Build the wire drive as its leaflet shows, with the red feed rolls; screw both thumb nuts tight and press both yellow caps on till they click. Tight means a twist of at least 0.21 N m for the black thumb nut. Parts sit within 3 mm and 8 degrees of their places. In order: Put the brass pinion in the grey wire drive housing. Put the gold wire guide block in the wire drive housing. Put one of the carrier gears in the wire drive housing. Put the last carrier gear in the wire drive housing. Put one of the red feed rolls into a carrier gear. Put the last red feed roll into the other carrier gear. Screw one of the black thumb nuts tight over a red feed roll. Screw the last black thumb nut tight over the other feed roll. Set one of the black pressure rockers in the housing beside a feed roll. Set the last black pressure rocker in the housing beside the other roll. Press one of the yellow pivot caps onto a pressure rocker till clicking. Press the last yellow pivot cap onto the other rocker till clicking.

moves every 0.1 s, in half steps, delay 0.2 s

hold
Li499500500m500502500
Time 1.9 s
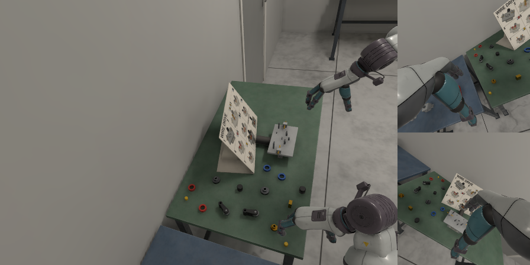C544 R597691459500600500405500531119t521486652i530630654m506630655e728645498 L547715340500600500595500470119t521514652i530370654m506370654e578737248

Li497500500m500524498
Li494500500m500554482
Li493500499m502566454
Lm503547449
Lm502520464
hold
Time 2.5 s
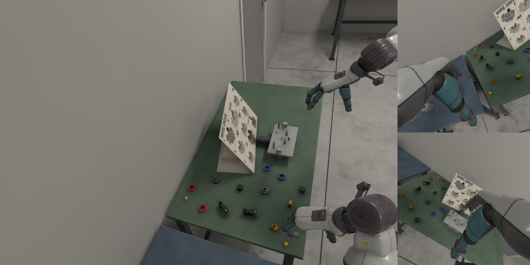C544 R597691459500600500405500531119t521486652i530630654m506630655e728645498 L547715340500600500595500470089t521514652i523373654m507436622e578737248

Lm500501492
Lm500500494
R500496500 L500496500m500500496
R501488498e503488499 L500488500e503486499
R503474499e505474496 L503474499e504474498
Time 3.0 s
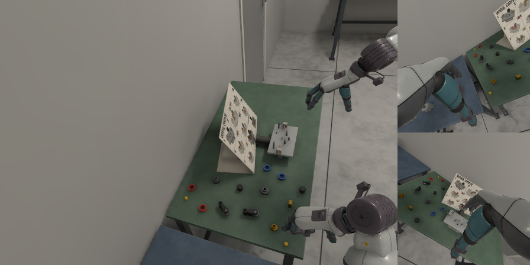C544 R597691459500600500405500531119t521486652i530630654m506630655e728645498 L547715340500600500595500470084t521514652i522374654m508446593e578737248

R503462499e506462494 L503462499e506464499
R503456499e504458493 L503454499e503460502
R501448498e504454493 L500446500e500456507
R500448500e504454493 L500448500e503456507
R499452502e503456495 L500454500e503458502
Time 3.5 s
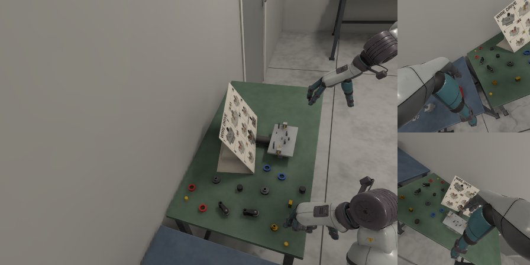C544 R597682459500600500405500531119t521486652i530630654m506630655e729636496 L547706340500600500595500470084t521514652i522374654m508446593e579727249

R500460500e504458498 L500462500e506462499
R500458500e505456496 L500458500501500503500e504460501
R500458500501500503500e505456496 L500458500e504460501
R500456500e505456496 L500456500e503458502
R500456500e503454495 L500454500e503456502
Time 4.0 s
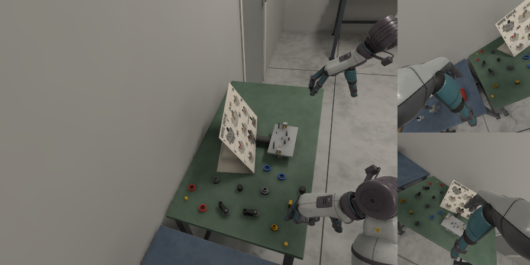C544 R597670459500600500405500531119t521486652i530630654m506630655e729624495 L547694340499600500595501470084t521514652i522374654m508446593e580717249

R500454500e502452494 L500454500e503456502
R500454500e502452494 L500454500e503456502
R500454500e502454494 L500454500e503456502
R500456500e502454494 L500454500e503458502
R502456501e503454495 L500458500e505460503
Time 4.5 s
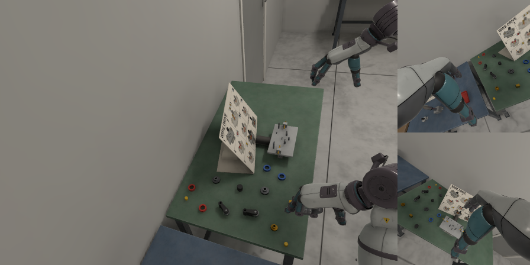C544 R597658459499600500405499531119t521486652i530630654m506630655e730612494 L547682340499600500595501470084t521514652i522374654m508446593e581705250

R500456500e502452497 L500458500e505460503
R500456500e501450496 L500456500e505458503
R500456500e502448494 L500456500e507458504
R500460500e502448494 L500458500e508458503
R497466501e501450496 L500466500e510464499
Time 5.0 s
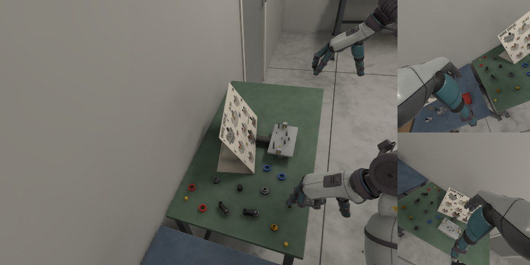C544 R598647459499600500405499531119t521486652i530630654m506630655e731600492 L547671340499600500595501470084t521514652i522374654m508446593e582695251

R497478501e497458498 L497480501498500499500e511472498
R496494502499500497500e496476499 L497494501499500497500
Re494494501 L496502502
hold
L500496500
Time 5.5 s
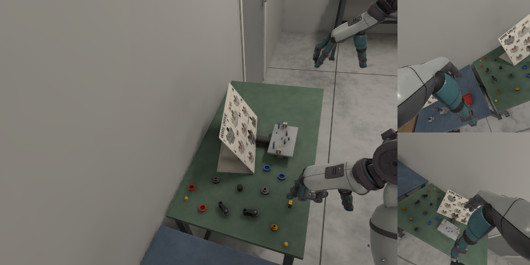C544 R597641459500600500405500531119t521486652i530630654m506630655e730591492 L547665340501600500595499470084t521514652i522374654m508446593e584689251

R503496499
hold
B503498502
B513493508
R496500502 L496500502 B526485516
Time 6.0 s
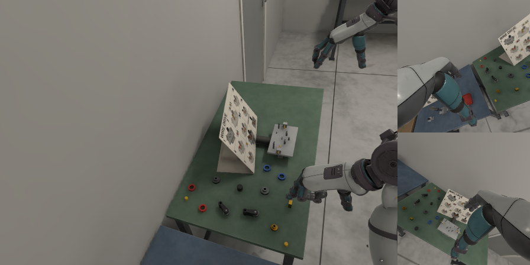C544 R597641459500600500405500531119t521486652i530630654m506630655e730591492 L547665340501600500595499470084t521514652i522374654m508446593e584689251

B539478524
B548474529
B553472532
B553472532
B547474529
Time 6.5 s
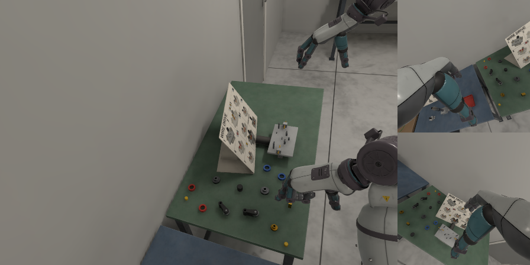C544 R576641464500600500403500524119t521486652i530630654m506630655e702591508 L535665342500600500597500477084t521514652i522374654m508446593e577689256

B537479523
B524486515
B510494507
hold
hold
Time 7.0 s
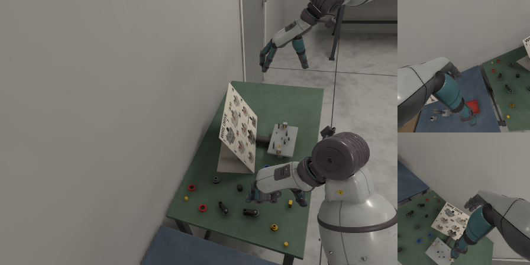C544 R550642468501600499401501515119t521486652i530630654m506630655e677591521 L519666343501600500599499485084t521514652i522374654m508446593e571689260

hold
hold
hold
hold
hold
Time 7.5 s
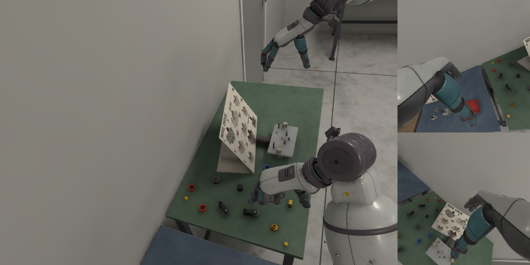C544 R552641467500600500401500515119t521486652i530630654m506630655e678591520 L521665342500600500599500485084t521514652i522374654m508446593e572689259

hold
hold
hold
Le506490492
Le517470475
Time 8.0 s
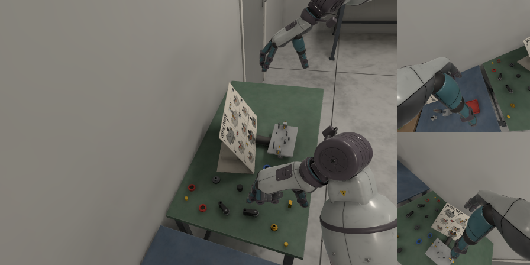C544 R552641467500600500401500515119t521486652i530630654m506630655e678591521 L521665342500600500599500486084t521514652i522374654m508446593e571689259

Le524454463
Le527450463
Le528452466
Le529450467
Le528454468
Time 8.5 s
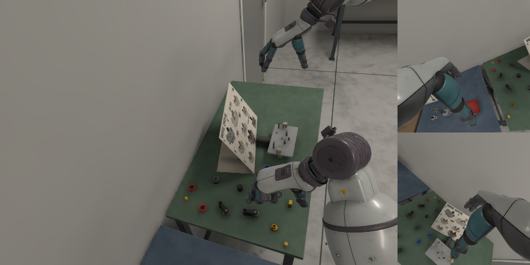C544 R552641467500600500401500515119t521486652i530630654m506630655e678591521 L521665342501600499599499486084t521514652i522374654m508446593e577679252

Le528454473
Le528452475
Le527454477
Le525460480
Le525456483
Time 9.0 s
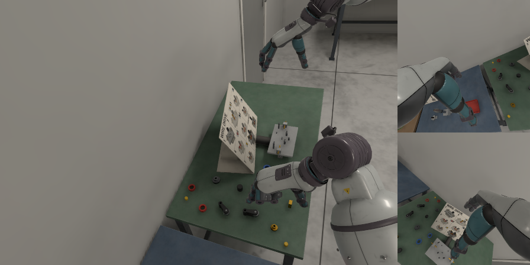C544 R551641467500600500401500515119t521486652i530630654m506630655e678591521 L521665342501600499599499486084t521514652i522374654m508446593e583666245

Le524458485
hold
hold
hold
hold
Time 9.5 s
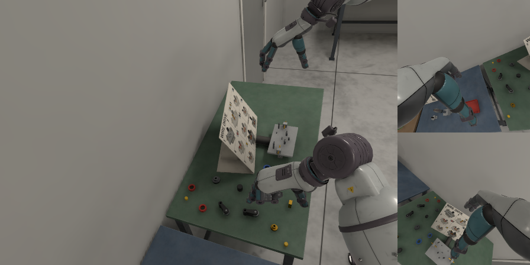C544 R552641467500600500401500515119t521486652i530630654m506630655e678591521 L521665342501600500599499486084t521514652i522374654m508446593e588660243

hold
R512504515 L504516505500502500500t500499500i500502500
R523508530 L505536511500506500500t500496501i500505500
R539514550 L508560520500510500500t500492501i500507500
R549518564 L510574528500512500500t500490501i499506499e506524492
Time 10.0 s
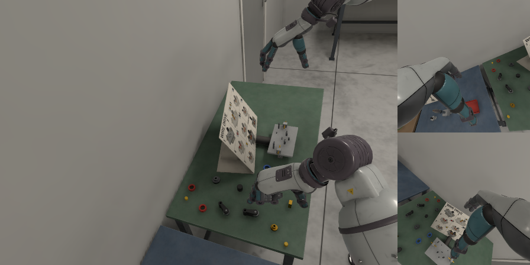C544 R553642470500600500401500515119t521486652i530630654m506630655e680594523 L521669343501600500599499484079t522512652i522381656m508446593e588661242

R555520572 L511592534500516500500t500489500i500506498
R559520575 L513600535500518500500t500490500i500506499
R557520574 L513606535500522500500t500490500i500508500
R557522574 L514608533500522500500t500490500i500509500e506542492
R557522574 L513606535502522501500t500489500i500511500e506536494
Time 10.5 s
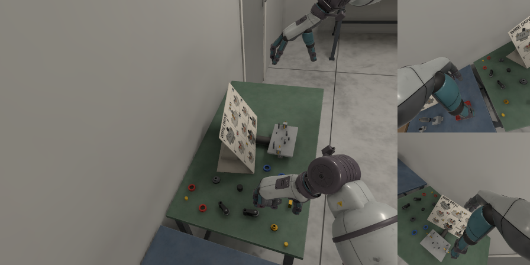C544 R569648489499600499401499515119t521486652i530630654m506630655e694613537 L524695352500600499595499467055t522494653i522393655m508446593e589670240

R559520575 L513606535502524501500t500489500i500511500
R559520575 L515606536503524499500t500489500i500511500
R555520572 L514606533501524498500t500490500i501511500
R544516560 L508584527500518500500t500491500i500505500
R532512545 L506562521500514500500t499491500i500505500e497520505
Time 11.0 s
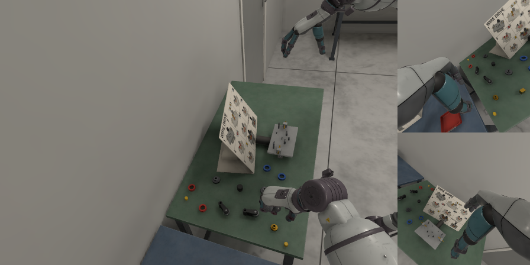C544 R582652506499600499401499515119t521486652i530630654m506630655e703644550 L527719360500600499587500450032t522479653i522408655m508446593e589681240

R527510535 L506550516502510501500t500495499i501508499m500500499e499514502
R527508532504500498500 L506548513502510501500t500502500i500501500m500499500
R531510537e424634514 L508558517501512498500t500501500i499500500m500500501
R534512546e436620506 L506562523501514498500t500496500i500504500m500500501
R537520553e469586496 L508572524500514500500t501484497i502515496m500500497
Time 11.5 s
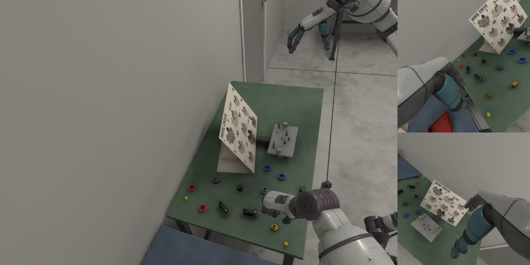C544 R591655517498600499401498515119t521486652i530630654m506630655e689677556 L529736365500600500580500440024t521474653i522413655m508446593e588687241

R543516558e494564494 L510578525502514501500t500499500i500499500m500499500
R553516561502502497500e506558492 L513588528502516501500t500503501m500500501
R549516556e517546492 L513588528500514500500
R539512550e523528494 L510576525502512501500
R526510537e519514496 L507562519
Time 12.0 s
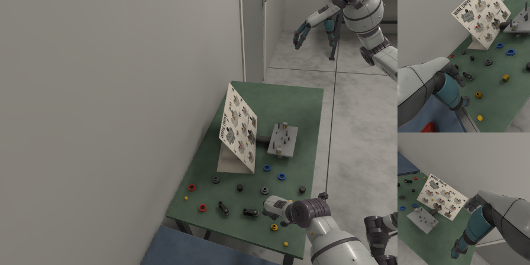C544 R601660530499600499401499515119t521486652i530630654m506630655e686698554 L531755372500600499572500431020t521470653i523414655m508446593e586695245

R516504523e516504498 L503546509500502500500
R508500510e512498501 L502528504
L502520501
hold
L500502500
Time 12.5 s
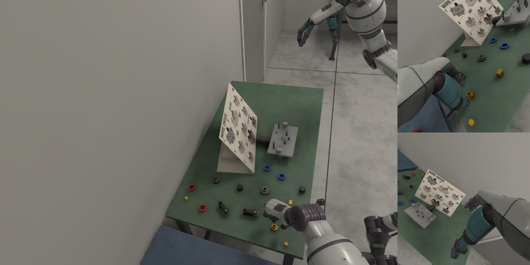C544 R605661536500600500401500515119t521486652i530630654m506630655e689701553 L532766375500600500570500429021t521470653i523414655m508446593e585701247

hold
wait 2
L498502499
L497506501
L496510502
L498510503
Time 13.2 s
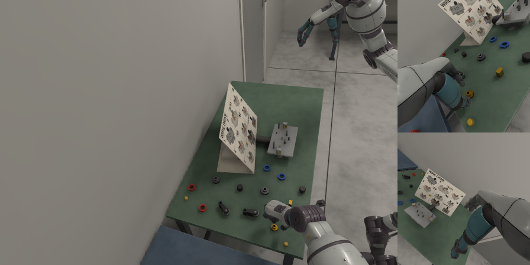C544 R605661536500600500401500515119t521486652i530630654m506630655e689701553 L532767375500600500570500429021t521470653i523414655m508446593e585701247

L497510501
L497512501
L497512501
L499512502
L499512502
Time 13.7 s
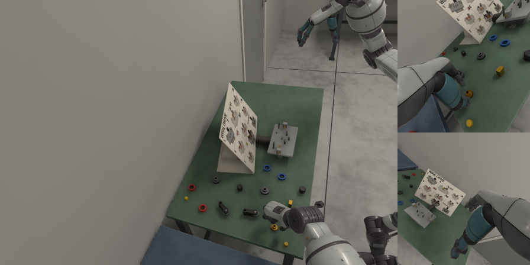C544 R605661536500600500401500515119t521486652i530630654m506630655e689701553 L532770375500600500570500429021t521470653i523414655m508446593e585702248

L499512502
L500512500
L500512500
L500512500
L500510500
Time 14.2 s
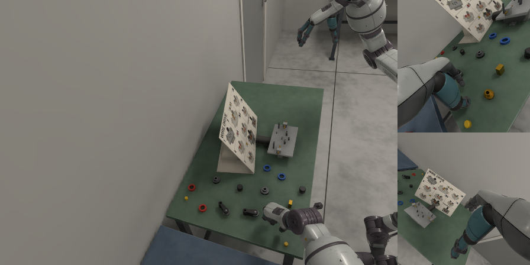C544 R605661536500600500401500515119t521486652i530630654m506630655e689701553 L531773375500600500570500429021t521470653i523414655m508446593e585704248

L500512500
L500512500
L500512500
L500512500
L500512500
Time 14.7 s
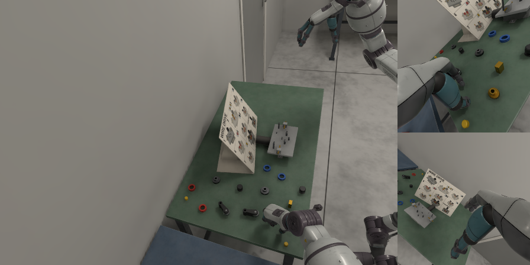C544 R605661536500600500401500515119t521486652i530630654m506630655e689701553 L531776375500600500570500429021t521470653i523414655m508446593e585706248

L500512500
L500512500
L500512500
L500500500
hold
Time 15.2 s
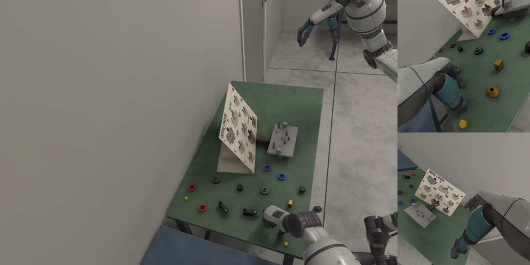C544 R605661536500600500401500515119t521486652i530630654m506630655e689700553 L531778375500600500570500429021t521471653i523414655m508446593e585707248

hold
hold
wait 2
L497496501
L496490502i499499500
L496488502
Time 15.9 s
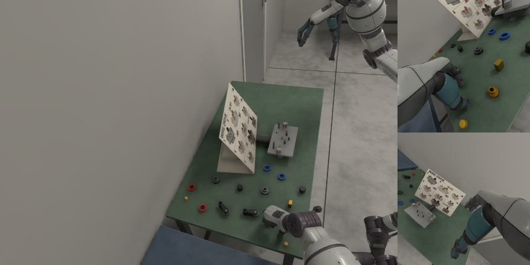C544 R605661536500600500401500515119t521486652i530630654m506630655e689701553 L531778375500600500570500429021t521471653i523414655m508446593e585707248

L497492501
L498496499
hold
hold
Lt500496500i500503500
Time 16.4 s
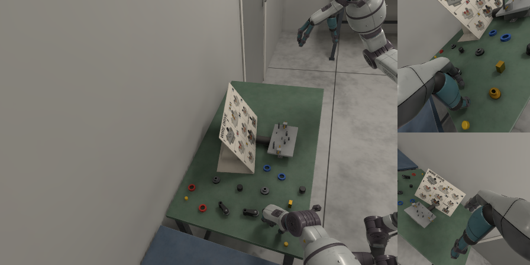C544 R605661536500600500401500515119t521486652i530630654m506630655e689700553 L531776375500600500570500429021t521471653i522413655m508446593e585706249

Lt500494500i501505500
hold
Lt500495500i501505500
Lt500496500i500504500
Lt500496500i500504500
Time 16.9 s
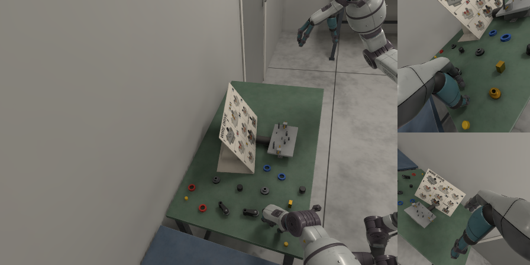C544 R605661536500600500401500515119t521486652i530630654m506630655e689701553 L531776375500600500570500429013t522465653i523418655m508446593e585706249

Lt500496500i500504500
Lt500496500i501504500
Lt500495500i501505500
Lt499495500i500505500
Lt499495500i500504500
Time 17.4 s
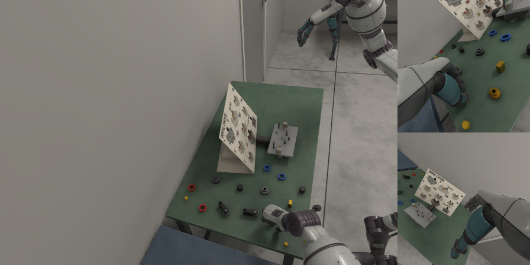C544 R605661536500600500401500515119t521486652i530630654m506630655e689701553 L531776375500600500570500429002t522457653i524425655m508446593e585706249

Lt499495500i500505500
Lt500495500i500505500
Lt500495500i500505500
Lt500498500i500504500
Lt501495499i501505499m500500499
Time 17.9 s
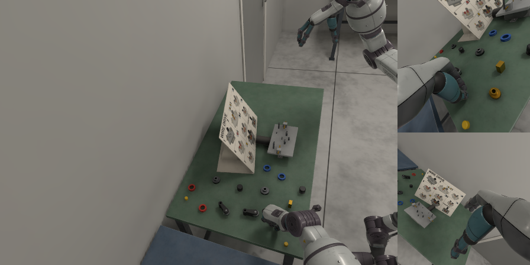C544 R605661536500600500401500515119t521486652i530630654m506630655e689701553 L531776375500600500570500429000t521450654i525432655m508446593e585706249

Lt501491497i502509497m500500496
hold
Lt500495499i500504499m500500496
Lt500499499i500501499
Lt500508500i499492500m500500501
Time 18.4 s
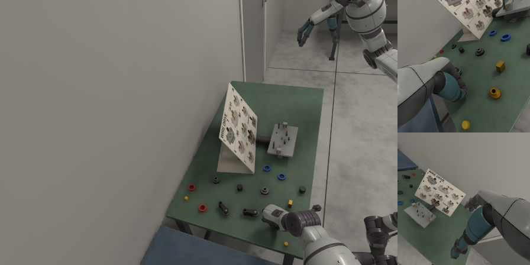C544 R605661536500600500401500515119t521486652i530630654m506630655e689701553 L531776375500600500570500429000t521449654i525433655m508446588e585706249

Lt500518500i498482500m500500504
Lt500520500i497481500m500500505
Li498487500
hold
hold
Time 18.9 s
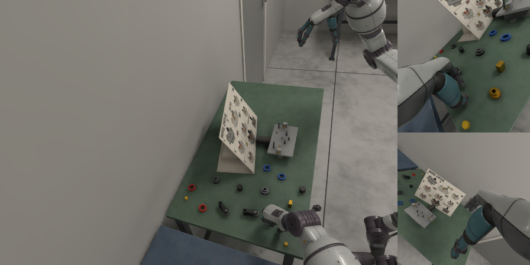C544 R605661536500600500401500515119t521486652i530630654m506630654e689701553 L531776375500600500570500429019t521469653i522415655m508446593e585706249

hold
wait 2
L500492500
L500480500
L500472500
L502472497
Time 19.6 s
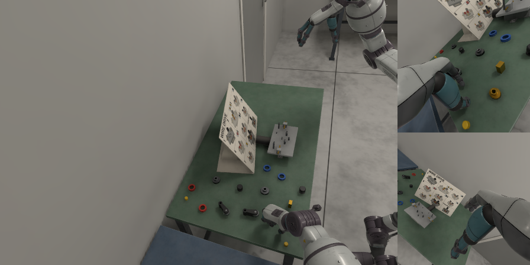C544 R605661536500600500401500515119t521486652i530630654m506630655e689701553 L531774375500600500570500429021t521471653i522413655m508446593e585705248

L504478493
L506488492
L504496493
hold
hold
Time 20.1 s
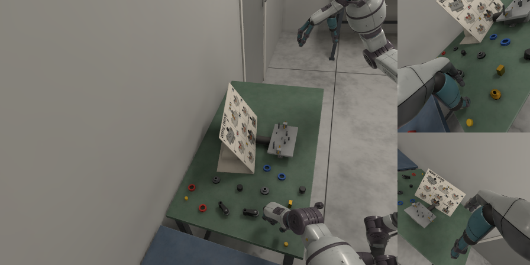C544 R605661536500600500401500515119t521486652i530630654m506630655e689701553 L532770374500600500570500429021t521471653i522413655m508446593e586703247

hold
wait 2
L517498504500508500500
L533494508500516500500
L551490514500524500500
L561488516500530500500e503486492
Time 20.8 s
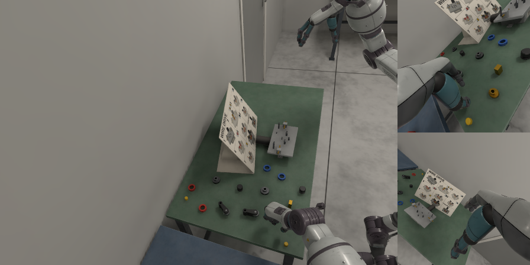C544 R605661536500600500401500515119t521486652i530630654m506630655e689701553 L536769375500600500565500424021t521471653i522413655m508446593e586703246

L567490518500534500500e502484494
L561494516501532498500e501488496
L546502514501524498500
L531510508501516498500
L514514504
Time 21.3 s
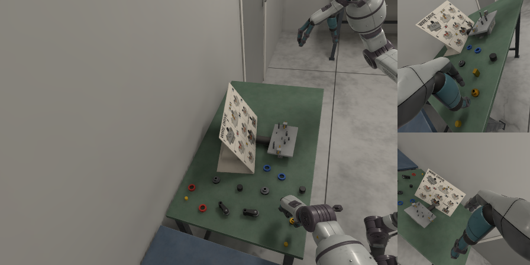C544 R605661536500600500401500515119t521486652i530630654m506630655e689701553 L550767379499600500545500411021t521471653i522413655m508446593e587701245

L504512501
L500508500500502500500
hold
hold
hold
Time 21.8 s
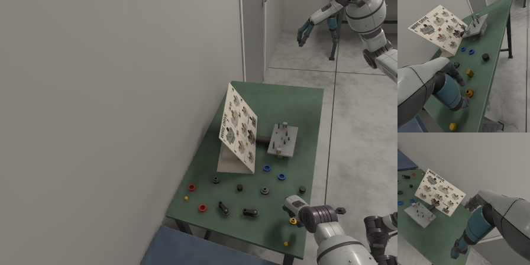C544 R605661536500600500401500515119t521486652i530630654m506630655e689700553 L551770380499600500541500409021t521471653i522413655m508446593e587702245

hold
L497510505
L496522509
L499528509
L501526506
L500518500
L500512500
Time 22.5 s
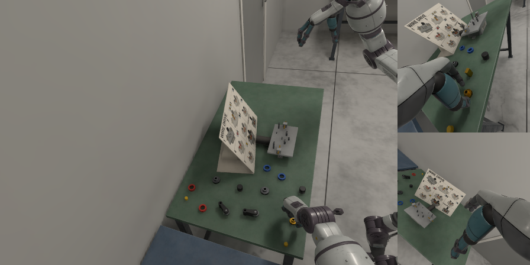C544 R605661536500600500401500515119t521486652i530630654m506630655e689701553 L551775381500600500541500409021t521471653i522413655m508446593e586704247

hold
hold
hold
Lt500496500i500504500
Lt501495500i501506500
Li501506500
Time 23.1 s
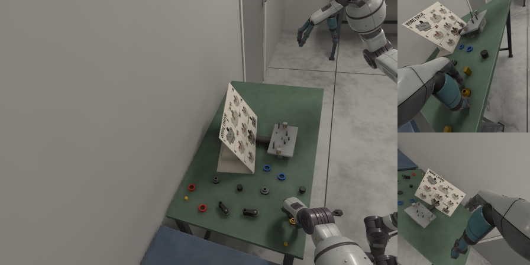C544 R605661536500600500401500515119t521486652i530630654m506630655e689700553 L551776381499600500541500409020t521470653i522414655m508446593e586705247

Lt500496500i501506500
Lt500496500i501505500
Li501506500
Lt500496500i500505500
Lt500496500i500505500
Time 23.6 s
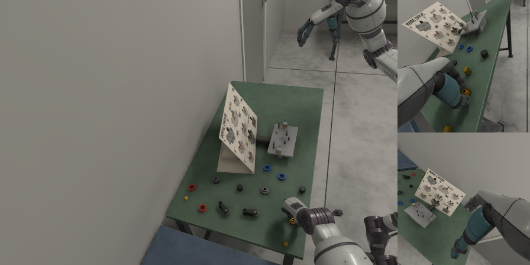C544 R605661536500600500401500515119t521486652i530630654m506630655e689701553 L551776381499600500541500409009t522463653i524423655m508446593e586705247

Lt499496500i500506500
Lt500496500
Lt500498499i501504498
Lt501494498i501507497m500500497
Lt501490497i502511496m500501496
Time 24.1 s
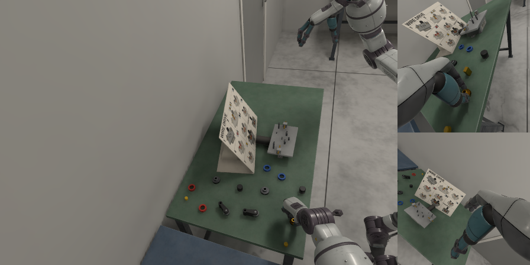C544 R605661536500600500401500515119t521486652i530630654m506630655e689701553 L551776381499600500541500409004t521460654i524428656m508446593e586705247

Lt501489497m500501496
Lm500500496
Lm500500496
Lm500500496
Lm500500496
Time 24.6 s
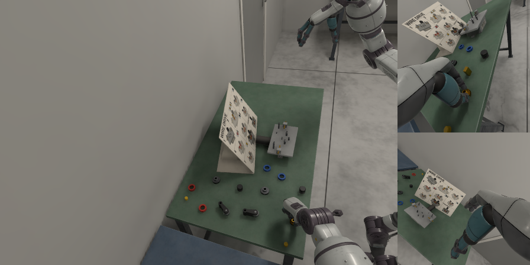C544 R605661536500600500401500515119t521486652i530630654m506630655e689701553 L551776381499600500541500409002t521460653i524429655m508446587e586705247

hold
L500492500t502490497m500500496
L500478500
L501460513500498500500m500499497
L506446535e472484525
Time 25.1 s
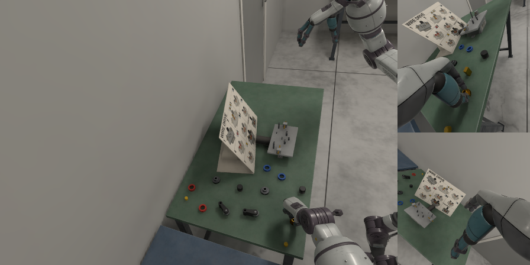C544 R605661536500600500401500515119t521486652i530630654m506630654e689701553 L551773381500600500541500409002t522459653i524429655m509446581e586704247

L510444564500496500500e451490549
L515452589498492499500m500499499e436506575
L517466605498490499500e429518592
L518474610500490500500e430520602
L518480610500488500500e436522608
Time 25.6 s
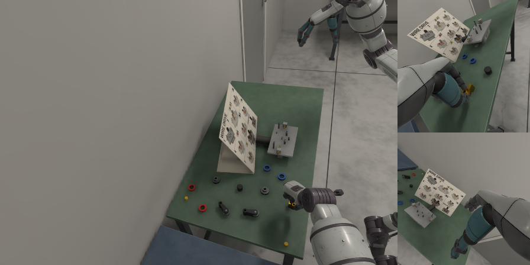C544 R605661536500600500401500515119t521486652i530630654m506630655e689700553 L554762398500600500546500411003t522459653i524429655m509444579e574704261

L520480611502488501500e441522614
L520480611502488501500e447518621
L521484610499488502500e452518624
L520482611499488502500e459514627
L520482611502488501500e467510629
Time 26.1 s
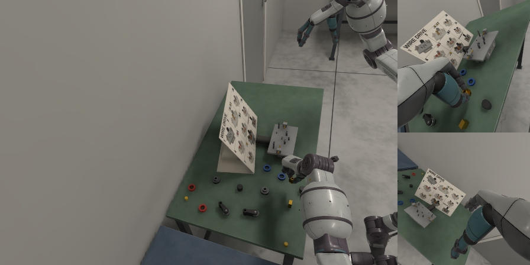C544 R605661536500600500401500515119t521486652i530630654m506630655e689700553 L559757430500600499556499417003t522459653i524429655m509444579e558709291

L520482611502488501500e473506628
L520484611502488501500e479504630
L520482611501488503500e486500630
L520482611501488503500e494498628
L519482609501490503500e500496623
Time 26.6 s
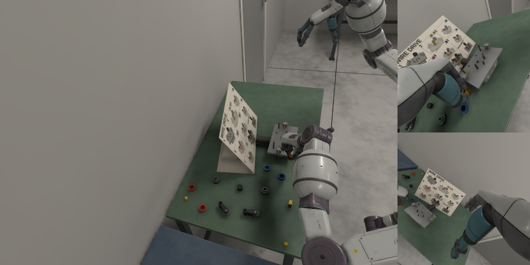C544 R605661536500600500401500515119t521486652i530630654m506630655e689700553 L563753456501600500564499423003t522459653i524429655m509444579e552711324

L518484603502490501500e505494616
L516488592502492501500e508494601
L512492580e511494584
L509502559
L507512533
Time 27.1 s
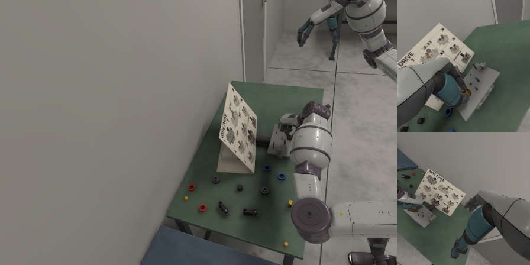C544 R605661536500600500401500515119t521486652i530630654m506630655e689700553 L567750481500600499570500428003t522459653i524429655m509444579e553709352

L503518514
L501514503
L500510500
hold
hold
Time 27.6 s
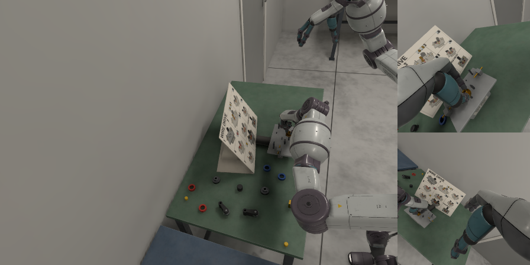C544 R605661536500600500401500515119t521486652i530630654m506630655e689700553 L568753486500600500570500428003t522459653i524429655m509444579e554711356

hold
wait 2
L499500497
L501502496t503490498
L501506496
L501510498
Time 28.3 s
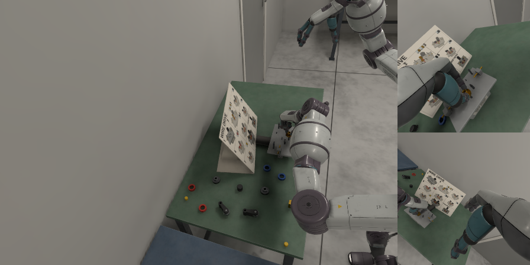C544 R605661536500600500401500515119t521486652i530630654m506630655e689701553 L568753486500600500570500428003t522459653i524429655m509444579e554711356

L500512500
L500512500
L500510500
L500508500
L500506500
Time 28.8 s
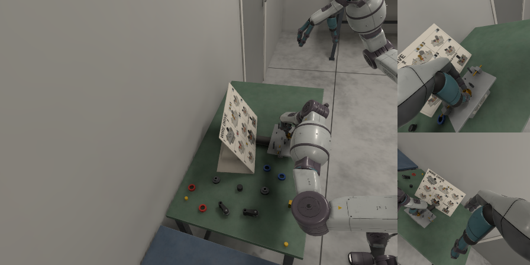C544 R605661536500600500401500515119t521486652i530630654m506630655e689701553 L568756486500600500570500428003t523459653i524429655m509444579e555713355

L500506500
L500508500
L500510500
L500512500
L500512500t500490497e500500500
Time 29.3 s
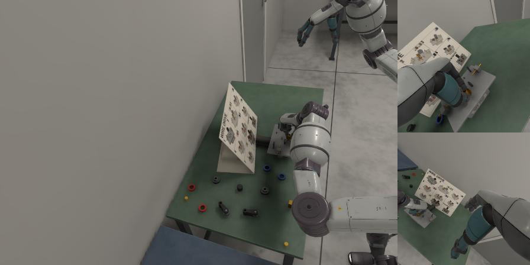C544 R605661536500600500401500515119t521486652i530630654m506630655e689701553 L568758486500600500569500428003t523459653i524429655m509444579e555714355

L500512500
L500510500
L500510500
hold
hold
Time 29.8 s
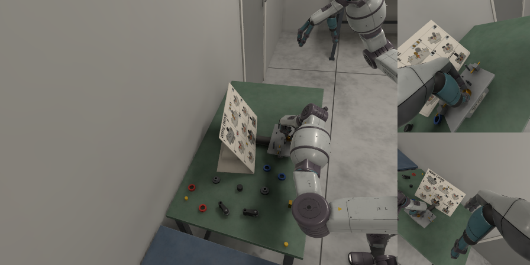C544 R605661536500600500401500515119t521486652i530630654m506630655e689701553 L568761486500600500569500428003t523459653i524429655m509444579e555715355

L500500500
hold
hold
Lt500495499i500505499
Lt500499500i500501500
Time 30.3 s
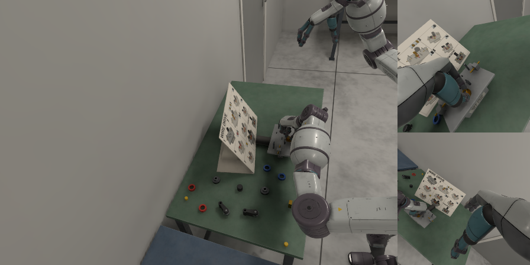C544 R605661536500600500401500515119t521486652i530630654m506630655e689701553 L568761486500600500569500428003t523459653i524429655m509444579e555715355

Lt500501500i500499500
hold
Lt500501500
Lt500501500i500499500
Lt500504500i499496500
Li499495499
Lm500500502
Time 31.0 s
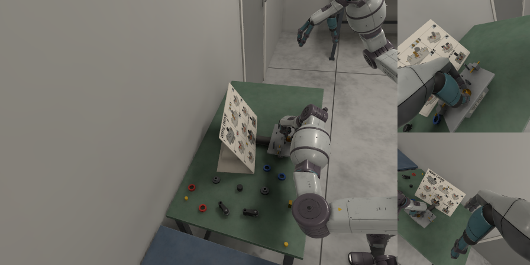C544 R605661536500600500401500515119t521486652i530630654m506630655e689701553 L568761486500600500570500428009t522463653i524425655m509444579e555715355

Lt499500500i500497500m500499505
L500492500t500498500m500500507
L500476500m500504507
L498458489t500499500m500502507
L493448467500502500500m500500506e484470473
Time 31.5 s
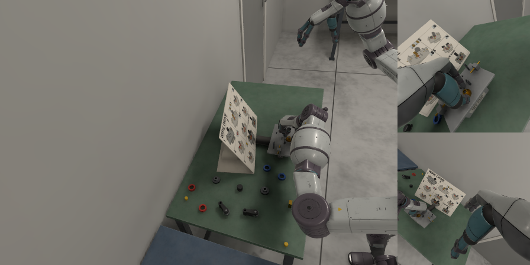C544 R605661536500600500401500515119t521486652i530630654m506630655e689701553 L568759486500600500569500428010t522463653i524421655m509445586e555715355

L488458439498510499500t499503500i499497500e480472436
L482480414498524499500t499507500i499493500m500499503e481482401
L479500402500534500500e488492377
L479512402501538498500e493496373
L481514409499538497500e500494380
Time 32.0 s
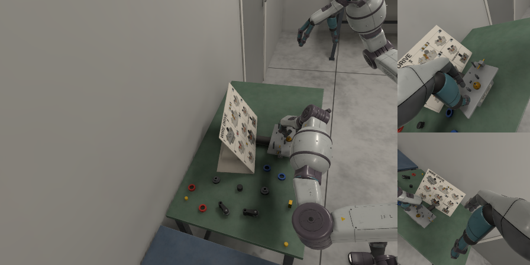C544 R605661536500600500401500515119t521486652i530630654m506630655e689701553 L565751470499600500559501419019t521469653i523415655m509445593e551709337

L482516414498538499500e505492388
L482514419498538499500
L484516420499540497500
L484516420499540497500
L483516421499538497500
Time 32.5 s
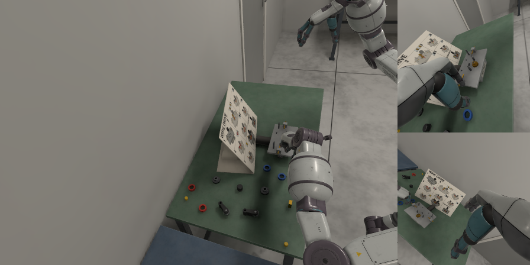C544 R605661536500600500401500515119t521486652i530630654m506630655e689701553 L560755448499600500528500404020t521470653i523414655m509445593e553707309

L483516421499538497500
L483514421498538499500e519482424
L482516419498538499500e521484428
L481516416499538497500e525490433
L481518413499538497500
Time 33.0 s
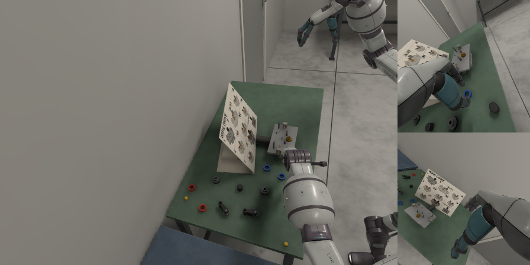C544 R605661536500600500401500515119t521486652i530630654m506630655e689701553 L556758427499600500494500400020t521470653i523414655m509445593e558704288

L480516410498538499500
L482518414498534499500
L483518421498530499500
L486520438498520499500e520502466
L492522458498510499500e513500477
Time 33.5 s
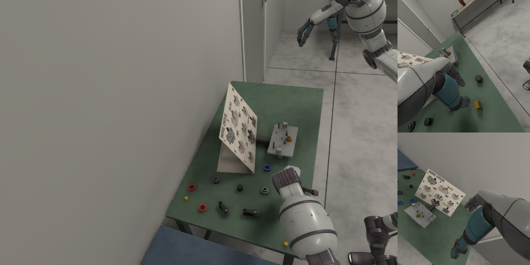C544 R605661536500600500401500515119t521486652i530630654m506630655e689701553 L552763403499600501462500407020t521470653i523414655m509445593e566705273

L495522478
L498518492
L498510499
hold
hold
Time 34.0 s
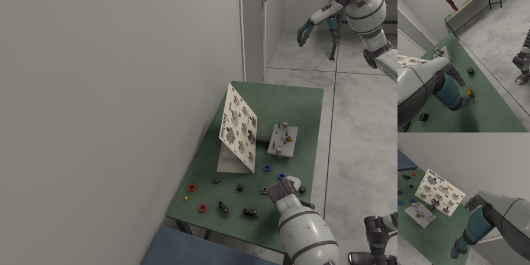C544 R605661536500600500401500515119t521486652i530630654m506630655e689701553 L551766399500600500460500408020t521470653i523414655m509445593e568705270

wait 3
L504512505
L509524508500502500500
L507530507
L503528502
L500522500
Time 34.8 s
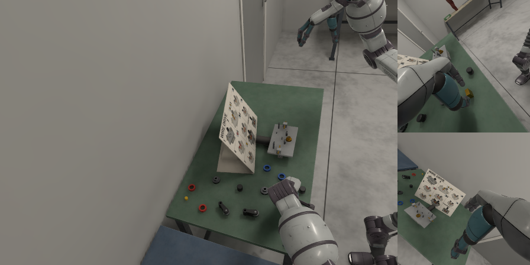C544 R605661536500600500401500515119t521486652i530630654m506630655e689701553 L552770400500600500459500409020t521470653i523414655m509445593e568708271

L501514498
L500504500
hold
Lt500497500i500503500
Lt500494500i500506500
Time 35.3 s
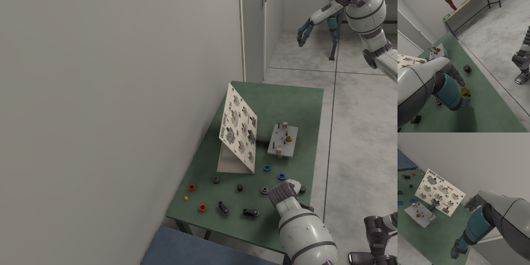C544 R605661536500600500401500515119t521486652i530630654m506630655e689700553 L552774400500600500459500409020t521470653i523414655m509445593e568709271

hold
Lt501495500i501506500
Lt500496500i501506500
Lt500496500i501506500
Lt500496500i501506500
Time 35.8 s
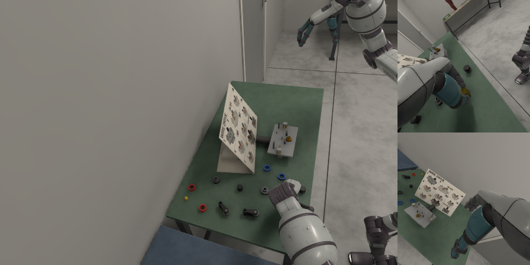C544 R605661536500600500401500515119t521486652i530630654m506630655e689701553 L552774400500600500459500409009t521463653i524422655m509445593e568709271

Lt500498499i500504499
Lt501493498i501508497m500500497
Lt501488497i502512496m500501496
Lt501487496i502512496
Lt501486496i502512496m500500496
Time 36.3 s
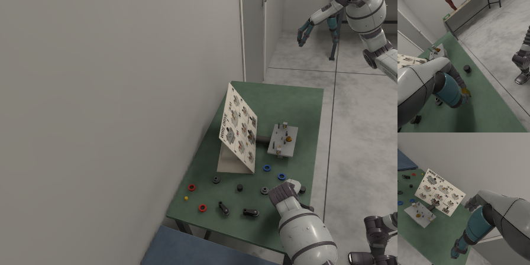C544 R605661536500600500401500515119t521486652i530630654m506630655e689701553 L552774400500600500459500409006t521461653i524425655m509446590e568709271

Li502513496m500500496
Lm500500496
Lt502487497m500500496
L500498500
L500486500m500500496
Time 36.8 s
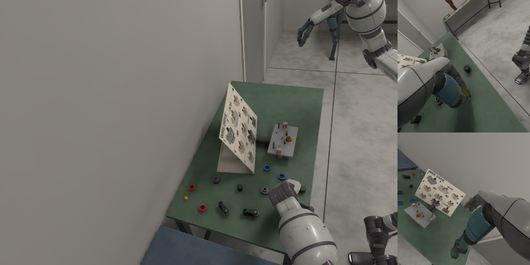C544 R605661536500600500401500515119t521486652i530630654m506630655e689701553 L552774400500600500459500409006t521461653i524425655m509446585e568709271

L501470506
L503458528m500500497e481480521
L506456557500498500500e469480544
L509458585m500499498e460484567
L510462600498496499500e458490582
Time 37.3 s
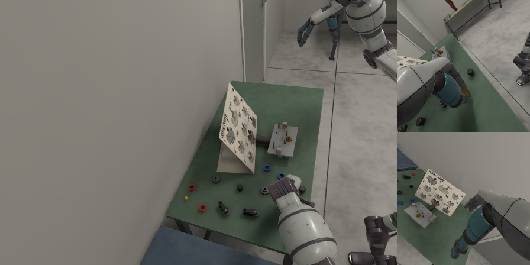C544 R605661535500600500401500515119t521486652i530630654m506630655e689700553 L553766406499600500460500408006t521461653i524425655m509446580e565706275

L511464606500496500500e458488589
L510464605500494500500e462488590
L511462603502494501500e465486592
L510460605502494501500e470484593
L511464606502494501500e475484596
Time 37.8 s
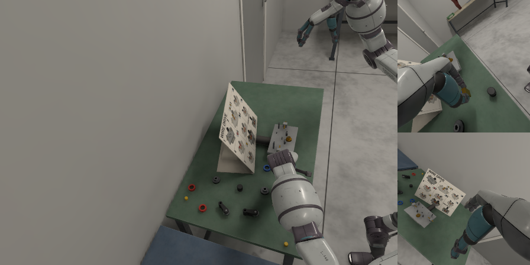C544 R605661536500600500401500515119t521486652i530630654m506630655e689700553 L555756435500600499464499407006t521461653i524425655m509445579e554703298

L510464608502494501500e478480598
L511470606502494501500e483482599
L511478606502494501500e489486600
L509482609t503487496e494488604
L511488610502496501500e498492604
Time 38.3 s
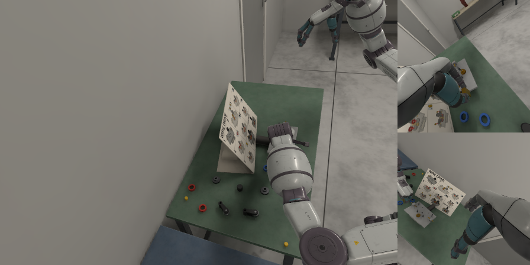C544 R605661536500600500401500515119t521486652i530630654m506630655e689700553 L557748460500600499468499405006t521461653i524425655m509445579e549698324

L511496606502494501500e503496600
L510498598e507496591
L506512578e510502572
L505526554502498501500
L501532527
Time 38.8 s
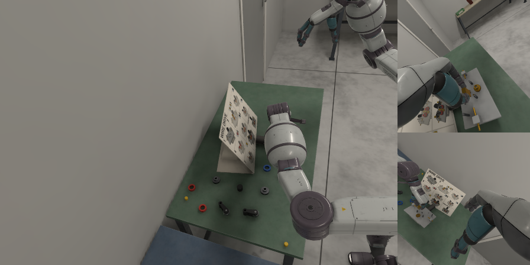C544 R605661536500600500401500515119t521486652i530630654m506630655e689700553 L560748486500600499471499404006t522461653i524425655m509445579e550697350

L500530507
L498524499
L501514498
L500506500
hold
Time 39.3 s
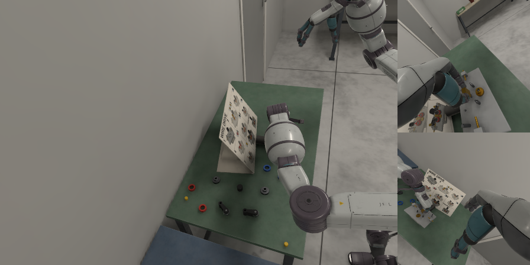C544 R605661536500600500401500515119t521486652i530630654m506630655e689701553 L560754489500600500472500404006t522461653i524425655m509445579e551700353

hold
hold
hold
L498500499500502500500
L499502497500506500500
L499504497500508500500
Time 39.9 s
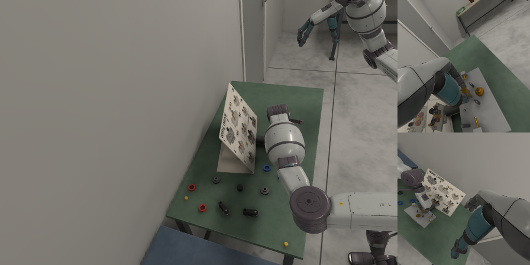C544 R605661536500600500401500515119t521486652i530630654m506630655e689701553 L560754489500600500472500404006t522461653i524425655m509445579e551701353

L501506498
L500506500
L500508500
L500506500
L500506500
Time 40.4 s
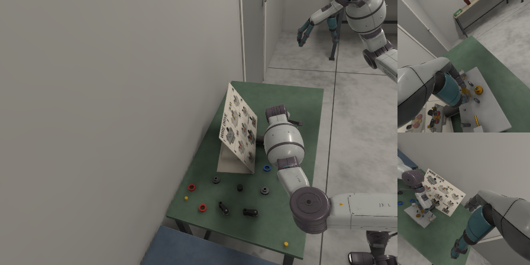C544 R605661536500600500401500515119t521486652i530630654m506630655e689701553 L560756489500600500468500405006t522461653i524425655m509445579e551702353

L500506500
L500506500
L500508500
L500508500
L501508498
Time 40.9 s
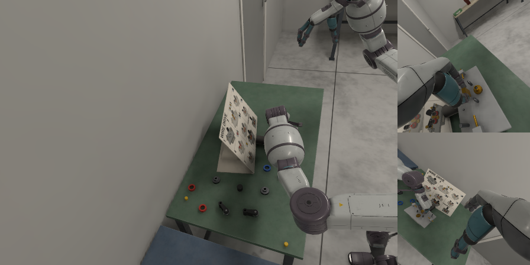C544 R605661536500600500401500515119t521486652i530630654m506630655e689701553 L560758489500600500468500405006t522461653i524425655m509445579e551703353

L500504500
L500502500
hold
hold
Lt502493498i501506498
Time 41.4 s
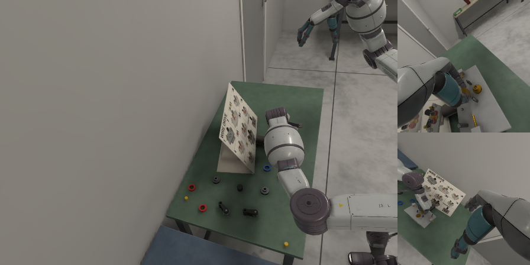C544 R605661536500600500401500515119t521486652i530630654m506630655e689701553 L560759489500600500468500405006t522461653i524425655m509445579e552704353

Lt501500500i500501500
Lt500501500i500499500
hold
Lt500501500i500499500
hold
Lt500504500i499496500
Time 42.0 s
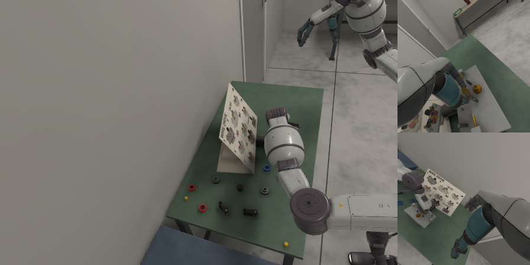C544 R605661536500600500401500515119t521486652i530630654m506630655e689701553 L560759489500600500468500405010t522463653i524422655m509445579e552704353

hold
Lt500502500i499496500m500500502
Lm500501507
L500492500m500500507
L500476500m500501509
L493462486500498500500e491474482
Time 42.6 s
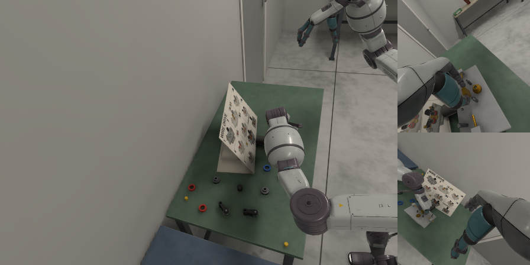C544 R605661536500600500401500515119t521486652i530630654m506630655e689701553 L560758489500600500468500405014t522466653i523418655m509445584e552704353

L482458459500494500500m500501505e485470457
L470466432500486500500t500503500i500497499m500500503e484474427
L461476417500474500500t500504500i500496499e487480407
L460490411501464498500t500504500e491484401
L460496416501462498500i499498500m500499501
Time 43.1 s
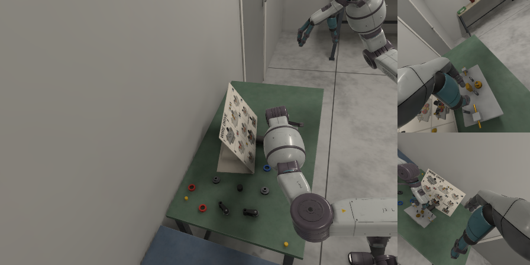C544 R605661536500600500401500515119t521486652i530630654m506630655e689701553 L555750477499600500478500402017t521468653i523415654m509446592e548697340

L465504422498462499500
L466508427498462499500
L469514431500462500500
L469520431500462500500e509502429
L470524432500462500500e511504436
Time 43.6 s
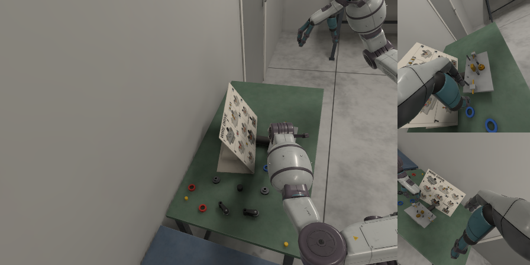C544 R605661536500600500401500515119t521486652i530630654m506630655e689701553 L546751457500600500513500401021t521470653i522413654m509445593e549696317

L469526434500462500500e514510439
L470530432499462502500
L469532431497462501500
L467530430498462499500
L465532426500462500500e521518442
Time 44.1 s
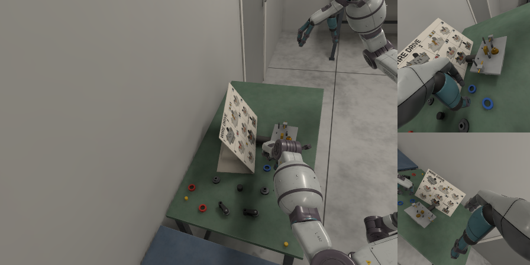C544 R605661536500600500401500515119t521486652i530630654m506630655e689701553 L537758437500600500549500413021t521470653i522413654m509445593e553700301

L468534426499466502500
L470532432499470502500
L477530448498480499500
L484528466500490500500
L491522482
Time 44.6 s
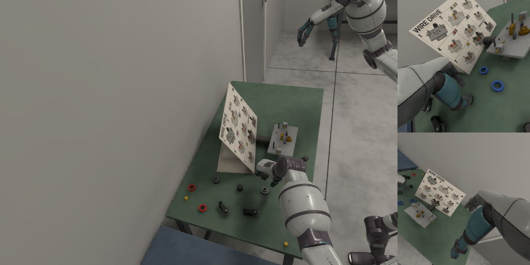C544 R605661536500600500401500515119t521486652i530630654m506630655e689701553 L530766421500600500569500428021t521470653i522413654m509445593e559705287

L497520493
L498510499
hold
hold
hold
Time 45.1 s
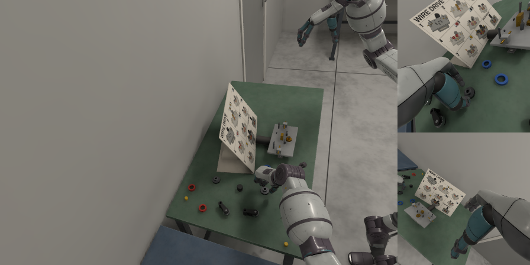C544 R605661536500600500401500515119t521486652i530630654m506630655e689701553 L529770419500600500570500428021t521470653i522413654m509445593e560707286

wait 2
L496510507
L492520512e495504516
L493528510
L497524505
L502520501
L501512498
L501506498
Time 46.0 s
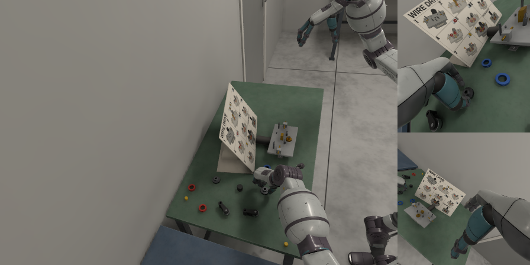C544 R605661536500600500401500515119t521486652i530630654m506630655e689701553 L528775421500600500570500428021t521470653i522413654m509445593e560709288

hold
hold
Lt500498500
Lt500495500i500504500
hold
Lt500496500
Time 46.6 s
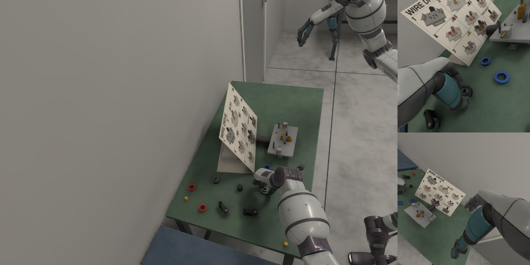C544 R605661536500600500401500515119t521486652i530630654m506630655e689701553 L528776421500600500570500428020t522469653i522414654m509445593e560710288

Lt500497500i501504500
Lt500497500
Lt500497500i501504500
Lt500496500i500504500
hold
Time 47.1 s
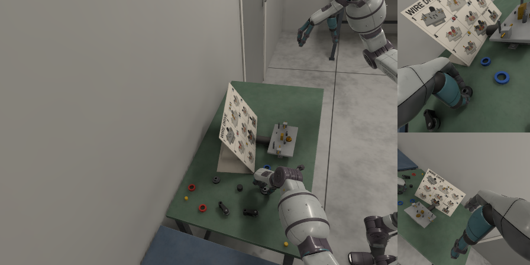C544 R605661536500600500401500515119t521486652i530630654m506630655e689701553 L528776421500600500570500428011t522463653i524420655m509445593e560710288

Lt499496500i499499500
Lt500499500i500502500
Lt500495499i501506499m500500498
Lt501492497i502511497m500501496
Lt501491497
Lt501490497i502511497m500500496
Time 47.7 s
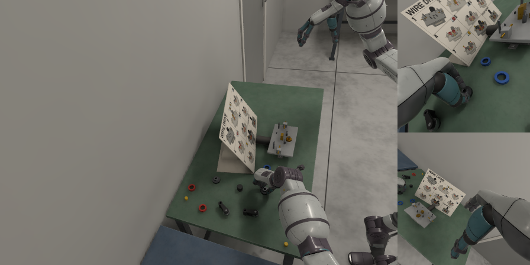C544 R605661536500600500401500515119t521486652i530630654m506630655e689701553 L528776421500600500570500428006t521460653i523422655m509445592e560710288

Lt501493498i501507498m500500496
Lt500496499i500505499m500500496
Lm500500496
Lm500500497
L499498502m500499498
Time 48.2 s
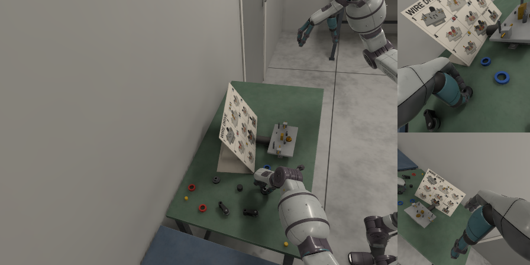C544 R605661536500600500401500515119t521486652i530630654m506630655e689701553 L528776421500600500570500428006t522460653i523423655m509446585e560710288

L499484502
L503468507
L515454524500498500500t500495499
L530450549498494499500e476482547
L541446573498490499500t501494499i501507498m500500499e470480571
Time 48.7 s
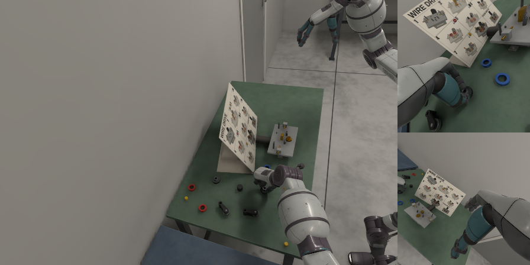C544 R605661536500600500401500515119t521486652i530630654m506630655e689700553 L529771423500600501570501429006t522460653i523423655m509445583e559708289

L546446586499488502500t501493498i501508498m500500498
L550448591499486502500t501492498i501509498m500500497
L553452590500486500500t501490498e475490606
L552450592500486500500t501490497i502510497m500499498e479484611
L552452592500484500500e483484616
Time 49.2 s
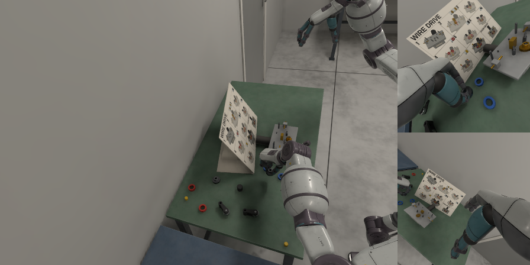C544 R605661536500600500401500515119t521486652i530630654m506630655e689700553 L540758444500600500577500437006t522460653i523423655m509445580e552705311

L554460593500484500500e490488620
L556470597499484502500e498492623
L556480600499486502500e507494627
L556490600500486500500e514498627
L554496596500486500500e519502620
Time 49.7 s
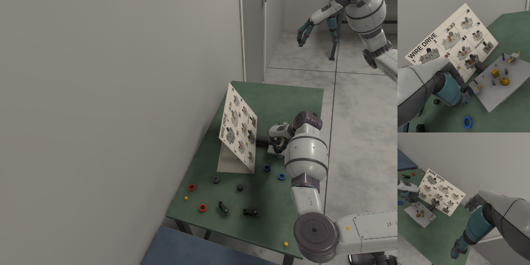C544 R605661536500600500401500515119t521486652i530630654m506630654e689700553 L552748466500600500585500447006t522459653i524423655m509444579e550702342

L552496592500488500500e524500612
L546496579501492503500e525500596
L537500563501494503500e522500575
L526510541e517506547
L512512525e511506524
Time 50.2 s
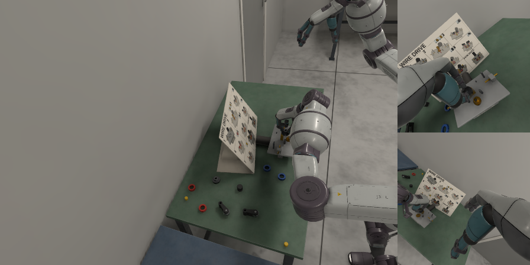C544 R605661536500600500401500515119t521486652i530630654m506630655e689700553 L565748489500600499590500456006t522459653i524423655m509444579e555703369

L503514509e506508506
L502512501e501506498
hold
hold
hold
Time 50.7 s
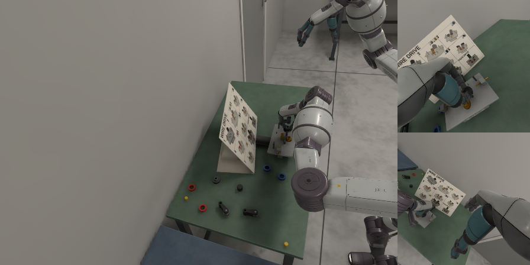C544 R605661536500600500401500515119t521486652i530630654m506630655e689701553 L568751493500600500590500457006t522459653i524423655m509444579e557704372

hold
hold
L497500501
L497502501
L497506501
L498510499
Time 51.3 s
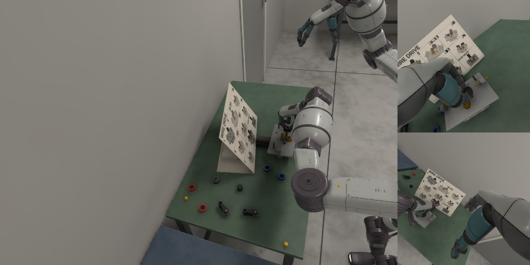C544 R605661536500600500401500515119t521486652i530630654m506630655e689701553 L568751493500600500590500457006t522459653i524423655m509444579e557704372

L498512499
L500512500
L500512500
L500512500
L500510500
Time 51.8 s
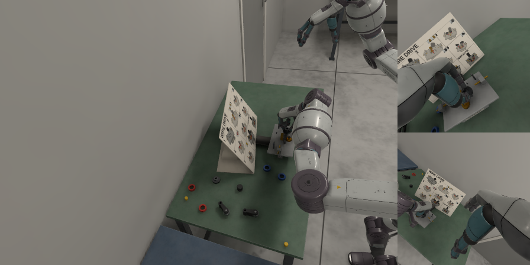C544 R605661536500600500401500515119t521486652i530630654m506630655e689701553 L567754493500600500590500457006t522459653i524423655m509444579e557706372

L502506501
L500504500
L500504500
L500506500
L502506501
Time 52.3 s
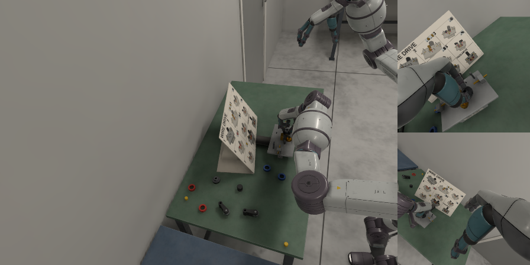C544 R605661536500600500401500515119t521486652i530630654m506630655e689701553 L567756493500600500590500457006t522459653i524423655m509444579e558707371

L500506500
L500508500
L500512500
L500512500
L500512500
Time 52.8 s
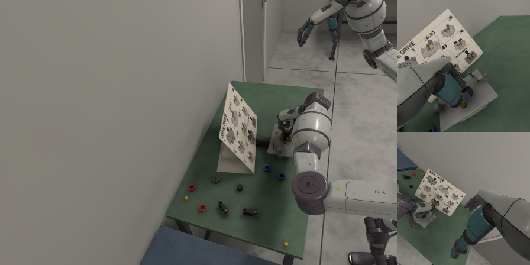C544 R605661536500600500401500515119t521486652i530630654m506630655e689701553 L567758494500600500590500457006t522459653i524423655m509444579e558708371

L501512498
L501510498
L500506500
hold
L500502500
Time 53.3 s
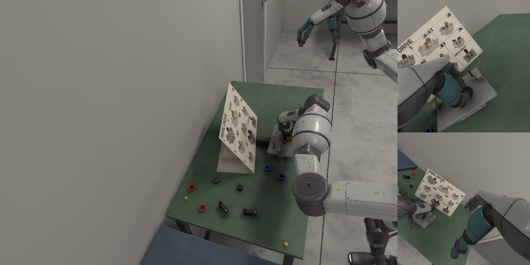C544 R605661536500600500401500515119t521486652i530630654m506630654e689701553 L567761493500600500590500457006t522459653i524423655m509444579e558710371

Le498494499
hold
hold
Lt501495499i501505499
Lt499500500i500500501
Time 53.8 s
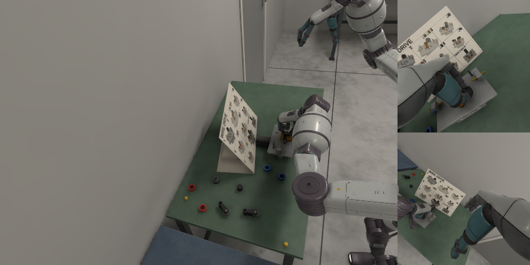C544 R605661536500600500401500515119t521486652i530630654m506630655e689701553 L567761493499600500590500457006t522459653i524423655m509444579e558709371

Lt500501500i500499500
hold
Lt500501499i500499499
Lt500501500i500498500
Lt500502500i499497500
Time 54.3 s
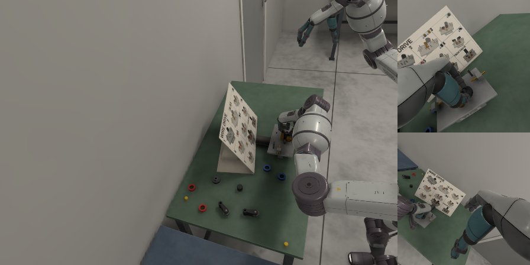C544 R605661536500600500401500515119t521486652i530630654m506630655e689701553 L567761493500600500590500457009t522462653i524421655m509444579e558709371

hold
L500490500
L500472500m500501504
L491454492t500501500m500502508
L474444473i500501500m500502509e480468472
L452446449500502500500t500505501i500497500m500500507e472466445
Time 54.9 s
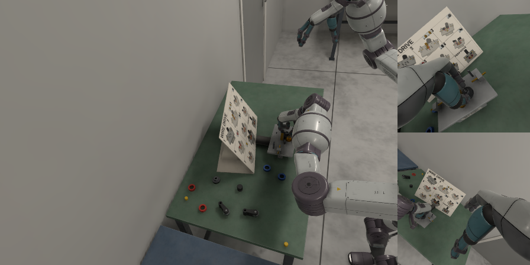C544 R605661536500600500401500515119t521486652i530630654m506630655e689701553 L567757493500600500590500457012t522463653i523419655m509445581e557707371

L431460430500504500500t499506501i499495500m499500506e469474417
L420472418499506497500m499500503e471482402
L416478416499510497500t500503500m500500503e475484392
L418480417500514500500e481484391
L418480417500516500500e485484392
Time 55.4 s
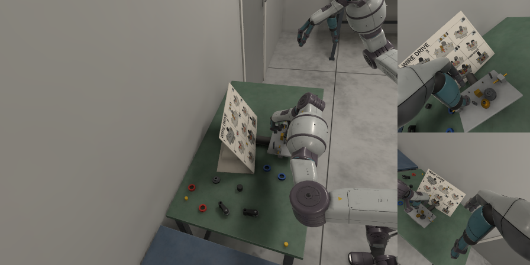C544 R605661536500600500401500515119t521486652i530630654m506630655e689701553 L552747478500600500589500454019t521469654i523414655m508446592e550701350

L418480417500516500500e491484394
L416480416500516500500e496486397
L416478416500516500500e501484400
L419482415499516497500e504486404
L418480417501518498500e507484409
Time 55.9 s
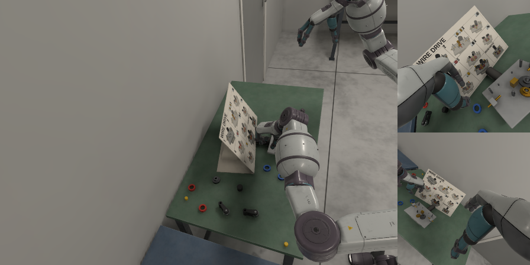C544 R605661536500600500401500515119t521486652i530630654m506630655e689701553 L531741456499600500581501441020t521470653i522414655m509446593e548697323

L418480417500518500500e511486414
L416478416500518500500e513484422
L418480417500518500500e514486428
L412480423500518500500
L407476434500518500500
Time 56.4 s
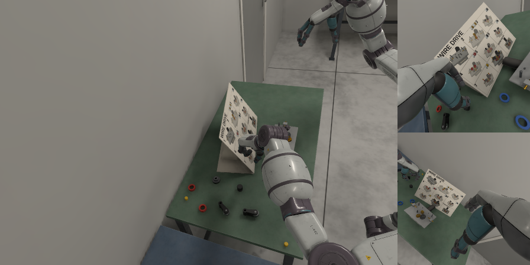C544 R605661536500600500401500515119t521486652i530630654m506630655e689701553 L511736434500600500571500429020t521470653i522414655m509446593e551693302

L404478468501518498500
L402480517500518500500
L406490555500516500500e476488590
L411506573499516502500e478492605
L429538563499516502500e488514595
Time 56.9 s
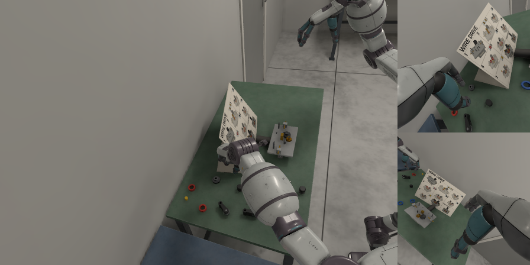C544 R605661535500600500401500515119t521486652i530630654m506630655e689700553 L487731427500600500558500418020t521470653i522414655m509446593e550690307

L455578542501516503500e496538567
L474608521501514503500
L485616512501512503500
L492608509501510503500
L494596508501508503500e508546520
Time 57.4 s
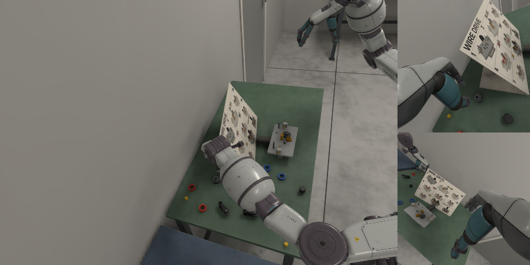C544 R605661536500600500401500515119t521486652i530630654m506630655e689700553 L473747438501600500546500411020t521470653i522414655m509446593e549699324

L496576507
L497556505500502500500
L499538502
L500524500
L499514497
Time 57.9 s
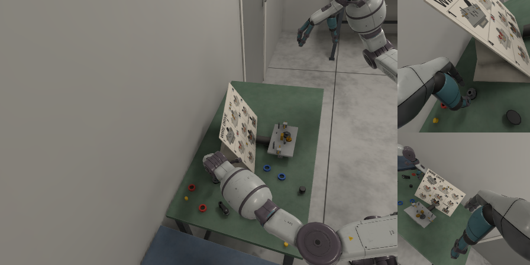C544 R605661536500600500401500515119t521486652i530630654m506630655e689701553 L471768440500600500541500409020t521470653i522414655m509446593e551708328

L500506500
hold
hold
hold
hold
L497508508
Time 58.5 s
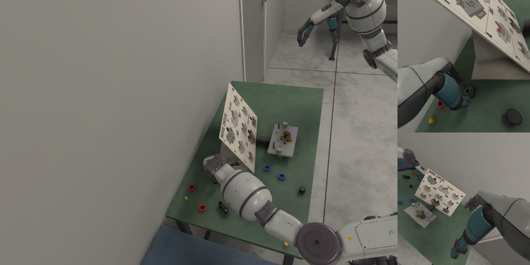C544 R605661536500600500401500515119t521486652i530630654m506630655e689701553 L471770440500600500541500409020t521470653i522414655m509446593e551709329

L497518515
L500526514
L498526506
L499520502
L500512500
hold
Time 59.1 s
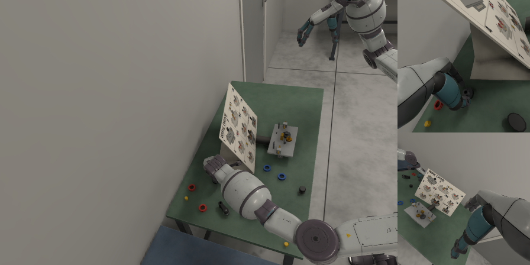C544 R605661536500600500401500515119t521486652i530630654m506630654e689701553 L471775442500600500541500409020t521470653i522414655m509446593e552712332

L500502500
Lt500497500i500503500
Lt500493500i501506500
hold
Lt500495500i501506500
Lt500495500i501505500
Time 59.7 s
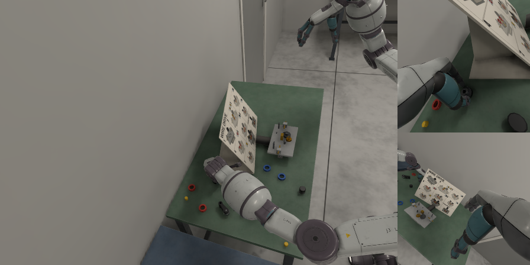C544 R605661536500600500401500515119t521486652i530630654m506630655e689701553 L471776442500600500541500409014t521466654i523418655m509446593e552712332

Lt500495500i501505500
Lt500495500i500505500
Lt500497499i500503499
Lt501493498i501507498m500500497
Lt501489496i502510496m500501496
Lm500501496
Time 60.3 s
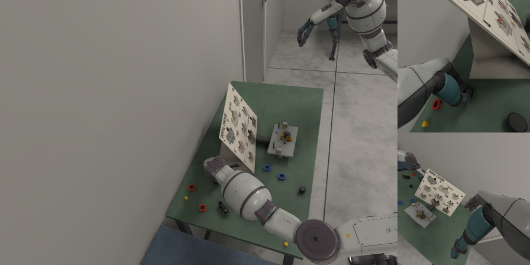C544 R605661536500600500401500515119t521486652i530630654m506630655e689701553 L471776442500600500541500409006t522461654i524423655m509446592e552712332

Lt500489497i501512497m500500496
Lm500500496
Lt501490498m500500496
Lm500500496
L500498500
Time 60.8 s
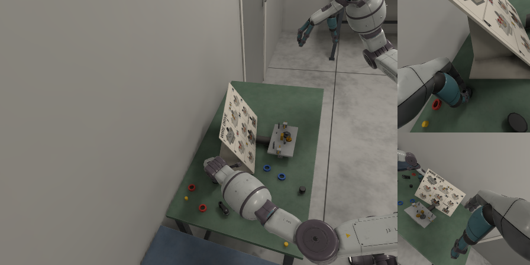C544 R605661536500600500401500515119t521486652i530630654m506630655e689701553 L471776442500600500541500409005t521460653i524424655m509446586e552712332

L501486498t502489497m500500496
L504472493e494482484
L518462473e494480451
L535464451500496500500m500499498e501486419
L549472427500490500500e508492390
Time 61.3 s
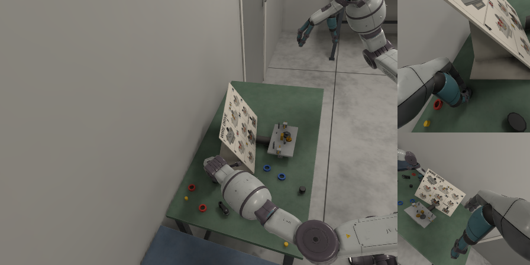C544 R605661536500600500401500515119t521486652i530630654m506630655e689701553 L472771440500600500541500409005t521460653i524424655m509446580e551710328

L557476413501486498500e516490378
L563482408501482498500
L565480409501480498500
L569482414499480497500
L575480427499480497500
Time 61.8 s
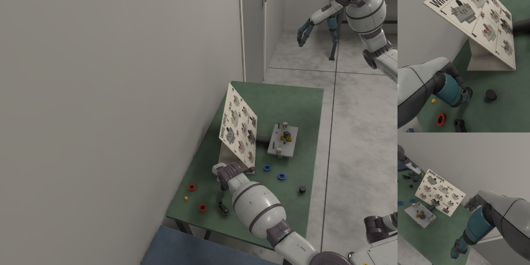C544 R605661536500600500401500515119t521486652i530630654m506630654e689701553 L485766421499600500551501414005t521460653i524424655m509445579e556708298

L583478473499478497500e518492444
L587478521499476497500e502496489
L583478562499476497500e487502530
L579478581498476499500e481508557
L577480587498476499500e476510573
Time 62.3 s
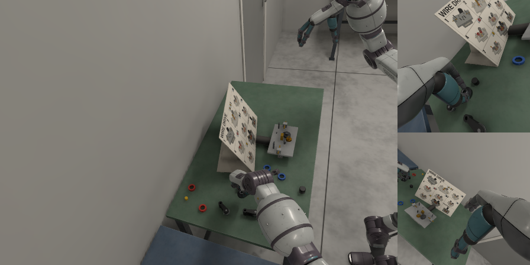C544 R605661535500600500401500515119t521486652i530630654m506630655e689700553 L505760414499600500567501426006t521460653i524424655m509445579e559707287

L574480585498474499500e476510580
L572480583500474500500e478508588
L574478585500476500500e480506595
L575480586500476500500e483506602
L575482586498476499500e484506607
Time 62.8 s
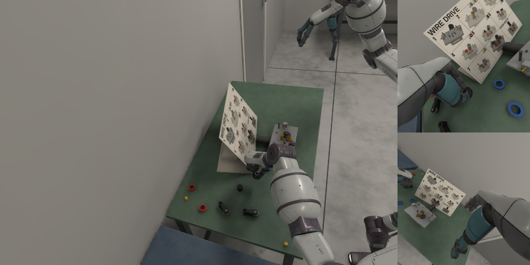C544 R605661536500600500401500515119t521486652i530630654m506630655e689700553 L524755435500600501582501443005t521460653i524424655m509445579e554710307

L574482585497478501500e490504613
L574482585497480501500e495502617
L575480583500480500500e501500618
L573482582500480500500e505500619
L570484580499482502500e510500615
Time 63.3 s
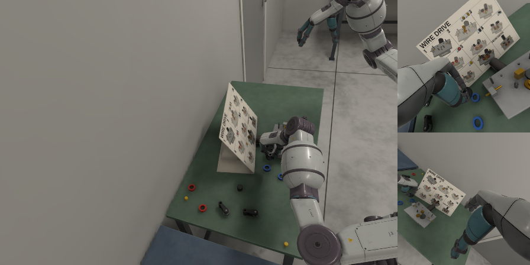C544 R605661536500600500401500515119t521486652i530630654m506630655e689700553 L544750459500600500593500463005t521460653i524424655m509445579e552711336

L567488576499486502500e516500609
L558494565500490500500e518500589
L547500553e511482567
L530508534e502474540
L517512518e498474521
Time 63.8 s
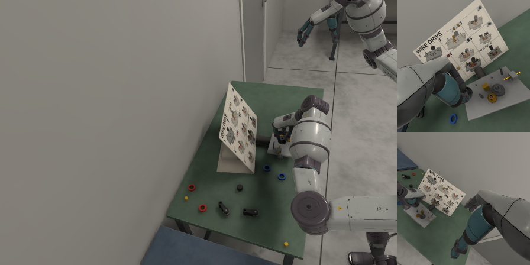C544 R605661536500600500401500515119t521486652i530630654m506630655e689700553 L559748476500600500596500473005t521460653i524424655m509445579e555710360

L507514507e496480507
L502510501500502500500e494480498
L498506499e497486498
hold
hold
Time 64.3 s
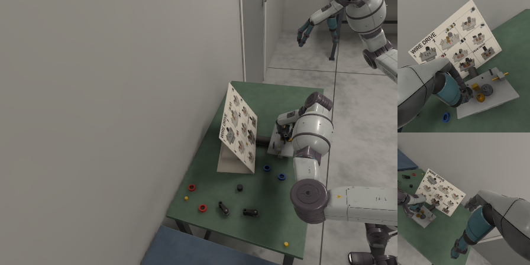C544 R605661536500600500401500515119t521486652i530630654m506630655e689700553 L562751480500600500596500473005t521460653i524424655m509445579e554705363

hold
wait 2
L500502500
L500504500
L499508502
L499510502
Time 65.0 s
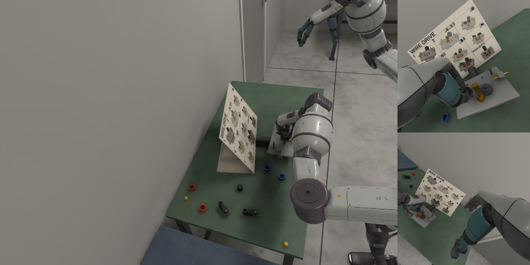C544 R605661536500600500401500515119t521486652i530630654m506630655e689701553 L562751480500600500596500473005t521460653i524424655m509445579e554705362

L500512500
L501512498
L500512500
L500510500
L500508500
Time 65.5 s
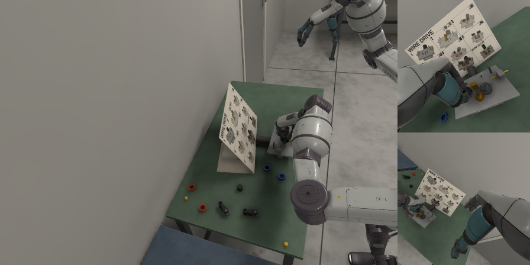C544 R605661536500600500401500515119t521486652i530630654m506630655e689701553 L562755480500600500596500473005t521460653i524424655m509445579e555707362

L500506500
L500506500
L500506500
L501506498
L500506500
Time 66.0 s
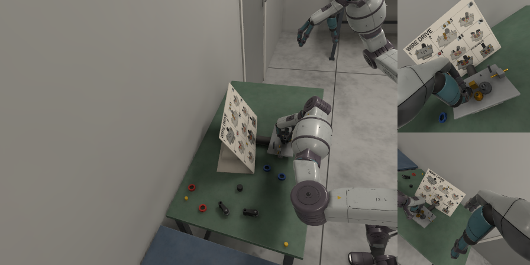C544 R605661536500600500401500515119t521486652i530630654m506630655e689701553 L562756480500600500596500473005t521460653i524424655m509445579e555708362

L500508500
L500510500
L500510500
L500512500
L500512500e500500500
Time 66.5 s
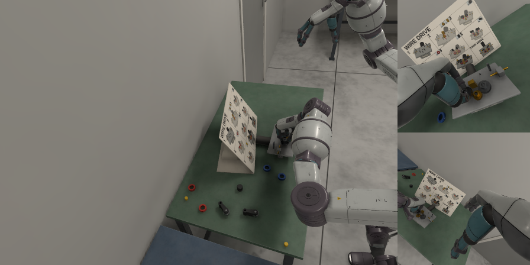C544 R605661536500600500401500515119t521486652i530630654m506630655e689701553 L562759480500600500596500473005t521460653i524424655m509445579e555709362

L501510498
L501508498
hold
L500504500
L500500500
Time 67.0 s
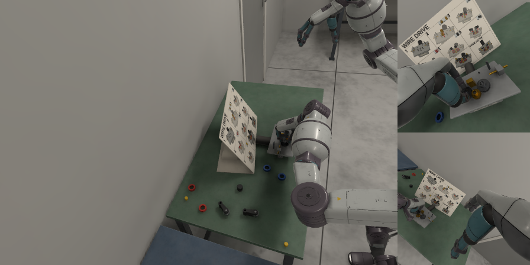C544 R605661536500600500401500515119t521486652i530630654m506630655e689701553 L562761480500600500596500473006t522460653i524424655m509445579e555710362

hold
hold
hold
hold
hold
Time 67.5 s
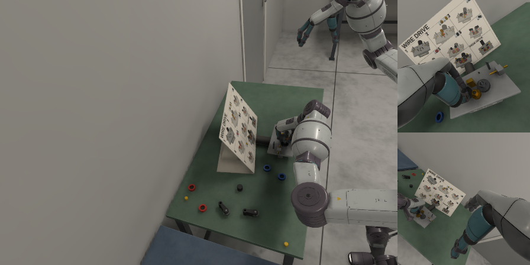C544 R605661536500600500401500515119t521486652i530630654m506630655e689701553 L562761480500600500596500473006t521460653i524424655m509445579e555710362

Lt501495499i501506499
Lt500501500i500501500
Li500499500
hold
Lt500501500i500499500
Li500499500
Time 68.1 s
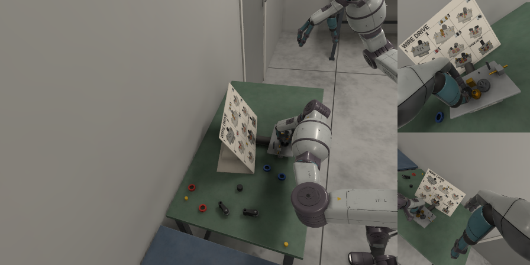C544 R605661536500600500401500515119t521486652i530630654m506630655e689701553 L562761480500600500596500473009t521462654i523422656m509445579e555710362

Lt500504500i499496500
hold
Lt500502500m500500502
Lm500503505
Li500501499m500501507
hold
L500490500m500500504
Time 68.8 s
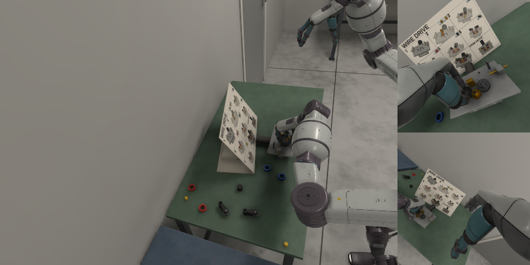C544 R605661536500600500401500515119t521486652i530630654m506630655e689701553 L562761480500600500596500473013t521465654i523418656m509447582e555710362

L500474500m499498505
L494454491m499498505
L481442478m500499504
L460448455t500503500i499496500e480468451
L440474431t500506500i499493500m500500502e478476421
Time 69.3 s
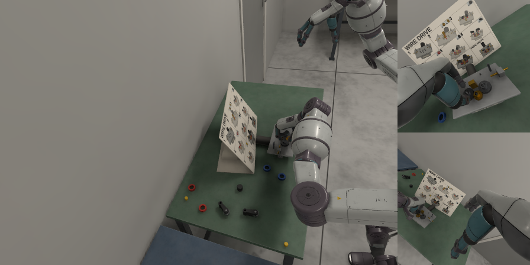C544 R605661536500600500401500515119t521486652i530630654m506630655e689701553 L561754479500600500596500473013t521465654i523419655m508445590e554706360

L425496414500502500500t500509500i499490500e481490399
L420508411500504500500t500509500i499492500e485498392
L420510411498504499500e490498392
L423510413498504499500e496496394
L423508413500504500500e500494395
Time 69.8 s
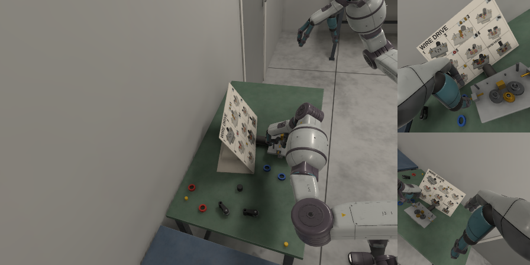C544 R605661536500600500401500515119t521486652i530630654m506630655e689701553 L545750460499600500596501471028t521475654i522409655m508445593e550703336

L424510412500506500500e505496395
L423512410500506500500e509498400
L420514414500504500500e512496405
L415518422501504498500e515496419
L409522435501506498500e514498435
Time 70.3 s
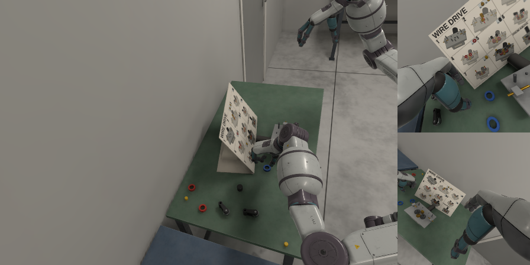C544 R605661536500600500401500515119t521486652i530630654m506630655e689701553 L525753437500600499594500466030t521477654i522408655m508445593e551702310

L400524444500506500500e512500453
L396524450e508502467
L393522455502504501500e507500476
L394524457502506501500e504502483
L393520455e504500491
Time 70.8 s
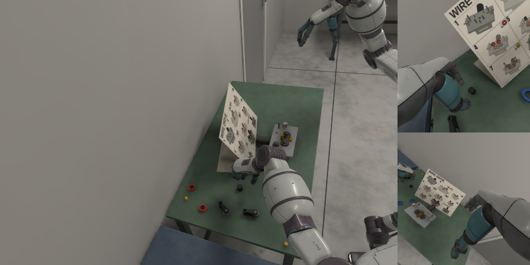C544 R605661536500600500401500515119t521486652i530630654m506630655e689701553 L500758421501600499593499462030t521477654i522408655m508445593e554702299

L394524457501504503500e501502498
L394522457501504503500e499502504
L399526457502504501500e498506511
L406522462502504501500e497504515
L417522466
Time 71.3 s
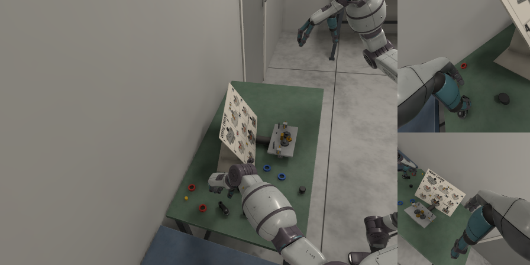C544 R605661536500600500401500515119t521486652i530630654m506630655e689701553 L471765408501600500591499458030t521477654i522408655m508445593e554702299

L437524475
L459526485
L480522494
L492518497
L498510499
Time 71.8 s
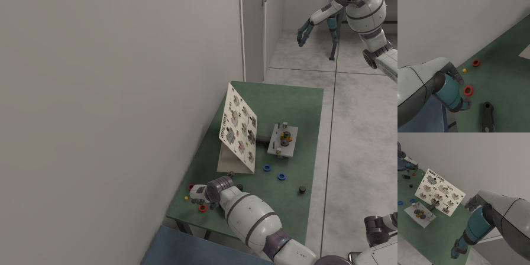C544 R605661536500600500401500515119t521486652i530630654m506630654e689701553 L456770402501600500590500457030t521477654i522408655m508445593e553704303

hold
L501502503
hold
hold
hold
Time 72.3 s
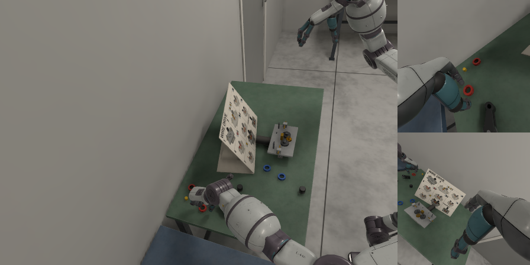C544 R605661536500600500401500515119t521486652i530630654m506630655e689701553 L456772402500600500590500457030t521477654i522408655m508445593e553705303

L493506507
L486514514
L487524516
L494526508
L497524501
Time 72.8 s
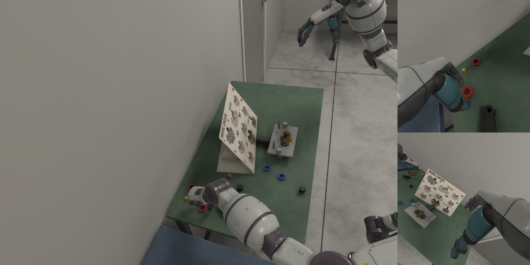C544 R605661536500600500401500515119t521486652i530630654m506630655e689701553 L454775404500600500590500457030t521477654i522408655m508445593e553706307

L500514500
L500506500
hold
Lt500495500i500502500
Lt500492500i500505500
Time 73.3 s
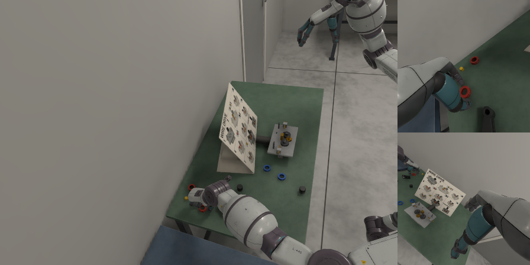C544 R605661536500600500401500515119t521486652i530630654m506630655e689701553 L454778404500600500590500457030t521477654i522408655m508445593e553708308

hold
Lt501494500i501505500
Lt501494500i501505500
Lt500494499i500505500
Lt500494499i500501500
Lt500496499i500504499m500500499
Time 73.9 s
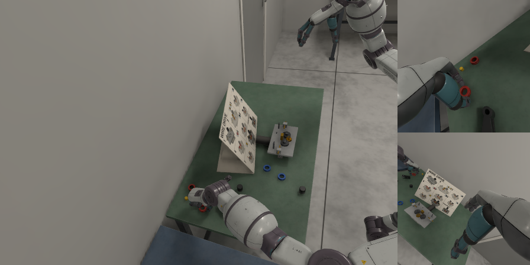C544 R605661536500600500401500515119t521486652i530630654m506630655e689701553 L454778404500600500590500457020t521469654i523414655m508445593e553708308

Lt501492498i501508498m500500496
Lt501489497i502512497
Lm500500496
Lm500500496
Li501510498m500500496
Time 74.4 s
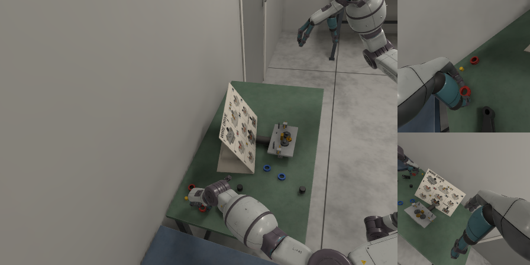C544 R605661536500600500401500515119t521486652i530630654m506630655e689701553 L454778404500600500590500457017t521468653i523416654m509445589e553708308

Lm500500496
hold
L500498500m500500496
L500484500e496486495
L505468503t501491498i501509498m500500496
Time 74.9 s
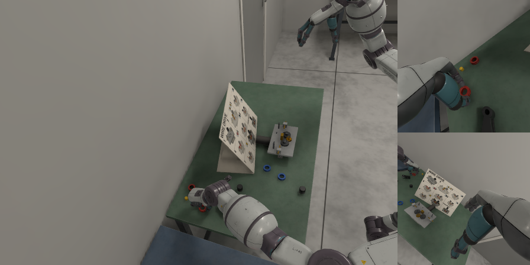C544 R605661536500600500401500515119t521486652i530630654m506630655e689701553 L454778404500600500590500457017t521467653i523416655m509445582e553708308

L526450512t501492499i501508499m500499497
L554444524t501493499i501507499
L577444536
L593452545t500491498i501509498e500478481
L599460549t500490498i501510498e499480487
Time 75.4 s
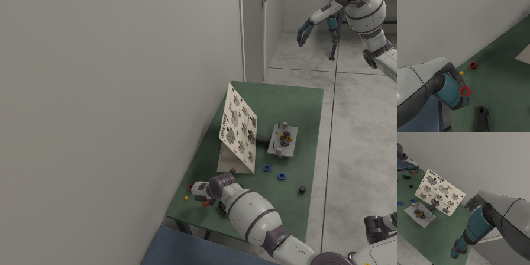C544 R605661536500600500401500515119t521486652i530630654m506630655e689701553 L463766409499600500590501457018t522468653i523415655m509444579e553703303

L601460550t501489498e497484493
L603464551e497490501
L601460550e496488507
L603460551e495486511
L606464551e493490522
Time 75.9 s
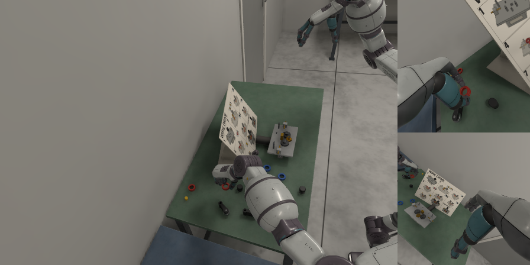C544 R605661536500600500401500515119t521486652i530630654m506630654e689700553 L488756422499600500590501457018t521467653i523415655m509444579e553699301

L603462551e492488526
L602464553e490488534
L600470556e489490546
L598478565e487494559
L591486577e488498573
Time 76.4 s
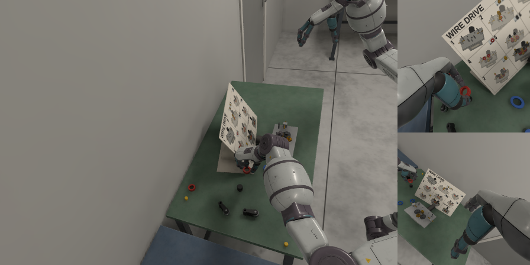C544 R605661536500600500401500515119t521486652i530630654m506630655e689701553 L517746436499600500590501457018t521467653i523415655m509444579e551697308

L585500585e490504587
L580504589e493506594
L577508590e498508597
L577510590e501512599
L579506591e506508603
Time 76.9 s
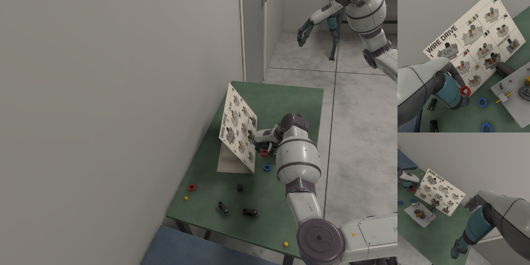C544 R605661536500600500401500515119t521486652i530630654m506630655e689700553 L536746456500600500590500457018t521467653i523415655m509444579e548698330

L580508589e511510603
L577508590e515508604
L576508588500502500500e519508599
L572506583e523506596
L562506572i502511498e524506583
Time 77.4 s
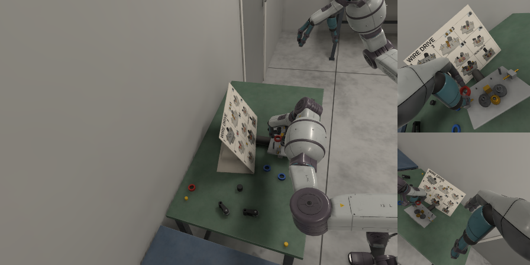C544 R605661536500600500401500515119t521486652i530630654m506630655e689700553 L558748482500600500590500456018t521467653i523415655m509444579e551700356

L552510559e522508568
L536514540e518508545
L522518524
L508514510
L503512502
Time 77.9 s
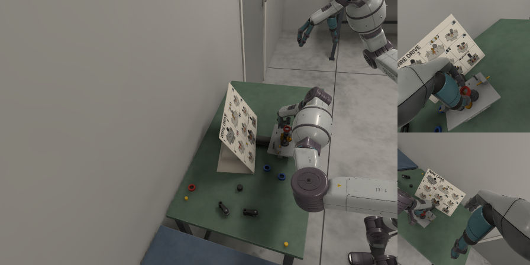C544 R605661536500600500401500515119t521486652i530630654m506630655e689700553 L568751493500600499590500457018t521467653i523415655m509444579e556702372

L500506500
hold
hold
hold
hold
L498502499
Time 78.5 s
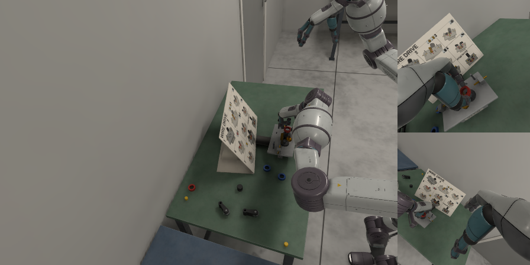C544 R605661536500600500401500515119t521486652i530630654m506630655e689701553 L568753494500600500590500456018t521467653i523415655m509444579e557703372

L497504501
L497506501
L500508500
L500512500
L500512500
L500512500
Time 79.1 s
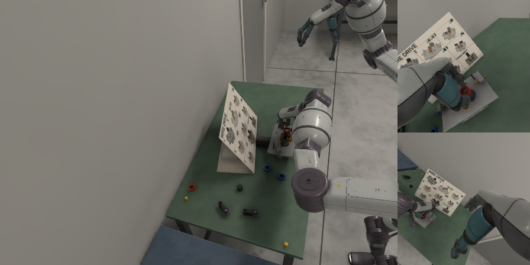C544 R605661536500600500401500515119t521486652i530630654m506630655e689701553 L568755494500600500590500456018t521467653i523415655m509444579e557704372

L500512500
L500512500
L500508500
L500506500
L500504500
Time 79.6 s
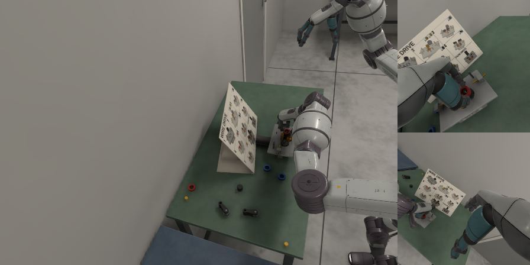C544 R605661536500600500401500515119t521486652i530630654m506630655e689701553 L568758494500600500590500456018t521467653i523415655m509444579e557706372

L500506500
L500508500
L500510500
L500508500e499498502
L500506500
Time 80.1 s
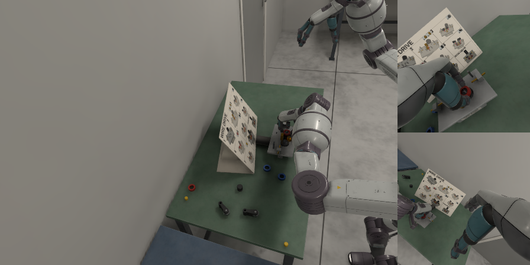C544 R605661536500600500401500515119t521486652i530630654m506630654e689701553 L568760494500600500590500456018t521467653i523415655m509444579e558707371

L500504500
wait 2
L500504500t501493498i501508498
Lt500498499i500503499
Lt500501500i500499500
hold
Li500499500
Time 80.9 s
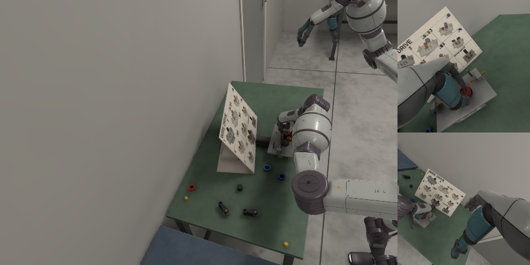C544 R605661536500600500401500515119t521486652i530630654m506630655e689701553 L568761494500600500590500456019t521468653i523415655m509444579e558707372

Lt500501500i500499500
Lt500503500i499497500
Lt500504500i499497500
Li500498500m500501502
Lt500501500m500501507
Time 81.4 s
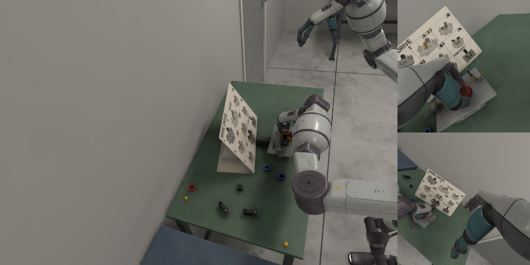C544 R605661536500600500401500515119t521486652i530630654m506630655e689701553 L568761494500600500590500456025t521472653i522411655m509444579e558707372

L500496500i500501500m500500507
L500482500m500500507
L498464496m500500507
L484450480m500502505
L468448457t500501500i499499500m500501504e478470457
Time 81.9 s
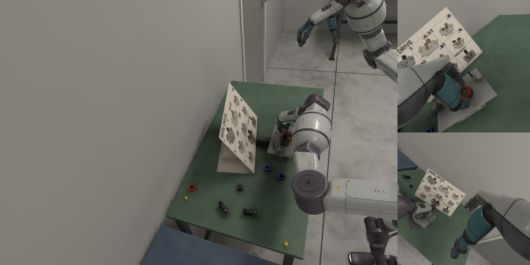C544 R605661536500600500401500515119t521486652i530630654m506630655e689701553 L567758494500600500590500456024t521473653i522411655m509445588e557705371

L447462431t500504500i499496500m500500502e471472428
L435478416e471482409
L428492409e475494397
L426496408e481494394
L426500408498502499500e485494392
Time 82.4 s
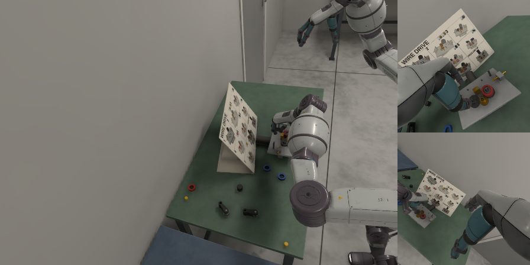C544 R605661536500600500401500515119t521486652i530630654m506630655e689701553 L555749477499600500590501456029t521476653i522408655m509446592e551700353

L428502409e490494395
L429506408500502500500e495498396
L429504408500502500500e501496397
L429506408e505496398
L428506409500502500500e509494403
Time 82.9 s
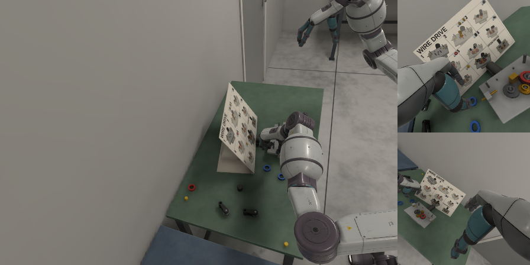C544 R605661536500600500401500515119t521486652i530630654m506630655e689701553 L536750453499600500589500455030t521476653i522407655m509446592e549699325

L428510409e512496405
L427510411500502500500e516496410
L421516424e517500427
L410522440500502500500e513500448
L398524469500504500500
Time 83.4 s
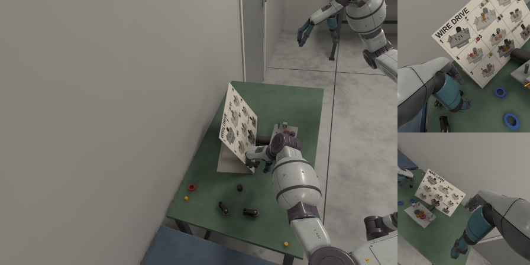C544 R605661536500600500401500515119t521486652i530630654m506630655e689701553 L515753428500600500588500453030t521476653i522407655m509446592e552698302

L390526492
L386524509500502500500e492504533
L387524512e490502544
L387522514501502503500e490504551
L387524512e490506556
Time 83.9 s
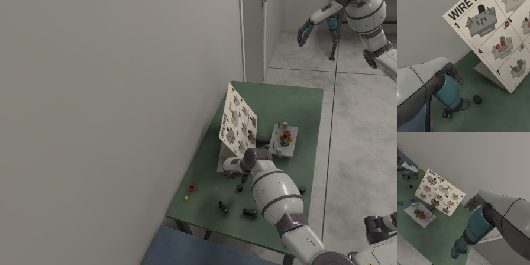C544 R605661536500600500401500515119t521486652i530630654m506630655e689700553 L490759427501600499587499451030t521476653i522407655m509446592e552699305

L387524512e490506563
L387524512502502501500e492508569
L389522513e495508580
L393522513e498508587
L406522512e499506588
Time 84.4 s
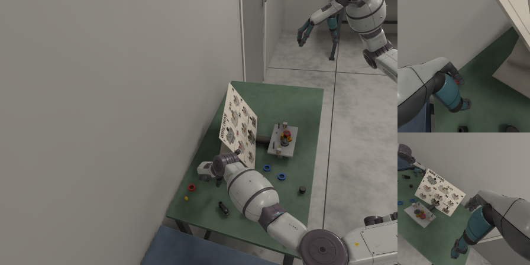C544 R605661536500600500401500515119t521486652i530630654m506630655e689700553 L458765429502600500586498449030t521476653i522407655m509446592e549700323

L421522510499500504500
L444520509
L467520507
L485520504
L495514504
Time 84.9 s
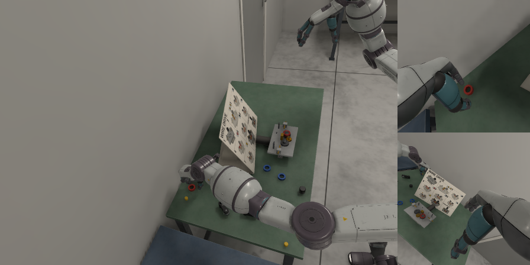C544 R605661536500600500401500515119t521486652i530630654m506630654e689700553 L442770430501600500586499449030t521476653i522407655m509446592e550702342

L501508503
hold
hold
hold
hold
L492508509
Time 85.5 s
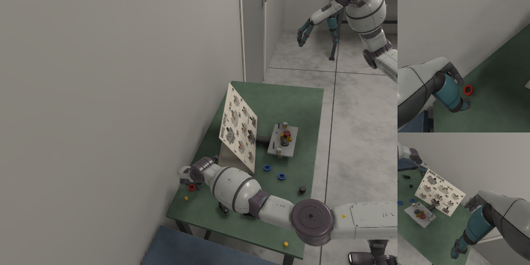C544 R605661536500600500401500515119t521486652i530630654m506630655e689701553 L442772431500600500586500449030t521476653i522407655m509446592e550703344

L485516516
L489524517
L493526510
L496524502
L498516499
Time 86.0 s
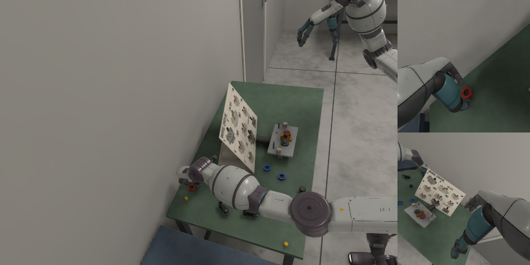C544 R605661536500600500401500515119t521486652i530630654m506630655e689700553 L440777434500600500586500449030t521476653i522407655m509446592e552704352

hold
hold
hold
Lt500497500i500503500
Lt501493500i501506500
Li501507500
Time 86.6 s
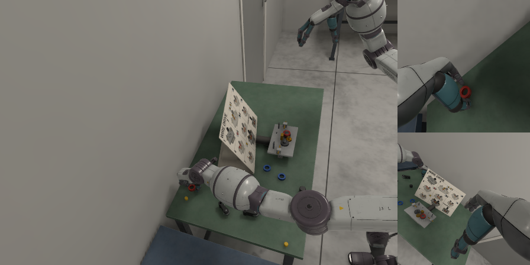C544 R605661536500600500401500515119t521486652i530630654m506630655e689701553 L439778433500600500586500449029t521476653i522408655m509446592e552705353

Lt500495500i501507500
Lt500496500i501507500
Lt500496500i501507500
Lt500500499i500503500
Lt500496499i501506498
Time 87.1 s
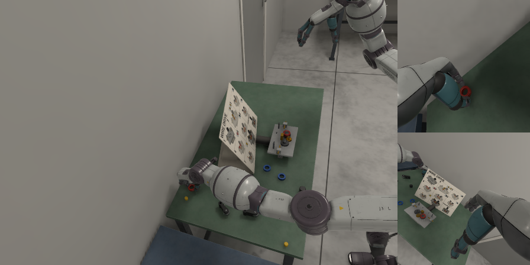C544 R605661536500600500401500515119t521486652i530630654m506630655e689701553 L439778433499600500586500449019t522469654i523415656m509446592e552705353

Lt500492498i501510497m500500496
Lt501489498i502512497
Lm500500496
Lm500500496
Li501510498m500500496
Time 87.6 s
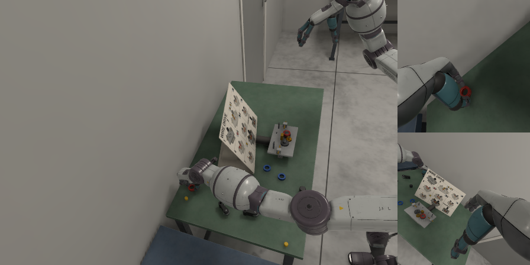C544 R605661536500600500401500515119t521486652i530630654m506630655e689701553 L439778433500600500586500449017t521469653i523417655m509446588e552705353

Lm500500496
hold
L500500500m500500496
L501486498
L507470500m500500497
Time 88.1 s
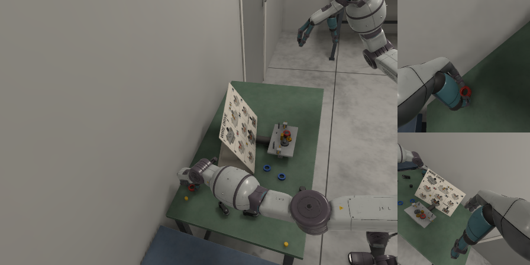C544 R605661536500600500401500515119t521486652i530630654m506630655e689701553 L440778433500600500586500449017t521469653i523417655m509445582e552705353

L530456498m500499498
L561456495e485480404
L588458491e488480384
L605458490501498498500e493482390
L612464490501496496500e499488403
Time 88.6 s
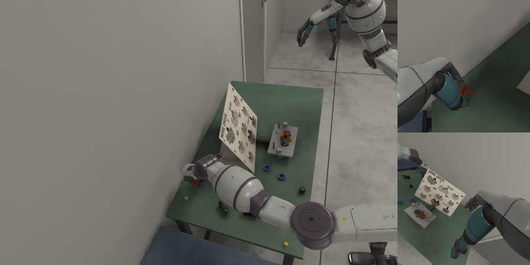C544 R605661536500600500401500515119t521486652i530630654m506630654e689701553 L450769433499600500586501449018t521469653i523417655m509445579e549701335

L611462492501496496500e502486417
L610464493499496497500e503486430
L610462493499496497500e505482438
L611462492499496497500e505486448
L611462492499496497500e505486456
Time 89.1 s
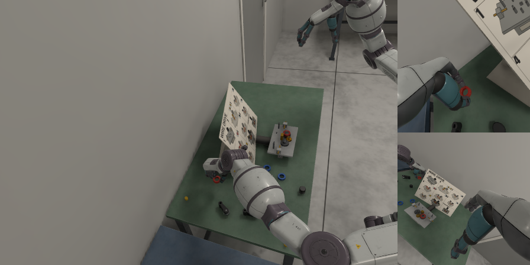C544 R605661536500600500401500515119t521486652i530630654m506630655e689701553 L481758430498600500588501453018t521469653i523417655m509445579e550698313

L611464492499496497500e505488463
L610464496499496497500e503486473
L608462507498496496500e499484490
L604464523498496496500e495484511
L595470548499494497500e490490544
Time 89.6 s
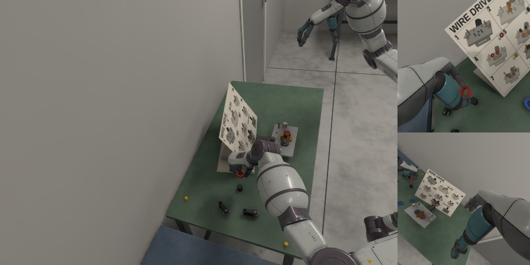C544 R605661536500600500401500515119t521486652i530630654m506630655e689701553 L507750430499600500590502456018t521469653i523417655m509445579e551695304

L587482572499494497500e487496570
L584496584e486504589
L582502586498496499500e489506593
L582508583498496499500e494510597
L583506581498496499500e498508597
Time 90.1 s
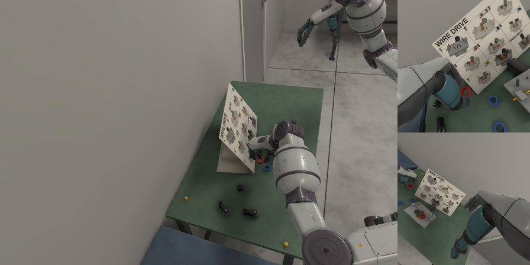C544 R605661536500600500401500515119t521486652i530630654m506630655e689700553 L531746449500600500592500461018t521469653i523417655m509445579e548695320

L583506581498496499500e501510599
L583506581500496500500e506510600
L580508579500496500500e510510598
L573506575e515508594
L565510565e516510580
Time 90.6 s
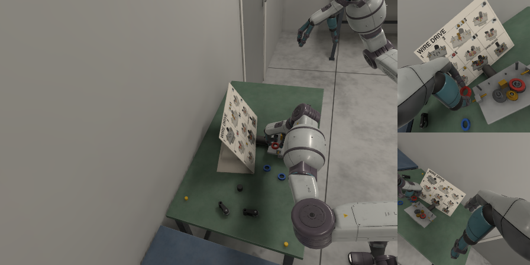C544 R605661536500600500401500515119t521486652i530630654m506630655e689700553 L550748468500600500593500464018t521469653i523417655m509445579e549697345

L554510552e515510565
L536516533e510510543
L519520518
L506516506502500501500
L502512501
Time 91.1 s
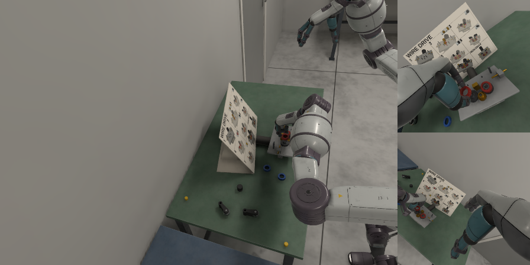C544 R605661536500600500401500515119t521486652i530630654m506630655e689700553 L562751480500600499593500464018t521469653i523417655m509445579e552700360

hold
hold
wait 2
Lt502489498m500500499
hold
hold
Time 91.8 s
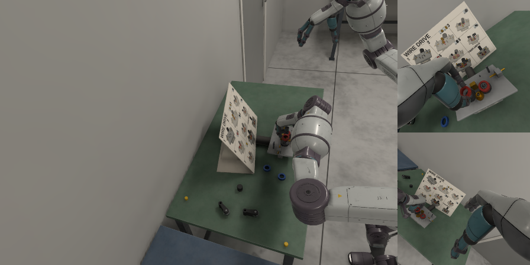C544 R605661536500600500401500515119t521486652i530630654m506630655e689701553 L562753480500600500593500464018t521469653i523417655m509444579e552701360

L498502499
L498504499
L498506499
L498508499
L498512499
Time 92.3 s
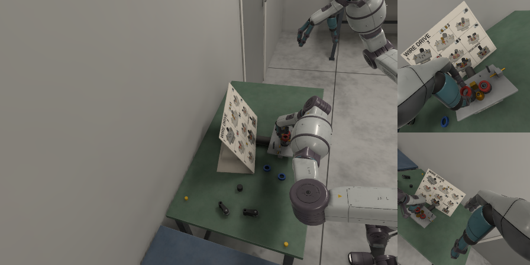C544 R605661536500600500401500515119t521486652i530630654m506630655e689701553 L562754480500600500593500464018t522469653i523417655m509445578e552702360

L500512500
L500512500
L500512500
L500510500
L500508500
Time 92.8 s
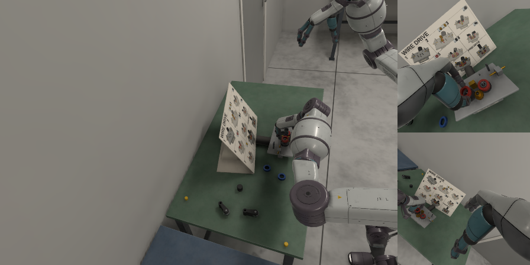C544 R605661536500600500401500515119t521486652i530630654m506630655e689701553 L562756480500600500593500464018t522469653i523417655m509445578e553703359

L500506500
L500506500
L500508500
L500500500
hold
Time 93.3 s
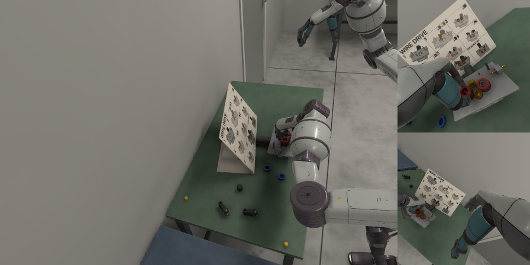C544 R605661536500600500401500515119t521486652i530630654m506630655e689701553 L562758480500600500593500464018t522468653i523417655m509445578e553704359

hold
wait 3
L500498500
L502496501
hold
hold
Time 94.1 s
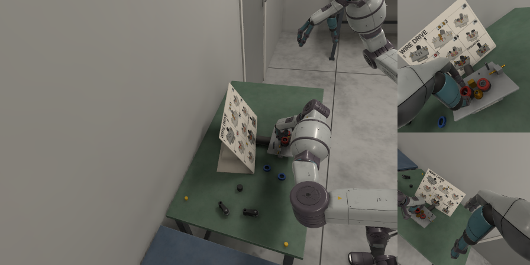C544 R605661536500600500401500515119t521486652i530630654m506630655e689701553 L562758480500600500593500464018t522469653i523417655m509445578e553704359

hold
L501502498
L501504498
L500506500
L500508500
L500512500
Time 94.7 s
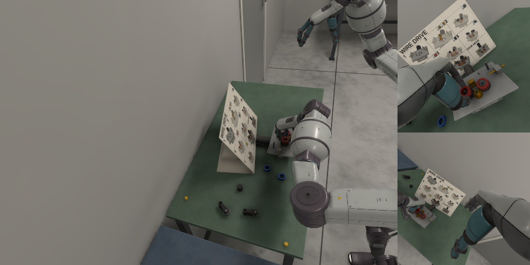C544 R605661536500600500401500515119t521486652i530630654m506630655e689701553 L562758480500600500593500464018t522469653i523417655m509445578e553704359

L500498500
hold
hold
hold
hold
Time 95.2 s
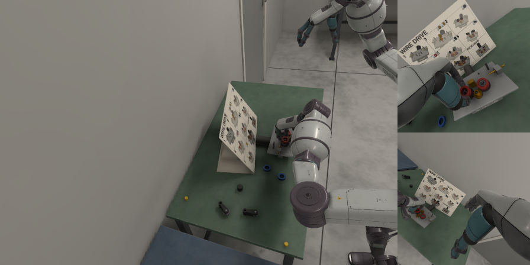C544 R605661536500600500401500515119t521486652i530630654m506630655e689701553 L562758480500600500593500464018t522469653i523417655m509445578e553705359

hold
L500502500
L499504502
L500506500
L500506500
L500506500
L500506500
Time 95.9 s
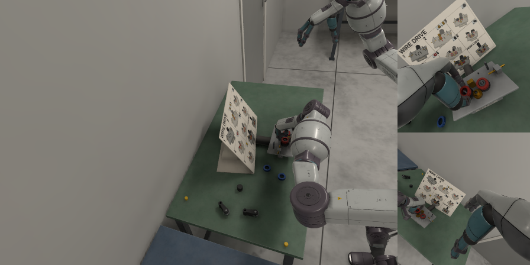C544 R605661536500600500401500515119t521486652i530630654m506630655e689701553 L562759480500600500593500464018t522469653i523417655m509445578e553705359

L500506500
L500506500
L500506500
L500508500
L500508500
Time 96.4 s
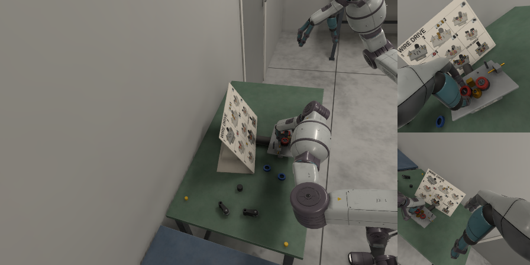C544 R605661536500600500401500515119t521486652i530630654m506630655e689701553 L562760480500600500593500464018t522469653i523417655m509445578e554706359

L500506500
L501506498t500490498
L501506498
hold
L500506500
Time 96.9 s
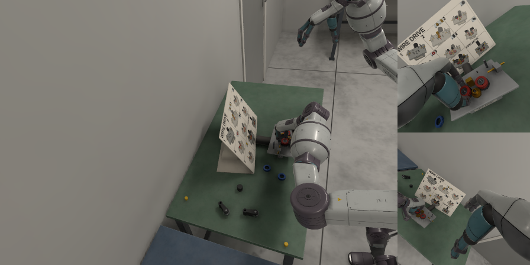C544 R605661536500600500401500515119t521486652i530630654m506630655e689701553 L562761480500600500593500464018t522468653i523417655m509445578e554707359

hold
L500502500
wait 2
L503500499
hold
L501500498
L499498497
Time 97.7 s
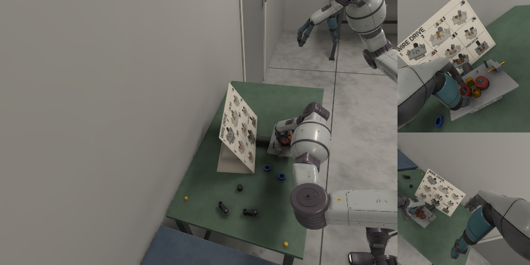C544 R605661536500600500401500515119t521486652i530630654m506630655e689701553 L562761480500600500593500464018t522468653i523417655m509445578e554707359

hold
L498502499
L498506499
L501506498
L499508497
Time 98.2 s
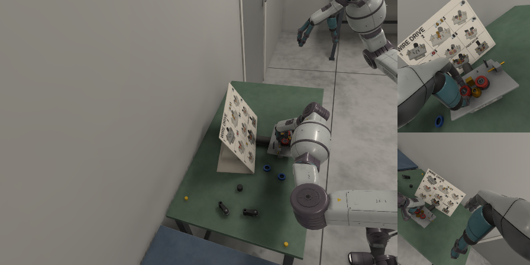C544 R605661536500600500401500515119t521486652i530630654m506630655e689701553 L562762479500600500593500464018t522468653i523417655m509445578e554707359

L498508499
hold
L499506502
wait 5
L500504500
L497500501
L499502502
hold
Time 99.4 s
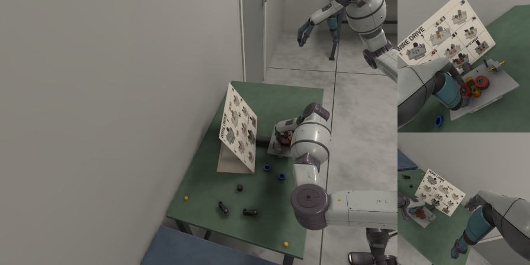C544 R605661536500600500401500515119t521486652i530630654m506630655e689701553 L562762480500600500593500464018t522468653i523417655m509445578e554708359

L503500499
hold
L503498499
L499498497
L499500497
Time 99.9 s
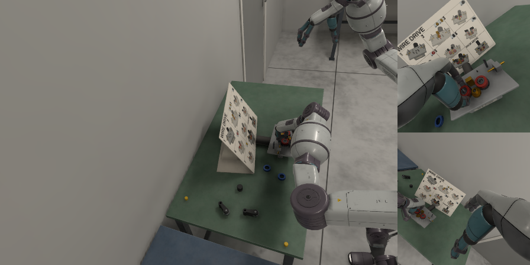C544 R605661536500600500401500515119t521486652i530630654m506630655e689701553 L562762480500600500593500464018t521468653i523417655m509445578e554708359

L499504497
L501506498
L501508498
hold
L499506497
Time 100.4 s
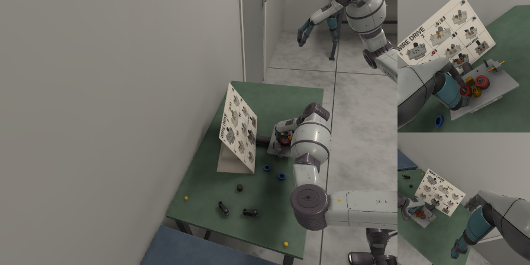C544 R605661536500600500401500515119t521486652i530630654m506630655e689701553 L562762479500600500593501464017t522468653i523416655m509445578e554708359

L497502498
L500502500
L500504500
hold
L500506500
L500508500
L498506499
L497504501
L499504502
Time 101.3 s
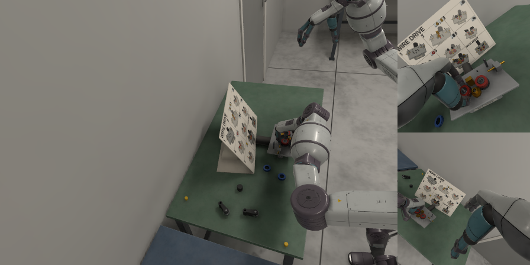C544 R605661536500600500401500515119t521486652i530630654m506630655e689701553 L562762479500600500593500464018t522468653i523417655m509445578e554708359

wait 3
L499506502
L498504503
L499502504
L502502501
L501504498
hold
L500506500
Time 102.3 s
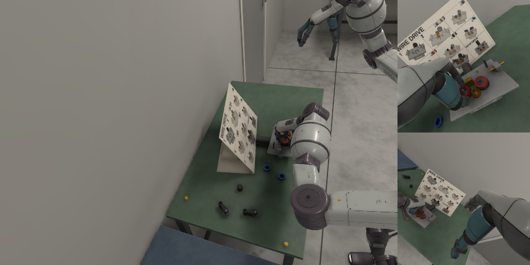C544 R605661536500600500401500515119t521486652i530630654m506630655e689701553 L562762480500600500593500464018t521468653i523417655m509445578e554708359

hold
hold
L502502501
L502504501
hold
L500506500
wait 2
L500502500
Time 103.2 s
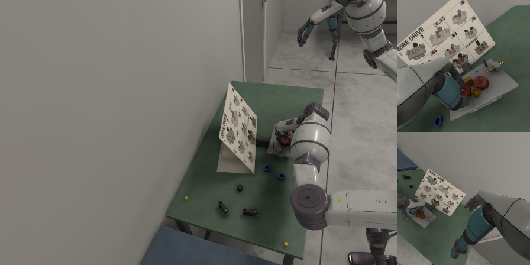C544 R605661536500600500401500515119t521486652i530630654m506630655e689701553 L562762480500600500593500464018t521468653i523417655m509445578e554709359

L503502499t502490498
hold
L500504500
L500506500
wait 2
L502504497
L501502498
L498504499
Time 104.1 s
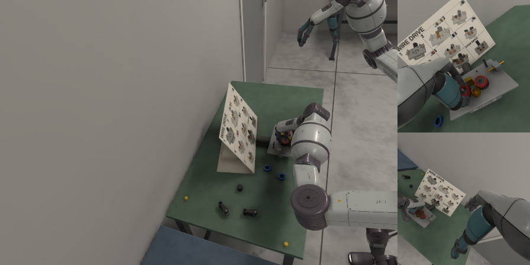C544 R605661536500600500401500515119t521486652i530630654m506630655e689701553 L562762480500600500593500464017t521468653i523416655m509445578e554709359

hold
L498506499
hold
L499506497
L498504496
hold
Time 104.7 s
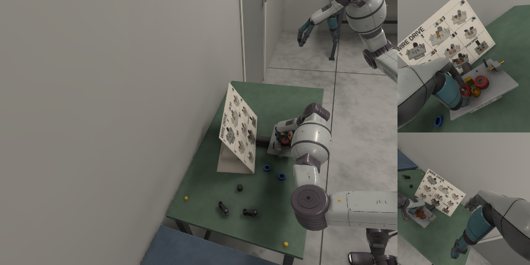C544 R605661536500600500401500515119t521486652i530630654m506630655e689701553 L562762480500600500593501464017t522468653i523416655m509445578e554709359

L498504499
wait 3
L499504497
L496502495
hold
L497500498
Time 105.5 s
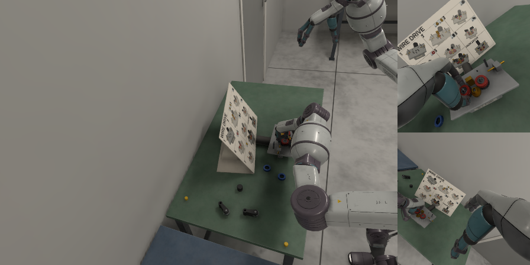C544 R605661536500600500401500515119t521486652i530630654m506630655e689701553 L562762479500600500593500464017t523468653i523416655m509445578e554709358

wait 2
L498504499
L499504502
hold
L498506499
L494504498
L494502501
L499502502
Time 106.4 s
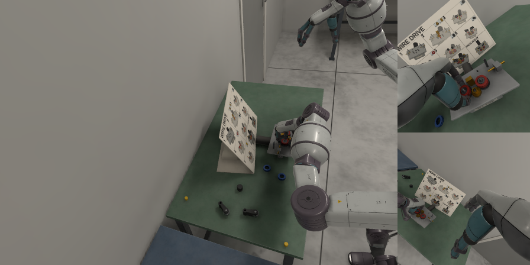C544 R605661536500600500401500515119t521486652i530630654m506630655e689701553 L562762479500600500593500464017t523468653i523416655m509445578e554709358

L502504501
hold
L500506500
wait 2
L497502501
L499504502
hold
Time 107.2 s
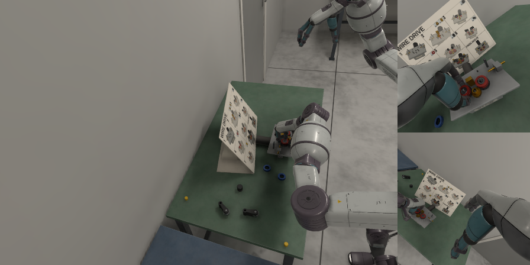C544 R605661536500600500401500515119t521486652i530630654m506630655e689701553 L562762479500600500593500464018t522468653i523417655m509445578e554709359

hold
L499506502
hold
L498502503
hold
L499502502
L500504500
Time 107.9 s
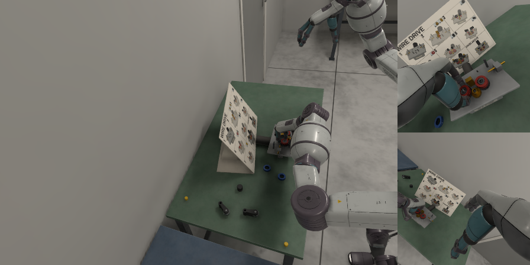C544 R605661536500600500401500515119t521486652i530630654m506630655e689701553 L561762480500600500593500464018t522468653i523417655m509445578e554709359

hold
L500506500
hold
L499504504
L499502502
L500504500
hold
L500506500
hold
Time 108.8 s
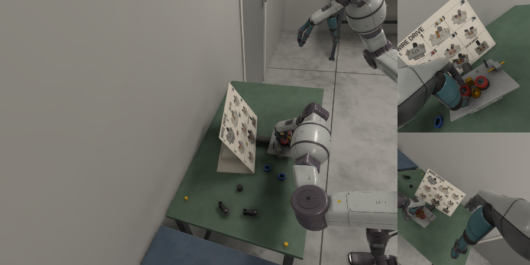C544 R605661536500600500401500515119t521486652i530630654m506630655e689701553 L562762480500600500593500464018t522468653i523417655m509445578e554709359

hold
L501502503
hold
L502504501
L500506500
hold
L500508500
L502506501
L503504502
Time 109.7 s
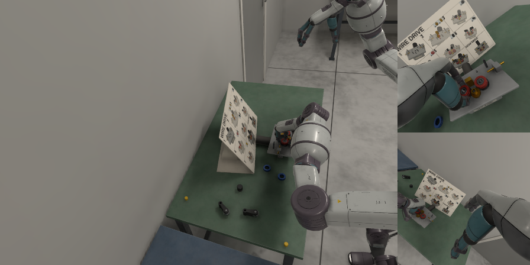C544 R605661536500600500401500515119t521486652i530630654m506630655e689701553 L562762480500600500593500464018t522468653i523417655m509445578e555710359

L502504501
L500504500
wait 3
L504502501
L503502499
L500504500
hold
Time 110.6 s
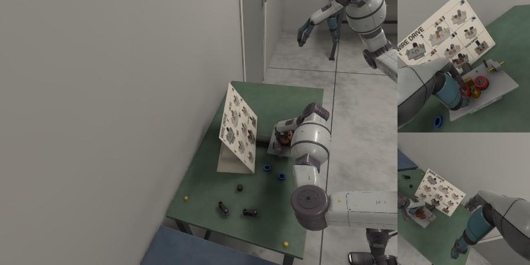C544 R605661536500600500401500515119t521486652i530630654m506630655e689701553 L562762480500600500593500464018t521468653i523416655m509445578e555710359

L500506500
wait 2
L504504498
hold
L501504498
hold
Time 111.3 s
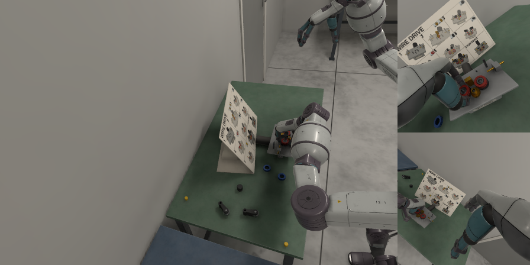C544 R605661536500600500401500515119t521486652i530630654m506630655e689701553 L562762480499600500593501464017t522468653i523416655m509445578e555710359

L500506500
hold
L501504498
L502502497
hold
L500504500
L500506500
hold
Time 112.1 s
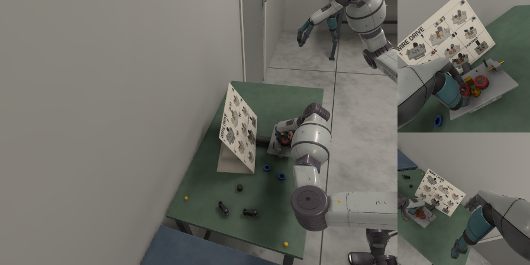C544 R605661536500600500401500515119t521486652i530630654m506630655e689701553 L562762480499600500593501464017t522468653i523416655m509445578e555710359

L501508498
L502506497
L501504496
L499504497
L500504500
L500506500
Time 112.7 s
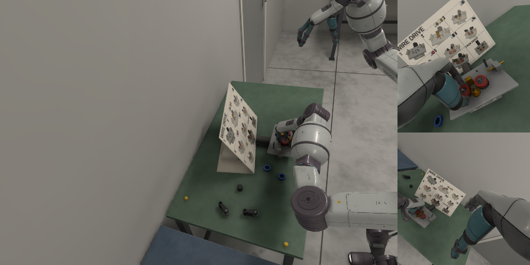C544 R605661536500600500401500515119t521486652i530630654m506630655e689701553 L562762480499600500593501464017t522467653i523416655m509445578e554710359

hold
hold
L501504498
hold
hold
L500500500500500500500
Lt500491498
hold
hold
L500500500
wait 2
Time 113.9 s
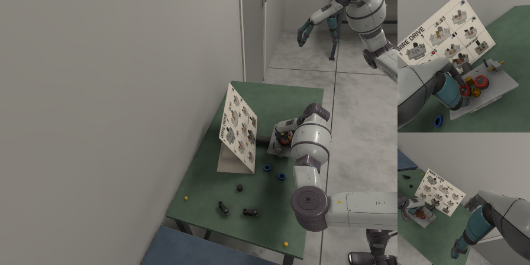C544 R605661536500600500401500515119t521486652i530630654m506630655e689701553 L562762480499600500593501464017t522468653i523416655m509445578e555710359

hold
Lt500493498i501509498
Lt500498500i500503500
Lt500501500i500499500
hold
Li500499500
Lt500501500i500499500
Lt500503500i499497500
Lt500505500i499495499m500501504
Lm500500507
Lt500502500i500499500m500500507
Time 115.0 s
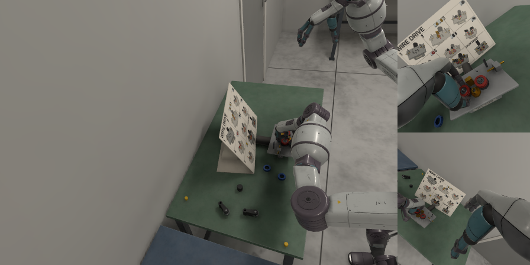C544 R605661536500600500401500515119t521486652i530630654m506630655e689701553 L562762480499600500593501464023t521471653i522412655m509445579e555710359

L500498500m500500508
L501486498i500501500m500500507
L498470496498498499500m500500503
L489448488m500500502
L474436478500500500500t500499500i500501500m500500502e484462477
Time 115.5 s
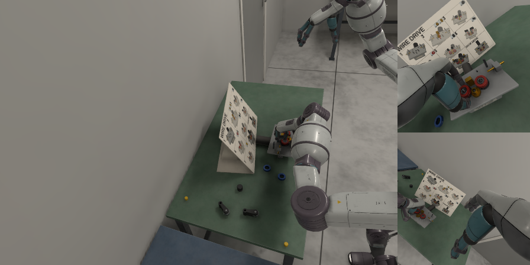C544 R605661536500600500401500515119t521486652i530630654m506630655e689701553 L562760479500600500593501464026t521474653i522410655m509445591e554709359

L449442457t500498500i500503500e479462448
L429460436t501494499i501506499m500500499e480472425
L415474425t501500500i500501500m500500501e483480410
L414480424498502499500t500501500e486482409
L415480425e489484411
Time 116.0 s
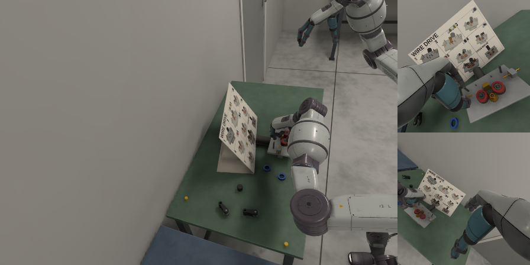C544 R605661536500600500401500515119t521486652i530630654m506630655e689701553 L551747469499600500594501465021t522471653i523414654m509445591e550702345

L416478428i500499500e494484412
L414478427e497482414
L415480425500502500500e500480416
L415486425
L414496427
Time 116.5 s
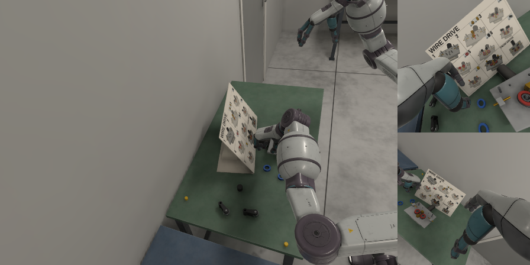C544 R605661536500600500401500515119t521486652i530630654m506630655e689701553 L529742450500600499593500464024t522473653i522412655m509445593e548697323

L421524431
L432554440e514522442
L444578451500502500500e515532455
L453584459e514536464
L464584467e513538473
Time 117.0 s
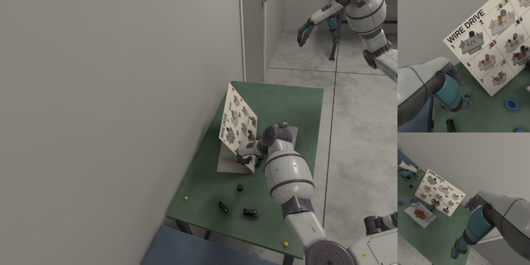C544 R605661536500600500401500515119t521486652i530630654m506630655e689701553 L509748432500600499593499463024t522473653i522412655m509445593e551700307

L472570474e512532482
L479552484e510524488
L488540490e507518493
L496528495
L498516499
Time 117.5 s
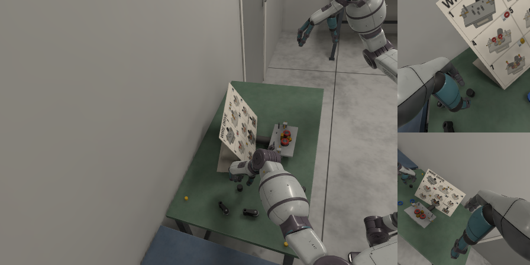C544 R605661536500600500401500515119t521486652i530630654m506630655e689701553 L501767425500600499592499462024t522473653i522412655m509445593e554707303

L500506500
hold
hold
hold
hold
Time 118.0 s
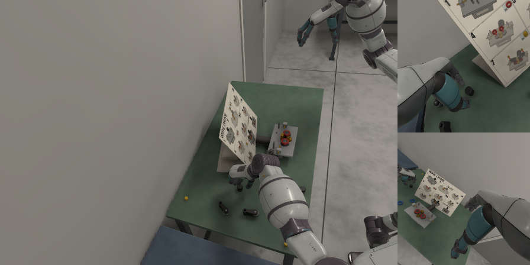C544 R605661536500600500401500515119t521486652i530630654m506630655e689701553 L501769424500600499592500462024t522473653i522412655m509445593e554709302

L494508508
L487518516
L490528512
L494528506
L499522502
L500514500
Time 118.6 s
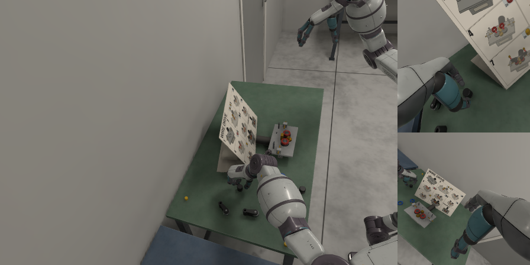C544 R605661536500600500401500515119t521486652i530630654m506630655e689701553 L499774427500600499592499462024t522473653i522412655m509445593e555711305

hold
hold
hold
Lt500498500i500503500
Lt500496500i500504500
hold
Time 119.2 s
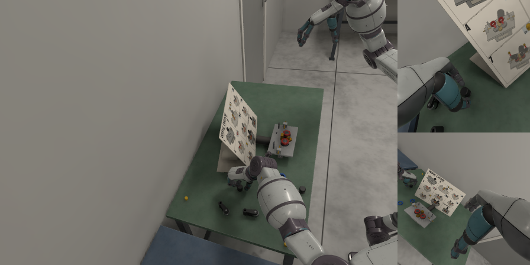C544 R605661536500600500401500515119t521486652i530630654m506630655e689701553 L499775427500600499592500462023t522472653i522412655m509445593e555712305

Lt500497500i501504500
Lt500497500i501504500
Li500504500
Lt499497500i500504500
Lt499497500i500504500
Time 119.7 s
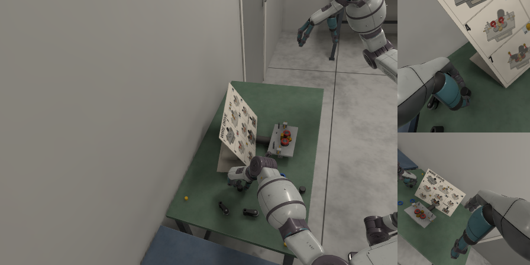C544 R605661536500600500401500515119t521486652i530630654m506630654e689701553 L499775426500600499592500462015t522467653i523419655m509445593e555712305

Lt500500501i500502500
Lt501497499i501504499m500500499
Lt501491498i501509498m500501496
Lt501486496i502513496
Lm500500496
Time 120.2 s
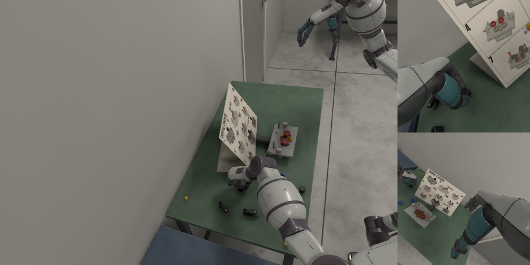C544 R605661536500600500401500515119t521486652i530630654m506630655e689701553 L499775426500600499592500462012t521466653i523422655m509446591e555712305

Lt502486497i502513496m500500496
Lm500500496
Lm500500496
Lm500500496
L500492500
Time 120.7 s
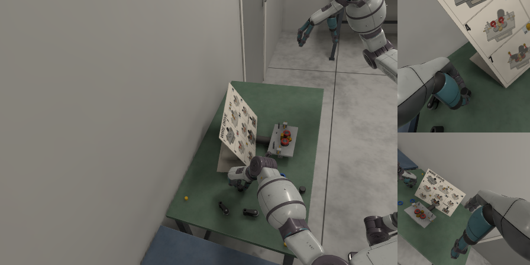C544 R605661536500600500401500515119t521486652i530630654m506630655e689701553 L499775426500600499592500462011t521465653i523422654m509446585e555712305

L502476501m500500496
L505452503e491472499
L512428510e488460504
L522410517m500499498e486454510
L529396524e485452516
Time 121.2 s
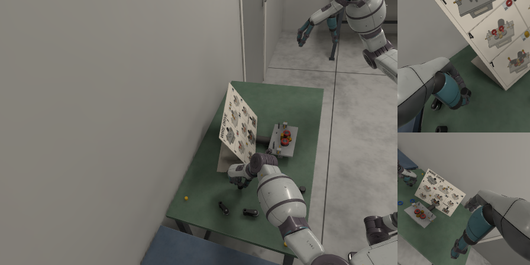C544 R605661536500600500401500515119t521486652i530630654m506630655e689701553 L501764428500600500592500462011t521465653i523422654m509446580e553708305

L536394529e484448521
L537392531e484448528
L549410542e486456536
L570448558e487476552
L582482571e489494567
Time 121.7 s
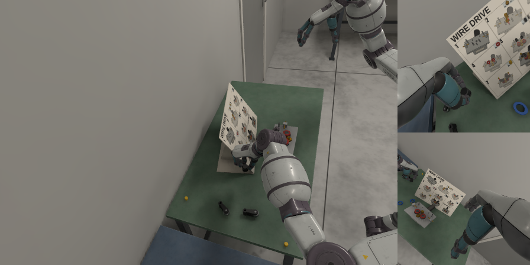C544 R605661536500600500401500515119t521486652i530630654m506630655e689700553 L512739437500600500592500462011t521465653i523422654m509445578e550695311

L588504577e492506574
L588516577e496512579
L591520577e499514581
L592520575e503514583
L592520575e506514585
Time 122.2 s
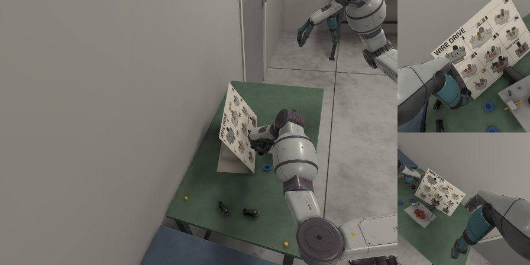C544 R605661536500600500401500515119t521486652i530630654m506630655e689700553 L532740454500600500593500462011t521465653i523422654m509445578e548696329

L589518576e509514588
L586520573e512514587
L578520566e514516581
L568516557e514514569
L550516540e514512552
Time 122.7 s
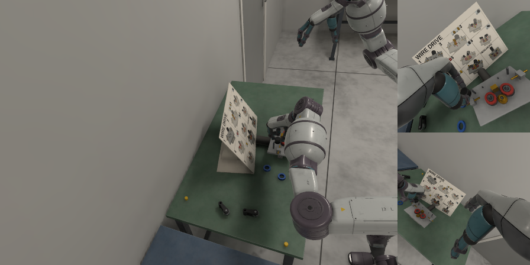C544 R605661536500600500401500515119t521486652i530630654m506630655e689700553 L554745473500600499593500462011t521465653i523422654m509445578e550700352

L533518527e511510531
L516520513
L507516504501500498500
L500510500
L498504499
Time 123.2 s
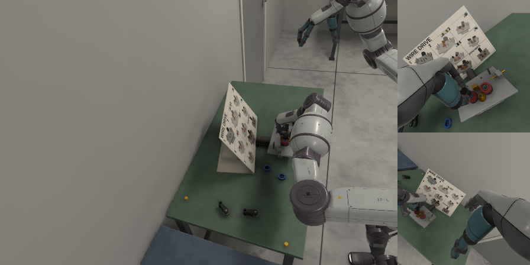C544 R605661536500600500401500515119t521486652i530630654m506630655e689701553 L562750480500600499592499462011t521465653i523422654m509445578e553703360

hold
hold
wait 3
L500504500
L501506498
L501506498t503486497m500499500
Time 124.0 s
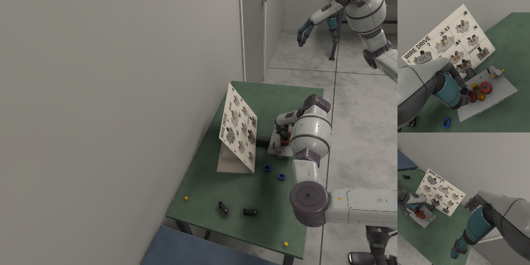C544 R605661536500600500401500515119t521486652i530630654m506630655e689701553 L562751480501600500592499462011t521465653i523422654m509445578e553704359

L500504500
L500506500
L500506500
L500506500
L500508500
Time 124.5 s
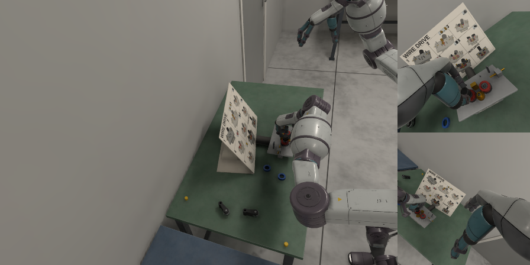C544 R605661536500600500401500515119t521486652i530630654m506630655e689701553 L562752480501600500592499462012t522465653i523422654m509444578e553705359

L500510500
L500506500
L500504500
L500500500
hold
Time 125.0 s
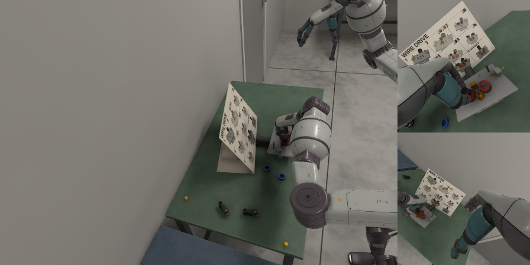C544 R605661536500600500401500515119t521486652i530630654m506630655e689701553 L562754480501600500592499462012t523464653i523422654m509444578e553705359

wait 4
L501500498500546500500
L501498498500584500500e479480426
L499496497502568501500
L499496497503528499500
Lt499487496
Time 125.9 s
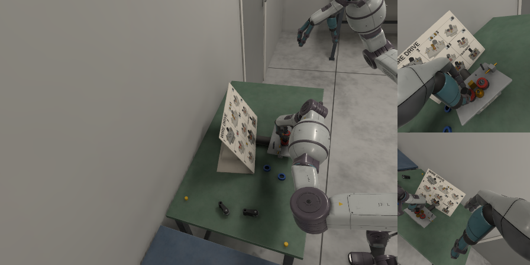C544 R605661536500600500401500515119t521486652i530630654m506630655e689701553 L562754480500600499571500430011t524464653i523421655m509444578e551703350

hold
L501496498
hold
L500496500t499491498i501511498
L498500506t500497499i501504499
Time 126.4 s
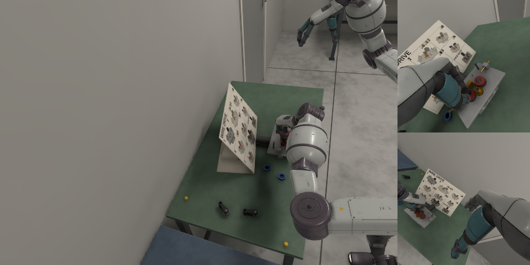C544 R605661536500600500401500515119t521486652i530630654m506630655e689701553 L562754480500600500570500428011t524464653i523421655m509444578e551703349

L493504510500498500500t500501500i500500499
L484506506500488500500i500499500
L472504498500476500500i500497500
L462504499500468500500t500497499
L458504506499466502500t499496499i499497500e505498525
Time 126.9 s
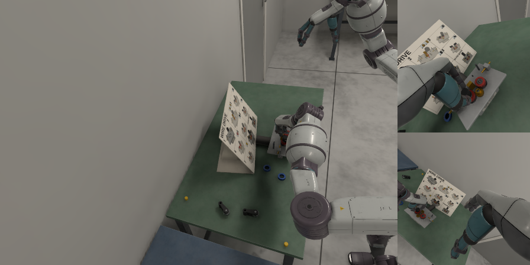C544 R605661536500600500401500515119t521486652i530630654m506630655e689701553 L560754480500600500573500432018t524470654i523421655m509444578e551704350

L463504516499466502500t499491498i499497500e508496539
L472504527499466502500t503486498e510498547
L494504534500472500500t508484498
L513502535501480503500t513486499
L531502525501488503500t514494500
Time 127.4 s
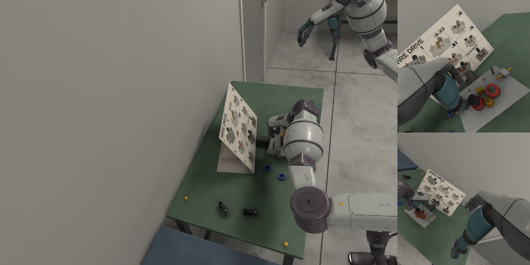C544 R604661535500600500401500515119t521486652i530630654m506630655e689701553 L552754482501600499590499456021t514471652i523417654m509444578e553704358

L539500509t508502501
L534500492t504504501
L523500477t498506501m500501504
L508502469t494507501i500499500m500502508e494498477
L495502468t491507501m500501507
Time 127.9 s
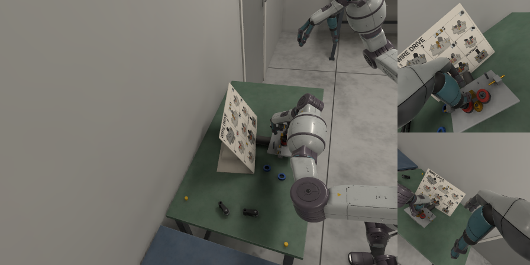C544 R605661536500600500401500515119t521486652i530630654m506630655e689701553 L559754485500600500592500462011t531462652i523417654m509444579e554706363

L479502470t488507501
L468502476t487502500
L459502492t488495499
L462502511t493490499
L474502528t498488499
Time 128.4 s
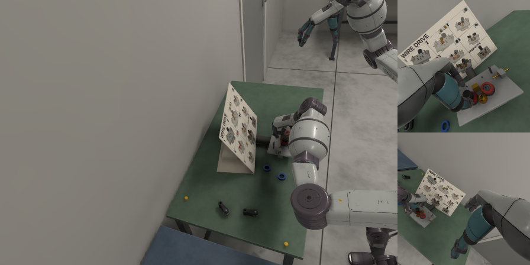C544 R605661535500600500401500515119t521486652i530630654m506630655e689701553 L556754479500600500592500462027t518478654i523416654m509445586e553706357

L493500536t503490499e506492530
L512498537t506493499e507492533
L526498529t509497500
L536502514t510502501
L539502499t510508503
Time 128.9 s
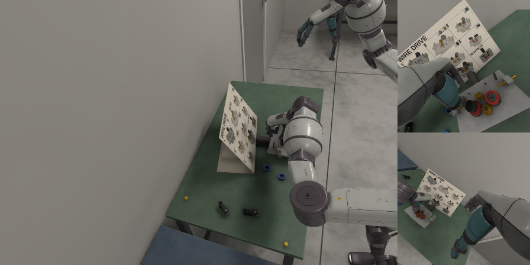C544 R604661536500600500401500515119t521486652i530630654m506630655e689701553 L553754485500600499592499462009t514459651i523416654m509445586e554704362

L531504482t507513504
L522502471t503518504
L503502463t497517503
L487502465t493513502e490496467
L471502476t492506501
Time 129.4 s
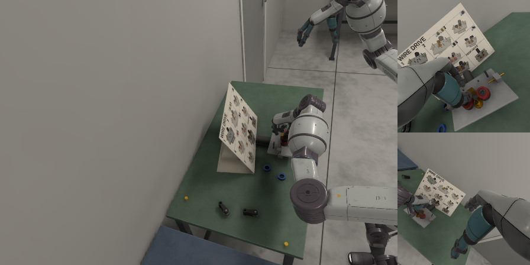C544 R605661536500600500401500515119t521486652i530630654m506630655e689701553 L560754482500600500592500462019t531469653i523416654m509445586e554706360

L463502490t492500500
L466502508t493494499
L471502522t496488498
L485500533t501484498
L501500539t507483498
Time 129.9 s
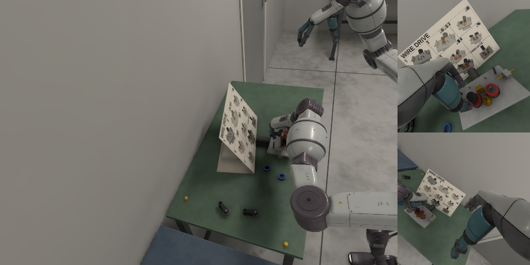C544 R605661535500600500401500515119t521486652i530630654m506630655e689701553 L553754480500600499592499462031t514482654i523416654m509445586e553705357

L520498535t513484499e508496534
L533498527t514491500e507496529
L542500509t513501502e504502515
L538502489t509507502e500506500
L523502472t505511503
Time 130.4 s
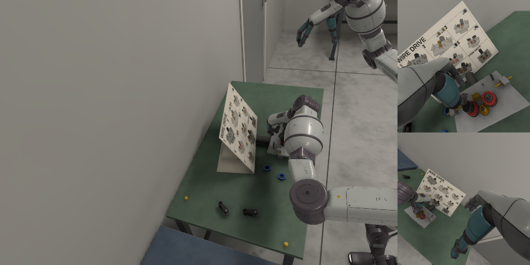C544 R604661536500600500401500515119t521486652i530630654m506630655e689700553 L555754486500600500592500461006t521456650i523416654m509445586e554705364

L504500464t500511503
L489500466t496510502
L477502473t493509502
L465504484t492503500
L460504500t491496499
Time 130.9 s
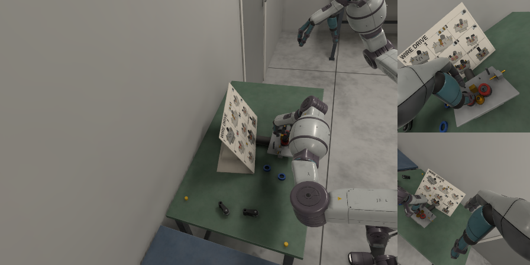C544 R605661536500600500401500515119t521486652i530630654m506630655e689701553 L559754481500600500592500462022t534472654i523416654m509445586e553706358

L463504516t490489499
L473504530t491481498e503490521
L490504537t498475498
L506502538t507474497
L523502530t514478498
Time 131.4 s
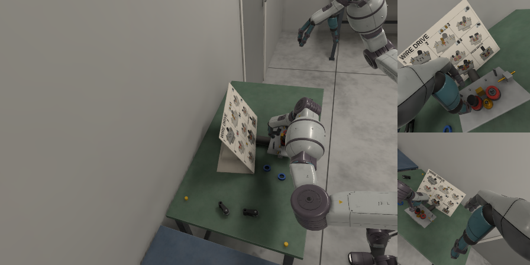C544 R605661535500600500401500515119t521486652i530630654m506630655e689700553 L553754481501600499592499461032t509482653i523416654m509445586e553704359

L538500518t513489499
L548500500t512500501
L544500484t508506502e500502500
L530502484t505513504
Lt500513503
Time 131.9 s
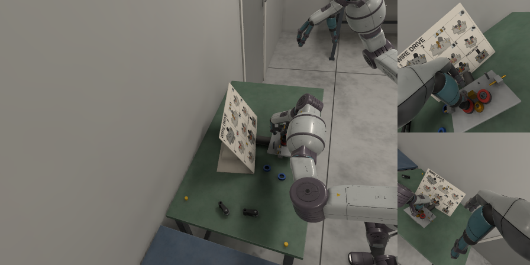C544 R605661536500600500401500515119t521486652i530630654m506630655e689701553 L561754485500600500592500462003t526453650i523416654m509445586e554705363

Lt497510502
Lt496506501m500500502
Lt496503500m500501504
Lt497501500m499501504
L499500497t498501500m499500503
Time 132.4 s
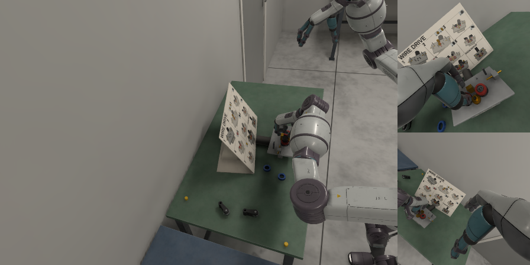C544 R605661536500600500401500515119t521486652i530630654m506630655e689701553 L562754484500600500592500462017t524467653i523416654m509445587e554705363

L494500494m500500503
L491500492
L491500492
L492500490m500499501
L491500489t497498500
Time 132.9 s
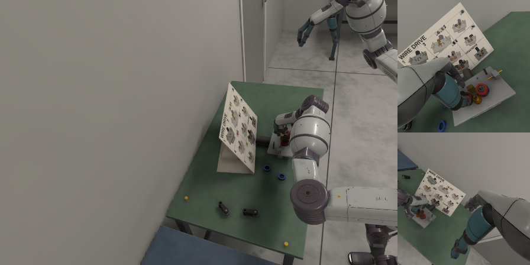C544 R605661536500600500401500515119t521486652i530630654m506630655e689701553 L561754483500600500592500462018t523469653i523415654m509446592e554706362

L489502488
L488502490t496496499
L485502490t496494499
L485502490t495493499
L485502490t495491498
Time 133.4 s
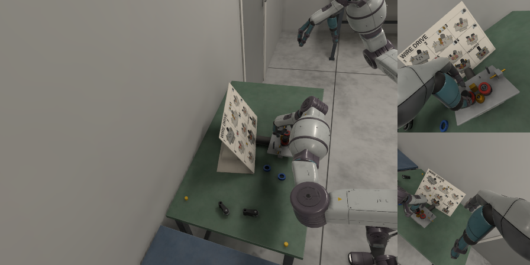C544 R605661536500600500401500515119t521486652i530630654m506630655e689701553 L560754481500600500592500462023t523473654i523415654m509445593e553706359

L484502492t497489498
L483502496t499488498
L484500502t502488498
L485500504
L485500504t506490499
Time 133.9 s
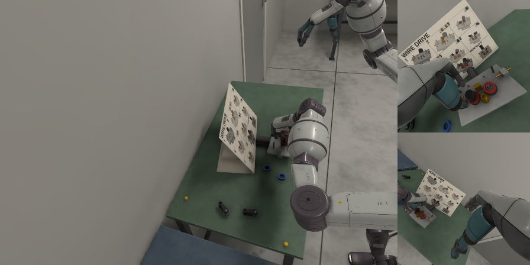C544 R605661536500600500401500515119t521486652i530630654m506630655e689701553 L557754478500600500592500462020t516470653i523415654m509445593e553706356

L488500507t507492499
L491500511t508494499
L491500513t508497500
L493500514t509499500
L496502514t509502501
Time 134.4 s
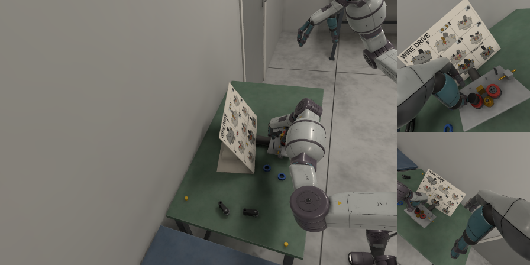C544 R605661536500600500401500515119t521486652i530630654m506630655e689701553 L553754479500600499592500462011t518461651i523415654m509445593e553705357

L498502513t508504501e502492511
L503500514t507506502
L506500516t506508502
L508502517t504510502
L507500514t502512502
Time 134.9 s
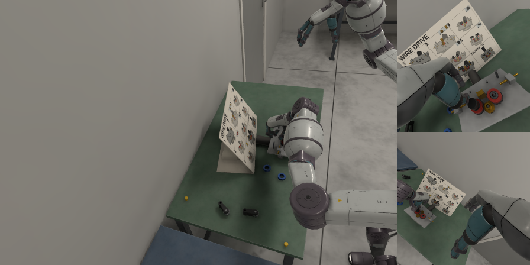C544 R604661536500600500401500515119t521486652i530630654m506630655e689701553 L552754482500600499592500462009t524460652i523415654m509445593e553704359

L509502511t501513503
L512502510t500513503
L517502511t500514502
L517502511t500515502
L519502508t499516502
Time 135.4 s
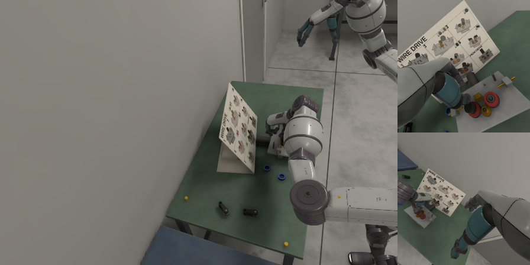C544 R604661536500600500401500515119t521486652i530630654m506630655e689701553 L552754485500600500593500462012t524462653i523415654m509445593e554704362

L519502503t499517502
L522502500t498518502
L523502498t498520502
L524502497t497522503
L498498499500500500500t494521502
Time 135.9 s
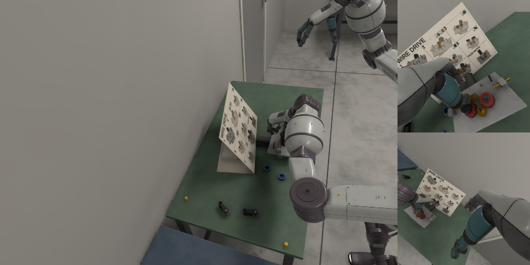C544 R604661536500600500401500515119t521486652i530630654m506630655e689701553 L555754487500600500593500462011t525461652i523415654m509445593e554705364

Lt492513501
L487498498t493502500
Lt492495499
Lt491492499
Lt490488498
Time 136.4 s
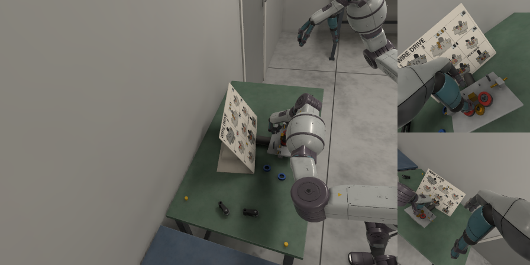C544 R605661536500600500401500515119t521486652i530630654m506630655e689701553 L555754487500600500593500462034t526485655i523415654m509445593e555705364

L496496495t490486498
L493490496t490483497
L492482494t490482497
L492478494t490483497
L492478494t489484497
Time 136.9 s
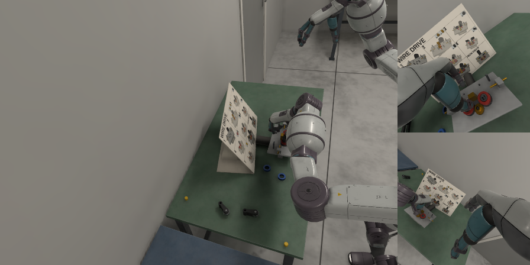C544 R605661536500600500401500515119t521486652i530630654m506630655e689700553 L556752487500600500593500463026t524477654i523415654m509445593e555705364

Lt489484496
Lt502500500
Lt507506502
Lt507507502
hold
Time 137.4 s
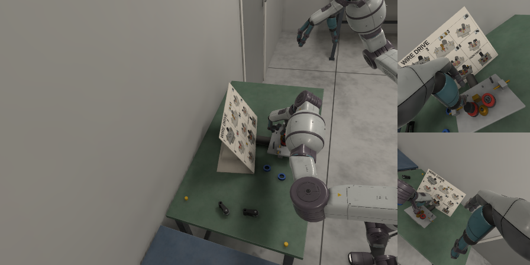C544 R604661535500600500401500515119t521486652i530630654m506630655e689701553 L555749486500600500593500462012t516462652i523415654m509445593e554703363

Lt501503500
L505500496500490500500t500503500i499499500e502496508
L511500491500474500500e502484518
L515500488500464500500i500499500e503470528
L514500490499462502500e505476532
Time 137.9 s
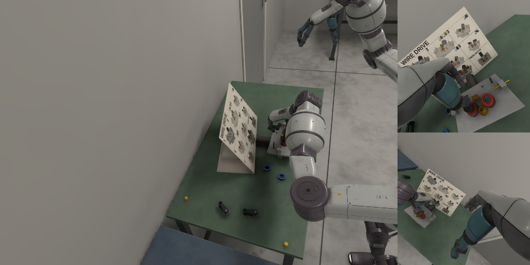C544 R605661536500600500401500515119t521486652i530630654m506630654e689701553 L555749486500600500594500467019t521469653i523415654m509445593e554702365

L514502490499462502500e507480533
L514502490498460499500e507474536
L511498491498460499500e508478534
L512500489498462499500e510482535
L514502490497462501500e510478535
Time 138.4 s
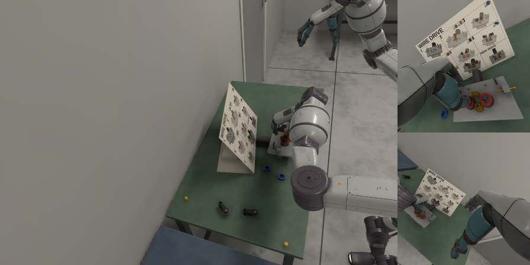C544 R605661536500600500401500515119t521486652i530630654m506630655e689700553 L559749483500600501600500504020t521470653i523414654m509445593e556696373

L511500491499462502500e510468535
L510504492500460500500e510468533
L510508492498460499500e512486532
L506514494498462499500e514496533
L503518499498462499500e514488533
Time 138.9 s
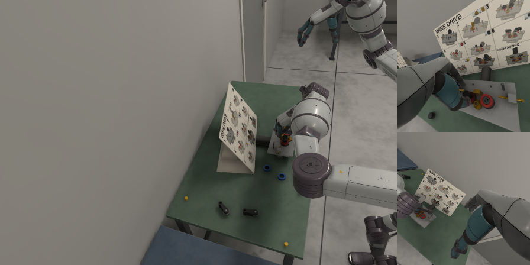C544 R605661536500600500401500515119t521486652i530630654m506630655e689701553 L562750480500600501593500538020t521470653i523414654m509445593e558691381

L498520499497470501500e513484528
L500520500497480501500e509494518
L500514500500490500500e504502508
hold
L500500500
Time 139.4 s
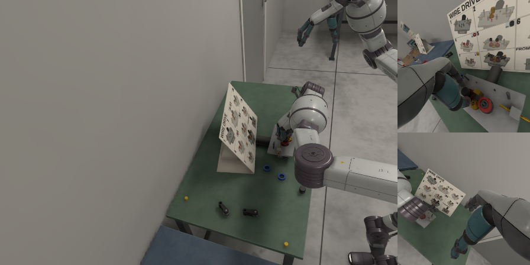C544 R605661536500600500401500515119t521486652i530630654m506630655e689701553 L562755480500600500582501557020t521470653i523414654m509445593e561690386

hold
Lt500496500i500503500
Lt500495500i500504500
hold
Lt500496500i500504500
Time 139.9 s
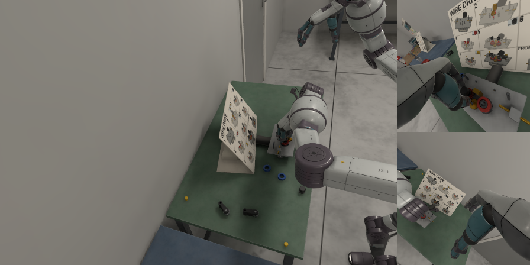C544 R605661536500600500401500515119t521486652i530630654m506630655e689701553 L562755480500600500582500558015t521466653i523417655m509445593e561690386

Lt500497500i500499500
Lt500497500i500499500
Lt501496499i501506499m500500499
Lt501487496i502516496m500501496
Lt502479493i503523493
Lt502478493i504523493m500500496
Lm500500496
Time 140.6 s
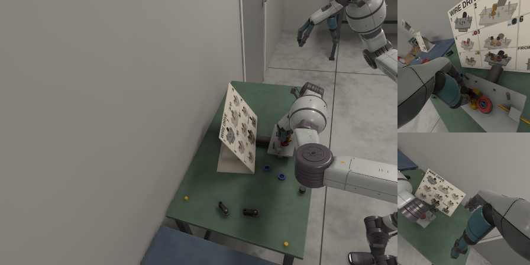C544 R605661536500600500401500515119t521486652i530630654m506630655e689701553 L562755480500600500582500558009t521462653i523420654m509446590e561690386

Lt503478493m500500496
Lm500500496
Lm500500496
hold
L500500500500510500500m500500496
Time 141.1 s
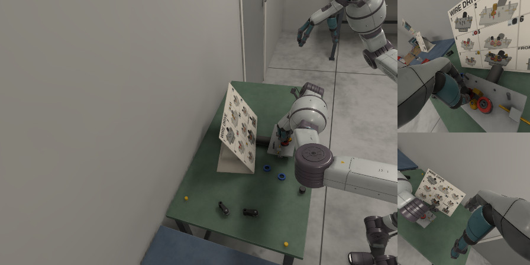C544 R605661536500600500401500515119t521486652i530630654m506630655e689701553 L562755480500600500582500558009t522462653i524420655m509446585e561690386

L500500500500526500500
L500500500500534500500
L500500500500536500500t501478493m500499498
L500500500500538500500e484476470
L500500500501538498500e485490468
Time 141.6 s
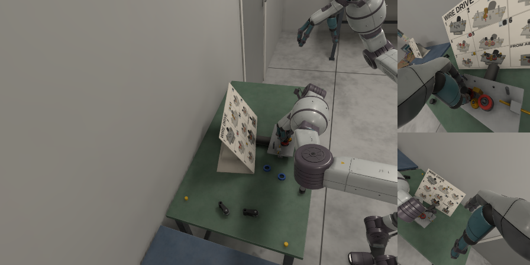C544 R605661536500600500401500515119t521486652i530630654m506630655e689701553 L563755480499600499590501543009t523462653i524420655m509446580e558687382

L500500500501536498500e485514461
L500500500501536498500e486534460
L500500500503538499500e487536458
L502500501502538501500e488524461
L502498501500530500500
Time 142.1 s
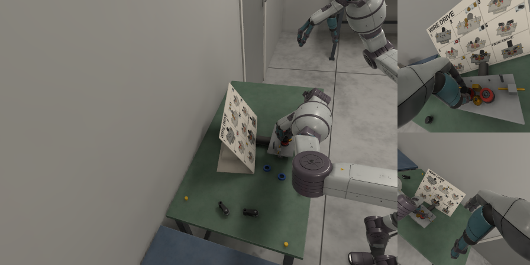C544 R605661536500600500401500515119t521486652i530630654m506630654e689701553 L562755479500600499599500511009t524462653i523420655m509445579e555690373

L502500501501520498500e494510477
L501500503501514498500t497479493i504524492e496514481
L501500503501514498500e497516483
L501500503500514500500e497514483
L502498501502514501500
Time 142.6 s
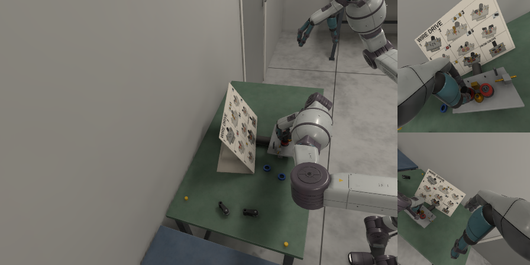C544 R605661536500600500401500515119t521486652i530630654m506630655e689701553 L562755479500600499600500491009t525461653i523420655m509445579e553693368

L502498501500512500500e497510483
L501500503501512498500
L501500503501514498500t495479493
L502498501501514498500
L501498503500514500500e497506486
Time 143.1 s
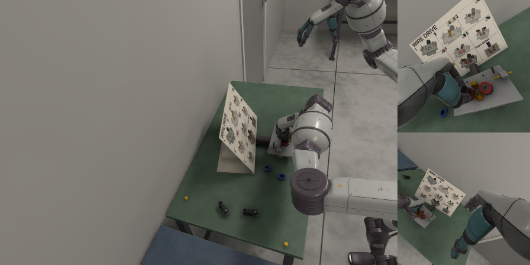C544 R605661536500600500401500515119t521486652i530630654m506630655e689701553 L562755479499600500598501479009t525461653i523420655m509445579e553695364

L501498503500514500500
L502498501501514498500e498516484
L502500501501514498500
L502500501500514500500e498518484
L500498500500514500500
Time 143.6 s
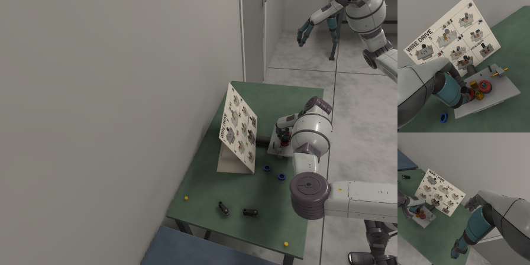C544 R605661536500600500401500515119t521486652i530630654m506630655e689701553 L562755480500600500595500468009t524461653i523420655m509445579e552697361

L500498500500512500500
L500498500500514500500
L499498497501520498500t495480493
L499498497501530498500
L499498497500536500500
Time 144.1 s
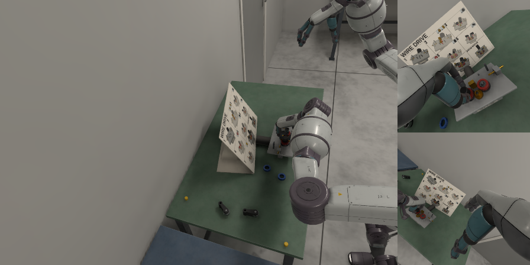C544 R605661536500600500401500515119t521486652i530630654m506630655e689701553 L562755480499600500591501459009t524461653i523420655m509445579e552698358

L498498499500538500500
L499498497501528498500t493480493i505525491e493490471
L498498496
hold
hold
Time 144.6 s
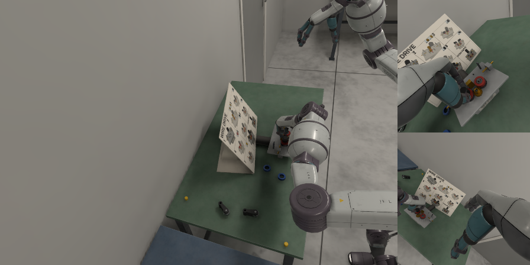C544 R605661536500600500401500515119t521486652i530630654m506630655e689701553 L562755480500600500577500437009t525461653i525421655m509445579e550697352

L501500498500500500500
Lt493480493i502523492m500499500
hold
hold
hold
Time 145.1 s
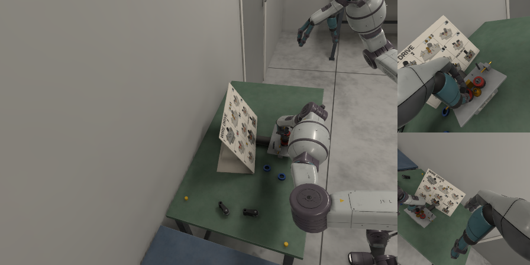C544 R605661536500600500401500515119t521486652i530630654m506630655e689701553 L563755481500600501577501437008t522461652i525422654m509444578e550697352

Lt498490497i501511497
Lt501500500i501500500
Lt500501500i500499500
hold
L495500497t499501500
Lt499501500i500500499
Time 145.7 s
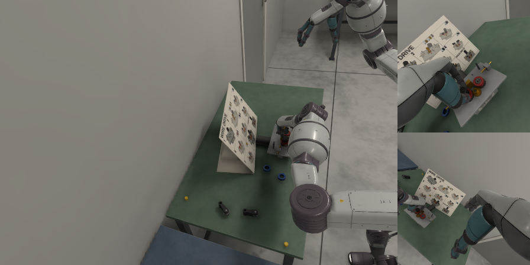C544 R605661536500600500401500515119t521486652i530630654m506630655e689701553 L563755480500600501577501436011t523462653i525419655m509444579e550697352

Lt499504500i500497500
Lt499504500
Li499497500
Lt500503500i499499500m500501505
L500500500500492500500t500502500i499499500m500502509
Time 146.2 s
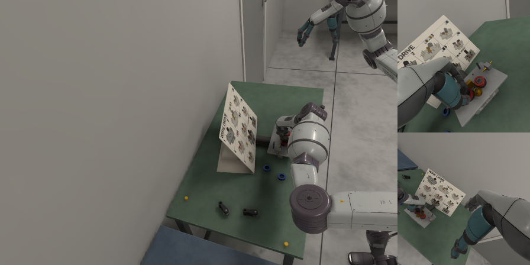C544 R605661536500600500401500515119t521486652i530630654m506630655e689701553 L562755480500600500577500436017t522467653i525416655m509444579e550697352

L498500499500476500500i499499500m500502509
L498500499500464500500t500501500m500500507
L500500500500460500500m500500505e509506537
L502500501499460502500m500500504
L502500501499460502500
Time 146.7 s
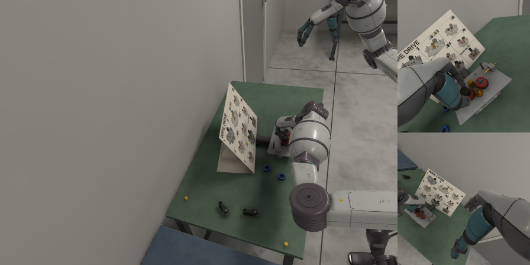C544 R605661536500600500401500515119t521486652i530630654m506630655e689701553 L562755480500600501587500451019t522469653i523414654m509446589e551699356

L502500501500460500500
L500500500498458499500e515510543
L502500501497458501500
L502500501499458502500
L503502502499460502500e517512543
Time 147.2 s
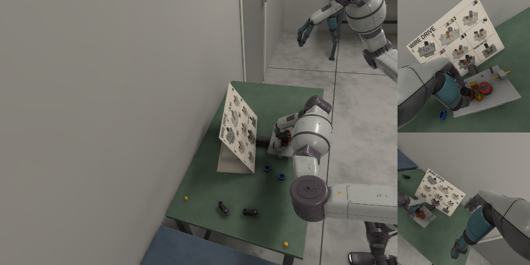C544 R605661536500600500401500515119t521486652i530630654m506630655e689700553 L562755480500600501599500489019t522469653i523414654m509446592e555702366

L502502501497460501500e513486545
L501500503497460501500e511472545
L501498503499460502500e510464543
L500502500500458500500e511474538
L500498500500458500500e512476539
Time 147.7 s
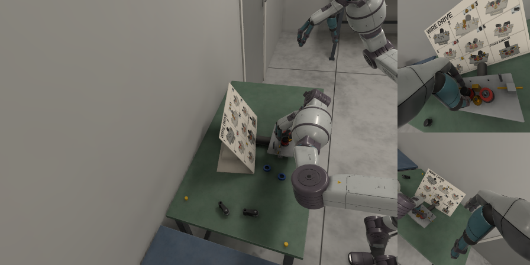C544 R605661536500600500401500515119t521486652i530630654m506630655e689701553 L562755480500600500597500525019t522469653i523414654m509446592e558699377

L500502500498460499500e512468539
L501498503497462501500e512450539
L500498500497470501500e509454530
L502500501500484500500
hold
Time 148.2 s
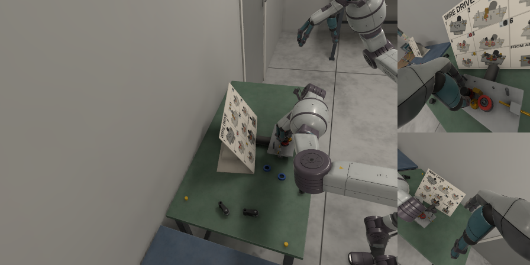C544 R605661536500600500401500515119t521486652i530630654m506630655e689700553 L562755480499600500584501554019t521469653i523414654m509446592e561690386

hold
Lt500498500i500502500
Lt500496500i500504500
L500500500
Li500504500
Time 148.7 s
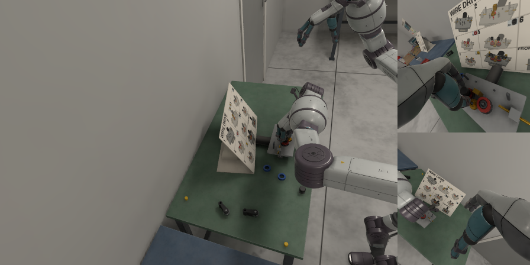C544 R605661536500600500401500515119t521486652i530630654m506630655e689701553 L562755480499600500582500558017t522468653i523415654m509446592e561690386

Lt500498500i500504500
Lt500498500i500499500
Lt500497500
Li501505499
Lt501489497i502515497m500500497
Lt501480494i503523493m500501496
Lt502478493i504523492m500500496
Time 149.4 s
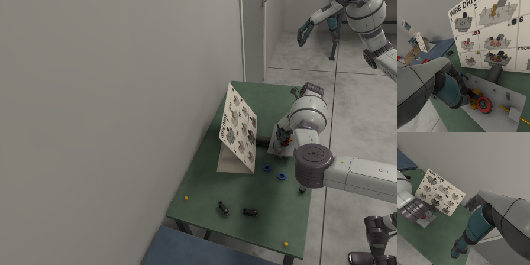C544 R605661536500600500401500515119t521486652i530630654m506630655e689701553 L562755480499600500582500558011t522463653i523419655m509446592e561690386

Lt502478493i504523493m500500496
Lm500500496
Lt502478493m500500496
Li503523492m500500496
L500500500500508500500
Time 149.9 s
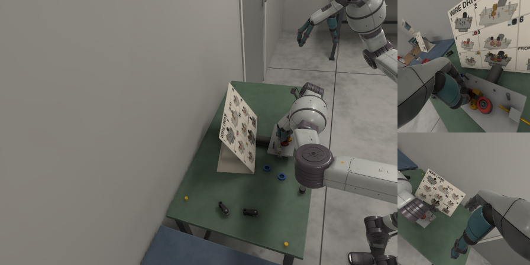C544 R605661536500600500401500515119t521486652i530630654m506630655e689701553 L562755480499600500582500558009t522463653i524421655m509446586e561690386

L502500501498522499500m500500496
L503500499500532500500
L501500498500536500500e484476473
L500500500501538498500m500498498
L500500500501538498500
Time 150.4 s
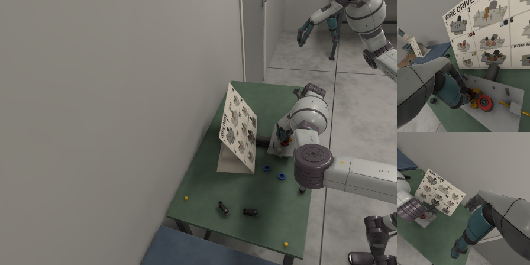C544 R605661536500600500401500515119t521486652i530630654m506630655e689701553 L562755480499600499591501541009t525462653i523421655m509446580e559687383

L502500501501538498500t496479493e484512463
L501500503500538500500e486532460
L502500501500532500500e490536465
L501500498503524499500
L501500498503516499500t492480493i504524491e493516478
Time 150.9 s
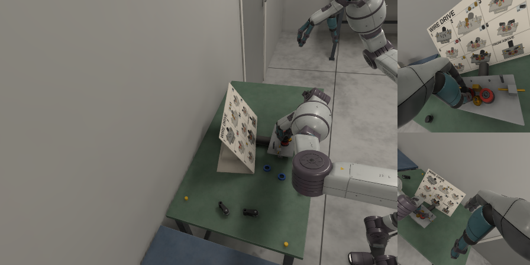C544 R604661536500600500401500515119t521486652i530630654m506630655e689701553 L562755480499600499599501513009t528461653i523420655m509444578e555689375

L501498498500514500500
L501498498500514500500
R500500500 L500500500500500500500
hold
Lt490480493i504524492
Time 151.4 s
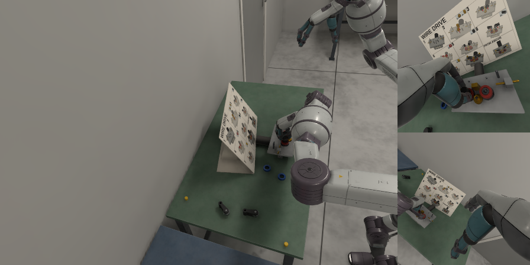C544 R605661536500600500401500515119t521486652i530630654m506630655e689701553 L562755480499600500600501500009t528461652i523420654m509444578e554691372

hold
hold
L500500500500500500500
hold
hold
hold
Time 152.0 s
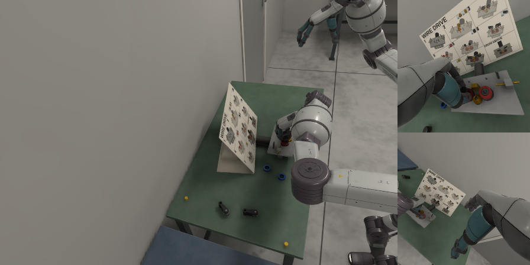C544 R605661536500600500401500515119t521486652i530630654m506630655e689701553 L562755481499600500600501504009t526461652i523420655m509444578e555691373

Lt492481493i504525491
Lt496490497i502513496
Lt500499500i500500501
Lt500501500i500499500
hold
Li500500499
Lt499501500i500499500
L499500497
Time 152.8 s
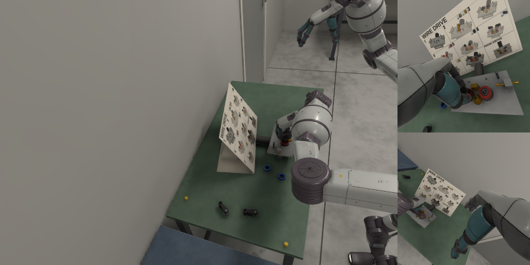C544 R605661536500600500401500515119t521486652i530630654m506630655e689701553 L562755480499600500600501504012t526463653i523418655m509444578e555691373

Lt499501500i500499500
L499490497
L501474498t499500499
L502468482500504500500
L505476456500512500500t499501500m500501504
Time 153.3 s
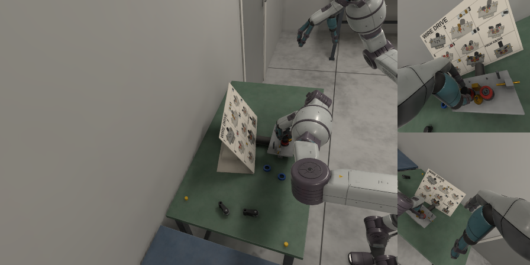C544 R605661536500600500401500515119t521486652i530630654m506630655e689701553 L562753480499600500600501504014t525464653i523417655m509444578e554690372

L505490434500522500500t498506501i499497500m500501507e474484423
L507504428500532500500t497507501i499495500m500500507e474486409
L508514431499538497500t498506501m499500508e477490404
L506518437499540497500m499500507e482494404
L505516441499540497500t499502500m500500503e485494406
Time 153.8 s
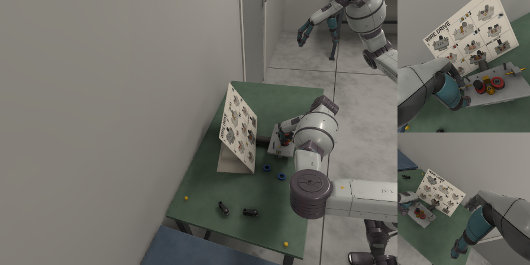C544 R605661536500600500401500515119t521486652i530630654m506630655e689701553 L564751465499600500598501482022t522471653i522412655m509445587e549687354

L506516444500540500500m500500502e490494407
L505516446501540498500m500500502e494496407
L505514446501540498500
L505516446499540497500
L505514448499540497500m500500501
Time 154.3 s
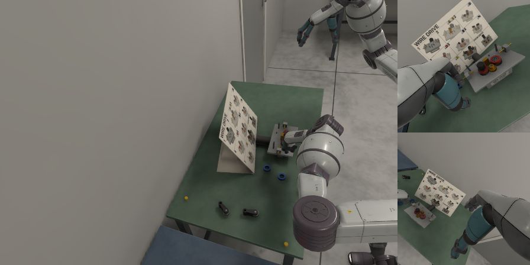C544 R605661536500600500401500515119t521486652i530630654m506630655e689701553 L566755451499600500586501449024t522472653i522412655m509445592e547685330

L505514448501538498500e508490412
L504514447501538498500
L505514446499540497500
L505516446499540497500
L504516443501540498500
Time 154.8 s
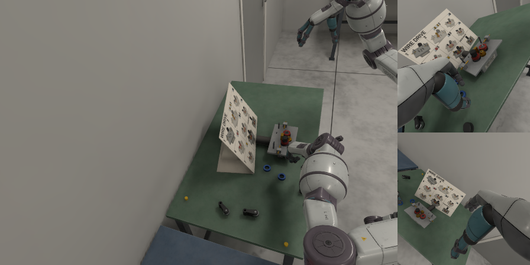C544 R605661536500600500401500515119t521486652i530630654m506630655e689701553 L568759436499600500560500420024t521472653i522412655m509446593e549683308

L504516440501540498500e522478419
L506518437499538497500e524472424
L506520437499538497500e524468432
L504524443499530497500
L502524458499518497500
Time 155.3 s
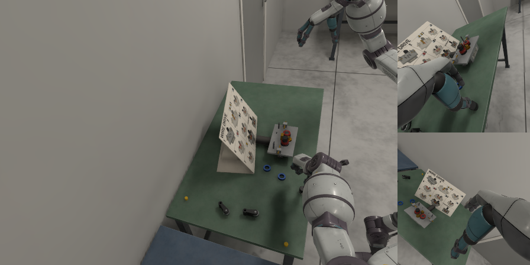C544 R605661536500600500401500515119t521486652i530630654m506630655e689701553 L570764420499600500529500404024t521472653i522412655m509446593e555678288

L501522477498508499500
L499518490
L499512497
L499506502
hold
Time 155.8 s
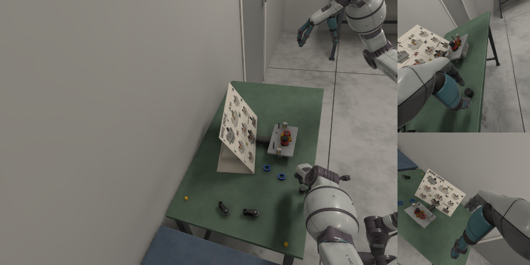C544 R605661536500600500401500515119t521486652i530630654m506630655e689701553 L570768415500600500523500403024t521472653i522412655m509446593e557678282

L500500500
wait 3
L497510508
L496522514
L497530512
L501528506
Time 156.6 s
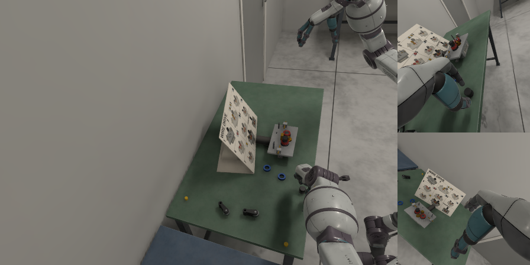C544 R605661536500600500401500515119t521486652i530630654m506630655e689701553 L569770417500600499523499403024t521472653i522412655m509446593e556680284

L500522500
L500512500
L500506500
hold
hold
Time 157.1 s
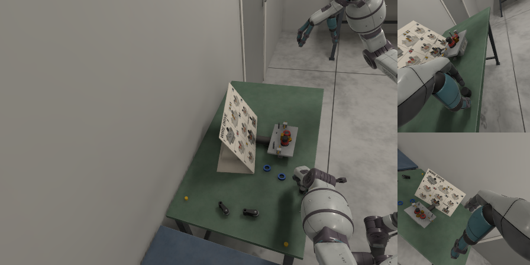C544 R605661536500600500401500515119t521486652i530630654m506630655e689701553 L569775418500600499523499403024t521472653i522412655m509446593e556684285

Lt500499500i500502500
Lt500495500i501505500
hold
Lt500496500i501505500
Lt500496500i500505500
hold
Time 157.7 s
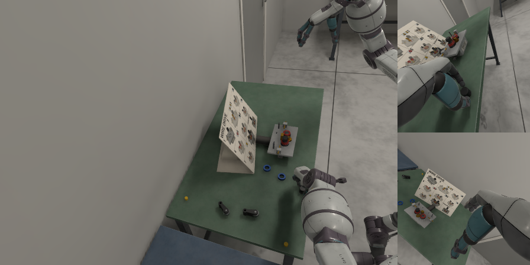C544 R605661536500600500401500515119t521486652i530630654m506630655e689701553 L569775418500600499523500403017t522468653i523417655m509446593e556684285

Lt500496500i500505500
Lt500501500i500501500
Lt500496499i501505499m500500499
Lt501490497i502510497m500501496
Lt501486496i502513496
Lt501487497m500500496
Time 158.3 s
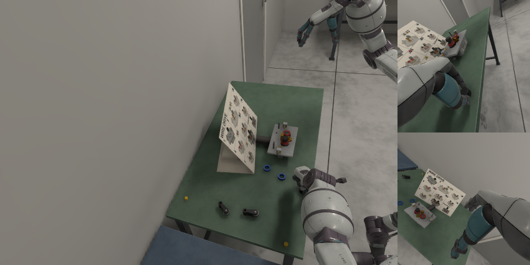C544 R605661536500600500401500515119t521486652i530630654m506630655e689701553 L569775418500600499523500403012t522465653i524421655m509446591e556684285

Lt501487497i502513496m500500496
Lm500500496
Lm500500496
L500498500m500500496
L500486500e498482499
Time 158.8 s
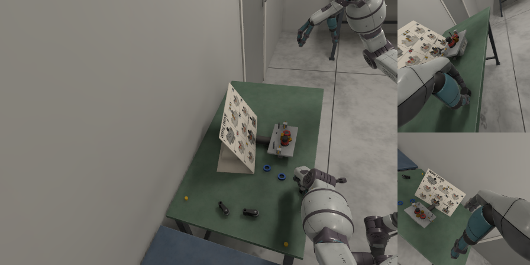C544 R605661536500600500401500515119t521486652i530630654m506630655e689701553 L569775418500600499523500403011t522464653i524422654m509446585e556684285

L499470504m500500496
L498456528500494500500
L499452552500486500500
L500452577500476500500m500498498e475498574
L498454590500468500500e472504594
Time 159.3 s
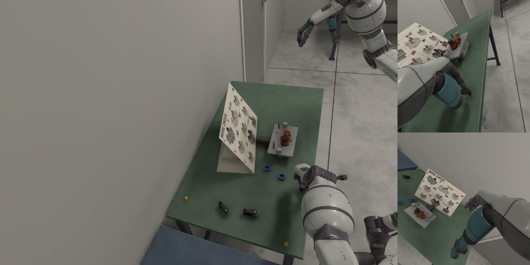C544 R605661535500600500401500515119t521486652i530630654m506630655e689701553 L569767423500600500528500404011t522464653i524422654m509446580e554680289

L498456594500462500500e472506604
L501460589500460500500e477508604
L500460584501462503500e483500606
L499462581501462503500e486496608
L499464581501462503500e490494609
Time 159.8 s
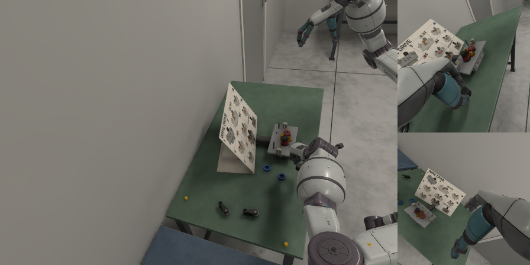C544 R605661536500600500401500515119t521486652i530630654m506630655e689700553 L568757443501600500554499416012t522464653i524422654m509444578e548681315

L499464581501462503500e497492610
L499462581501462503500e503486612
L499466581499460502500e506488614
L499470588499460502500e512490620
L499476593499462502500e519494623
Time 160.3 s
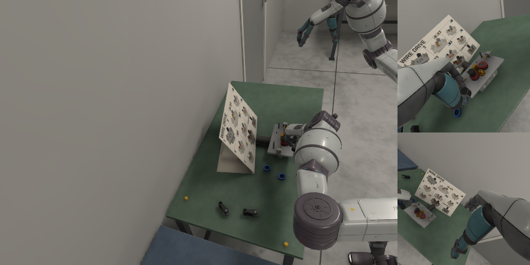C544 R605661536500600500401500515119t521486652i530630654m506630655e689701553 L568748464501600500579500438012t522464653i524422654m509444578e547679343

L498484597501464503500e527522619
L499496595501468503500e533548613
L499512581499476502500t502486497i501512497
L500522562501484503500
L498526535501492503500
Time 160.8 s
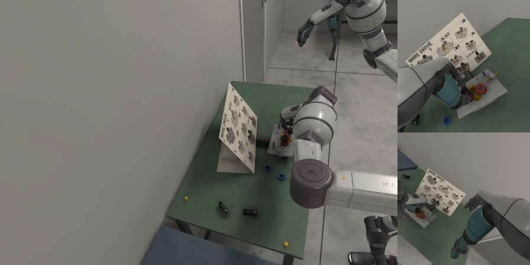C544 R605661536500600500401500515119t521486652i530630654m506630655e689701553 L568744487501600500594499466012t522464653i524422654m509444578e554685372

L499528512
L500520500502500501500
L499514497e501526496
Le502522497
hold
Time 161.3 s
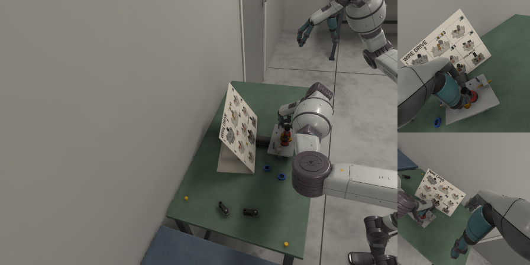C544 R605661536500600500401500515119t521486652i530630654m506630655e689701553 L567749494500600500596500471011t522463653i523421655m509444578e556690377

L499498502
hold
hold
hold
L500502500
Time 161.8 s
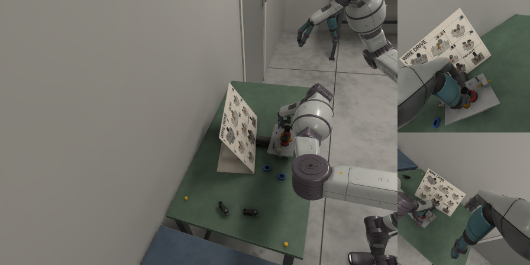C544 R605661536500600500401500515119t521486652i530630654m506630655e689701553 L567750493500600500596500471011t522463653i523421655m509444578e556691376

L502504501
L502506501
L502508501
L501510498
L501510498
L500508500
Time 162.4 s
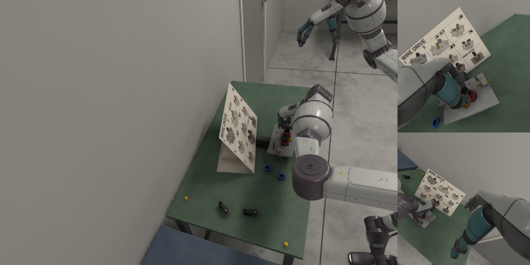C544 R605661536500600500401500515119t521486652i530630654m506630655e689701553 L568752494500600500596500471011t522463653i523421655m509444578e556692376

L500500500
hold
hold
hold
hold
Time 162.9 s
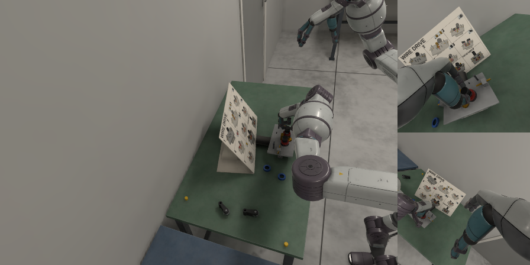C544 R605661536500600500401500515119t521486652i530630654m506630655e689701553 L568752494500600500596500471011t522463653i523421655m509444578e556692376

hold
hold
L500504500
hold
L500506500
hold
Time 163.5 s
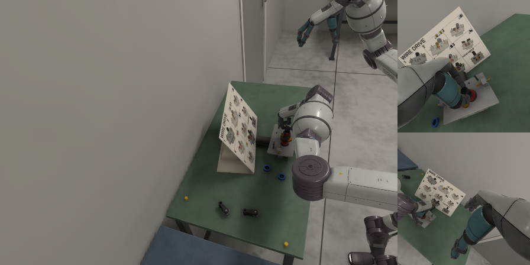C544 R605661536500600500401500515119t521486652i530630654m506630655e689701553 L568752493500600500596500471011t522463653i523421655m509444578e556692376

hold
L500502500
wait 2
L501500498
hold
L498500499
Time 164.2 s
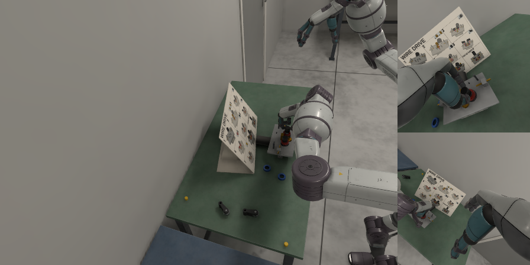C544 R605661536500600500401500515119t521486652i530630654m506630655e689701553 L568752493500600500596500471011t522463653i523421655m509444578e556693376

L496498499
L496500502
L499502502
L500506500
L500506500
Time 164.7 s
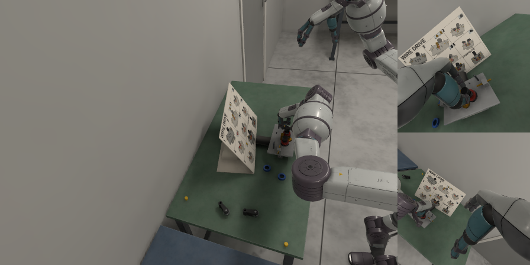C544 R605661536500600500401500515119t521486652i530630654m506630655e689701553 L567752493500600500596500471011t522463653i523421655m509444578e556693376

L500506500
L500506500
L500506500
L500506500
L500506500
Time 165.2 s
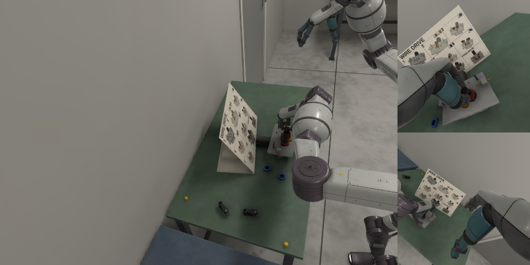C544 R605661536500600500401500515119t521486652i530630654m506630654e689701553 L567754494500600500596500471011t522463653i523421655m509444578e556694376

L501506498
L501508498
L500510500
L500510500500500500500
L500508500
hold
L498506499500500500500
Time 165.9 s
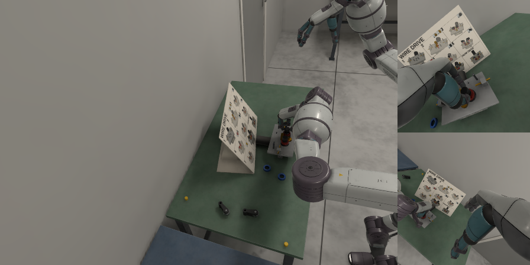C544 R605661536500600500401500515119t521486652i530630654m506630655e689701553 L567754494500600500596501471011t522463653i523421655m509444578e557694376

hold
L499502502t501488497i502514496
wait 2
L500502500
hold
L500502500500520500500
L500502500500564500500e477486444
L500500500500578500500
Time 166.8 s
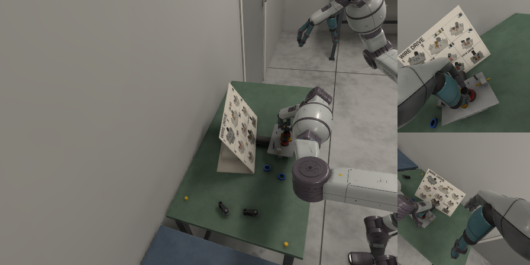C544 R605661536500600500401500515119t521486652i530630654m506630655e689701553 L567754494499600500594501466011t522464653i523421655m509444578e556694375

L498498499500550500500e485506454
L500498500501518498500
hold
hold
hold
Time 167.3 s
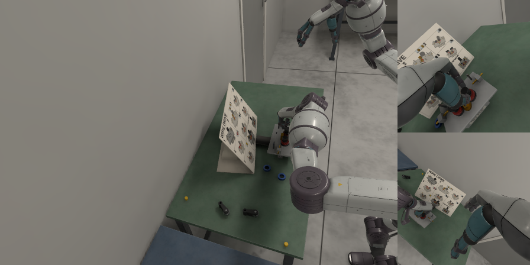C544 R605661536500600500401500515119t521486652i530630654m506630655e689701553 L567754494499600500576500435011t523464653i523421655m509444578e553693366

hold
L498502506t500493498i501508498
L495506511500498500500t500499500i500501500
L484506506500488500500t501500500i500499500
L472506498500474500500t501499500i499498500
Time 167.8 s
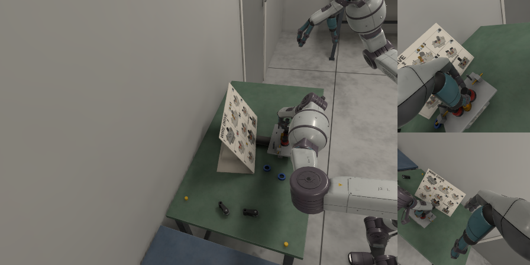C544 R605661536500600500401500515119t521486652i530630654m506630655e689701553 L567754494500600500576500435013t521466653i523422655m509444578e553694367

L461504498500466500500i500497500
L456504502500466500500t499495499
L459504511500466500500t500492498i500496500
L468504522499466502500t503486498
L486504532501472503500t508483498
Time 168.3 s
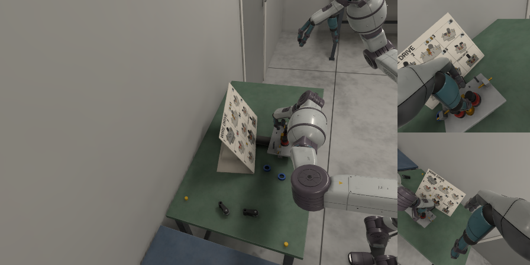C544 R605661535500600500401500515119t521486652i530630654m506630654e689701553 L560754494501600500590499457029t516480654i523419655m509444578e555696370

L507502536501478503500t514483498
L528502530t516490499e518498541
L539502516t511501500e513496528
L535500494t505505501e503498507
L526500479t498507502m500501504
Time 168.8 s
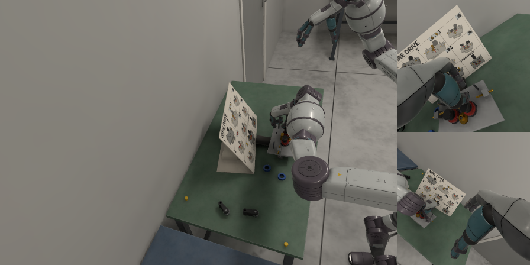C544 R605661537500600500401500515119t521486652i530630654m506630655e689701553 L562755501500600500596500471010t528460651i523416655m509444578e559696380

L511500469t494507502m500502509
L498500467t492506502
L481502471t490505501m500500505
L468502476t489500500
L461502491t490494499
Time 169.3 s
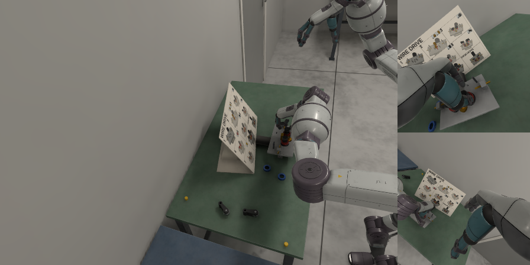C544 R605661536500600500401500515119t521486652i530630654m506630655e689701553 L565754494500600500596500471023t527474654i523416655m509446587e557697376

L460502507t493489498e498492499
L469500525t499487498e504490515
L486500536t505487498e510494525
L505500537t509490499e512500532
L522500532t511495500e513502530
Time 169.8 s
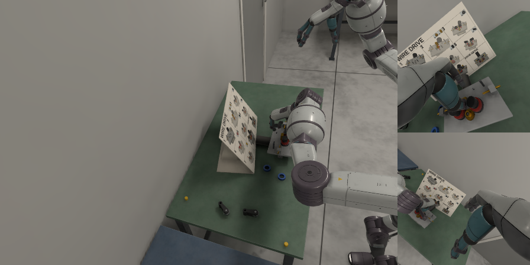C544 R604661535500600500401500515119t521486652i530630654m506630655e689701553 L557755496500600500596500471016t510467652i523416655m509445587e557696375

L534500518t511502502e511502524
L538502504t509508503e507504512
L533504486t506511503e499506497
L523502472t502515503e494504484
L504502464t497514503i499500500e489502473
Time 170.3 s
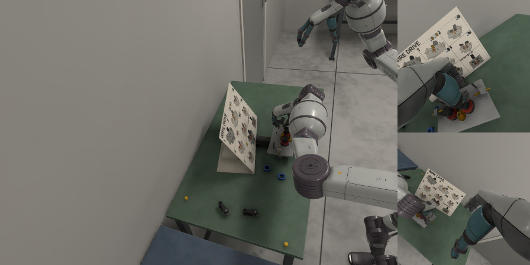C544 R605661536500600500401500515119t521486652i530630654m506630655e689701553 L564754499500600500596500471007t528458651i523416655m509445587e559697380

L489500466t493511502e487500470
L474502473t492506501e487500472
L464500486t491500500e492498480
L462500503t492494499e497496493
L466500518t495488498e503496509
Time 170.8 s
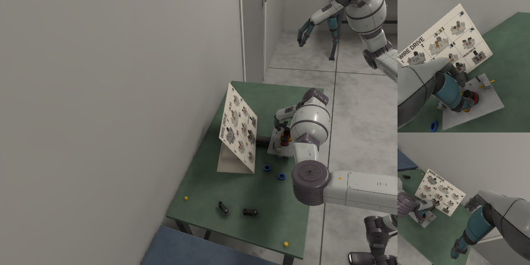C544 R605661536500600500401500515119t521486652i530630654m506630655e689701553 L562754493500600500596500471031t524481655i523416655m509445587e556697374

L479502532t500483498e509498523
L493500539t507482498e513498530
L513500538t514482499e514498533
L531500530t515488500
L540502512t514500501
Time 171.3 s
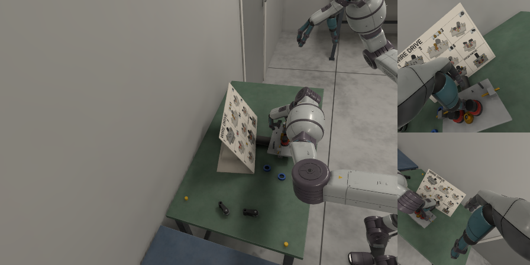C544 R604661535500600500401500515119t521486652i530630654m506630654e689701553 L557754498500600500596500470010t512460650i523416655m509445587e558696378

L538500494t509507502
L525500476t505510503
L510500466t500511503
L492502466t497509502
L477502470t493509501
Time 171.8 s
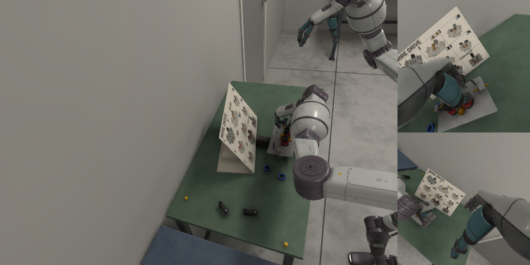C544 R605661536500600500401500515119t521486652i530630654m506630654e689701553 L565754497500600500596500471012t533463652i523416655m509445587e558697378

L466502482e490492479
L460502495t491496499e493490488
L461502512t491490499e499494504
L466504526t491482498e506498516
L484504535t497476498e511498527
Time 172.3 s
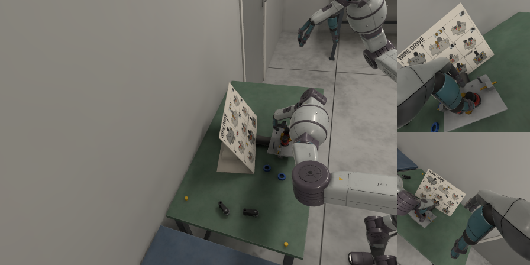C544 R605661535500600500401500515119t521486652i530630654m506630655e689701553 L560754494500600500596499471037t517487654i523416655m509445587e556696374

L499502538t506472498e513498530
L518502534t515473498e513502530
L534500525t520482499e511502527
L548500508t517496500e507504514
L549500491t510505501e504506505
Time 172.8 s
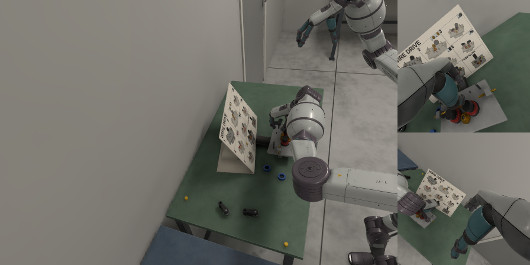C544 R604662536500600500401500515119t521486652i530630654m506630655e689701553 L562755500500600500596500471001t521452650i523416655m509445587e558696379

L529498488t505509502e502504501
Lt500511503m500500501e500502500
Lt495510503m500500503
L499502502t494508502
Lm500500503
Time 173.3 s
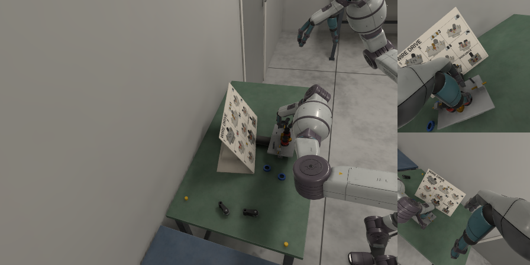C544 R604661536500600500401500515119t521486652i530630654m506630655e689701553 L567755498500600500596500471014t525465653i523416655m509446589e559697380

L499500497m500500502
L493498493t499501500m500500502
L491500489
L491500489
L492500490
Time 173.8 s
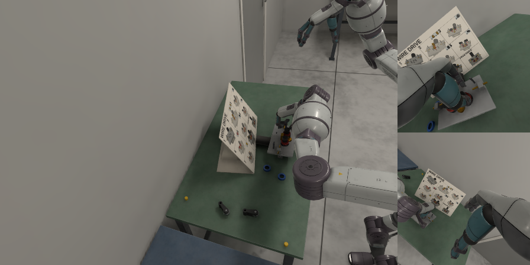C544 R605661536500600500401500515119t521486652i530630654m506630655e689701553 L566754497500600500596500471018t523469654i523416655m509446592e558697379

L491500489t497498499
L489502488t495497499
L490502486
L488500485t494494499
L487502487t495492498
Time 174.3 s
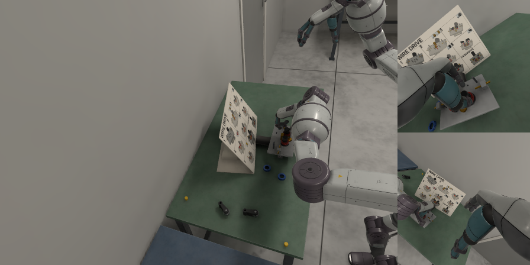C544 R605661536500600500401500515119t521486652i530630654m506630655e689701553 L565754495500600500596500471023t523473654i523416655m509446592e557697377

L484502492t496491498
L484502495t498489498
L483500496t500488498
L482500498t502487498
L483500501t504487498e498492496
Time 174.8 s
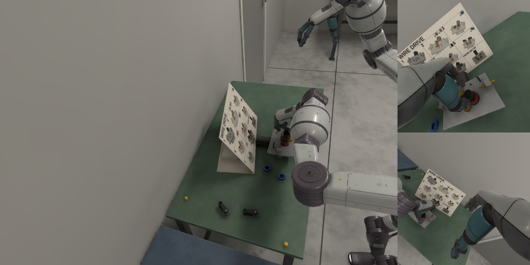C544 R605661536500600500401500515119t521486652i530630654m506630655e689701553 L563755493500600500596500471022t516473653i523416655m509446592e556698374

L483500503t506487498e498492499
R499502502 L486498507t508489499e501494503
L488500511t509492499e501498506
L491500511t509496500
L495500511t509500501
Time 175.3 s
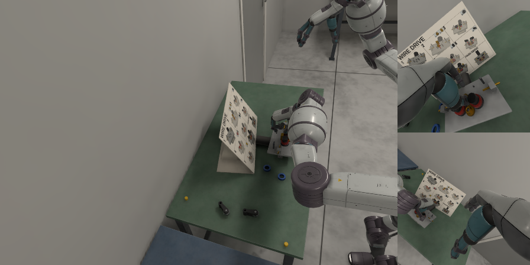C544 R604661536500600500401500515119t521486652i530630654m506630654e689701553 L559754493500600500596500471010t517460651i523416655m509446592e556696373

L498500513t508504502
L499502516t506506502
L500502514t506509502
L503502514t504510502
L506502513t503512502
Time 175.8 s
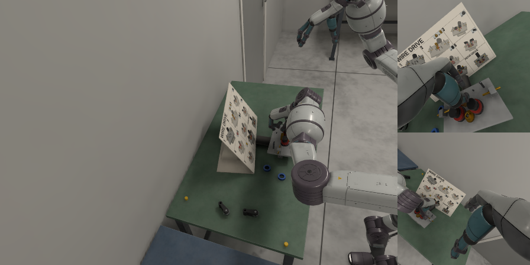C544 R604661536500600500401500515119t521486652i530630654m506630655e689701553 L557754496500600500596500471009t524460652i523416655m509446592e556696375

L510502514t502512502
L512502515t502513502
L514502514t501514502
L514502512t501515502
L516504508t500515502
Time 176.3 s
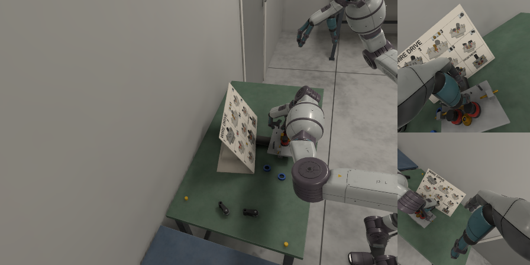C544 R604661536500600500401500515119t521486652i530630654m506630655e689701553 L557754499500600500596500471012t525463652i523416655m509446592e558696378

L518504505t499516502
L521504504t499517502
L524502504t499519502
L503498499500500500500t499520503
Lt498522503
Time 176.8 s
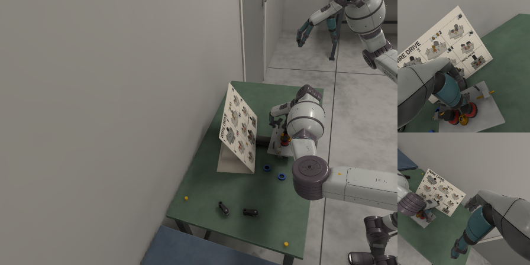C544 R604662536500600500401500515119t521486652i530630654m506630654e689701553 L559754500500600500596500471011t524461652i523416655m509446592e558697380

Lt495520502
Lt493517501
Lt492517501
Lt491517501
Lt490516501
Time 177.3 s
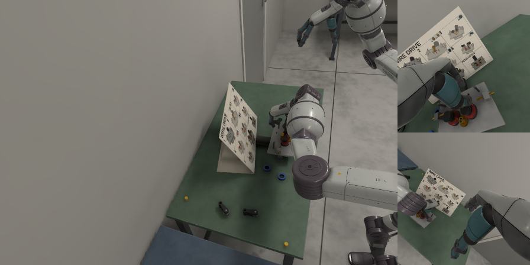C544 R604662536500600500401500515119t521486652i530630654m506630655e689701553 L558754500499600501596501472018t527469654i523416655m509446592e558697380

L508496496t489516500
L508486496t488515500
L509478494t487515500
L507474493t486514500
L503482492t487510500
Lt494501500
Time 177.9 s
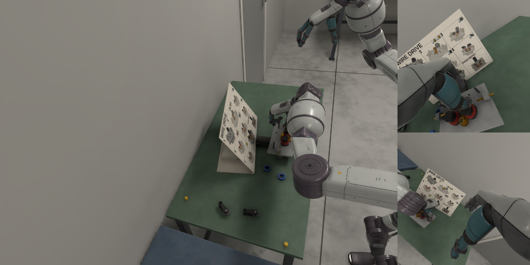C544 R605661536500600500401500515119t521486652i530630654m506630655e689701553 L559750500499600500596501472030t516481654i523416655m509446592e558695380

Lt506489500
Lt508487499
Lt506490499m500500501
hold
L504500498500498500500t501500500i500498500
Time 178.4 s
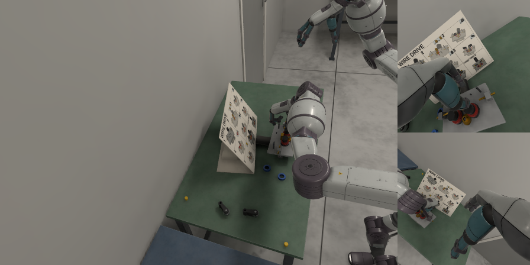C544 R604661536500600500401500515119t521486652i530630654m506630655e689701553 L559750500500600500596500471019t520470653i523416655m509446593e558695379

L515500488500488500500t501501500
L528500483500478500500e506502513
L536500478500470500500e509504518
L535504480500466500500
L527514482498466499500
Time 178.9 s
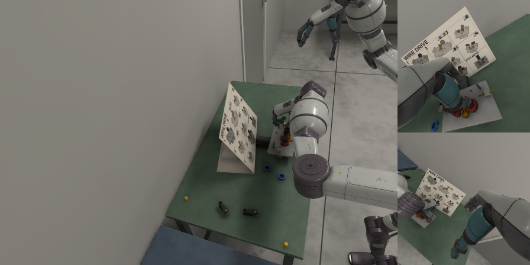C544 R604661536500600500401500515119t521486652i530630654m506630655e689701553 L564750497500600501599500484020t521470653i523414655m509446593e559696381

L518526488497470501500
L509528494497480501500
L503522499
L500512500
hold
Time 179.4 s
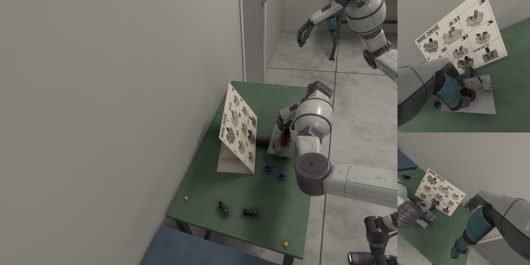C544 R605661536500600500401500515119t521486652i530630654m506630655e689701553 L568755494500600500600500505020t521470653i523414655m509446593e562701385

hold
Lt500496500i500504500
Lt500495500i500505500
Lt500495500i500505500
Lt500496500i501505500
Lt500496500i500500499
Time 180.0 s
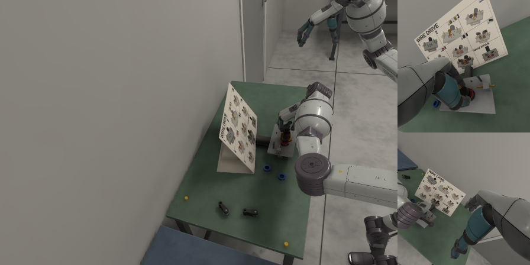C544 R605661536500600500401500515119t521486652i530630654m506630655e689701553 L568755494500600500600500505015t521466653i523418655m509446593e562702386

Lt500501500i500501500
Lt500492498i501510498m500500498
Lt501483495i503520495m500501496
Lt502477493i504525492
Lm500500496
Lt502477493i504524492m500500496
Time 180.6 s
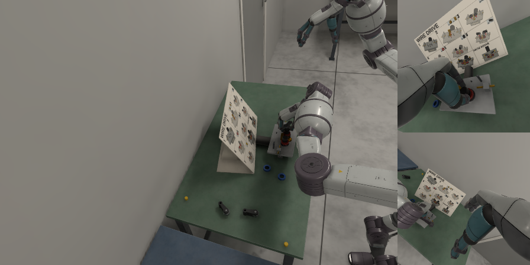C544 R604661536500600500401500515119t521486652i530630654m506630655e689701553 L568755494500600500600500505010t521463653i523420655m509446590e562702386

Lm500500496
Lm500500496
Lm500500496
hold
L502500501500508500500m500500496
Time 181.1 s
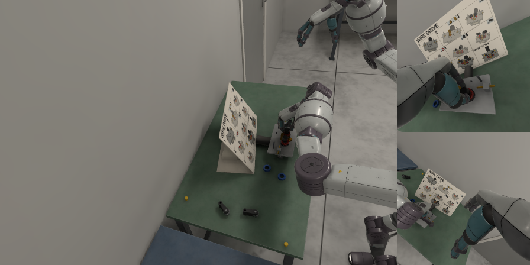C544 R605661536500600500401500515119t521486652i530630654m506630655e689701553 L568755494500600500600500505009t521462653i523421655m509446584e562702386

L503500499500522500500e487488480
L501500498500532500500
L501500498501536498500m500498499
L500500500501538498500
L500500500500538500500e479486462
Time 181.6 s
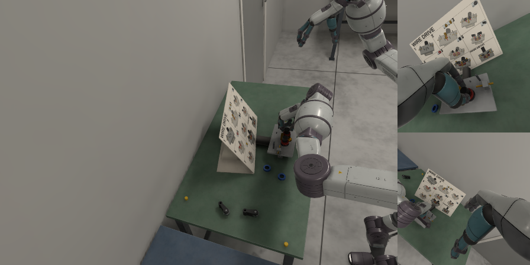C544 R604661536500600500401500515119t521486652i530630654m506630655e689701553 L568755494499600499599501489009t523462653i523420655m509446580e560699381

L500500500500532500500
L500500500501522498500
L500500500501516498500
L500500500501512498500
L500500500501512498500
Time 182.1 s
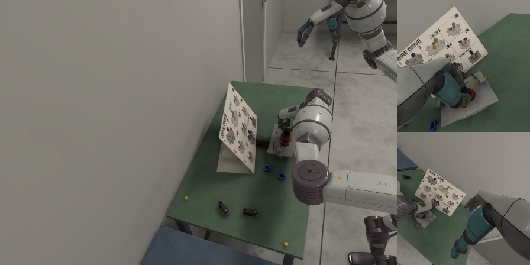C544 R605661536500600500401500515119t521486652i530630654m506630655e689701553 L568755494500600500593500464010t524462653i523420655m509444579e556697374

L502500501500514500500
L502500501500514500500t497478492
L502500501500514500500
L500500500501512498500
L500500500501512498500
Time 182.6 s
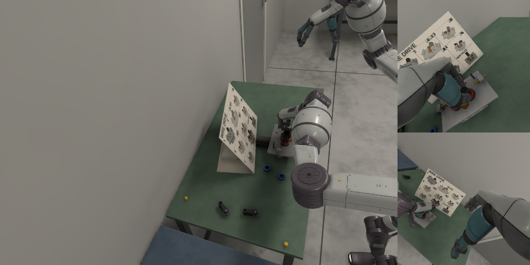C544 R604661536500600500401500515119t521486652i530630654m506630655e689701553 L567755494500600500589500454010t525462653i523420655m509444579e555697371

L500500500500514500500e494492487
L502500501500514500500
L502500501500514500500
L500500500501514498500
L500500500501514498500t496479493i505525491
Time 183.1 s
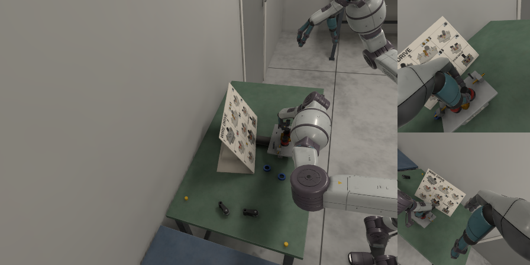C544 R605661536500600500401500515119t521486652i530630654m506630655e689701553 L567755494499600500583500444010t525462653i523420655m509444579e554696369

L500500500501512498500
L500500500500514500500
L502500501500514500500e499512487
L502500501500514500500e501520488
L500500500500514500500
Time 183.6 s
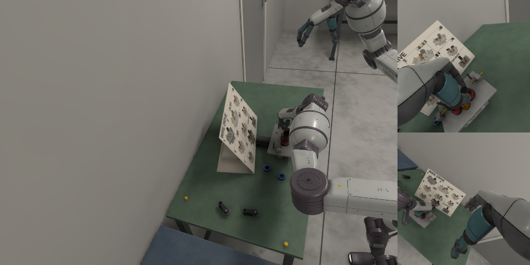C544 R605661536500600500401500515119t521486652i530630654m506630655e689701553 L567755494499600500577501436010t525462653i525420655m509444579e553697366

L500500500500514500500e501518488
L500500500501514498500
L500500500501514498500t494478493i503525491m500500499
L500500500500514500500
L498500499500518500500
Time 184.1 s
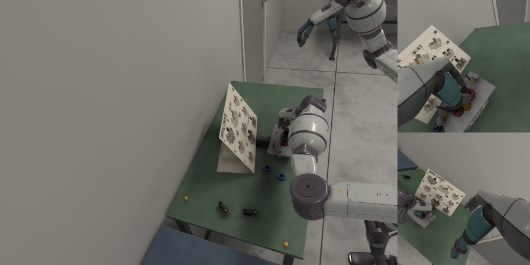C544 R605661536500600500401500515119t521486652i530630654m506630655e689701553 L568755494500600500569500428009t524462653i525421655m509444579e553700363

L497500498500528500500
L497500498500536500500
L497500498500538500500
L494500498500532500500
L492498497501522498500
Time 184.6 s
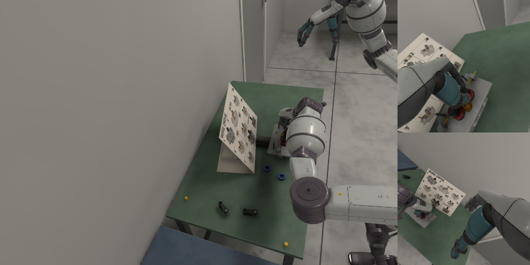C544 R605661536500600500401500515119t521486652i530630654m506630655e689701553 L568755494499600500552500414008t524461653i524421655m509444578e552700359

L492498497501514498500
L491500496500512500500
L492500497500512500500
L491500496500512500500
L489500498500510500500
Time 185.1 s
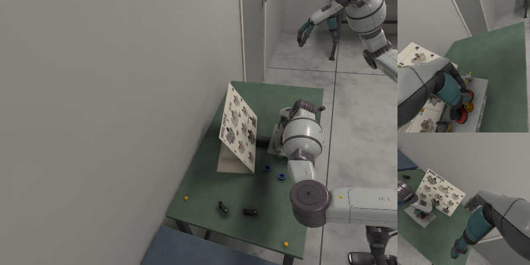C544 R605661536500600500401500515119t521486652i530630654m506630655e689701553 L569755494500600501536501407007t525461653i524423654m509444578e552699357

Le496488495
Lt493480493
hold
L498500499
hold
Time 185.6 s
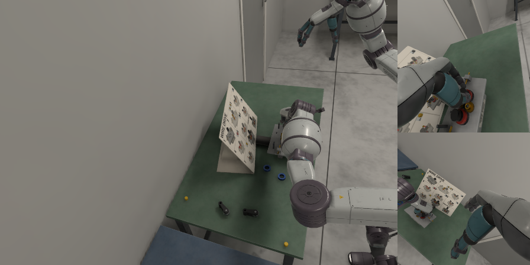C544 R605661536500600500401500515119t521486652i530630654m506630655e689701553 L569755495500600501531501405007t525461653i524423654m509444578e551698357

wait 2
L489500498
Lt498489497i501510497
Lt500499500i500501500
Lt500501500i500499500
Li500499500
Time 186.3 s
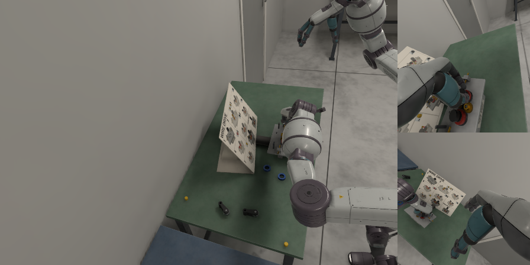C544 R605661536500600500401500515119t521486652i530630654m506630655e689701553 L570755495500600501531501405006t521461653i525426654m509444578e551698357

Lt499500500
Lt499500500i500499500
Lt498504499i499496499
Lt498507499i498492500m500501506
Lt498507500i497491501m500502509
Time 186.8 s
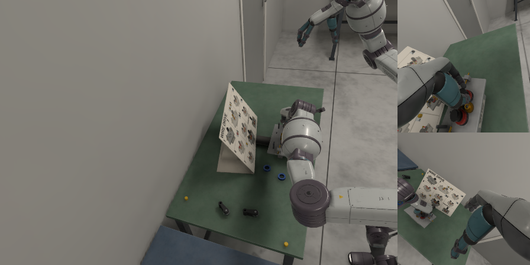C544 R605661536500600500401500515119t521486652i530630654m506630655e689701553 L569755495500600501531501405011t522464653i525422654m509444578e551698357

Lt500504501m499501510
L498500499500492500500t500501501i499498501m499500507
L494500498500478500500t501499500i500501500m500500503
L492500497498466499500m500500503
L496498499500460500500m500500503
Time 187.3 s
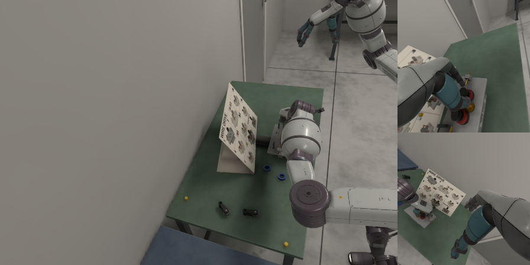C544 R605661536500600500401500515119t521486652i530630654m506630655e689701553 L568755494500600501535501406021t521471653i522413655m508446590e551699357

L500498500500458500500e506502523
L502500501499458502500
L500500500499460502500
L502500501499460502500
L502498501499460502500e510502535
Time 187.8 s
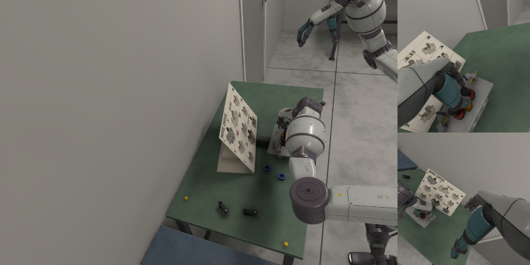C544 R605661536500600500401500515119t521486652i530630654m506630654e689701553 L567755494501600500568500427020t521470653i522414655m509446592e553701363

L502500501499458502500
L502500501499458502500
L500500500499460502500e515504539
L499500502499460502500
L499500502497460501500
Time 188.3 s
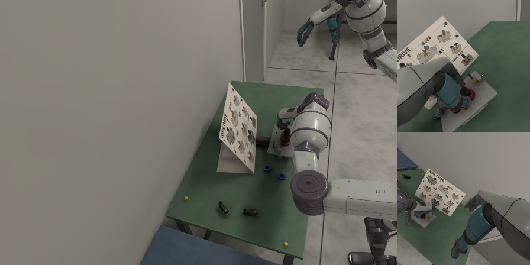C544 R605661536500600500401500515119t521486652i530630654m506630655e689701553 L568755494500600501588500453020t521470653i522414655m509446593e556703371

L503500502498460499500
L502500501499458502500e520506542
L502502501499458502500
L502500501497460501500e517484543
L502502501497468501500e510470533
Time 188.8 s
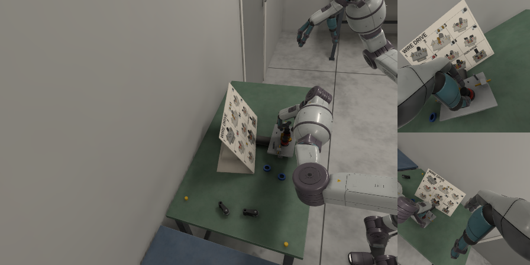C544 R605661536500600500401500515119t521486652i530630654m506630655e689701553 L567755494500600501599500487020t521470653i522414655m509446593e561705381

L500498500499482502500
hold
hold
Lt500498500i500503500
Lt500496500i501505500
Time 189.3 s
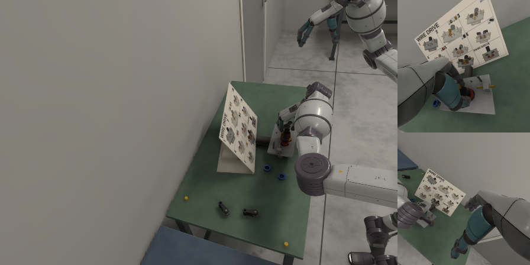C544 R605661536500600500401500515119t521486652i530630654m506630655e689701553 L568755494500600500600500506020t521470653i522414655m509446593e562702386

Li501505500
Lt500496500i501505500
Lt500497500i500501500
Lt500497500
Lt500498500i500505499
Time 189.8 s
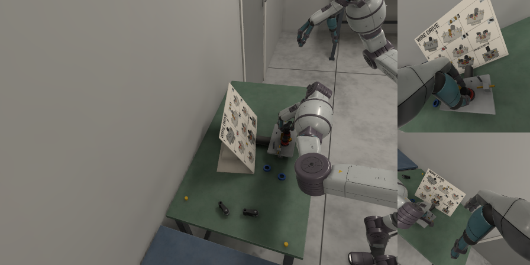C544 R605661536500600500401500515119t521486652i530630654m506630655e689701553 L568755494500600500600500506012t522465653i523418655m508446593e562702386

Lt500491498i501513497m500500497
Lt501488497i502515496m500501496
Lt501487496i503516495m500500496
Lt501486496i503516495m500500496
Lt501485496m500500496
Lt501483495i502518494m500500496
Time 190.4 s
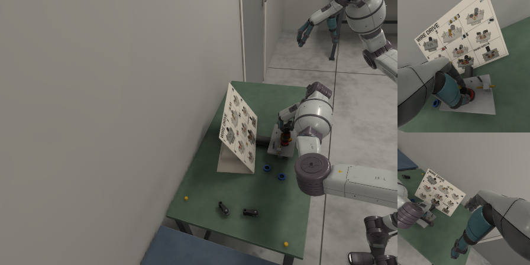C544 R604661536500600500401500515119t521486652i530630654m506630655e689701553 L567755494500600500600500506010t522463653i524421655m509446587e562702386

Lt502481494i503521493m500500496
Lt502478493i504523492m500500496
L502500501500508500500m500500496
L502500501500522500500m500499497
L500500500500532500500m500499498
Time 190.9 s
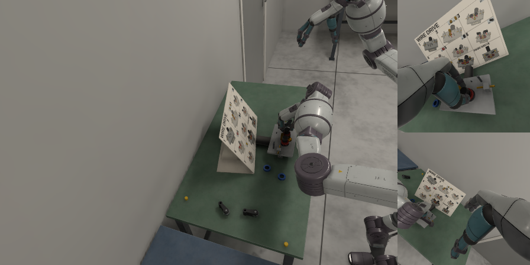C544 R605661536500600500401500515119t521486652i530630654m506630655e689701553 L568755494500600500600500504009t522463653i524421655m509446581e562702385

L500500500500536500500e480482465
L500500500501532498500
L502500501501524498500
L502500501501518498500t496479493m500499499
L501500503500514500500
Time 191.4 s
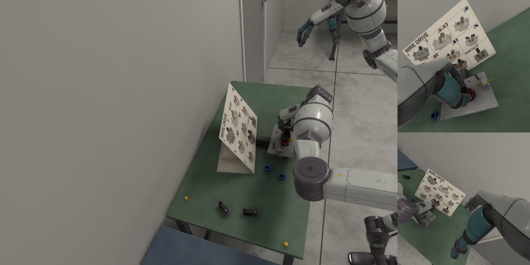C544 R604661536500600500401500515119t521486652i530630654m506630655e689701553 L567755494500600500597500477009t527462653i524421655m509445579e558699378

L502500501500514500500
L502500501501514498500
L501498498501514498500
L501498498501512498500
L499500497500512500500
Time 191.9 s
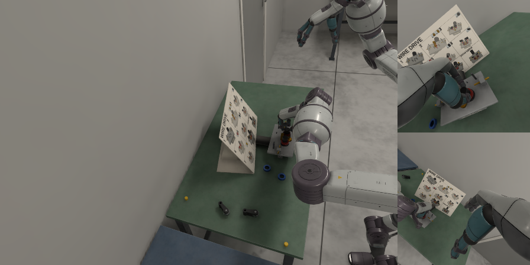C544 R605661536500600500401500515119t521486652i530630654m506630655e689701553 L568755494500600500595500467009t526462652i524421655m509444578e557698376

L501498498500514500500t495481494i504524492
L501498498500514500500
L499500497501514498500e493492486
L499500497501514498500t493481493
L498498496500512500500
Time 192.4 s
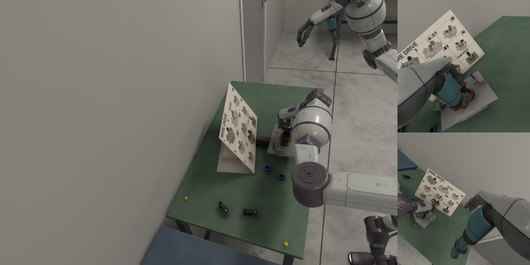C544 R605662536500600500401500515119t521486652i530630654m506630655e689701553 L568755494500600500590500456009t526461652i525421655m509444578e556697373

L499498494500512500500
L499498494500514500500
L496498495500514500500
L496498495500512500500
L496498492500516500500
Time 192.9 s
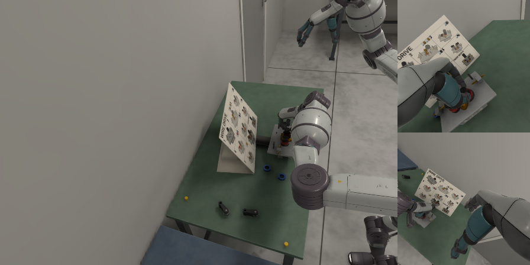C544 R605662536500600500401500515119t521486652i530630654m506630655e689701553 L568755495499600500585501448008t526461652i525422655m509444578e555697370

L496498492500526500500
L494498491498534499500e488490468
L494498491498536499500e488498463
L491498492500538500500e494522462
L491498492501538498500t491483494e497532462
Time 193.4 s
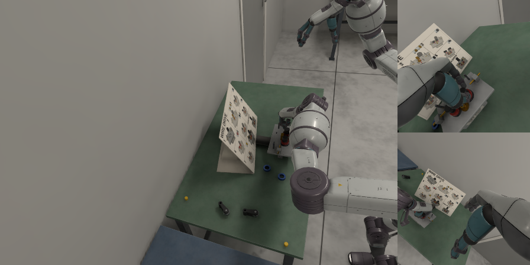C544 R605662536500600500401500515119t521486652i530630654m506630655e689701553 L568755495499600500571500430006t527460652i526423655m509444578e553696365

L489498491501536498500e494518465
L489498491500536500500
L487498491500532500500t497483495i501519493
L484496492500524500500
L484496492500516500500
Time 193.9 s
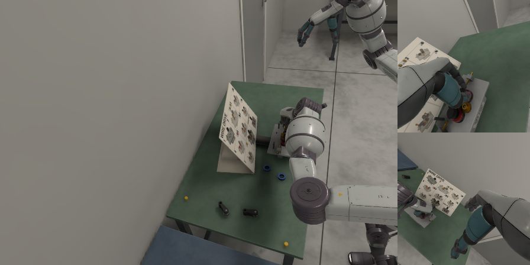C544 R605661536500600500401500515119t521486652i530630654m506630655e689701553 L569756495500600500543501410003t528457652i525426654m509444578e552700359

L484498492500512500500
L484498492500510500500
L484498492500510500500
L484498492500508500500
hold
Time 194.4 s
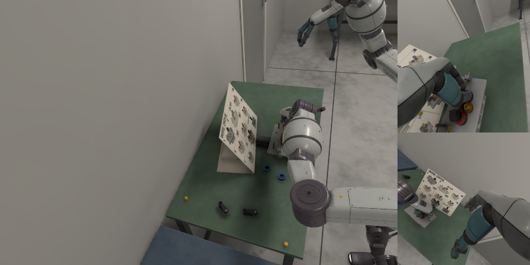C544 R605661536500600500401500515119t521486652i530630654m506630655e689701553 L569755495500600501532501405002t530457652i524425654m509444578e552699357

hold
L498500499500500500500
hold
Lt495482494i504521493
hold
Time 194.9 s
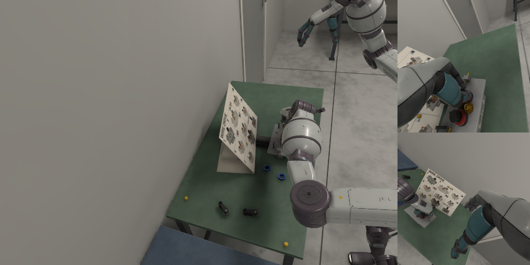C544 R605661536500600500401500515119t521486652i530630654m506630655e689701553 L570756495500600501531501405000t527456652i524428653m509444578e552700357

L498500499500500500500
Lt499481493i502517493
Lt497485494i501514494
Li501513495
Li502512495
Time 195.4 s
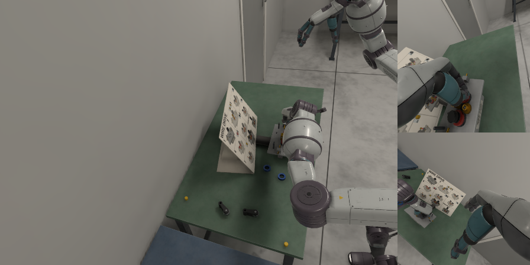C544 R605661536500600500401500515119t521486652i530630654m506630655e689701553 L571756495500600501530501405000t526451651i526436652m509444578e552700357

L491500499t498489496i502509496m500500501
Lt497502499i500496500m500500502
Lt496516502i497481503m500501510
Lt495520502i496477503m500500510
Lt495520503i496478503m500500506
Lt498510501i498491501m500500503
Lt500502500i500498500m500500503
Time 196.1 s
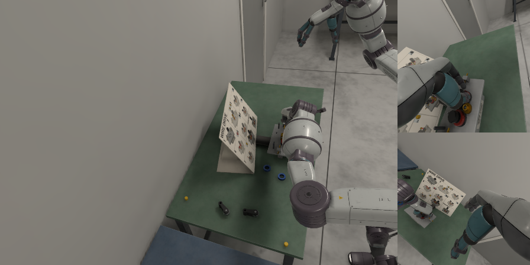C544 R604661536500600500401500515119t521486652i530630654m506630655e689701553 L570756495500600501531501405017t522467652i523416655m509445588e552700357

Lt500498500
L494498498497490501500i500501500m500500502
L484498495497474501500t500498500m500501502
L483496493500462500500
L491498496500460500500
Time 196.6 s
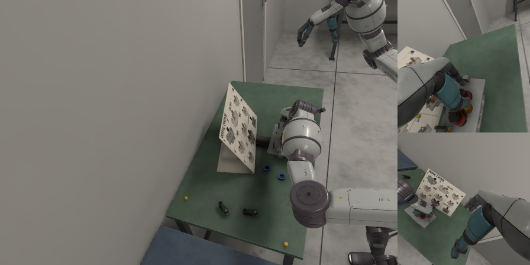C544 R605661536500600500401500515119t521486652i530630654m506630655e689701553 L569755495500600500535500406023t521471653i522411655m509445592e552700358

L498500499499460502500e506500523
L502502501499460502500
L500500500499458502500
L502500501500458500500
L500500500499458502500e510504535
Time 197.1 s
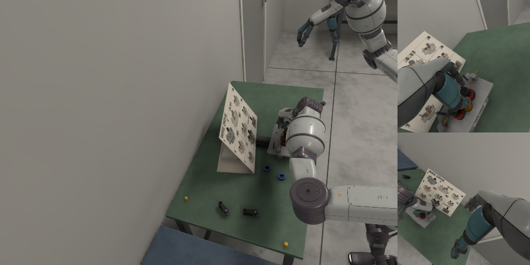C544 R605661536500600500401500515119t521486652i530630654m506630655e689701553 L567755494500600500568500427022t521471653i522411655m509446593e554702363

L501502498499460502500
L503500499499460502500
L502502501499458502500e517504540
L502502501497458501500t500499500
L500500500497460501500
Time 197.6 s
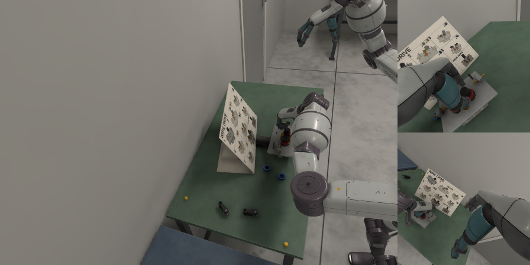C544 R605661536500600500401500515119t521486652i530630654m506630655e689701553 L568755494500600501590500456022t521471653i522411655m509446593e557704371

L500502500499460502500
L500502500499458502500
L502502501500458500500e517492543
L502500501498460499500e511468541
L500498500497470501500
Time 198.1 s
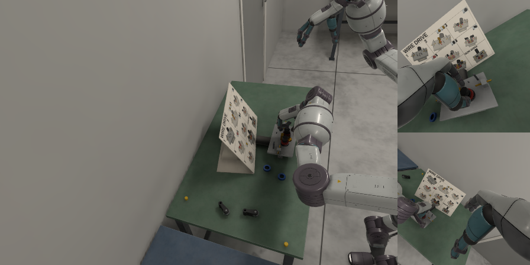C544 R604661536500600500401500515119t521486652i530630654m506630655e689701553 L568755494500600501600500491021t521470653i522411655m509446593e561706381

L503500499497484501500
hold
hold
Lt500498500i500504500
L500500500t500496500i501505500
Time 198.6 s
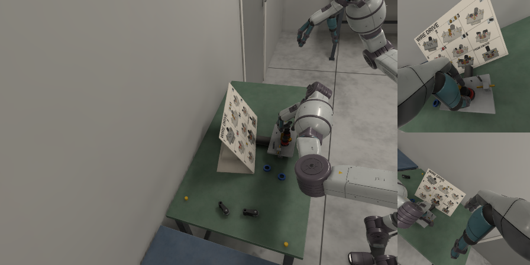C544 R605661536500600500401500515119t521486652i530630654m506630655e689701553 L568755494500600500600500506021t521470653i522411655m509446593e563703385

Li501505500
Lt500497500i501505500
Lt500497500i500505500
Lt500497500i500505500
Lt500497500i500499500
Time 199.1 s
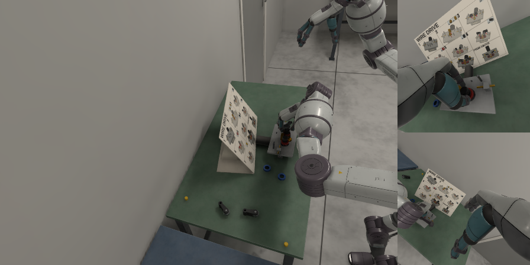C544 R605661536500600500401500515119t521486652i530630654m506630655e689701553 L568755494500600500600500506013t522465653i523418656m509446593e563703385

Lt500497499i501505498
Lt501488497i503515496m500500497
Lt502480494i504525492m500501496
Lt502477493i504527491
Lm500500496
Lt501483495i502519494m500500496
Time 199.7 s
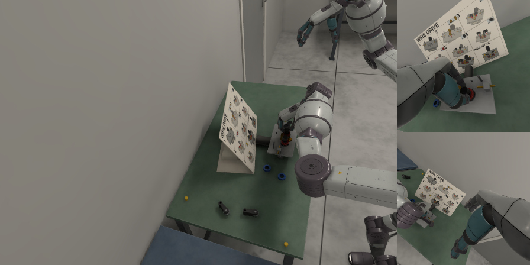C544 R604661536500600500401500515119t521486652i530630654m506630655e689701553 L567755494500600500600500506010t522463653i524421655m509446590e563703385

Lt502482495i503520494m500500496
Lt502479493i503523492m500500496
L500500500500508500500t503477493i504526491m500500496
L500500500500522500500m500500496
L499500497500532500500t502480494i504523492m500500497e480484468
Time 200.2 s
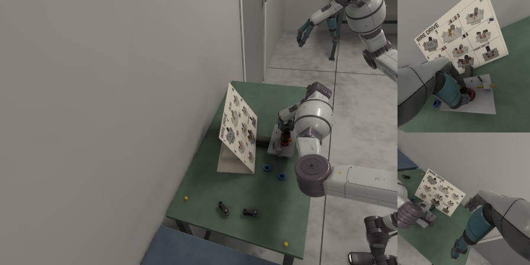C544 R604661536500600500401500515119t521486652i530630654m506630655e689701553 L568755494500600500600500505009t522463653i523421655m509446584e563703385

L499500497500536500500t501484495i503520494m500499497
L498500499500538500500t500481494i504522493
L498500499501538498500t498479493i504525492m500498499
L498500499503532499500t497477493i505526491
L500500500503522499500t495478493e488490475
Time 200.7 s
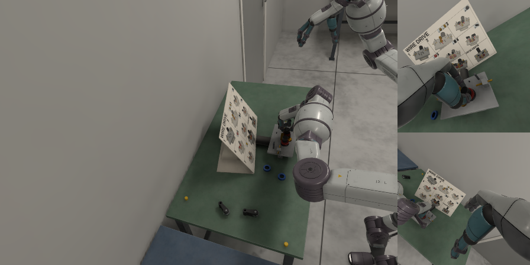C544 R605661536500600500401500515119t521486652i530630654m506630655e689701553 L567755493499600499597500477010t527463653i523421655m509445579e558700377

L502500501500492500500
L501500503498484499500
hold
hold
L500500500t494478492
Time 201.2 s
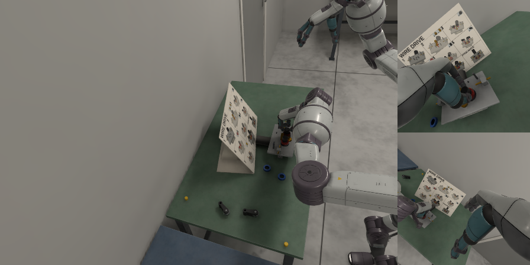C544 R605661536500600500401500515119t521486652i530630654m506630655e689701553 L567755493500600499596500473010t527463653i525421655m509444579e558699377

L500500500500500500500
hold
hold
hold
Lt496485496i502517495
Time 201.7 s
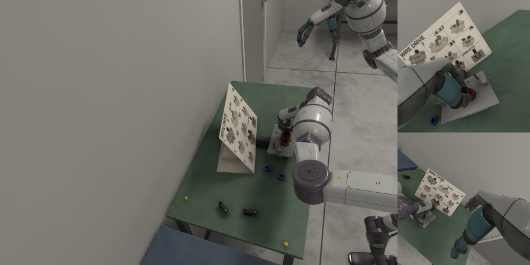C544 R605661536500600500401500515119t521486652i530630654m506630655e689701553 L567755493499600499596500474010t526463653i525421655m509444579e558699377

Lt499497499i500504499
Lt500501500i500499500
hold
Lt500501500i501500500
Lt499501500i500500499
Lt499503500i500497500
Lt497505500i499494499m500501505
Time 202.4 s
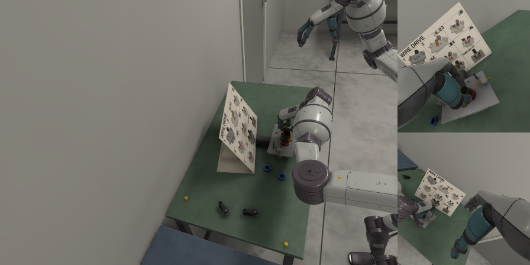C544 R605661536500600500401500515119t521486652i530630654m506630655e689701553 L567755493500600499596500473014t527466653i524419655m509444579e558699377

Lt496505500i498495500m500500507
Lt497502500i499498500m500500507
L500494500t497500500m500500507
L500478500500502500500i500501500m500501506
L493464493m500501505
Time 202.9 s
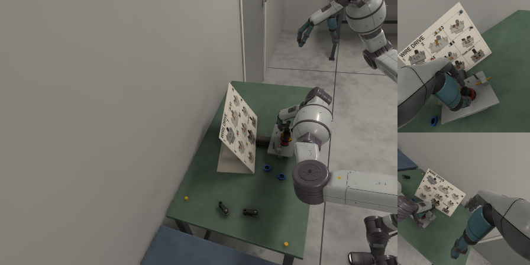C544 R605661536500600500401500515119t521486652i530630654m506630655e689701553 L567754493500600499596500473021t522470653i523414655m509445589e558699377

L474462471
L450470448500498500500e475480443
L430484428500492500500m500500501e471486424
L423496418500486500500e473494417
L420506414501480498500e478504418
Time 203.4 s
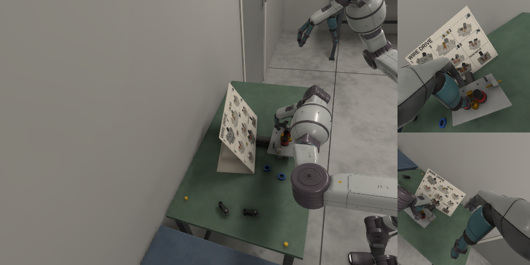C544 R605661536500600500401500515119t521486652i530630654m506630655e689701553 L558747484499600499597501474020t521470653i523414655m509446592e553695366

L420504414500478500500e483502421
L420504414498476499500e488502425
L420504414498474499500e490502428
L418506414500472500500e492502432
L418508414500472500500e494502433
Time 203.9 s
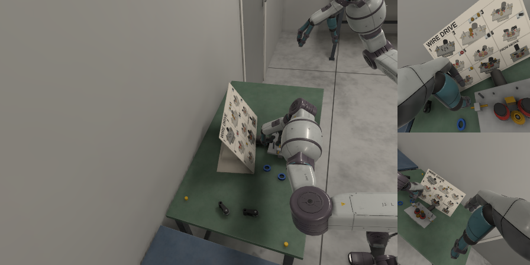C544 R605661536500600500401500515119t521486652i530630654m506630655e689701553 L536748459500600500600500496020t521470653i523414655m509446593e549696346

L419508415499472502500e496502437
L422514415499472502500e498504441
L421518417499472502500e501506443
L419522415500472500500e504508447
L421526417500472500500e504510450
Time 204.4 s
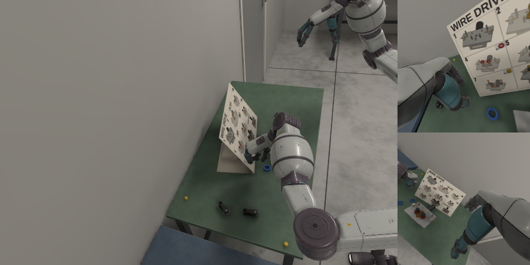C544 R605661536500600500401500515119t521486652i530630654m506630655e689701553 L518751439500600500598500519020t521470653i523414655m509446593e548697329

L424528416500472500500e505512453
L423528418500474500500e505510456
L421526417499476502500e506508458
L424526419499478502500e507508461
L429526422499480502500e506508466
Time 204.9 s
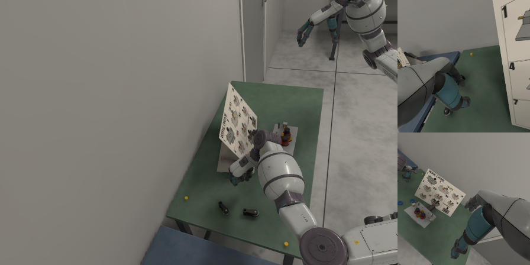C544 R605661536500600500401500515119t521486652i530630654m506630655e689701553 L497758417500600500591500542020t521470653i523414655m509446593e550699317

L437524432500484500500e505506470
L448524444500488500500e505506477
L463522461
L478520476
L491518489
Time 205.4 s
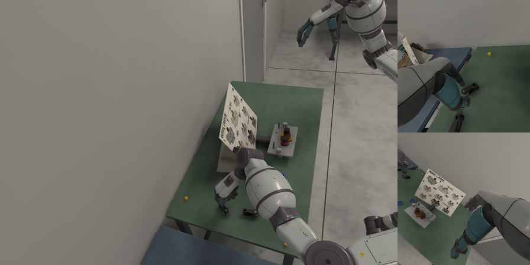C544 R605661536500600500401500515119t521486652i530630654m506630655e689701553 L482765400501600500585499553020t521470653i523414655m509446593e551701310

L498512499
hold
hold
L500500500
hold
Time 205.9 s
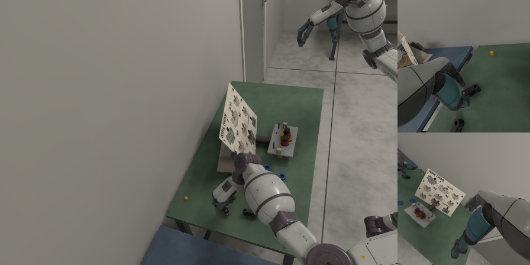C544 R605661536500600500401500515119t521486652i530630654m506630655e689701553 L481767400500600500585500553020t521470653i523414655m509446593e552703309

hold
L492506502
L484512502
L484522502
L489528502
L494526501
L498518499
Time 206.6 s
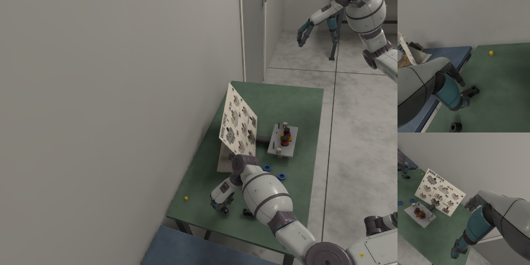C544 R605661536500600500401500515119t521486652i530630654m506630655e689701553 L479772400501600500585499553020t521470653i523414655m509446593e552705311

L500512500
L500510500
hold
hold
Lt500499500i500502500
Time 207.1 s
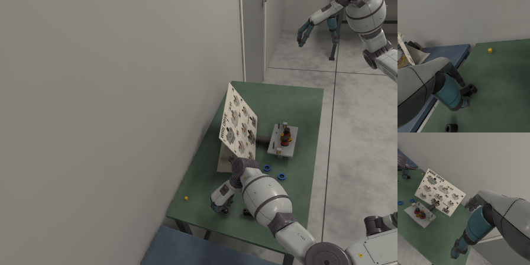C544 R605661536500600500401500515119t521486652i530630654m506630655e689701553 L478774400500600500585500553020t521470653i523414655m509446593e552706312

Lt500496500i500506500
hold
Lt500496500i501506500
Lt500497500i501506500
Lt500497500i501506500
Lt500497500i501506500
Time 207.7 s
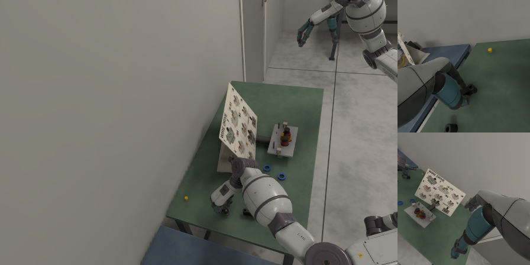C544 R605661536500600500401500515119t521486652i530630654m506630654e689701553 L478774400500600500585500553011t522465653i524422655m509446593e552706312

Lt500496500i501506500
Lt500496500i500501500
Lt499500500i500502499
Lt500493498i501509497m500500498
Lt501485495i502517494m500501496
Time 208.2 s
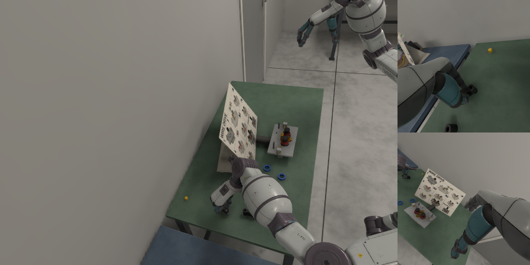C544 R605661536500600500401500515119t521486652i530630654m506630655e689701553 L478774400500600500585500553006t521462653i524427655m509446593e552706312

Lt502479493i503521492
Lm500500496
Lt503481494i504521492m500500496
Lm500500496
Lm500500496
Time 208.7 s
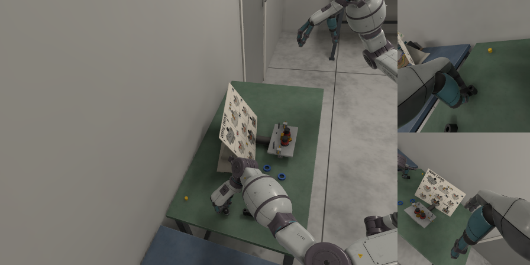C544 R605661536500600500401500515119t521486652i530630654m506630655e689701553 L478775400500600500585500553002t520460653i525429655m509446586e552706312

L500498500e498492499
L502484501i502520492m500500496e497486498
L508468503e495482497
L528460516e497484498
L554460531500502500500t504480494m500499498e498488503
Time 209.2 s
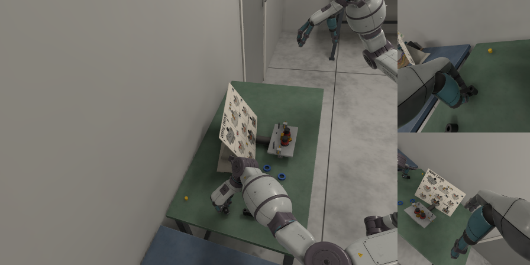C544 R604661536500600500401500515119t521486652i530630654m506630655e689701553 L479772400500600500585500553003t520460653i524430655m509446581e552704311

L577462546500506500500e497492508
L590466552500510500500e497494512
L597470557498514499500e496496517
L598470558498516499500e495494523
L595470563498516499500e493494532
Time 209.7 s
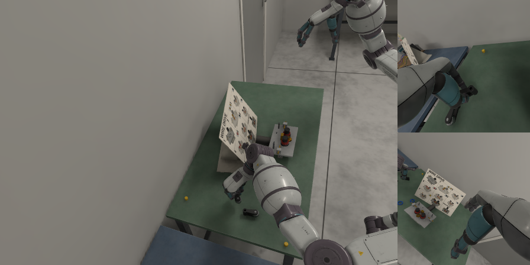C544 R605661536500600500401500515119t521486652i530630654m506630655e689701553 L500762413499600500589501546003t520460653i524430655m509445579e551702313

L589470568499516497500e494494542
L577468580499518497500e492490555
L567470590499518497500e492490569
L560472595498518499500e494490578
L556472597500518500500t505480494i503519493m500499499e496488582
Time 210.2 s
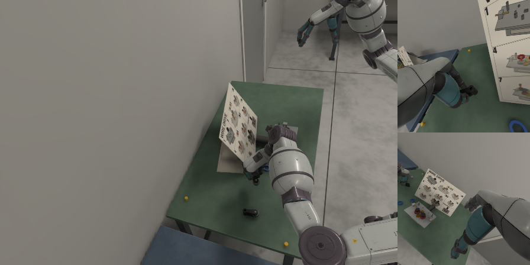C544 R605661536500600500401500515119t521486652i530630654m506630655e689701553 L519755430500600500594500533003t520460653i524430655m509445579e549700325

L555472599500518500500e495464583
L556474600501518498500e497448584
L555470599500518500500e503456586
L556476597500518500500e509478585
L557480598501516498500e513488585
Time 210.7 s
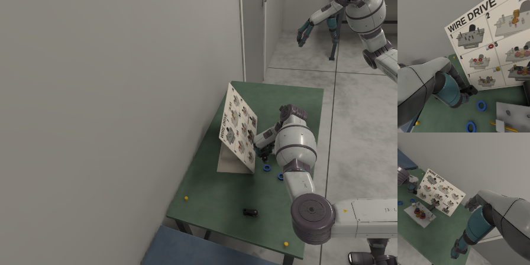C544 R605661536500600500401500515119t521486652i530630654m506630655e689701553 L535747458499600499599501516004t521460653i524429655m509444578e549692347

L555482599503516499500e518490586
L556486600502516501500e522492586
L556492600502516501500e526494587
L556496597500514500500e531498588
L550496591502512501500e532498581
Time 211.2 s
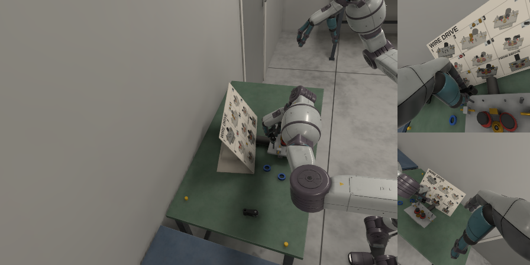C544 R604661536500600500401500515119t521486652i530630654m506630655e689701553 L548744482500600500600500503004t521460653i524429655m509444578e554689370

L545500580e532500571
L536504565502504501500e528500559
L525510543
L513512523
L505512511
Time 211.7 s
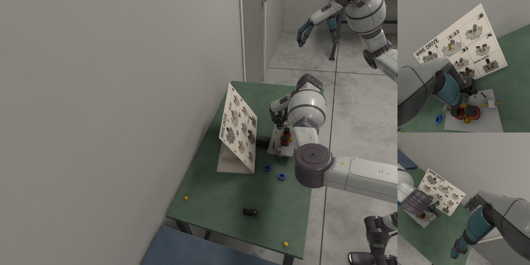C544 R605662536500600500401500515119t521486652i530630654m506630655e689701553 L558745501500600499600500497004t521460653i524429655m509444578e561689387

L501510503
L500506500
hold
hold
hold
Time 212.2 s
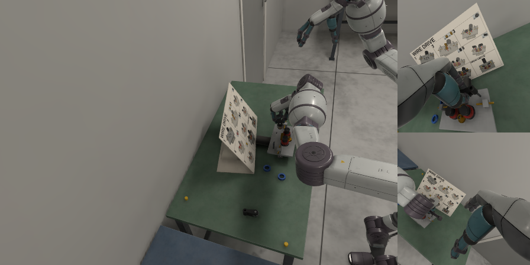C544 R605661536500600500401500515119t521486652i530630654m506630655e689701553 L559747502499600500600501497004t521460653i524429655m509444578e562691389

hold
L501502498498500499500
L503504499496498499500
L502506501
L501508503
L500508500
L501506498
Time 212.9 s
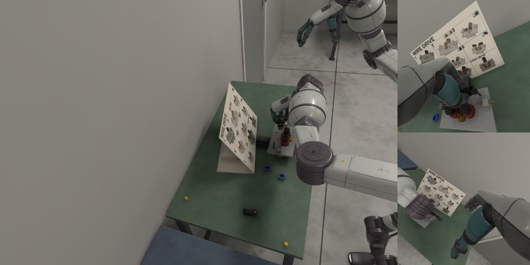C544 R605661536500600500401500515119t521486652i530630654m506630655e689701553 L559748502500600498600500498004t521460653i524429655m509444578e563691390

L500504500
L500504500
hold
hold
L500500500
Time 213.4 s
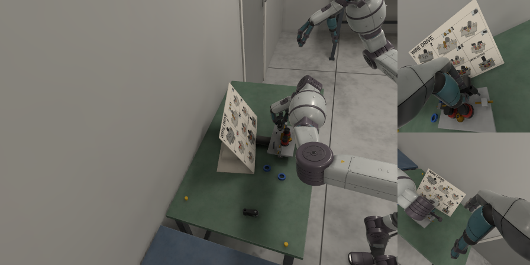C544 R605661536500600500401500515119t521486652i530630654m506630655e689701553 L559750502500600498600500498004t521460653i524429655m509444578e563692390

hold
hold
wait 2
L500502500
L501506498
L501510498
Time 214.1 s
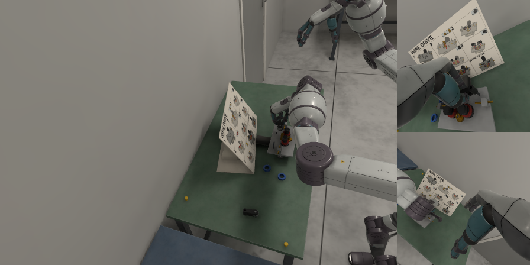C544 R605661536500600500401500515119t521486652i530630654m506630655e689701553 L559750502500600498600500498004t521460653i524429655m509444578e563692390

L500510500
L500510500
L500512500
L500512500
L500512500
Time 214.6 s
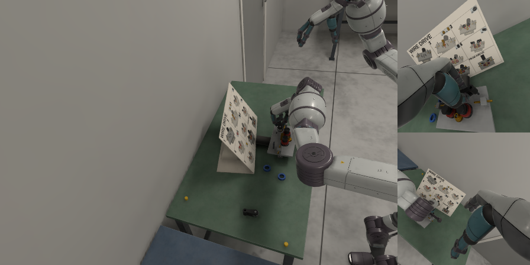C544 R605661536500600500401500515119t521486652i530630654m506630655e689701553 L559753502500600498600500498004t522460653i524429655m509444578e563694390

L500510500e500498500
L500512500
L500510500
L501512498
L498510499
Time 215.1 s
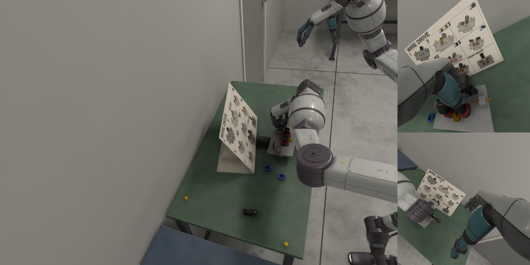C544 R605661536500600500401500515119t521486652i530630654m506630654e689701553 L559756502500600498600500498004t522460653i524429655m509444578e563695390

L498512499
L498512499
L501510498
L501506498
L498504499
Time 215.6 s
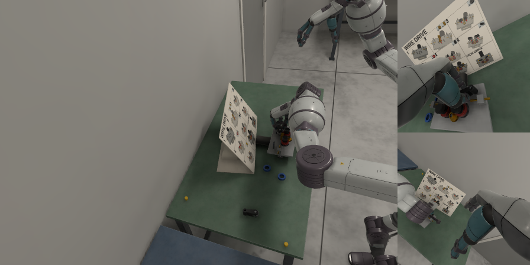C544 R605661536500600500401500515119t521486652i530630654m506630655e689701553 L559759502500600498600500498004t522460653i524429655m509444578e564697390

hold
L500500500
hold
hold
hold
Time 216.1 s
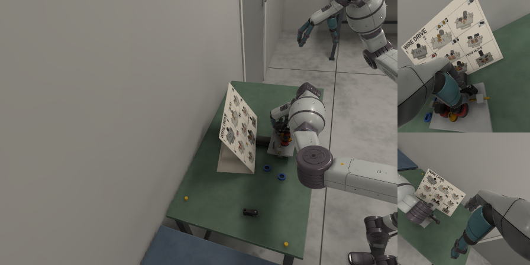C544 R605661536500600500401500515119t521486652i530630654m506630655e689701553 L559759502500600498600500498004t522460653i524429655m509444578e564697390

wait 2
Lt503484495i502515494
Lt501494498i501506498
L498500499t500501500i500499500
hold
Li500499500
Lt500500499i500499500
Lt500502500i499498500
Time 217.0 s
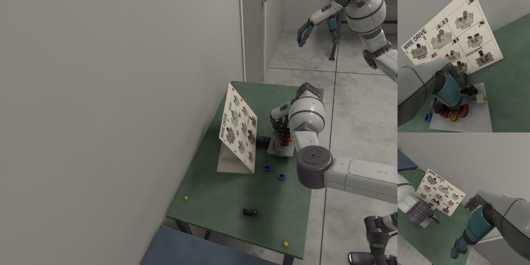C544 R605661536500600500401500515119t521486652i530630654m506630655e689701553 L559759502500600498600500498007t522463653i524428655m509444578e564697390

Lt500504500i499496500
Lt500504500
Lt500502500i499496500m500500502
L502498501t500500501i499497500m500501505
L502484501t500499501m500502504
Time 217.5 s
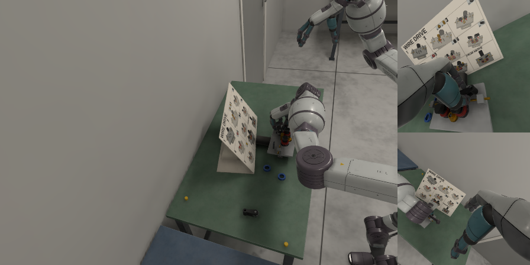C544 R605661536500600500401500515119t521486652i530630654m506630655e689701553 L559759502500600498600500498013t521466653i524424655m509444578e564697390

L499466497t500499500i500499500m500500502
L492446483m500501503
L482440462500502500500i500499500m500502505
L469454434500514500500t500503500i499495500m500502505e459470425
L458480412498526499500t500504500i499494500m500501504e449476389
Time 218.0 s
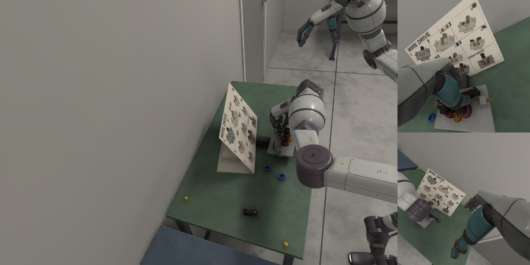C544 R605661536500600500401500515119t521486652i530630654m506630655e689701553 L558751500499600498600501498012t522465653i523421655m509446584e561693386

L451496403498534499500m500500503e448486372
L455506405499538497500m500500503e456494368
L458510415501540498500m499499502e466500370
L462510420501540498500m499499502e476498374
L464514424501540498500e482500378
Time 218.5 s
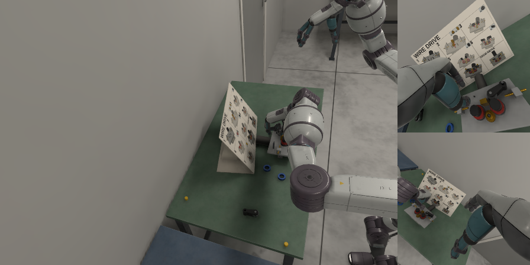C544 R604661536500600500401500515119t521486652i530630654m506630654e689701553 L548748478499600498596501472018t521469653i522415655m509448590e550689355

L463514425501540498500m500499502e489498382
L465514426501542498500
L466514427501542498500m500499501
L467516430501540498500
L466514432501540498500e509496403
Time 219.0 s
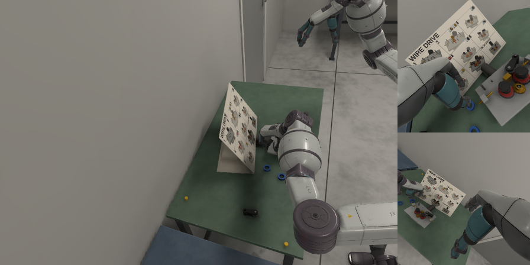C544 R605661536500600500401500515119t521486652i530630654m506630655e689701553 L539751459498600499580501440019t521469653i522414655m508446593e547689325

L466514432501540498500e511490407
L464514431501540498500
L467516430499540497500
L464514431499540497500
L464514431501540498500
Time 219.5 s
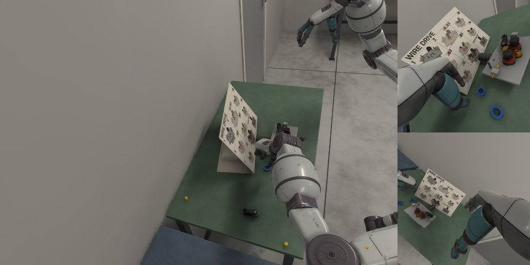C544 R605661536500600500401500515119t521486652i530630654m506630655e689701553 L531754441498600500554501416019t521469653i522414655m508446593e550687303

L464516428501540498500
L464516428499540497500e518500447
L462516427499540497500e518506454
L461516424499540497500e519514457
L461518421499540497500
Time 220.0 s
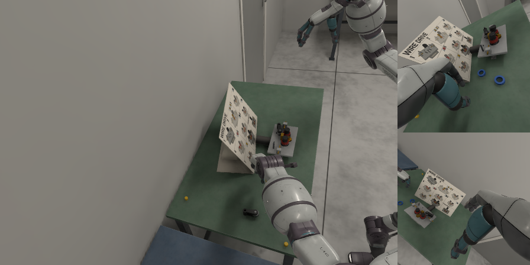C544 R605661536500600500401500515119t521486652i530630654m506630655e689701553 L522757423498600500520500402019t521469653i522414655m508446593e555687288

L459518418499540497500
L458518415499538497500
L459520418498532499500e513522480
L464520428498526499500e509514487
L473520446497516498500e506510492
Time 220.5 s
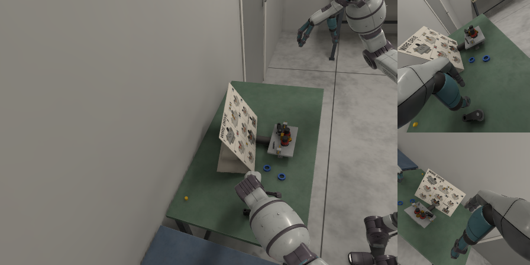C544 R605661536500600500401500515119t521486652i530630654m506630655e689701553 L512762402499600501486501401019t521469653i522414655m508446593e560694279

L484522463e504510493
L491518482e504506498
L496516495e502506501
L499510502500500500500e501506503
Le500502500
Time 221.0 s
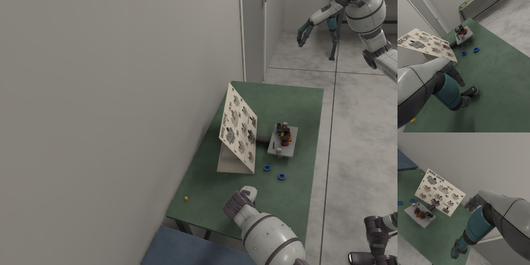C544 R605661536500600500401500515119t521486652i530630654m506630655e689701553 L507766391500600500476500403019t521469653i522414655m508446593e561697277

hold
hold
hold
hold
L504510508
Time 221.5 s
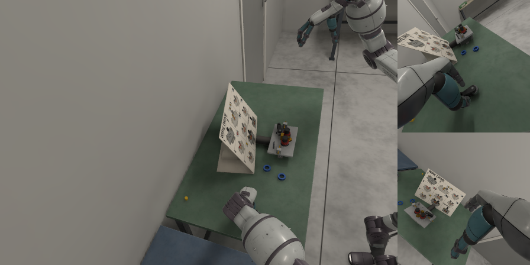C544 R605661536500600500401500515119t521486652i530630654m506630655e689701553 L507767391500600500476500403019t521469653i522414655m508446593e561697278

L504522515500498500500
L506530513
L501528506
L500522500
L500514500
L500506500
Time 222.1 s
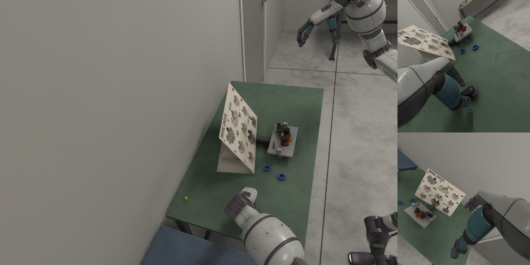C544 R605661536500600500401500515119t521486652i530630654m506630655e689701553 L508773393500600500477500403019t521469653i522414655m508446593e561700279

hold
Lt500499500i500503500
Lt500496500i501507500
hold
Lt500496500i501507500
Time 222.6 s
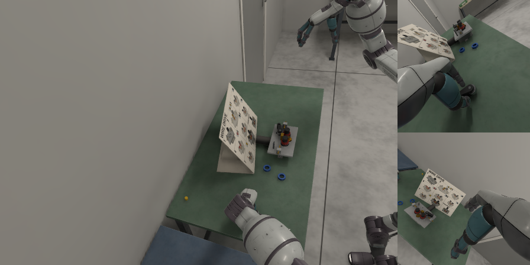C544 R605661536500600500401500515119t521486652i530630654m506630655e689701553 L508774393500600500477500403017t521468653i523417655m508446593e561701279

Lt500497500i501506500
Lt500497500i501506500
Lt500496500i501506500
Lt500496500i500501499
Lt500496500
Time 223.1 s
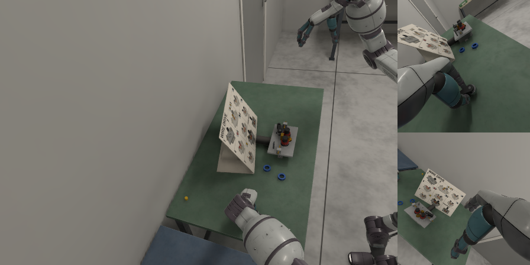C544 R605661536500600500401500515119t521486652i530630654m506630655e689701553 L508774393500600500477500403006t522462653i524427656m508446593e561701279

Lt500494498i501509497m500500499
Lt501487496i503518495m500501496
Lt502481494i504524492
Li503521492m500500496
Lt502479493m500500496
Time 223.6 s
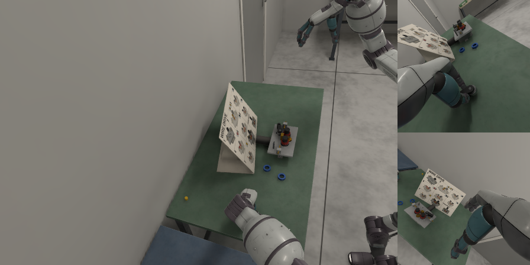C544 R605661536500600500401500515119t521486652i530630654m506630655e689701553 L508774393500600500477500403003t521461653i525430655m508446590e561701279

Lm500500496
Lm500500496
hold
L500498500m500500496
L502486501
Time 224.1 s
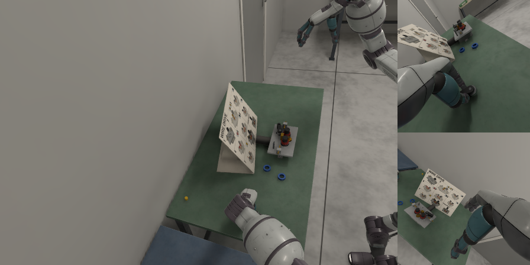C544 R605661536500600500401500515119t521486652i530630654m506630655e689701553 L508774393500600500477500403003t521461653i524430655m508446584e561701279

L503468507t503480494m500500497
L515456532500492500500m500499498e492472504
L529456558500484500500e487466513
L542458581500474500500m500498498e484464521
L546464590500464500500e482466527
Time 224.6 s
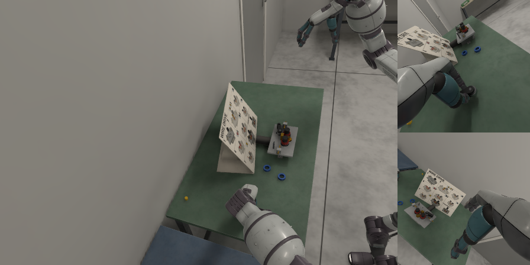C544 R604661536500600500401500515119t521486652i530630654m506630655e689701553 L511767399500600500483500402003t520461653i524430655m508445580e560696280

L546466590500460500500e481460528
L545470585502460501500e481460533
L542470581502460501500t504479494e481464540
L539470579502460501500e480466544
L540472577502460501500e480474552
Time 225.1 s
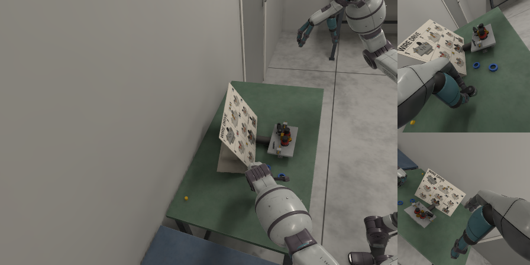C544 R605661536500600500401500515119t521486652i530630654m506630655e689701553 L522759422500600499516499401004t520461653i524430655m508444578e555686289

L539474576502460501500e481482557
L537472575502458501500e481490564
L537474575500458500500e481494572
L539474576500460500500e482498582
L539472579499460502500e484496590
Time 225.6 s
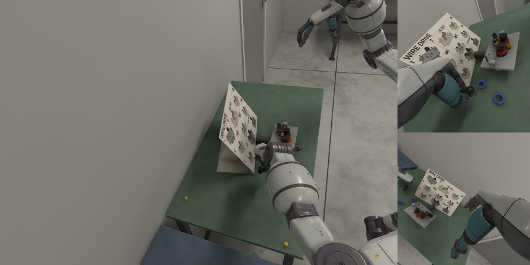C544 R605662536500600500401500515119t521486652i530630654m506630655e689701553 L531752441501600500551500414004t521461653i524430655m508444578e550682305

L541474582499460502500e486496601
L542472585501460503500e491492612
L544474589499460502500e495492619
L546480590499462502500t505479493i503519493e501494625
L543490584499470502500e507498617
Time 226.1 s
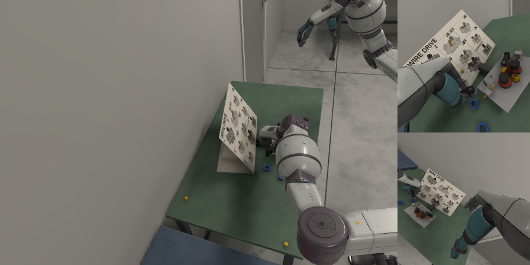C544 R605661536500600500401500515119t521486652i530630654m506630655e689701553 L541745463500600501578500437004t521461653i524430655m508444578e547681331

L535498571499480502500e509500595
L526506548e509504563
L516514527e506508535
L505514511
L501512503
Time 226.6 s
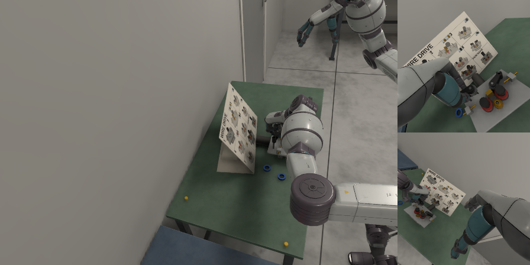C544 R605661536500600500401500515119t521486652i530630654m506630655e689701553 L549745478500600500586500450004t522460653i524429655m508444578e548681352

L500506500
hold
hold
hold
hold
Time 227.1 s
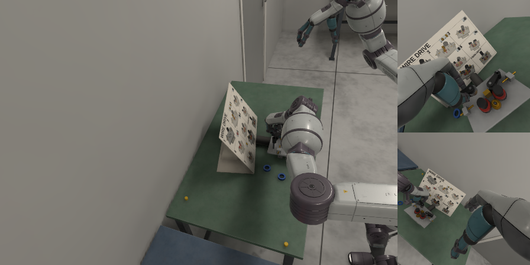C544 R605661536500600500401500515119t521486652i530630654m506630655e689701553 L550747479500600500586500450004t522460653i524429655m508444578e548682352

L500500500501504498500
L500500500503508499500
L500502500503510499500
L499502502503510499500
L499506502501506498500
L500508500
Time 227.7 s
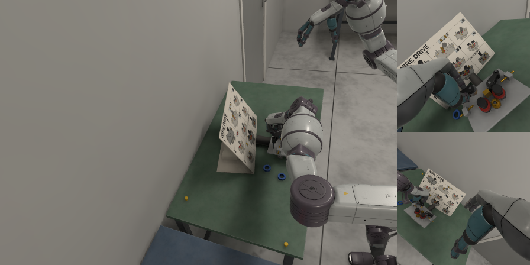C544 R605661536500600500401500515119t521486652i530630654m506630654e689701553 L550748479500600502583501444004t522460653i524429655m508444578e548683350

L502510501
L500506500
L500504500
hold
hold
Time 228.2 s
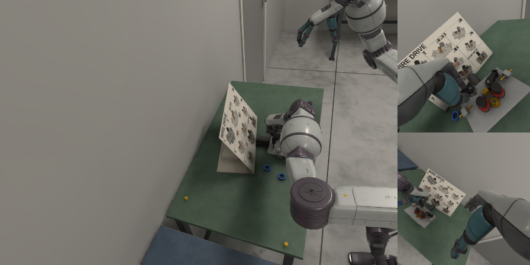C544 R605661536500600500401500515119t521486652i530630654m506630655e689701553 L550749479501600502583500444004t522460653i524429655m508444578e548685350

hold
hold
hold
hold
L501502498500502500500
L501504498500504500500
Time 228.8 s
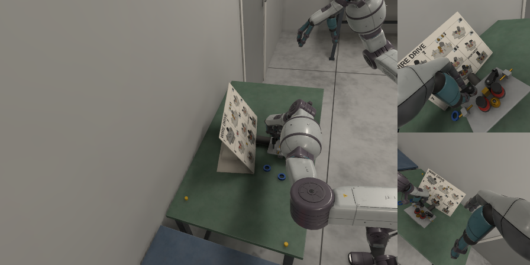C544 R605661536500600500401500515119t521486652i530630654m506630655e689701553 L550750479501600502582500443004t522460653i524429655m508444578e548685350

L500506500500504500500
L500508500
L500510500
L500512500
L500512500e501500503
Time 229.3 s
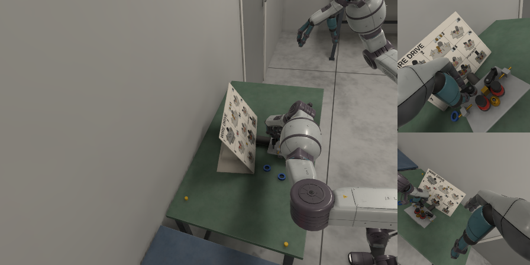C544 R605661536500600500401500515119t521486652i530630654m506630655e689701553 L550752479501600502581500442004t522460653i524429655m508444578e548686349

L500512500
L500510500t503480493i504521492
L500510500
L500510500
L500500500
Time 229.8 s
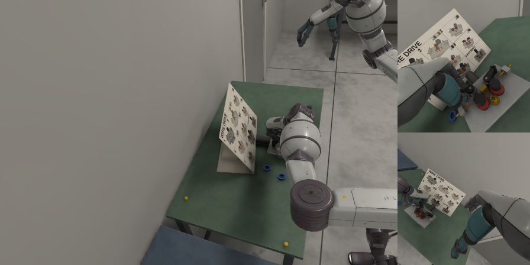C544 R605661536500600500401500515119t521486652i530630654m506630654e689701553 L550754479501600502581500442004t522460653i525429655m508444578e548687349

hold
hold
hold
hold
hold
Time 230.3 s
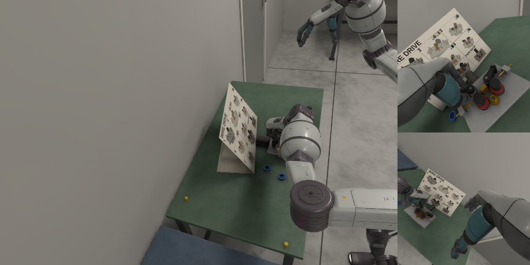C544 R604661536500600500401500515119t521486652i530630654m506630655e689701553 L550755479501600502581500442004t522461653i525429655m508444578e548687349

hold
L499502502
L500504500
L500508500
L500510500
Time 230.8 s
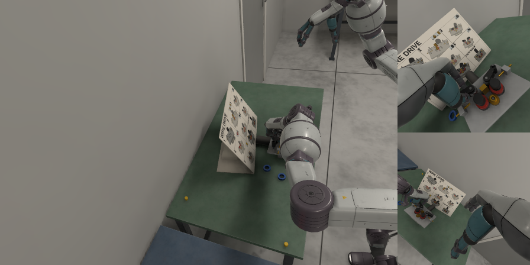C544 R605661536500600500401500515119t521486652i530630654m506630655e689701553 L550755479501600502581500442004t522461653i525429655m508444578e548688349

L499512502
L499510502
L500512500
L500510500
L500510500
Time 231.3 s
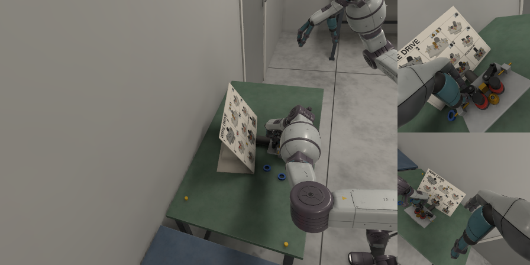C544 R605661536500600500401500515119t521486652i530630654m506630655e689701553 L550758479501600502581500442004t522461653i525429655m508444578e549689349

L499508502
hold
L502502501
hold
hold
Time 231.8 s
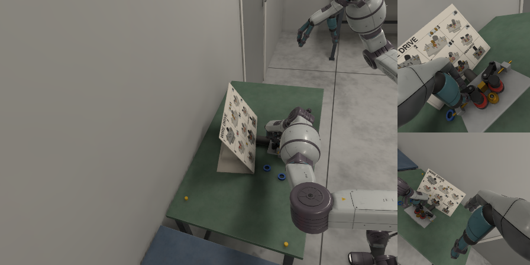C544 R605661536500600500401500515119t521486652i530630654m506630655e689701553 L550759479501600502581500442004t522461653i525429655m508444578e549691349

L499502502t503482495i502517494
Lt501493498i500507498
Lt500501500i501500500
Li500499500
hold
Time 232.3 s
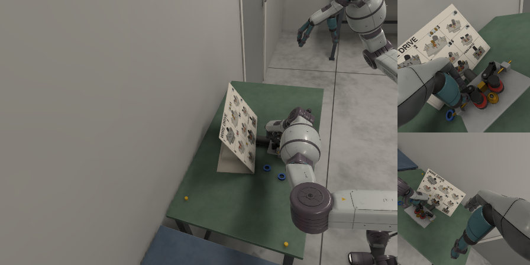C544 R605661536500600500401500515119t521486652i530630654m506630655e689701553 L550759479501600502581500442007t522463653i525428655m508444578e549691349

Lt501500500i500499500
Lt500502500i500498500
Lt500504500i499494500m500500502
Lt500505500i499493499m500502508
Lt500505500i499495499m500503507
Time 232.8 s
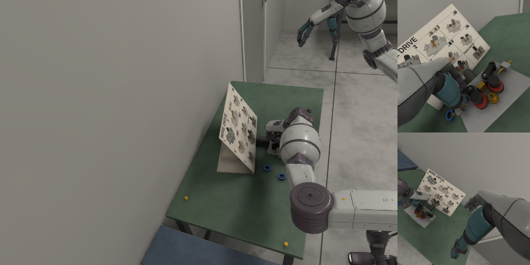C544 R605661536500600500401500515119t521486652i530630654m506630655e689701553 L550759479501600502581500442009t522464653i525425655m508444579e549691349

Lt500506501m500503507
L501486498t499506501i499499500m500502505
L501468498m500500503e497478498
L490450486m500500503e494466484
L478442468t500502500i499496500m500499502e493462464
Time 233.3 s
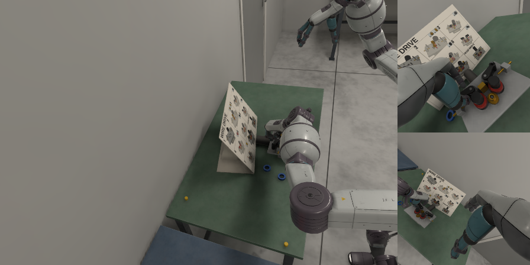C544 R604661536500600500401500515119t521486652i530630654m506630655e689701553 L550755479501600502581500442016t521470653i523420655m509448589e548689349

L457456442t500499500m500499502e491470437
L441478423t500498500m500499502e491482415
L431496409t500497500m500499502e495494403
L429496408500498500500e499494403
L431496409e504492407
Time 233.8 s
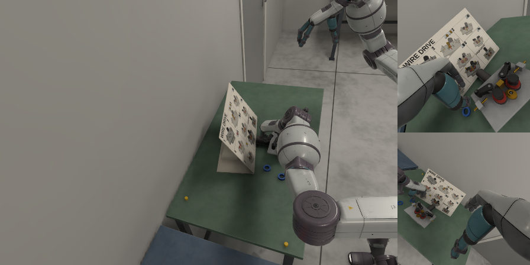C544 R605662536500600500401500515119t521486652i530630654m506630655e689701553 L538748464501600502581500442018t521469653i523416655m509446592e547683332

L433498410498498499500e506494411
L431498409498498499500e510494413
L431500409e513496415
L431504409500498500500e516498417
L430512410500496500500e517502423
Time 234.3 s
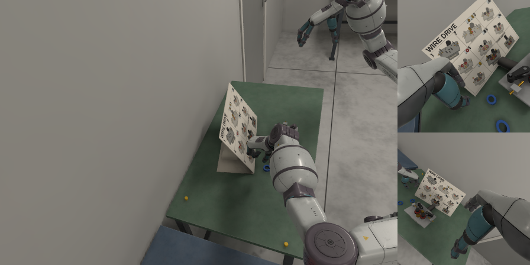C544 R605661536500600500401500515119t521486652i530630654m506630655e689701553 L519747438501600501582500443017t521468653i523416655m509446593e549681309

L423520420e516506439
L413524435499498502500e512510460
L403526458499498502500e504510486
L396532477e497514512
L390528489500498500500e493514529
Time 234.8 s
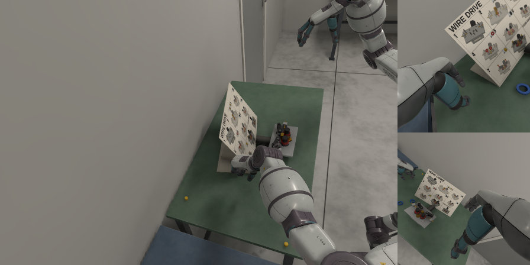C544 R605661536500600500401500515119t521486652i530630654m506630655e689701553 L497753421501600501584500445017t521468653i523416655m509446593e552683296

L387526493499496502500e491514535
L389526494e490518544
L389528494e490520548
L388524495501498503500e490518556
L389528494501496503500e491522564
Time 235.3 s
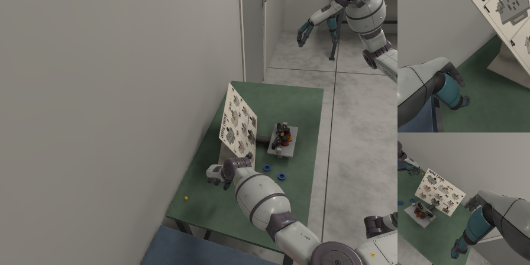C544 R605661536500600500401500515119t521486652i530630654m506630655e689701553 L471759419501600500584499446017t521468653i523416655m509446593e550687306

L391526495e492524569
L395524495e494526578
L408528497e496528582
L417520498499498504500
L442522497
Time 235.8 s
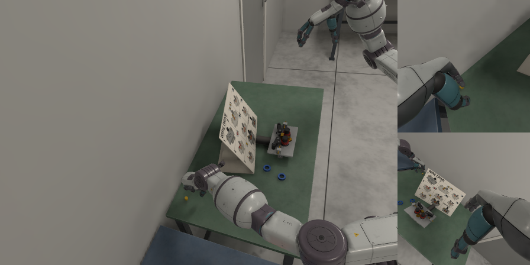C544 R604661536500600500401500515119t521486652i530630654m506630655e689701553 L442766416501600501585499447017t521468653i523416655m509446593e548693325

L464522500
L483520501
L493514503
L499508502
hold
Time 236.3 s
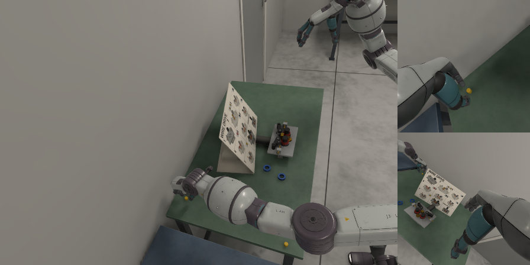C544 R605661536500600500401500515119t521486652i530630654m506630654e689701553 L435771416500600500585500448017t521468653i523416655m509446593e548697337

hold
hold
hold
L494506506
L490512512
L491522513
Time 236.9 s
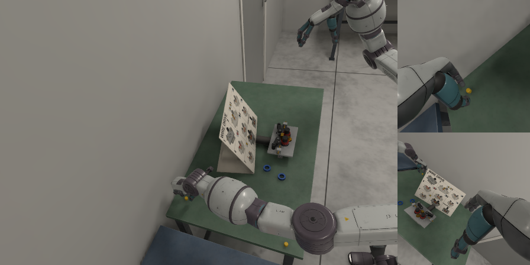C544 R605661536500600500401500515119t521486652i530630654m506630655e689701553 L435771416500600500586500448017t521468653i523416655m509446593e549698338

L493526510
L495526504
L496518502
L498512499
L501508498
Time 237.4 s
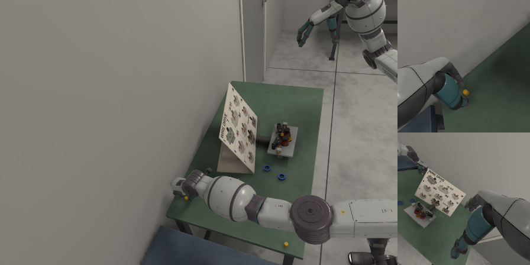C544 R605661536500600500401500515119t521486652i530630654m506630655e689701553 L433777418500600500586500448017t521468653i523416655m509446593e550701346

hold
L500502500
hold
Lt500497500i500503500
Lt500495500i500504500
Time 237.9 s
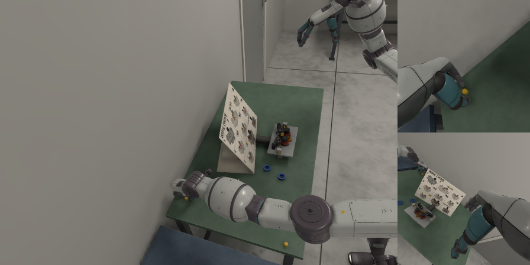C544 R605661536500600500401500515119t521486652i530630654m506630655e689701553 L433778418500600500586500448017t521468653i523416655m509446593e550702346

Li500504500
Lt500495500i500504500
Lt500495500i500504500
Lt500495500i500504500
Lt500495500i500505500
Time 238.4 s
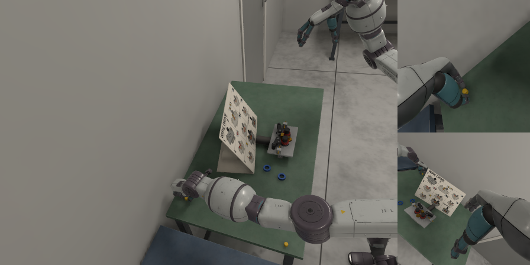C544 R605661536500600500401500515119t521486652i530630654m506630655e689701553 L433778418500600500586500448008t521462653i523422655m509446593e550702346

Lt500495500i501505500
Lt500494500i501505500
Lt500496499i500503499
Lt501490497i501509497m500500497
Lt501484494i502514495m500501496
Lt502483494i503515495
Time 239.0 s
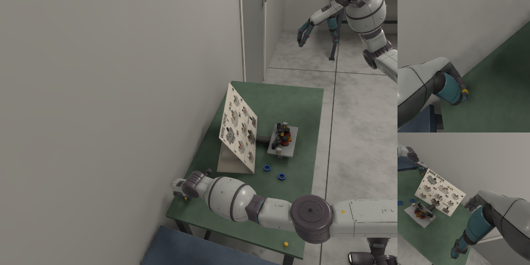C544 R605661536500600500401500515119t521486652i530630654m506630655e689701553 L433778418500600500586500448003t521458654i524426655m509446593e550702346

Lt502483494i503517494m500500496
Lm500500496
Lm500500496
Lm500500496
L502492501
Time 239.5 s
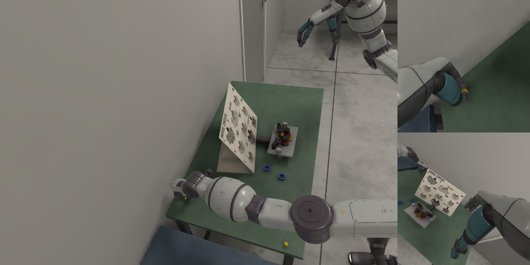C544 R605661536500600500401500515119t521486652i530630654m506630655e689701553 L433778418500600500586500448000t521457653i524426655m509446586e550702346

L503478499m500500496
L517464499
L544460498m500499497e487466417
L570462499e489462397
L593468497e496462390
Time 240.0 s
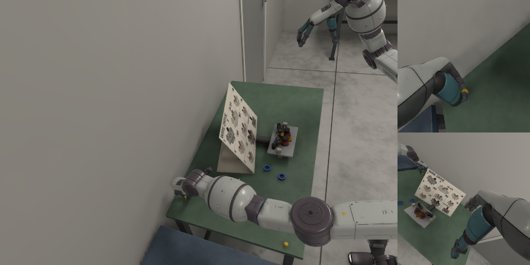C544 R604662536500600500401500515119t521486652i530630654m506630655e689701553 L436773419499600500586500448000t521457653i524426655m509446581e549698336

L611472499m500499499e501466393
L617472501e505468405
L617470501e508472419
L617470501e510476430
L615470500e510478437
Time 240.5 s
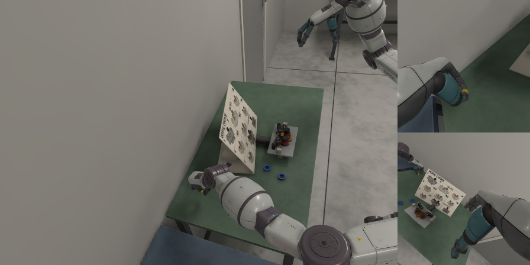C544 R605661536500600500401500515119t521486652i530630654m506630655e689701553 L464764419498600500586502448001t521457653i524426655m509444579e549689310

L615470500e511480447
L617472501e510482456
L614466508e508480467
L613472522e503486485
L602468546e495486516
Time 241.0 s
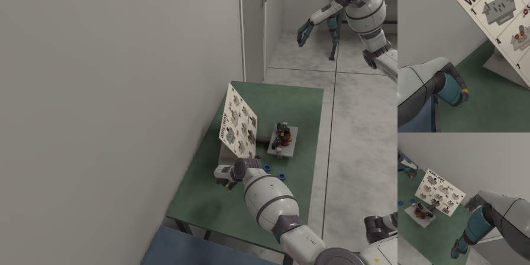C544 R605661536500600500401500515119t521486652i530630654m506630655e689701553 L491757419498600501586502448001t521457653i524426655m509444579e552684296

L590468567e487484544
L582474583e483486566
L577478590e483490577
L575484593499500497500t503484495e483494584
L575488593e485498588
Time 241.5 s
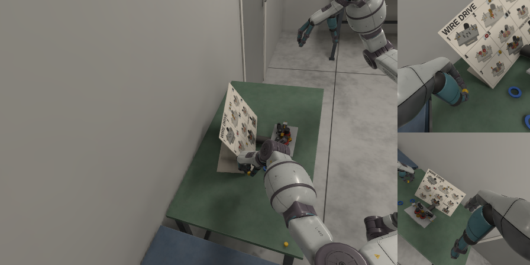C544 R605661536500600500401500515119t521486652i530630654m506630655e689701553 L515750433499600500586501448001t521457653i524426655m509444579e549681307

L576494591e489502593
L575494590e493502594
L573498589e498502594
L569498584e501502592
L560500573e504502582
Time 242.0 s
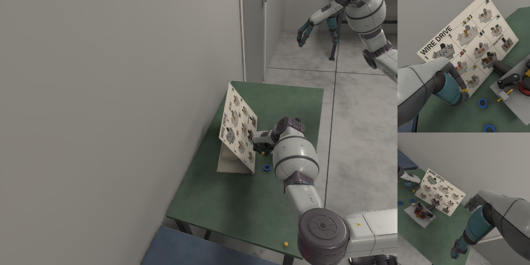C544 R605661536500600500401500515119t521486652i530630654m506630655e689701553 L536748459500600500586500449001t521457653i524426655m509444579e547681331

L548504558
L532510538
L517512521
L507514507
L502512501
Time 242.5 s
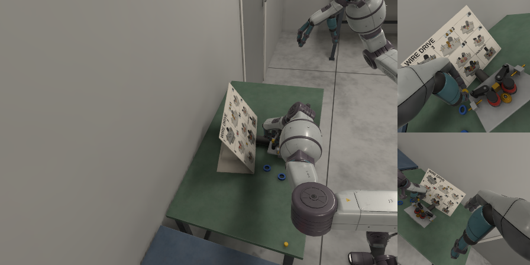C544 R605661536500600500401500515119t521486652i530630654m506630655e689701553 L547749473500600500586500449001t522457653i524426655m509444579e547683346

hold
hold
hold
hold
hold
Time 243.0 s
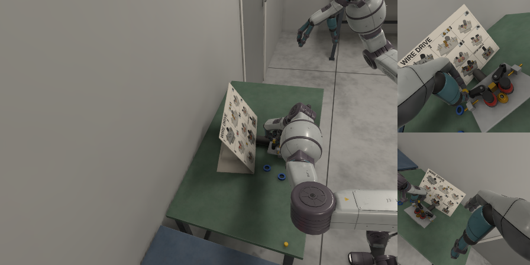C544 R605661536500600500401500515119t521486652i530630654m506630655e689701553 L547751473500600500586500448001t522457653i524426655m509444579e548684346

hold
L499504502
L499506504
L501510503
L500510500
L500510500
L500506500
L500506500
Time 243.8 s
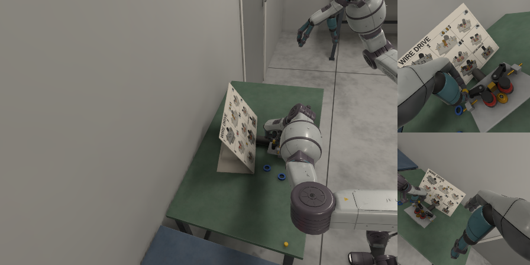C544 R605661536500600500401500515119t521486652i530630654m506630655e689701553 L547753473500600500586500449001t522457653i524426655m509444579e548685346

L500508500
L500500500
hold
hold
hold
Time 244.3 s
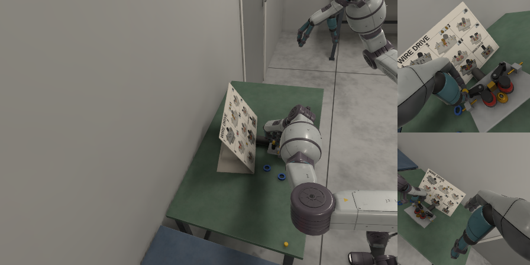C544 R604662536500600500401500515119t521486652i530630654m506630655e689701553 L547753474500600500586500448001t522457653i524427655m509444579e548686346

hold
hold
hold
L501502498
L500504500
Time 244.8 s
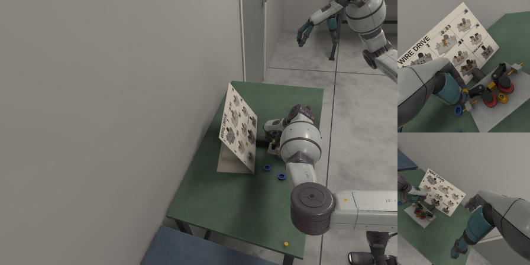C544 R605661536500600500401500515119t521486652i530630654m506630655e689701553 L547753474500600500586500448001t522457653i524426655m509444579e548686346

L500508500
L500508500
L501508498
L501506498
L500506500
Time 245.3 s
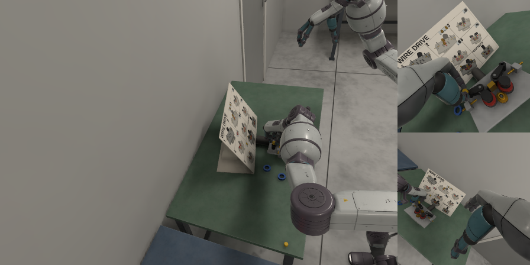C544 R605661536500600500401500515119t521486652i530630654m506630655e689701553 L547754474500600500586500448001t522457653i524427655m509444579e548687346

L500508500
hold
L500506500
L500504500t504484495
L500502500
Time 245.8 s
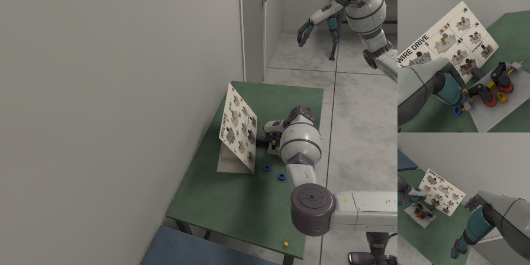C544 R605661536500600500401500515119t521486652i530630654m506630655e689701553 L547755474500600501586500448001t522457653i524427655m509444579e548687346

hold
L500502500
L502500501
L503500499
hold
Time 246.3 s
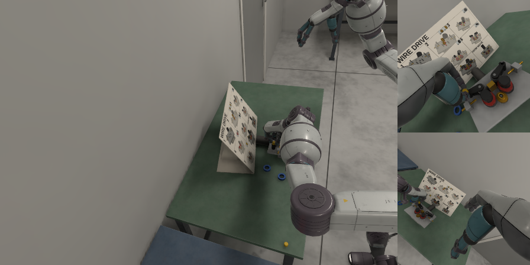C544 R605661536500600500401500515119t521486652i530630654m506630655e689701553 L547755474500600500586500448001t523457653i524427655m509444579e548687346

L499498497
L499500497
L501504498
L501506498
L501508498t501484495
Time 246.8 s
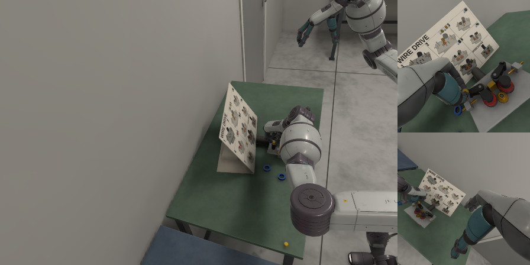C544 R605661536500600500401500515119t521486652i530630654m506630655e689701553 L547754473500600500586500448001t523457653i524427655m509444579e548687346

hold
hold
L501504498
L498502499
L498504499
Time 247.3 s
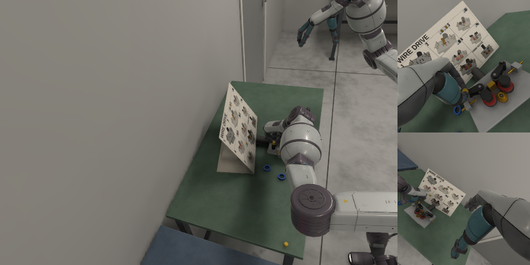C544 R605661536500600500401500515119t521486652i530630654m506630655e689701553 L547755473500600501586500449001t523457653i524426655m509444579e548687346

L498506499
hold
L498508499
hold
L499506502
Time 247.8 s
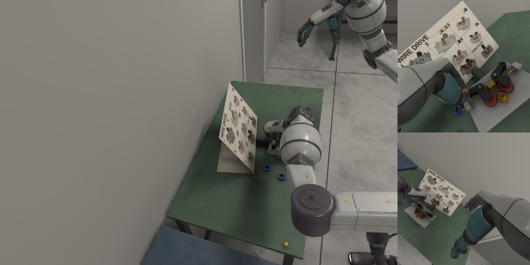C544 R605661536500600500401500515119t521486652i530630654m506630655e689701553 L547755473500600501586500448001t523457653i524427655m509444579e548688346

L497504501
hold
hold
L498508499
hold
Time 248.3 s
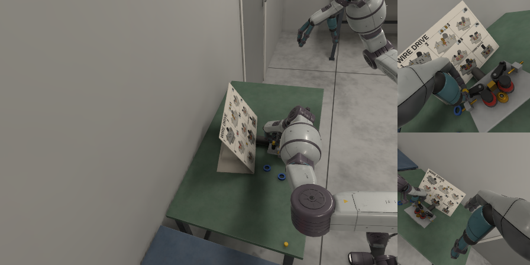C544 R605661536500600500401500515119t521486652i530630654m506630655e689701553 L547755473500600500586500448001t523457653i524427655m509444579e548688346

L499506502
L499504504
L499504502
L498506499
hold
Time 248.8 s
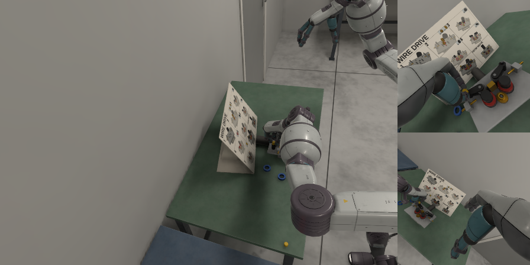C544 R605661536500600500401500515119t521486652i530630654m506630655e689701553 L547755474500600500586500448001t522457653i524427655m509444579e548688346

L500508500
hold
L501506503
L502504501
hold
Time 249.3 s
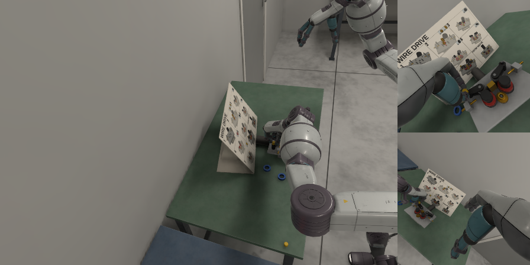C544 R605661536500600500401500515119t521486652i530630654m506630654e689701553 L547755474500600500586500448001t522457653i524427655m509444579e548688346

L501506498
hold
L500508500
Lt501484495i503517494
L503506499
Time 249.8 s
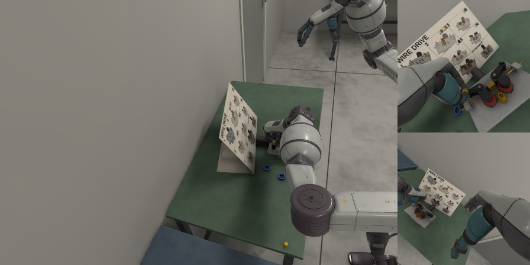C544 R605661536500600500401500515119t521486652i530630654m506630655e689701553 L547755474500600501586500448001t522457653i524427655m509444579e548688346

L503504499
hold
L500506500
L500508500
hold
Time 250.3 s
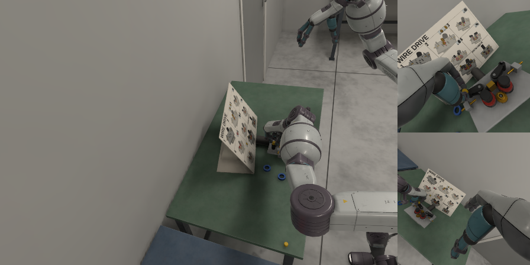C544 R605661536500600500401500515119t521486652i530630654m506630655e689701553 L547755474500600500586500448001t521457653i525427655m509444579e548688346

L503508499
L502506497
hold
L504504498
L503502495
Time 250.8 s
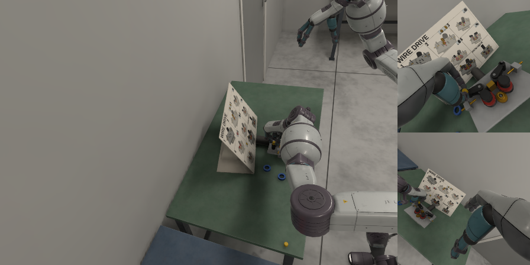C544 R605661536500600500401500515119t521486652i530630654m506630655e689701553 L547755474500600501586500448001t521457653i525427655m509444579e548688346

L499504497
Lt503486496
L498506499
hold
L501508498
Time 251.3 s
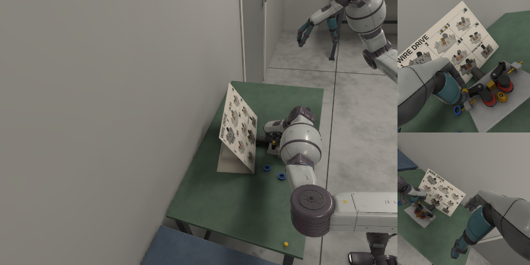C544 R605661536500600500401500515119t521486652i530630654m506630655e689701553 L547755473500600501586500448001t522456653i525426655m509444579e548688346

L501506496
L499504494
hold
L498502496
hold
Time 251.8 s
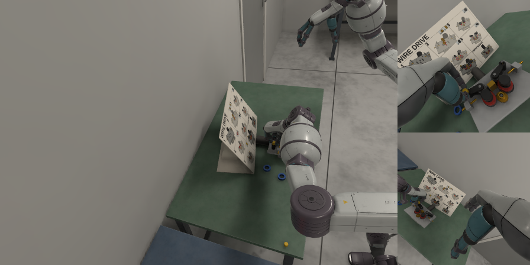C544 R605661536500600500401500515119t521486652i530630654m506630655e689701553 L547755473500600501586500448001t522457653i525426655m509444579e548688346

L499504497
L498506499
L498508499
hold
L498508496
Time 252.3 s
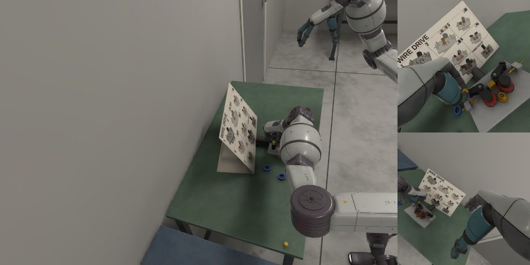C544 R605661536500600500401500515119t521486652i530630654m506630655e689701553 L547755473500600501586500448001t522457653i525427655m509444579e548689346

L497506498
L494504498
hold
L496502499
hold
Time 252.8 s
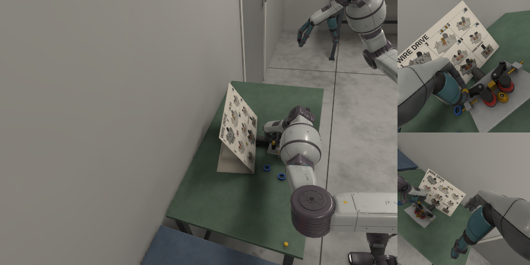C544 R605661536500600500401500515119t521486652i530630654m506630655e689701553 L546755473500600500586500448002t523457653i525427655m509444579e548689346

L496504499
L496506499
L498508499
hold
L498508499
L496506502
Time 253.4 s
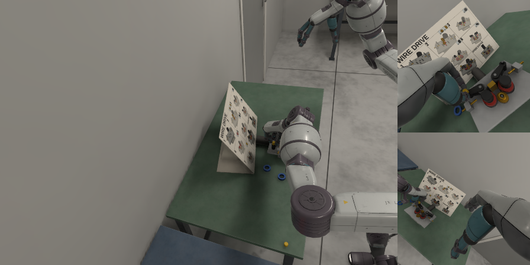C544 R605661536500600500401500515119t521486652i530630654m506630655e689701553 L546755473500600501586500448002t522458654i525428654m509444579e548689346

L497504505t502483495
L498504503
L499502502
L498502503
L499504502
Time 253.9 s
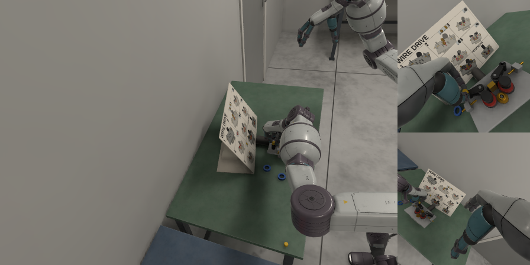C544 R605661536500600500401500515119t521486652i530630654m506630655e689701553 L546755474500600500586500448002t522458654i525428654m509444579e548689346

L500506500
L500508500
L499508502
hold
L502506504
L504504505
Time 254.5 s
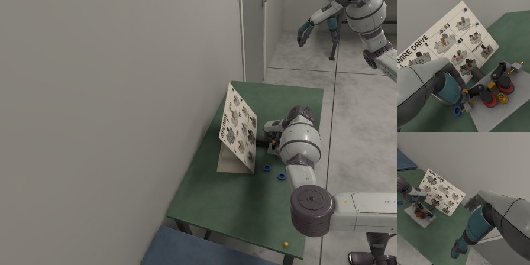C544 R605661536500600500401500515119t521486652i530630654m506630655e689701553 L546755474500600500586500448002t521458654i525428654m509444579e548689346

hold
L503502502
Lt505482495i502515495
L502504501
L502506501
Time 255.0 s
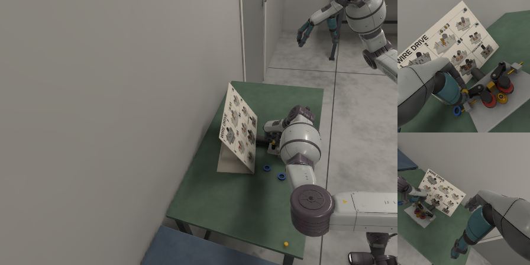C544 R604661536500600500401500515119t521486652i530630654m506630655e689701553 L547755474500600500586500449002t521458654i525428654m509444579e548689347

hold
L500508500
L502506501
L504504501
hold
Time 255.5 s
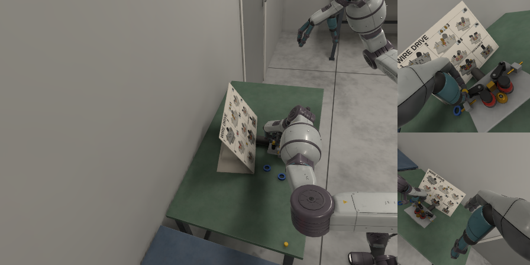C544 R605661536500600500401500515119t521486652i530630654m506630655e689701553 L547755474500600500586500448001t521457654i525427655m509444579e548689346

L502506501
L500506500
L500508500
hold
L503506499
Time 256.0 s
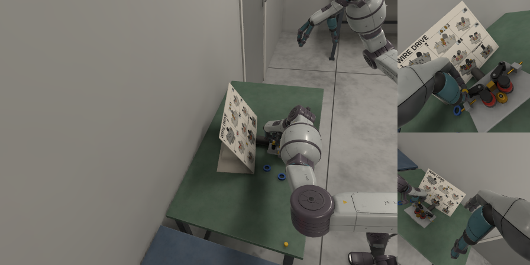C544 R605661536500600500401500515119t521486652i530630654m506630655e689701553 L547755474500600500586500448001t521457654i524427655m509444579e548689346

L506504499
L507504500
L506502499
L504502498
L501504498
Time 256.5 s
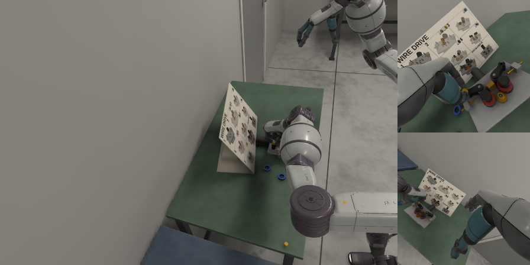C544 R604661536500600500401500515119t521486652i530630654m506630655e689701553 L547755474500600500586500449000t522456653i524426655m509444579e548689346

hold
L501506498
L500508500
L503506499
L503504495
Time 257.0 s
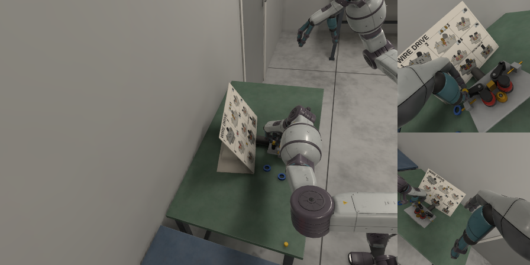C544 R605661536500600500401500515119t521486652i530630654m506630655e689701553 L547755473500600501586500448000t522456653i524426655m509444579e548690346

L503504495
L505504496t504485495
L503502495
L499502497
L498504499
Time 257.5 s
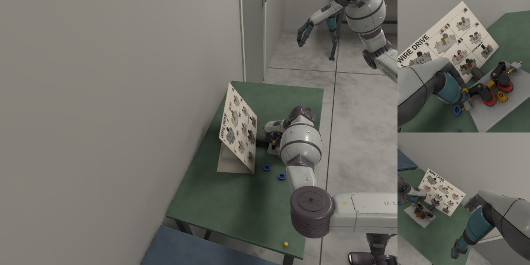C544 R604661536500600500401500515119t521486652i530630654m506630655e689701553 L547754473500600501586500448000t524455653i524425655m509444579e548690345

L500506500
L501506498t501486495
L501508498
L499506497
L501504496
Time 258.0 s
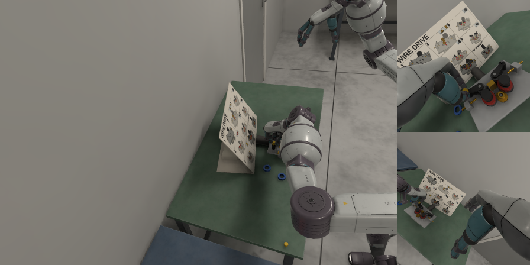C544 R605661536500600500401500515119t521486652i530630654m506630655e689701553 L547755473500600501586500448000t524456653i524425655m509444579e548690345

hold
L498504499
L498506499
hold
L501508498
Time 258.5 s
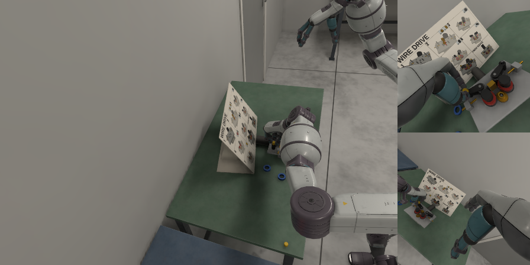C544 R605661536500600500401500515119t521486652i530630654m506630654e689701553 L547755473500600501586500448001t524456653i524426655m509444579e548690345

L499506497
L498504496
L497504498
L497506498
Lt500486496i502518494
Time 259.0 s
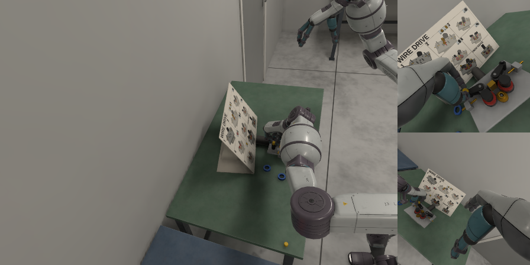C544 R605661536500600500401500515119t521486652i530630654m506630655e689701553 L547755473500600501586500448001t524456653i524426655m509444579e548690345

L498508499
hold
L496506495
L495504497
L497506498
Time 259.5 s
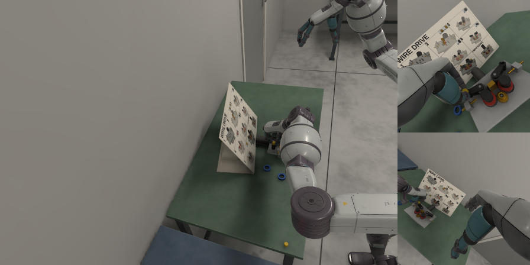C544 R605661536500600500401500515119t521486652i530630654m506630655e689701553 L547755473500600501586500448001t523457653i524427655m509444579e548690345

hold
L498506499t500484495i503517494
hold
L497506498
L495504497
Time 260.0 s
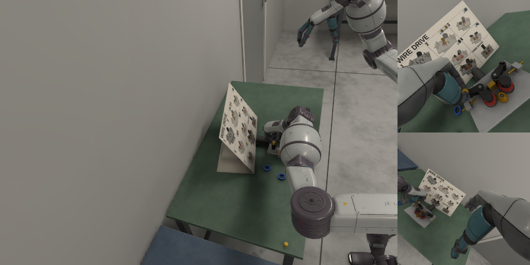C544 R605661536500600500401500515119t521486652i530630654m506630655e689701553 L547755473500600501586500448002t523457653i524427655m509444579e548690346

L492504497
L493504496
L492500497
L496502499
L497504501
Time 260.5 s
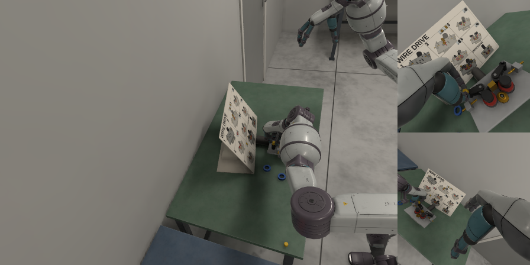C544 R605661536500600500401500515119t521486652i530630654m506630655e689701553 L546755473500600501586500448002t523458654i524427655m509444579e548690345

L496506499
L496506499
L498508499
L496506499
L493504500
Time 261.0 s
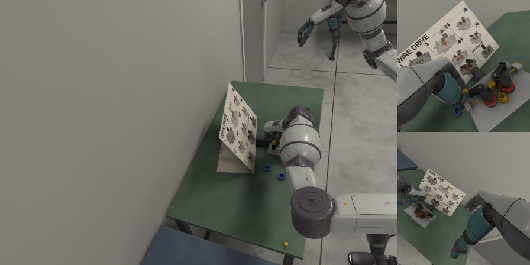C544 R605661536500600500401500515119t521486652i530630654m506630655e689701553 L546755474500600501586500448002t523458654i524428655m509444579e548691346

L494504501
L497504501
L497506501
hold
L498508499
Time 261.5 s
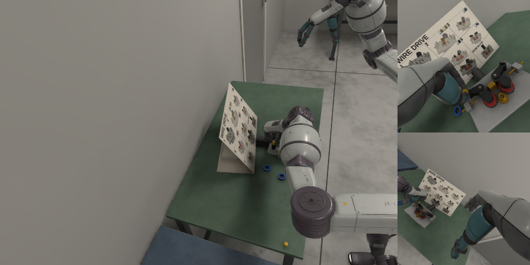C544 R605661536500600500401500515119t521486652i530630654m506630655e689701553 L546755474500600500586500448002t522458654i524428655m509444579e548691346

L496508499
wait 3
L496510499
L496512499
hold
L496512499
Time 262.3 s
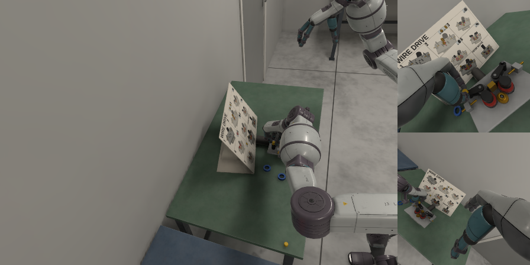C544 R605661536500600500401500515119t521486652i530630654m506630655e689701553 L546755474500600501586500448002t522458654i524428654m509444579e548691346

hold
L496508499
L496502499
L496498499
L496496499
hold
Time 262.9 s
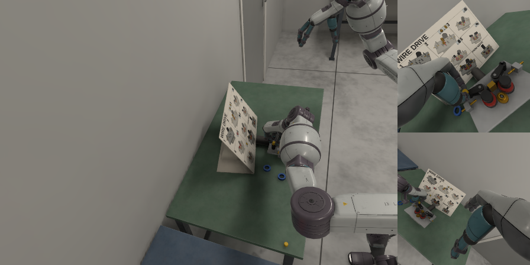C544 R605661536500600500401500515119t521486652i530630654m506630655e689701553 L546755474500600500586500448002t522459654i524428654m509444579e548691346

hold
L500500500500500500500
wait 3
Lt501484495i502513495
Lt501494498i501505498
Lt500501500i500499500
hold
Lt500501500
Li500499500
Lt500502500i500498500
Lt500504500i499496500
hold
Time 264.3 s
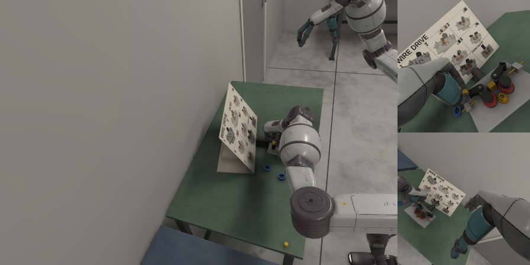C544 R605661536500600500401500515119t521486652i530630654m506630655e689701553 L546755474500600500586500448006t522461654i524426655m509444579e548691346

Lt500502500m500501505
Lt500499499i500499500
L498486499i500499500m500501509
L498468496
L495466471m500499505
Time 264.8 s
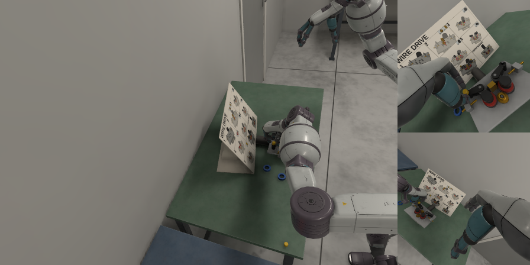C544 R605661536500600500401500515119t521486652i530630654m506630655e689701553 L546754474500600500586500448010t522463653i524422655m509446585e548691346

L496482440m500500503e493482442
L494500412500502500500m500500503e494492412
L492510396500504500500t500502500i500498500e497500395
L492518389500508500500t500505500i499495500m500500502e504506385
L493520390498510499500e509506381
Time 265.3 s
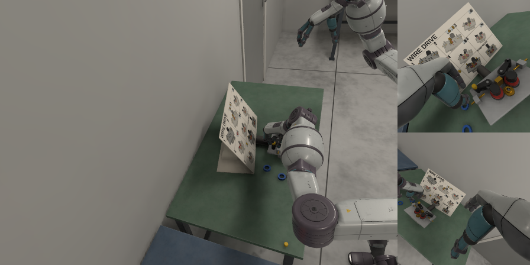C544 R605661536500600500401500515119t521486652i530630654m506630655e689701553 L545750461499600500585501448010t522463653i524421655m509446591e547688329

L494518393498510499500e515502383
L495520391498510499500e522502383
L492518392498510499500e528500382
L493520390499510497500e535500382
L492520392499512497500e541498383
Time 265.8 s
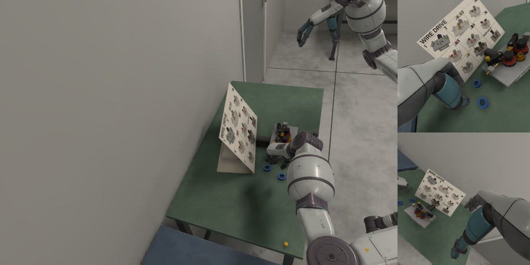C544 R605661536500600500401500515119t521486652i530630654m506630655e689701553 L544755432499600500580501440017t521468653i523417655m509446593e552689298

L492518392500512500500e548494383
L492520392500512500500e554492385
L493520390499512497500
L492518392499510497500
L492518392498510499500e569490399
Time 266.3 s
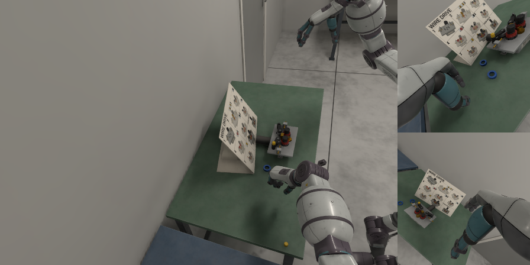C544 R605661536500600500401500515119t521486652i530630654m506630655e689701553 L542760401499600500573501432017t521468653i523417655m509446593e565688268

L492520392498510499500e573484404
L492518392500510500500e578482408
L494518393500510500500
L495520399498508499500
L495518410499506497500
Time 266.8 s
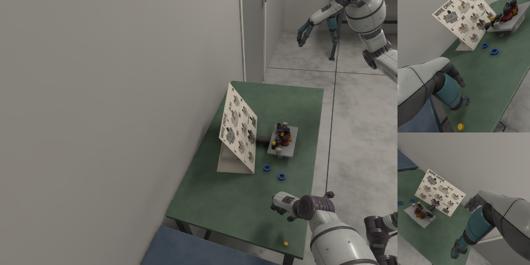C544 R605661536500600500401500515119t521486652i530630654m506630655e689701553 L541764376499600500567501426017t522468653i523417655m509446593e585685244

L495518425499504497500
L495518446500502500500
L498520467e522496485
L498518484
L496514495
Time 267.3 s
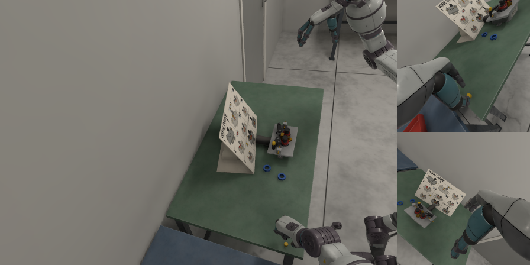C544 R605661536500600500401500515119t521486652i530630654m506630655e689701553 L540769356499600500564501423017t521468653i523417655m509446593e598684233

hold
L500504500
hold
hold
hold
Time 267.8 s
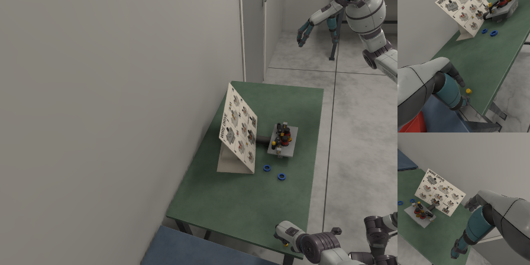C544 R605661536500600500401500515119t521486652i530630654m506630655e689701553 L539772355500600500564500423017t521468653i523417655m509446593e598684233

hold
L498508511
L496518517
L496526514
L498528506500502500500
L500522500
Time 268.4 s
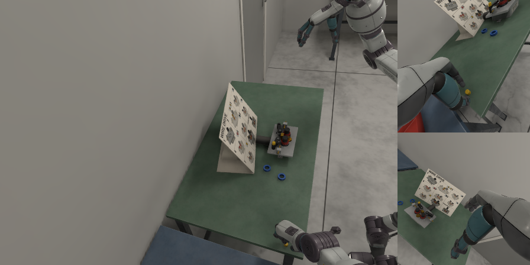C544 R605661536500600500401500515119t521486652i530630654m506630655e689701553 L539774357500600500564500423017t521468653i523417655m509446593e595686235

L500514500
hold
L500502500
hold
Lt500497500i500503500
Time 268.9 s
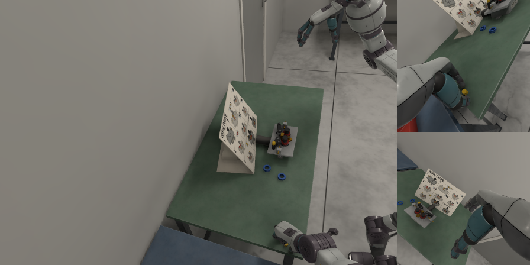C544 R605661536500600500401500515119t521486652i530630654m506630655e689701553 L539778358500600500563500422017t521468653i523417655m509446593e595688236

Lt500495500i501504500
Li501505500
Lt500496500i501505500
Lt500497500i500505500
Lt499497500i500505500
Lt499497500i500505500
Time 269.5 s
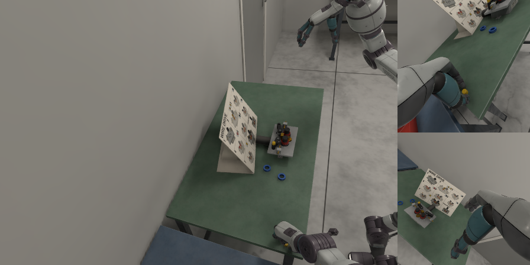C544 R605661536500600500401500515119t521486652i530630654m506630655e689701553 L539778358500600500563500422008t522462653i524422655m509446593e595687236

Lt500497500i501506500
Lt500497501i501506500
Lt501500500i500503499
Lt501494498i501508497m500500499
Lt501488496i502513495m500501496
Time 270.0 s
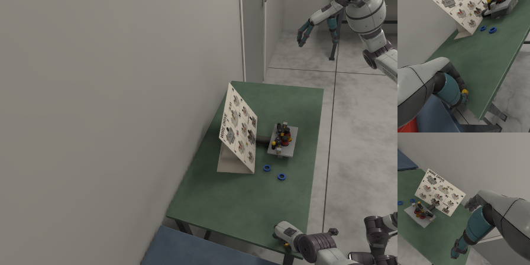C544 R605661536500600500401500515119t521486652i530630654m506630655e689701553 L539778358500600500563500422003t521460654i524426656m509446593e595687236

Lt502484495i503516494
Lt501487496i502513496m500500496
Lt501492498i501508498m500500496
Lt501493498i501506498m500500496
Lt501491498i501508498m500500496
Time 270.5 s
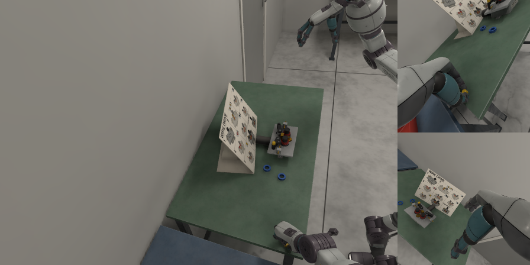C544 R605661536500600500401500515119t521486652i530630654m506630654e689701553 L539778358500600500563500422001t521459653i524428655m509446588e595687236

Lt501493498i501507498m500500496
Lm500500496
L500494500t501490497i501509497m500500497
L500480500t501492498i501507498m500499497
L502466518t501493498i501506498
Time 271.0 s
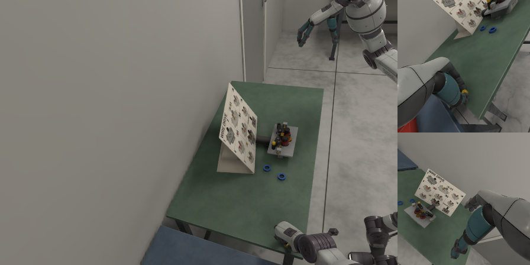C544 R605661536500600500401500515119t521486652i530630654m506630655e689701553 L539778357500600500563500422002t521459653i524428655m509446581e595687236

L506462545m500498498
L510464576500498500500t501492498i501508498e447498544
L513470597498496499500t501493498i501507498e429500561
L515474608500494500500e423506574
L516476609500492500500t501491498i501509497e423512581
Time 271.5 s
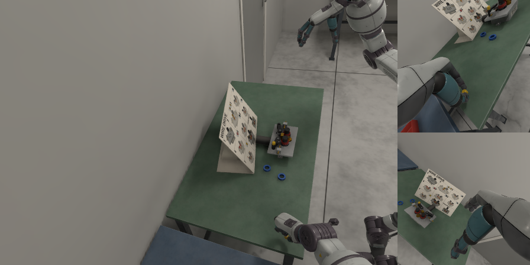C544 R605661536500600500401500515119t521486652i530630654m506630654e689701553 L541769371500600500564500423003t521459653i524428655m509444578e586686243

L518474608500492500500t502490497i502510496e425512587
L518474608500492500500t502488497i502512496e427510596
L516474609502492501500t502486496i502513496e432508599
L516478609499492502500t502488497i502511497e434510603
L516476609499492502500t502487496i502513496e440508609
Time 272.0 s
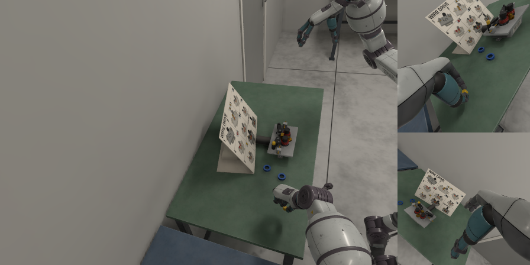C544 R605661536500600500401500515119t521486652i530630654m506630655e689701553 L545763399500600500570500428002t521458653i524428655m509444578e567689266

L516476609500492500500t502489497i502512496e445504612
L516474609502492501500t501490498i501510497e451500614
L518476608502490501500t501492498i501509497e458502618
L516474609501490503500t501493498i501508498e464498620
L515474608499492502500i501507498e470496622
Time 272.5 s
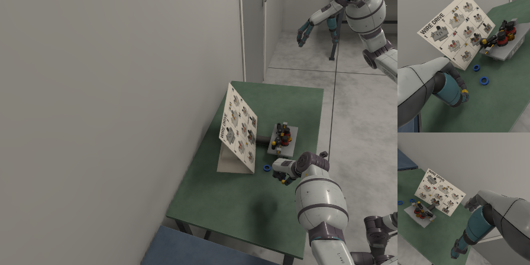C544 R605661536500600500401500515119t521486652i530630654m506630655e689701553 L549756427500600500575500434003t521459653i524428655m509444578e553690295

L515476608500492500500e477496622
L516476609500490500500e484494622
L516476609502490501500i501508497e492492622
L516476609501492503500e497494620
L518482608501492503500t502490497i502509497e502498616
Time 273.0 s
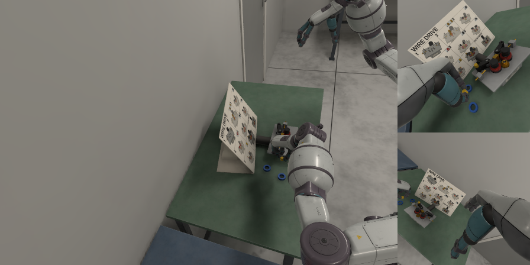C544 R604661536500600500401500515119t521486652i530630654m506630655e689700553 L552751453501600499580499440003t521459653i524428655m509444578e547688327

L518486610502492501500t502489497i502511497e508498618
L515492611502492501500t502487496i502512496e515498615
L515496611502494501500t502486496i502514495e522500615
L515500608501494503500t502484495i502516494e526500609
L516502602502494501500e530504604
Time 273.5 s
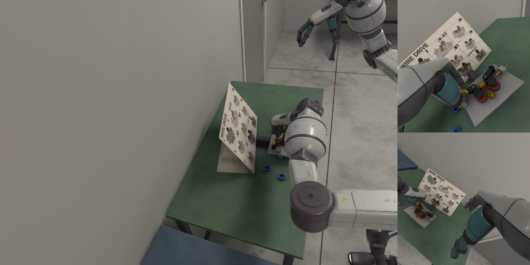C544 R605661536500600500401500515119t521486652i530630654m506630655e689700553 L556747484501600499584499446002t522458653i524428655m509444578e550687358

L515504594502496501500e531504590
L512504580
L507508558
L505516532
L500516514
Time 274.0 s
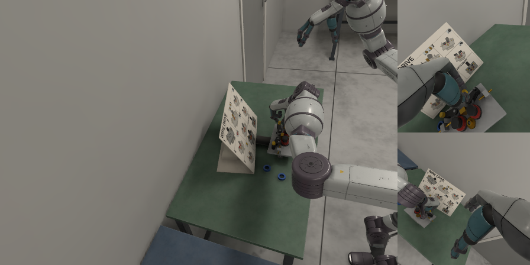C544 R605661536500600500401500515119t521486652i530630654m506630655e689701553 L559747505501600499586499449002t521458653i524428655m509444578e557688380

L498514503t502489497i502510497
L498510499t502493498i501506498
hold
Lt501493498
hold
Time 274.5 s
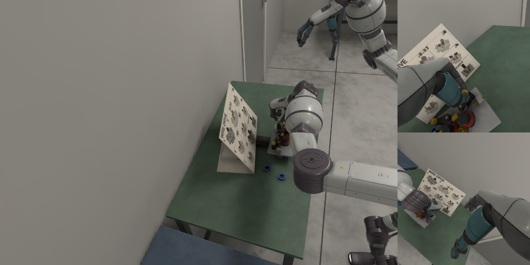C544 R605661536500600500401500515119t521486652i530630654m506630655e689701553 L560751508500600500586500449003t522458653i524427655m509444578e558691381

L500500500
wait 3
L502504501
L501506503
L501506503
L500506500
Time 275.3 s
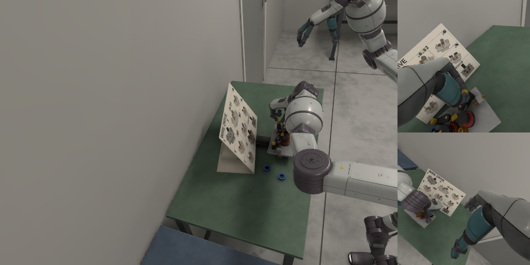C544 R605661536500600500401500515119t521486652i530630654m506630655e689701553 L560752508500600500586500449003t522458653i524427655m509444578e558691382

L500506500e502514501
L500506500e503524499
L500506500e504532501
L500506500e503522499
L500508500e503512499
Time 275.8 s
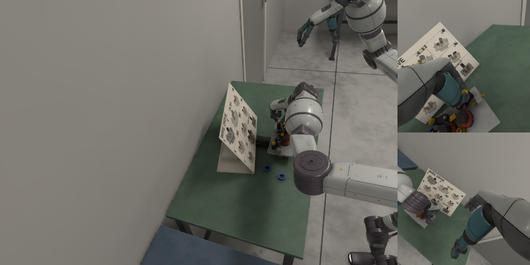C544 R605661536500600500401500515119t521486652i530630654m506630654e689701553 L560753509500600500586500449003t522458653i524427655m509444578e559695381

L500504500
L500504500
L500506500
L500504500
L500502500
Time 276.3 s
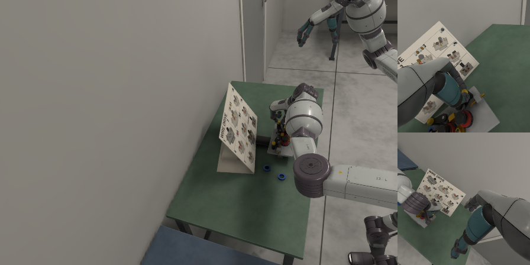C544 R605661536500600500401500515119t521486652i530630654m506630655e689701553 L560754509500600500586500449003t522458653i524427655m509444578e559697381

hold
hold
L500506500
L500508500
L500510500i501508498
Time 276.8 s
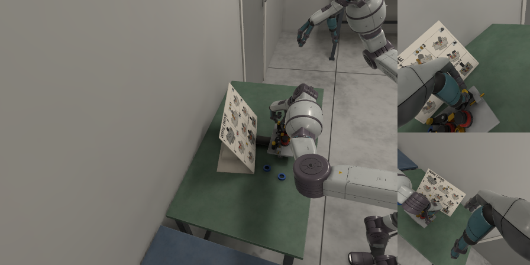C544 R605661536500600500401500515119t521486652i530630654m506630655e689701553 L560755509500600500586500449003t522458653i524427655m509444578e559697381

L500512500t501491498i502509498
L500512500t501489497i502511497
Lt501488497i502513496
L498506499t501486496i501514495
L498502499t502485495i502516494
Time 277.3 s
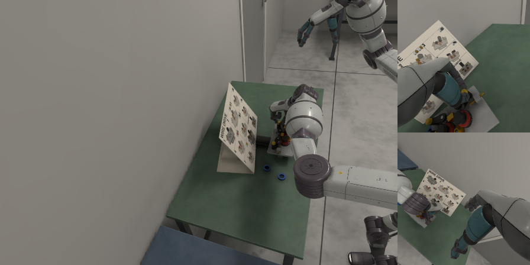C544 R605661536500600500401500515119t521486652i530630654m506630655e689701553 L560755509500600500586500449002t522458653i525428655m509444578e560698381

L498498499
L498494499
hold
hold
hold
L500500500
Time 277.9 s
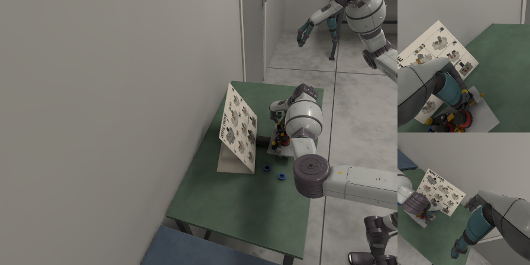C544 R605661536500600500401500515119t521486652i530630654m506630655e689701553 L560755509500600500586500449002t522458653i524428655m509444578e560698381

hold
hold
hold
L500500500
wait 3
Lt501489497i502510497
Lt500497499i500503499
Lt500501500i500499500
hold
Lt500501500
Li500499500
Lt500503500i499497500
hold
Lm500500501
Li500497500m500500502
L500496500t501499500m500502509
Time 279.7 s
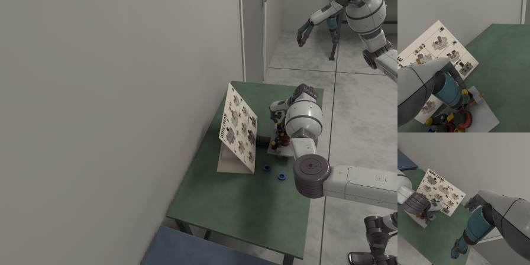C544 R605661536500600500401500515119t521486652i530630654m506630655e689701553 L560755509500600500586500449009t521463653i524424655m509444578e560698381

L500478500m500501506
L501456496t500500501m500501508
L502434487m499500507
L504426472t499502500i499498500e484458480
L509436439t500505500i499494500e474464452
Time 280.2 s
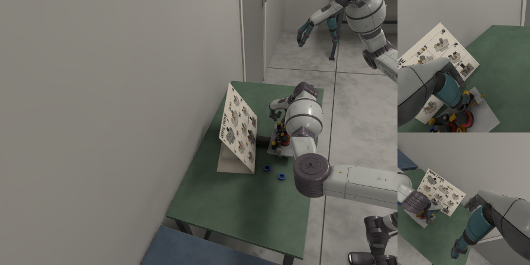C544 R605661536500600500401500515119t521486652i530630654m506630655e689701553 L560747508500600500586500449009t522463654i524421655m509446589e559695380

L515456409500502500500t500509500i499491500m500500502e467478423
L515472390498506499500t500511500i499490500e465492405
L517478387498508499500t500510500i499491500e468494400
L518482385498510499500e473494396
L520484386498512499500t500503500e478494392
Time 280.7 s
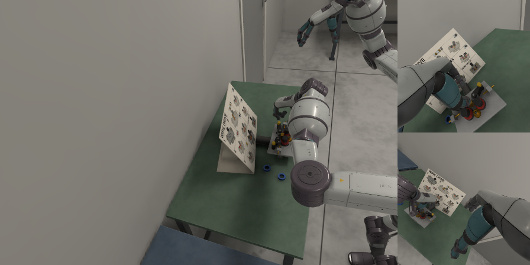C544 R605661536500600500401500515119t521486652i530630654m506630655e689701553 L563736489499600501584501446025t521473653i522411655m508446593e551689361

L519484388497512498500e484494394
L517484391497512498500e489494394
L516486400497510498500e494492405
L514488413497508498500e497494417
L511490433497506498500e499496432
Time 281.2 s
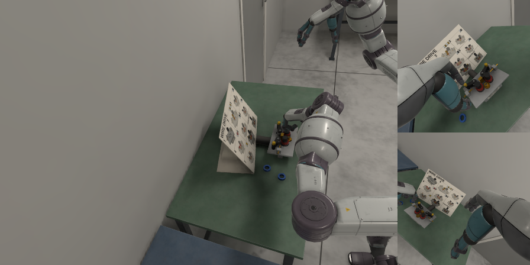C544 R605661536500600500401500515119t521486652i530630654m506630655e689701553 L568731460499600501579501438031t521477653i522407655m508446593e547688334

L507494449498504499500e501496448
L505498467498502499500
L503498481498502499500
hold
hold
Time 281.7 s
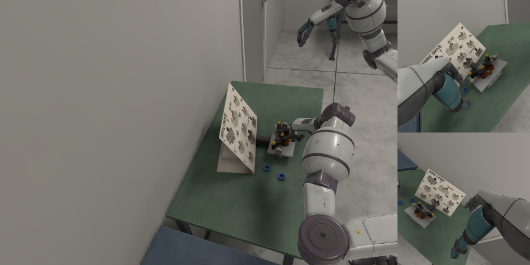C544 R605661536500600500401500515119t521486652i530630654m506630655e689701553 L570729446499600500576501435031t521477653i522407655m508446593e547687322

L500500500
hold
hold
hold
hold
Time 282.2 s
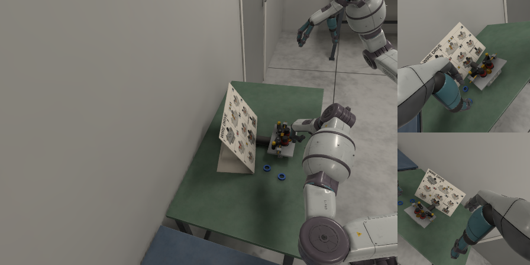C544 R605661536500600500401500515119t521486652i530630654m506630655e689701553 L571729445500600500576500435031t521477653i522407655m508446593e547687321

hold
hold
hold
hold
hold
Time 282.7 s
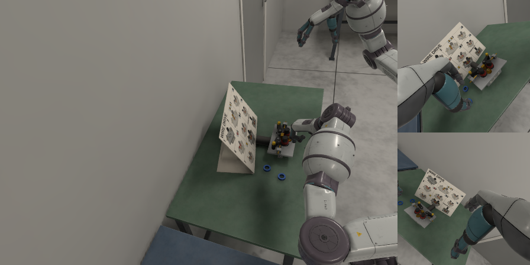C544 R605661536500600500401500515119t521486652i530630654m506630655e689701553 L571729445500600500576500435031t521477653i522407655m508446593e547687321

done
